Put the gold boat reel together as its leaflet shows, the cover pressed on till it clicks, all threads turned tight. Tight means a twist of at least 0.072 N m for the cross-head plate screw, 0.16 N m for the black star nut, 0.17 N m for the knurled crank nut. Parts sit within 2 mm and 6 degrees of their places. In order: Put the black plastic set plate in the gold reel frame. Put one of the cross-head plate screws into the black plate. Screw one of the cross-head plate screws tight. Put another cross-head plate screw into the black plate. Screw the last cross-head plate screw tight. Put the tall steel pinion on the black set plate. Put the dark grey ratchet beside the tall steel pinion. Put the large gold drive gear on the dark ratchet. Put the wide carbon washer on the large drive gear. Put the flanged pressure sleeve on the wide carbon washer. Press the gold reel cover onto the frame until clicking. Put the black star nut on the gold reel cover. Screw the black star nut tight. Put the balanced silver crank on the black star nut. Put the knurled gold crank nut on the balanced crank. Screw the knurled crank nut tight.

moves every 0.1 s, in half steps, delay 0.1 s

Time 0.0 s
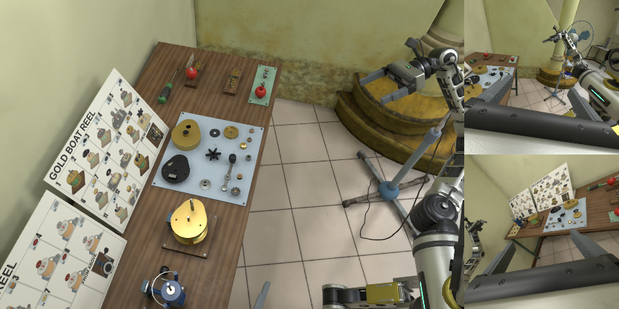C556 R605686433410532470482534592110e689716409 L536684292538519590591507460110e557727217

hold
R500498500 L500498500
R500490500e500490500 L500490500e500490500
R500480500e500480500 L500480500e500480500
R500470500e500470500 L500470500e500470500
R500464500e500464500 L500462500e500464500
R500456500e496460503 L500454500e499458502
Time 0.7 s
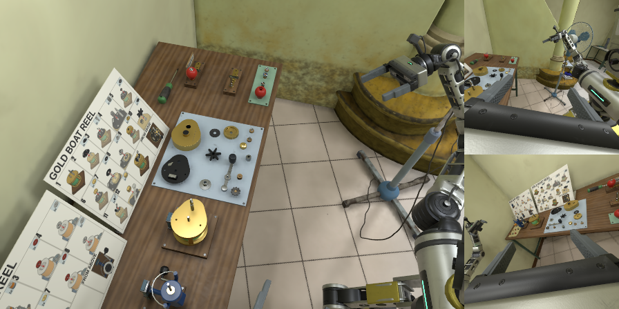C556 R605681433410532470482534592110e689710409 L536678292538519590591507460110e556720217

R500454500e496460503 L500456500e499458502
R500458500e499458502 L500458500e500460500
R500464500e500462500 L500464500e500464500
R500466500e500466500 L500466500e500466500
R500466500e500466500 L500468500e500468500
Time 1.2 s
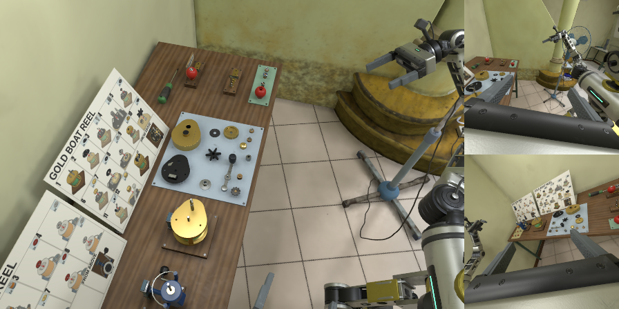C556 R605669433410532470482534592110e688699409 L536667292539519590591507460110e556709217

R500468500e500468500 L500470500e501470498
R500472500e500470500 L500472500e501470498
R500466500e500466500 L500464500e500464500
R500462500e500462500 L500462500e499462502
R500462500e500462500 L500462500e500462500
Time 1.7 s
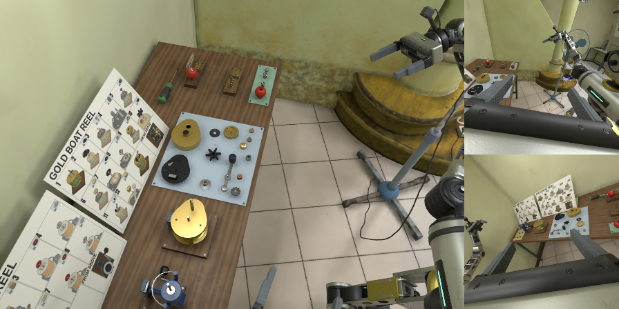C556 R605660433410532470482534592110e688690409 L536657292539519590591507460110e556700217

R500464500e500464500 L500464500e500464500
R500464500e500464500 L500464500e500464500
R500464500e500464500 L500464500e500464500
R500464500e500464500 L500464500e500464500
R500464500e500464500 L500464500e500464500
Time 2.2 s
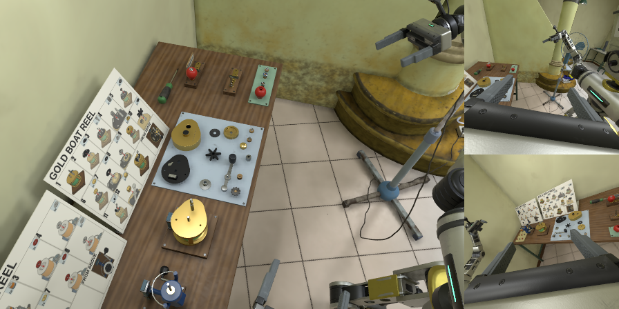C556 R605650433410532470482534592110e688680409 L536647292539519590591507460110e556690217

R500464500e500464500 L500464500e500464500
R500464500e500464500 L500464500e500464500
R500466500e500464500 L500466500e500464500
R500460500e500460500 L500460500e500460500
R500458500e500458500 L500458500e500458500
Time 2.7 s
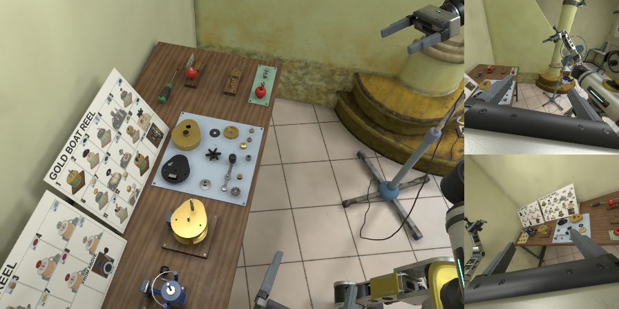C556 R605641433410532470481534592110e688672409 L536638292539519590591507460110e556682217

R500460500e500458500 L500458500e500460500
R500464500e500464500 L500464500e500464500
R500466500e500466500 L500468500e500466500
R500468500e503466499 L500470500e502468496
R500476500e504470495 L500476500e502472496
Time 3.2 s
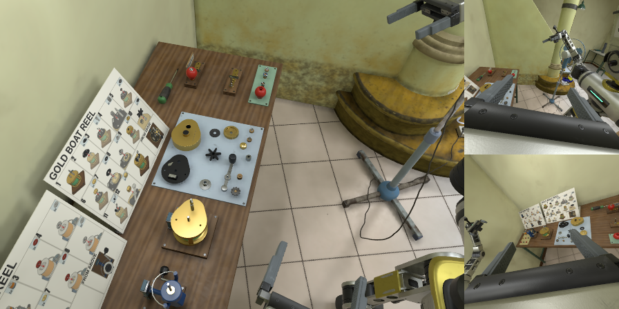C556 R605630433410532470482534592110e688661409 L536628292539519590591507460110e556671217

R500486500e504480497 L500484500e501482498
hold
R500498500
hold
hold
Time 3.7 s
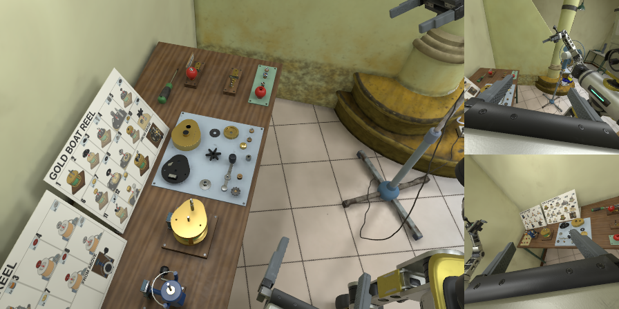C556 R605627433410532470482534592110e689657408 L536624292538519590591507460110e556667217

hold
B504500498
B514500493
B528500486
B542499480
B552499475
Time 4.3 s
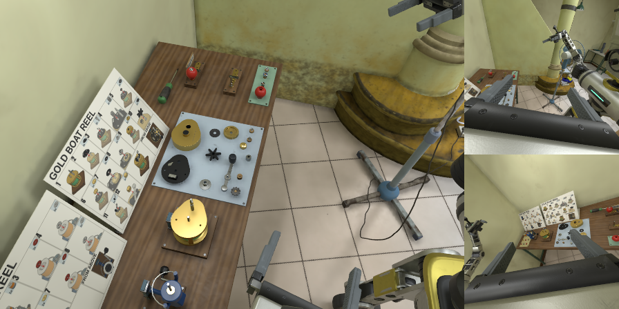C556 R601627436409532473484534593110e683657408 L528624296541519589590507457110e543667222

B558499472
B560498471
R502500501 B559498472
B554499474
B545499478
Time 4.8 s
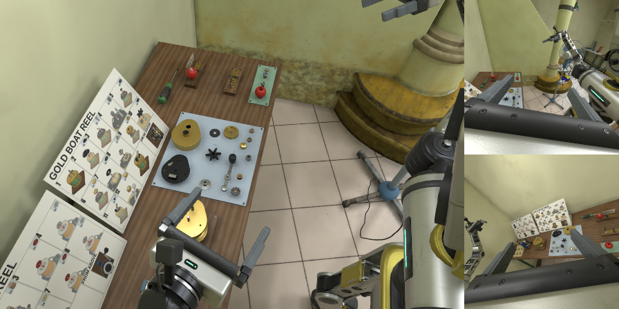C556 R584627446407532482494534594110e663657409 L497624314550519584585507448110e504667239

B534499483
R503498499 B521500489
hold
B500500501
B499500504
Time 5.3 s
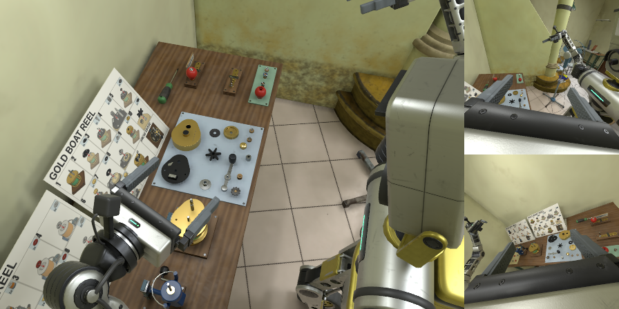C556 R578627450406532487498534594110e657657410 L485624323554519582582507444110e492667245

B500500506
B500500508
B501500510
B501500511
B500500513
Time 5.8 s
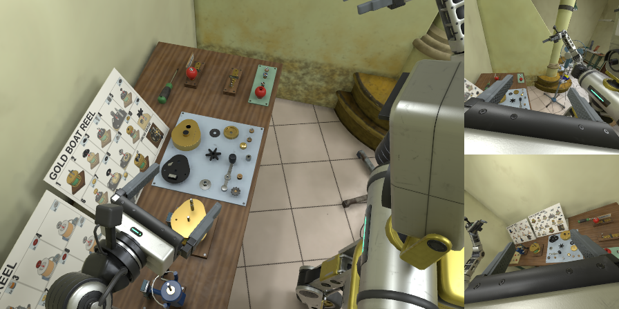C556 R574627449407532484495534594110e653657412 L485624319552519584584507446110e494667242

B500500514
B500500515
B500500516
B500500517
B500500517
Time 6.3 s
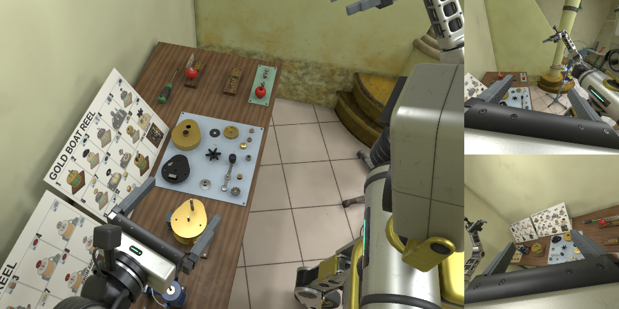C556 R567627448408532479491534594110e649657415 L485624314547519586587507451110e498667237

B500500517
B500500517
B500500516
B500500514
B500500513
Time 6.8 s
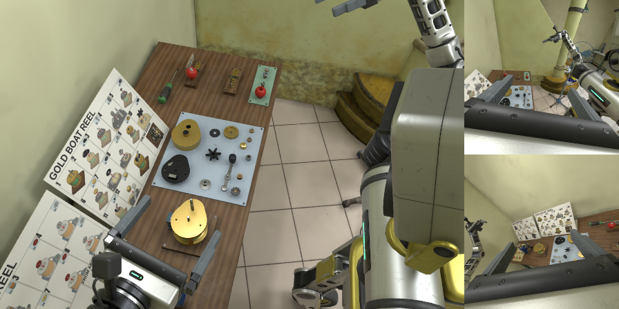C556 R558627446409532473485534593110e641657418 L484624307542519589590507457110e502667231

B500500512
B500500510
B500500508
B500500507
hold
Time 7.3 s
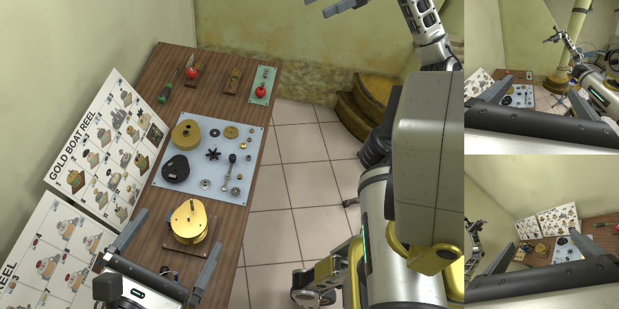C556 R552627444410532470481534592110e637657420 L485624302538519591592507460110e505667228

B500500502
hold
hold
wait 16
R498500499
R493502496502500496500
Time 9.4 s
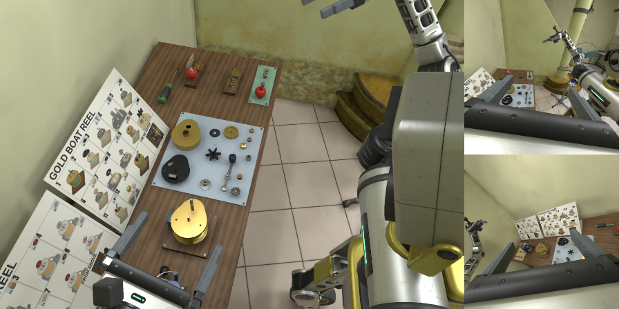C556 R551627444411532469480534592110e636657420 L485624301537519591592507461110e506667227

R484506492504498491500
R474512490506498487500
R465516485508498484500
R460520482510496480500e472484520
R452526479511496477500
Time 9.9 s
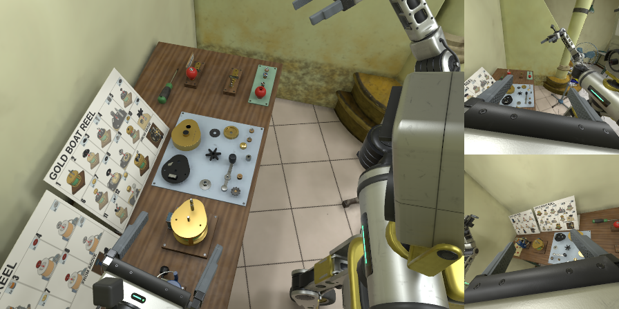C556 R545630441415543469482531593110e633653422 L485624301537519591592507461110e506667227

R445532475513496473500
R442540472517496470500
R441546471517494470500
R439552470519494471500e442486527
R437558469519496471500
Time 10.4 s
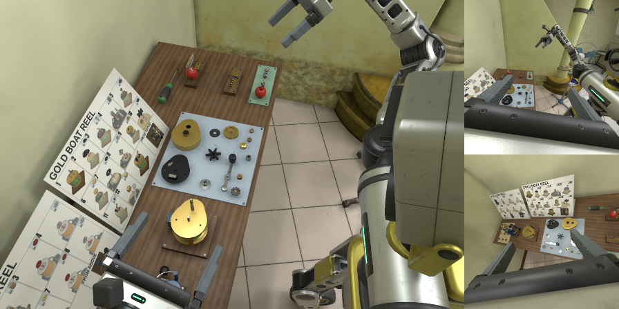C556 R527642433434571475485520597110e619646430 L485624301537519591592507461110e506667227

R439564466519496474500
R442570465519496476500
R445572467519496480500
R449574468518498482500e436522518
R454576466516500486500e439532515
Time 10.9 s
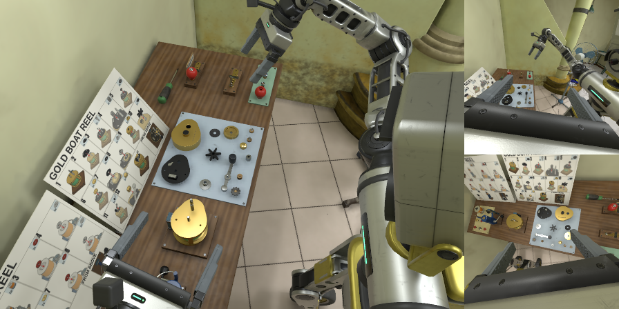C556 R512661424452587487485506599110e601649436 L485624301537519591592507461110e506667227

R460576467512502488500e446544509
R466574470510504494500e452546508
R470574474508506497500e461556503 Le502502501
R476570477507508499500e467566499
R485568481504512502500e476568495
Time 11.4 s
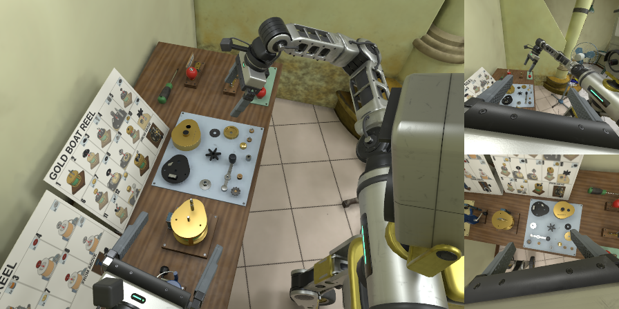C556 R503682416457590498489497599110e588663438 L485624301537519591592507461110e506667227

R491562487501516503500e488568492
R499560493500520504500e499568488
R504556497499522506500e505564485
R510550503497524505500e515562483
R516544508497524505500e519558480
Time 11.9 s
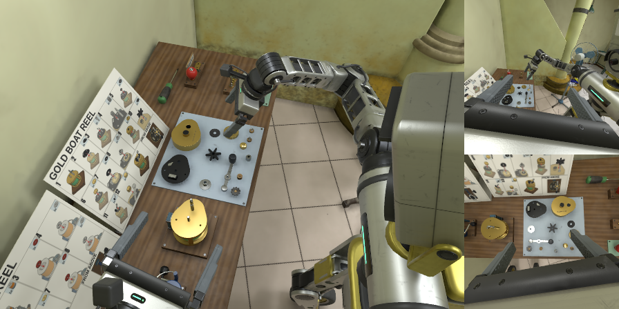C556 R503697415453588506509498600110e588682434 L485624301537519591592507461110e506667227

R520542514498524504500e523552480
R521538517500524504500
R523532516500524504500
R525526517501524503500
R523522518499520502500
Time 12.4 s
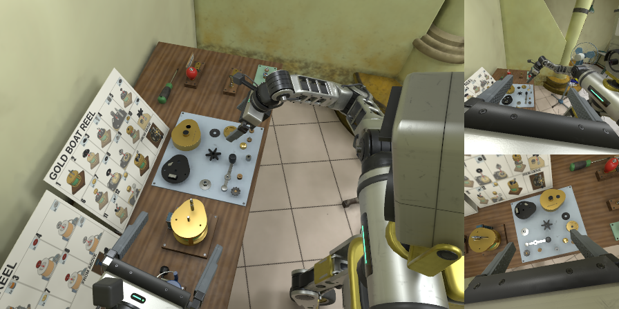C556 R509707419452586516531500595110e596694429 L485624301537519591592507461110e506667227

R520518514499516502500
R518514513502514501500
R513508509502510501500
R509504504500506500500
R504502502
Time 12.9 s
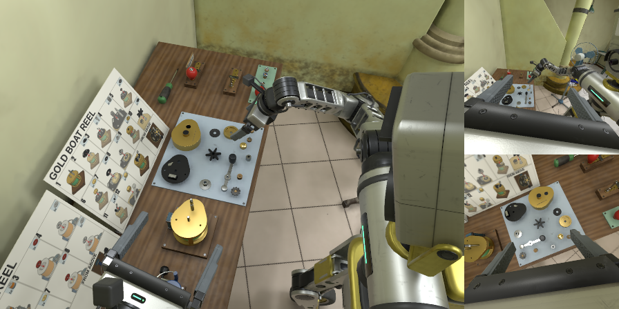C556 R513710422453586522542500591110e600698426 L485624301537519591592507461110e506667227

hold
hold
R480502495500498500460
R458506486500496500460
R434510476500494500460
R418514471500494500470
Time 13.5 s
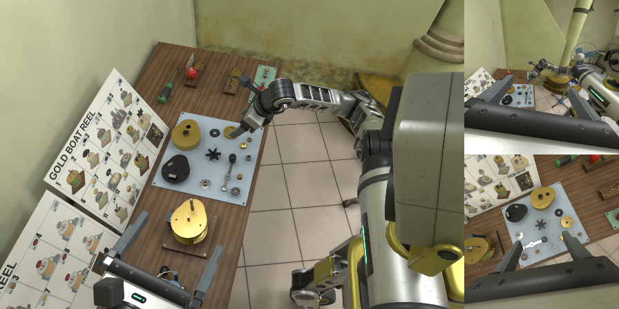C556 R507711420453586521540500591070e593694429 L485624301537519591592507461110e506667227

R411520472500494500500
R408526470499492502500
R408536466499490502500
R410544465499490502500
R416552468499492502500
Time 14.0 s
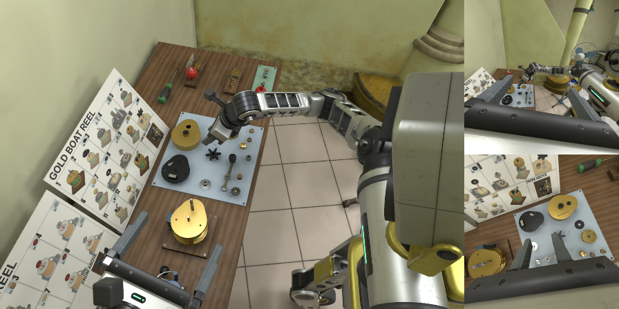C556 R483718412452586518534500594040e570698424 L485624301537519591592507461110e506667227

R421560470499492502500
R425566472500492500500
R428570474500490500500
R440578477499492502500
R455584483501494503500
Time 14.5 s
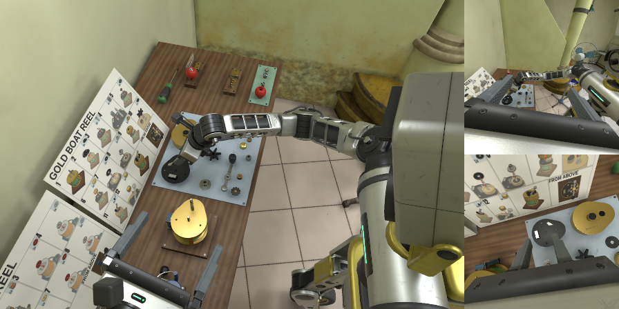C556 R464734405451586514528500596040e558704415 L485624301537519591592507461110e506667227

R475572488501494503500
R488554492e500520478
R497532496
hold
hold
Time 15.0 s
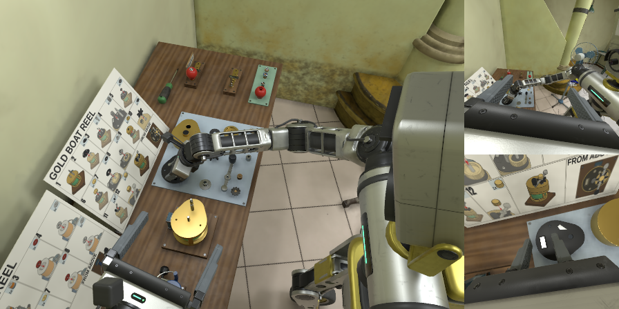C556 R457750403450586513524500597040e556709408 L485624301537519591592507461110e506667227

hold
R501514498498500499488
R502528496
R501534498
R500528500
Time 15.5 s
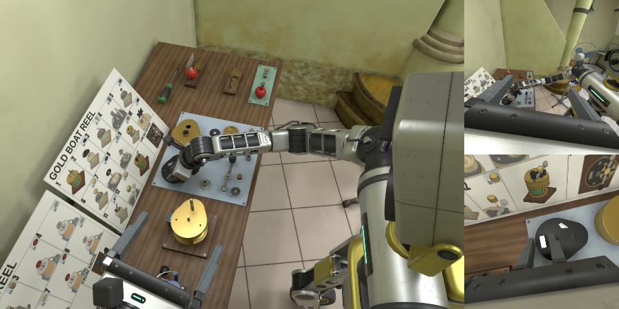C556 R457754402450586512524500597028e556709408 L485624301537519591592507461110e506667227

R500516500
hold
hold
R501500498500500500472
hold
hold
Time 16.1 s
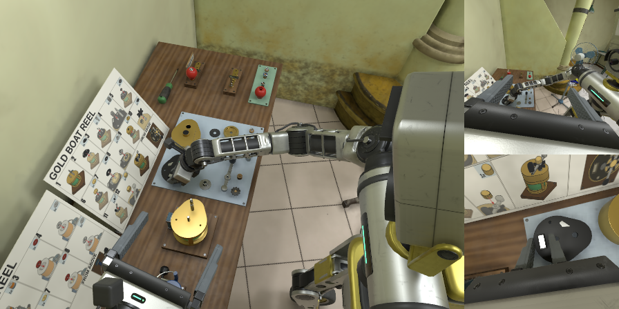C556 R457757402450586512524500597026e556710407 L485624301537519591592507461110e506667227

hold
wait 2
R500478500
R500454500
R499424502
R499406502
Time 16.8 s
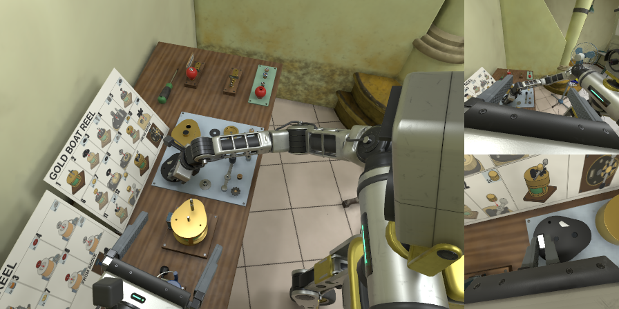C556 R457750402450586512524500597014e556708409 L485624301537519591592507461110e506667227

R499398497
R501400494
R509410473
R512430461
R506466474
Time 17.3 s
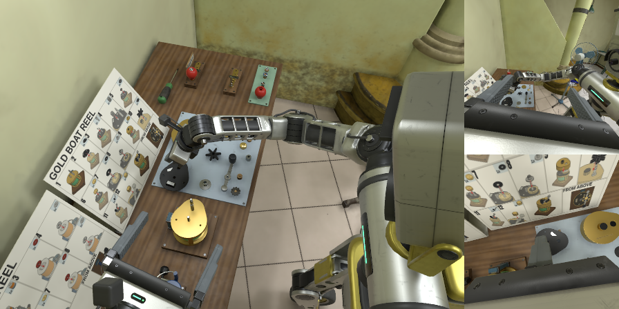C556 R458726400450586512524500597000e551702412 L485624301537519591592507461110e506667227

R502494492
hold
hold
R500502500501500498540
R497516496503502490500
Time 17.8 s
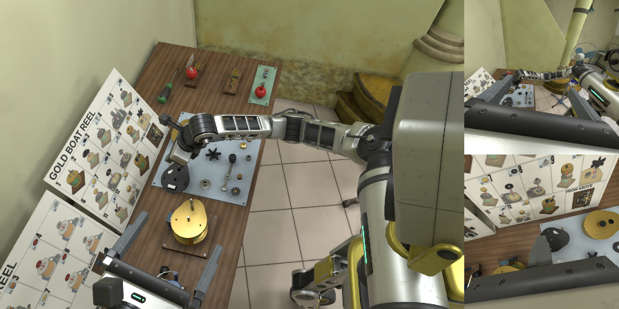C556 R459722396450586512524500597000e550701412 L485624301537519591592507461110e506667227

R495534491503504481500
R493548488504506473500e461488474
R494552486506508470500e453480473
R494552486507508468500e450474471
R495552488507508468500e450472466
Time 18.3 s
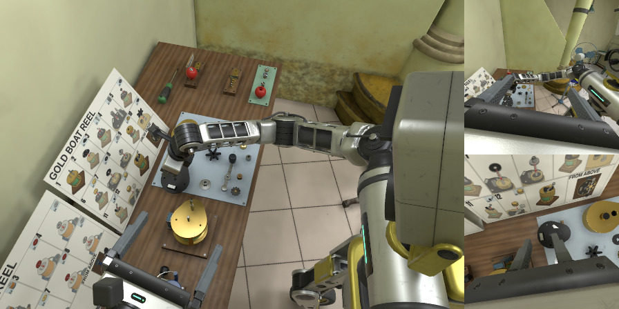C556 R458733393471594518528491596040e539697405 L485624301537519591592507461110e506667227

R497546492506508470500e451472463
R499542493505506471500e457472461
R499544497503504481500
R497550501
R498548504
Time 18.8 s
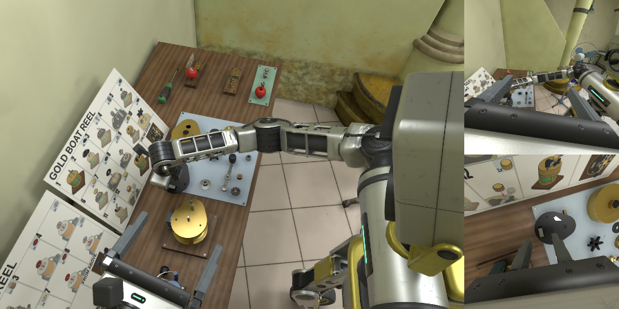C556 R457746392495597523530479593040e530693396 L485624301537519591592507461110e506667227

R500538504
R501522503
R502508501
hold
hold
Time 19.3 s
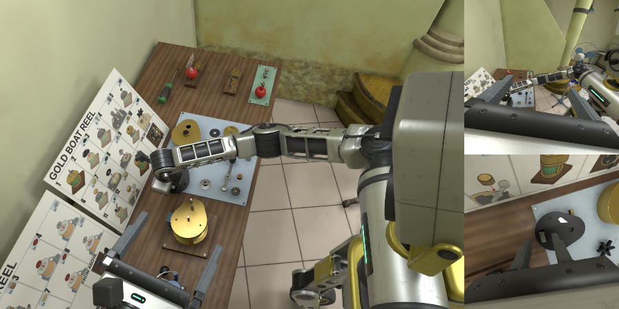C556 R457753392495597523530480593040e531694395 L485624301537519591592507461110e506667227

R498510504503500499488
R499520506506500501500
R502522505
R503522504
R502522505
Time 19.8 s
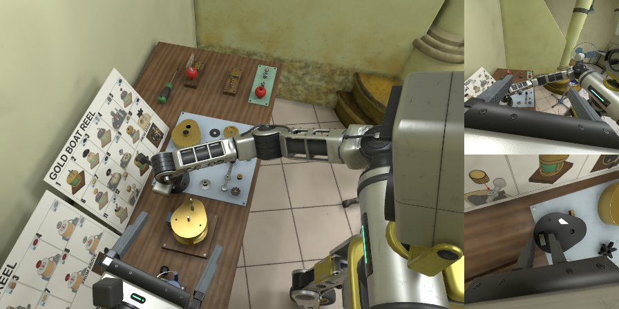C556 R457757394494596526530477593028e531696394 L485624301537519591592507461110e506667227

R501518503
R499510502
hold
hold
R500500500500500500472
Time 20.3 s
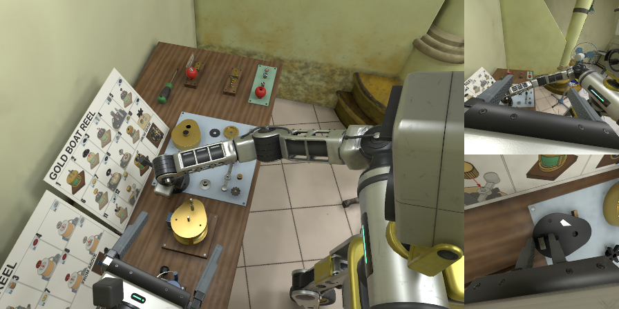C556 R457760394494596526530477593028e531696393 L485624301537519591592507461110e506667227

hold
hold
hold
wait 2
R500480500
R500456500
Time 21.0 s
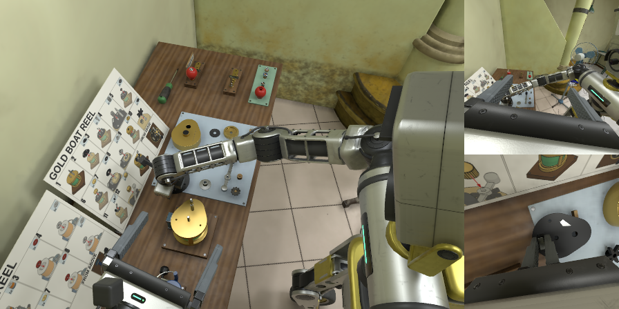C556 R457760394494596526530477593013e531696394 L485624301537519591592507461110e506667227

R500430500
R502412501
R500400500
R501400498500502500500
R502402492e490454520
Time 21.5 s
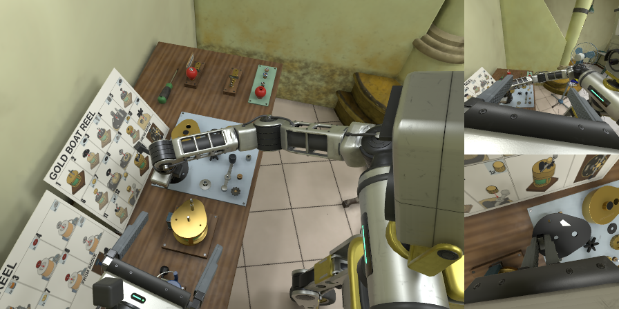C556 R457738394494596526530477593013e530688400 L485624301537519591592507461110e506667227

R507408481498500499500e491446522
R516428454488498503500
R525452426477496506500
R529474409472494507500e511508510
R530490401472496507500e509506509
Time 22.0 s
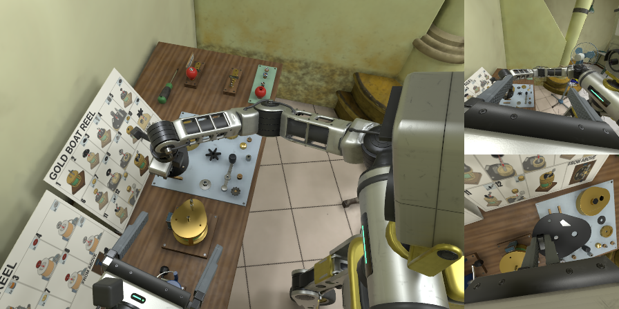C556 R462718382490598515529489595013e530682404 L485624301537519591592507461110e506667227

R533498400483496503500e500500500
R536500404493494501500e490498488
R533500405496494498500e483492480
R532506411e481492475
R523516440498498499500e489502481
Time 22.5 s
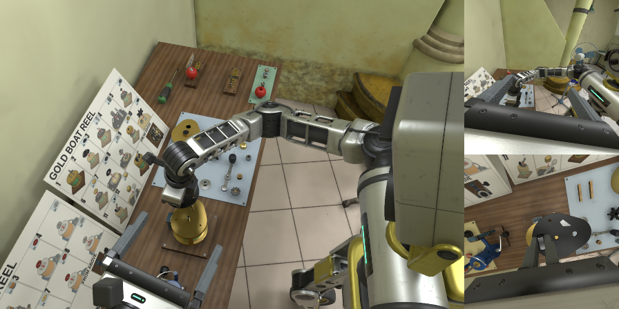C556 R470717358487599503525500597013e529682403 L485624301537519591592507461110e506667227

R511526468
R505520489
hold
R500500500
hold
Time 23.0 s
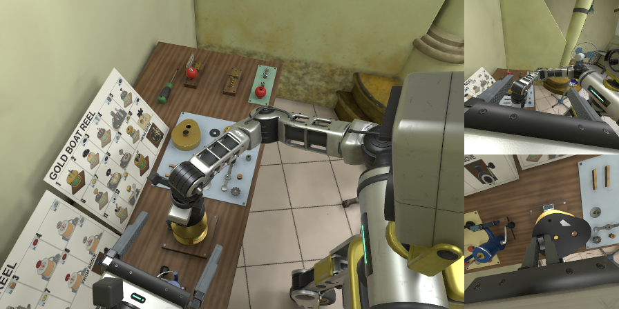C556 R473721349488599502524501597013e528683400 L485624301537519591592507461110e506667227

hold
R499504502
R498508504501498498500
R498512504
R500512500
R500512500
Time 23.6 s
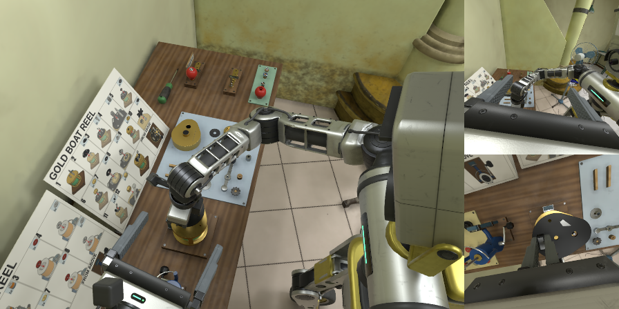C556 R473724350489599503523500597013e528684400 L485624301537519591592507461110e506667227

R500510500
R500510500
R500510500
R500512500
R500512500
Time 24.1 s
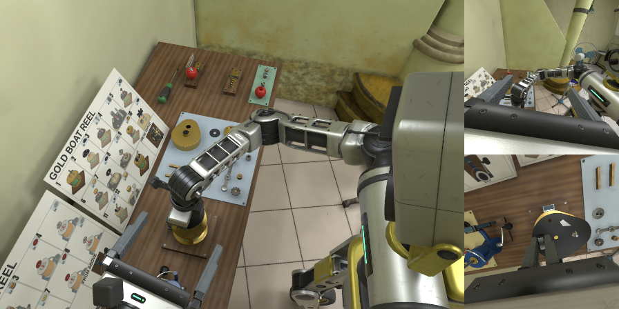C556 R473727350489599503523500597013e528685400 L485624301537519591592507461110e506667227

R500510500
R500510500
R500512500
R500512500
R500510500
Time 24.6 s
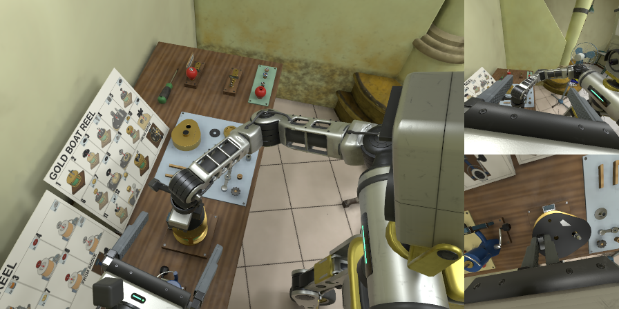C556 R473730350489599503523500597013e529686400 L485624301537519591592507461110e506667227

R500510500
R500512500
R500512500
R500510500
R500510500
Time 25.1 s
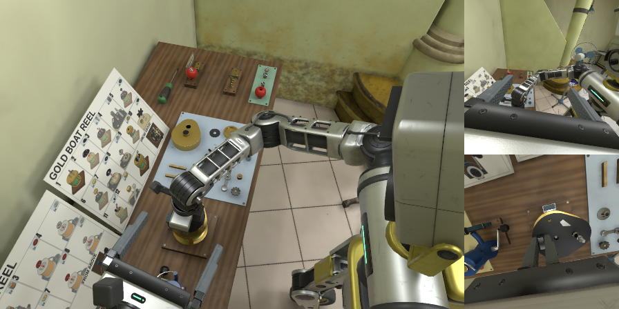C556 R473733350489599503523500597013e529688399 L485624301537519591592507461110e506667227

R500512500
R500512500
R500510500
R500510500
R500512500
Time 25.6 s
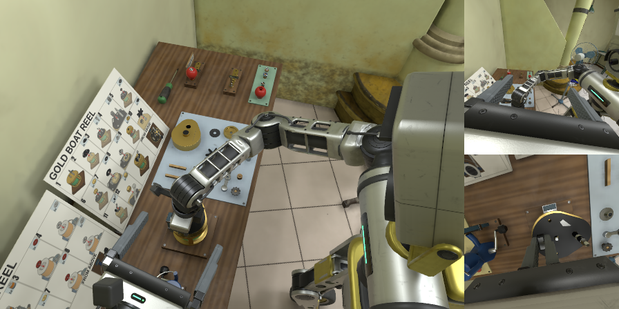C556 R473736350489599503523500597013e530689399 L485624301537519591592507461110e506667227

R500512500
R500510500
R500510500
R500510500
R500508500
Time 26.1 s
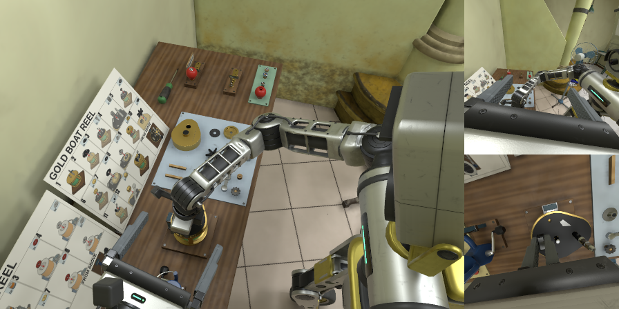C556 R473739350489599503523500597013e530690399 L485624301537519591592507461110e506667227

hold
hold
R500502500500500500513
hold
hold
hold
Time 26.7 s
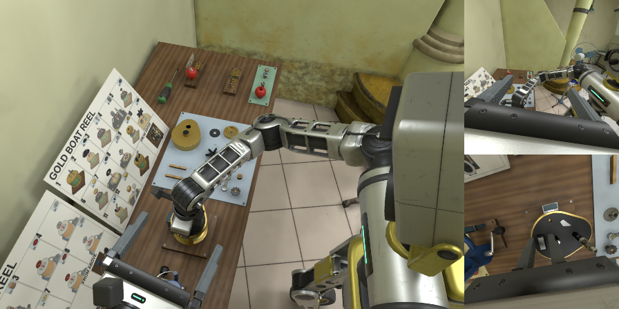C556 R473739350488599503523500597026e531690399 L485624301537519591592507461110e506667227

R500500500
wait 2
R500478500
R500452500
R500424500
R504408506500498500497
R516426535501484498500
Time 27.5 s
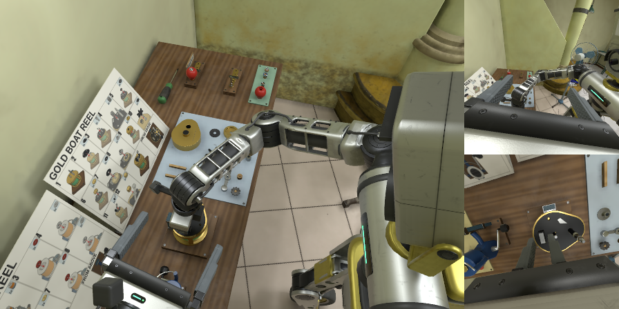C556 R473727350488599503523500597026e528684400 L485624301537519591592507461110e506667227

R529456568501468498500
R537484589502458496500
R542500596502456496500
R545508595500454496500
R542508596500454496500
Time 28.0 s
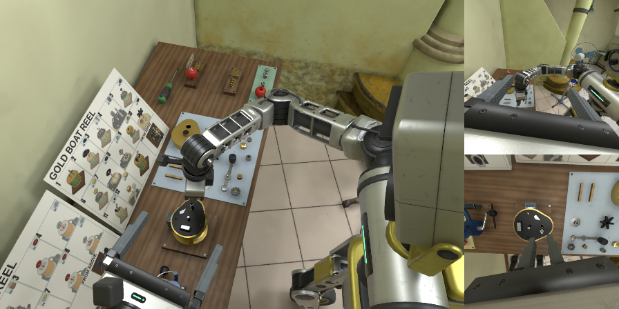C556 R481719368489599500494499600023e539680415 L485624301537519591592507461110e506667227

R544510597500454496500
R547514596502454496500
R547516594502454496500
R548520593502454496500
R549524591502456496500
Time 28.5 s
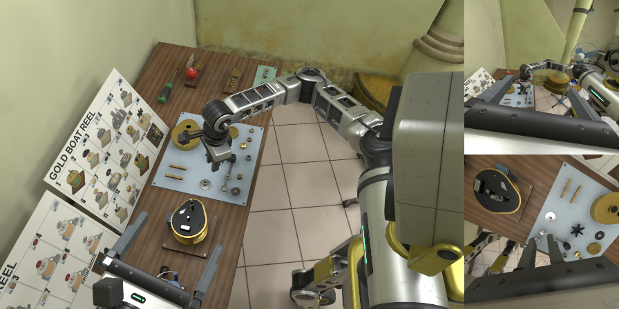C556 R493722394493600497453499588023e560675430 L485624301537519591592507461110e506667227

R550526589503456499500
R552528590503456499500
R554530589504456497500
R554532586504456497500
R554534586504454497500
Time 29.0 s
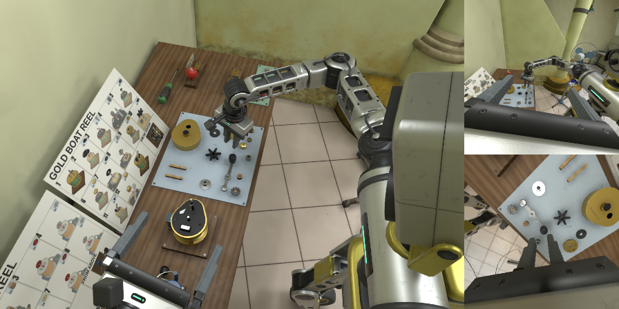C556 R509730421497600497419499558023e582667437 L485624301537519591592507461110e506667227

R553538584504448497500
R551548578504444497500
R542564565503452499500
R530576548503464499500
R515570528503474499500
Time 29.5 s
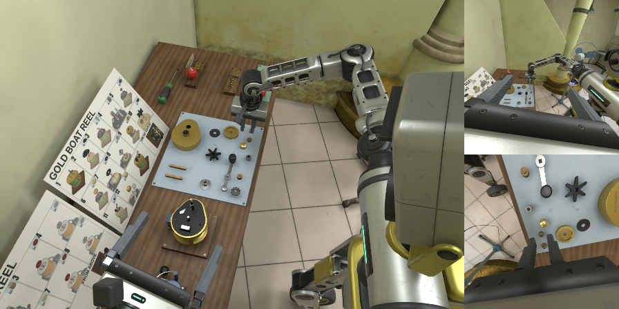C556 R521742440499600499402500520023e589663438 L485624301537519591592507461110e506667227

R505554512503482499500
R501528503
R500508500500498500500
hold
hold
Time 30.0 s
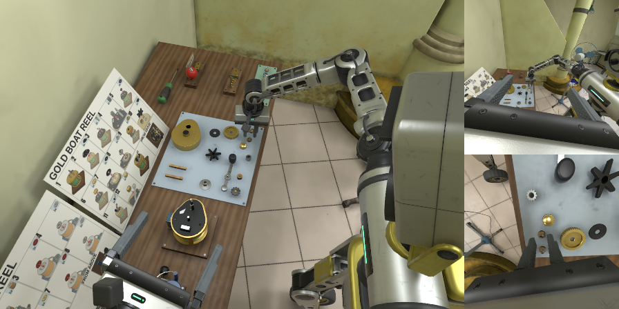C556 R523754444500600500400500505023e587667437 L485624301537519591592507461110e506667227

R500510500
R500520500
R501524498
R500520500
R500512500
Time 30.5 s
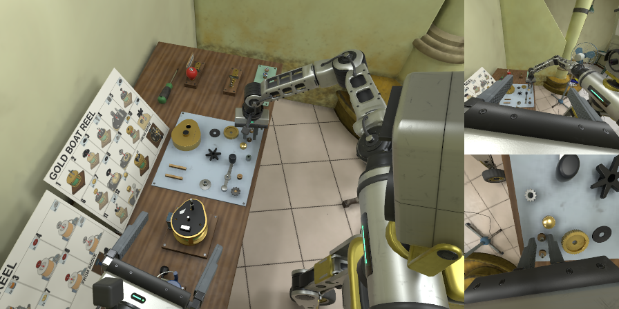C556 R523758444500600500400500505023e586669437 L485624301537519591592507461110e506667227

hold
hold
R500498500500498500477
hold
hold
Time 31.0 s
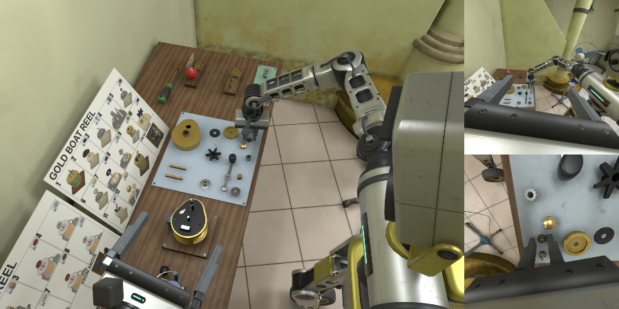C556 R523759444500600500400500505008e586669437 L485624301537519591592507461110e506667227

hold
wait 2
R500480500
R498454499
R495428493
R491416482
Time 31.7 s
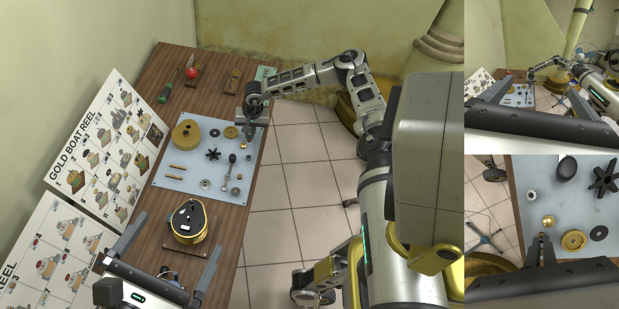C556 R523754444500600500400500505008e587667437 L485624301537519591592507461110e506667227

R478422467500490500500
R468438451500480500500
R459452438500476500500
R452458425498472499500
R447462421498472499500
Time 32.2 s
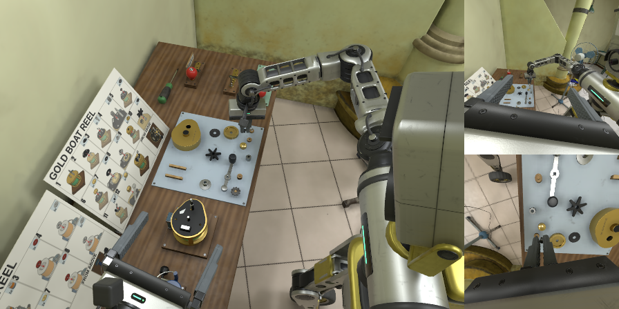C556 R516735434499600500400499493008e587664438 L485624301537519591592507461110e506667227

R446464420500472500500e440526491
R446464418500472500500
R446466418500472500500
R446472416500472500500
R445474417500470500500
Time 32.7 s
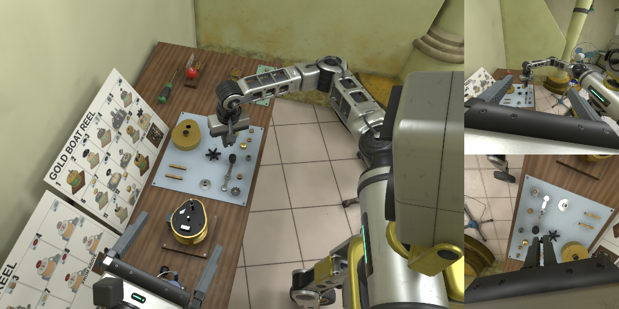C556 R500724409500600500407500464008e566673433 L485624301537519591592507461110e506667227

R443476416500470500500
R444480415500470500500
R444484415500470500500
R444486415499472502500
R444490415499472502500
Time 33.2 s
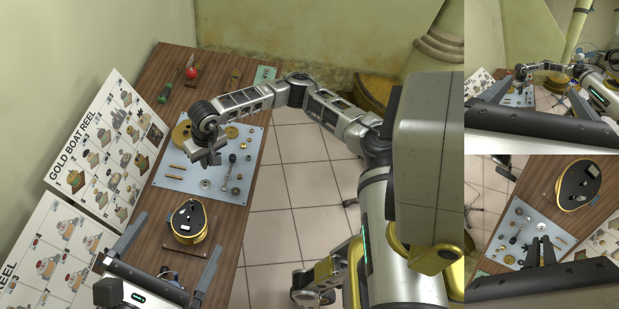C556 R485718386500600500421500439008e543677420 L485624301537519591592507461110e506667227

R445492413500470500500
R443492412500470500500
R445496417501470503500
R456508432499476502500
R466528450499482502500
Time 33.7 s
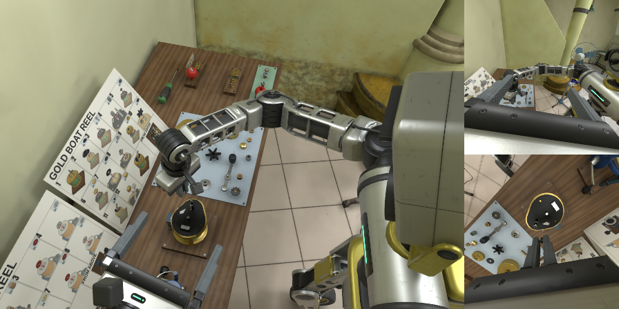C556 R471717364500600500439500421008e529676405 L485624301537519591592507461110e506667227

R482560473
R495584491
R500576500
R499554502500500500500
R500526500
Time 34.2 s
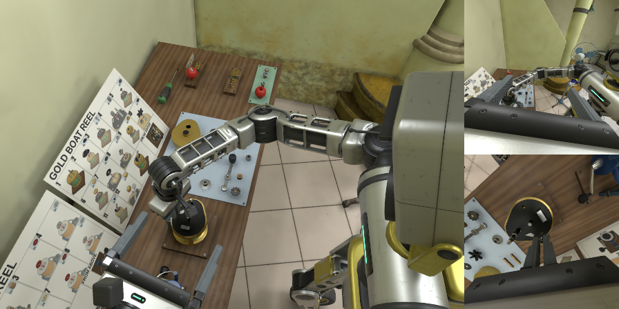C556 R466734358500600500445500416008e526682398 L485624301537519591592507461110e506667227

hold
hold
hold
R500504500
R502508501
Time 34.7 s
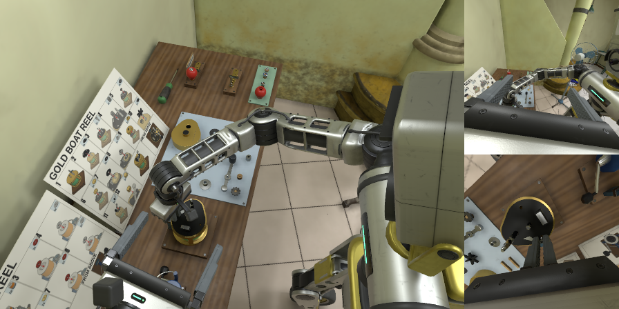C556 R466736357500600500445500416008e526683398 L485624301537519591592507461110e506667227

R503510499
R500510500
R500512500
R500512500
R500512500
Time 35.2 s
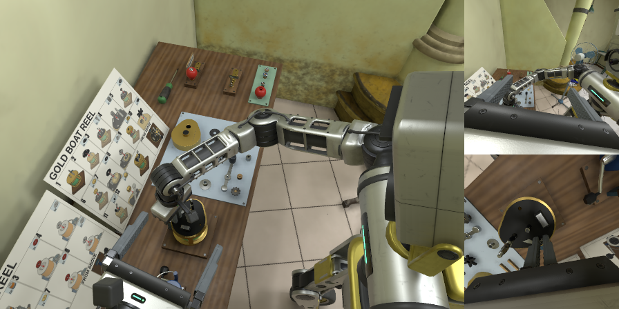C556 R467739357500600500445500416008e527684398 L485624301537519591592507461110e506667227

R500510500
R500500500
hold
hold
hold
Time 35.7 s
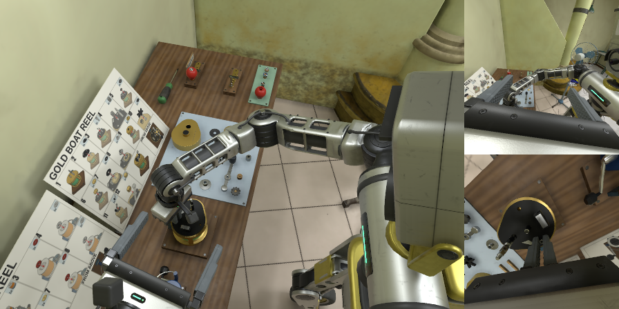C556 R467739357500600500445500416008e527684397 L485624301537519591592507461110e506667227

hold
hold
R499500502500544500500
R499500502500588500500
R499500502500604500500
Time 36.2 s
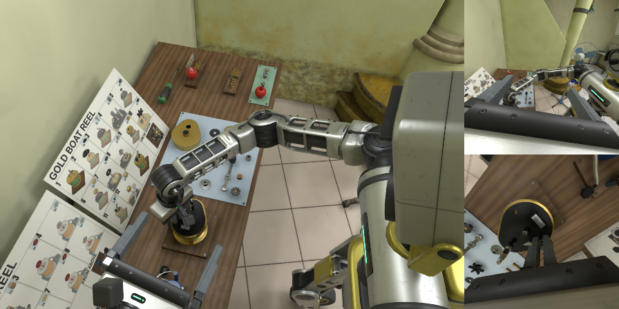C556 R467739357500600500428500431008e527684397 L485624301537519591592507461110e506667227

R499500502500606500500
R501500503500606500500
R501500503500606500500
R501500503500606500500e504520491
R501500503500606500500
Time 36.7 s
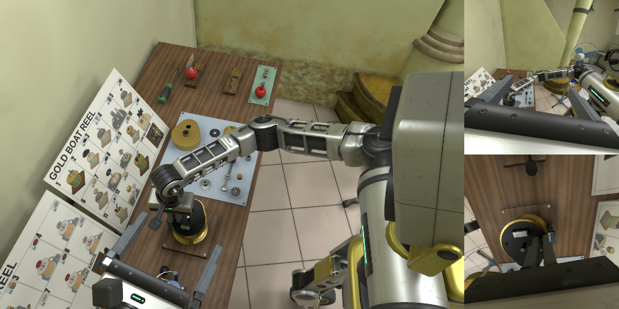C556 R466739357500600500405500532008e528689396 L485624301537519591592507461110e506667227

R501500503501606498500
R503500504501606498500
R504500502500606500500
R504500502500606500500
R504500502501606498500
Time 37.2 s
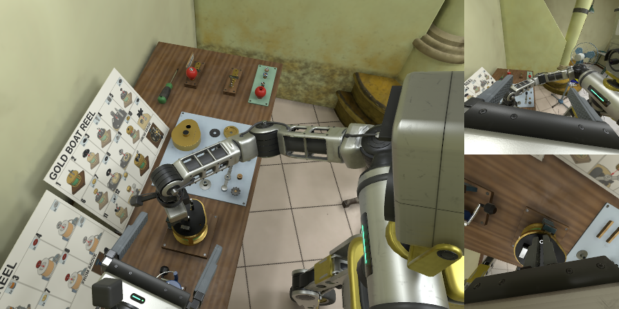C556 R466739357499600500476500597008e529692394 L484624301537519591592507461110e506667227

R504500502501606498500
R504500502501606498500e504522482
R502500501499606497500
R503500499498606499500e502510492
R503500499500606500500
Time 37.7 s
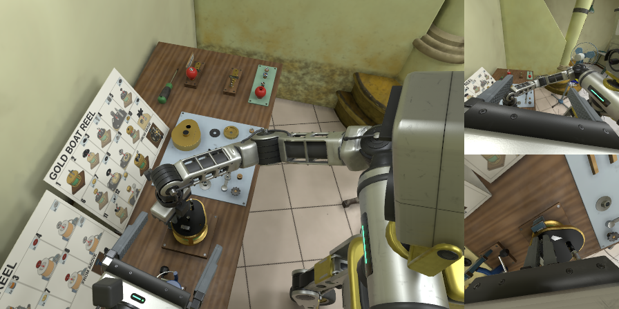C556 R466739358500600500569500572008e530697390 L485624301537519591592507461110e506667227

R503500499500606500500e500500500
R503500499500606500500
R503500499498606499500e497498501
R501500498498606499500
R501500498500606500500
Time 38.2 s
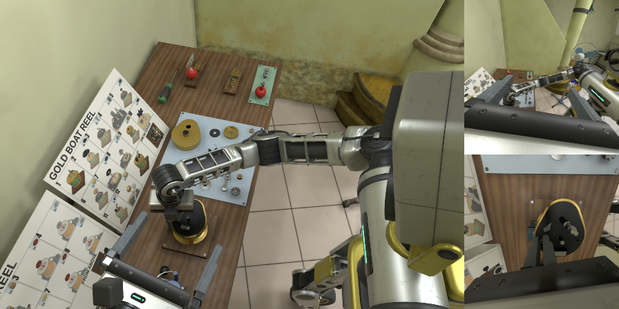C556 R466739358500600500598500481008e530697390 L485624301537519591592507461110e506667227

R501500498500598500500
R500500500498560499500
R500500500498522499500
hold
hold
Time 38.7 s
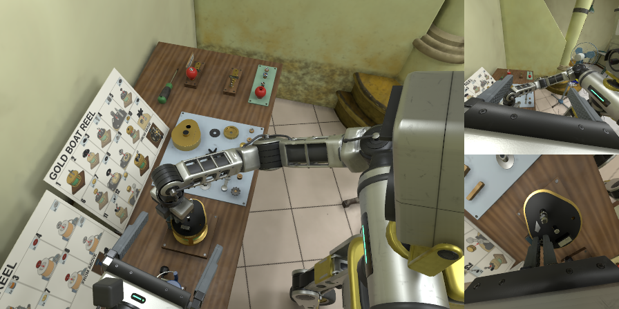C556 R466739358500600500578500438008e530699388 L485624301537519591592507461110e506667227

R500500500500500500510
R500500500500500500508
hold
hold
R500500500500492500500
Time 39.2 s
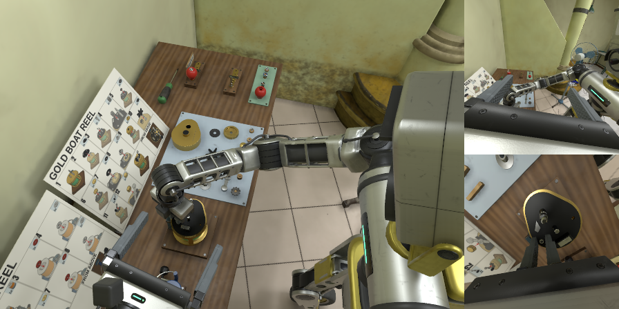C556 R467739358500600500578500438016e530699388 L485624301537519591592507461110e506667227

R500500500500454500500
R498500499500412500500
R500500500500394500500
R500500500500390500500
R500498500500390500500
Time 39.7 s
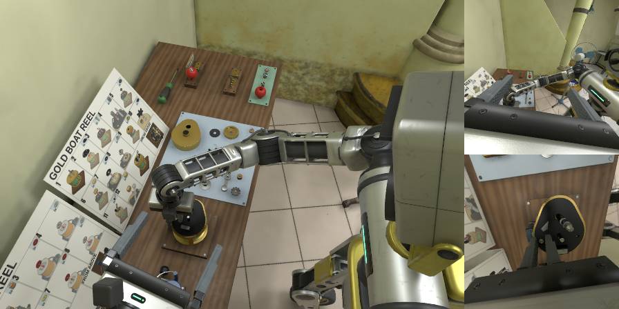C556 R466739357500600500600500508016e529695391 L485624301537519591592507461110e506667227

R500500500500390500500
R500500500500390500500
R499500502500390500500
R500498500500390500500
R500500500499390502500
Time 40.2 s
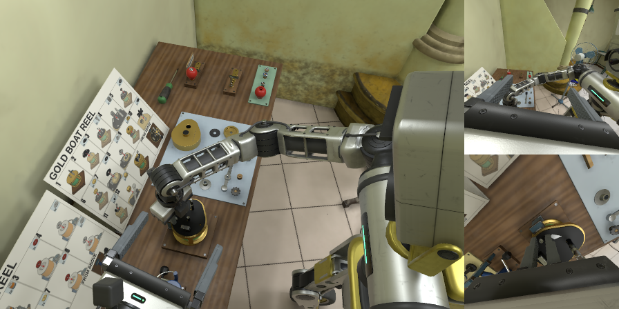C556 R466739358500600500543500590016e528690394 L485624301537519591592507461110e506667227

R500500500500390500500
R500500500500390500500
R500498500500390500500
R500500500500390500500
R500500500500392500500
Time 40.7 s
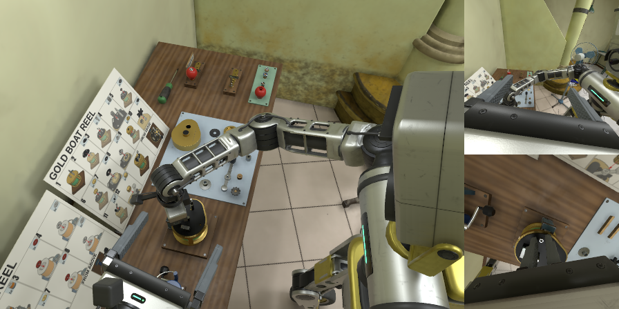C556 R466739358500600500444499583016e527686397 L485624301537519591592507461110e506667227

R500500500500392500500
R500498500498390499500e499496502
R500500500500390500500
R500500500500390500500
R500500500500390500500
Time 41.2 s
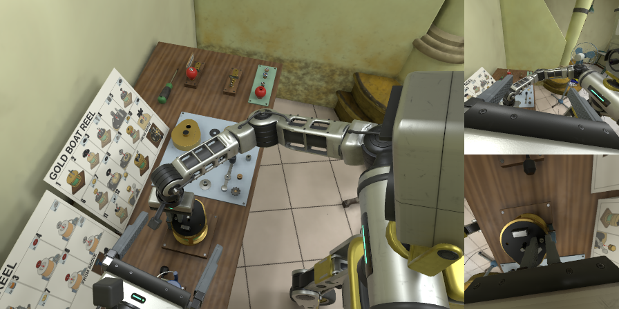C556 R466739358500600500400500495016e527683398 L485624301537519591592507461110e506667227

R500500500500390500500
R500500500500390500500
R500498500500390500500
R500498500500390500500
R500500500500390500500
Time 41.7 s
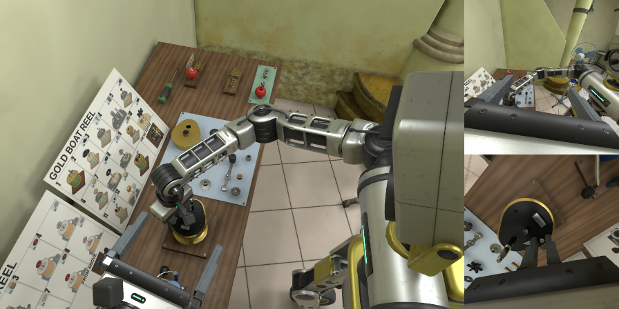C556 R466739358500600500445500416016e526680399 L485624301537519591592507461110e506667227

R500500500500398500500
R500500500500436500500
hold
hold
R500500500500500500484
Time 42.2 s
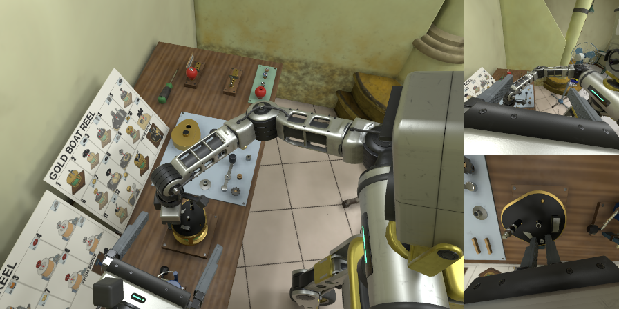C556 R466739358500600500501500400016e525678399 L485624301537519591592507461110e506667227

hold
hold
hold
R500500500500508500500
R500500500500546500500
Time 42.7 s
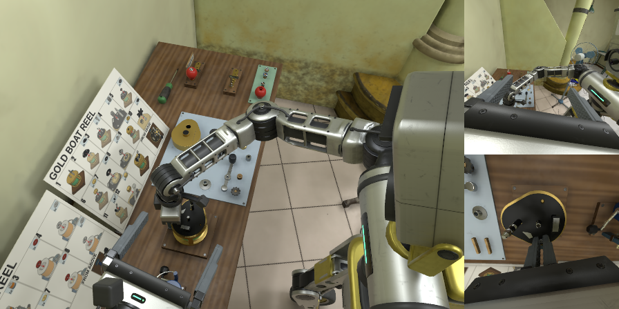C556 R466739357500600500499500400007e525678399 L485624301537519591592507461110e506667227

R500500500500588500500
R499500502500606500500
R499500502500608500500
R499500502500610500500
R499500502500610500500
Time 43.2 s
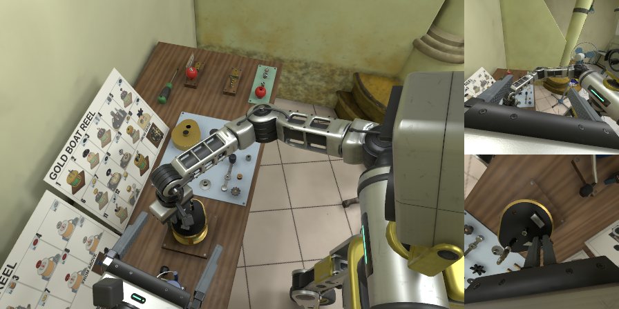C556 R466739357500600500426500433007e526680399 L485624301537519591592507461110e506667227

R501500503500610500500e504520495
R501500503500610500500
R501500503500610500500
R501500503500610500500
R502500501501610498500
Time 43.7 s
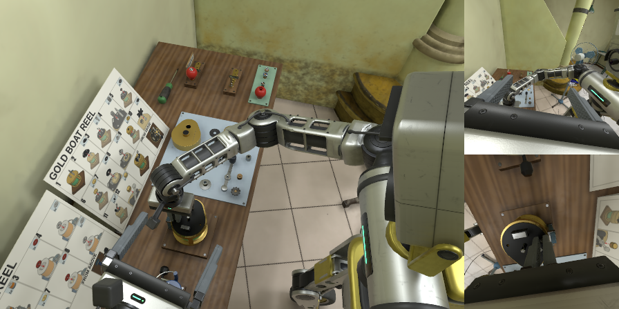C556 R466739357500600499408500540007e527685397 L485624301537519591592507461110e506667227

R502500501501610498500
R502500501500610500500
R502500501500610500500
R502500501501610498500
R502500501501610498500
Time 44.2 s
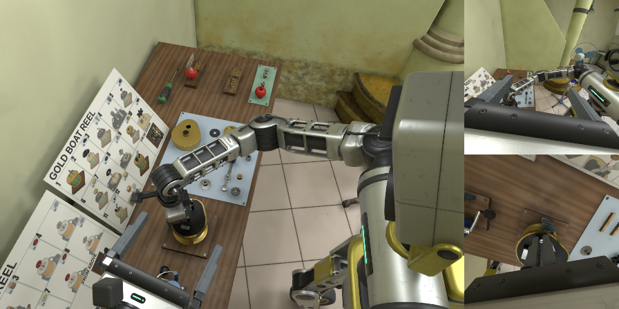C556 R466739357499600500477500597007e527687396 L485624301537519591592507461110e506667227

R502500501500610500500
R502500501500610500500
R502500501500610500500
R502500501500610500500e504522487
R502500501498610499500
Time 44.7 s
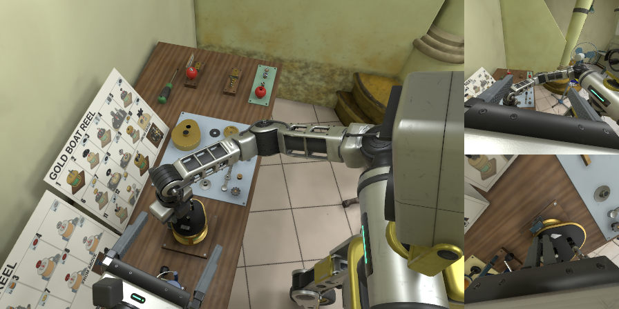C556 R466739358500600500573500569007e528691394 L485624301537519591592507461110e506667227

R502500501498610499500
R502500501500610500500
R502500501501610498500
R500500500501610498500
R500500500500602500500
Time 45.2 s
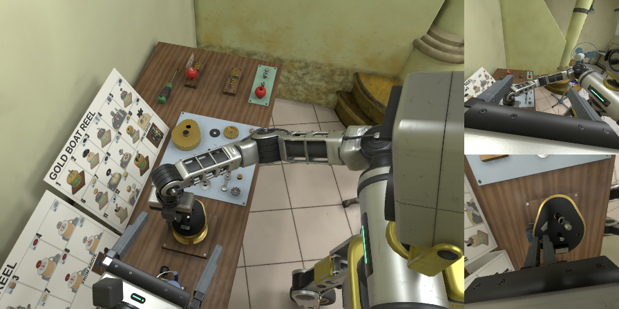C556 R466739358500600500593500462008e530697390 L485624301537519591592507461110e506667227

R500500500500564500500
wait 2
R500500500500500500500
hold
R500500500500500500510
R500500500500500500508
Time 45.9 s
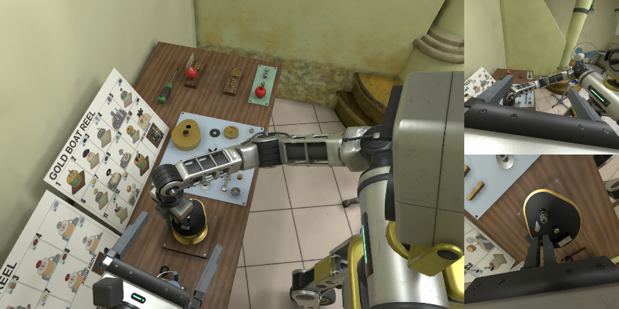C556 R466739358500600500578500438008e530698389 L485624301537519591592507461110e506667227

hold
hold
R500500500500492500500
R500500500500454500500
R500500500500412500500
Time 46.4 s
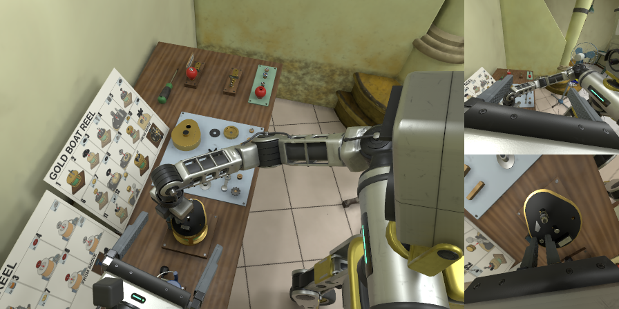C556 R466739358500600500582500443016e530697390 L485624301537519591592507461110e506667227

R500500500500394500500
R500500500500390500500
R500498500500390500500e497488510
R500498500500390500500
R500500500500390500500
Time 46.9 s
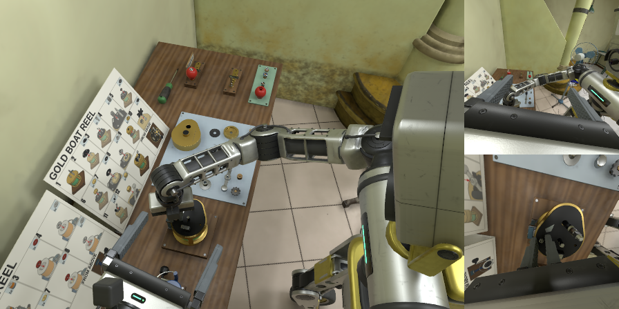C556 R467739358500600500592500539016e529693393 L485624301537519591592507461110e506667227

R500500500500390500500
R500500500498390499500
R498500499498390499500
R500500500500390500500
R500500500499390502500
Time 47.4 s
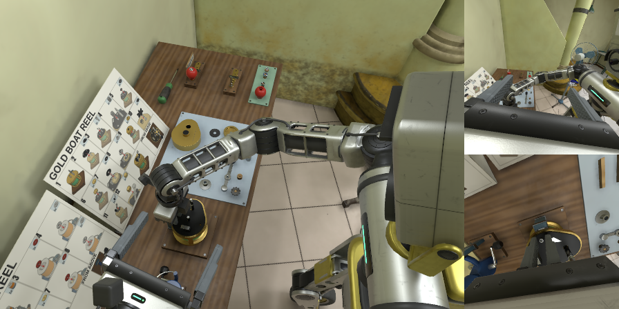C556 R466739358501600500524500597016e528689395 L485624301537519591592507461110e506667227

R500500500500392500500
R500500500500392500500
R500500500500390500500
R499500502500390500500
R500498500500390500500
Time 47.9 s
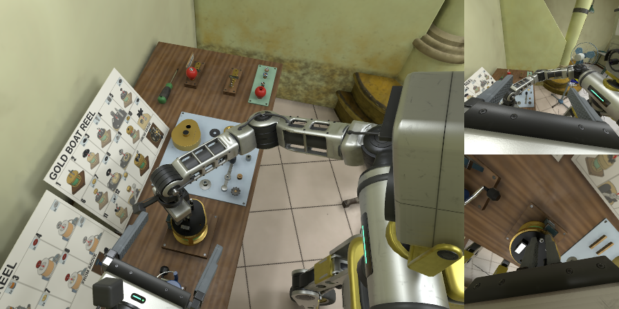C556 R466739358500600500429500570016e527685397 L485624301537519591592507461110e506667227

R500500500500390500500e499494502
R500500500498390499500
R500500500498390499500
R500500500500390500500
R501500498500390500500
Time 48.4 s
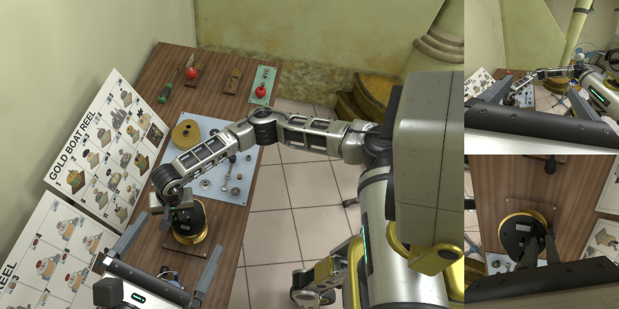C556 R466739358500600500403500474016e526682398 L485624301537519591592507461110e506667227

R500498500500390500500
R500500500500390500500
R500500500500390500500
R500500500500398500500
R500500500500436500500
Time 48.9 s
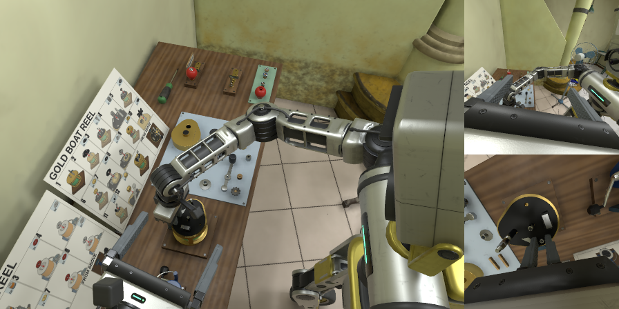C556 R466739357500600500483500401016e525678399 L485624301537519591592507461110e506667227

hold
hold
R499500502500500500484
hold
hold
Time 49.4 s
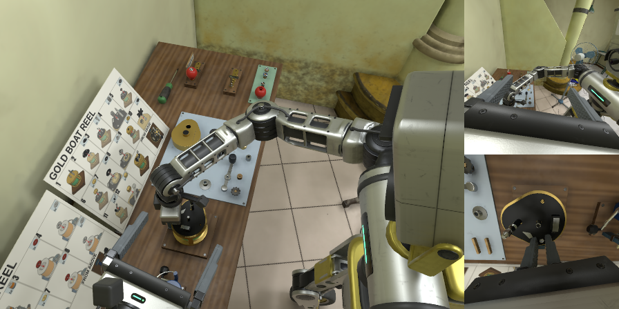C556 R466739357500600500502500400008e525678399 L485624301537519591592507461110e506667227

hold
R500500500500508500500
R500500500500546500500
R500500500500588500500
R500500500500606500500
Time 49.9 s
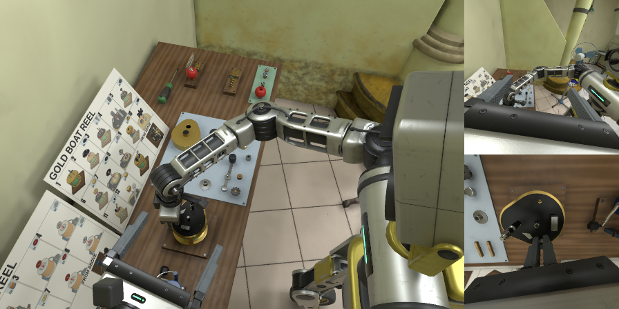C556 R466739357500600500478500402007e525679399 L485624301537519591592507461110e506667227

R500500500500608500500e504516497
R500500500500610500500
R500500500500610500500
R500500500500610500500
R502500501500610500500
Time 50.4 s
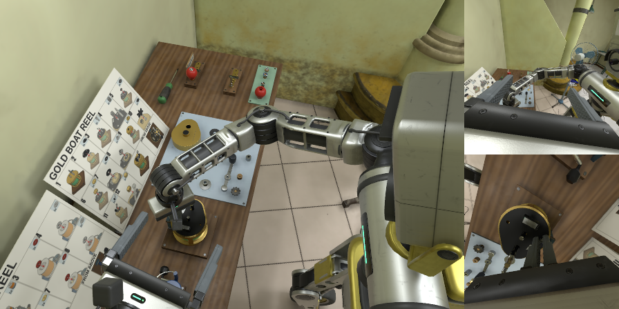C556 R466739357500600500405500469007e526682398 L485624301537519591592507461110e506667227

R502500501500610500500
R502500501500610500500
R502500501500610500500
R502500501500610500500
R502500501500610500500
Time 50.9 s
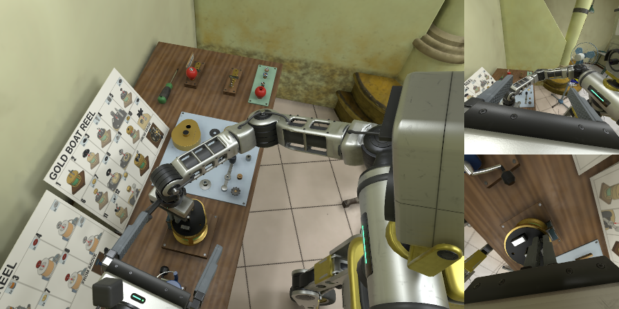C556 R466739357500600500425500566007e527685397 L485624301537519591592507461110e506667227

R502500501501610498500e504518491
R502500501501610498500
R502500501500610500500
R502500501500610500500
R502500501501610498500
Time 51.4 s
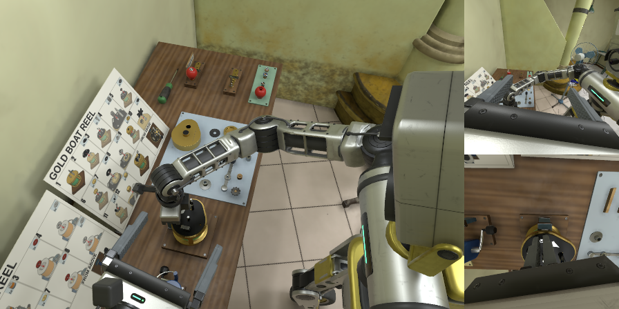C556 R466739357499600500519500598007e528689395 L485624301537519591592507461110e506667227

R502500501501610498500
R502500501500610500500
R502500501500610500500
R502500501500610500500e505522485
R502500501500610500500
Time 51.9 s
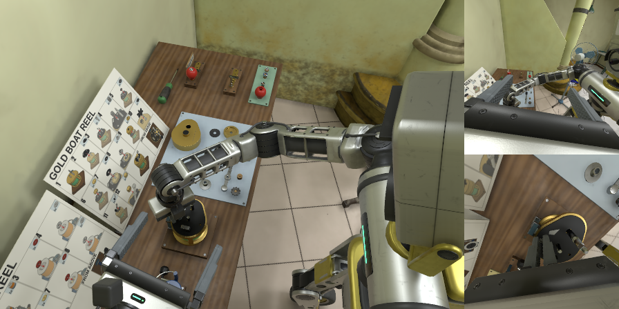C556 R466739357500600500590500543007e529692394 L485624301537519591592507461110e506667227

R500500500500608500500
R500500500499608497500
R500500500498602499500
R502500501500564500500
R502500501500524500500
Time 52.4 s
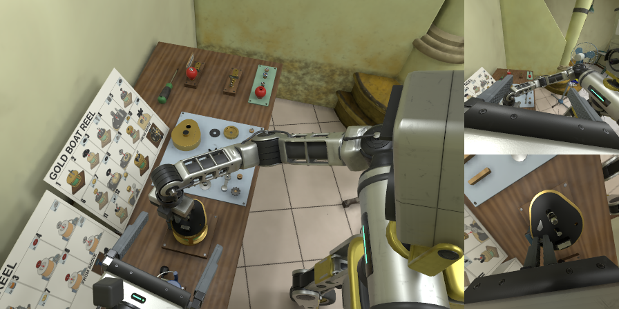C556 R466739357500600500584500446008e530697389 L485624301537519591592507461110e506667227

hold
hold
R500500500500498500510
R500500500500498500508
R500500500
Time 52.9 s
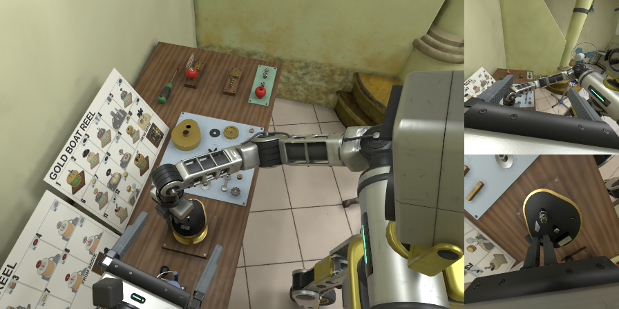C556 R466739358500600500578500437018e530698389 L485624301537519591592507461110e506667227

hold
R500500500500492500500
R500500500500454500500
R500500500500412500500
R500500500500394500500
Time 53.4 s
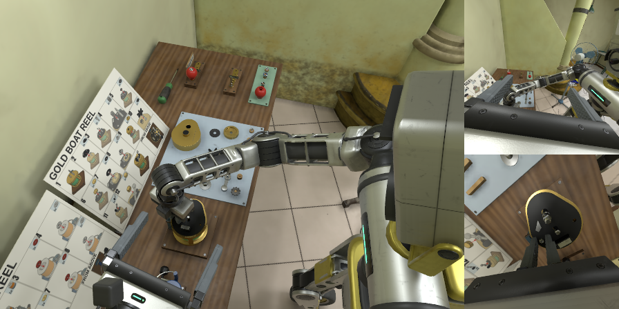C556 R466739358500600500591500458016e530696391 L485624301537519591592507461110e506667227

R500500500500390500500
R500500500500390500500
R500498500500390500500
R500500500500390500500
R500500500500390500500
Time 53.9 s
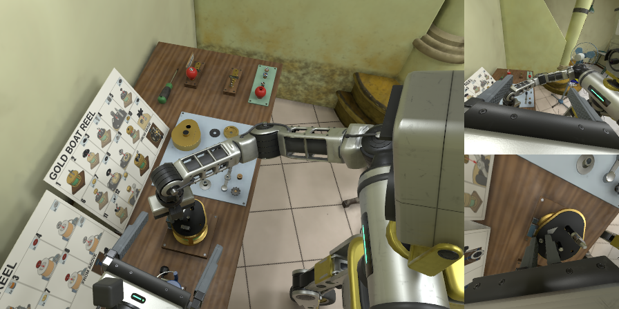C556 R466739358500600500588500548016e528692394 L485624301537519591592507461110e506667227

R500500500500390500500e500490509
R500500500500390500500
R500500500499390502500
R500498500499392502500
R500500500500390500500
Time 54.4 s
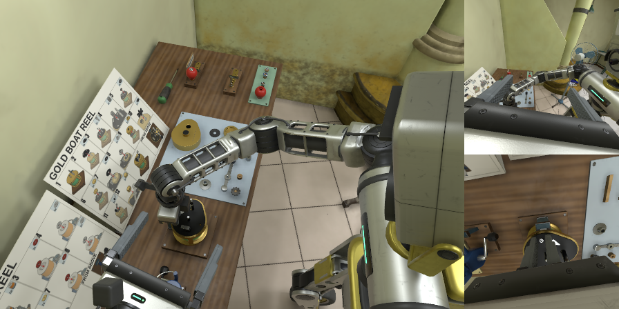C556 R466739358500600500493500600016e528687396 L485624301537519591592507461110e506667227

R498500499500390500500
R500500500500390500500
R500500500500390500500
R500500500500390500500
R500500500500390500500
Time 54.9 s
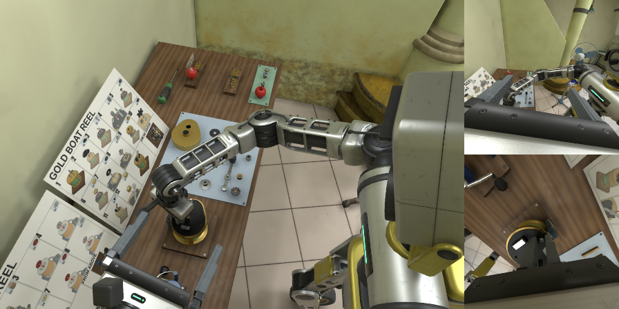C556 R466739357500600500410500545016e526683398 L485624301537519591592507461110e506667227

R500498500500390500500
R500500500500390500500
R500500500500390500500e501496503
R500500500500390500500
R500500500500390500500
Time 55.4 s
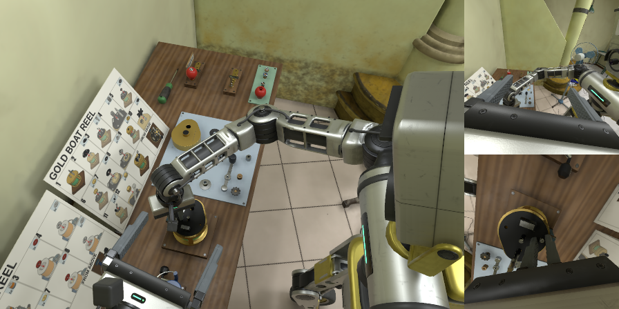C556 R466739358500600500411500454016e526681398 L485624301537519591592507461110e506667227

R499500502500390500500
R500500500500390500500
R500500500500398500500
R500500500500438500500
R500500500500478500500
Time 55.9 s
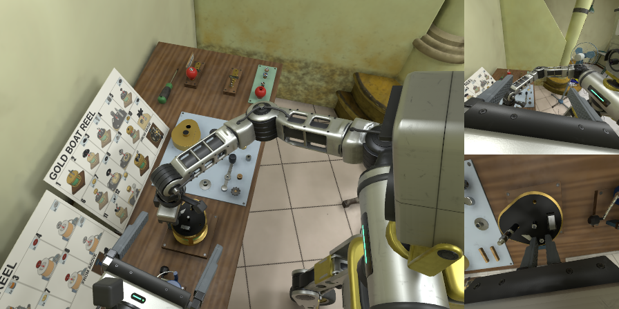C556 R466739358500600500498500400016e525678399 L485624301537519591592507461110e506667227

hold
R500500500500500500484
hold
hold
hold
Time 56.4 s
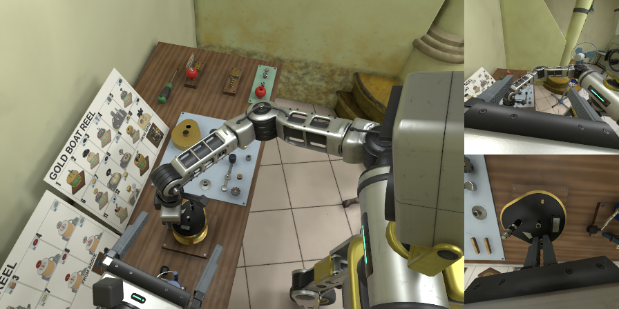C556 R466739357500600500502500400007e525678399 L485624301537519591592507461110e506667227

R500500500500508500500
R500500500500546500500
R500500500501588498500
R500500500501606498500
R500500500500610500500
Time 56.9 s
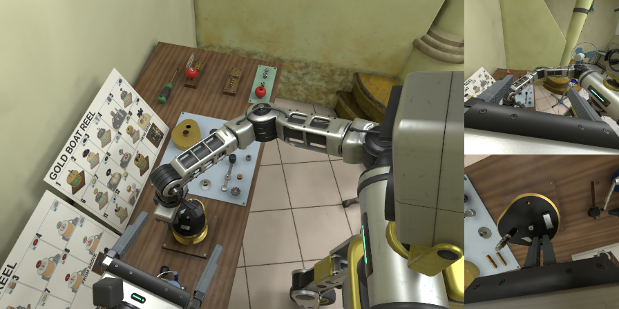C556 R466739357500600500450500414007e525679398 L485624301537519591592507461110e506667227

R500500500500610500500
R500500500500610500500
R500500500500610500500e504514497
R500500500500610500500
R500500500500610500500
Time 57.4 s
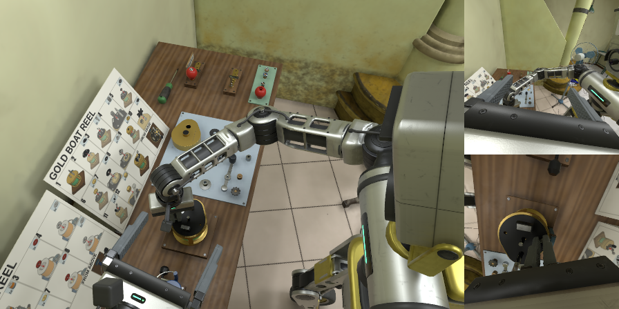C556 R466739357500600500400500500007e526682398 L485624301537519591592507461110e506667227

R502500501500610500500
R502500501500610500500
R502500501501610498500
R502500501501610498500e504518491
R502500501500610500500
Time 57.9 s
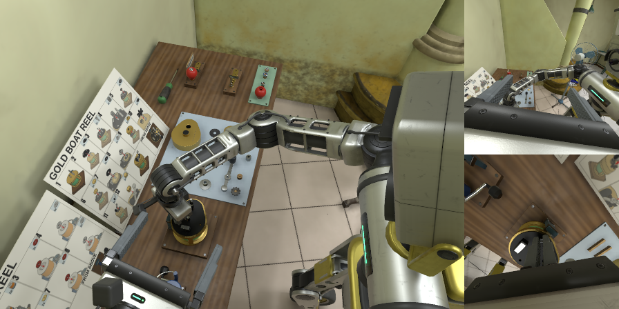C556 R466739357500600500449500586007e527686397 L485624301537519591592507461110e506667227

R502500501500610500500
R502500501501610498500
R502500501501610498500
R502500501500610500500
R502500501500610500500
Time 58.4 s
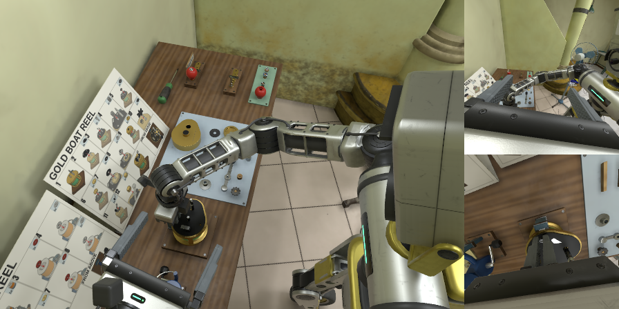C556 R466739357500600500548500588007e528690395 L485624301537519591592507461110e506667227

R502500501500608500500
R502500501500610500500
R502500501498610499500e504522487
R502500501498610499500
R502500501500610500500
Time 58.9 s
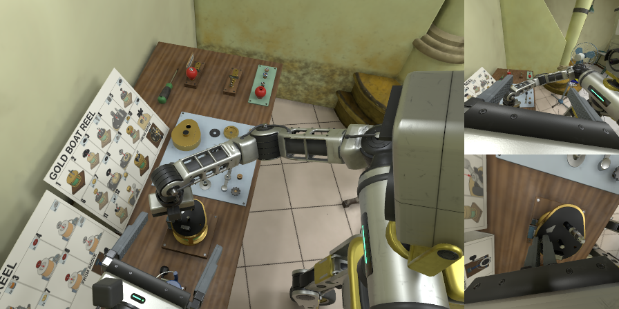C556 R466739358500600500599500513007e529693393 L484624301537519591592507461110e506667227

R502500501501610498500
R500500500501602498500
R500500500500564500500
hold
hold
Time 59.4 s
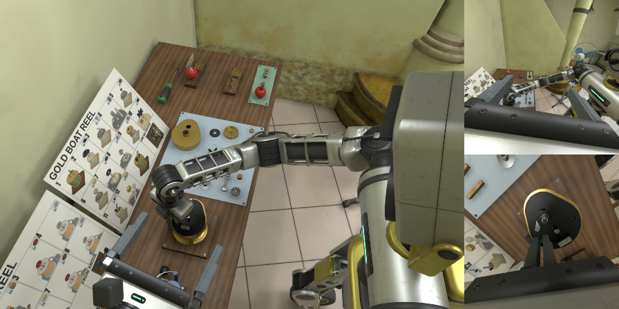C556 R466739357500600500578500438007e530698389 L485624301537519591592507461110e506667227

R500500500500500500500
hold
R500500500500500500510
R500500500500500500509
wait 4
R500500500500492500500
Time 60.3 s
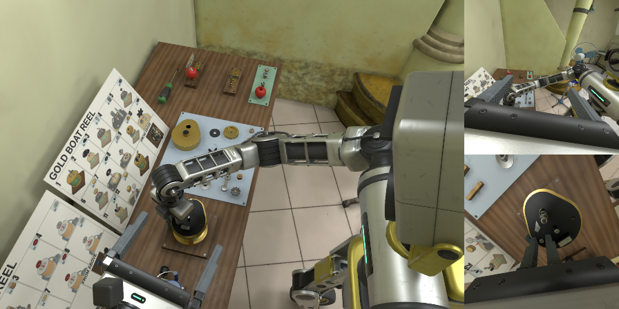C556 R466740358500600500578500438016e530698389 L485624301537519591592507461110e506667227

R500500500500454500500
R500500500500412500500
R500500500500394500500
R500500500500390500500
R500498500500390500500
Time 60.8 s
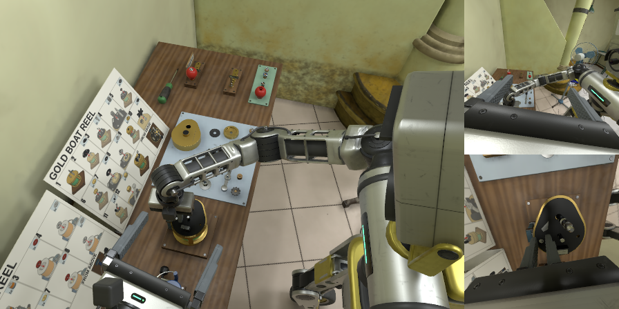C556 R466740357500600500600500498016e529695392 L485624301537519591592507461110e506667227

R500500500500390500500
R500500500500390500500
R500500500500390500500e498490508
R499498502500390500500
R500500500500390500500
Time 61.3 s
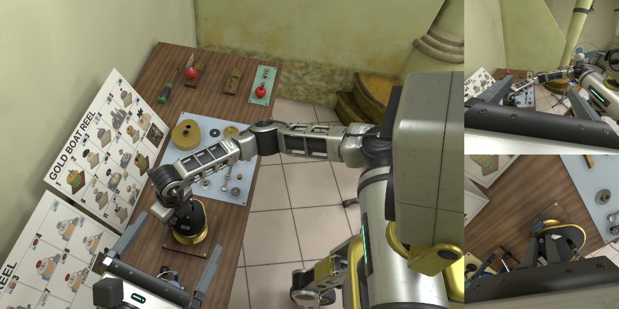C556 R466740357500600500552500585016e528690395 L485624301537519591592507461110e506667227

R500500500500392500500
R500500500500390500500
R500500500500390500500
R500500500500390500500
R500500500498390499500
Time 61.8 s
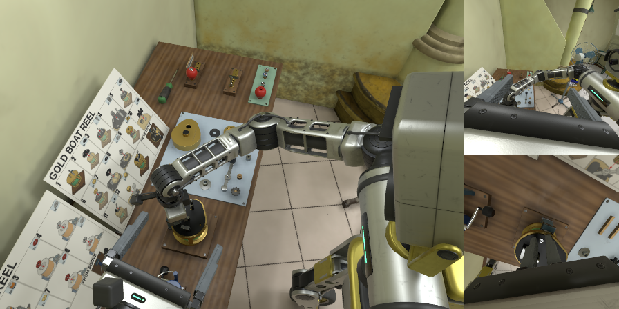C556 R466740358500600501444500583016e527685397 L485624301537519591592507461110e506667227

R500498500498390499500
R500500500500390500500
R500500500500390500500
R500500500500390500500
R500500500500390500500
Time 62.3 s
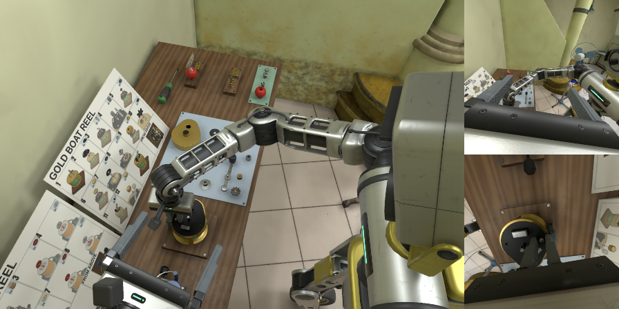C556 R466740358500600500400500494016e526682398 L485624301537519591592507461110e506667227

R500500500500390500500
R500500500500390500500
R500500500500390500500
R500498500500390500500
R500500500500390500500e500498500
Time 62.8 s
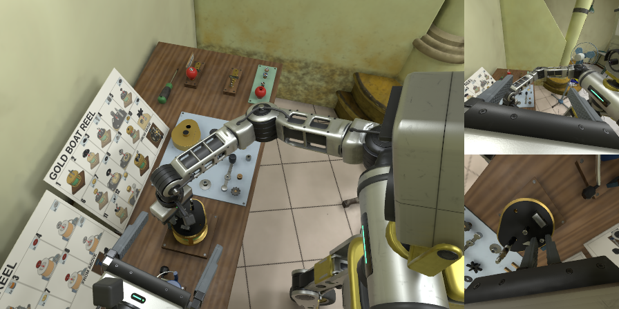C556 R466739358500600500454500411016e525679399 L485624301537519591592507461110e506667227

R500500500500398500500
R500502500500438500500
R500500500500478500500
hold
R500500500500500500484
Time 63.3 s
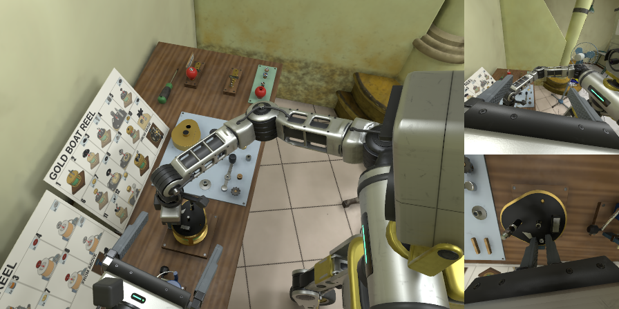C556 R466739357500600500502500400016e525678399 L485624301537519591592507461110e506667227

hold
hold
hold
R500500500500508500500
R500500500500546500500
R500500500500588500500
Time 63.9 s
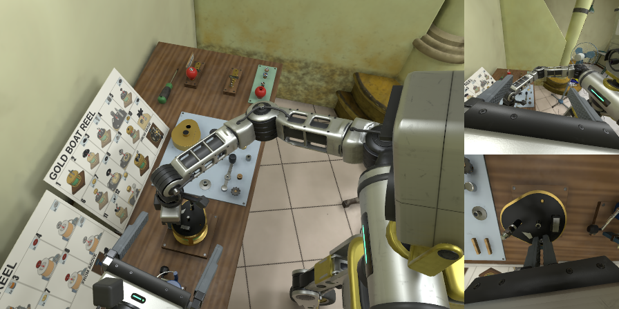C556 R466739357500600500495500400007e525679399 L485624301537519591592507461110e506667227

R500500500500606500500
R500500500500610500500
R500500500500610500500
R500500500500610500500
R500500500500610500500
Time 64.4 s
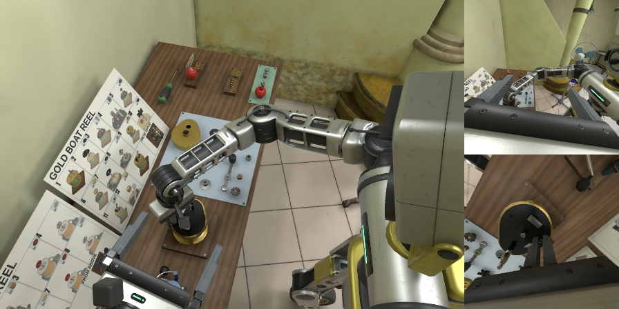C556 R466739357500600500413500450007e526681398 L485624301537519591592507461110e506667227

R502500501500610500500
R502500501500610500500
R502500501500610500500
R502500501500610500500e504518495
R502500501500610500500
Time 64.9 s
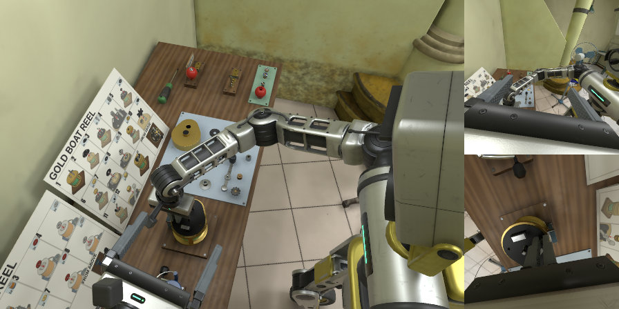C556 R466740357500600500413500549007e527684397 L485624301537519591592507461110e506667227

R502500501500610500500
R502500501500610500500
R502500501500610500500
R502500501500610500500
R502500501498610499500
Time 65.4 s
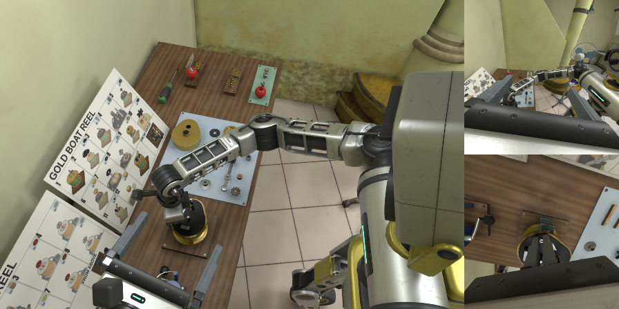C556 R466740357499600500488500599007e527687396 L485624301537519591592507461110e506667227

R502500501498610499500
R502500501501610498500
R502500501501608498500e504520487
R502500501500610500500
R502500501500610500500
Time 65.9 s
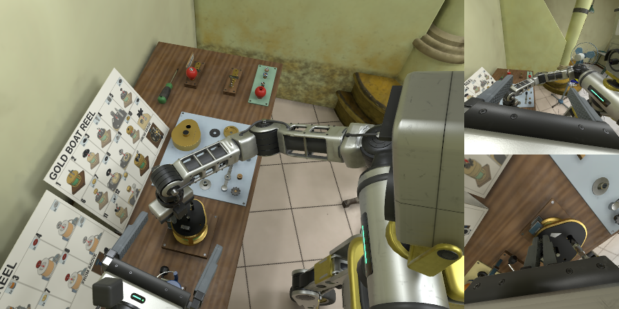C556 R466740358500600500585500553007e529693393 L485624301537519591592507461110e506667227

R502500501501610498500
R500500500501610498500
R500500500500610500500
R500500500500604500500
R500500500500566500500
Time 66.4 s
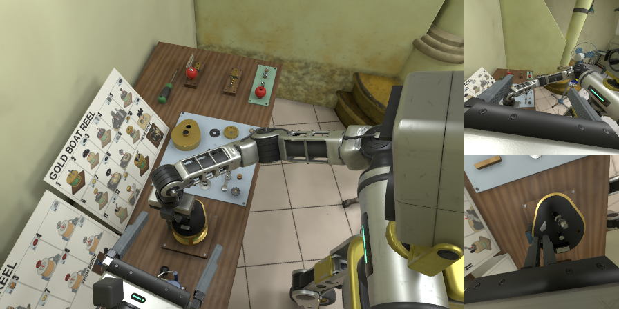C556 R466740358500600500589500454007e530697390 L485624301537519591592507461110e506667227

hold
hold
hold
R500500500500500500510
R500500500500500500509
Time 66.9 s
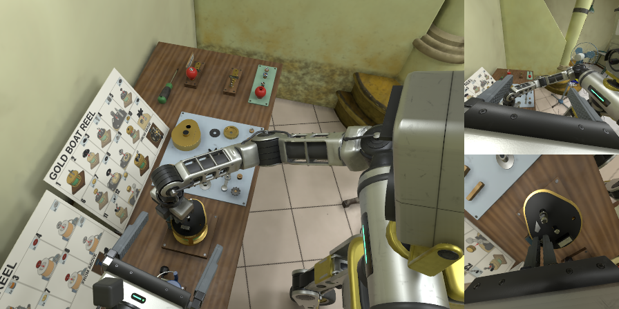C556 R466740358500600500578500438007e530697390 L485624301537519591592507461110e506667227

hold
hold
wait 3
R500500500500492500500
R500500500500454500500
R499500497500414500500
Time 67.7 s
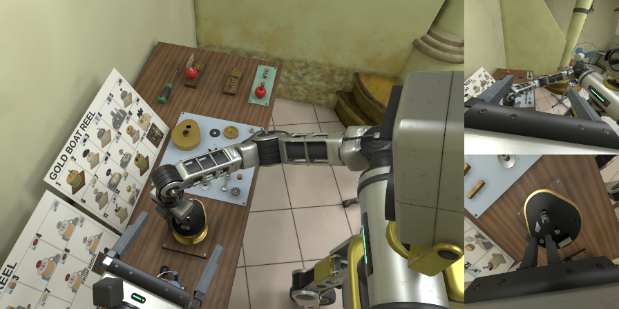C556 R466740358500600500582500443016e530697390 L485624301537519591592507461110e506667227

R498500499500396500500
R500500500500400500500
R500500500500436500500
hold
R500500500
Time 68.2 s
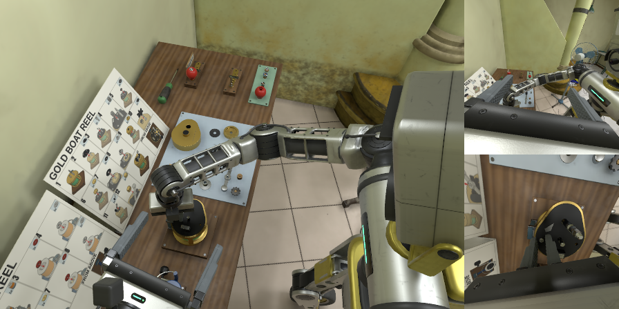C556 R466740357500600500599500515016e529693393 L485624301537519591592507461110e506667227

R500500500500500500484
hold
hold
hold
R500500500500508500500
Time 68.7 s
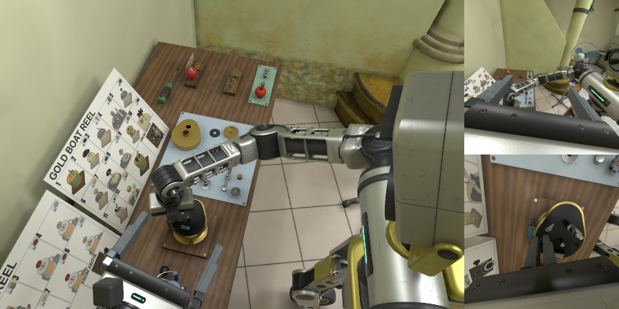C556 R466740357500600500599500515007e529693393 L485624301537519591592507461110e506667227

R500500500500546500500
R500500500500586500500e506520487
R500500500500606500500
R500500500500602500500
R500500500500564500500
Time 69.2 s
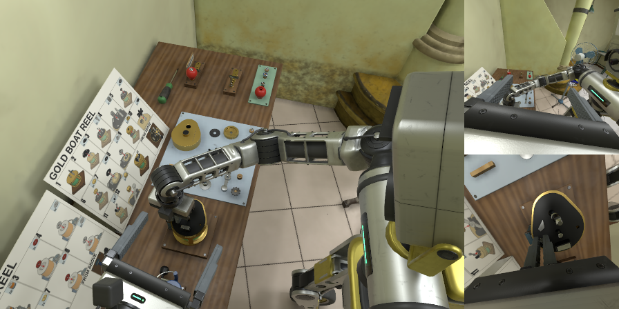C556 R466740357500600500584500446007e530697390 L485624301537519591592507461110e506667227

hold
hold
hold
R501500498500500500510
R501500498500500500508
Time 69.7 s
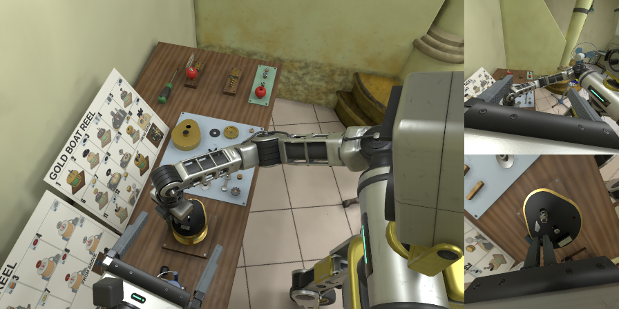C556 R466740357500600500578500438018e530697389 L485624301537519591592507461110e506667227

R500500500
hold
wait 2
R500482500500482500500
R500460500500460500500
R500434500499436502500
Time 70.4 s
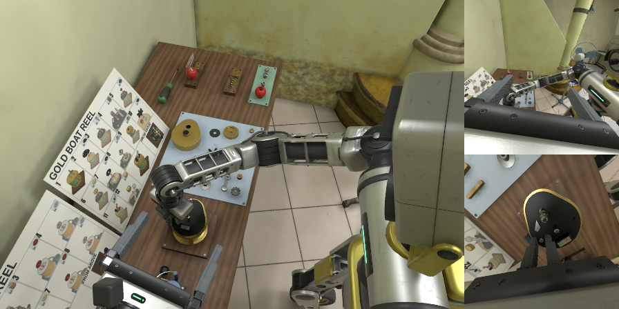C556 R466738357500600500582500442016e529697390 L485624301537519591592507461110e506667227

R503420504500416500509e482436533
R510422516500406500500e488412556
R522438537500406500500e504424564
R538468563500412500500e531458573
R551494583501418498500e553488577
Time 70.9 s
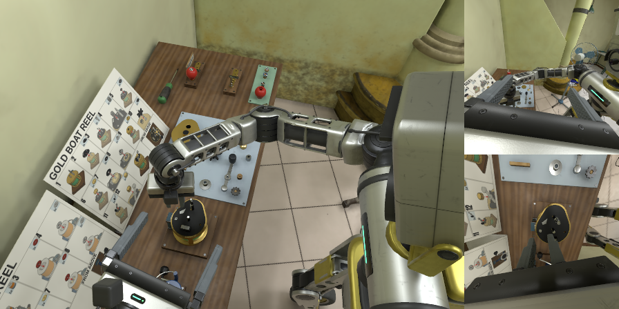C556 R470719363499600500597501523025e530679405 L485624301537519591592507461110e506667227

R557506592499422497500e567498577
R557508592498424499500e571494573
R555508592500424500500e576486568
R555508592500422500500
R557512592501422498500
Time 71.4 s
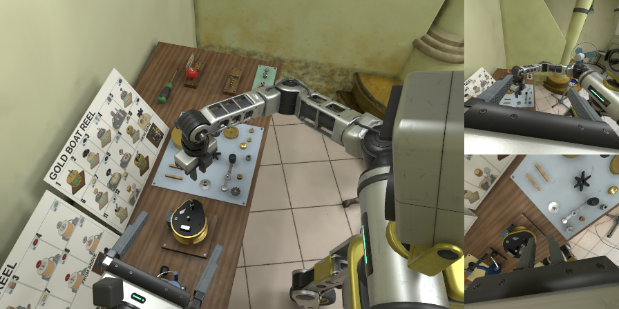C556 R483720385499600500563501578025e545677421 L485624301537519591592507461110e506667227

R557514592500424500500
R555518592500424500500
R554520591500424500500
R554524591500424500500
R555526592502424501500
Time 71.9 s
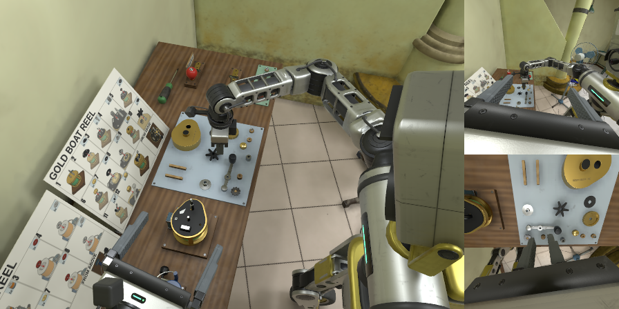C556 R499724411500600499495501600025e567671434 L485624301537519591592507461110e506667227

R554530589502424501500
R554532589500424500500
R553532588500426500500
R553532588500424500500
R548534579500418500500
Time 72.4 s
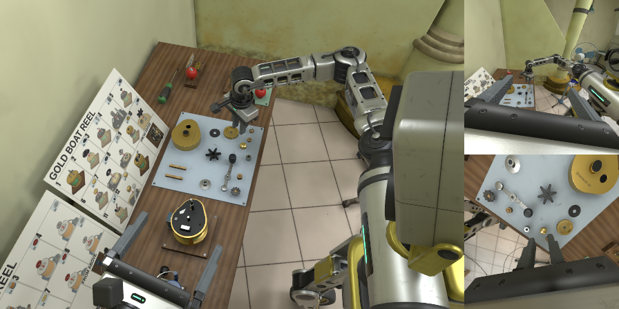C556 R515733438499600499427500568025e587663438 L485624301537519591592507461110e506667227

R541540567502414501500
R535560557502426501500
R528576547501442498500
R517572528501456498500
R506554510502468501500
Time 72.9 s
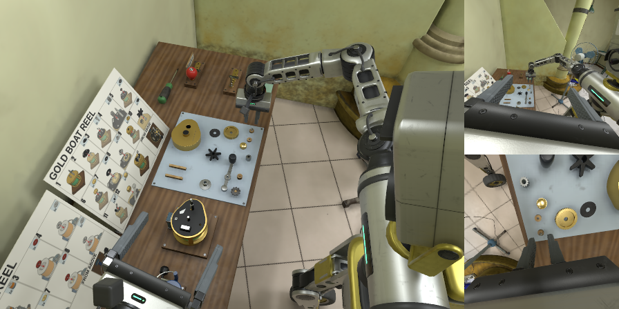C556 R524747453500600499401500513025e589663438 L485624301537519591592507461110e506667227

R502528501502484501500
hold
R500500500500500500500
hold
R500500500500500500497
R500510500500500500497
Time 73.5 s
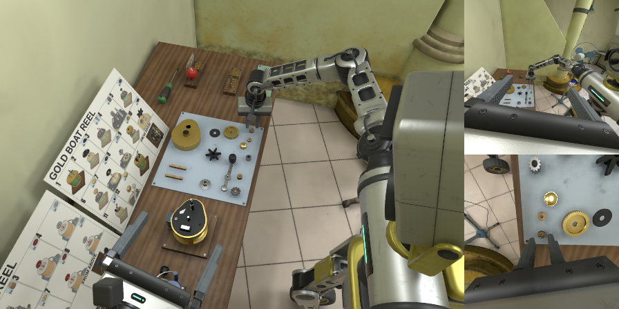C556 R525754454500600500400500498025e587666437 L485624301537519591592507461110e506667227

R500520500
R500522500
R499518502
R500512500
hold
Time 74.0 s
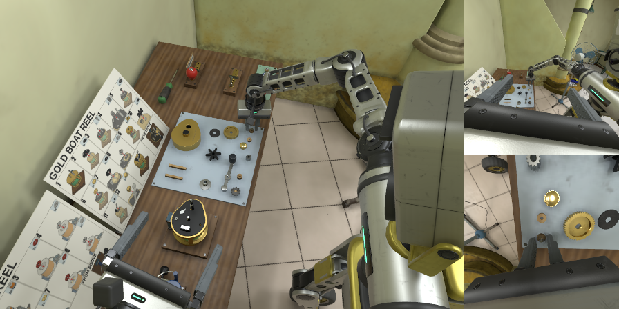C556 R525759455500600500400500498022e585668437 L485624301537519591592507461110e506667227

hold
R500498500500500500479
hold
hold
hold
hold
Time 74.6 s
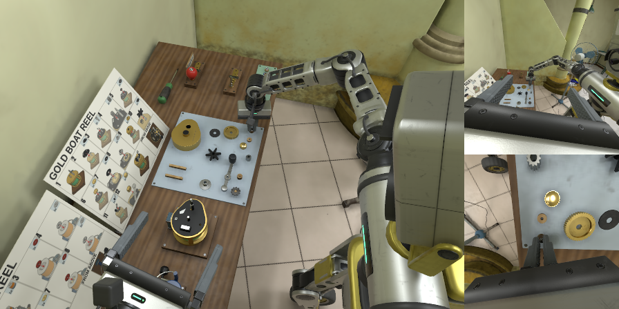C556 R525759455500600500400500498008e586668437 L485624301537519591592507461110e506667227

hold
R500478500
R498452499
R494426490
R489412477500498500500
R478420463500488500500
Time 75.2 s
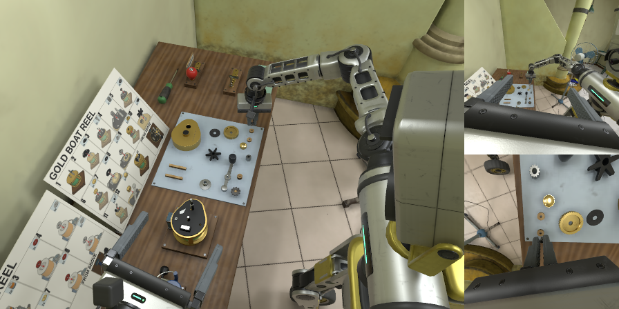C556 R524747453500600500400500498008e588664438 L485624301537519591592507461110e506667227

R470440448498478499500
R459454429498472499500
R451460418500472500500
R449462413500472500500
R450464411500470500500
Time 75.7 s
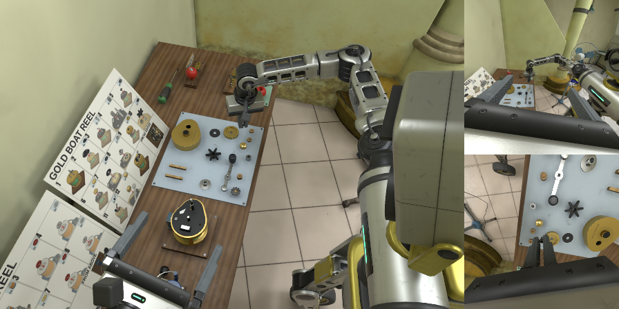C556 R514732435500600500403500476008e586664438 L485624301537519591592507461110e506667227

R452466412500470500500
R453468410500470500500
R454470406498470499500e434518485
R458474404498470499500e427516480
R461476403500470500500
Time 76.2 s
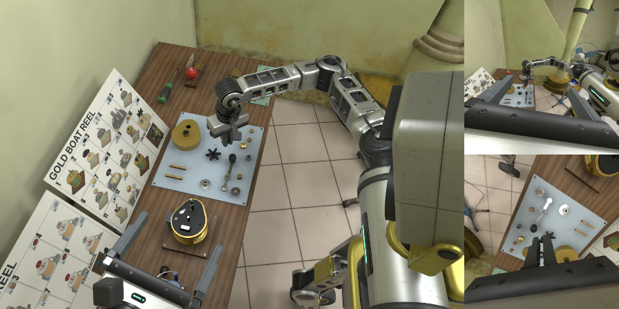C556 R500722408500600500415500447008e567671434 L485624301537519591592507461110e506667227

R463480402500470500500
R464484400500470500500
R465488398500470500500
R470490397499470502500
R472492397499470502500
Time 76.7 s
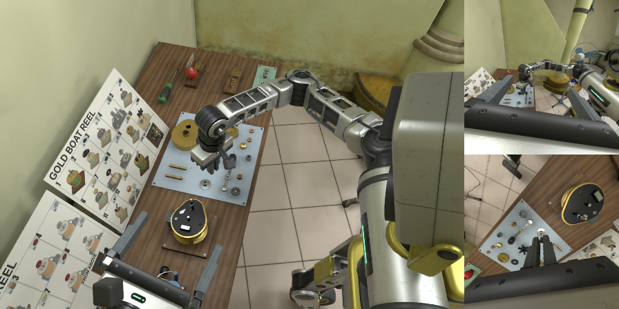C556 R491717380500600500434500425008e547676423 L485624301537519591592507461110e506667227

R472492397500470500500
R472494397498472499500e432486442
R477506411498474499500
R482522431499480502500
R490558462499490502500
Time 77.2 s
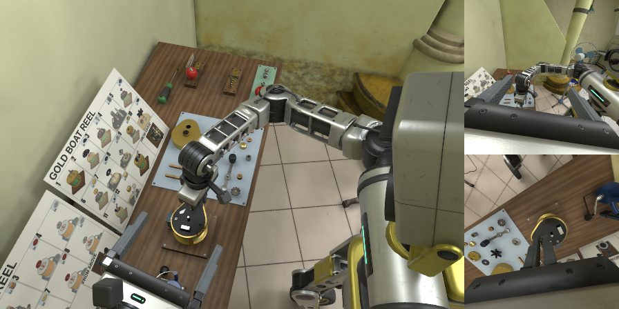C556 R484718355500600500454500411008e531676409 L485624301537519591592507461110e506667227

R497584488
R500580500
R499556502
R500528500
R500508500
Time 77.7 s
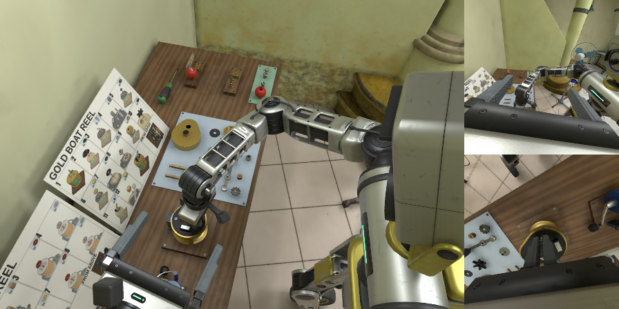C556 R484735353500600500455500410008e532683407 L485624301537519591592507461110e506667227

hold
hold
R502502501
R502508501
R500512500500498500500
R500512500
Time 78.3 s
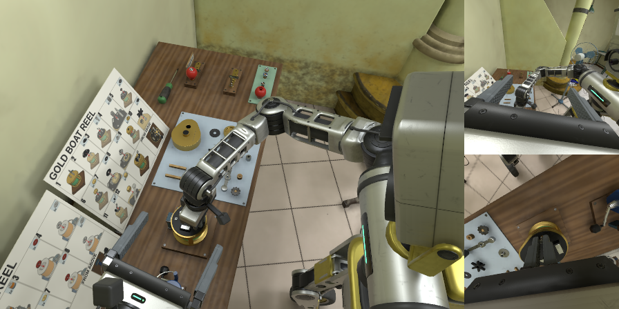C556 R484736353500600500456500410008e533683407 L485624301537519591592507461110e506667227

R501510498
R501510498
R500512500
R500512500
hold
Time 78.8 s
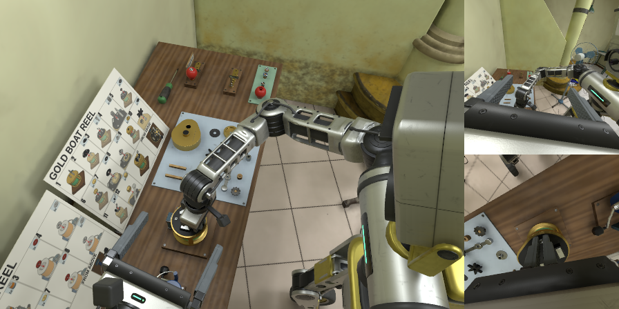C556 R484739353500600499456499410008e533684407 L485624301537519591592507461110e506667227

R500500500
hold
hold
hold
hold
hold
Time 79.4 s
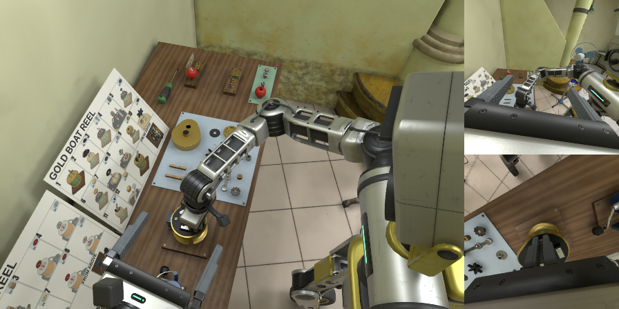C556 R484739353500600500456499410008e533684407 L485624301537519591592507461110e506667227

R500500500500544500500
R500500500500588500500
R500500500500602500500
R500500500500602500500
R500500500500604500500
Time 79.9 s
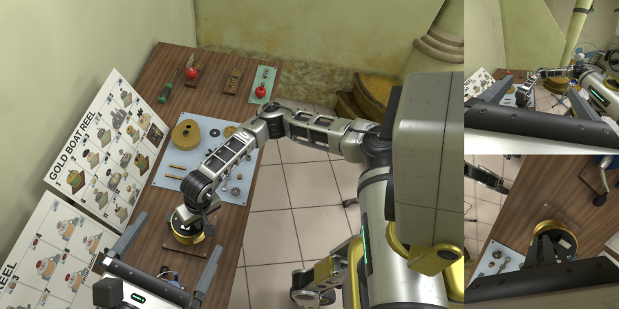C556 R484739353500600500408500460008e533687406 L485624301537519591592507461110e506667227

R500500500500604500500
R500500500500602500500
R500500500500602500500
R502500501500604500500
R502500501498604499500e507524490
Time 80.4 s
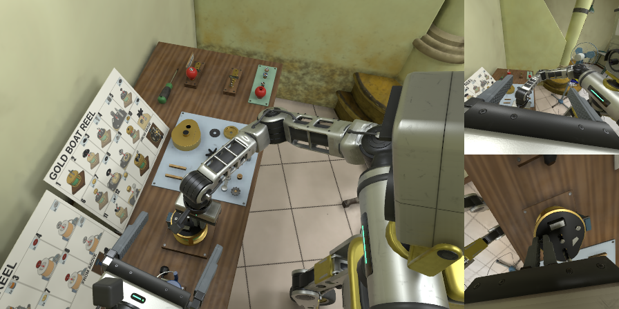C556 R484739353500600500416500554008e535691404 L485624301537519591592507461110e506667227

R502500501498604499500
R502500501500604500500
R502500501501602498500
R502500501501602498500
R503502499500604500500
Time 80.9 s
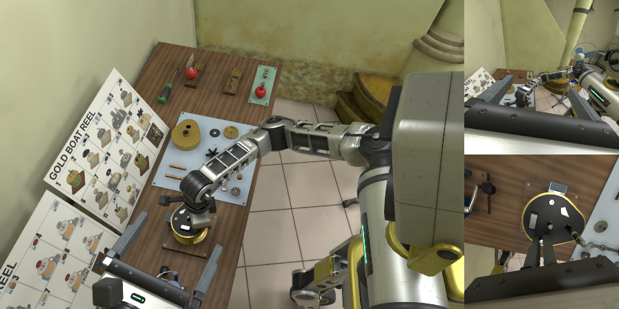C556 R484739353500600500497500600008e536696401 L485624301537519591592507461110e506667227

R503502499500604500500e502506496
R503502499498602499500e499496502
R503502499498602499500e499498502
R501502498499604497500
R501502498499604497500e498500499
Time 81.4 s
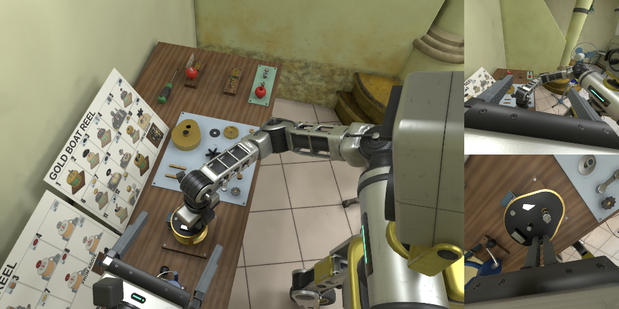C556 R484739353499600500575501566008e537697401 L485624301537519591592507461110e506667227

R501502498500604500500
R501502498500602500500
R501502498500602500500
R501502498498596499500
R501502498498560499500
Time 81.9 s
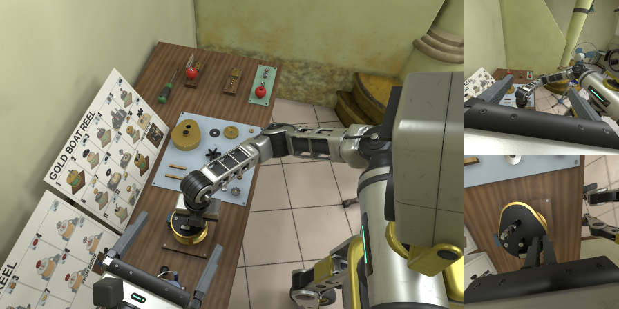C556 R484739353500600500597500475008e537700399 L485624301537519591592507461110e506667227

R501502498500522500500
hold
hold
R501502498500500500510
R501502498500500500508
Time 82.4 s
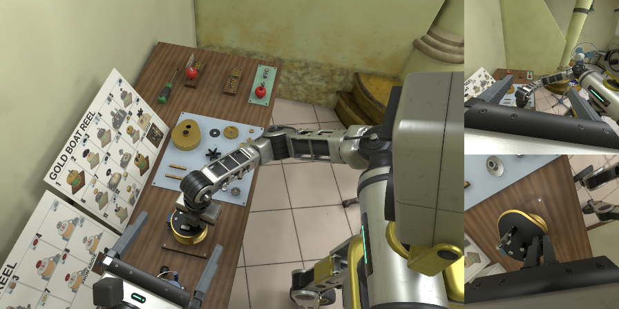C556 R484739353500600500590500457010e538702398 L485624301537519591592507461110e506667227

hold
hold
R497498501500492500500
R497498501500454500500
R500500500500412500500
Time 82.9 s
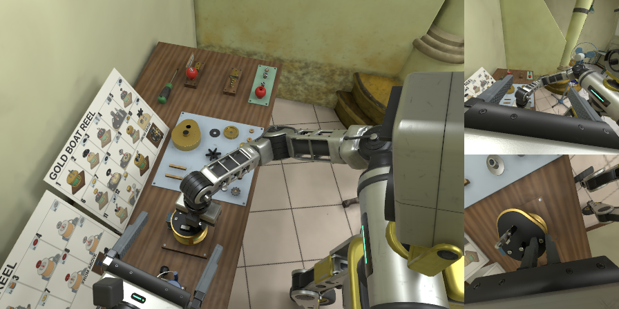C556 R484739353500600500596500471016e537701399 L485624301537519591592507461110e506667227

R502500501500394500500
R500498500500390500500
R499498502500390500500
R500500500500390500500
R500500500500390500500
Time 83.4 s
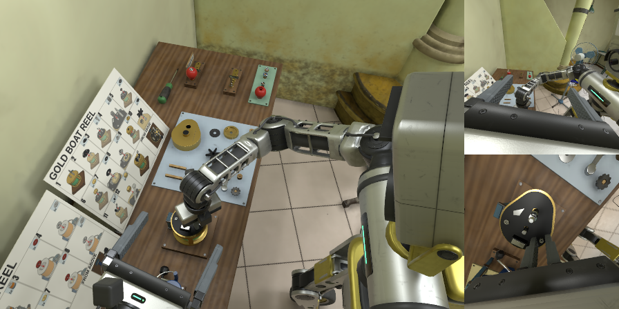C556 R484739353500600500581500559016e536696402 L485624301537519591592507461110e506667227

R500500500500390500500
R500500500500390500500
R500500500500390500500
R500498500500390500500
R500500500500390500500
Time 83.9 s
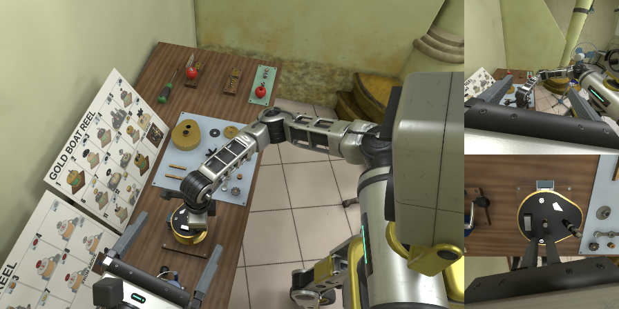C556 R484739353500600500490500600016e534690405 L485624301537519591592507461110e506667227

R500500500500390500500
R500500500500390500500
R500498500500390500500
R500500500500390500500
R500500500500390500500
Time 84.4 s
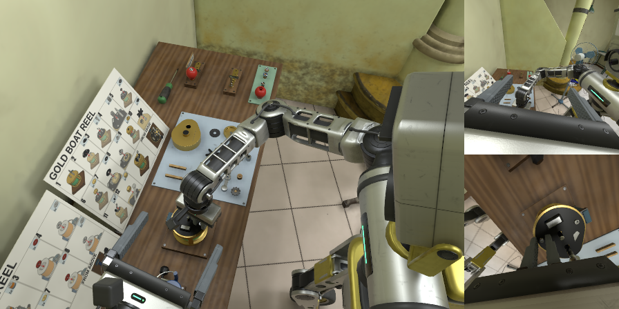C556 R484739353500600500409500542016e533685406 L485624301537519591592507461110e506667227

R500500500500392500500
R500500500500390500500
R500500500500390500500
R500498500500390500500
R500500500500390500500
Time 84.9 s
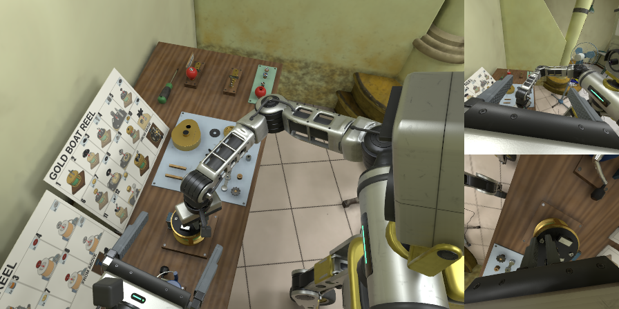C556 R484739353500600500418500443016e532681407 L485624301537519591592507461110e506667227

R500500500500390500500
R500500500500390500500
R500500500500390500500
R500498500500398500500
R500500500500436500500
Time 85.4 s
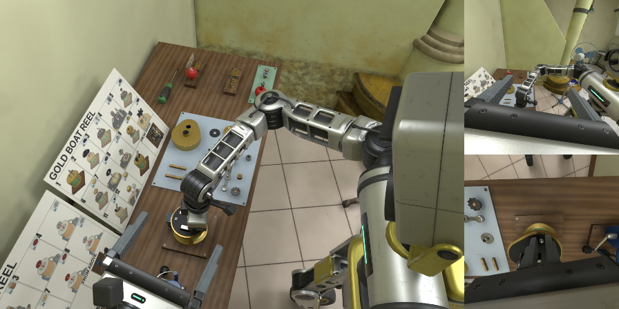C556 R484739353500600499515500401016e531677408 L485624301537519591592507461110e506667227

hold
hold
R500500500502500501484
hold
hold
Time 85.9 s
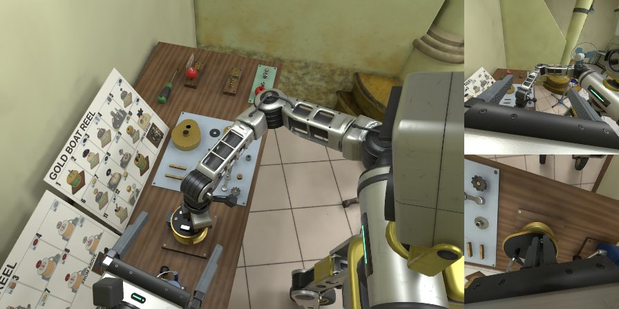C556 R484739353499600500525500403008e531677408 L485624301537519591592507461110e506667227

hold
R500500500498508499500
R500500500498546499500
R500500500500588500500
R500500500501606498500
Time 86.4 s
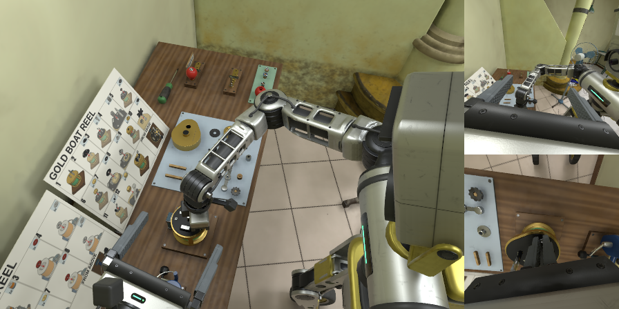C556 R484739353500600500491500400007e531678408 L485624301537519591592507461110e506667227

R500500500500610500500
R500500500500610500500
R500500500500610500500
R500500500500610500500
R500500500500610500500
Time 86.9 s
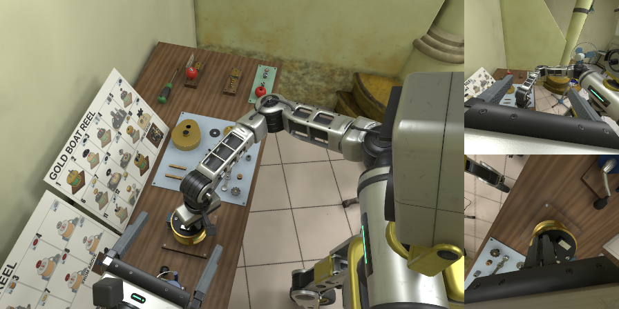C556 R484739353500600500410500457007e532681407 L485624301537519591592507461110e506667227

R500500500500610500500
R500500500500610500500
R500500500500610500500
R500500500500610500500e507522495
R502500501500610500500
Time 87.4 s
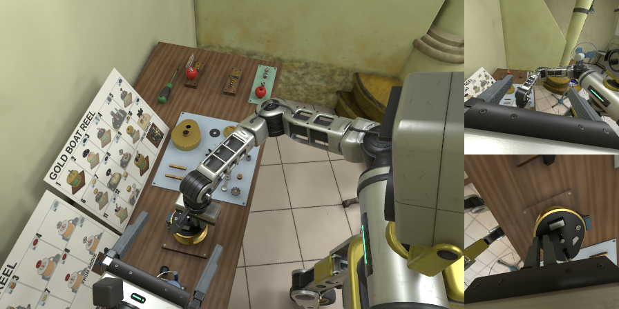C556 R484739353500600500412500547007e533684406 L485624301537519591592507461110e506667227

R502500501500610500500
R502500501500610500500
R502500501500610500500
R502500501500610500500
R503500499500608500500
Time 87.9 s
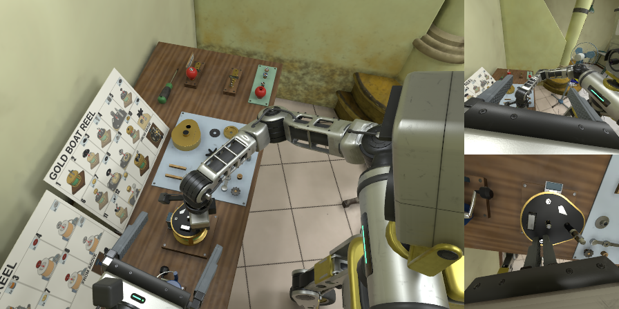C556 R484739353499600500506500600007e534690405 L485624301537519591592507461110e506667227

R501500498498608499500
R501500498498610499500
R501500498500610500500
R501500498501610498500
R501500498498610499500
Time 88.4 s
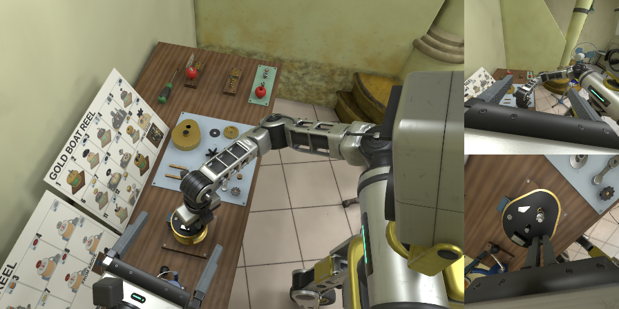C556 R484739353500600500589500546007e536695402 L485624301537519591592507461110e506667227

R501500498498610499500
R501500498500610500500
R501500498500602500500
R501500498500564500500
hold
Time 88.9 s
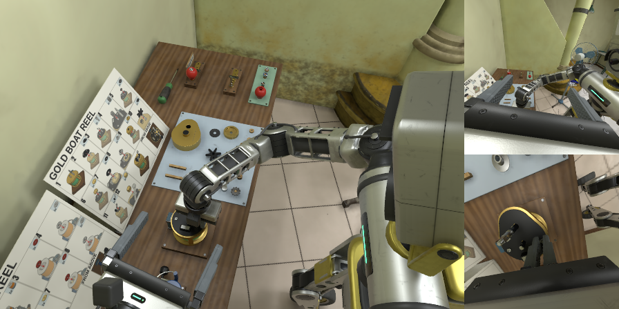C556 R484739353500600501591500459007e537701399 L485624301537519591592507461110e506667227

hold
hold
R501500498498500499510
R501500498498500499509
R500500500
hold
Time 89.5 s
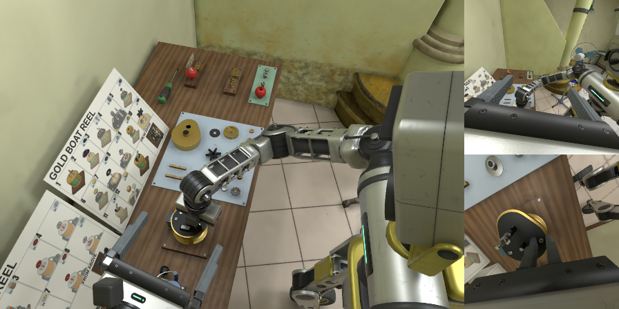C556 R484739353500600500591500457016e537701399 L485624301537519591592507461110e506667227

R499500502500474500500
R500500500500430500500
R500500500500402500500
R500500500500392500500
R499500502499390502500
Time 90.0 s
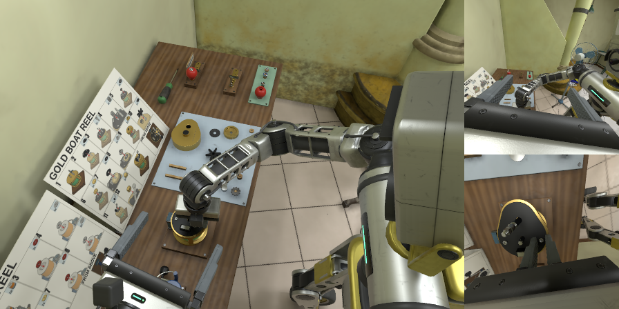C556 R484739353500600500599500511016e536696401 L485624301537519591592507461110e506667227

R500500500499390502500
R500500500500390500500
R500498500500390500500
R500500500500390500500
R500500500500390500500
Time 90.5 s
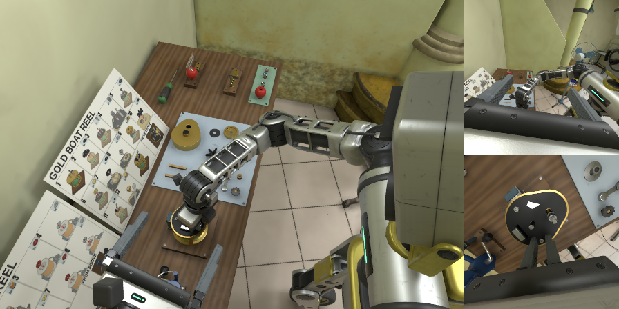C556 R484739353500600500541500591016e534691404 L485624301537519591592507461110e506667227

R500500500500390500500
R500500500500390500500
R500500500500390500500
R500500500500390500500
R500500500500390500500
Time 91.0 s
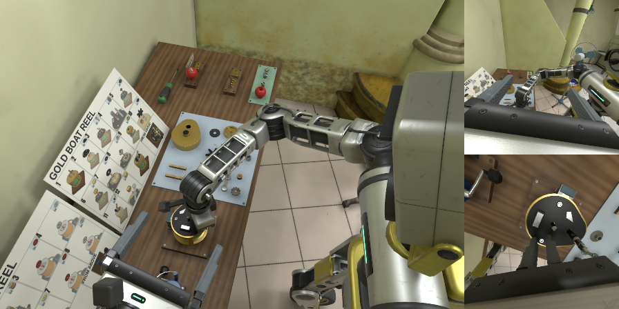C556 R484739353500600500442500582016e533686406 L485624301537519591592507461110e506667227

R500500500500390500500
R500500500500390500500
R500500500500390500500
R500498500498390499500
R500500500500390500500
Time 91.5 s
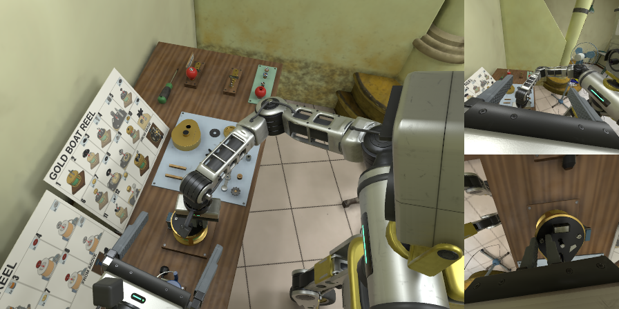C556 R484739353500600500400500491016e532682407 L485624301537519591592507461110e506667227

R500500500500392500500
R500500500500390500500
R499500502500390500500
R500500500500390500500
R500500500500390500500
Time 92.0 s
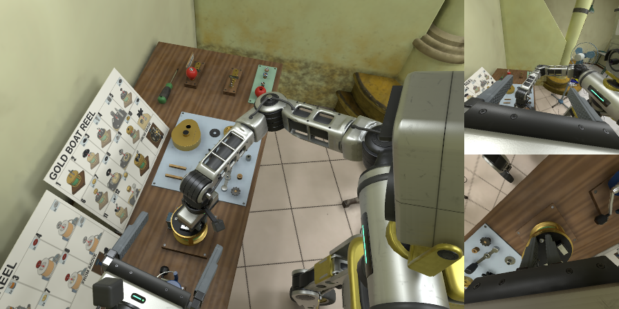C556 R484739353500600500447500415016e531679408 L485624301537519591592507461110e506667227

R500498500500390500500
R501500498500416500500
R501500498500460500500
R500500500
hold
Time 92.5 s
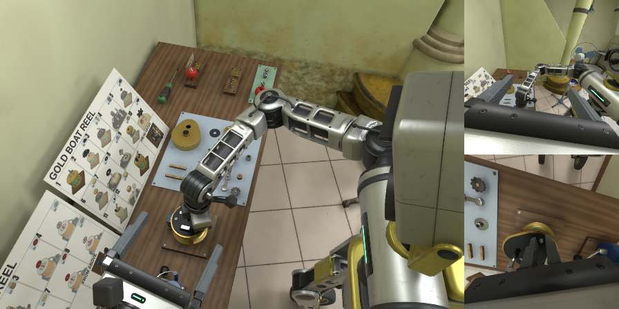C556 R484739353500600500524500403016e531676408 L485624301537519591592507461110e506667227

R500500500500500500484
hold
hold
hold
R500500500500524500500
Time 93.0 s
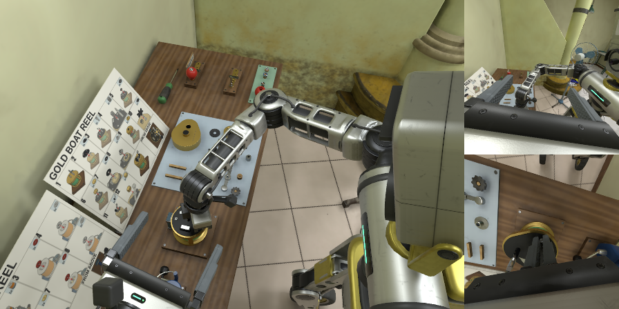C556 R484739353500600500525500403007e531676408 L485624301537519591592507461110e506667227

R500500500500568500500
R500500500500600500500
R500500500500610500500
R500500500498610499500
R500500500498610499500
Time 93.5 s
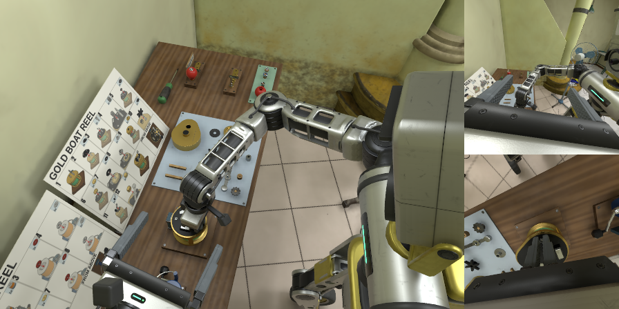C556 R484739353500600500443500418007e531679407 L485624301537519591592507461110e506667227

R500500500500610500500
R500500500500610500500
R500500500500610500500e504520495
R500500500500610500500
R500500500500610500500
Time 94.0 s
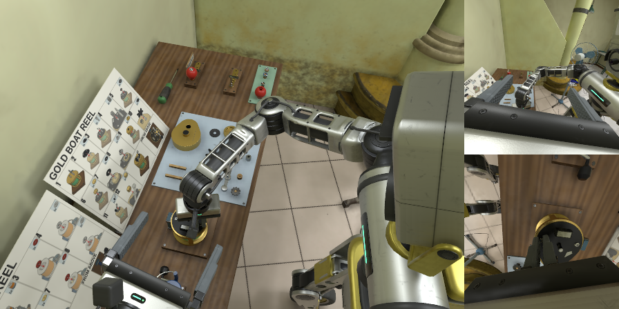C556 R484739353500600500400500497007e532682407 L485624301537519591592507461110e506667227

R500500500500610500500
R500500500500610500500
R500500500500610500500
R500500500500610500500
R500500500500610500500
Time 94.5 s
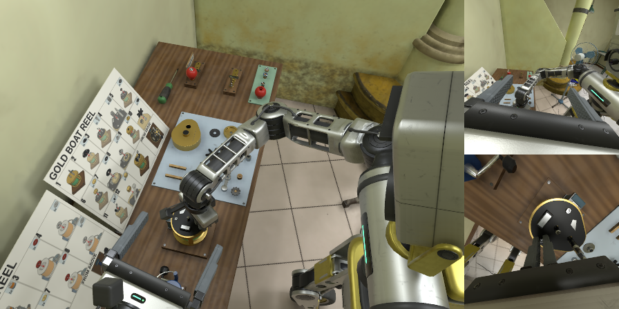C556 R484739353500600500456500590007e534687406 L485624301537519591592507461110e506667227

R500500500500610500500
R500500500500610500500
R500500500500610500500
R500500500500610500500
R501500498500610500500
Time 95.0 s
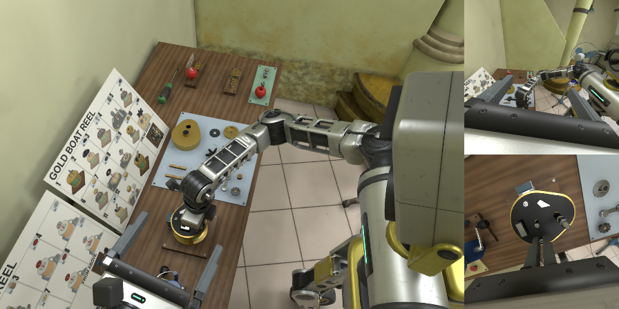C556 R484739353500600500555500584007e535692404 L485624301537519591592507461110e506667227

R501500498500610500500
R501500498500608500500
R501500498498608499500
R500500500498610499500e508528484
R500500500500610500500
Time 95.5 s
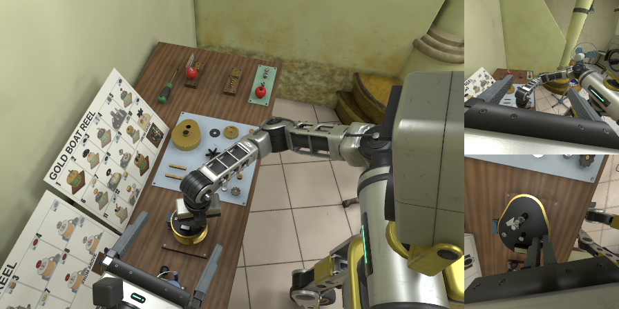C556 R484739353500600500600500495007e537698401 L485624301537519591592507461110e506667227

R500500500500586500500
R500500500500542500500
hold
hold
R500500500500498500510
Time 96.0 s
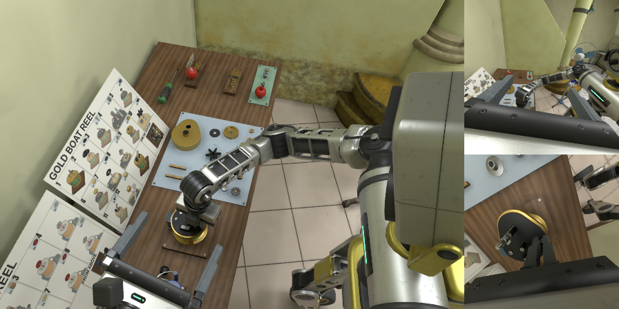C556 R484739353500600500590500457007e538701399 L485624301537519591592507461110e506667227

R500500500500498500509
R500500500500492500500
R500500500500454500500
R500500500500414500500
R500500500500394500500
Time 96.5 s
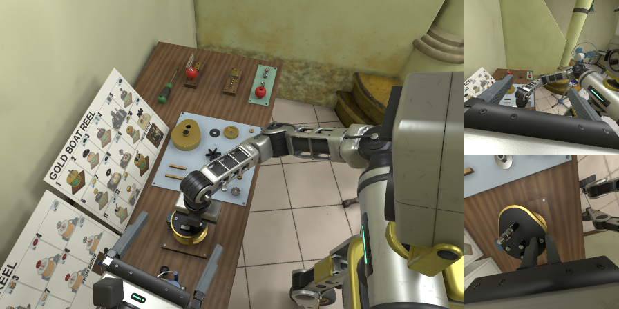C556 R484739353499600500598501481016e537700399 L485624301537519591592507461110e506667227

R500500500500390500500
R500500500500390500500
R500500500500390500500
R500500500500390500500
R500500500500390500500
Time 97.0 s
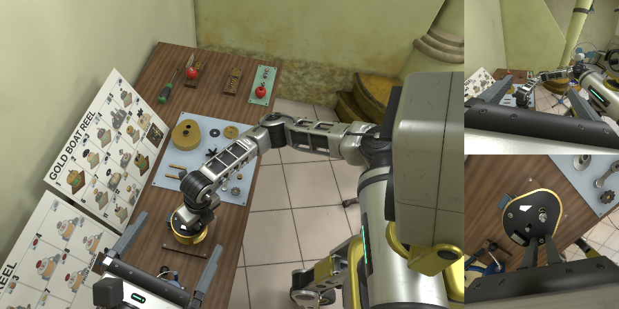C556 R484739353500600500567500574016e535694403 L485624301537519591592507461110e506667227

R500500500500390500500
R500500500500390500500
R500500500500392500500
R500500500500392500500
R500500500500390500500
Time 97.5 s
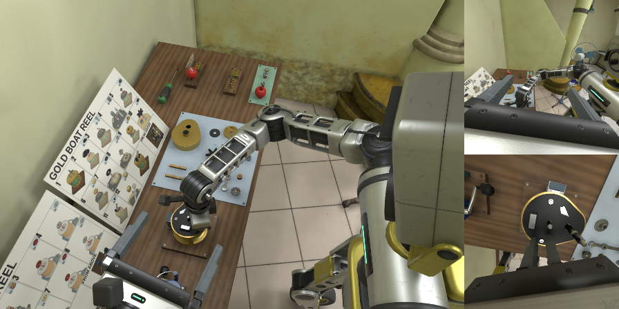C556 R484740353500600500461500592016e534687406 L485624301537519591592507461110e506667227

R500498500500390500500
R500500500500390500500
R500500500500390500500
R500500500500390500500
R500498500500390500500
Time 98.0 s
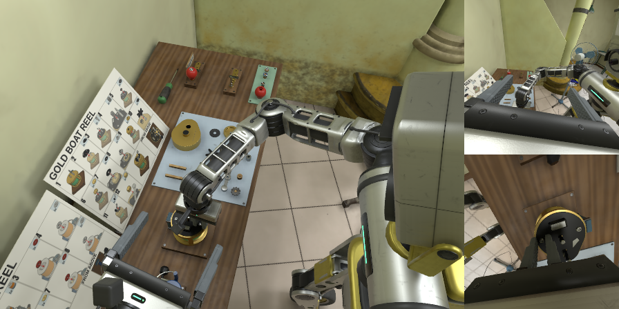C556 R484739353500600500401500513016e532683407 L485624301537519591592507461110e506667227

R500500500500390500500
R500500500500390500500
R500500500500390500500
R500500500500390500500
R500500500500390500500
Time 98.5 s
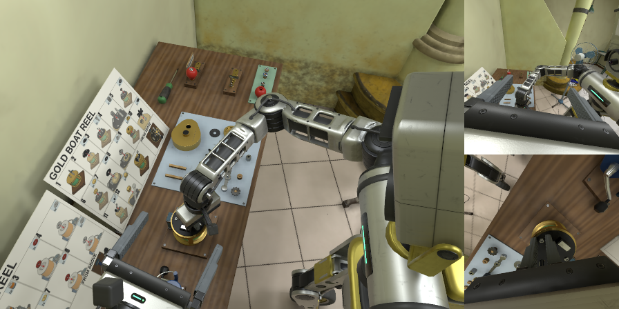C556 R484739353500600500439500421016e531679408 L485624301537519591592507461110e506667227

R500500500500390500500
R500500500500390500500
R500500500500398500500
R500500500500436500500
hold
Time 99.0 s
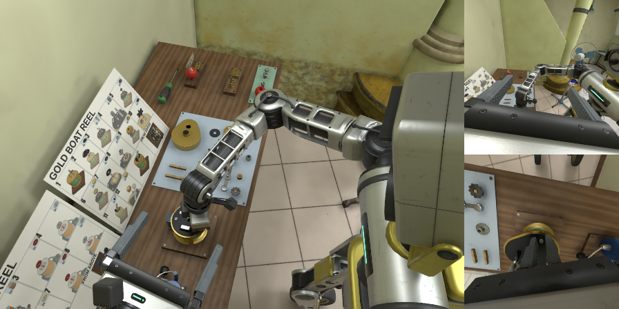C556 R484739353500600500523500403016e531677408 L485624301537519591592507461110e506667227

hold
R500500500500500500484
hold
hold
hold
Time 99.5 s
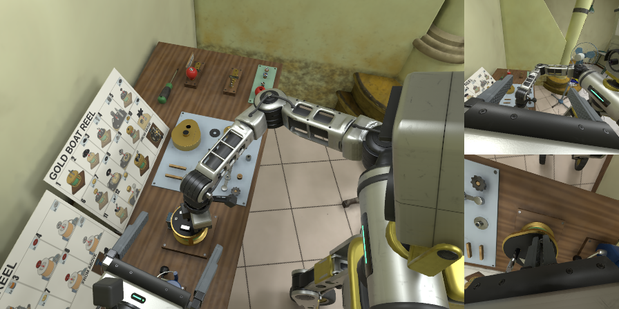C556 R484739353500600500525500403008e531677408 L485624301537519591592507461110e506667227

R500500500500508500500
R500500500500546500500
R500500500500588500500
R500500500500606500500
R500500500500608500500
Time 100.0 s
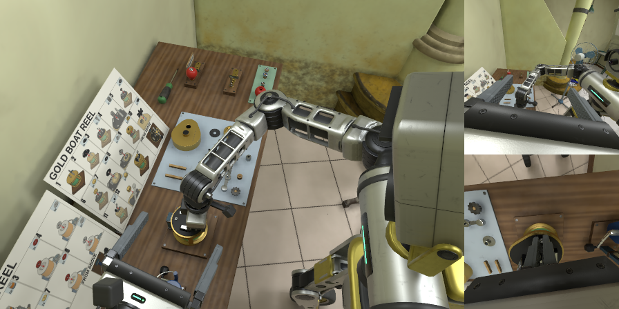C556 R484739353500600500481500402008e531678408 L485624301537519591592507461110e506667227

R500500500500610500500
R500500500500610500500
R500500500500610500500
R500500500500610500500
R500500500500610500500
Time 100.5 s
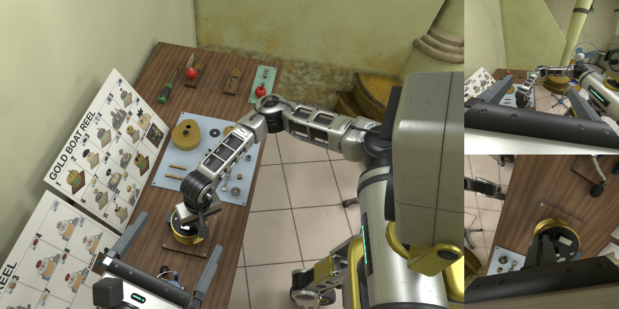C556 R484739353500600500406500466008e532681407 L485624301537519591592507461110e506667227

R500500500498610499500
R500500500498610499500
R500500500500610500500
R500500500500610500500
R500500500500610500500
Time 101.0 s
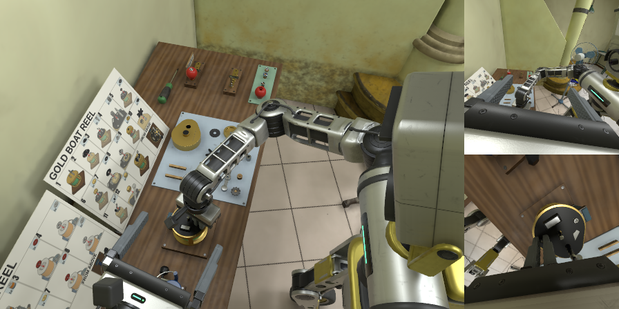C556 R484739353500600500430500572008e533685406 L485624301537519591592507461110e506667227

R500500500500610500500e506522492
R500500500500610500500
R500500500500610500500
R500500500500610500500
R501500498500610500500
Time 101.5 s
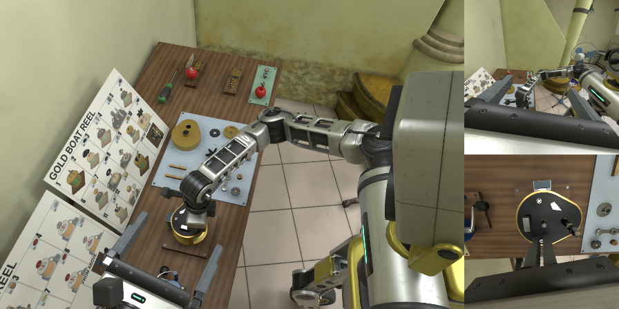C556 R484739353500600500527500596008e535691404 L485624301537519591592507461110e506667227

R501500498500610500500
R501500498498610499500
R501500498498610499500
R501500498500610500500
R501500498500608500500
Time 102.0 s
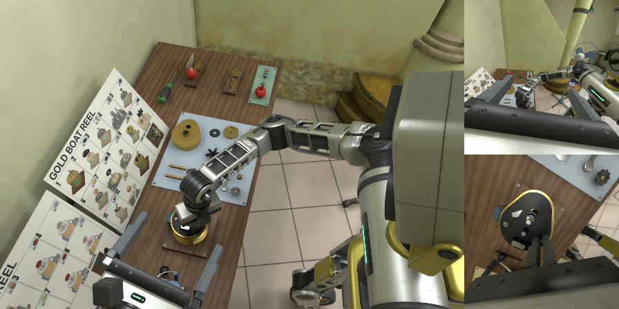C556 R484740353500600500597500526008e536696402 L485624301537519591592507461110e506667227

R501500498500608500500
R501500498500602500500
R501500498498564499500
R501500498498524499500
hold
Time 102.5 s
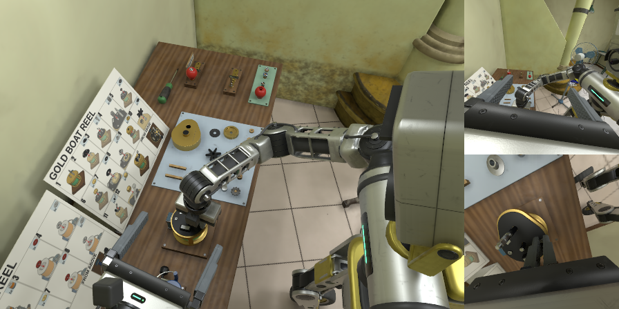C556 R484740353500600500591500458008e537700399 L485624301537519591592507461110e506667227

hold
R500500500500498500510
R500500500500498500509
R500500500
hold
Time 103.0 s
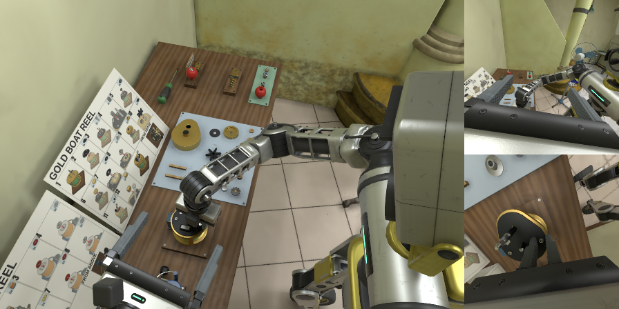C556 R484740353500600500591500458016e537700399 L485624301537519591592507461110e506667227

R500500500500492500500
R500500500500454500500
R500500500500414500500
R500500500500394500500
R499500502500390500500
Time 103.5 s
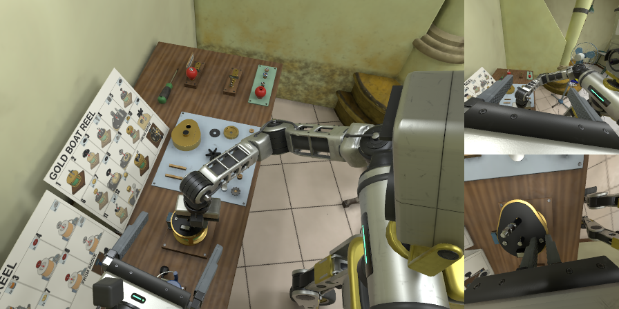C556 R484740353500600500600500500017e537698401 L485624301537519591592507461110e506667227

R500500500500390500500
R500500500500390500500
R500500500500390500500
R500500500500390500500
R500500500500390500500
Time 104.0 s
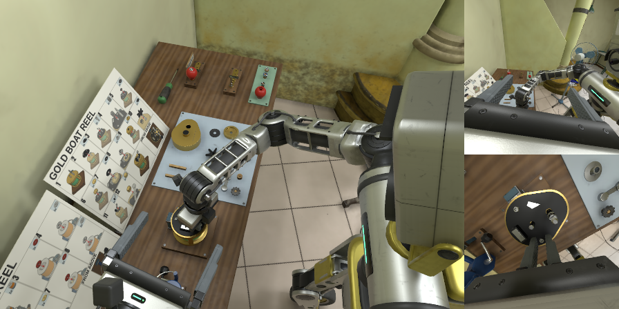C556 R484740353500600500550500587017e535692404 L485624301537519591592507461110e506667227

R500498500500390500500
R500500500500390500500
R500500500500390500500
R500500500498390499500
R500500500500390500500
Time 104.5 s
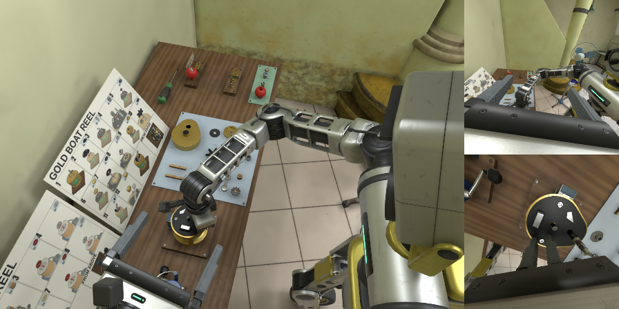C556 R484740353500600500451500587017e533687406 L485624301537519591592507461110e506667227

R500500500500392500500
R500500500500392500500
R500500500500390500500
R500498500500390500500
R500500500500390500500
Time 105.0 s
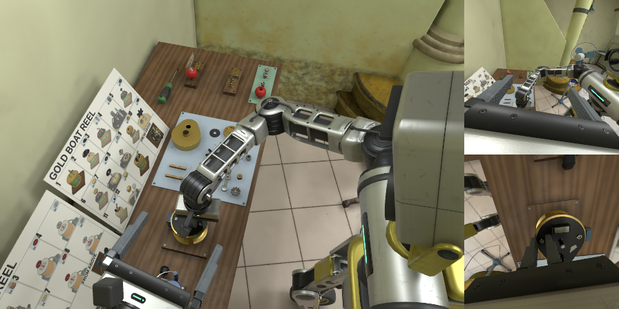C556 R484740353500600500400500492017e532682407 L485624301537519591592507461110e506667227

R500500500500390500500
R500500500500390500500
R500500500500390500500
R500500500500390500500
R500500500500390500500
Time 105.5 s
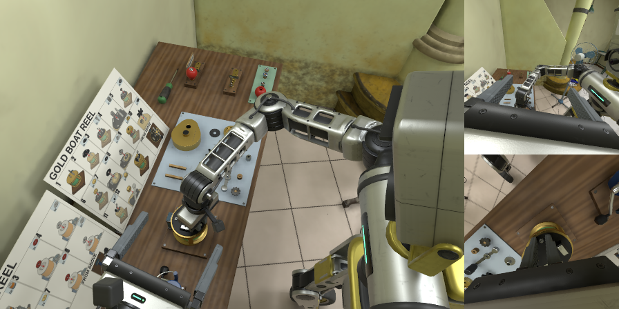C556 R484740353500600500456500410017e531678408 L485624301537519591592507461110e506667227

R500498500500390500500
R500500500500398500500
R500500500500436500500
hold
R500500500500496500500
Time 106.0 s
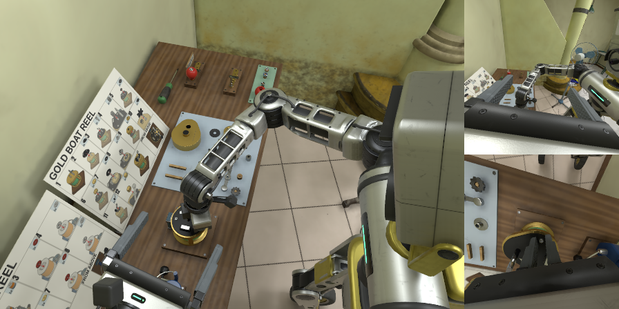C556 R484740353500600500525500403017e531676408 L485624301537519591592507461110e506667227

R500500500500500500484
hold
hold
hold
R500500500500508500500
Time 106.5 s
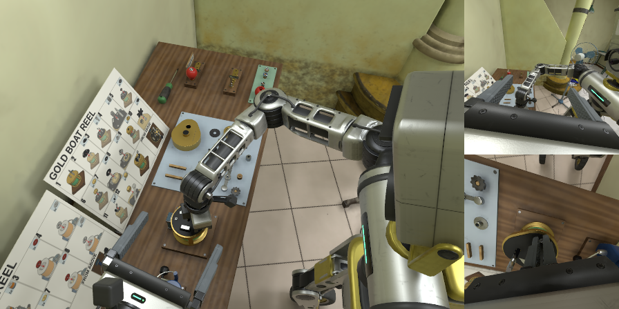C556 R484740353500600500525500403008e531676408 L485624301537519591592507461110e506667227

R500500500500546500500
R500500500500586500500
R500500500500606500500
R500500500500610500500
R500500500500610500500
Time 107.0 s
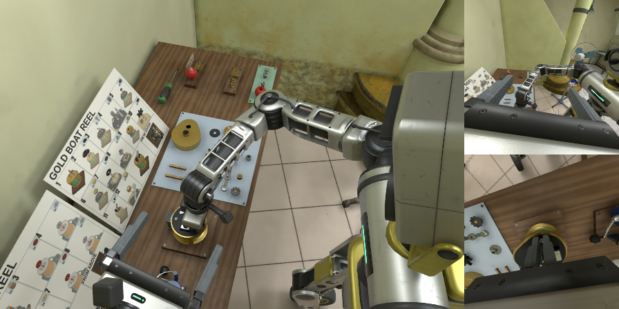C556 R484740353499600500452500412008e531678408 L485624301537519591592507461110e506667227

R500500500500610500500
R500500500498610499500
R500500500498610499500
R500500500500610500500
R500500500500610500500
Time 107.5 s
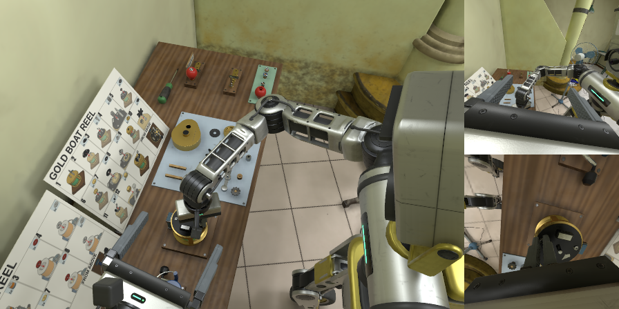C556 R484740353500600500401500487008e532681407 L485624301537519591592507461110e506667227

R500500500500610500500
R500500500500610500500e504522493
R500500500500610500500
R500500500500610500500
R500500500500610500500
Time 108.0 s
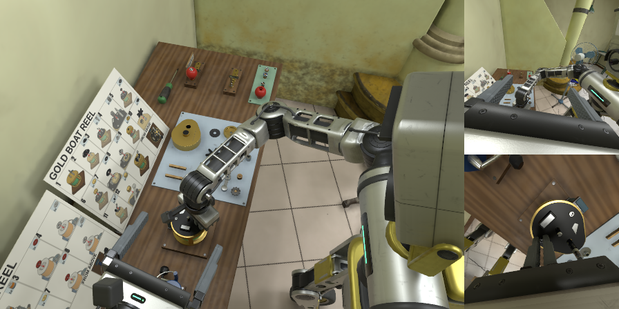C556 R484740353500600500438500579008e533686406 L485624301537519591592507461110e506667227

R500500500500610500500
R500500500500610500500
R500500500500610500500
R500500500500610500500
R501500498500610500500
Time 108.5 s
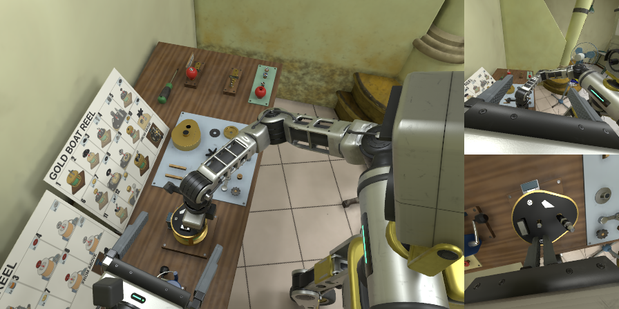C556 R484740353500600500546500589008e535691404 L485624301537519591592507461110e506667227

R501500498500610500500
R501500498500610500500
R501500498500610500500
R500500500499610502500
R500500500500610500500
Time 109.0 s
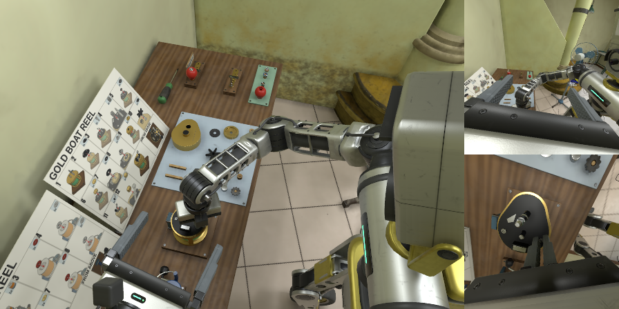C556 R484740353500600500599500516007e536696402 L485624301537519591592507461110e506667227

R500500500498602499500
R500500500498564499500
R502500501500524500500
hold
hold
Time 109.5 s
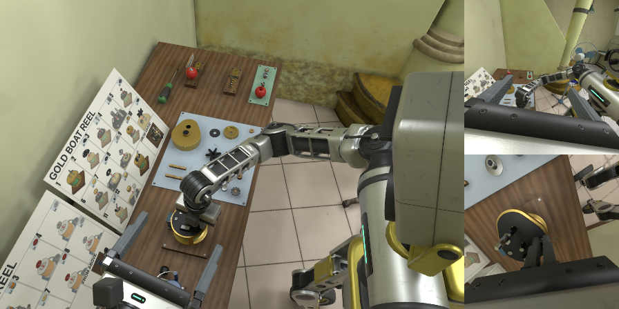C556 R484740353500600500590500457007e537700400 L485624301537519591592507461110e506667227

R502500501500500500510
R500500500500498500509
R500500500
hold
hold
hold
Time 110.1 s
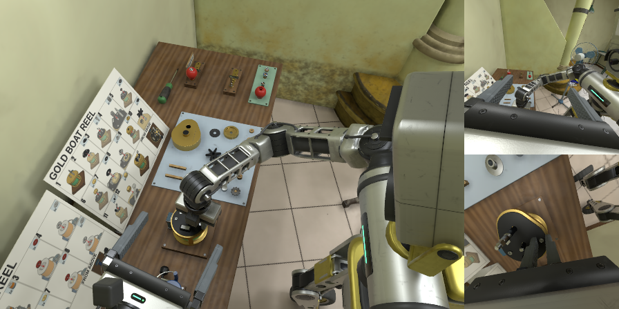C556 R484740353500600500591500458016e537700400 L485624301537519591592507461110e506667227

R500500500500500500484
hold
hold
hold
R500500500500506500500
R500500500500514500500
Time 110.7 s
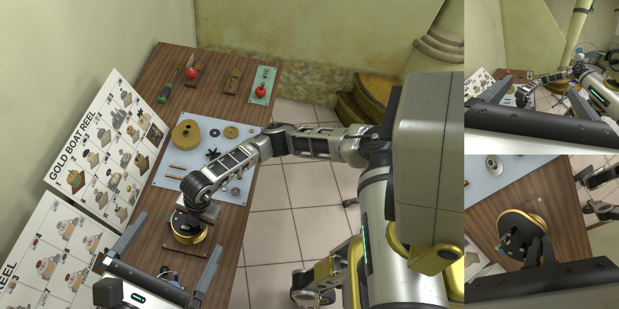C556 R484740353500600500591500458007e537700400 L485624301537519591592507461110e506667227

R500500500500518500500
R500500500500516500500
R500500500500512500500
R500500500500510500500
hold
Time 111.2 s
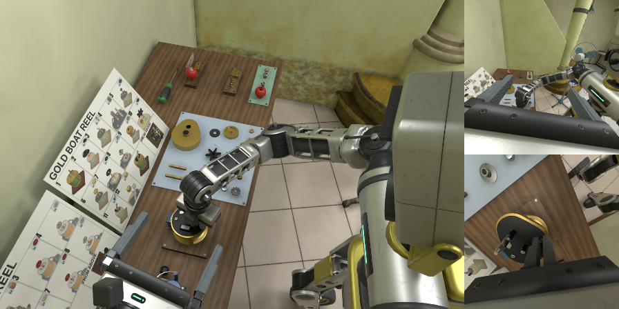C556 R484740353500600500584500446008e538700399 L485624301537519591592507461110e506667227

hold
R500500500500502500510
R500500500500502500508
hold
hold
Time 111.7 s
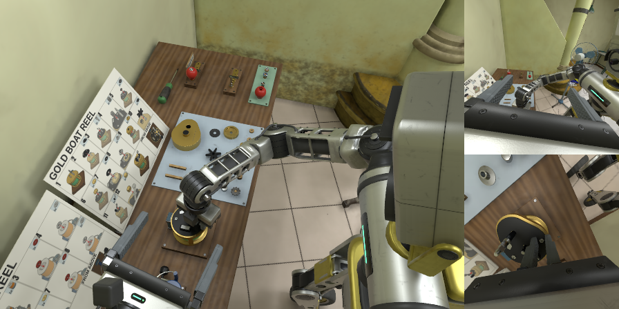C556 R484740353500600500583500444016e538701399 L485624301537519591592507461110e506667227

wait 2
R500478500500486500500
R500452500500472500500
R500424500500458500500
R502410505502446501522e472430526
R509424536506436501500e487410554
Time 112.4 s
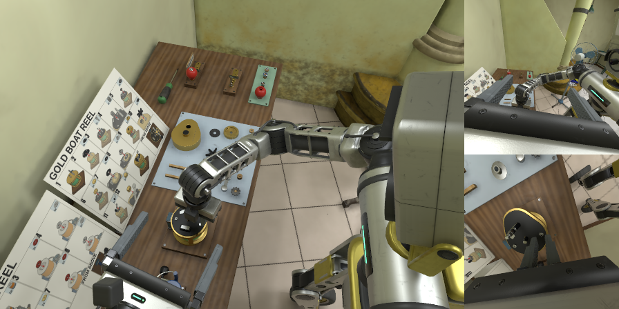C556 R484727353500600500594500466016e533691402 L485624301537519591592507461110e506667227

R518454573509432500500e517414575
R523484594511434501500e541428580
R526502602513440502500e559452575
R530510603513442502500
R532514603513442502500
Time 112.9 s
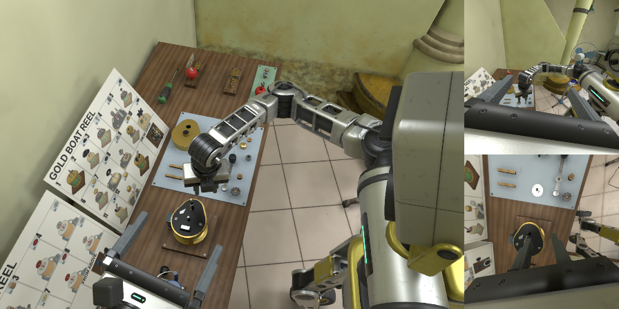C556 R489720375496600509597502525038e545675422 L485624301537519591592507461110e506667227

R538522599513442504500
R544526593511442505500
R549528586510444507500
R553532584509446509500
R555536578506448510500
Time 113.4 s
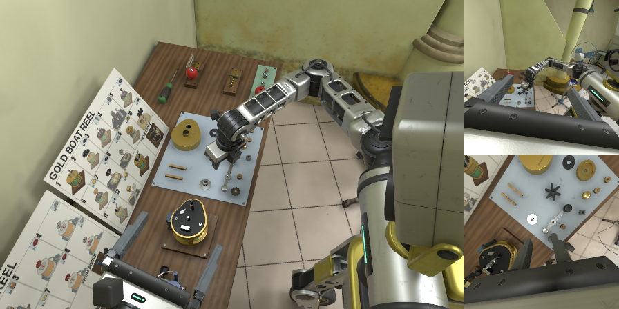C556 R501726401484598514570501572038e572669435 L485624301537519591592507461110e506667227

R558540573506448510500
R560544569508444511500
R556550563507440512500
R546564551505444512500
R534576539504454511500
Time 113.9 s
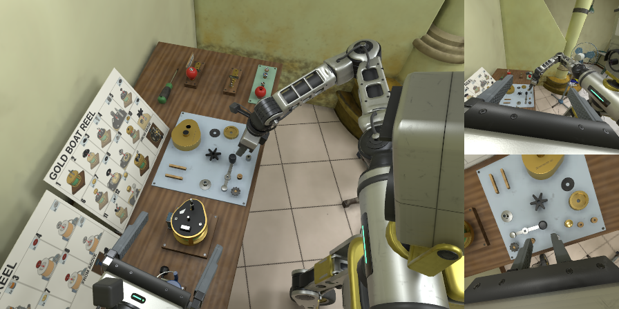C556 R515737418470595508529501596038e595658438 L485624301537519591592507461110e506667227

R518568522501468507500
R505550507500478504500
R500526500501488503500
R500508500
hold
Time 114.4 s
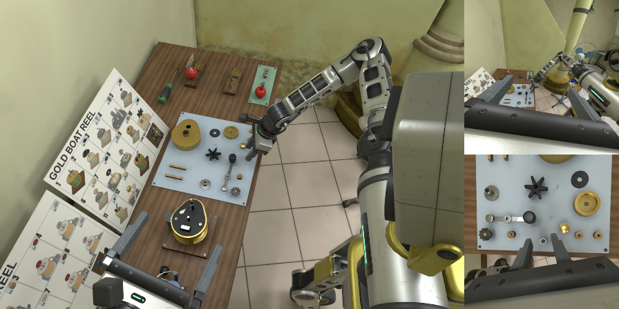C556 R520752424463593500501500600038e596658437 L485624301537519591592507461110e506667227

R500500500
R500502500500500500493
R500510500
R500520500
R500524500
R500524500
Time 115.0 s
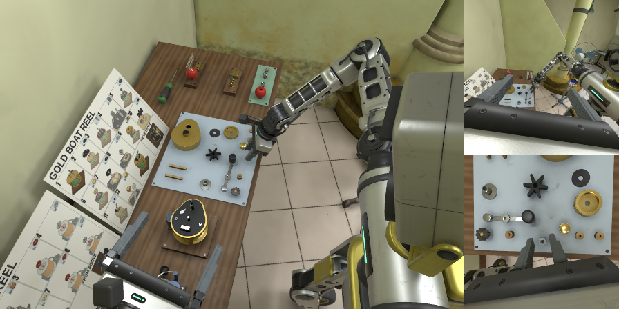C556 R520755424463593500501500600031e595659438 L485624301537519591592507461110e506667227

R500522500
R498518499
hold
R502502501
R502500501
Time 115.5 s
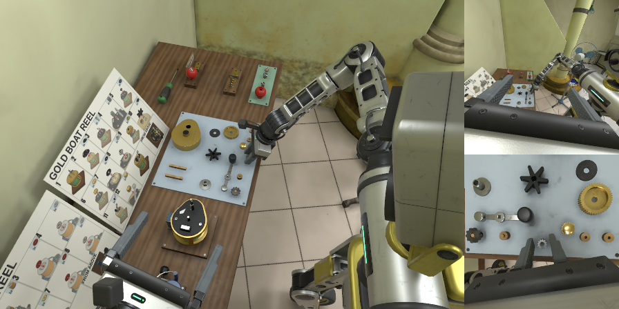C556 R520760424463593500501500600031e593661438 L485624301537519591592507461110e506667227

R500500500500500500470
hold
R500500500
hold
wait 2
R500478500
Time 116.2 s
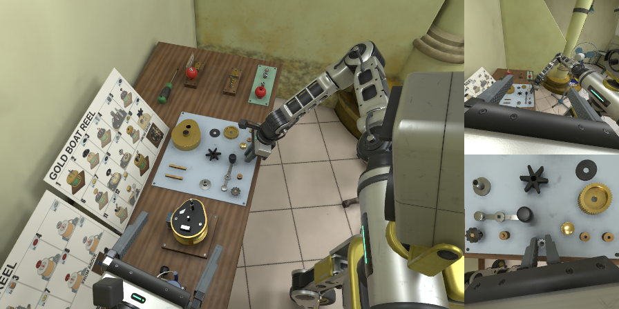C556 R520760424462593500501500600015e593661438 L485624301537519591592507461110e506667227

R500452500
R496422498
R492406494
R484412483500494500500
R473430469500488500500
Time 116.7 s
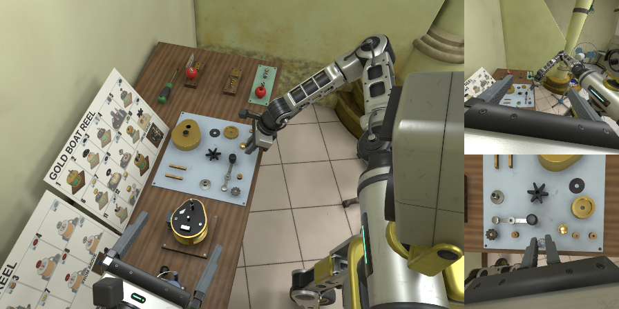C556 R519742423462593501501500600015e600653437 L485624301537519591592507461110e506667227

R460446458498478499500
R450458447498468499500
R441464438500462500500
R435464433500462500500
R437466429500462500500
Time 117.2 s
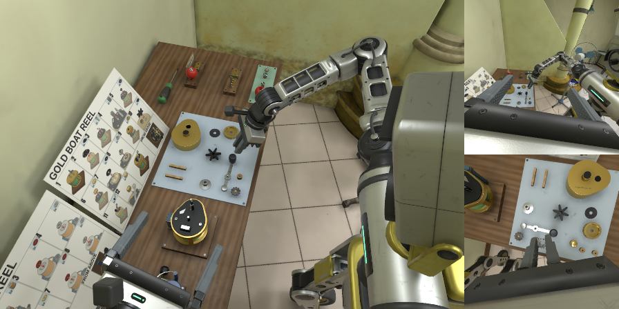C556 R508729411464593492478500597015e594658438 L485624301537519591592507461110e506667227

R439468428499462502500
R442472427499464502500e420530490
R446476424500464500500e418526485
R450480424502462501500
R456484425500462500500
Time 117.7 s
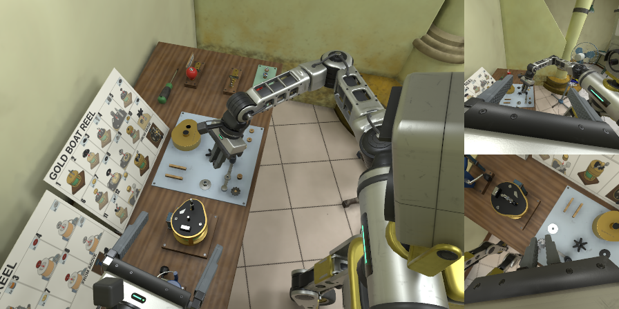C556 R492721391469593479445500583015e573669436 L485624301537519591592507461110e506667227

R459486424499462502500
R463490422499462502500
R465492421500464500500
R467494422500464500500
R471496428500464500500
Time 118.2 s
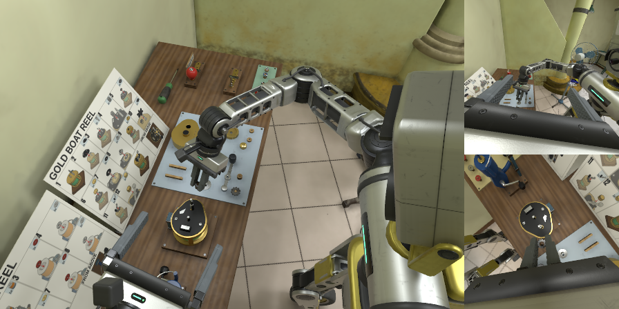C556 R481718370478593470419500559015e552675427 L485624301537519591592507461110e506667227

R476504439500466500500
R482532460499480502500
R490562480
R497566492500500500500
R499552497
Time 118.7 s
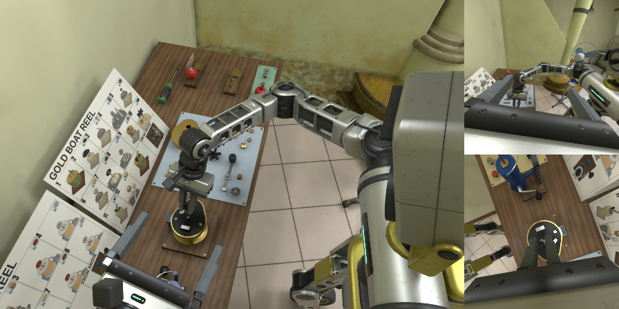C556 R475724356486593465408500538015e541679417 L485624301537519591592507461110e506667227

R500528500
hold
hold
hold
R499502502
R499506502
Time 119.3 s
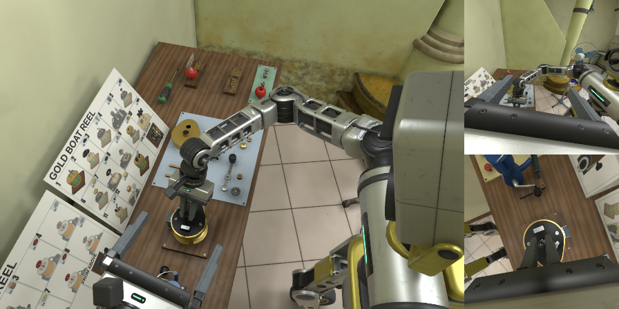C556 R475731355486593465408500538015e541682417 L485624301537519591592507461110e506667227

R501510503
R500510500
R500510500
R500514500
R499512502
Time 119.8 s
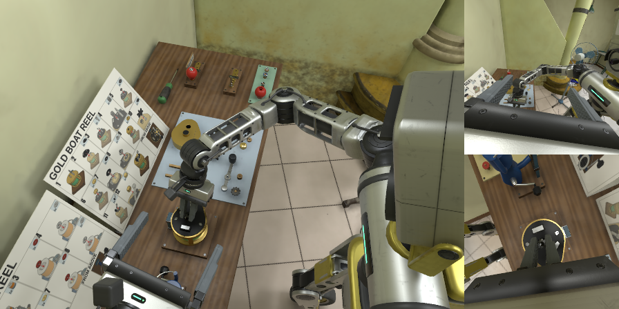C556 R475734356486593465408500538015e542683416 L485624301537519591592507461110e506667227

R502510501
R502512501
R499512502
R499512502
hold
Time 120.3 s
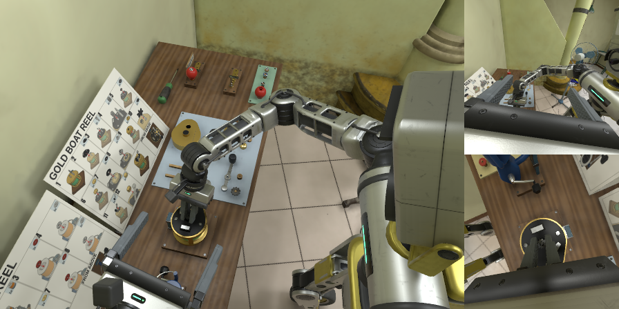C556 R475737356486593465408500538015e542684416 L485624301537519591592507461110e506667227

R500504500
hold
hold
R499502502500500500510
hold
hold
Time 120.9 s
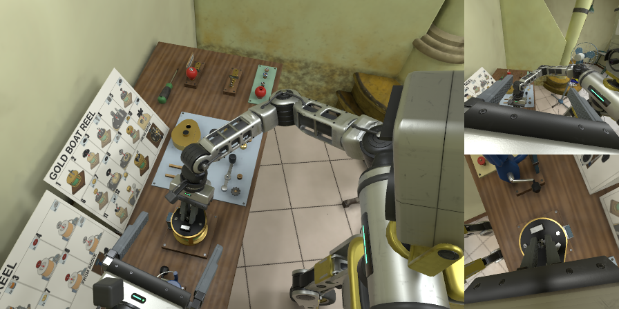C556 R475738356486593465408500538026e542685416 L485624301537519591592507461110e506667227

hold
R501494498
R501476498
R500452500
R500426500
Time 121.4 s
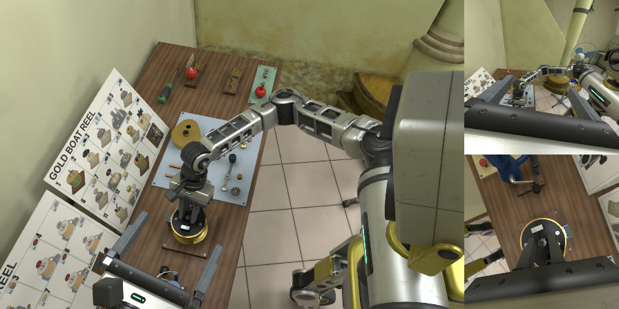C556 R475733356486593465408500538025e542683417 L485624301537519591592507461110e506667227

R504416506500502500527
R518434527497510501500
R533464547497518501500
R547494563497524501500
R554516571495528502500
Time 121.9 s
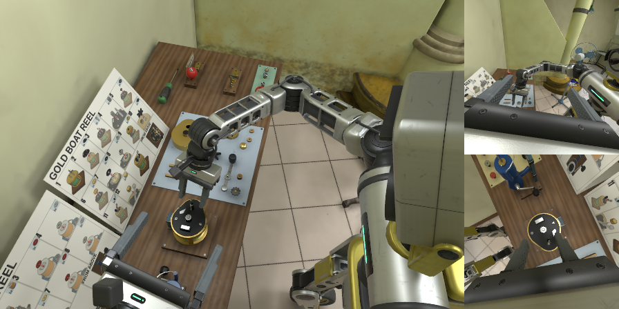C556 R480719363481592466412500547052e546677422 L485624301537519591592507461110e506667227

R560532569495528502500
R565540563496526503500
R566546557496524503500
R564552551497524501500
R559560547497526501500
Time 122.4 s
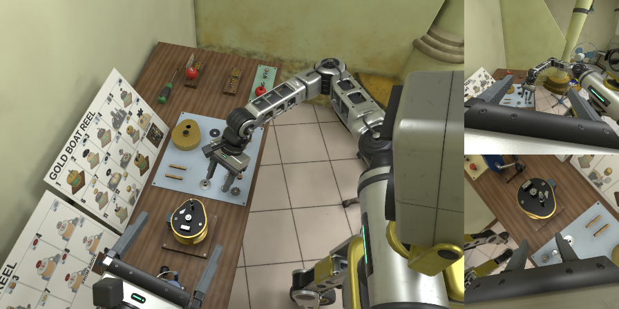C556 R499730382470590469428500570052e576671436 L485624301537519591592507461110e506667227

R553568542496526503500
R541578531498522504500
R527580522499518502500
R514566511499512502500
R505544504499508502500
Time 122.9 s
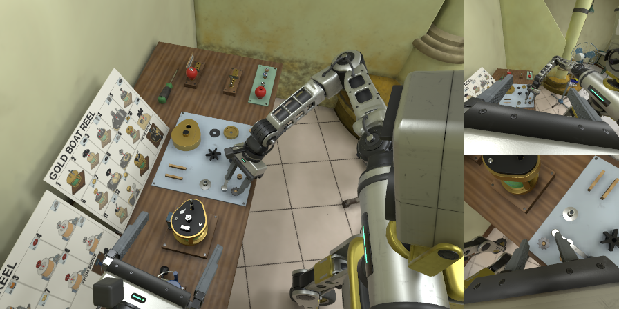C556 R508748389463589473442500581052e585669437 L485624301537519591592507461110e506667227

R502520501
hold
hold
R498510499500500500491
R499522497
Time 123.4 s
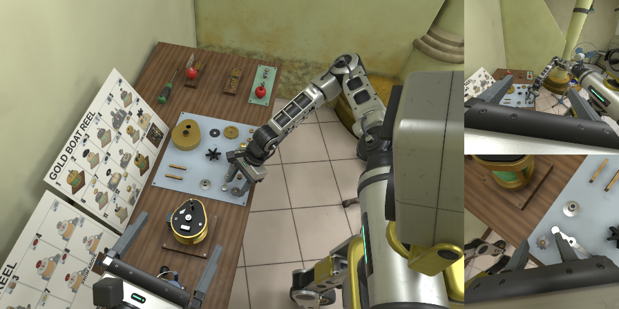C556 R508753390461588474444500583051e585671437 L485624301537519591592507461110e506667227

R501524498
R500520500
R500514500
hold
R500500500
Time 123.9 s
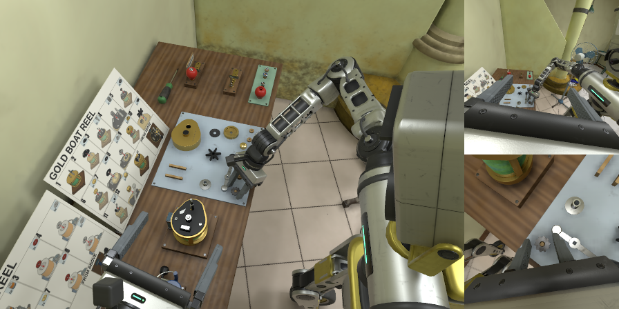C556 R508758389461589474444500583043e583674436 L485624301537519591592507461110e506667227

R500498500500502500460
R500498500500502500460
R500500500501500498471
hold
hold
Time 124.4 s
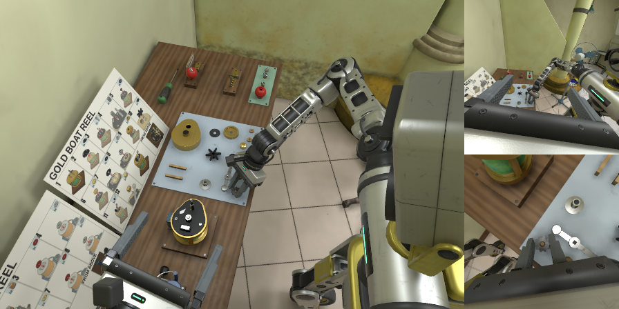C556 R508758389462589474444500583029e583674436 L485624301537519591592507461110e506667227

hold
R500480500
R500456500
R500428500
R500410500
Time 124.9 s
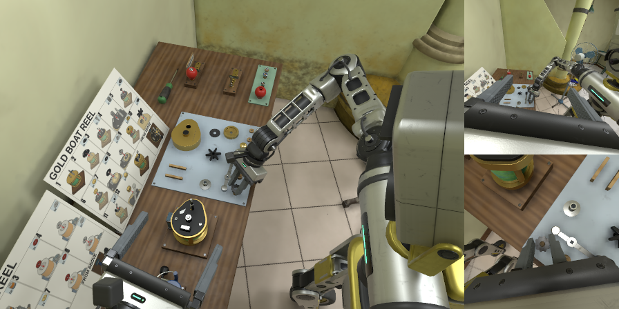C556 R508749389462589475445500583029e585669437 L485624301537519591592507461110e506667227

R498400499
R491402496500498500500
R476414486500490500500
R457428474500482500500
R437450465500472500500e432534493
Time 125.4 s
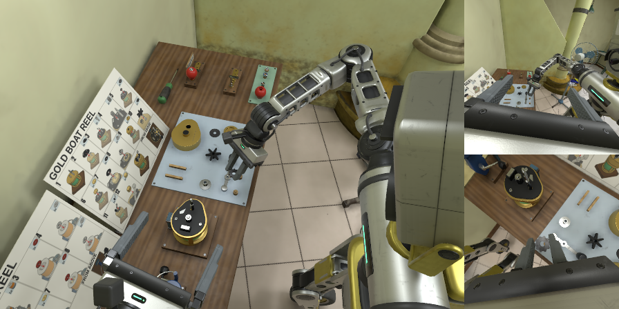C556 R503724386464589472439500579029e585665437 L485624301537519591592507461110e506667227

R426470460500466500500e411538486
R424480454499466502500
R432486451499466502500
R442490450500464500500
R449494449500464500500
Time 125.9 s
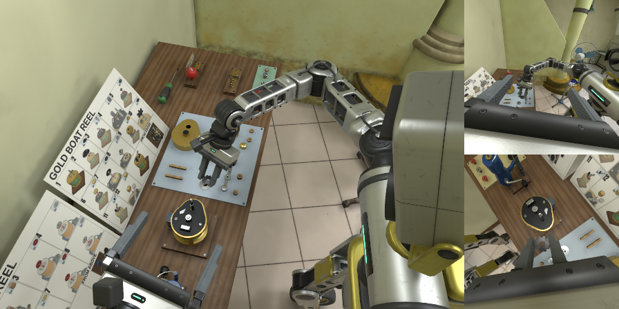C556 R485718374475589461416500555029e561675431 L485624301537519591592507461110e506667227

R460498454499466502500
R471502459499468502500
R478514472500480500500
R486524482
R493518492
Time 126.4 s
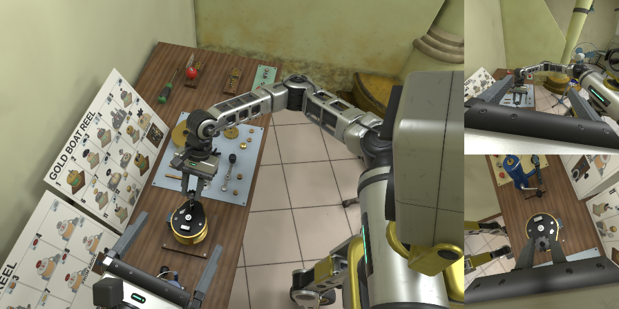C556 R477720365484589456406500535029e549678424 L485624301537519591592507461110e506667227

hold
hold
hold
R502502501
R502508501
R502510501
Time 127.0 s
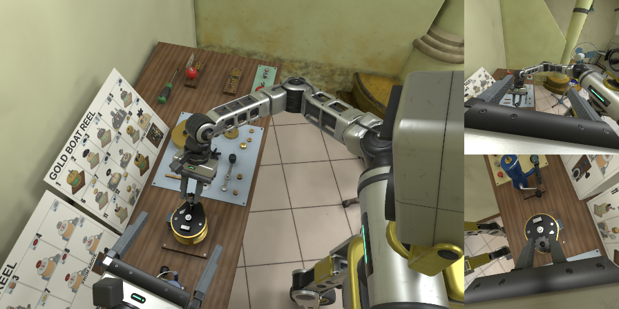C556 R477722364484589456406500535029e548679423 L485624301537519591592507461110e506667227

R500512500
R499512502
R500510500
R500510500
R500512500
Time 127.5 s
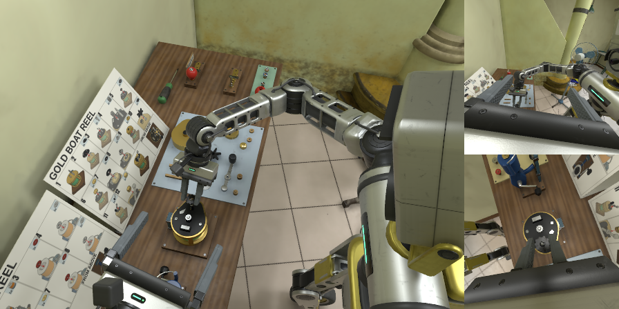C556 R477725364484589457406500535029e549680423 L485624301537519591592507461110e506667227

R500512500
R500510500
R500510500
R500512500
R500512500
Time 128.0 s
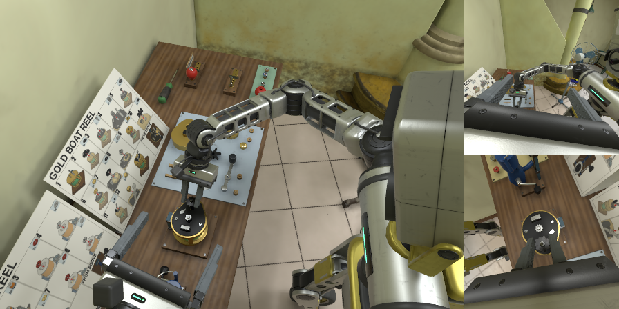C556 R477728364484589456406500535029e549681423 L485624301537519591592507461110e506667227

R500512500
R500512500
R500510500
R500510500
R500512500
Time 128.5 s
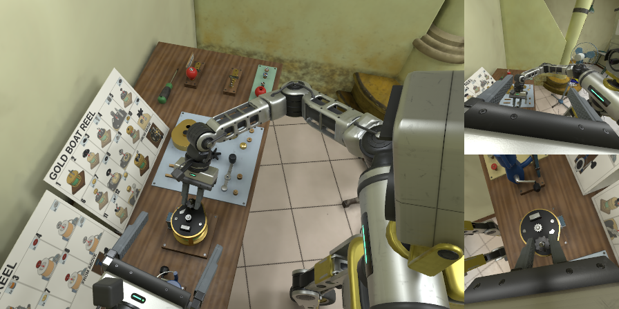C556 R477731364484589456406500535029e549682422 L485624301537519591592507461110e506667227

R500512500
R500512500
R500512500
R500510500
R500510500
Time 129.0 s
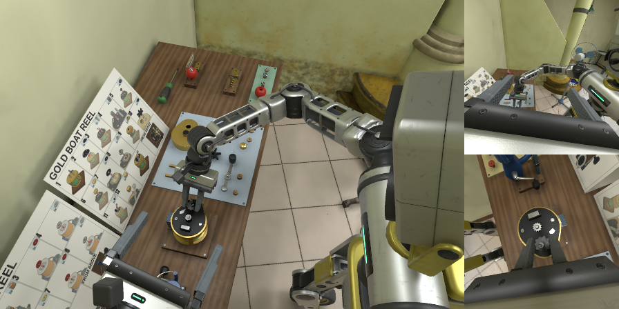C556 R477735364484589456406500535029e549684422 L485624301537519591592507461110e506667227

R500512500
R500512500
R500510500
R499510502
R499512502
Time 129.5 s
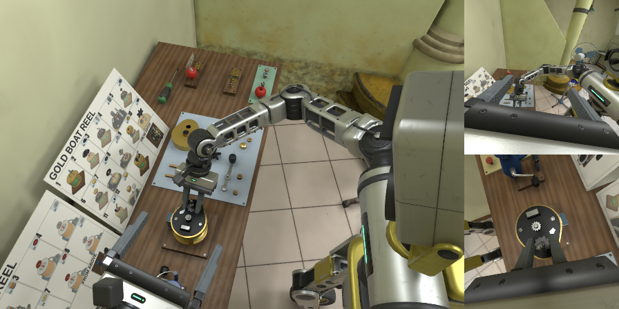C556 R477738364484589456406500535029e549685421 L485624301537519591592507461110e506667227

hold
hold
R500502500502500501510
R500502500502500501507
hold
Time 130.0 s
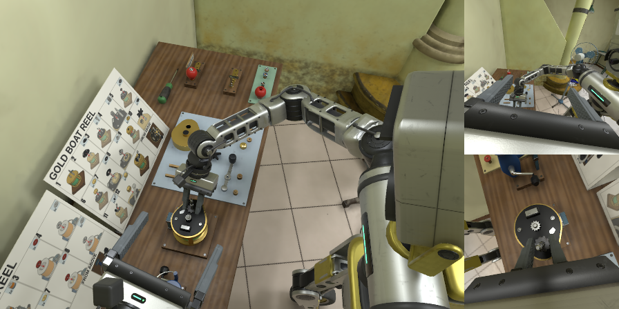C556 R477739364484589457406500535036e549685421 L485624301537519591592507461110e506667227

hold
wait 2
R500480500
R500454500
R500426500
R502412505500502500537
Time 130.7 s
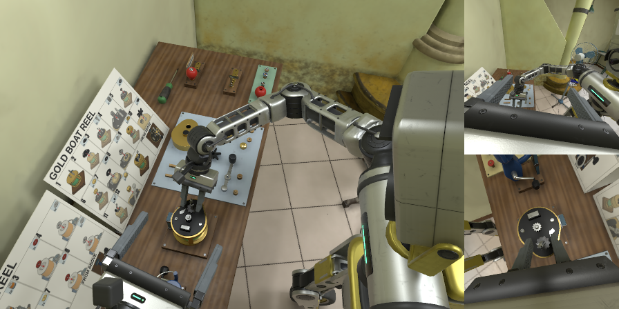C556 R477730364483589457406500535036e549682423 L485624301537519591592507461110e506667227

R511424532498514499500
R520450563498530499500
R527480587497540501500
R529500596499546502500
R530508599500546500500
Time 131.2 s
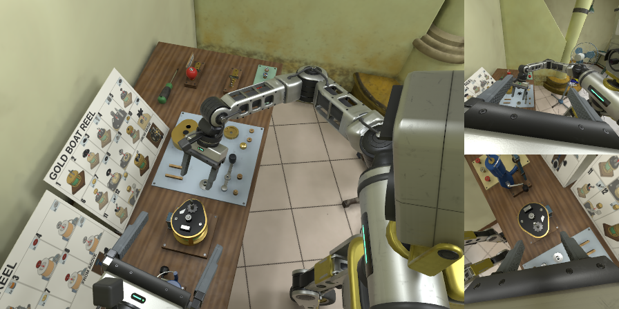C556 R482718382471588463420500560073e564674432 L485624301537519591592507461110e506667227

R530510599500546500500
R531514600497548501500
R531518600497548501500
R531522600500546500500
R531526600500546500500
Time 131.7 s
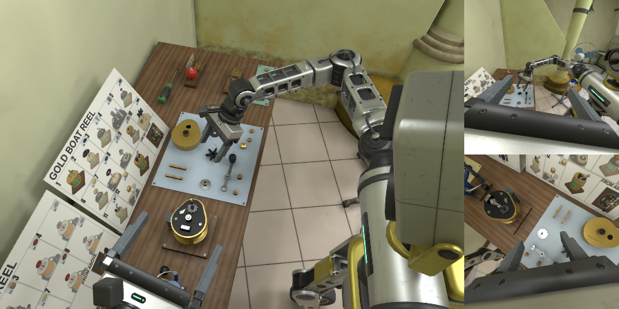C556 R491723409457588478454500589073e584665437 L485624301537519591592507461110e506667227

R531530600500546500500
R532534598502544501500
R532536598501544503500
R531540595499546502500
R530546593500552500500
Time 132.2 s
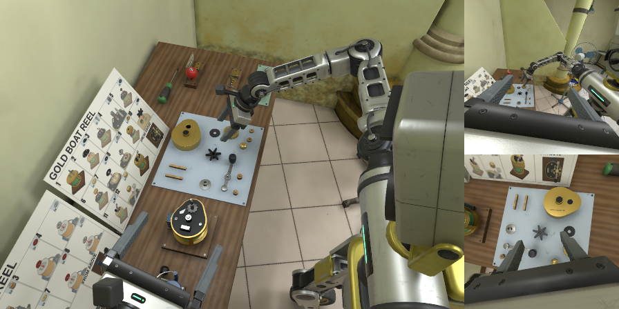C556 R499732436451587498496500600073e594658438 L485624301537519591592507461110e506667227

R529556586500556500500
R524570570502548501500
R518580549502536501500
R509572527500526500500
R504552511500518500500
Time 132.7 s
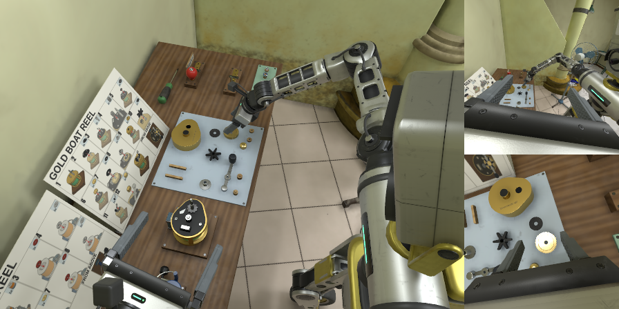C556 R505750453453587517535500594073e591663438 L485624301537519591592507461110e506667227

R501526503502510501500
R500506500
hold
hold
R501514498500500500495
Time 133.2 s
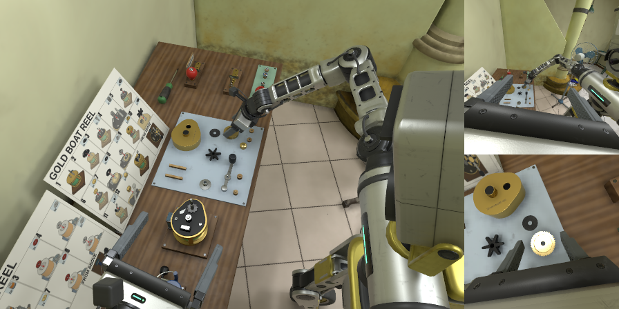C556 R505754453454587520539500592073e590665438 L485624301537519591592507461110e506667227

R499526497
R499530497
R502526501
hold
R500504500
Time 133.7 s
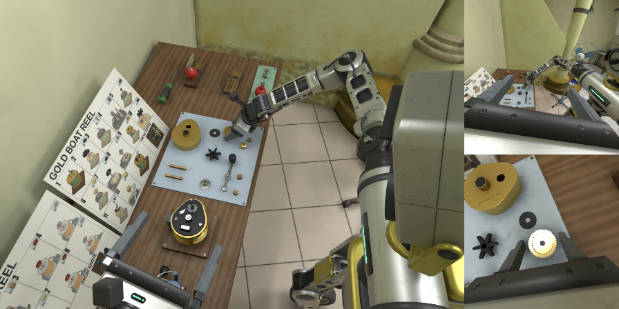C556 R505760452454587519539500592068e588668437 L485624301537519591592507461110e506667227

hold
R500500500500500500460
R500500500500500500460
R500500500500500500460
R500500500500500500490
R500500500500500500490
R500500500500500500490
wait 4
R500480500
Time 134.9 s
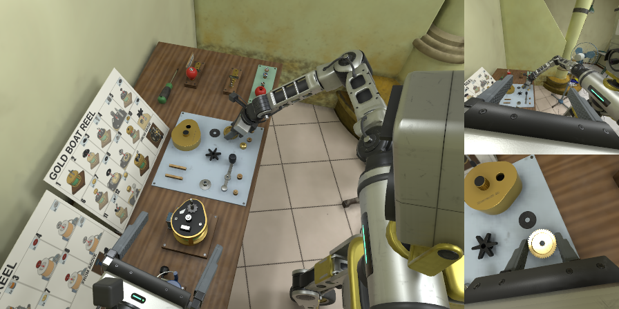C556 R505760452454587520539500592053e588668437 L485624301537519591592507461110e506667227

R500456500
R497428496500500500500
R495412487
R489416472500492500500
R483430456500484500500
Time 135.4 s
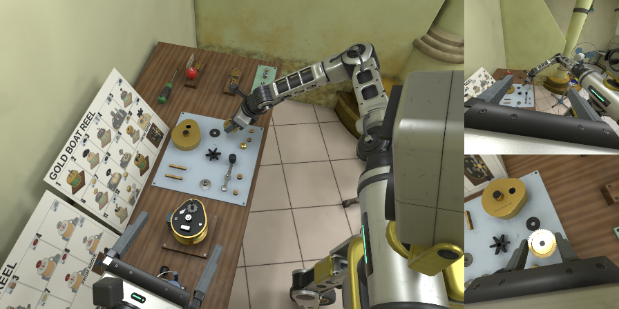C556 R504744451454587519538500592053e593660438 L485624301537519591592507461110e506667227

R477444438500478500500
R473452422500472500500
R469458414500468500500
R469460409500468500500
R468464406498468499500
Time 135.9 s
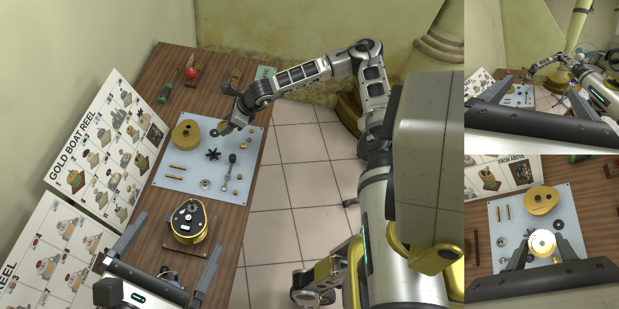C556 R498731434451587509518499598053e593659438 L485624301537519591592507461110e506667227

R468466406498468499500
R469470405499468502500e462522501
R467472404499468502500
R467474404500468500500
R470480403500468500500
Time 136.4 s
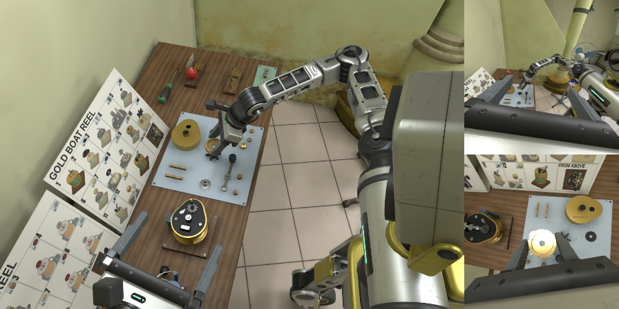C556 R490722408450587494487500599053e583665437 L485624301537519591592507461110e506667227

R468484402499468502500
R468488402500466500500
R468490402500466500500
R469490405499468502500
R475494419499472502500
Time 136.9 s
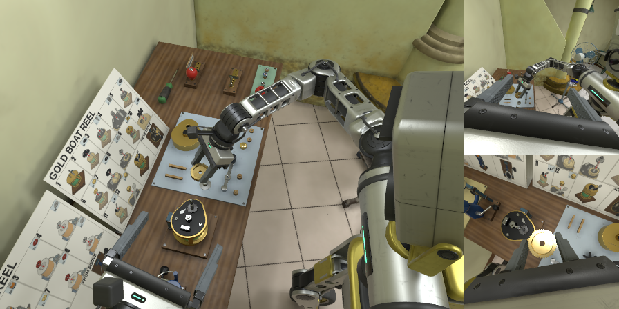C556 R480718378456587477454500589053e562675431 L485624301537519591592507461110e506667227

R482500436500474500500
R489512459498484499500
R492522476
R496518489
hold
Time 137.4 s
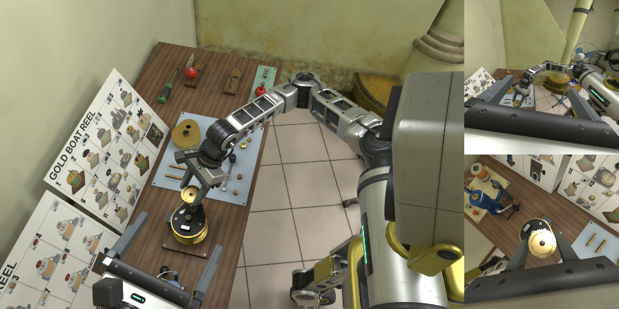C556 R476720365460587470441501581053e554679427 L485624301537519591592507461110e506667227

hold
hold
R502504501
R502508501502500501500
R500510500
R501510498
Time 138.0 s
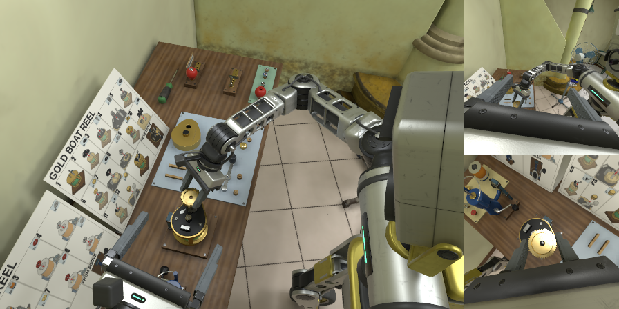C556 R476722365460587471442500581053e554680427 L485624301537519591592507461110e506667227

R501510498
R500510500
R500510500
R500510500
R500510500
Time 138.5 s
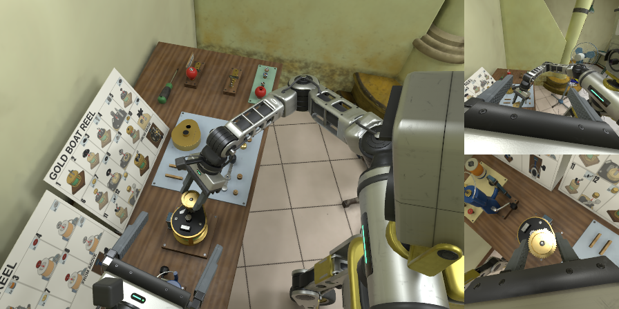C556 R476725365459587471441500581053e555681426 L485624301537519591592507461110e506667227

R500512500
R500512500
R502510501
R502510501
R500510500
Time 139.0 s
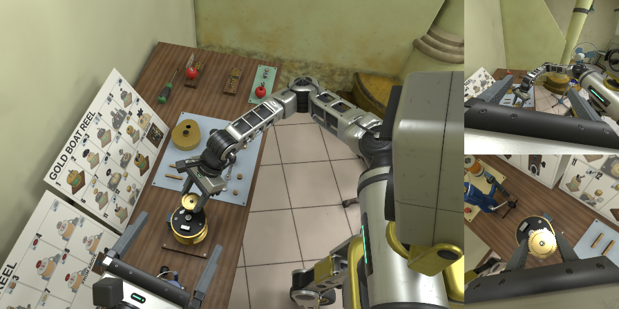C556 R476728365460587471442500581053e555682426 L485624301537519591592507461110e506667227

R500510500
R500510500
R500510500
R502510501
R502510501
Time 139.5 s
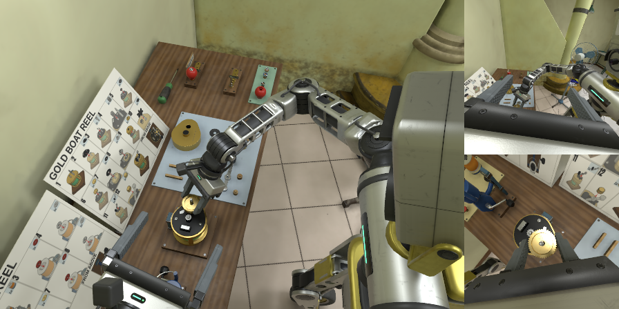C556 R476732365459587471442500581053e555683426 L485624301537519591592507461110e506667227

R502510501
R500510500
R500512500
R500510500
R502510501
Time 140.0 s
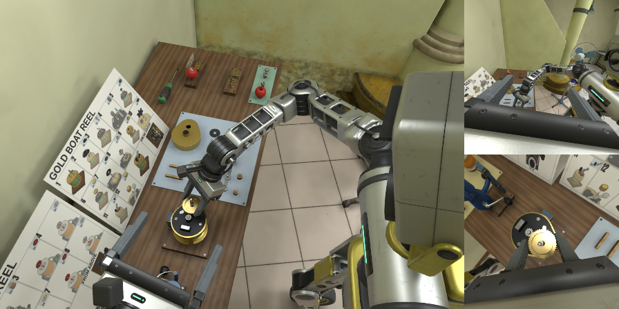C556 R476735365459587471441500581053e555684425 L485624301537519591592507461110e506667227

R502510501
R502508501
hold
hold
R500500500501500498510
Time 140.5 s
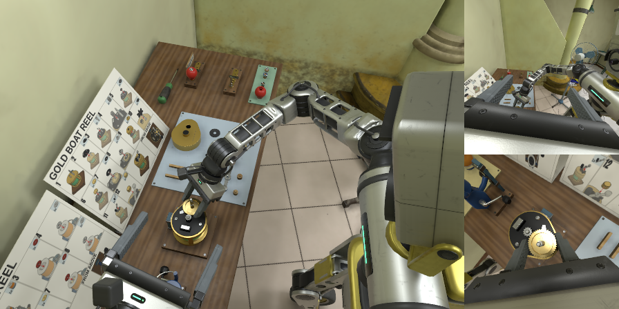C556 R476737365459587471442500581053e556685425 L485624301537519591592507461110e506667227

R500500500501500498508
hold
hold
R500496500
R500478500
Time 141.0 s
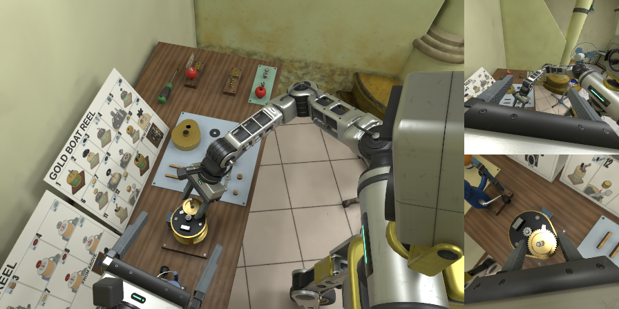C556 R476737365460587471441500581061e555685425 L485624301537519591592507461110e506667227

R500456500
R502428501e494470508
R500414509500502500497e498464513
R504432533500510500500e515468519
R510462563500518500500e533474523
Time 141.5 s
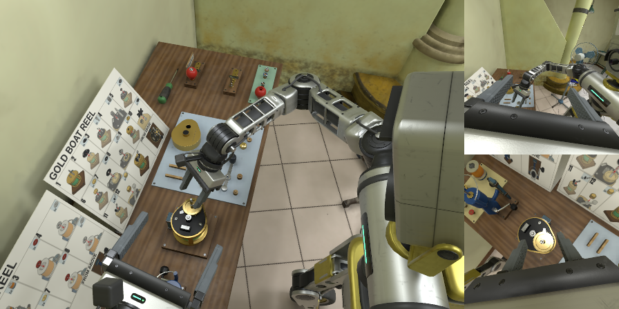C556 R477719368459587473444500583058e556678428 L485624301537519591592507461110e506667227

R512486588500524500500e554472531
R515504601498528499500e562478528
R515510605499530502500e564478524
R515512605500530500500
R515516605500530500500
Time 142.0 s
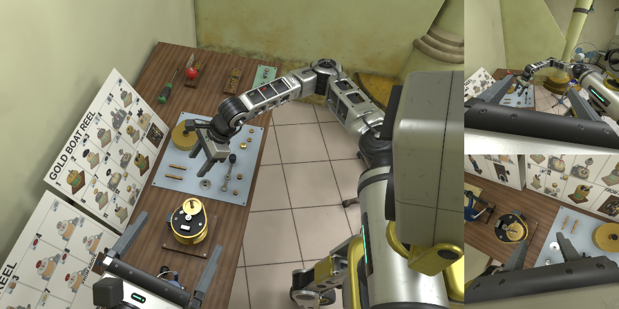C556 R481719395453587484467500595058e572671435 L485624301537519591592507461110e506667227

R515520605500528500500
R516524604500528500500
R516528604502528501500
R517534602502528501500
R516538599500528500500
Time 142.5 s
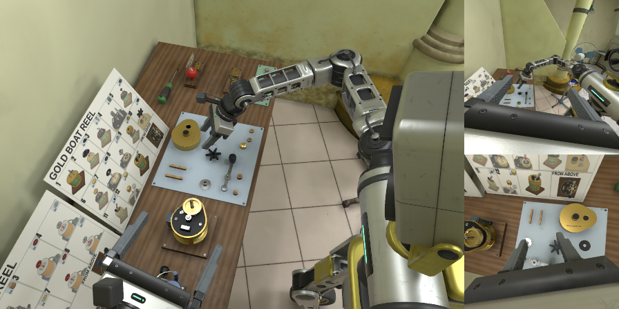C556 R485726423450586497494500600058e583666437 L485624301537519591592507461110e506667227

R516540599500530500500
R515542596500530500500
R514548585500530500500
R512556571502528501500
R508572553502526501500
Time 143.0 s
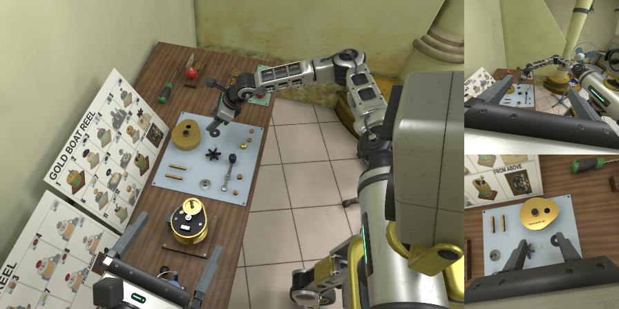C556 R489739447451586511521500598058e584668437 L485624301537519591592507461110e506667227

R506582538500522500500
R504572520500516500500
R503552508502512501500
R502528501
hold
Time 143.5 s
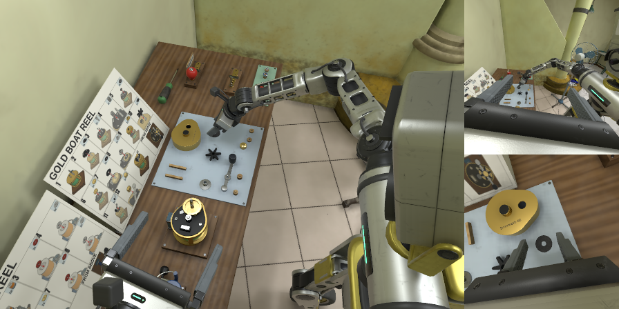C556 R490755453452586518535500594058e580674436 L485624301537519591592507461110e506667227

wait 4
R497498501
hold
hold
hold
R500502500500500500495
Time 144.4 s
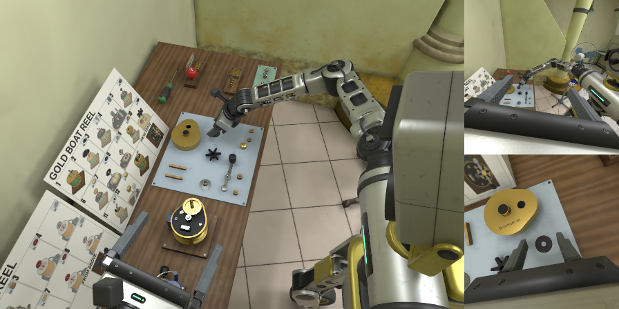C556 R490755453452586518535500594058e580675436 L485624301537519591592507461110e506667227

R500508500
R503512499
R503512499
R500510500
R500510500
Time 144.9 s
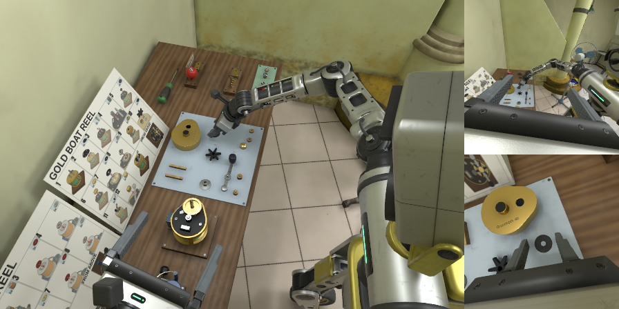C556 R490757453452586518535500594053e579676435 L485624301537519591592507461110e506667227

R500512500
R500512500
R500512500
R500512500e494500499
R500510500
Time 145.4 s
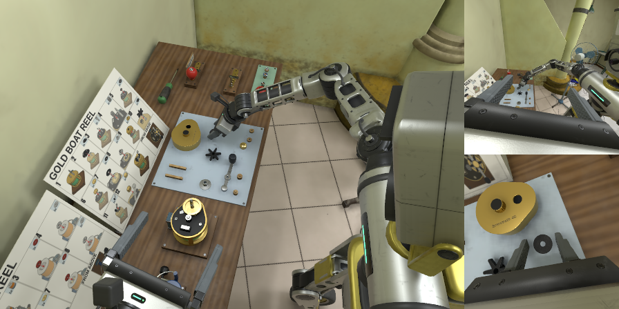C556 R490760453452586518535500594053e578677435 L485624301537519591592507461110e506667227

R500500500
hold
hold
hold
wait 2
R500500500500500500460
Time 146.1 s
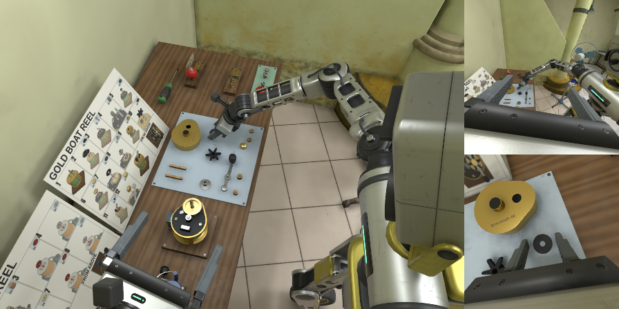C556 R490761453452586518535500594053e578677435 L485624301537519591592507461110e506667227

R499500502500502500460
R499500502500502500462
hold
hold
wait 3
R500478500
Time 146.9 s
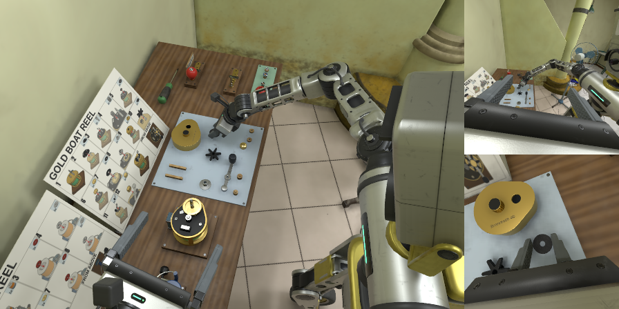C556 R490761453452586518535500594038e578677435 L485624301537519591592507461110e506667227

R501454498
R500426496
R498410486500498500500
R493410463498492499500
R490422439498486499500
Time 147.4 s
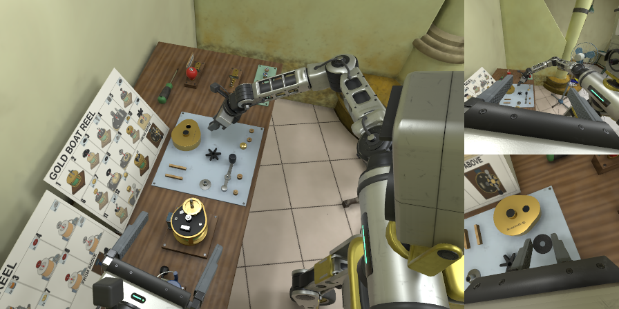C556 R490746451452586518535500594038e582670437 L485624301537519591592507461110e506667227

R485438421500482500500
R482452409500480500500
R481460402500480500500
R482462400500478500500
R483466398498478499500
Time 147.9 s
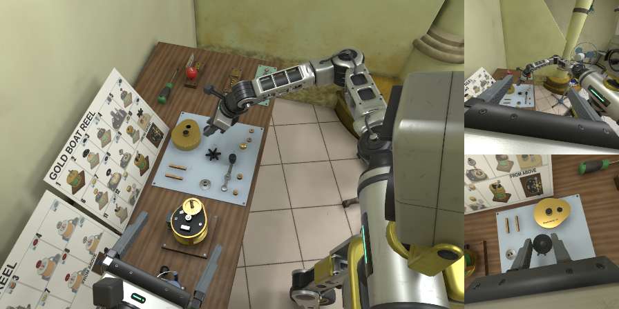C556 R486729430450586510519500598038e583667437 L485624301537519591592507461110e506667227

R483470398498478499500
R483472398500480500500
R483476398500480500500
R482482396500478500500
R482486396500478500500
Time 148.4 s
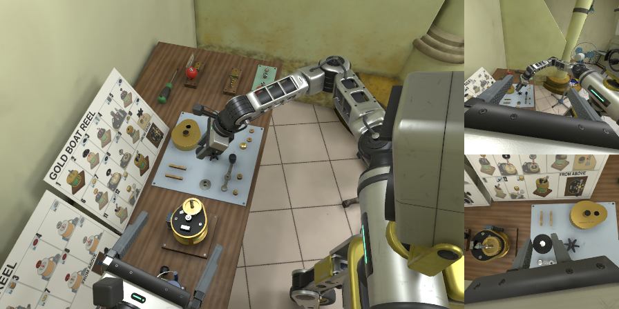C556 R481721399449586499497500600038e570674434 L485624301537519591592507461110e506667227

R483490394500478500500
R484492396500478500500e436520471
R485494404498478499500
R487498418498480499500
R492512443500486500500
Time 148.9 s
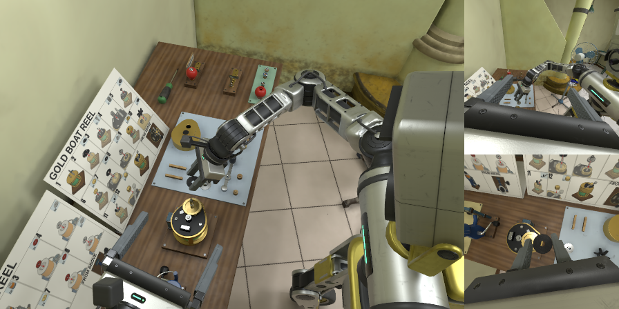C556 R477718371451586488477500597038e554680426 L485624301537519591592507461110e506667227

R495522469
R497518488
R499508497
hold
hold
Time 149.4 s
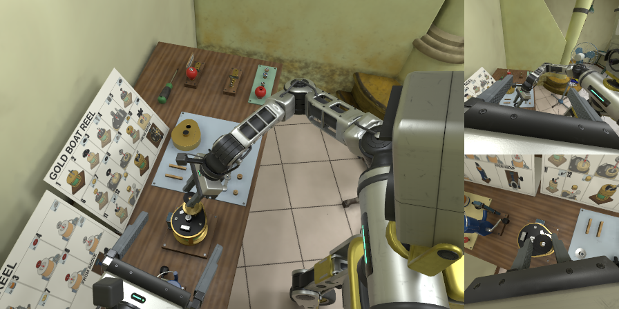C556 R476722365451586486472500596038e552682424 L485624301537519591592507461110e506667227

hold
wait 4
R500504500
R502508501
R502510501
R500510500
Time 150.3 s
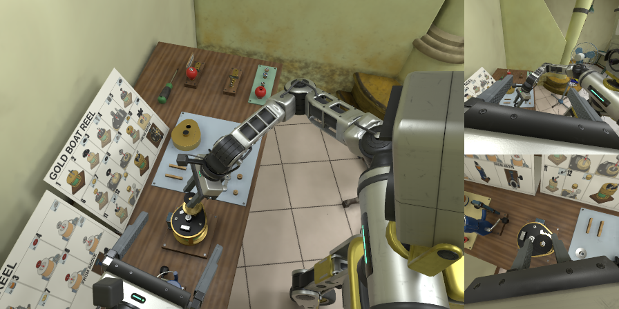C556 R476723365451586486473500596038e552682424 L485624301537519591592507461110e506667227

R500512500
R500512500
R500512500
R500512500
R500512500
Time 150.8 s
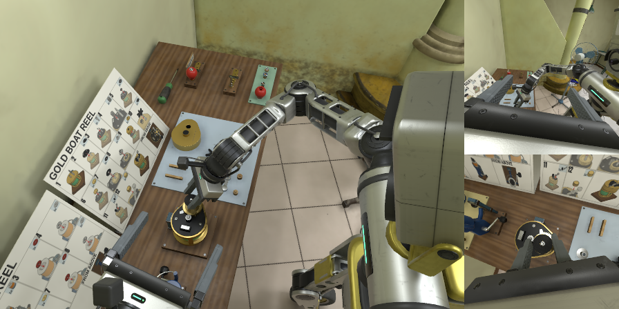C556 R476726365451586486473500596038e553684424 L485624301537519591592507461110e506667227

R500510500
R500510500
R500512500
R500512500
R500510500
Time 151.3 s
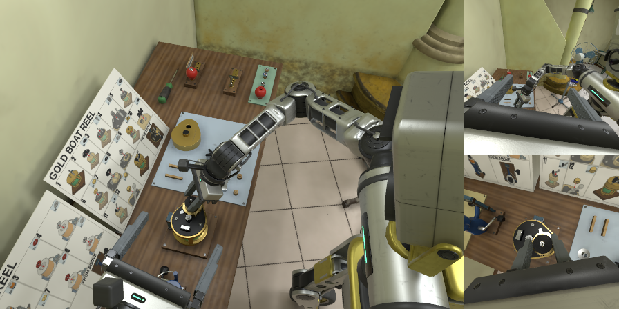C556 R476729365451586486473500596038e553685424 L485624301537519591592507461110e506667227

R500510500
R500512500
R500512500
R500512500
R500512500
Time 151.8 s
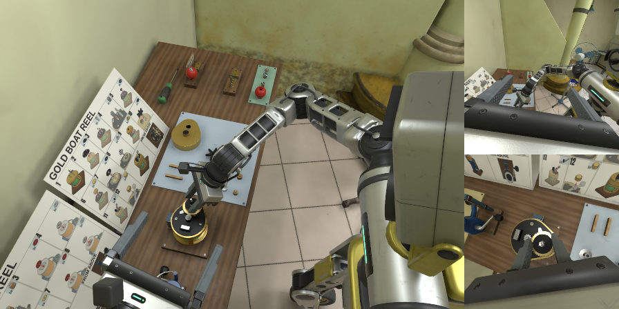C556 R476732365452586486473500596038e554686424 L485624301537519591592507461110e506667227

R500510500
R500508500
hold
hold
hold
R500500500500500500510
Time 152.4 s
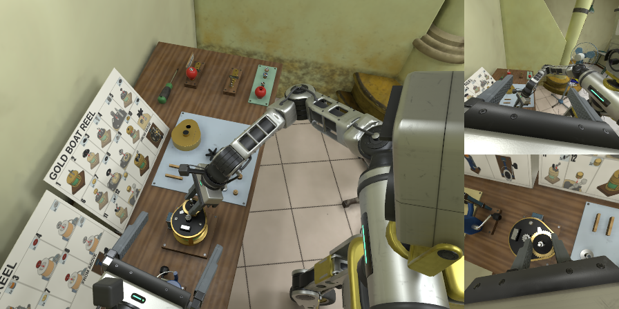C556 R476734365451586486473500596038e554687423 L485624301537519591592507461110e506667227

R500500500500500500508
hold
hold
R500490500
R500470500
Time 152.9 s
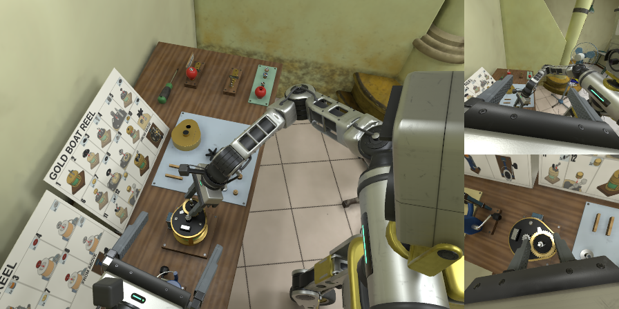C556 R476734365451586486473500596046e554687423 L485624301537519591592507461110e506667227

R500444504
R502422514500502500503
R509432536500504500500
R518476569501506498500
R521518590501508498500
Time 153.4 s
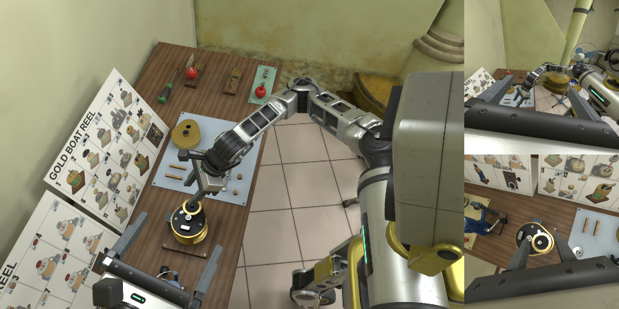C556 R477719369451586487474500597049e555681426 L485624301537519591592507461110e506667227

R522546591499508497500
R520564581498508499500
R517578571500506500500
R514586558501506498500e528500507
R508594542501506498500e513512500
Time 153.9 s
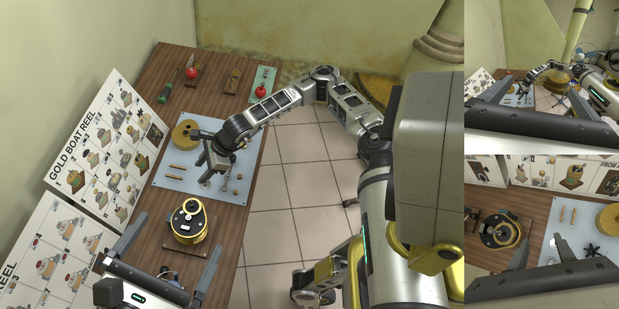C556 R482732391451587490481501598049e571678433 L485624301537519591592507461110e506667227

R506588525500506500500e503520495
R505568512500504500500
R503542504
hold
R500504500
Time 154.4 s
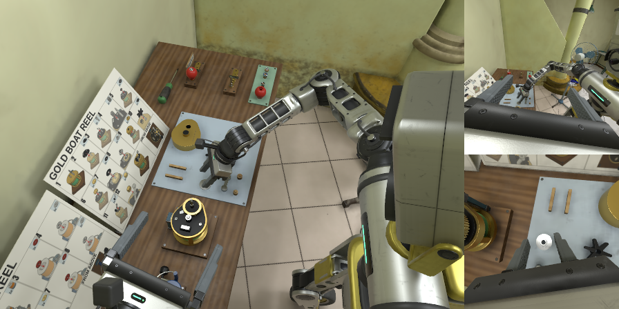C556 R484753398452587492485501599049e572682432 L485624301537519591592507461110e506667227

hold
hold
R499514502501502498481
R497526501
R498530499
R500526500
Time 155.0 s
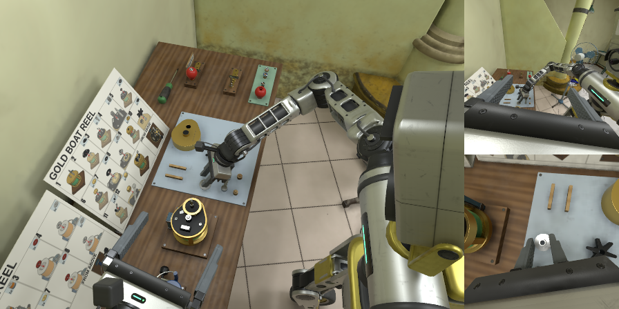C556 R483756398452588493485500599030e571684431 L485624301537519591592507461110e506667227

R500514500
R500504500
hold
R500500500502500501470
R500500500
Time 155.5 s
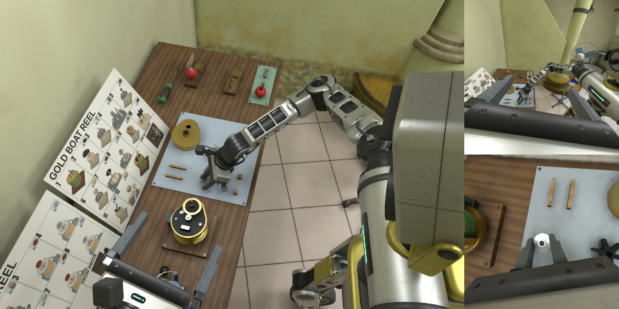C556 R483759398452588493486500599025e570685431 L485624301537519591592507461110e506667227

hold
hold
hold
hold
R500482500
R500458500
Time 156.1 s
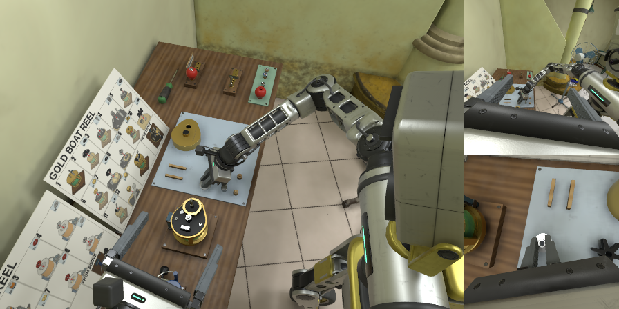C556 R483758398452588493486500599015e571684431 L485624301537519591592507461110e506667227

R500432500
R500414500
R500406500
R500404500
R498404495
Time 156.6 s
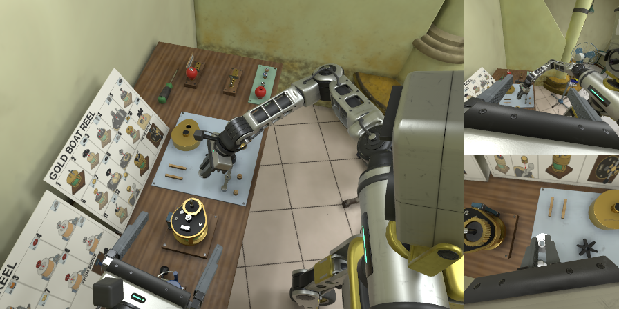C556 R484735398452587494486499599015e573676434 L485624301537519591592507461110e506667227

R494408484498498499500
R489426459498494499500
R484446432500492500500
R480468414500490500500e441514480
R479484407500490500500
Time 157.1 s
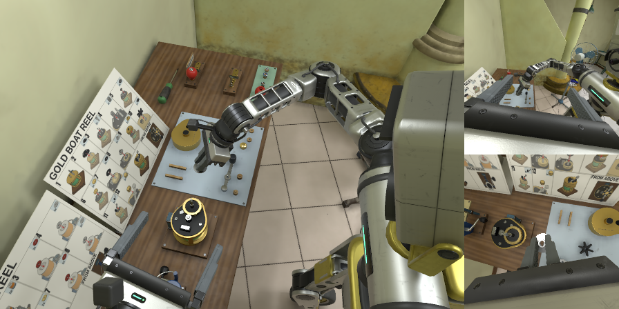C556 R480717384453588490480500598015e565675432 L485624301537519591592507461110e506667227

R479494407499490502500
R480502413499490502500
R487514440500492500500
R493524470
R497520488
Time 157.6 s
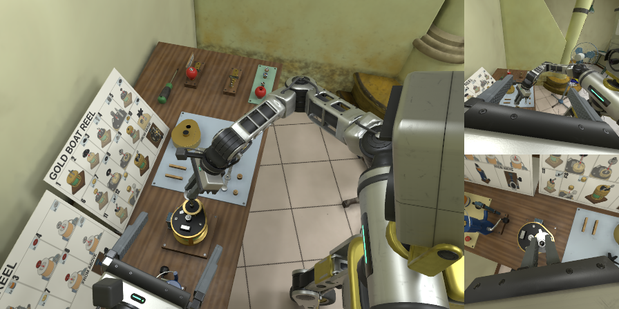C556 R476718366453587487473500596015e552680425 L485624301537519591592507461110e506667227

hold
hold
hold
R502502501
R502506501
R500510500
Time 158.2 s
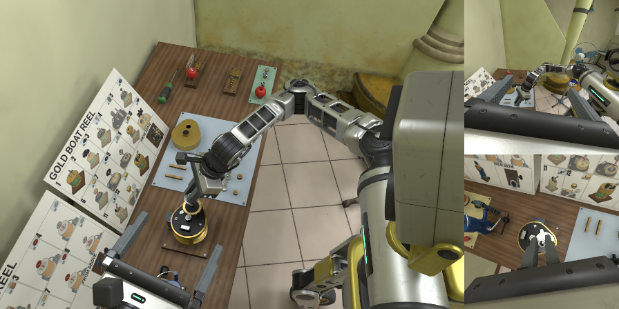C556 R476721365453587487473500596015e552682424 L485624301537519591592507461110e506667227

R499512502
R500512500
R500512500
R500512500
R500510500
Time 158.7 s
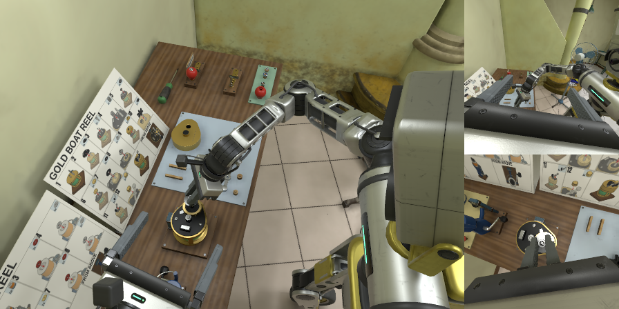C556 R476724365453587487473500596015e552683424 L485624301537519591592507461110e506667227

R500510500
R500510500
R500510500
R500512500
R500512500
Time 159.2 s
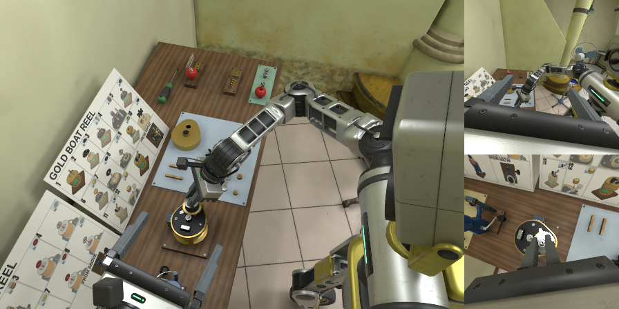C556 R476727365453587487473500596015e553684424 L485624301537519591592507461110e506667227

R500512500
R500510500
R500510500
R500512500
R500512500
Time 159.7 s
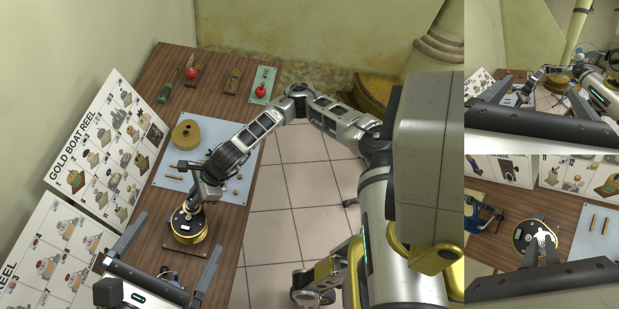C556 R476730365453587487473500596015e553685424 L485624301537519591592507461110e506667227

R502512501
R500512500
R500512500
R500510500
R500506500
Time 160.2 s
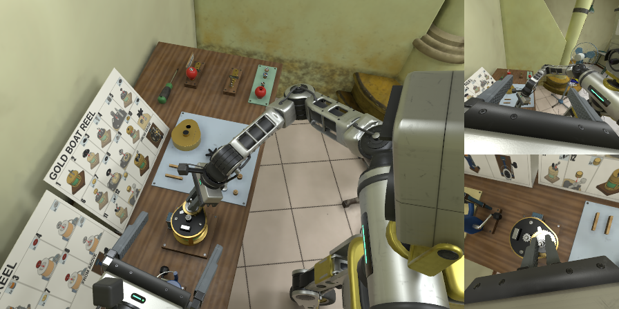C556 R476733365453587487473500596015e553687423 L485624301537519591592507461110e506667227

hold
hold
R500500500500500500510
R500500500500500500508
hold
R500486500
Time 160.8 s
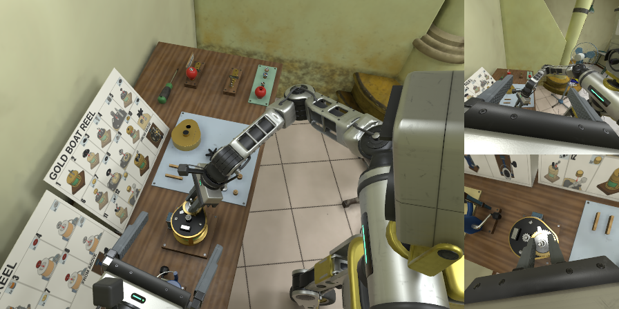C556 R476734365453587487473500596023e553687423 L485624301537519591592507461110e506667227

R500464500500500500522
R499438506
R499422515
R495434542500508500500
R489470577500520500500e524472523
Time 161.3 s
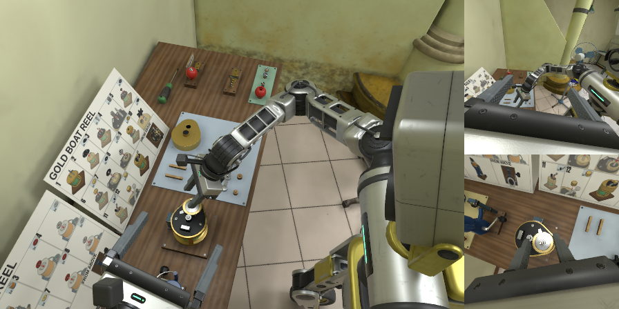C556 R476720368453587487473500596045e554681426 L485624301537519591592507461110e506667227

R485498599499526502500e538474527
R483508607499528502500e540482524
R485514608499526502500
R487518609501526503500
R487522609502526501500
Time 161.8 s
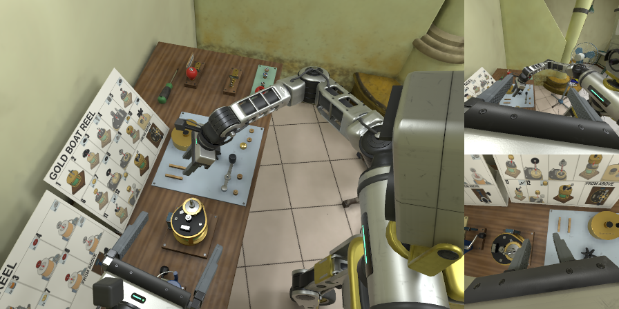C556 R472720395450587498497501600045e563676431 L485624301537519591592507461110e506667227

R487528605502526501500
R486534602501524503500
R488538603501524503500
R488542603501526503500
R487546599499526502500
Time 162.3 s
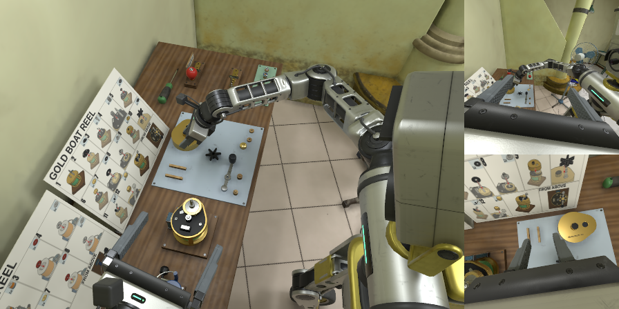C556 R468729424450586511521500598045e566677432 L485624301537519591592507461110e506667227

R487550590502524501500
R489556577502522501500
R494556553502518501500
R498550528501514503500
R499536511
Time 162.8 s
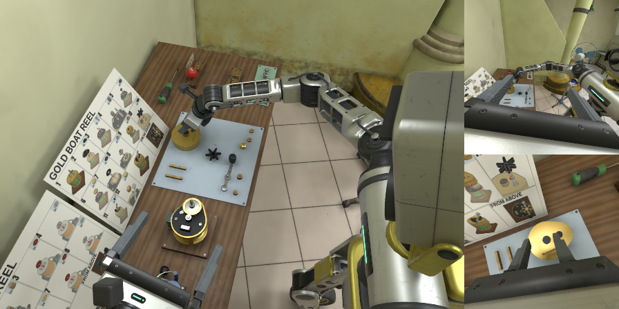C556 R466743444453586521540500591045e562683429 L485624301537519591592507461110e506667227

R499516502500502500500
hold
hold
R500500500
hold
R500502500500500500491
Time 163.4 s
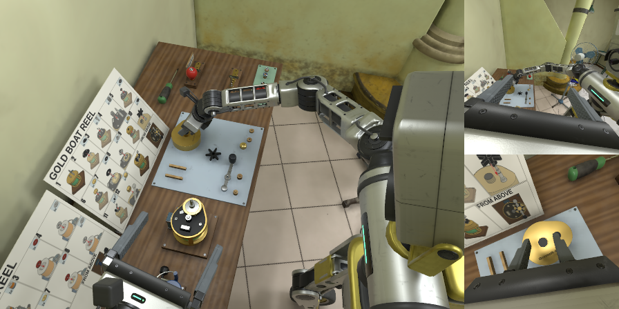C556 R466746445453585522542500591045e562683429 L485624301537519591592507461110e506667227

R497514501500502500500
R497526501
R498530499
R500524500
R500514500
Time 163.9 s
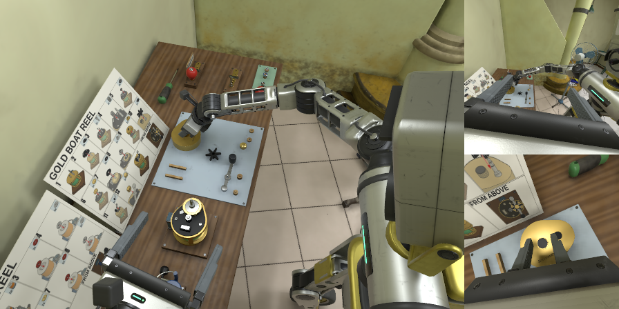C556 R465751445453585522543500590036e561685427 L485624301537519591592507461110e506667227

R500504500
hold
R500498500500500500465
hold
hold
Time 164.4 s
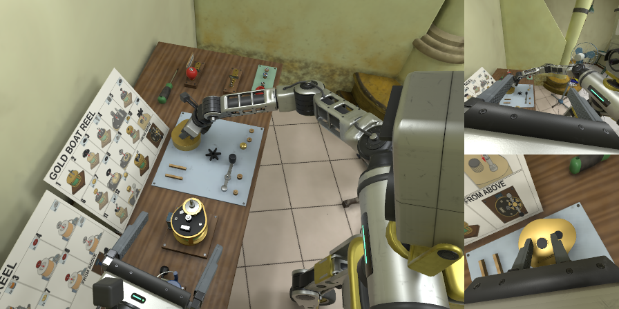C556 R465753445453585522543500590034e560686427 L485624301537519591592507461110e506667227

R500500500
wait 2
R500478500
R500454500
R500426500
R502408496
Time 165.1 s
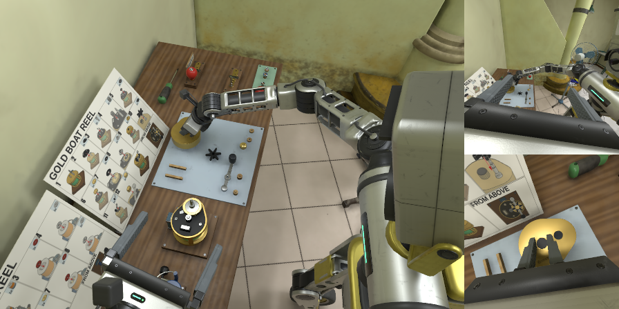C556 R465746445453585522543500590021e562683429 L485624301537519591592507461110e506667227

R500400482
R502408463500502500500
R506428438e503474508
R507448417500502500500
R508462406
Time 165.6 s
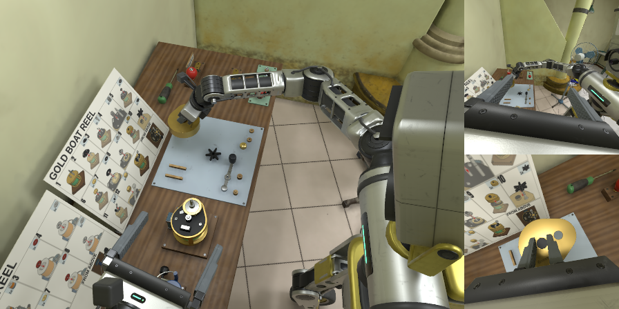C556 R466723435453585523544500590021e564675432 L485624301537519591592507461110e506667227

R508468402500502500500
R508472402
R509474400498502499500
R509478400
R510480398500502500500
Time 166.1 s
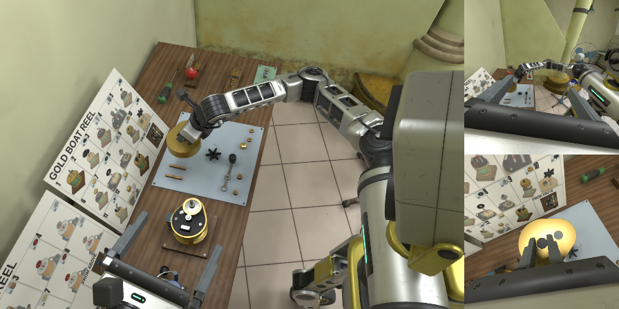C556 R469715408453585524546500589021e557677428 L485624301537519591592507461110e506667227

R510484398
R510486398500502500500
R509490400e444508459
R509492400500502500500e442506454
R510492398e440506446
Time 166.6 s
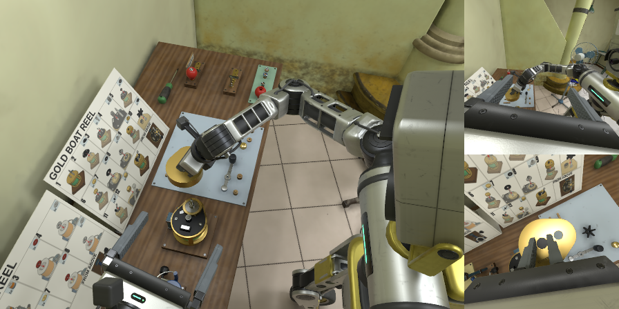C556 R472711381454585525547500588021e542680418 L485624301537519591592507461110e506667227

R510498398500502500500e440492446
R509518413e450480456
R506538434e469496467
R503546466498500499500e488512479
R501544489
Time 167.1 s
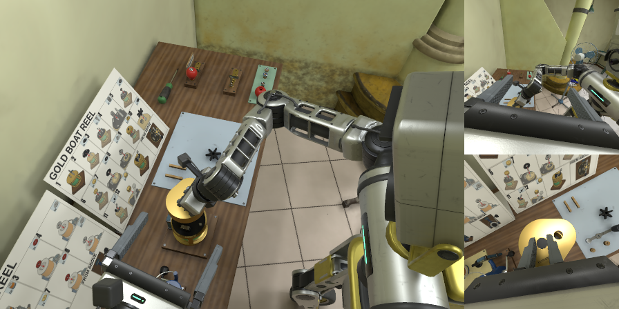C556 R474714359454585526548500587021e532679408 L485624301537519591592507461110e506667227

R500526500
hold
hold
hold
R503502499
R503506499
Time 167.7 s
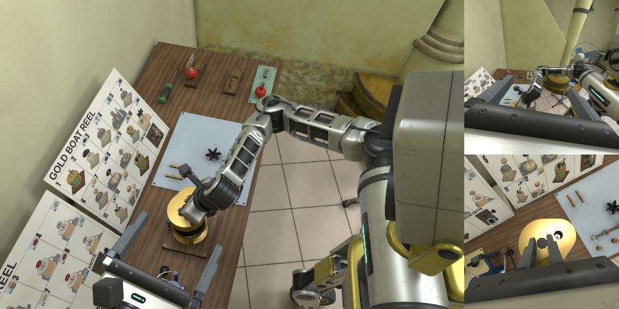C556 R474720358454585525549500587021e532681407 L485624301537519591592507461110e506667227

R503508499500502500500
R502510501
R500512500
R500510500
R501510498
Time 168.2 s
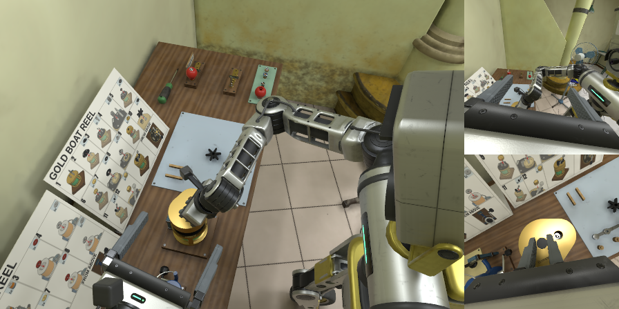C556 R474723357455585526549500587021e533683407 L485624301537519591592507461110e506667227

R500510500
R500510500
R500510500
R500512500
R500512500
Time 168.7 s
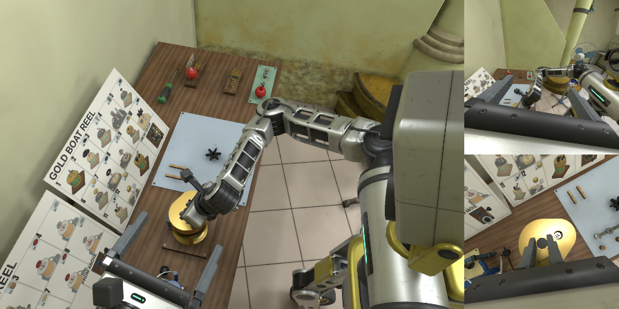C556 R474726357455585526549500587021e533684407 L485624301537519591592507461110e506667227

R500510500
R500510500
R500510500
R501512498
R501512498
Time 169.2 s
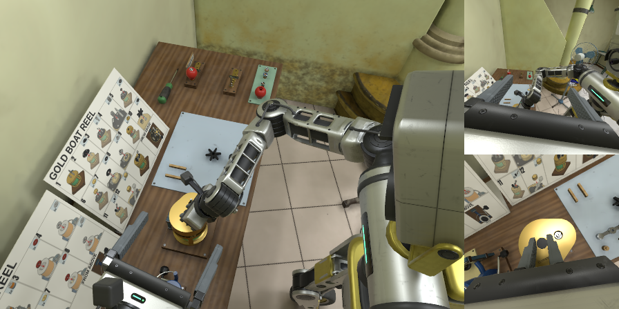C556 R474729357454585526549500587021e534685407 L485624301537519591592507461110e506667227

R502510501
R499508502
R500506500
hold
hold
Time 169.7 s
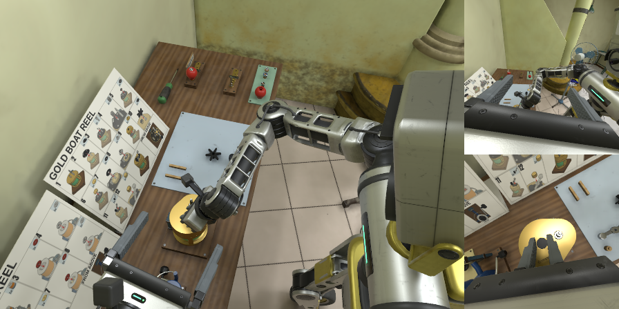C556 R474731357454585526549500587021e534686407 L485624301537519591592507461110e506667227

R500510500
R500516500
R500524500
R502530501
R502532501
R502526501
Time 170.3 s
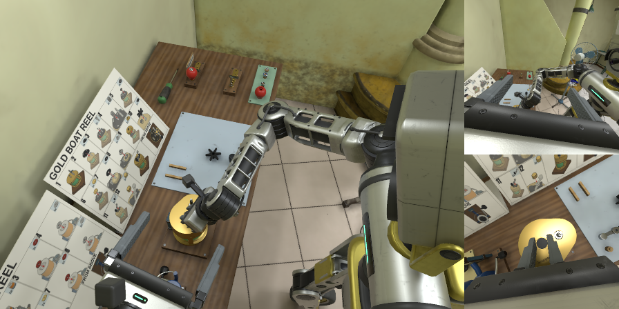C556 R474732358453584526549501587022e534687407 L485624301537519591592507461110e506667227

R501514498
R501502498
R501496498
R501492498
R501490498
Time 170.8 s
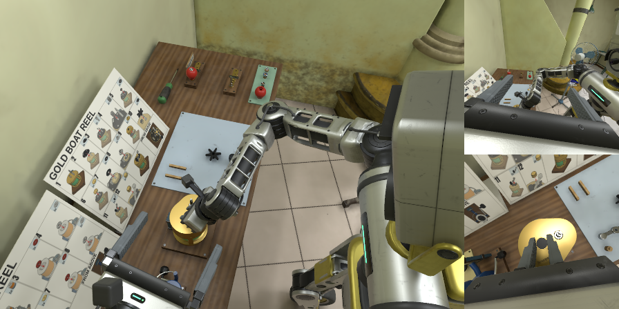C556 R474732358455585526549500587021e534687407 L484624301537519591592507461110e506667227

hold
hold
R501498498
hold
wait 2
R500500500
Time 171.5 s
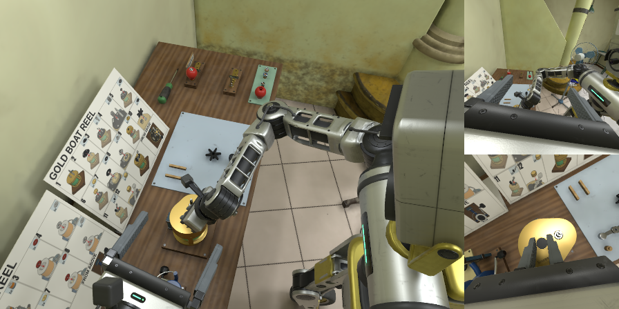C556 R474732358455585526549500587021e534686406 L485624301537519591592507461110e506667227

hold
hold
hold
R500500500500500500510
R500500500500500500509
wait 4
R500474500
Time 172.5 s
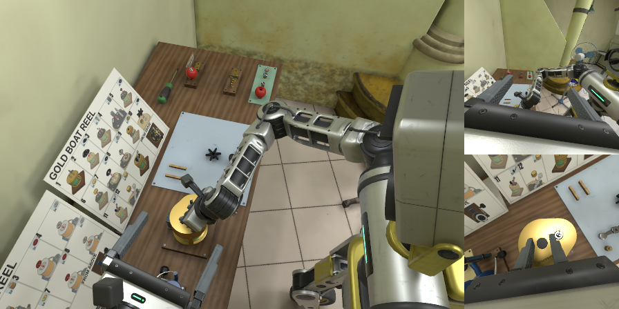C556 R474732357455585526549500587030e534686407 L485624301537519591592507461110e506667227

R502446501500498500540
R503428512501492498540
R507430528500480496539
R513456555499454488500
R519492580500430482500
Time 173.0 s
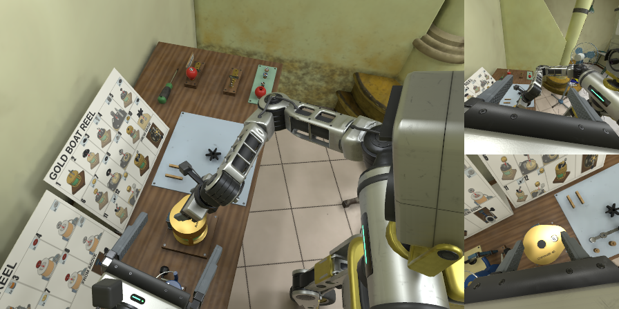C556 R475717362454587520538499592074e538678415 L485624301537519591592507461110e506667227

R523510594500418478500
R525516595500418478500
R524520592501420480500
R524524592503422481500
R523530594506424483500
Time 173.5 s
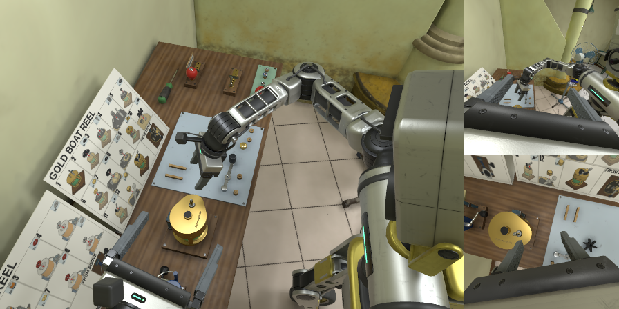C556 R481720384467594493473498596074e558672430 L485624301537519591592507461110e506667227

R525536595511424486500
R525544595517422488500
R525548595516422490500
R522550587517420488500
R520554577520416487500
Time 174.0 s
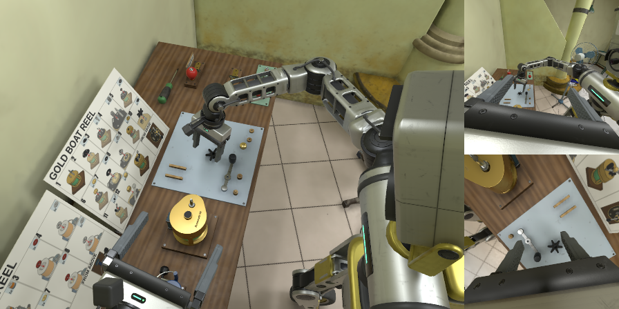C556 R488732413490599487412497548074e564671433 L485624301537519591592507461110e506667227

R516568563518424491500
R512582553515438496500
R507574532512454499500
R502556514509466500500
R499530502506482501500
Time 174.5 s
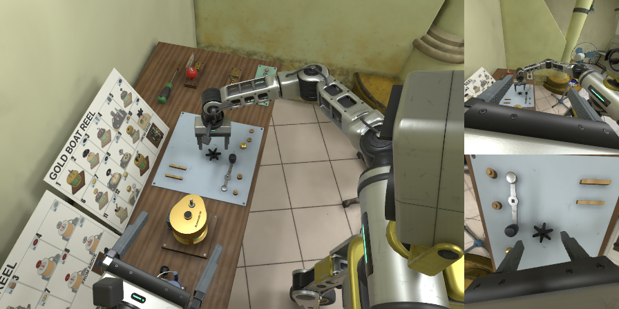C556 R491749426500600497400500494074e561676431 L485624301537519591592507461110e506667227

hold
R500500500
hold
R500500500500500500495
R499508502
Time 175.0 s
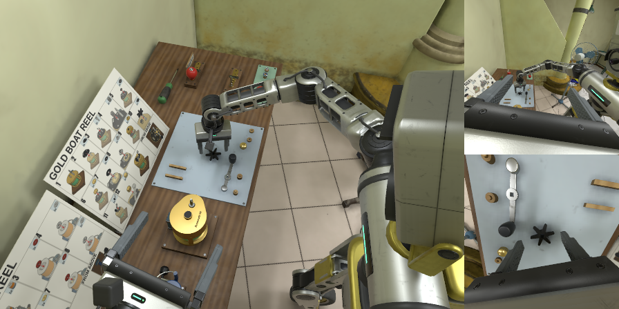C556 R491753427500600500401500486070e560677430 L485624301537519591592507461110e506667227

R497518501
R498524499
R500524500
R499520502
R500518500
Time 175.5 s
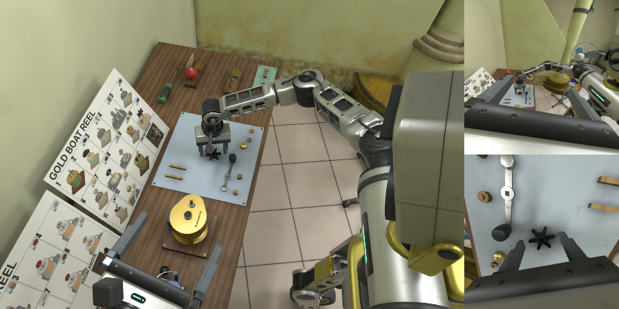C556 R491758427500600500401500486069e559679429 L485624301537519591592507461110e506667227

R500512500
hold
hold
R500500500499500502460
R500500500499500502460
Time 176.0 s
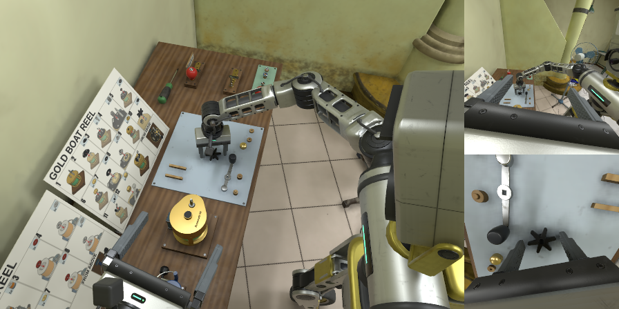C556 R491760427500600500401500486055e559680428 L485624301537519591592507461110e506667227

R500500500500500500460
R500500500500500500490
R498500499500500500490
R500500500500500500490
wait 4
R500478500
R500452500e504474511
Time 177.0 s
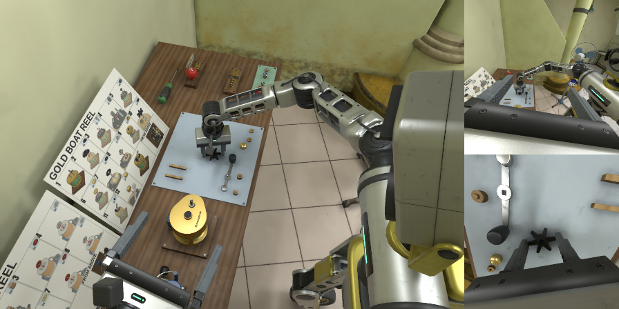C556 R491760427500600500401500486055e559679429 L485624301537519591592507461110e506667227

R500424500
R501406498
R497398488
R494404475501498498500
R490422457501484498500
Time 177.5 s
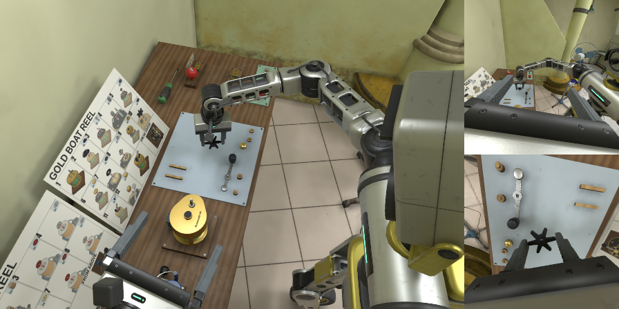C556 R491739426499600500401499486055e562672432 L485624301537519591592507461110e506667227

R485442439498470499500
R480456421498464499500
R479464410500464500500
R479470405500464500500
R478474404500462500500
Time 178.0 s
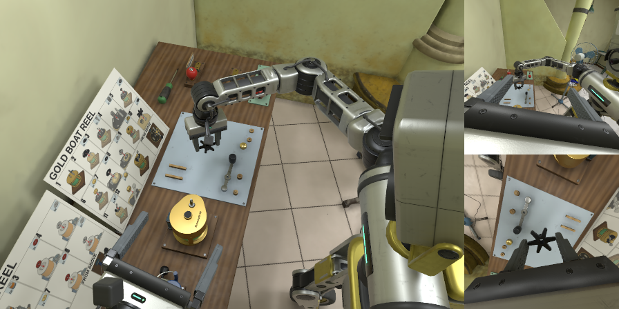C556 R486722405500600500409500458055e553669428 L485624301537519591592507461110e506667227

R478480404500462500500
R478486404500464500500
R478490404500464500500
R480492408500462500500
R481494420498464499500
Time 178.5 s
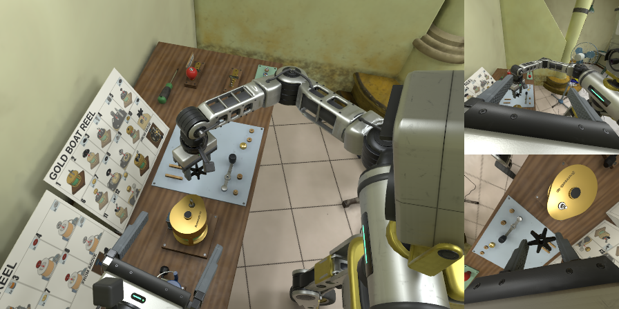C556 R480718379500600501429500429055e538669418 L485624301537519591592507461110e506667227

R485500435498470499500
R491514455500482500500
R493524472
R497518488
R499506497
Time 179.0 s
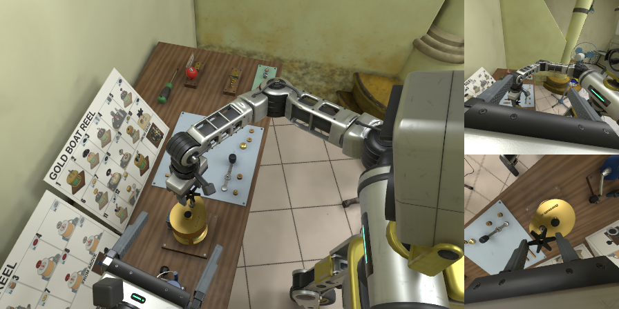C556 R477720366500600500444500417055e533671412 L485624301537519591592507461110e506667227

hold
hold
R500502500
R502508501
R502510501
R502510501
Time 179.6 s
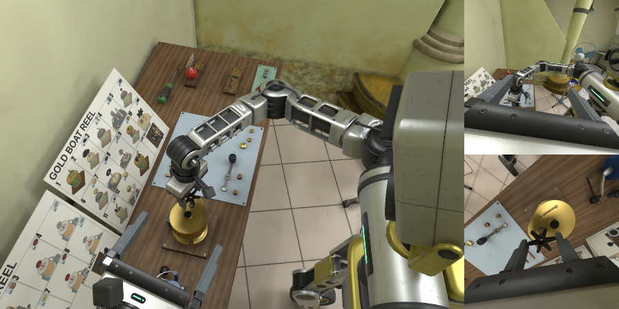C556 R477722366500600500444500417055e533672412 L485624301537519591592507461110e506667227

R500512500
R500512500
R500512500
R500512500
R500512500
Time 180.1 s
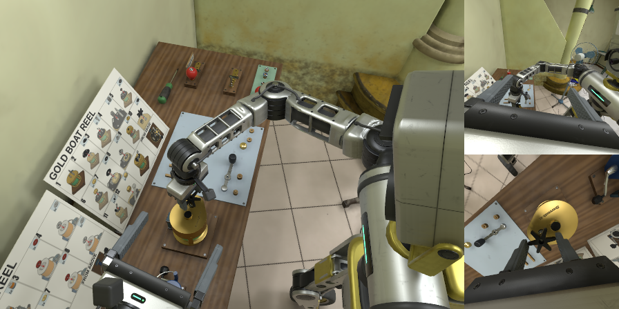C556 R477725366500600500444500417055e533673412 L485624301537519591592507461110e506667227

R500510500
R500510500
R500512500
R500512500
R500512500
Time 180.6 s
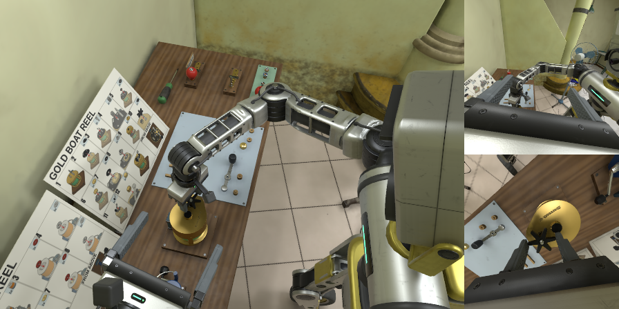C556 R477728366500600500444500417055e533674411 L485624301537519591592507461110e506667227

R500510500
hold
hold
R500500500
hold
hold
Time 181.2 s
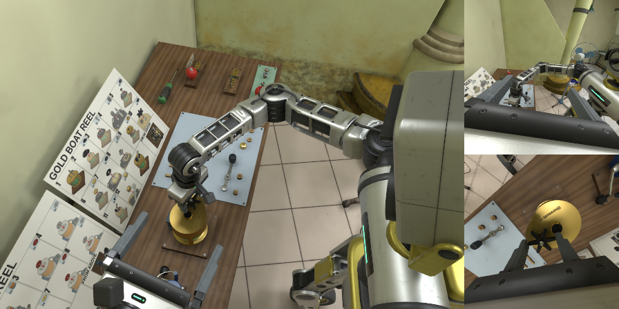C556 R477729366500600500444500417055e533675411 L485624301537519591592507461110e506667227

hold
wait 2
R500500500500542500500
R500502500500586500500
R500502500500602500500
R500502500500604500500
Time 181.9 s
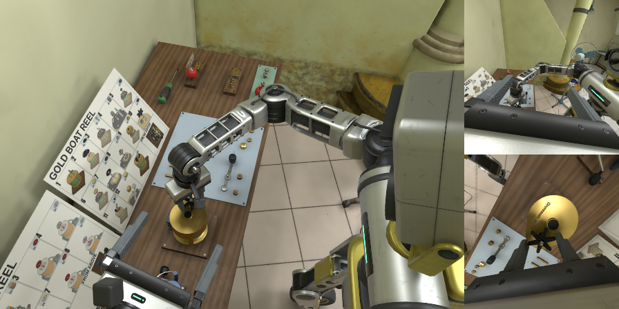C556 R477729366500600500411500455055e533676411 L485624301537519591592507461110e506667227

R500502500500604500500
R500502500499604502500
R500502500499604502500
R500502500500602500500
R498502499500602500500
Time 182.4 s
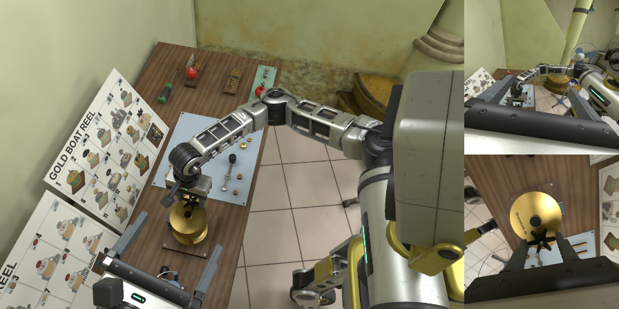C556 R478729366500600500409500541055e534678411 L485624301537519591592507461110e506667227

R498502499500604500500
R498502499500604500500
R497502501500604500500
R497502501500604500500
R497502501500604500500
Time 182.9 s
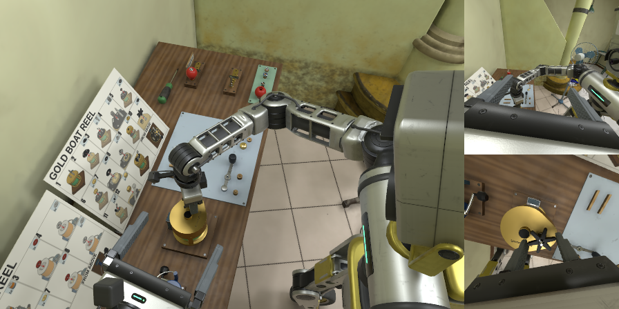C556 R478729366500600500482500598055e534681410 L485624301537519591592507461110e506667227

R497502501500604500500
R497502501500604500500
R499502502500604500500
R499502502502604501500
R499502502502604501500
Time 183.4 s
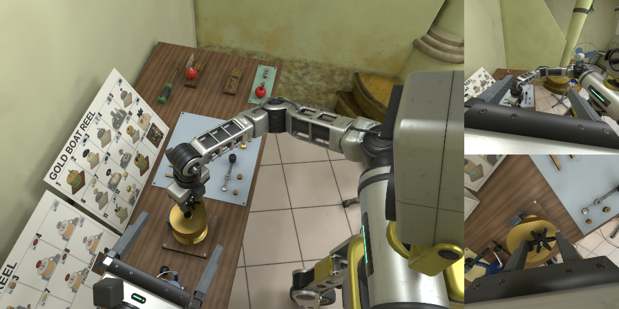C556 R478729365500600500578500562055e535685408 L485624301537519591592507461110e506667227

R499502502500604500500
R499502502500602500500
R499502502500602500500
R499502502500604500500
R501502503500598500500
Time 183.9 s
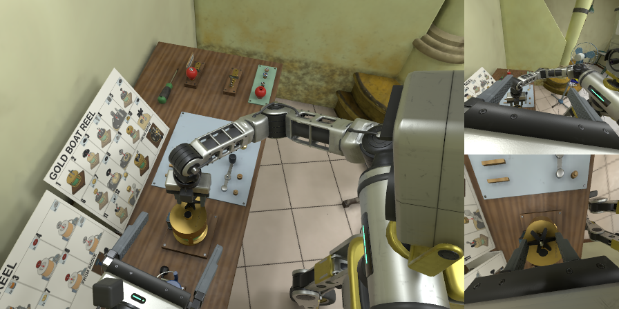C556 R477729365500600500595500470055e535688407 L485624301537519591592507461110e506667227

R501502503500560500500
R501502503500522500500
hold
hold
R500500500500500500500
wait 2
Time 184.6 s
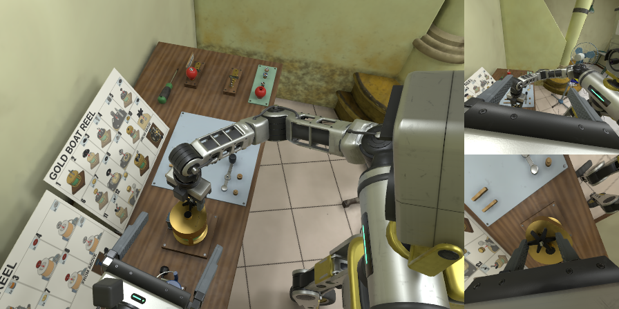C556 R477729365500600500583500445055e535690406 L485624301537519591592507461110e506667227

hold
R500500500500500500510
hold
R500500500500496500500
R500500500500462500500
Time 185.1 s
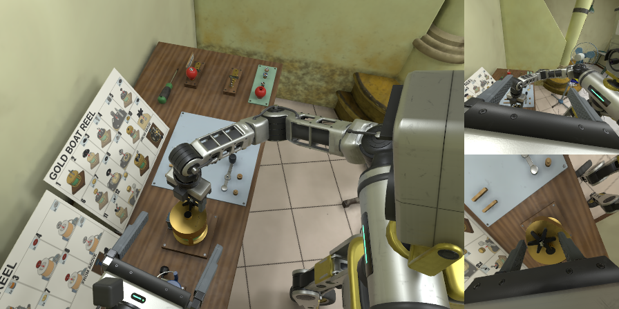C556 R477729365500600500584500445065e535690406 L485624301537519591592507461110e506667227

R501500503500420500500
R501500503500398500500
R500500500500394500500
R500500500500394500500
R500500500500392500500
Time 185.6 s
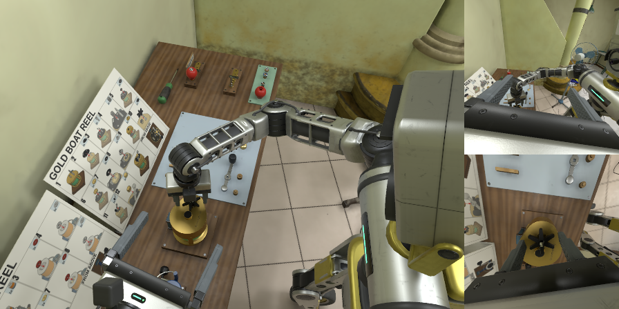C556 R478729366500600500598500521065e535686408 L485624301537519591592507461110e506667227

R500500500500392500500
R500500500500394500500
R500500500500394500500
R500500500499394502500
R500500500499394502500
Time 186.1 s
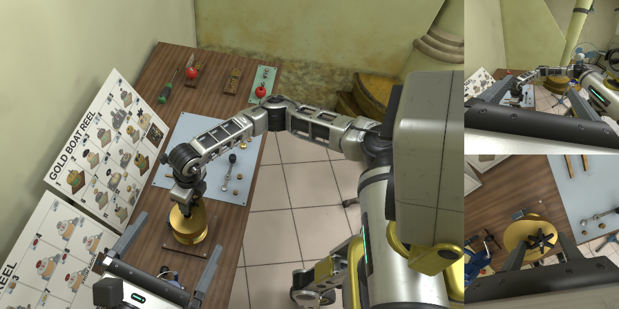C556 R478729366500600500524500597065e534682410 L485624301537519591592507461110e506667227

R500498500500394500500
R500498500500394500500
R500500500500394500500
R500500500500392500500
R500500500500392500500
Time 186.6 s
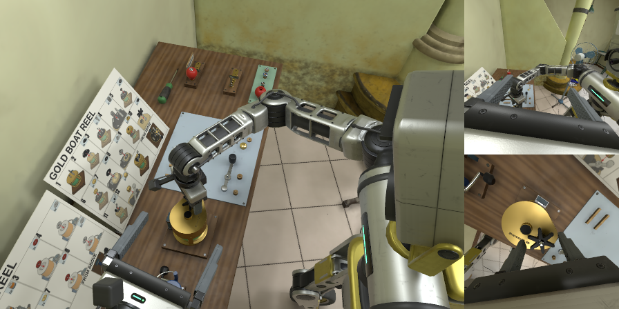C556 R478729366500600500431500572065e534679411 L485624301537519591592507461110e506667227

R500500500500394500500
R500500500500394500500
R500500500500394500500
R500498500500394500500
R500498500500394500500
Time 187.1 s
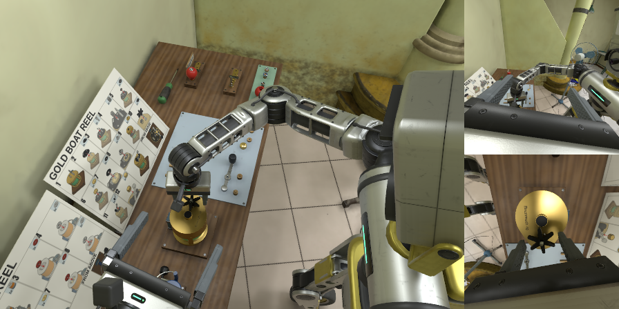C556 R478729366500600500402500481065e533676411 L485624301537519591592507461110e506667227

R500500500500394500500
R500500500500394500500
R500500500500392500500
R500500500500392500500
R500500500500396500500
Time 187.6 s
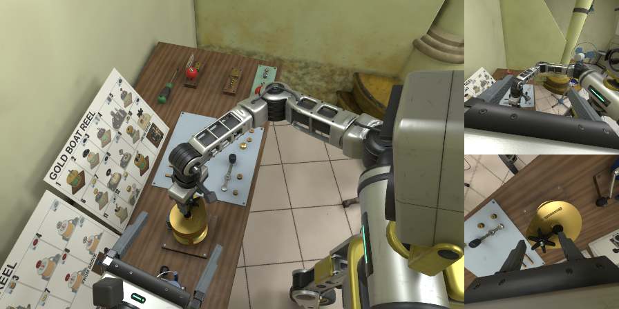C556 R478729366500600500455500411065e533674412 L485624301537519591592507461110e506667227

R500500500500430500500
R500498500500472500500
hold
R500500500500502500460
R500500500500502500460
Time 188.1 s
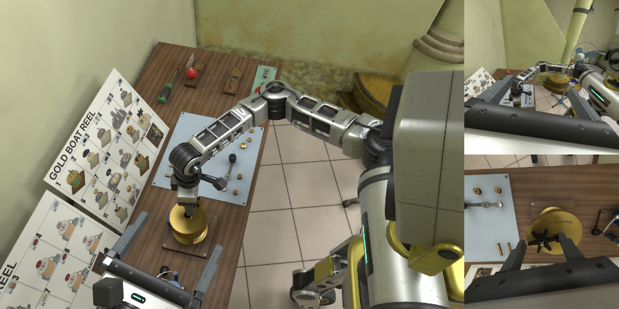C556 R478729366500600500496500400065e533673412 L485624301537519591592507461110e506667227

R500500500500500500460
R499500502500500500490
R499500502500504500490
R499502502500536500490
R499502502500578500500
R499502502500602500500
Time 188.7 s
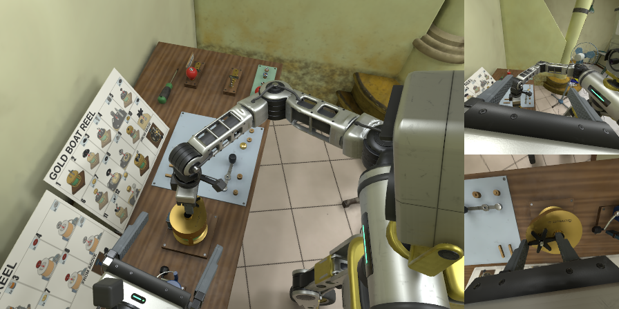C556 R478729366500600500476500403055e533673412 L485624301537519591592507461110e506667227

R499502502500606500500
R499502502500608500500
R499502502500608500500
R499502502500608500500
R499502502500608500500
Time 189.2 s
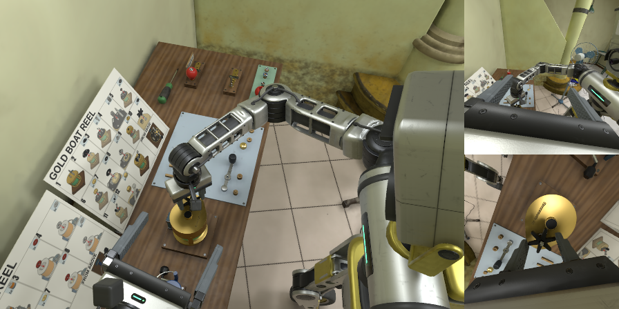C556 R478729365500600500405500468055e533676411 L485624301537519591592507461110e506667227

R499502502500606500500
R501502503500606500500
R501502503500608500500
R501502503500608500500
R501502503500606500500
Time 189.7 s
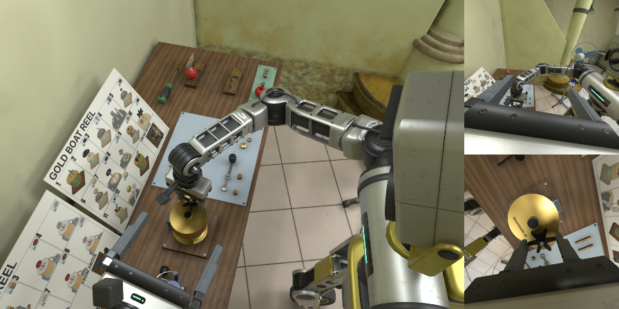C556 R477729365500600500416500555055e534678411 L485624301537519591592507461110e506667227

R501502503500606500500
R501502503500608500500
R502502501500608500500
R502502501500606500500
R502502501500606500500
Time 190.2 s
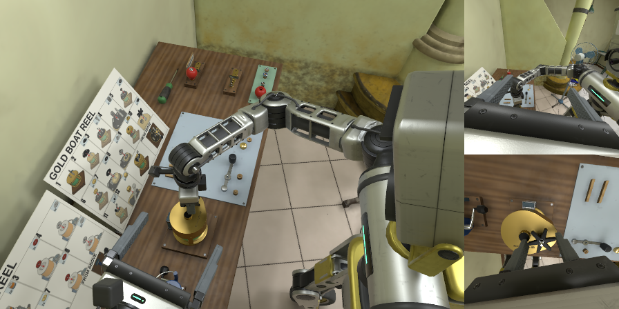C556 R477729366500600500512500599055e534681410 L485624301537519591592507461110e506667227

R502502501500606500500
R502502501498606499500
R502502501498606499500
R500502500500608500500
R500502500500608500500
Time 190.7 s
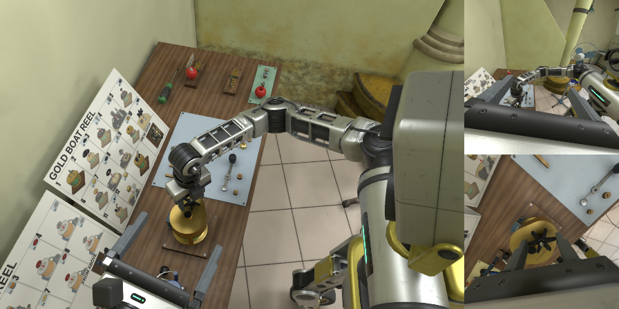C556 R477729366500600500590500544055e535685408 L485624301537519591592507461110e506667227

R500502500500606500500
R500502500500606500500
R500502500500604500500
R500502500500570500500
R500502500500528500500
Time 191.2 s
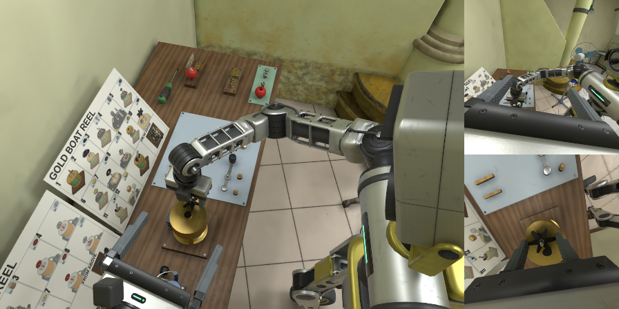C556 R478729366500600500590500457055e535688407 L485624301537519591592507461110e506667227

hold
hold
R500500500500500500510
hold
hold
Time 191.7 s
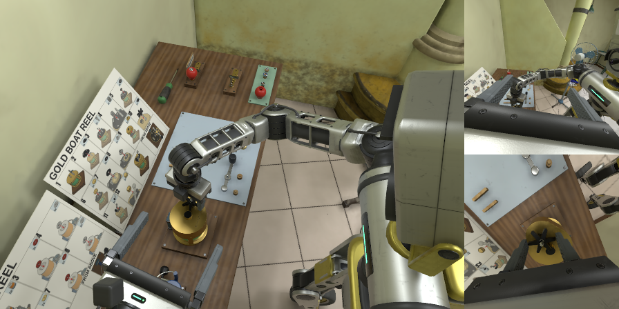C556 R478729366500600500584500446065e535689406 L485624301537519591592507461110e506667227

R500500500
R500500500500482500500
R500500500500442500500
R499500502499408502500
R500500500500396500500
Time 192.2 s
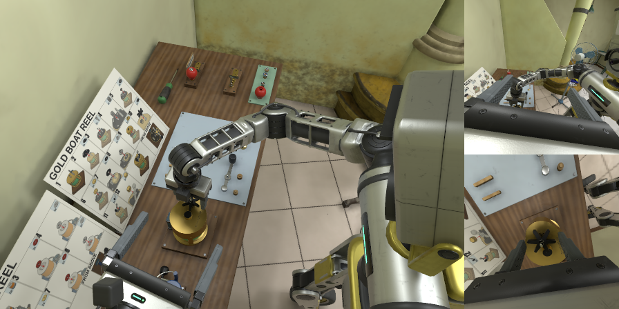C556 R478729366500600500598500482065e535687408 L485624301537519591592507461110e506667227

R500500500500394500500
R498500499500394500500
R500500500500394500500
R500500500500392500500
R500498500500392500500
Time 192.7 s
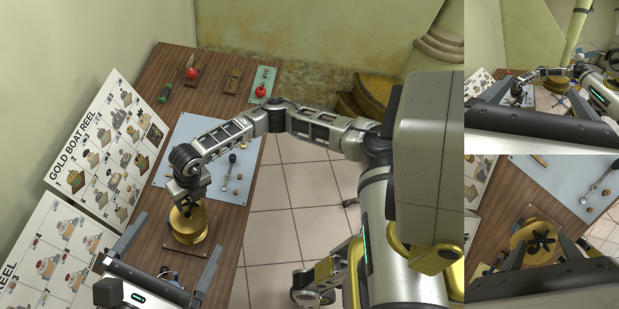C556 R477729366500600500568500573065e534683409 L485624301537519591592507461110e506667227

R500500500500394500500
R500500500500394500500
R500500500500394500500
R500500500500394500500
R500500500500394500500
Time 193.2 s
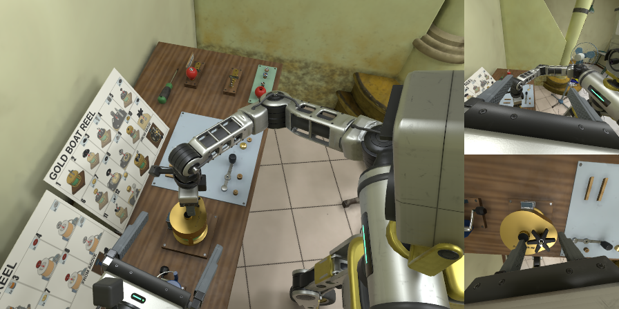C556 R477729366500600500475500597065e534680410 L485624301537519591592507461110e506667227

R500500500500394500500
R500500500500394500500
R500500500500392500500
R500500500498392499500
R500500500500394500500
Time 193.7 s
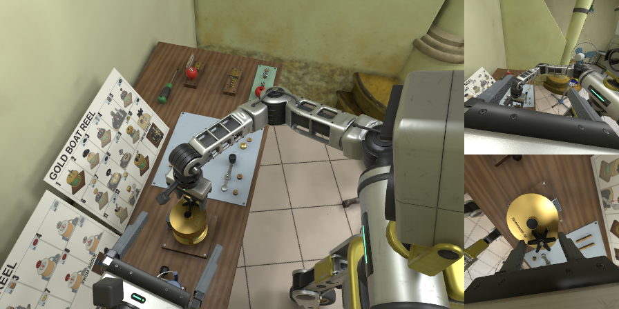C556 R478729366500600500408500539065e534677411 L485624301537519591592507461110e506667227

R500498500500394500500
R500500500500394500500
R500500500500394500500
R500500500500394500500
R500500500500394500500
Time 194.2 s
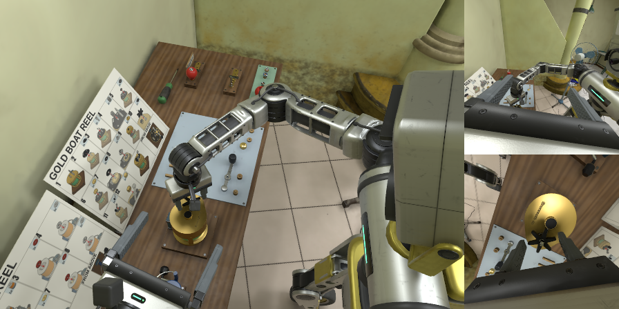C556 R478729366500600500423500436065e533674412 L485624301537519591592507461110e506667227

R500500500500394500500
R500500500500392500500
R500500500500410500500
R500500500500452500500
hold
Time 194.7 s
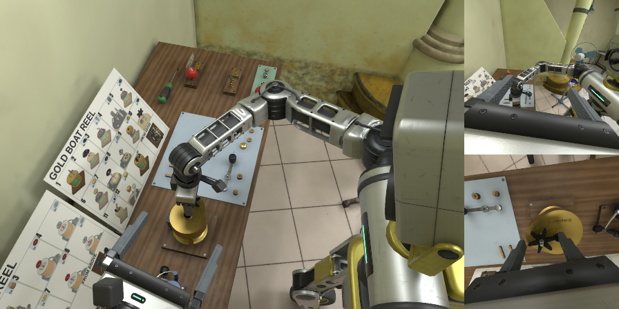C556 R478729366500600500494500400065e533673412 L485624301537519591592507461110e506667227

hold
R500500500500500500460
R500500500500500500460
R500500500500500500460
R499500502500500500490
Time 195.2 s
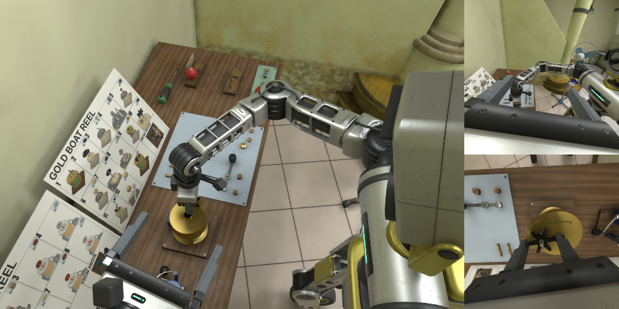C556 R478729366500600500495500400055e533673412 L485624301537519591592507461110e506667227

R499500502500518500490
R499500502500558500490
R499500502500592500500
R499500502500604500500
R499500502500608500500
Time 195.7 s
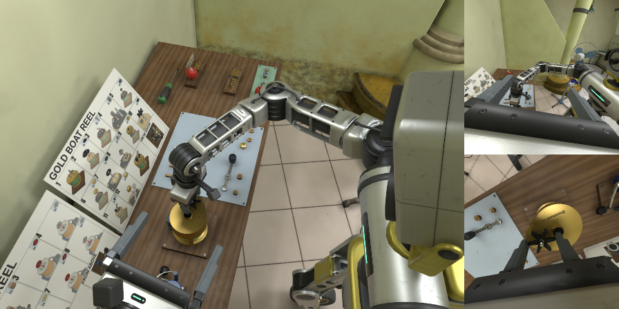C556 R478729366500600500441500419055e533674412 L485624301537519591592507461110e506667227

R499500502500608500500
R499500502500608500500
R499500502500608500500
R499500502500606500500
R499500502500606500500
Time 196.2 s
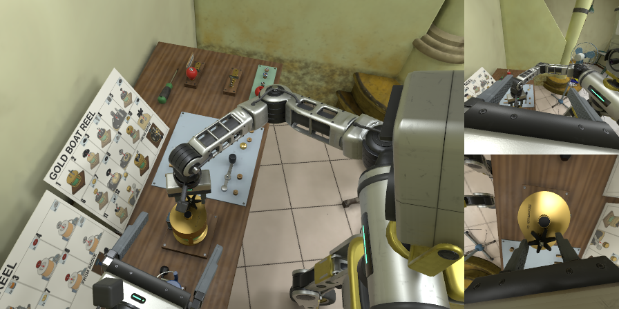C556 R477729366500600500400500507055e534676411 L485624301537519591592507461110e506667227

R499500502500608500500
R501500503500608500500
R501500503500606500500
R501500503500606500500
R499500502500608500500
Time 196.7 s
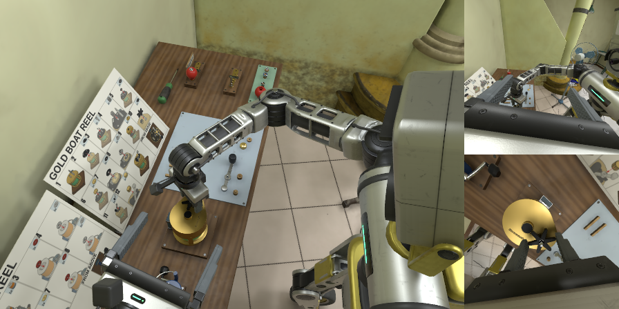C556 R477729366500600500444500583055e534678411 L485624301537519591592507461110e506667227

R499500502500608500500
R502500501500606500500
R502500501500606500500
R502500501500606500500
R500500500500608500500
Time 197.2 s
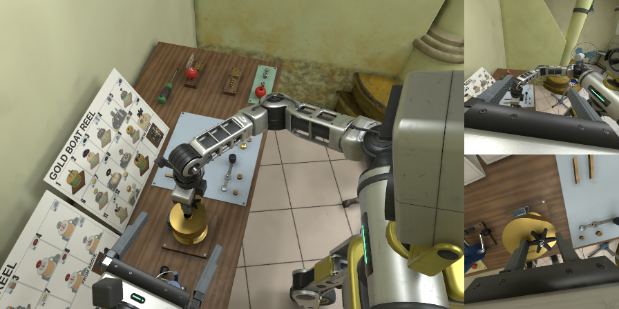C556 R477729366500600500549500587055e534682409 L485624301537519591592507461110e506667227

R500500500500608500500
R500500500499606502500
R500500500499606502500
R500500500500606500500
R500500500499606502500
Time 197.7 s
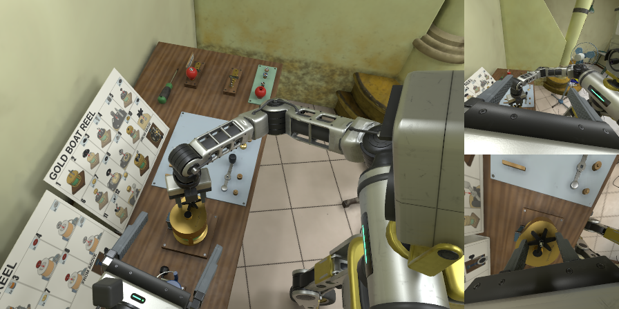C556 R478729366500600500600500505055e535686408 L485624301537519591592507461110e506667227

R500500500499606502500
R500500500500590500500
R499500502500550500500
hold
hold
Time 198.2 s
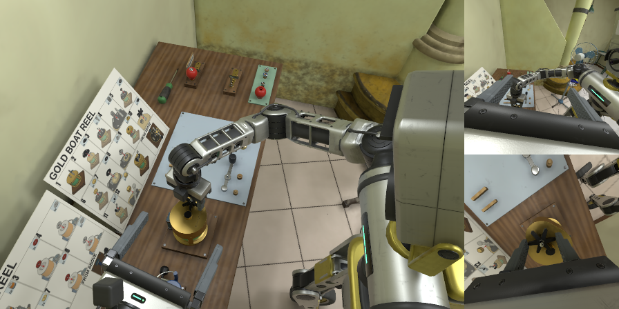C556 R478729366500600500584500446055e535688407 L485624301537519591592507461110e506667227

R500500500500500500510
hold
hold
R500500500
R500500500500496500500
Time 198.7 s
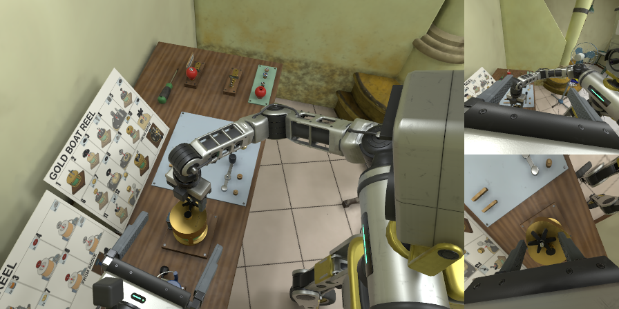C556 R478729366500600500584500446065e535688407 L485624301537519591592507461110e506667227

R500500500500464500500
R500500500500422500500
R500500500500400500500
R500500500499394502500
R500500500500392500500
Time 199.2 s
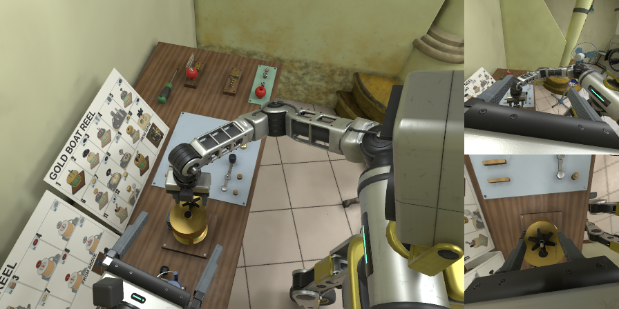C556 R477730366500600500600500501065e535686408 L485624301537519591592507461110e506667227

R500498500500394500500
R500500500500394500500
R500500500500394500500
R500500500500394500500
R500500500500394500500
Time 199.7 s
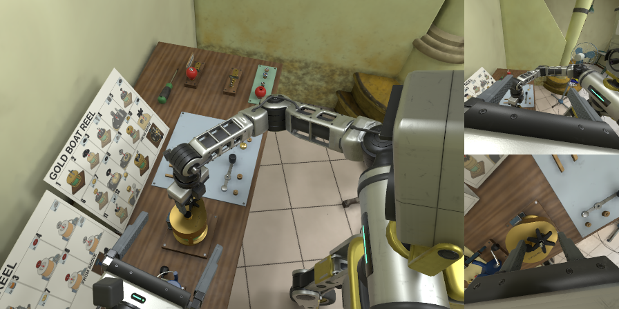C556 R477729366500600500544500590065e534682410 L485624301537519591592507461110e506667227

R500500500500392500500
R500500500500392500500
R500500500499394502500
R500500500500394500500
R500500500500394500500
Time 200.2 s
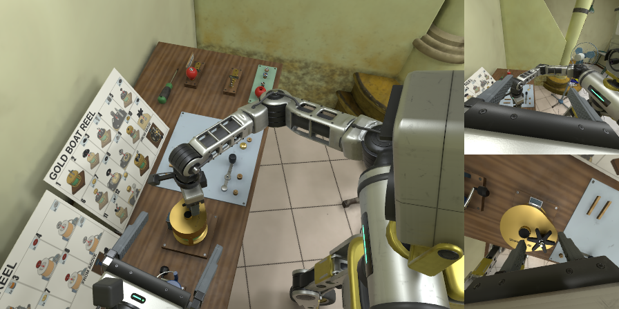C556 R478730366500600500456500590065e534679411 L485624301537519591592507461110e506667227

R500500500500394500500
R500500500500394500500
R500500500500394500500
R500498500500394500500
R500500500500392500500
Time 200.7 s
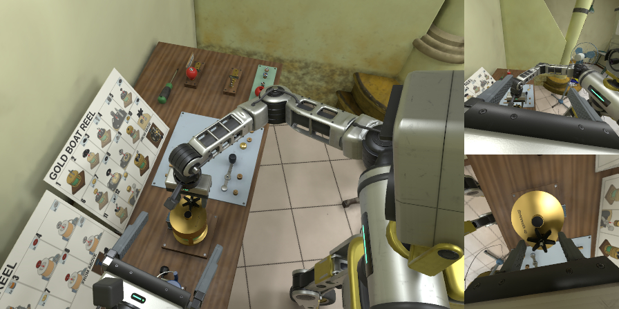C556 R478729366500600500400500501065e534676411 L485624301537519591592507461110e506667227

R500500500500392500500
R500500500500394500500
R500500500500394500500
R500500500500394500500
R500500500500394500500
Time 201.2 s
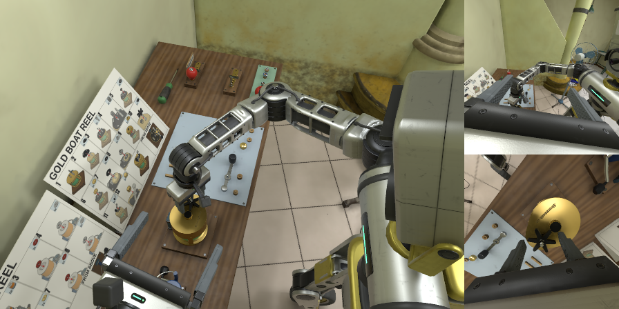C556 R478729366500600500446500416065e533674412 L485624301537519591592507461110e506667227

R500500500500396500500
R500500500500430500500
R500500500500472500500
hold
R500500500500500500460
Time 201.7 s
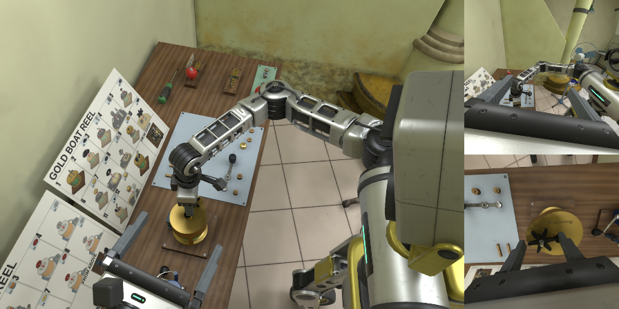C556 R478729366500600500496500400065e533673412 L485624301537519591592507461110e506667227

R500500500500502500460
R500500500500502500490
R500500500500500500490
R500500500500502500490
R500500500501536498500
R499500502501578498500
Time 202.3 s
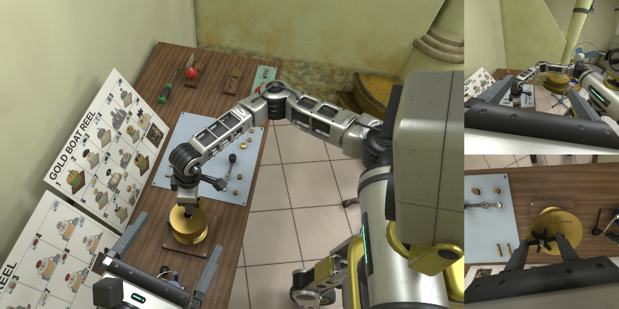C556 R477729366500600500494500400055e533673412 L485624301537519591592507461110e506667227

R499500502500602500500
R499500502502606501500
R499500502502606501500
R500500500500606500500
R500500500500608500500
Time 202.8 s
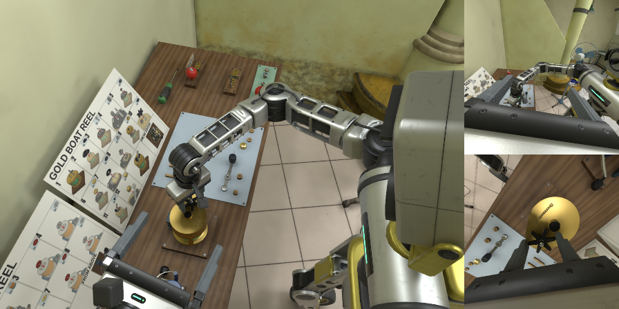C556 R477729366500600500414500449055e534675412 L485624301537519591592507461110e506667227

R500500500500608500500
R499500502500606500500
R499500502500606500500
R499500502500606500500
R500500500500608500500
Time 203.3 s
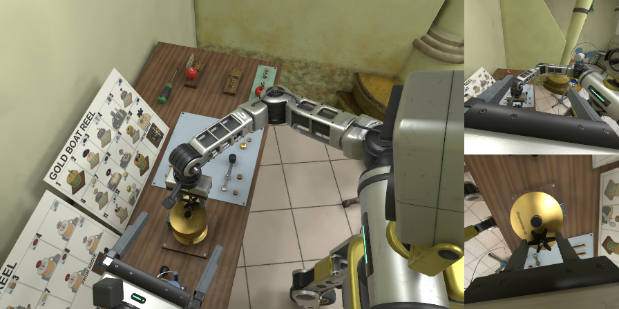C556 R477730366500600500411500546055e534678411 L485624301537519591592507461110e506667227

R500500500500608500500
R500500500498606499500
R499500502498606499500
R499500502498606499500
R499500502500608500500
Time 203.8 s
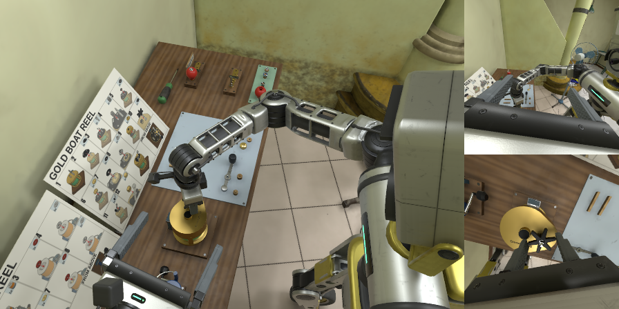C556 R477730366500600500491500600055e534680410 L485624301537519591592507461110e506667227

R500500500500608500500
R500500500500606500500
R499500502500606500500
R499500502499606502500
R499500502499608502500
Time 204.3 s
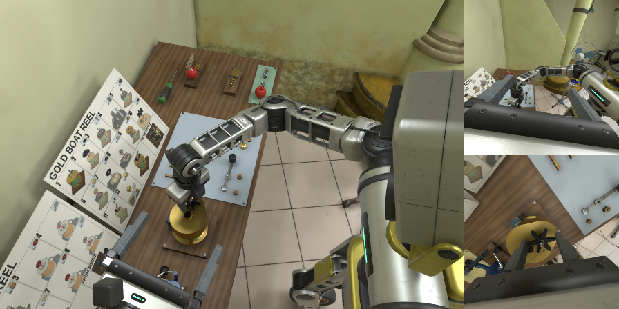C556 R478730366500600500573500568055e534683409 L485624301537519591592507461110e506667227

R499500502499608502500
R499500502499606502500
R499500502500606500500
R499500502500604500500
R499500502500570500500
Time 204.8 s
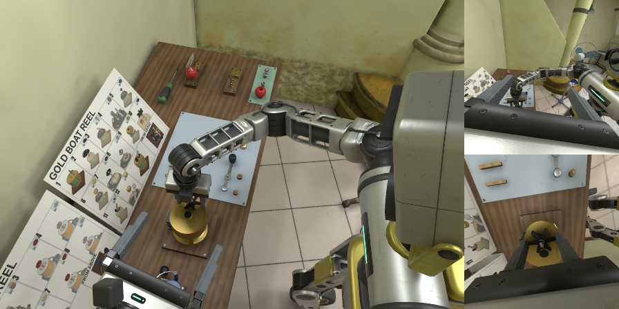C556 R478730366500600500594500465055e535688407 L485624301537519591592507461110e506667227

R499500502500528500500
hold
hold
R499500502502500501510
hold
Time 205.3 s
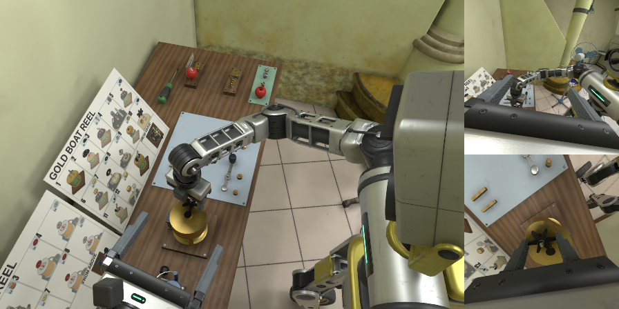C556 R477730366500600500584500445057e535688407 L485624301537519591592507461110e506667227

R500500500500496500500
R501500498500462500500
R501500498500420500500
R500500500500398500500
R500500500500394500500
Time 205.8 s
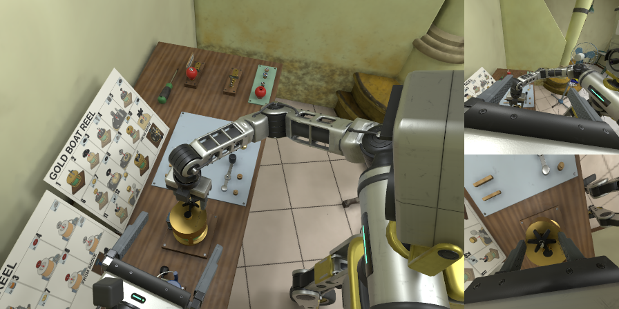C556 R477730366500600500596500472065e535687407 L485624301537519591592507461110e506667227

R500500500500394500500
R500500500500394500500
R500500500500394500500
R500500500500394500500
R500500500500394500500
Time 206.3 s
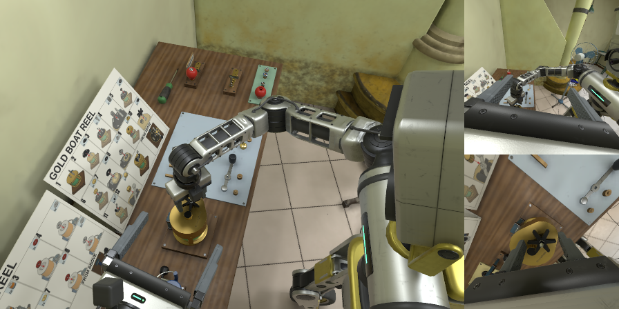C556 R477730366500600500568500573065e534682409 L485624301537519591592507461110e506667227

R500500500500392500500
R500500500500392500500
R500500500500394500500
R500498500500394500500
R502500501500394500500
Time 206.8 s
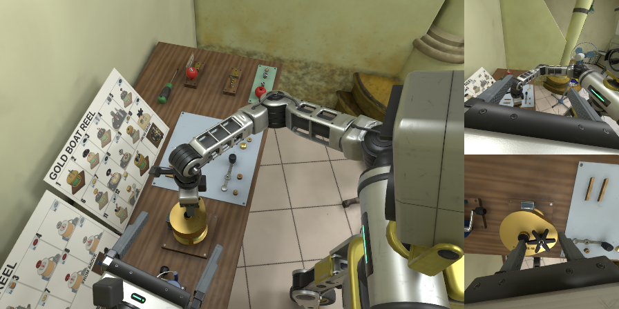C556 R477730366500600500484500599065e534680410 L485624301537519591592507461110e506667227

R500500500500394500500
R500500500500394500500
R500500500500394500500
R500500500500394500500
R498500499500392500500
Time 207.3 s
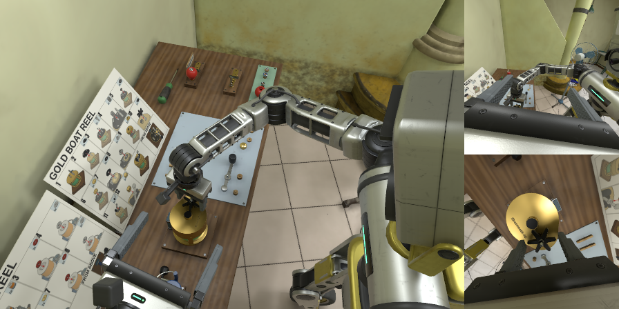C556 R478730366500600500408500540065e534677411 L485624301537519591592507461110e506667227

R500500500500392500500
R500500500500394500500
R500500500500394500500
R500500500500394500500
R500500500500394500500
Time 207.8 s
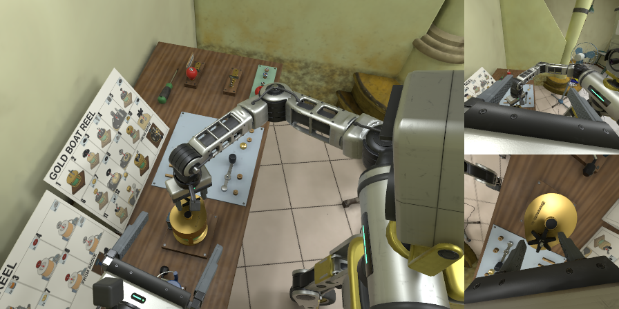C556 R477730366500600500424500435065e533674412 L485624301537519591592507461110e506667227

R500500500500394500500
R500500500500396500500
R500500500500430500500
R500500500500472500500
hold
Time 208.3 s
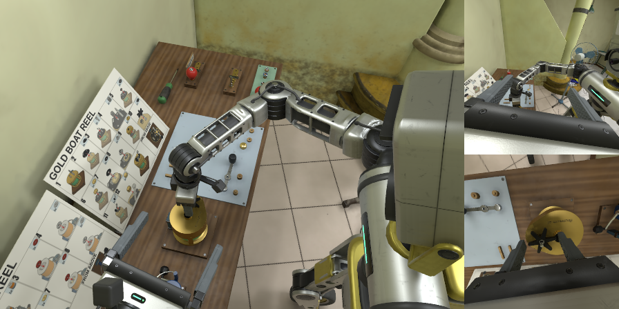C556 R477730366500600500493500400065e533673412 L485624301537519591592507461110e506667227

R500500500500500500460
R500500500500500500460
R502500501502500501460
R502500501502502501490
R502500501501504498490
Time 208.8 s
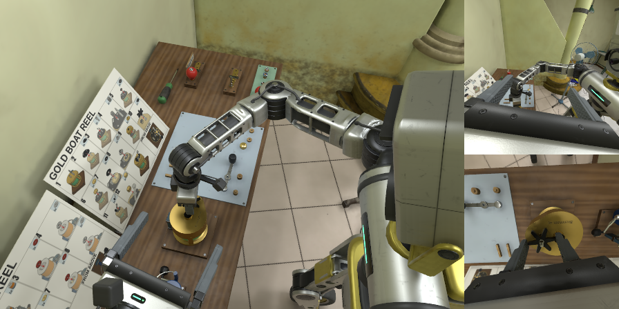C556 R477730366499600500496500400055e533673412 L485624301537519591592507461110e506667227

R502500501501534498490
R502500501500574500500
R502500501500596500500
R500500500501600498500
R500500500501602498500
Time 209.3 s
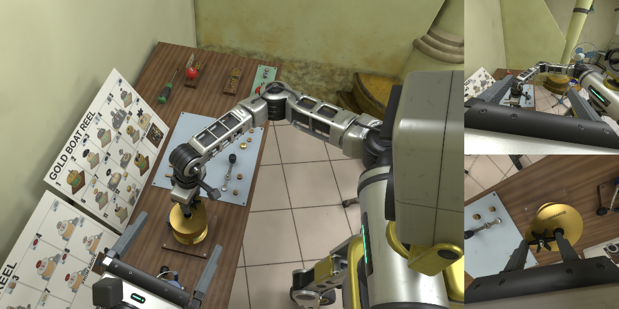C556 R477730366500600500443500418055e533674412 L485624301537519591592507461110e506667227

R500500500500602500500
R502500501500600500500
R500500500500600500500
R500500500500602500500
R500500500500602500500
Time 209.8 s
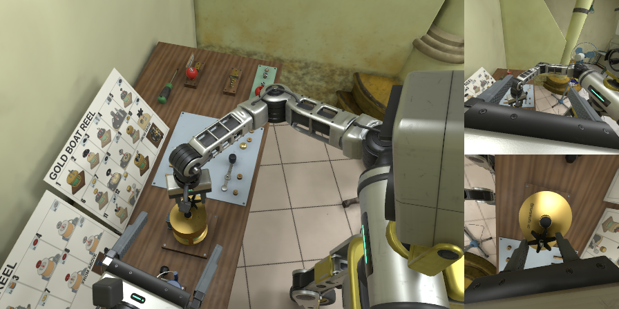C556 R477730366500600500400500499055e534676411 L485624301537519591592507461110e506667227

R500500500500600500500
R500500500500600500500
R500500500500602500500
R500500500498602499500
R500500500498602499500
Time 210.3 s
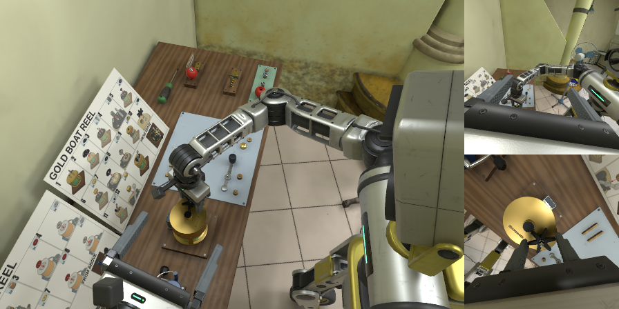C556 R478730366500600500434500575055e534678411 L485624301537519591592507461110e506667227

R499500502500600500500
R499500502500600500500
R499500502498602499500
R499500502500602500500
R499500502499602502500
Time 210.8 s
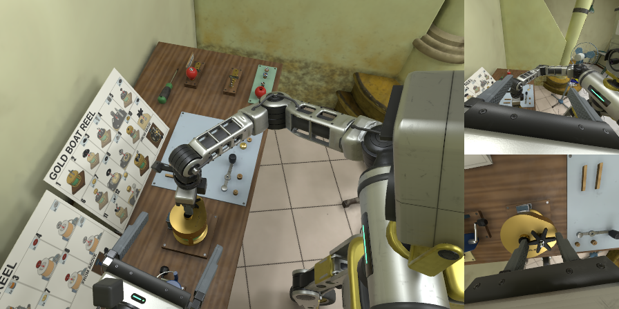C556 R478730366500600500523500597055e534681410 L485624301537519591592507461110e506667227

R499500502499600502500
R499500502500600500500
R499500502500602500500
R499500502500600500500
R499500502500580500500
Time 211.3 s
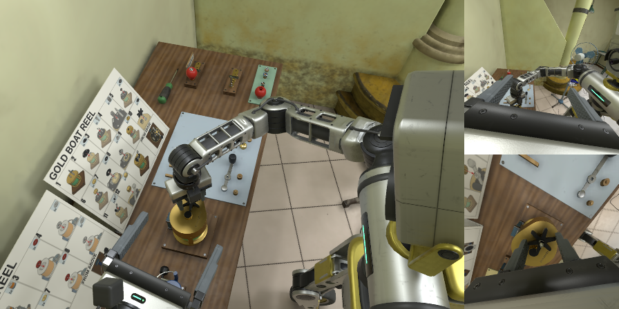C556 R478730366500600500593500538055e535684408 L485624301537519591592507461110e506667227

R499500502500554500500
R499500502500542500500
R499500502500538500500
R500500500500526500500
hold
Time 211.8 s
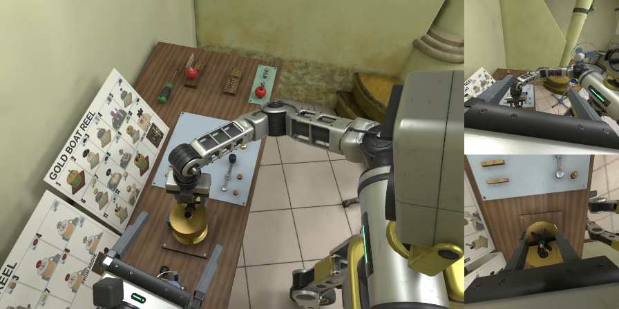C556 R478730366500600500599500483055e535687408 L485624301537519591592507461110e506667227

hold
R500500500499502502510
hold
hold
hold
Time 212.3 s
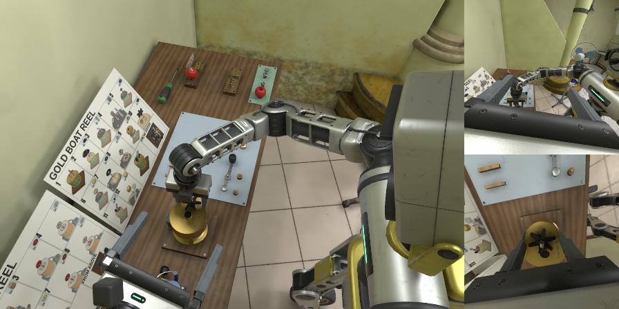C556 R478730366500600500598500481064e535687408 L485624301537519591592507461110e506667227

R500500500
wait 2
R500478500
R503456504500500500468
R516448526e507468526
R534456550501502498500e528466547
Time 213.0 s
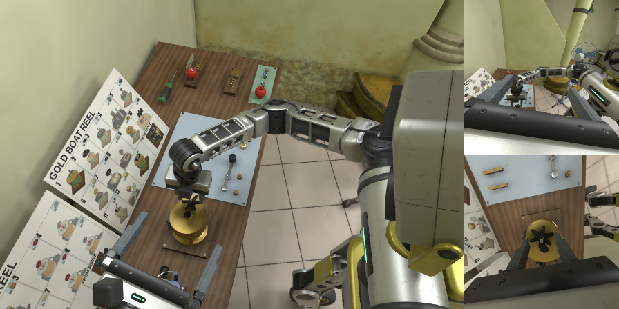C556 R479722368500600500598500481032e536683410 L485624301537519591592507461110e506667227

R545482571500504500500
R554510582500504500500
R555532583
R554544580501502498500
R551554574
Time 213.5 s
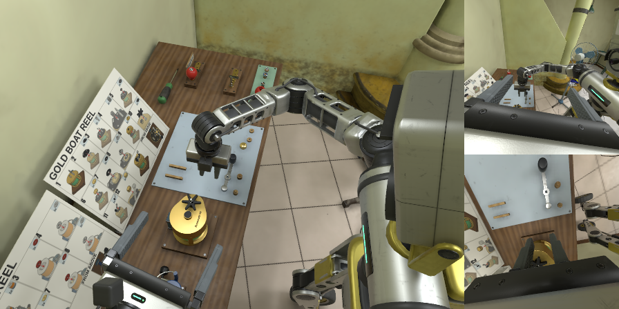C556 R493726389500600500597500478032e554680426 L485624301537519591592507461110e506667227

R548562570500504500500
R543572563
R535576551500502500500
R522568533500502500500
R510550516
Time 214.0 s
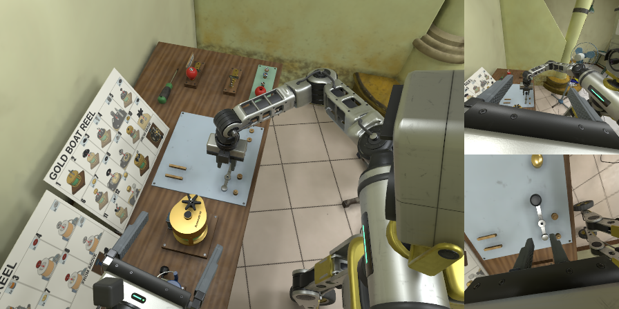C556 R503743403500600500597500475032e568680432 L485624301537519591592507461110e506667227

R503526504
R500508500
hold
R500500500
R500502500
R500514500
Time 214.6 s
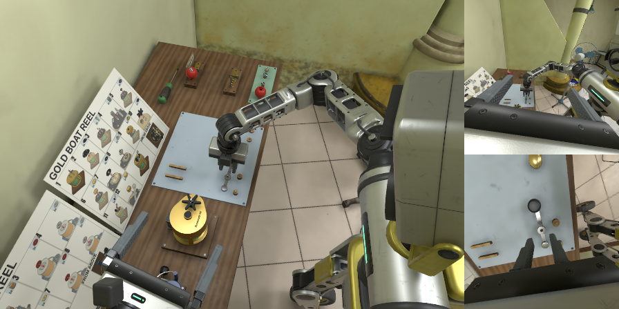C556 R503748405500600500597500475032e569681432 L485624301537519591592507461110e506667227

R500528500
R499534502500502500500
R501534503
R500532500
R500530500
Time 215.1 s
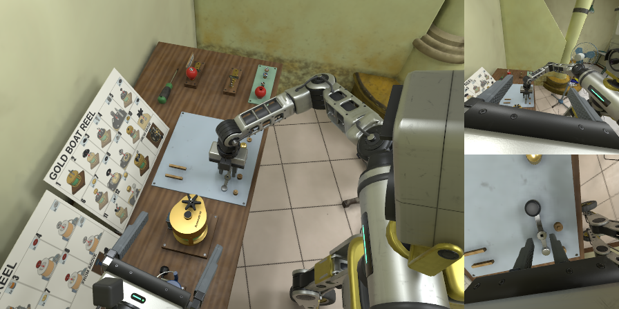C556 R503756405500600500597500474032e569684430 L485624301537519591592507461110e506667227

R500528500
R500524500
R500514500
hold
hold
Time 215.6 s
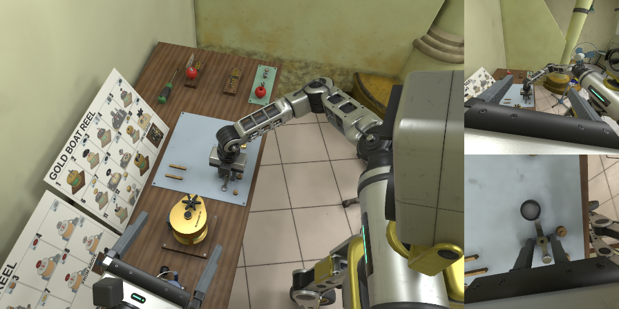C556 R503761405500600500597500474032e568686430 L485624301537519591592507461110e506667227

R500500500500500500468
hold
hold
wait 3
R500476500
R500450500
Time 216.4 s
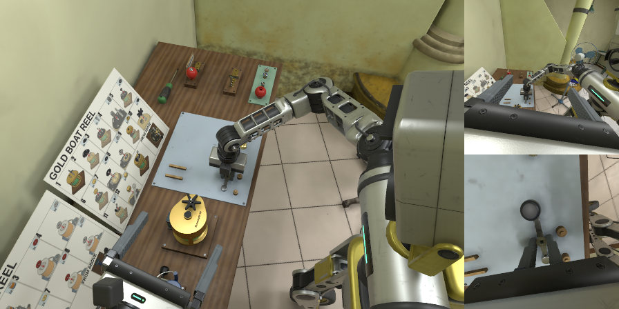C556 R503761405500600500597500474021e568686430 L485624301537519591592507461110e506667227

R500422500
R500404500
R500394500
R498394499501498498500
R494404490501488498500
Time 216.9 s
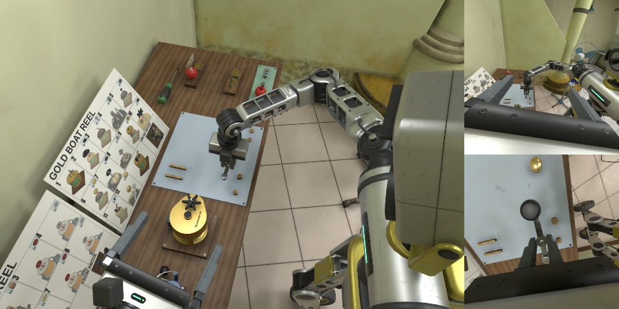C556 R503740405499600500597501474021e570679433 L485624301537519591592507461110e506667227

R488418483498474499500
R486444480498446499500
R487470480500420500500
R486484480500408500500
R484488479500406500500
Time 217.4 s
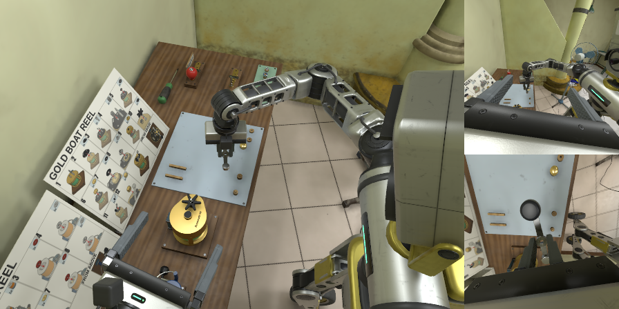C556 R500721400500600500598500522021e564675432 L485624301537519591592507461110e506667227

R485492477502406501500
R483496476502406501500
R482498473500406500500
R482496473500406500500
R482498473500406500500
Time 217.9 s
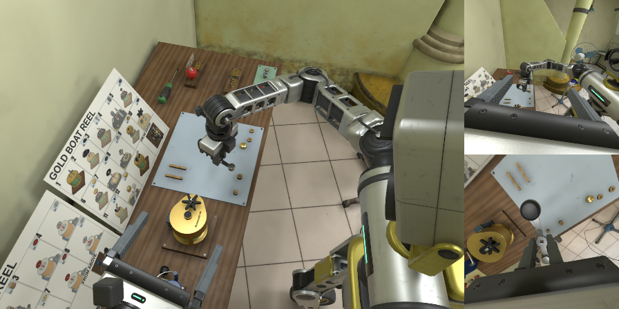C556 R496719394500600500552500586021e558676429 L485624301537519591592507461110e506667227

R482498473499406502500
R482498473499406502500
R482498473500406500500
R483498472500404500500
R482498473500404500500
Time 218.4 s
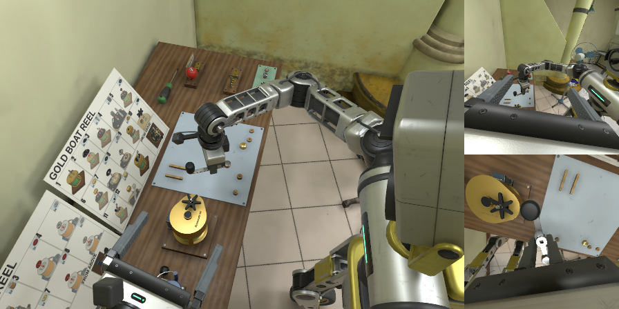C556 R491719387500600500466500594021e551677425 L485624301537519591592507461110e506667227

R482498473500406500500
R482500473500406500500
R482500473499406502500
R484498474499406502500
R485498472500406500500
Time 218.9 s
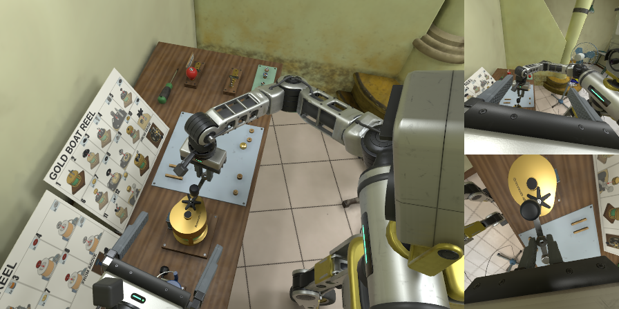C556 R486719379500600500403500523021e543676420 L485624301537519591592507461110e506667227

R482500473500406500500
R482500473500404500500
R482498473500404500500
R485498472500406500500
R484498474500406500500
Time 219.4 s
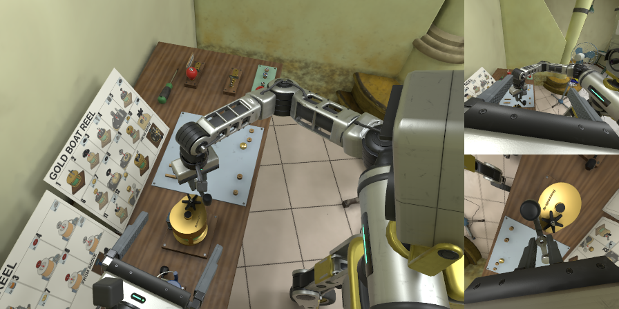C556 R481718371500600500421500438021e537674415 L485624301537519591592507461110e506667227

R487502480500406500500
R490504484500414500500
R492514485500444500500
R492522485500476500500
R495518491
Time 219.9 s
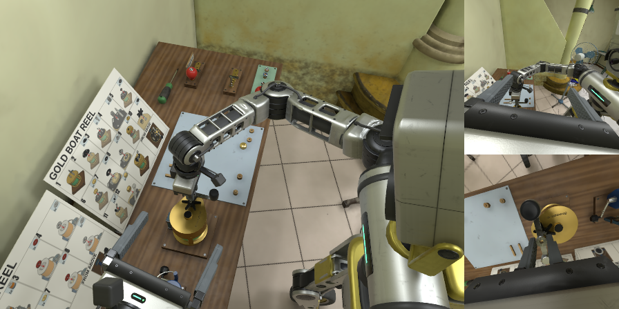C556 R478720366500600500479500402021e533674411 L485624301537519591592507461110e506667227

hold
hold
hold
R500502500
R500506500498498499500
R499510502
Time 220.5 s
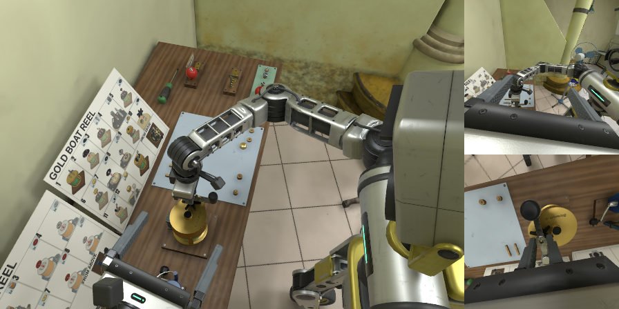C556 R478722365500600500480500402021e533675411 L485624301537519591592507461110e506667227

R499512502500498500500
R500512500
R501510498
R500512500
R500512500
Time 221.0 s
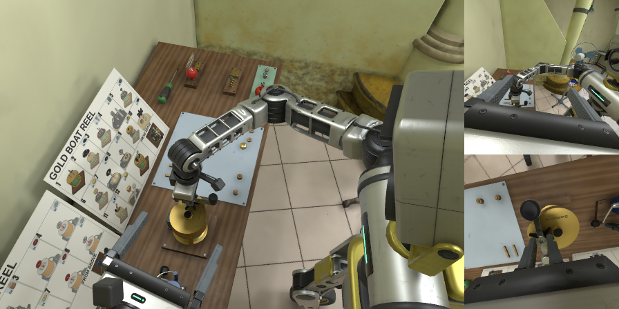C556 R478726366500600500482500402021e534676411 L485624301537519591592507461110e506667227

R500510500
R500508500
hold
hold
R500500500500500500510
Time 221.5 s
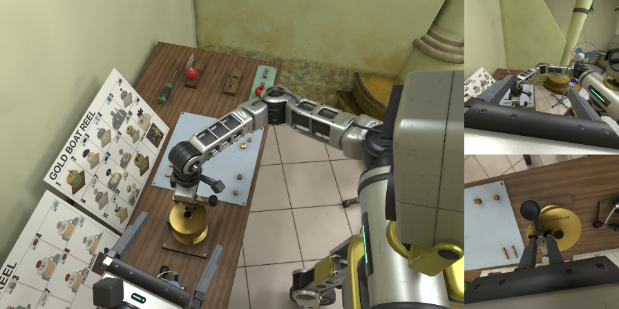C556 R478727366500600500482500402021e534677411 L485624301537519591592507461110e506667227

R500502500500500500509
hold
hold
hold
R500486500
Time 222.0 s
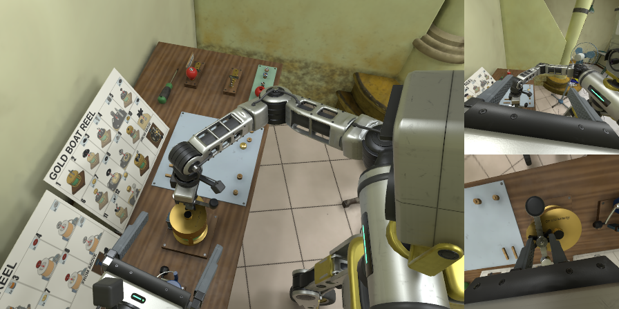C556 R478728366500600500482500402030e534677411 L485624301537519591592507461110e506667227

R500466500
R503444504
R506428510500500500512
R511438523500508500500
R518468540501520498500
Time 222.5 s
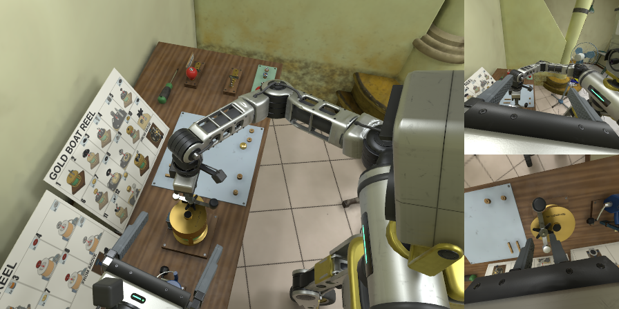C556 R479713368499600500479500402042e534671413 L485624301537519591592507461110e506667227

R528494556501528498500
R535504570500534500500
R538508577500536500500
R540512577500536500500
R540516577500536500500
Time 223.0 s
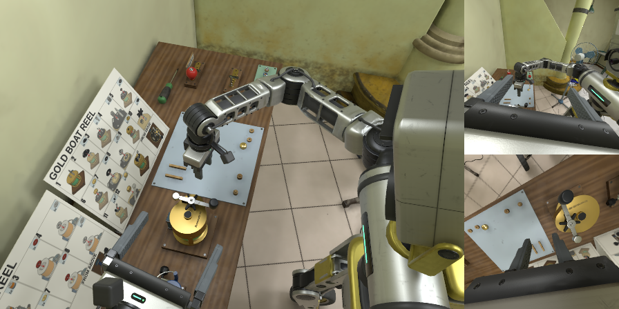C556 R487714385500600500453500412042e545670423 L485624301537519591592507461110e506667227

R540518577500536500500
R540522577501536498500
R541526576500536500500
R543532577500536500500
R545538577500536500500
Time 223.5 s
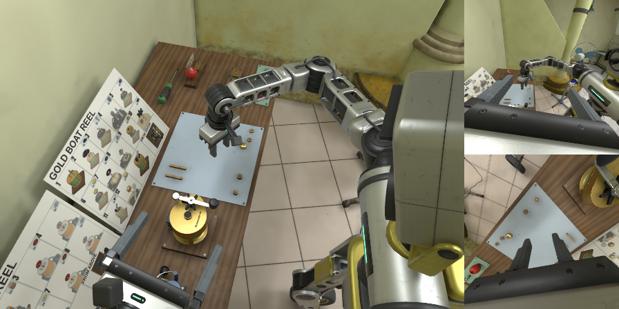C556 R498720406500600500426500433042e563669433 L485624301537519591592507461110e506667227

R545542576500536500500
R545546576500536500500
R544548570500536500500
R540548564501536498500
R532546553500534500500
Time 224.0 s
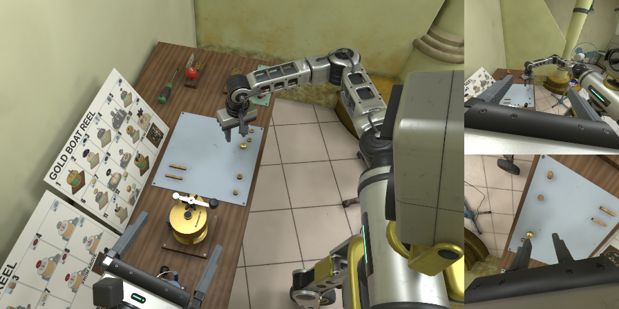C556 R511733428500600500406500465042e581665437 L485624301537519591592507461110e506667227

R525546544500530500500
R521558535500528500500
R517576528500528500500
R513576520500524500500
R506560510500516500500
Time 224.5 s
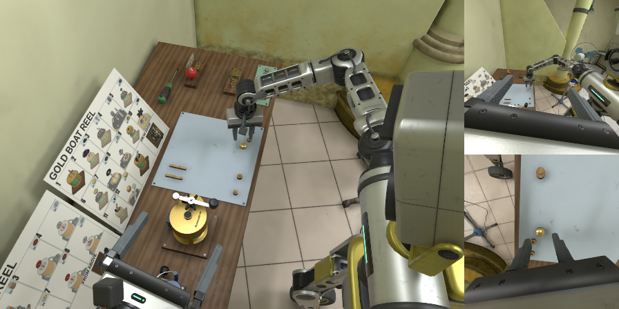C556 R516749436500600500401500489042e584666437 L485624301537519591592507461110e506667227

R501534503502510501500
R500514500
hold
hold
R500500500500500500496
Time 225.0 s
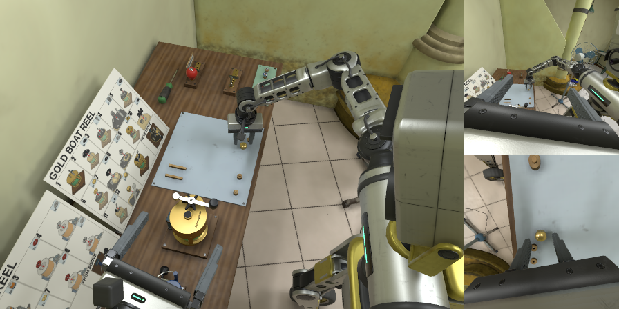C556 R517755437500600500400500496042e582669437 L485624301537519591592507461110e506667227

R502510501
R503522499
R503526499
R500524500
R500514500
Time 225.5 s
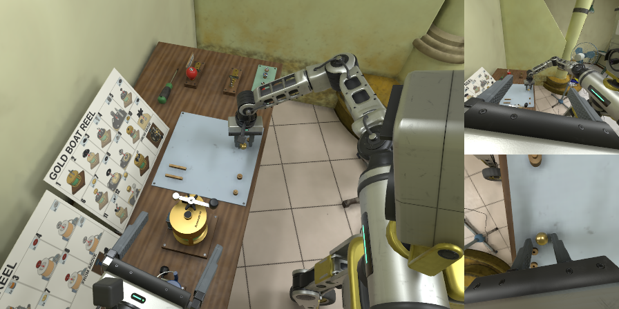C556 R517760437500600500400500496038e581671437 L485624301537519591592507461110e506667227

hold
hold
R500500500500500500462
hold
hold
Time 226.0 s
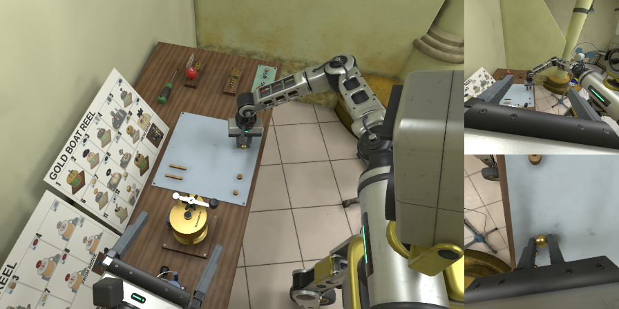C556 R517761437500600500400500496023e581671436 L485624301537519591592507461110e506667227

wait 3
R500478500
R500452500
R500424500
R499406497
R494400490
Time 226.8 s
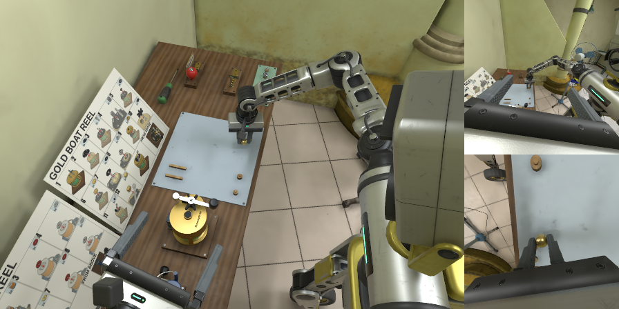C556 R517749437500600500400500496023e585665437 L485624301537519591592507461110e506667227

R486404478498498499500
R474420458498486499500
R464436442501472498500
R455450429501468498500
R450458420500468500500e437514492
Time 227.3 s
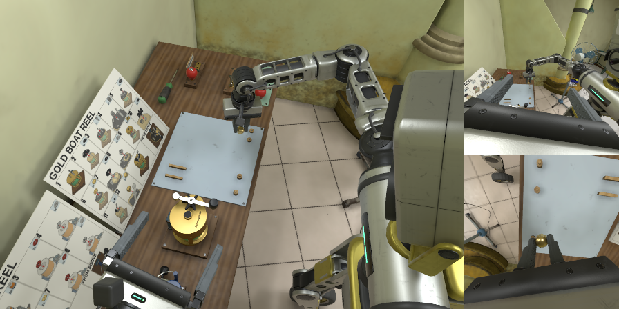C556 R511726427500600500402500482023e580666437 L485624301537519591592507461110e506667227

R447462416500468500500
R447464416500468500500
R449470413498466499500
R450474411497466501500
R450478411499468502500
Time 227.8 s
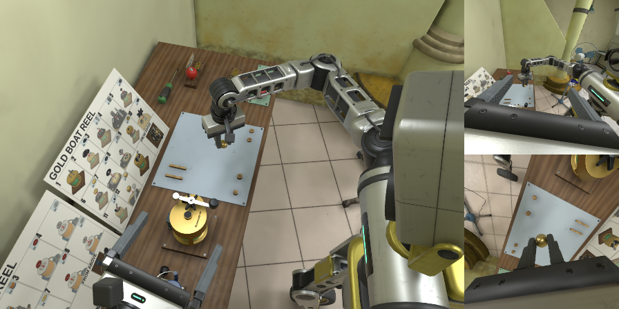C556 R498717406501600500410501455023e564669433 L485624301537519591592507461110e506667227

R451482409500468500500
R452486407500466500500
R452490407500466500500
R455492409500466500500
R459496415499470502500
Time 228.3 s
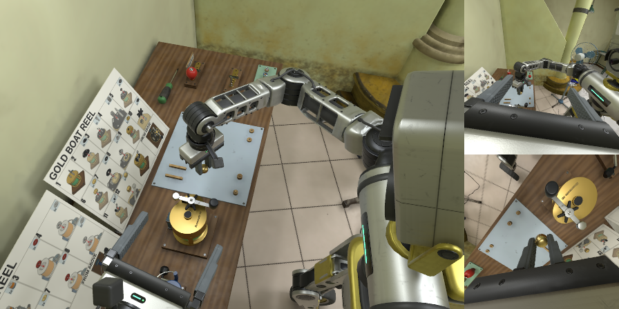C556 R485713381501600500429500430023e543671421 L485624301537519591592507461110e506667227

R469512436499478502500
R480530459499484502500
R492542480
R498542495500498500500
R500526500
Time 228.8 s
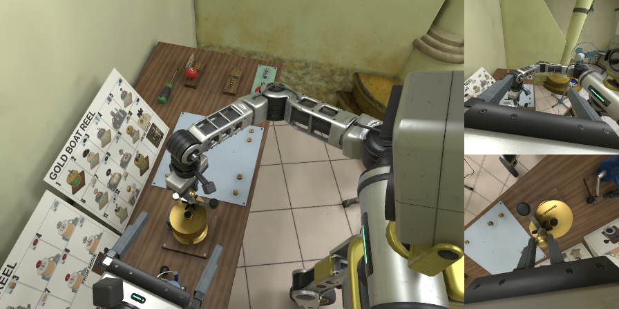C556 R478718366500600500444500417023e533674411 L485624301537519591592507461110e506667227

hold
R500500500
hold
hold
R500504500
R500508500
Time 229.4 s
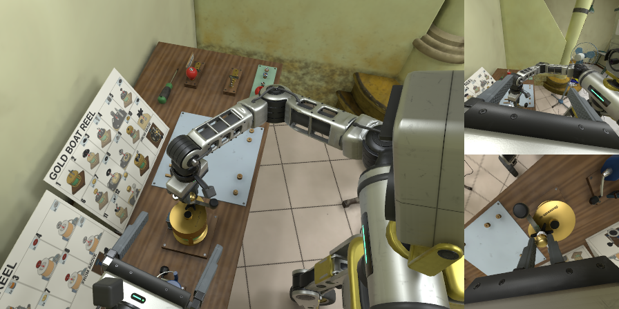C556 R478722366500600500444500417023e533675411 L485624301537519591592507461110e506667227

R500512500
R500512500
R500512500
R500510500
hold
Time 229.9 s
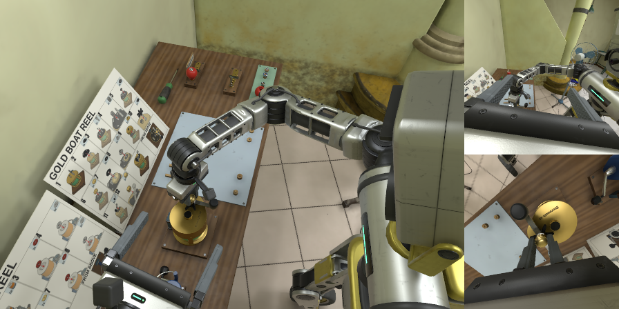C556 R478724366500600500444500417023e533676411 L485624301537519591592507461110e506667227

R500500500
hold
hold
hold
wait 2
R500500500500544500500
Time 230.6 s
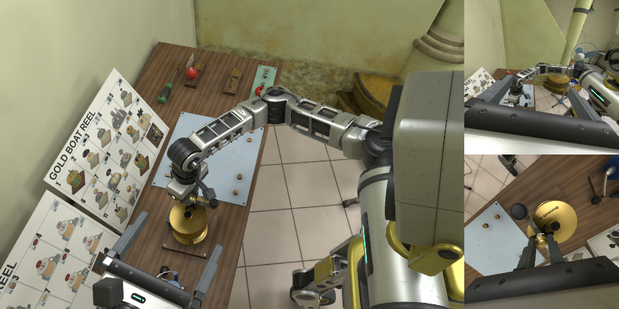C556 R478724366500600500444500417023e533676411 L485624301537519591592507461110e506667227

R500500500500586500500
R500500500500602500500
R500500500500604500500
R500500500500604500500
R500500500500602500500
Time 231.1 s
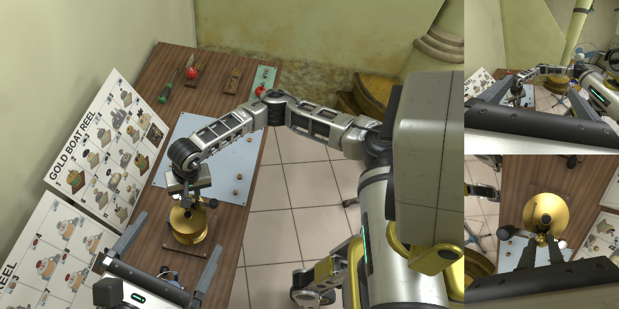C556 R477724366500600500400500493023e533679410 L485624301537519591592507461110e506667227

R502500501500602500500
R502500501500604500500
R502500501500604500500
R502500501500604500500
R502500501501604498500
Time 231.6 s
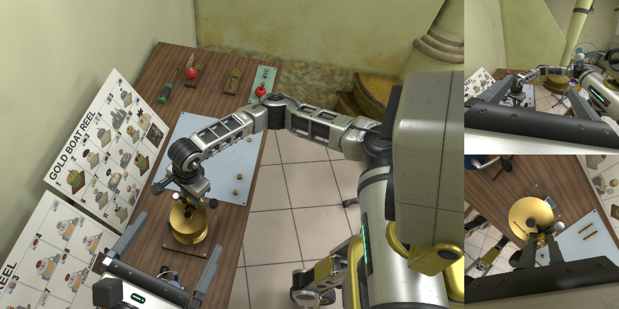C556 R477724366500600500438500579023e534681409 L485624301537519591592507461110e506667227

R502500501501604498500
R502500501500604500500e500502500
R502500501500604500500
R502500501500602500500
R502500501500602500500e500500500
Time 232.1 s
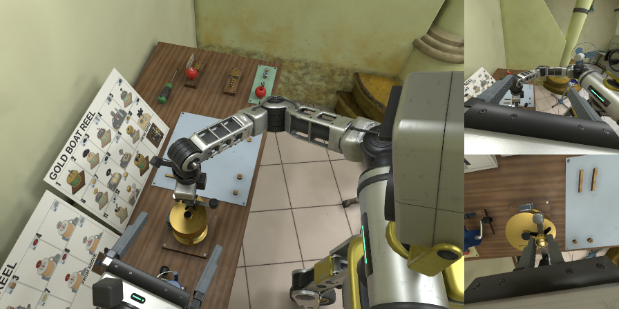C556 R477724366500600500522500598023e534683409 L485624301537519591592507461110e506667227

R502500501498604499500e499492502
R502500501498604499500
R502500501500604500500
R500500500500604500500e499498502
R500500500500604500500
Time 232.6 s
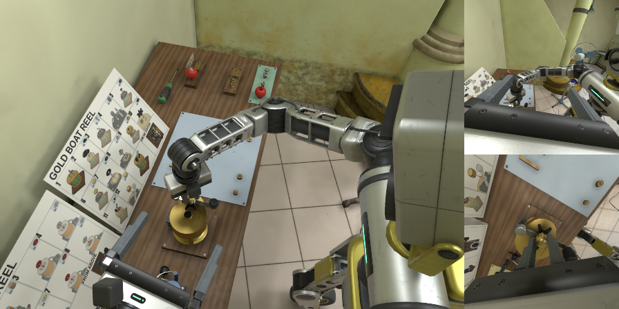C556 R477724366500600500593500537023e534684408 L485624301537519591592507461110e506667226

R500500500500604500500
R500500500500604500500
R500500500500596500500
R500500500500560500500
hold
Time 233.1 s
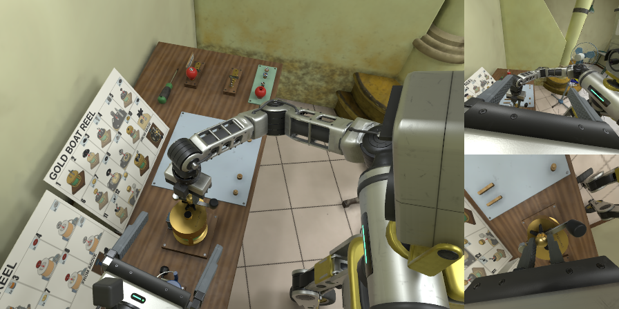C556 R478724366500600500585500447023e534686407 L485624301537519591592507461110e506667227

hold
R500500500500500500500
R500502500500502500510
R500502500500500500508
R500500500500492500500
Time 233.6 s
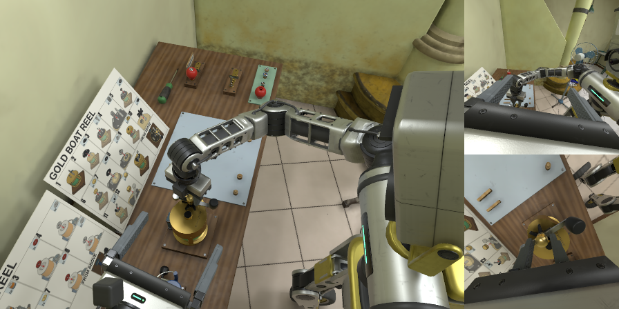C556 R478724366500600500584500445031e534686407 L485624301537519591592507461110e506667227

R500500500500454500500
R500500500500414500500
R500500500500396500500
R500500500500392500500
R500500500500390500500
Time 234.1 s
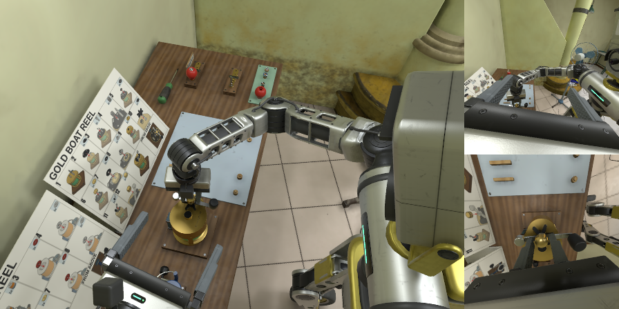C556 R477724366500600500600500506031e534684408 L485624301537519591592507461110e506667227

R502500501500390500500
R500498500500392500500
R500500500500392500500
R500500500500390500500
R500500500500390500500
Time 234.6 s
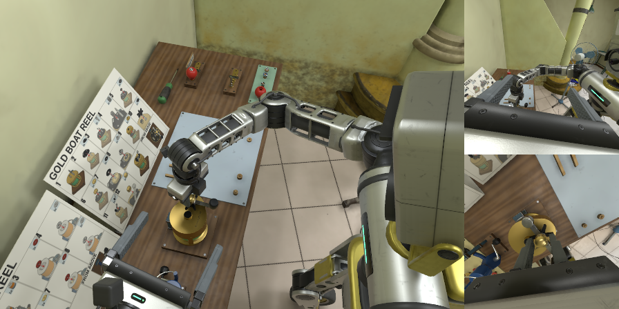C556 R478724366500600500537500593031e534679410 L485624301537519591592507461110e506667227

R500500500500392500500
R500500500500392500500
R500500500500392500500
R500500500500390500500
R500500500498390499500
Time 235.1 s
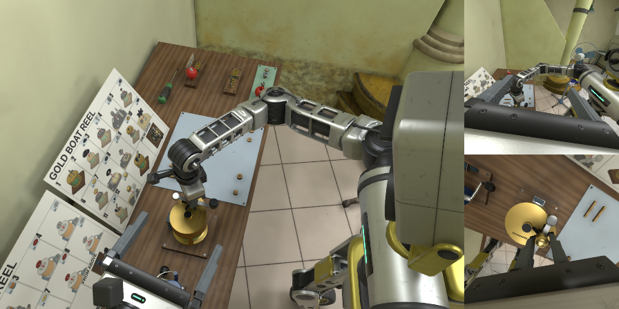C556 R478724366500600500439500579031e533676411 L485624301537519591592507461110e506667227

R500500500498392499500
R500500500500392500500
R500500500500392500500
R500500500500390500500
R500500500500390500500
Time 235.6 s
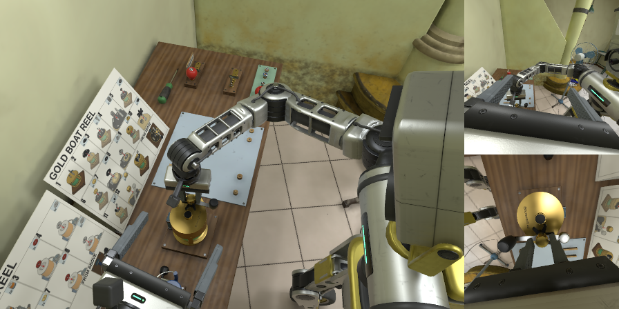C556 R478724366500600500401500489031e533674411 L485624301537519591592507461110e506667227

R500500500500392500500
R500500500500392500500
R500500500500390500500
R500500500500390500500
R500500500498392499500
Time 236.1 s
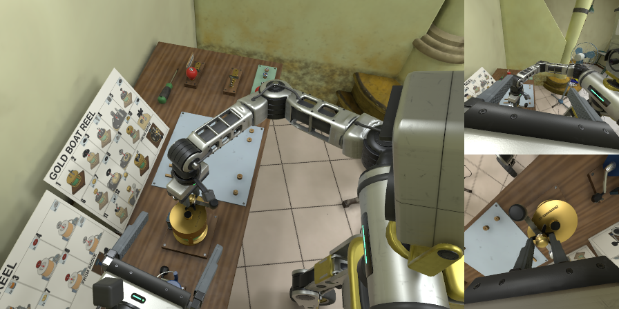C556 R478724366500600500449500414031e533672412 L485624301537519591592507461110e506667227

R500500500498392499500
R500500500500392500500
R500500500500398500500
R500500500500436500500
R500500500500478500500
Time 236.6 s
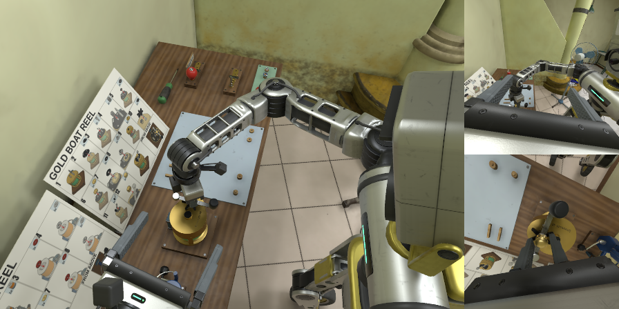C556 R478724366500600500544500410031e533670412 L485624301537519591592507461110e506667227

hold
R500500500500500500469
hold
hold
hold
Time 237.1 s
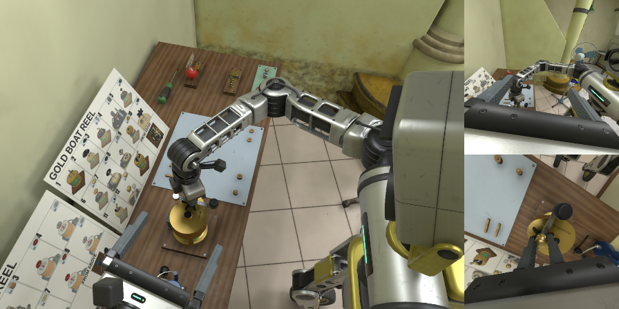C556 R478724366500600500545500411023e533670412 L485624301537519591592507461110e506667227

R500500500500508500500
R500500500500546500500
R500500500500588500500
R500500500500606500500
R500500500500608500500
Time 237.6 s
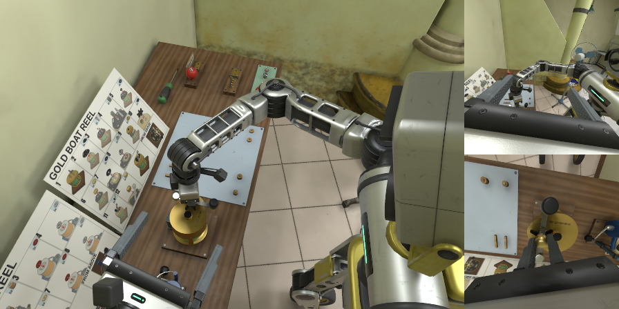C556 R478724366500600500493500400023e533671412 L485624301537519591592507461110e506667227

R500500500500610500500
R500500500500610500500
R500500500500610500500
R500500500500610500500
R500500500500610500500
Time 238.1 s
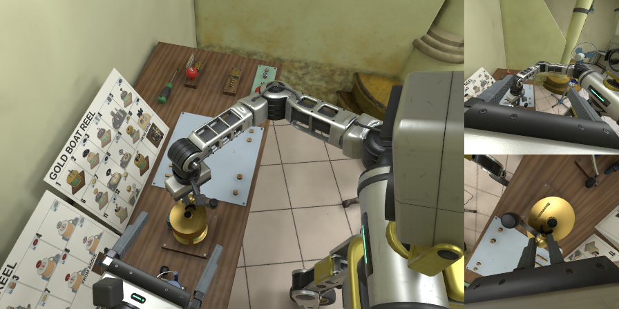C556 R478724365500600500416500446023e533673412 L485624301537519591592507461110e506667227

R502500501500610500500
R502500501501610498500
R502500501501610498500
R502500501500610500500
R502500501500608500500
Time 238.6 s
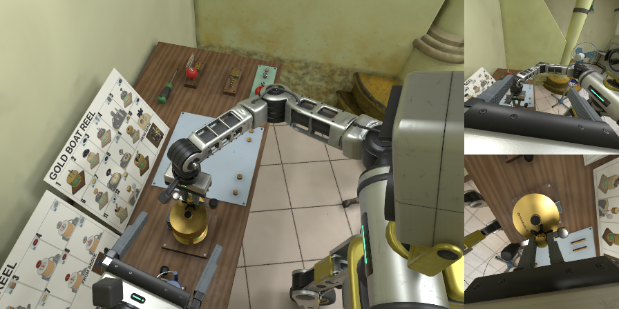C556 R477725365500600500416500554023e533676411 L484624301537519591592507461110e506667227

R502500501500608500500
R502500501500610500500
R502500501501610498500
R502500501501610498500
R502500501500610500500
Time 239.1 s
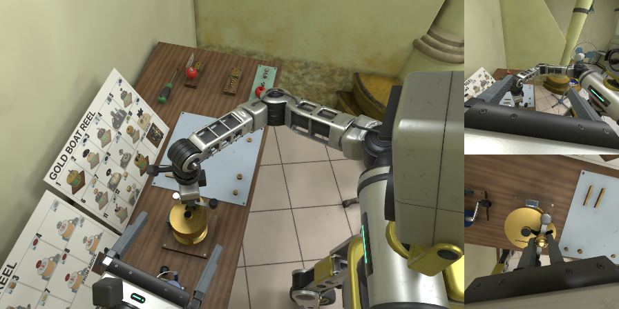C556 R477725366500600500504500600023e534678410 L485624301537519591592507461110e506667227

R502500501500610500500
R502500501500610500500
R503500499498610499500
R503500499498610499500
R503500499500610500500
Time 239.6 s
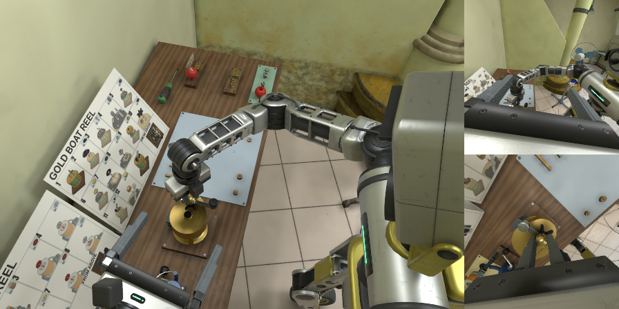C556 R477725366500600500588500548023e534682409 L484624301537519591592507461110e506667227

R503500499500610500500
R501500498500608500500
R501500498500608500500
R501500498498602499500
R500500500498564499500
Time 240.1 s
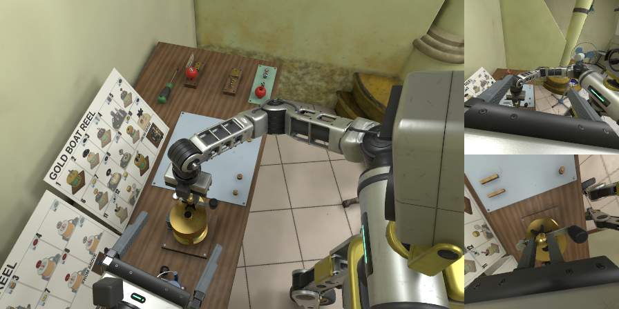C556 R478725366500600500587500451023e534685408 L485624301537519591592507461110e506667227

R500500500500522500500
R500500500500504500500
hold
hold
R500500500500500500510
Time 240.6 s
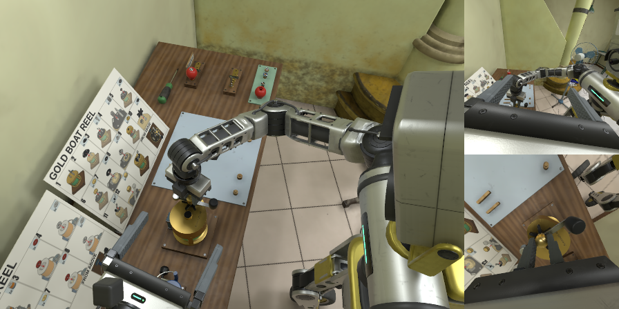C556 R478725366500600500582500442023e534686407 L485624301537519591592507461110e506667227

R500500500500500500508
hold
hold
R500500500500492500500
R500500500500454500500
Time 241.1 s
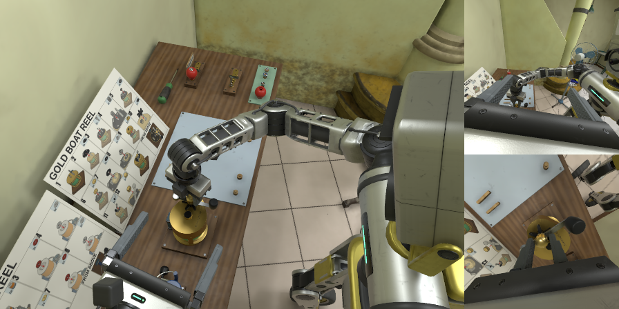C556 R478725366500600500582500443031e534686407 L485624301537519591592507461110e506667227

R500500500500412500500
R500500500500394500500
R500500500500390500500
R500500500500390500500
R500500500500390500500
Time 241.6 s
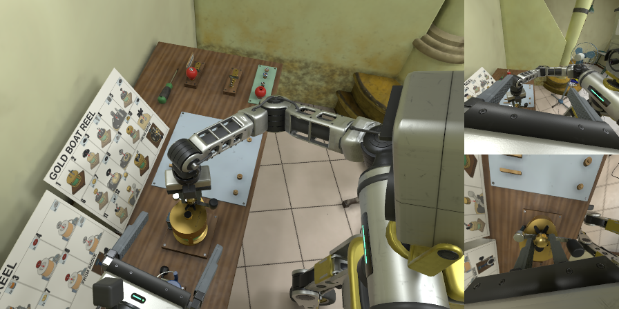C556 R478725366500600500597500524031e534683409 L485624301537519591592507461110e506667227

R500500500500390500500
R500500500500390500500
R500500500500390500500
R500500500500390500500
R500500500500390500500
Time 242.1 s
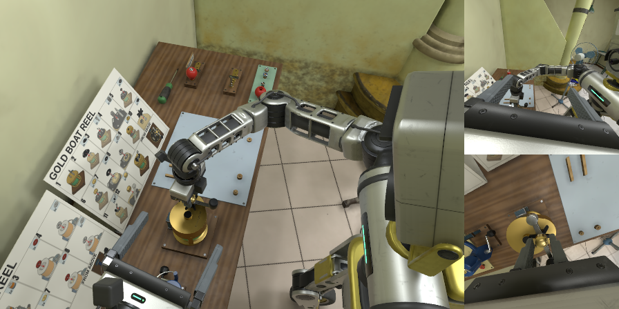C556 R478725366500600500518500598031e533679410 L485624301537519591592507461110e506667227

R500498500498390499500
R500500500498390499500
R500500500499390502500
R500500500499390502500
R500500500500390500500
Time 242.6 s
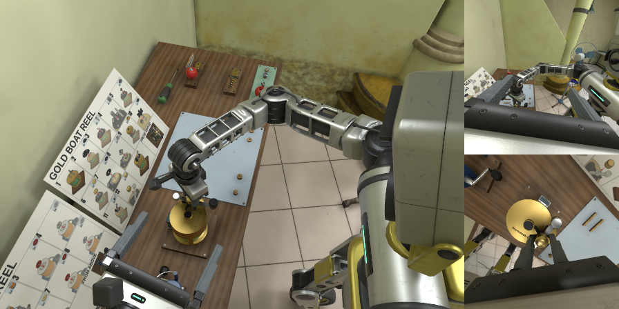C556 R478725366500600500424500566031e533676411 L485624301537519591592507461110e506667227

R500500500500390500500
R500500500500392500500
R500500500500392500500
R500500500500390500500
R500500500500390500500
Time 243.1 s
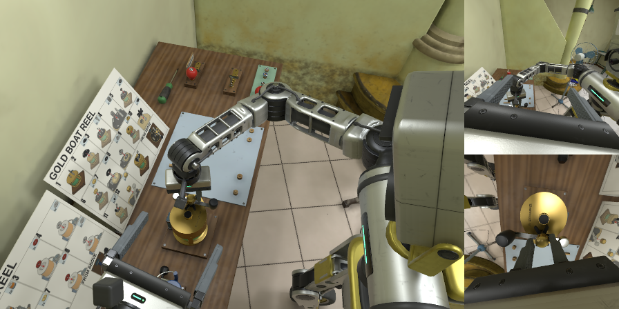C556 R478725366500600500405500469031e533673412 L485624301537519591592507461110e506667227

R500500500500390500500
R500500500500390500500
R500500500500390500500
R500500500500390500500
R500500500500398500500
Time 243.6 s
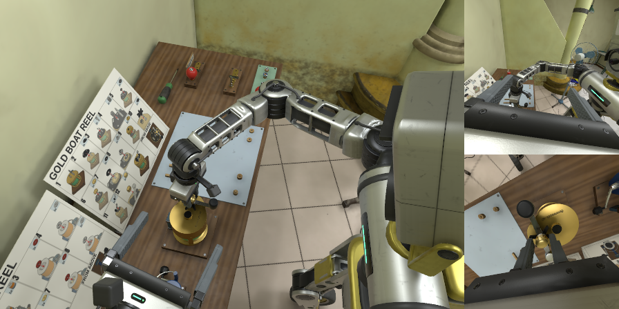C556 R478725366500600500479500402031e533672412 L485624301537519591592507461110e506667227

R500500500500436500500
R500500500500476500500
hold
R500500500500502500469
R500500500500502500500
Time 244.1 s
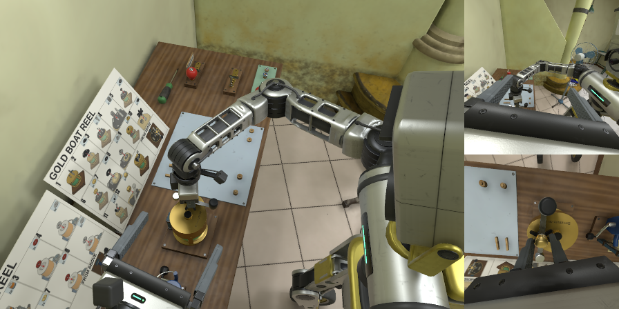C556 R478725366500600500507500400024e533671412 L485624301537519591592507461110e506667227

hold
hold
R500500500500508500500
R500500500500546500500
R500500500500588500500
R500500500500606500500
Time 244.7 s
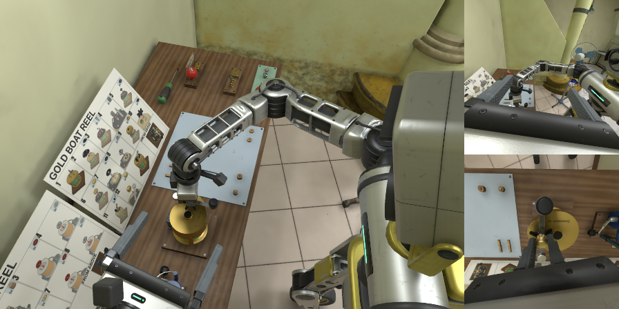C556 R478725366500600500492500400023e533671412 L485624301537519591592507461110e506667227

R500500500500608500500
R500500500500610500500
R500500500500610500500
R500500500500610500500
R500500500500610500500
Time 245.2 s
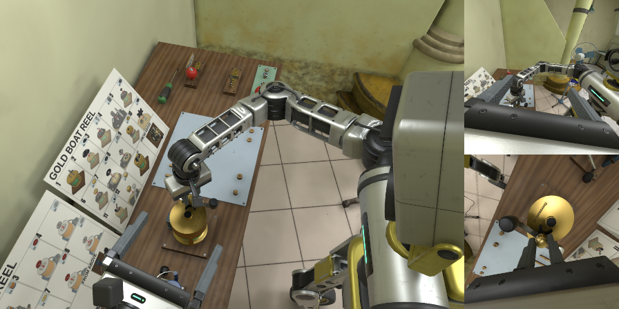C556 R478725365500600500407500463023e533674412 L485624301537519591592507461110e506667227

R502500501500610500500
R502500501500610500500
R502500501500610500500
R502500501500610500500
R502500501500610500500
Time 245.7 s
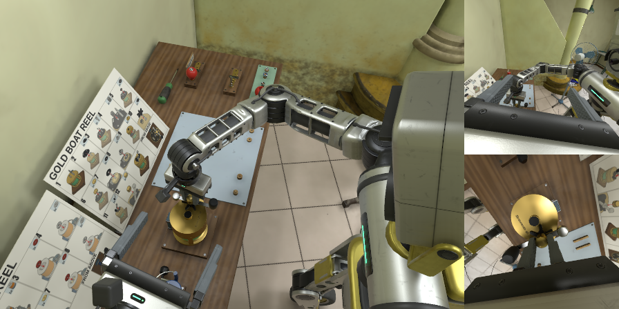C556 R477725365500600500421500562023e533676411 L484624301537519591592507461110e506667227

R502500501500610500500
R502500501500610500500
R502500501500610500500
R502500501498610499500
R502500501498610499500
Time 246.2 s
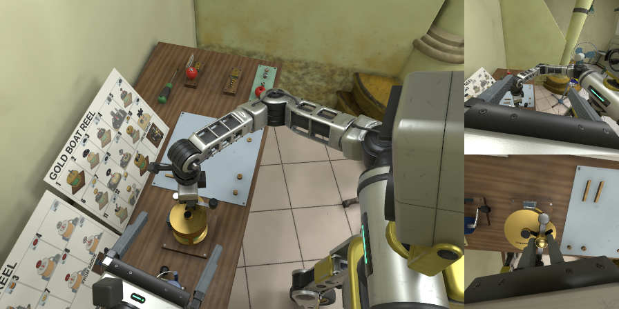C556 R477725366500600500503500600023e534678410 L485624301537519591592507461110e506667227

R503500499500610500500
R503500499500610500500
R503500499498610499500
R503500499498610499500
R501500498498610499500
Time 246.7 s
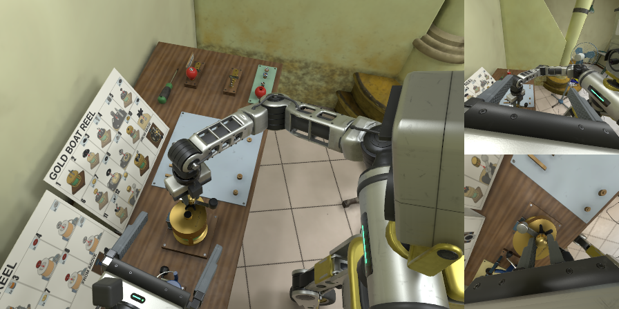C556 R477725366500600500588500548023e534682409 L484624301537519591592507461110e506667227

R501500498500610500500
R501500498500610500500
R501500498498602499500
R501500498498564499500
hold
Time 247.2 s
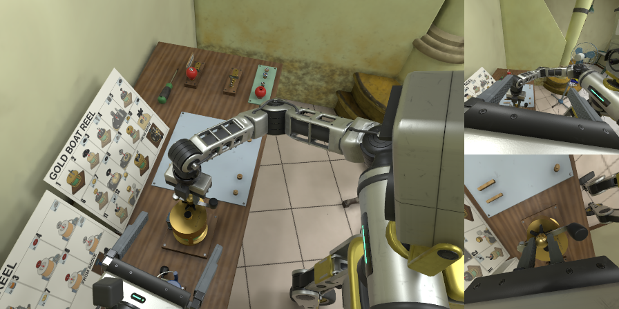C556 R478725366500600500587500451023e534685408 L485624301537519591592507461110e506667227

R500500500500504500500
hold
hold
R500500500500500500510
R500500500500500500508
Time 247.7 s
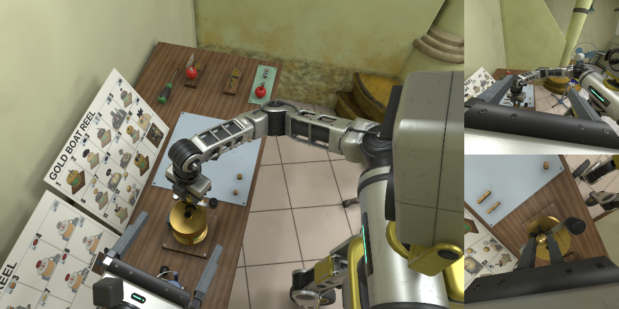C556 R478725366500600500582500442023e534686408 L485624301537519591592507461110e506667227

hold
hold
R500500500500492500500
R500500500500454500500
R500498500500412500500
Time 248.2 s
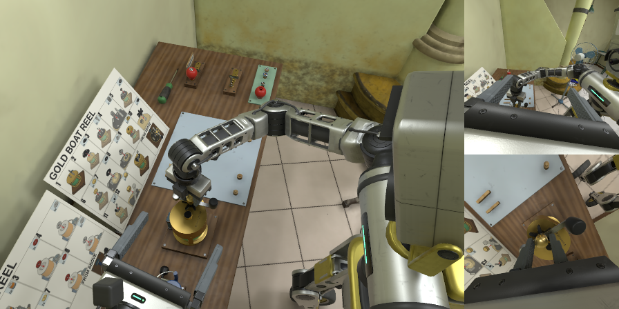C556 R478725366500600500585500448031e534685408 L485624301537519591592507461110e506667227

R500498500500394500500
R500500500500390500500
R500500500500390500500
R500500500500390500500
R500500500500390500500
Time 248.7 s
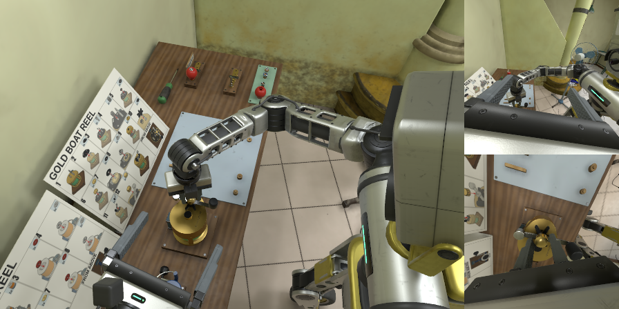C556 R478725366500600500590500544031e534681409 L485624301537519591592507461110e506667227

R500500500500390500500
R500500500500390500500
R500500500500390500500
R500500500500390500500
R500500500500390500500
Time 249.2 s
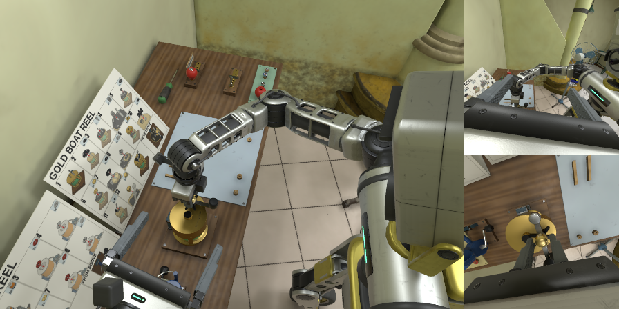C556 R478725366500600500518500598031e534679410 L485624301537519591592507461110e506667227

R500500500499390502500
R500500500500390500500
R499500502500390500500
R500500500498390499500
R500500500500390500500
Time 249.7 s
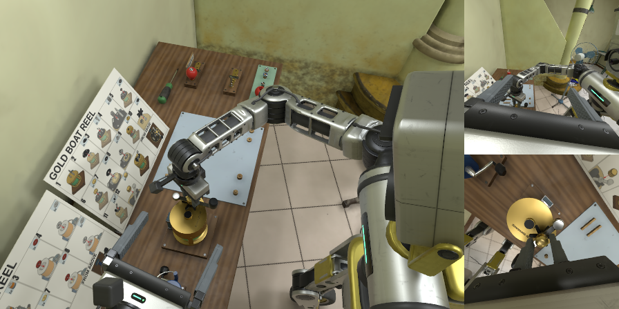C556 R478725366500600500418500557031e533675411 L485624301537519591592507461110e506667227

R500500500500390500500
R500500500500390500500
R500500500500392500500
R500500500500390500500
R500498500500390500500
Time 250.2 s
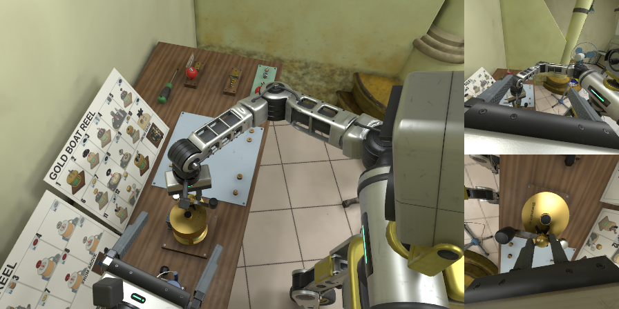C556 R478725366500600500405500469031e533673412 L485624301537519591592507461110e506667227

R500500500500390500500
R500500500500390500500
R500500500500390500500
R500500500500398500500
R500500500500436500500
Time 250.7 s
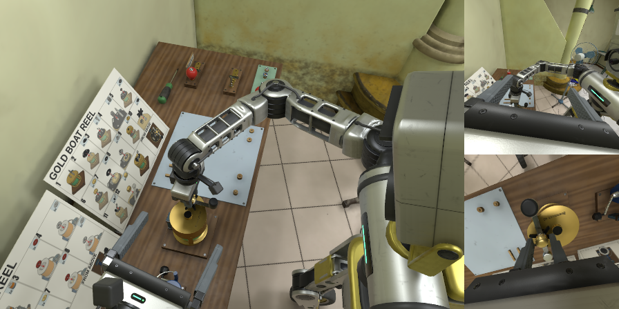C556 R478725366500600500489500401031e533671412 L485624301537519591592507461110e506667227

hold
hold
R500500500500500500469
hold
hold
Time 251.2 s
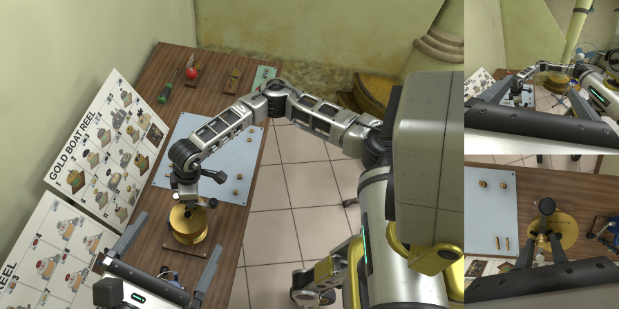C556 R478725366500600500507500400026e533671412 L485624301537519591592507461110e506667227

hold
R500500500500508500500
R500500500500546500500
R500500500500588500500
R500500500500606500500
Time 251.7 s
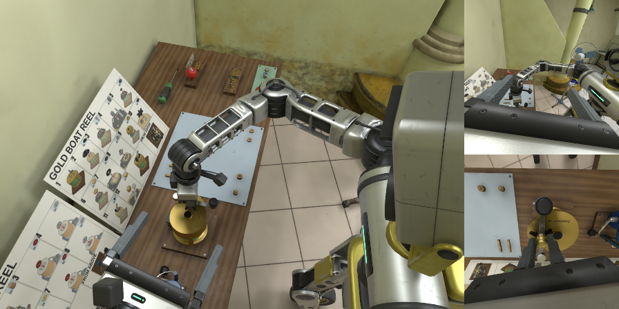C556 R478725366500600500484500401023e533672412 L485624301537519591592507461110e506667227

R500500500500610500500
R500500500500610500500
R500500500500610500500
R500500500500610500500
R500500500500610500500
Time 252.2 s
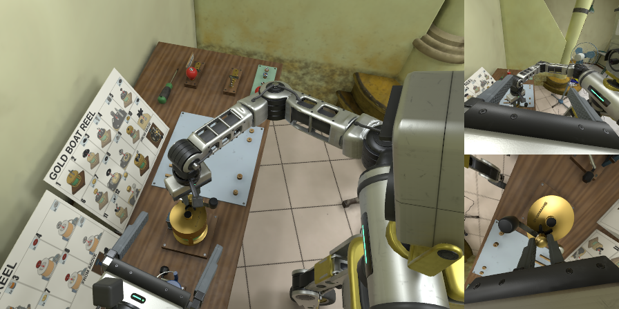C556 R478725365500600500407500464023e533674411 L485624301537519591592507461110e506667227

R502500501500610500500
R502500501500610500500
R502500501500610500500
R502500501500610500500
R502500501500610500500
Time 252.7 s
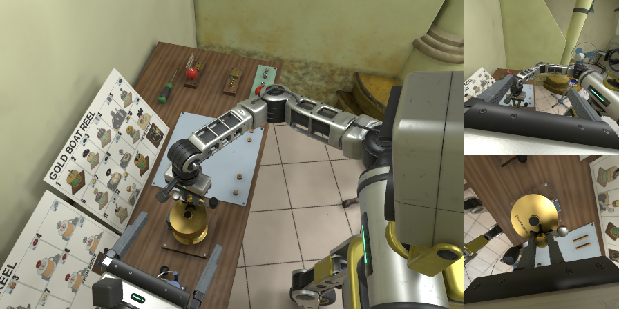C556 R477725365500600500415500553023e533676411 L484624301537519591592507461110e506667227

R502500501500610500500
R502500501500610500500
R502500501500610500500
R502500501500610500500
R502500501500610500500
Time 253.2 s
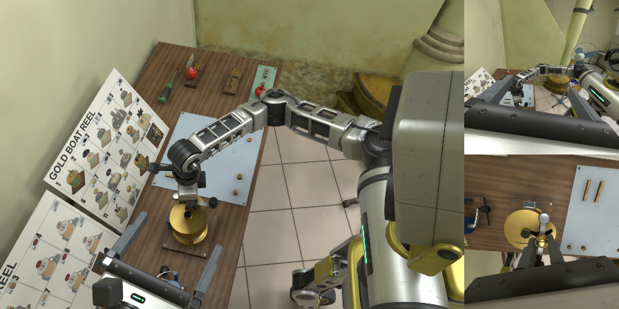C556 R477725366500600500503500600023e533678410 L485624301537519591592507461110e506667227

R502500501500610500500
R503500499500610500500
R503500499500610500500
R503500499500610500500e501506498
R501500498500610500500
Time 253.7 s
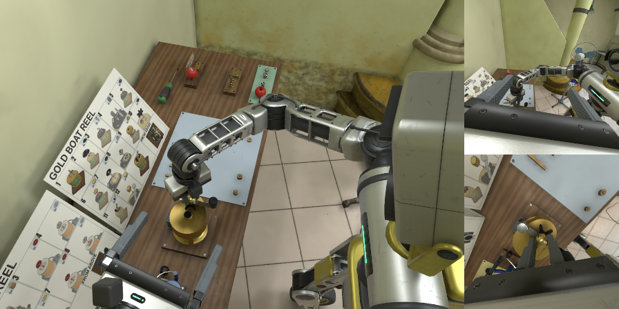C556 R477725366500600500588500548023e534682409 L484624301537519591592507461110e506667227

R501500498500610500500
R501500498500610500500
R500500500500602500500
R500500500500564500500
hold
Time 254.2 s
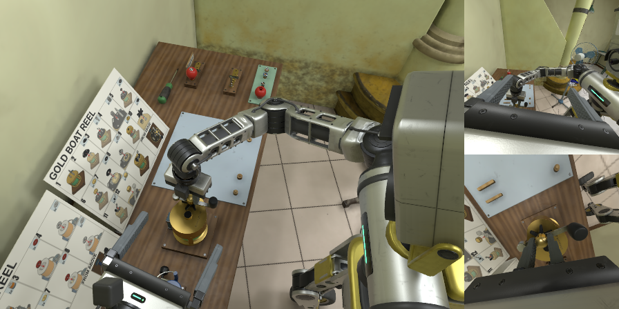C556 R478725366500600500587500451023e534684408 L485624301537519591592507461110e506667227

R500500500500504500500
hold
hold
R500500500500500500510
R500500500500500500508
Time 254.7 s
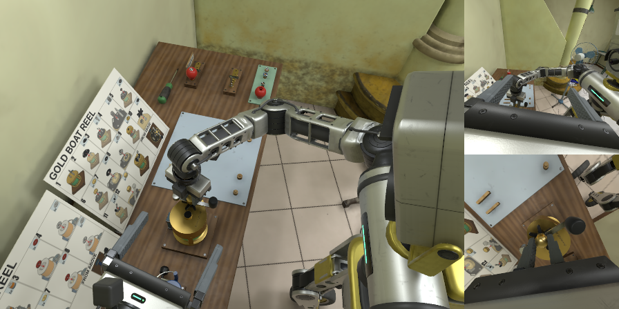C556 R478725366500600500582500442026e534685408 L485624301537519591592507461110e506667227

R500500500500492500500
R500500500500452500500
R500500500500412500500
R500500500500394500500
R500500500500390500500
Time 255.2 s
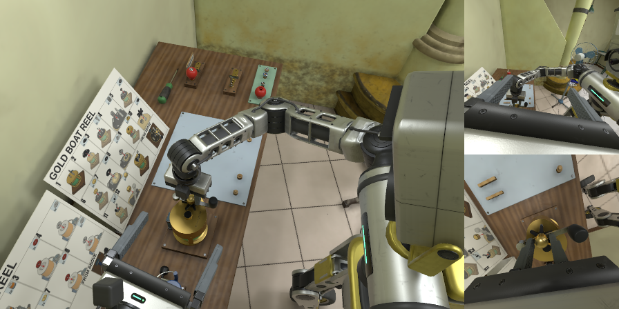C556 R478725366500600500596500473031e534683408 L485624301537519591592507461110e506667227

R500500500500390500500
R500500500498390499500
R500500500498390499500
R500500500499390502500
R500500500499390502500
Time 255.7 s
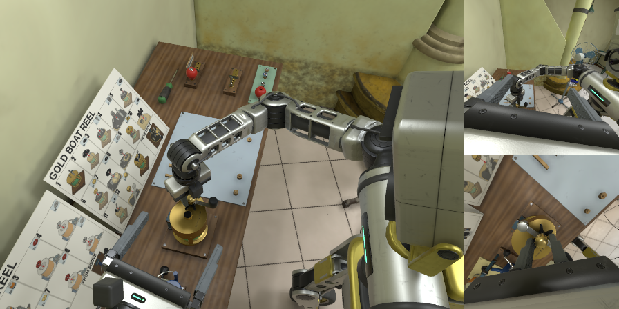C556 R478725366501600500572500569031e534680410 L485624301537519591592507461110e506667227

R500500500500390500500
R500500500500392500500
R500500500500392500500
R500500500500390500500
R500498500500390500500
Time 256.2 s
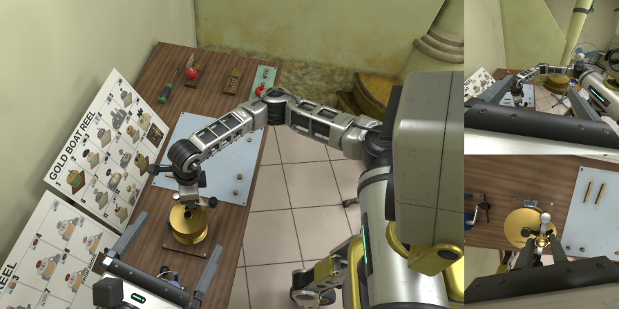C556 R478725366500600500478500597031e533677411 L485624301537519591592507461110e506667227

R500500500500390500500
R500500500499390502500
R500500500500390500500
R500500500500390500500
R500500500498390499500
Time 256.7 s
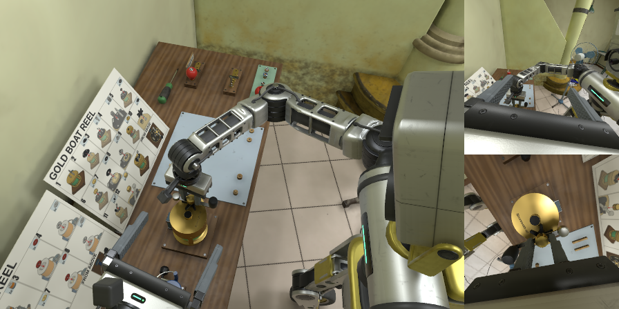C556 R478725366500600500405500530031e533674411 L485624301537519591592507461110e506667227

R500500500500390500500
R500500500500390500500
R500500500500390500500
R500500500500390500500
R500500500500390500500
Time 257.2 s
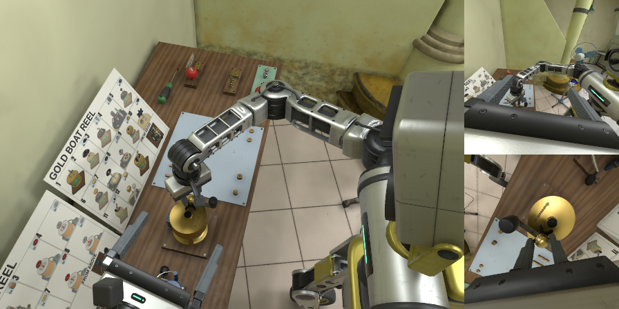C556 R478725366500600500433500426031e533672412 L485624301537519591592507461110e506667227

R500500500500390500500
R500500500500398500500
R500498500500436500500
hold
R500500500500496500500
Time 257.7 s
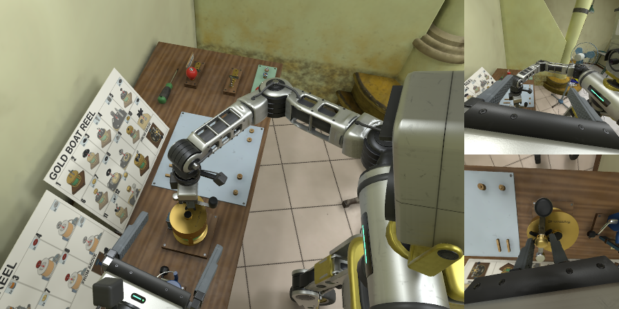C556 R478725365500600500507500400031e533671412 L485624301537519591592507461110e506667227

R500502500500500500469
hold
hold
R500500500
R500500500500508500500
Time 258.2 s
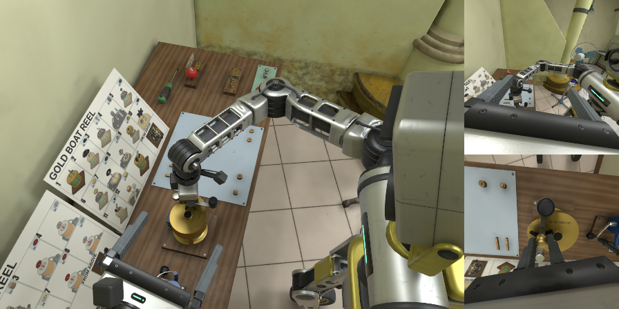C556 R478725366500600500507500400023e533671412 L485624301537519591592507461110e506667227

R500500500500546500500
R500500500500588500500
R500500500500606500500
R500500500500610500500
R500500500500610500500
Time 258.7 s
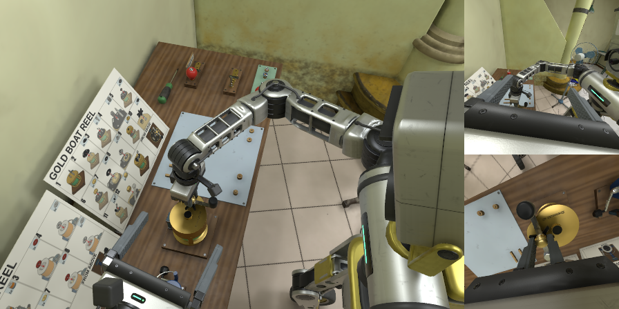C556 R478725366500600500446500416023e533672412 L485624301537519591592507461110e506667227

R500500500500610500500
R500500500500610500500
R500500500500610500500
R502500501500610500500
R502500501500610500500
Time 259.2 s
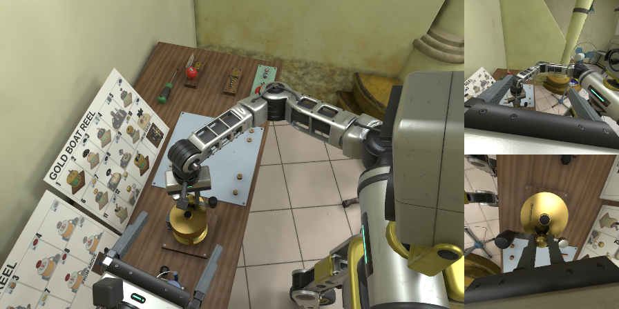C556 R477725365500600500400500504023e533674411 L485624301537519591592507461110e506667227

R502500501500610500500
R502500501500610500500
R502500501500610500500
R502500501500610500500
R502500501500610500500
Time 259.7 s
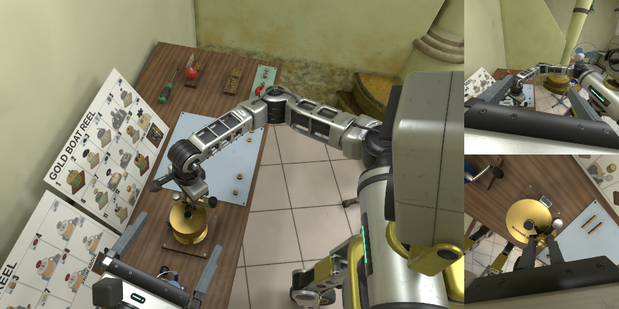C556 R477725366500600500444500583023e533676411 L484624301537519591592507461110e506667227

R502500501500610500500
R502500501500610500500
R502500501500610500500
R502500501500610500500
R502500501500610500500
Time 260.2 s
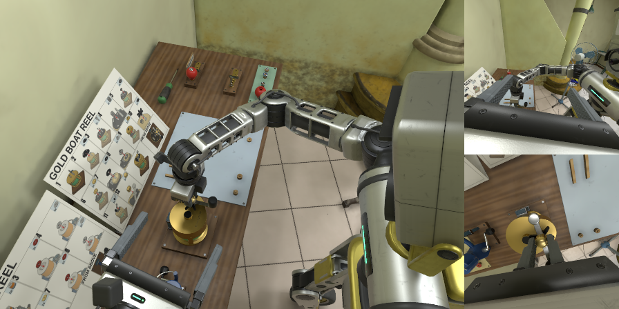C556 R477725366500600500543500590023e534679410 L485624301537519591592507461110e506667227

R503500499498610499500
R503500499498610499500
R500500500500612500500
R499500502501612498500
R502500501500612500500
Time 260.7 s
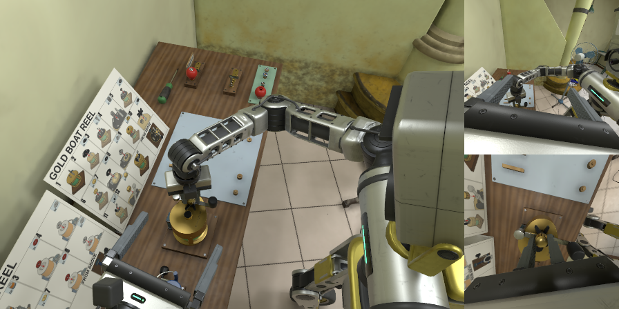C556 R477725366500600500600500499024e534683408 L485624301537519591592507461110e506667227

R502500501500604500500
R500500500500566500500
hold
hold
R500500500500502500500
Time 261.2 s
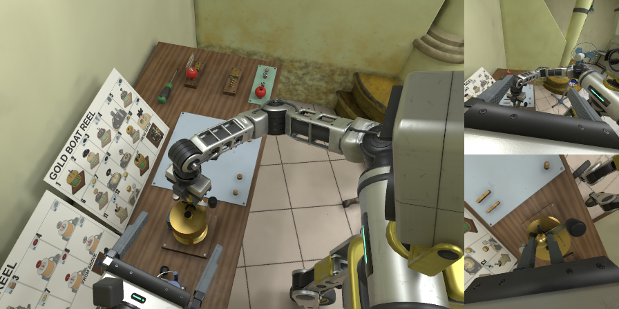C556 R478725366500600500582500443023e534685408 L485624301537519591592507461110e506667227

hold
hold
R500500500500500500510
R500500500500500500508
hold
hold
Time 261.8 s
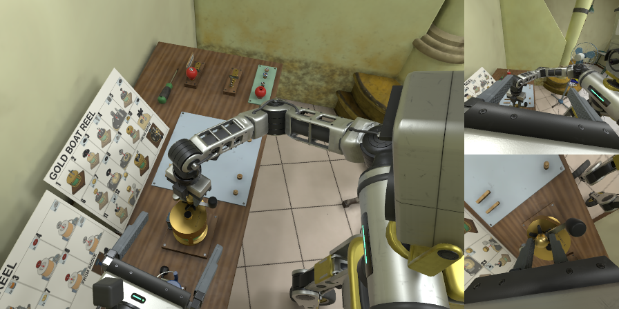C556 R478725366500600500582500443031e534685408 L485624301537519591592507461110e506667227

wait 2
R501500498500462500500
R501500498500430500469
R500500500500448500500
R499500502500480500500
hold
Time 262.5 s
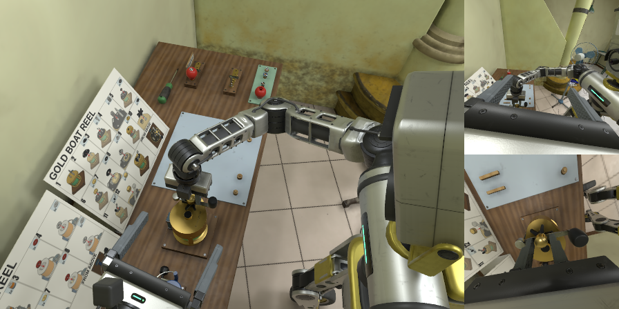C556 R478725366500600500596500474031e534684408 L485624301537519591592507461110e506667227

R500500500
hold
hold
hold
R500500500500504500500
R500500500500518500500
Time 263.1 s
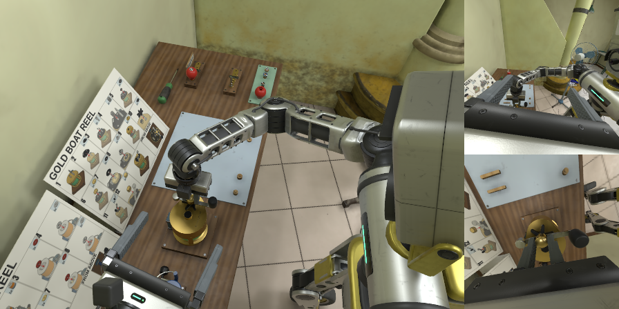C556 R478725366500600500597500474023e534684408 L485624301537519591592507461110e506667227

R500500500500534500500
R500500500500536500500
R500500500500532500500
R500500500500524500500
R500500500500518500500
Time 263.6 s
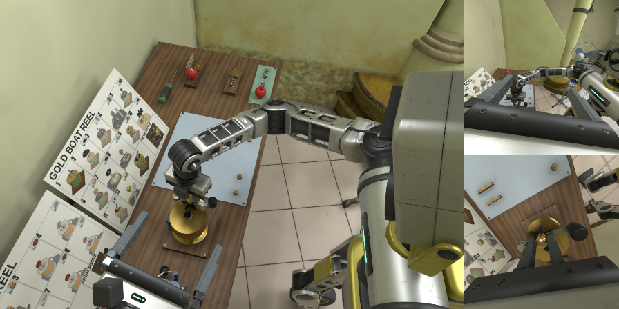C556 R478725366500600500587500450023e534685408 L485624301537519591592507461110e506667227

R500500500500512500500
R500500500500508500500
hold
hold
R500500500500502500510
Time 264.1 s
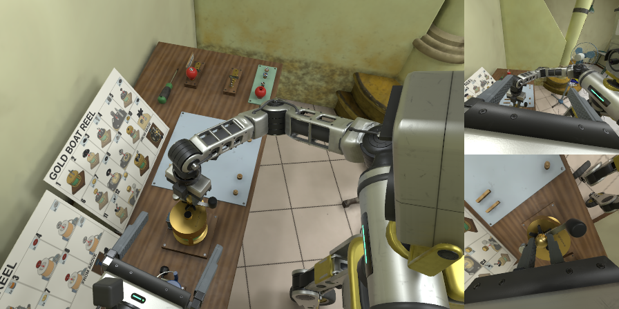C556 R478725366500600500583500444023e534685408 L485624301537519591592507461110e506667227

R500500500500502500508
hold
hold
hold
hold
R500484500500500500519
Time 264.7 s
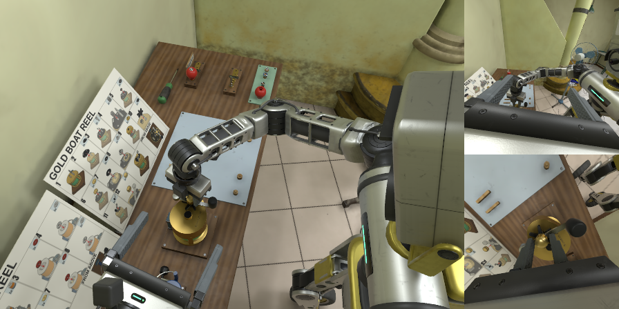C556 R478725366500600500582500443031e534685408 L485624301537519591592507461110e506667227

R500464500
R504440500
R508424502e490454511
R517420506e498438523
R525426508e503436526
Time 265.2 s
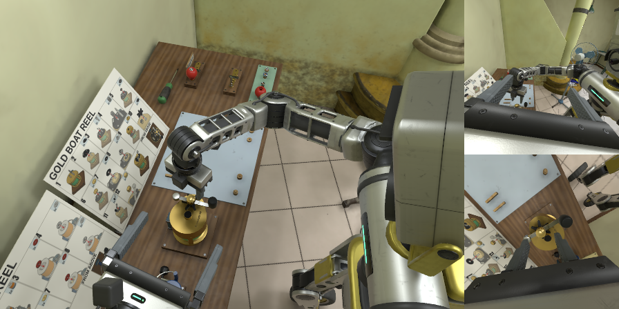C556 R480709366499600500582500443050e533676410 L485624301537519591592507461110e506667227

R526446506e508448524
R518464504e507462517
R509482504e505480509
hold
hold
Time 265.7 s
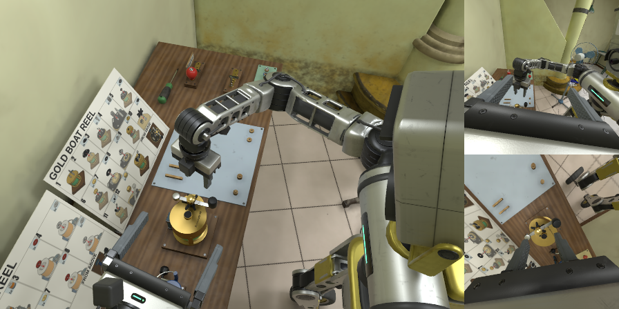C556 R484700367500600500582500443050e534667414 L485624301537519591592507461110e506667227

hold
hold
hold
hold
hold
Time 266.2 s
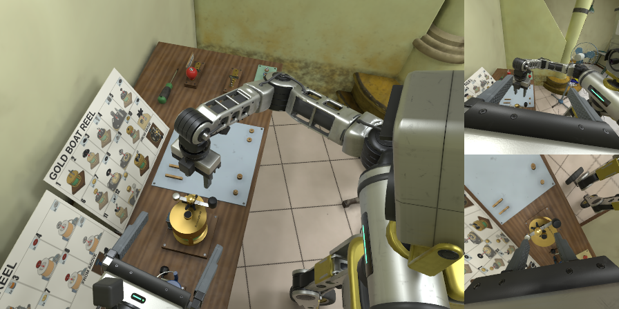C556 R484700367500600500582500443050e534667414 L485624301537519591592507461110e506667227

hold
hold
hold
hold
hold
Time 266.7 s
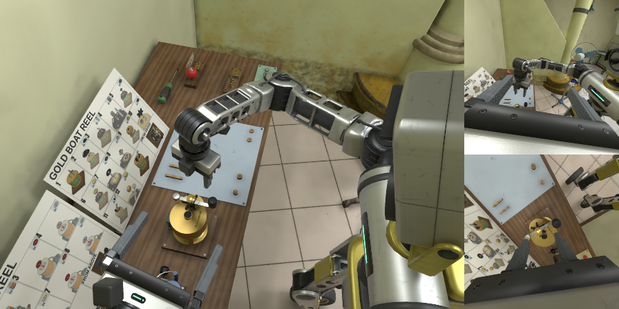C556 R484700367500600500582500443050e534667414 L485624301537519591592507461110e506667227

done
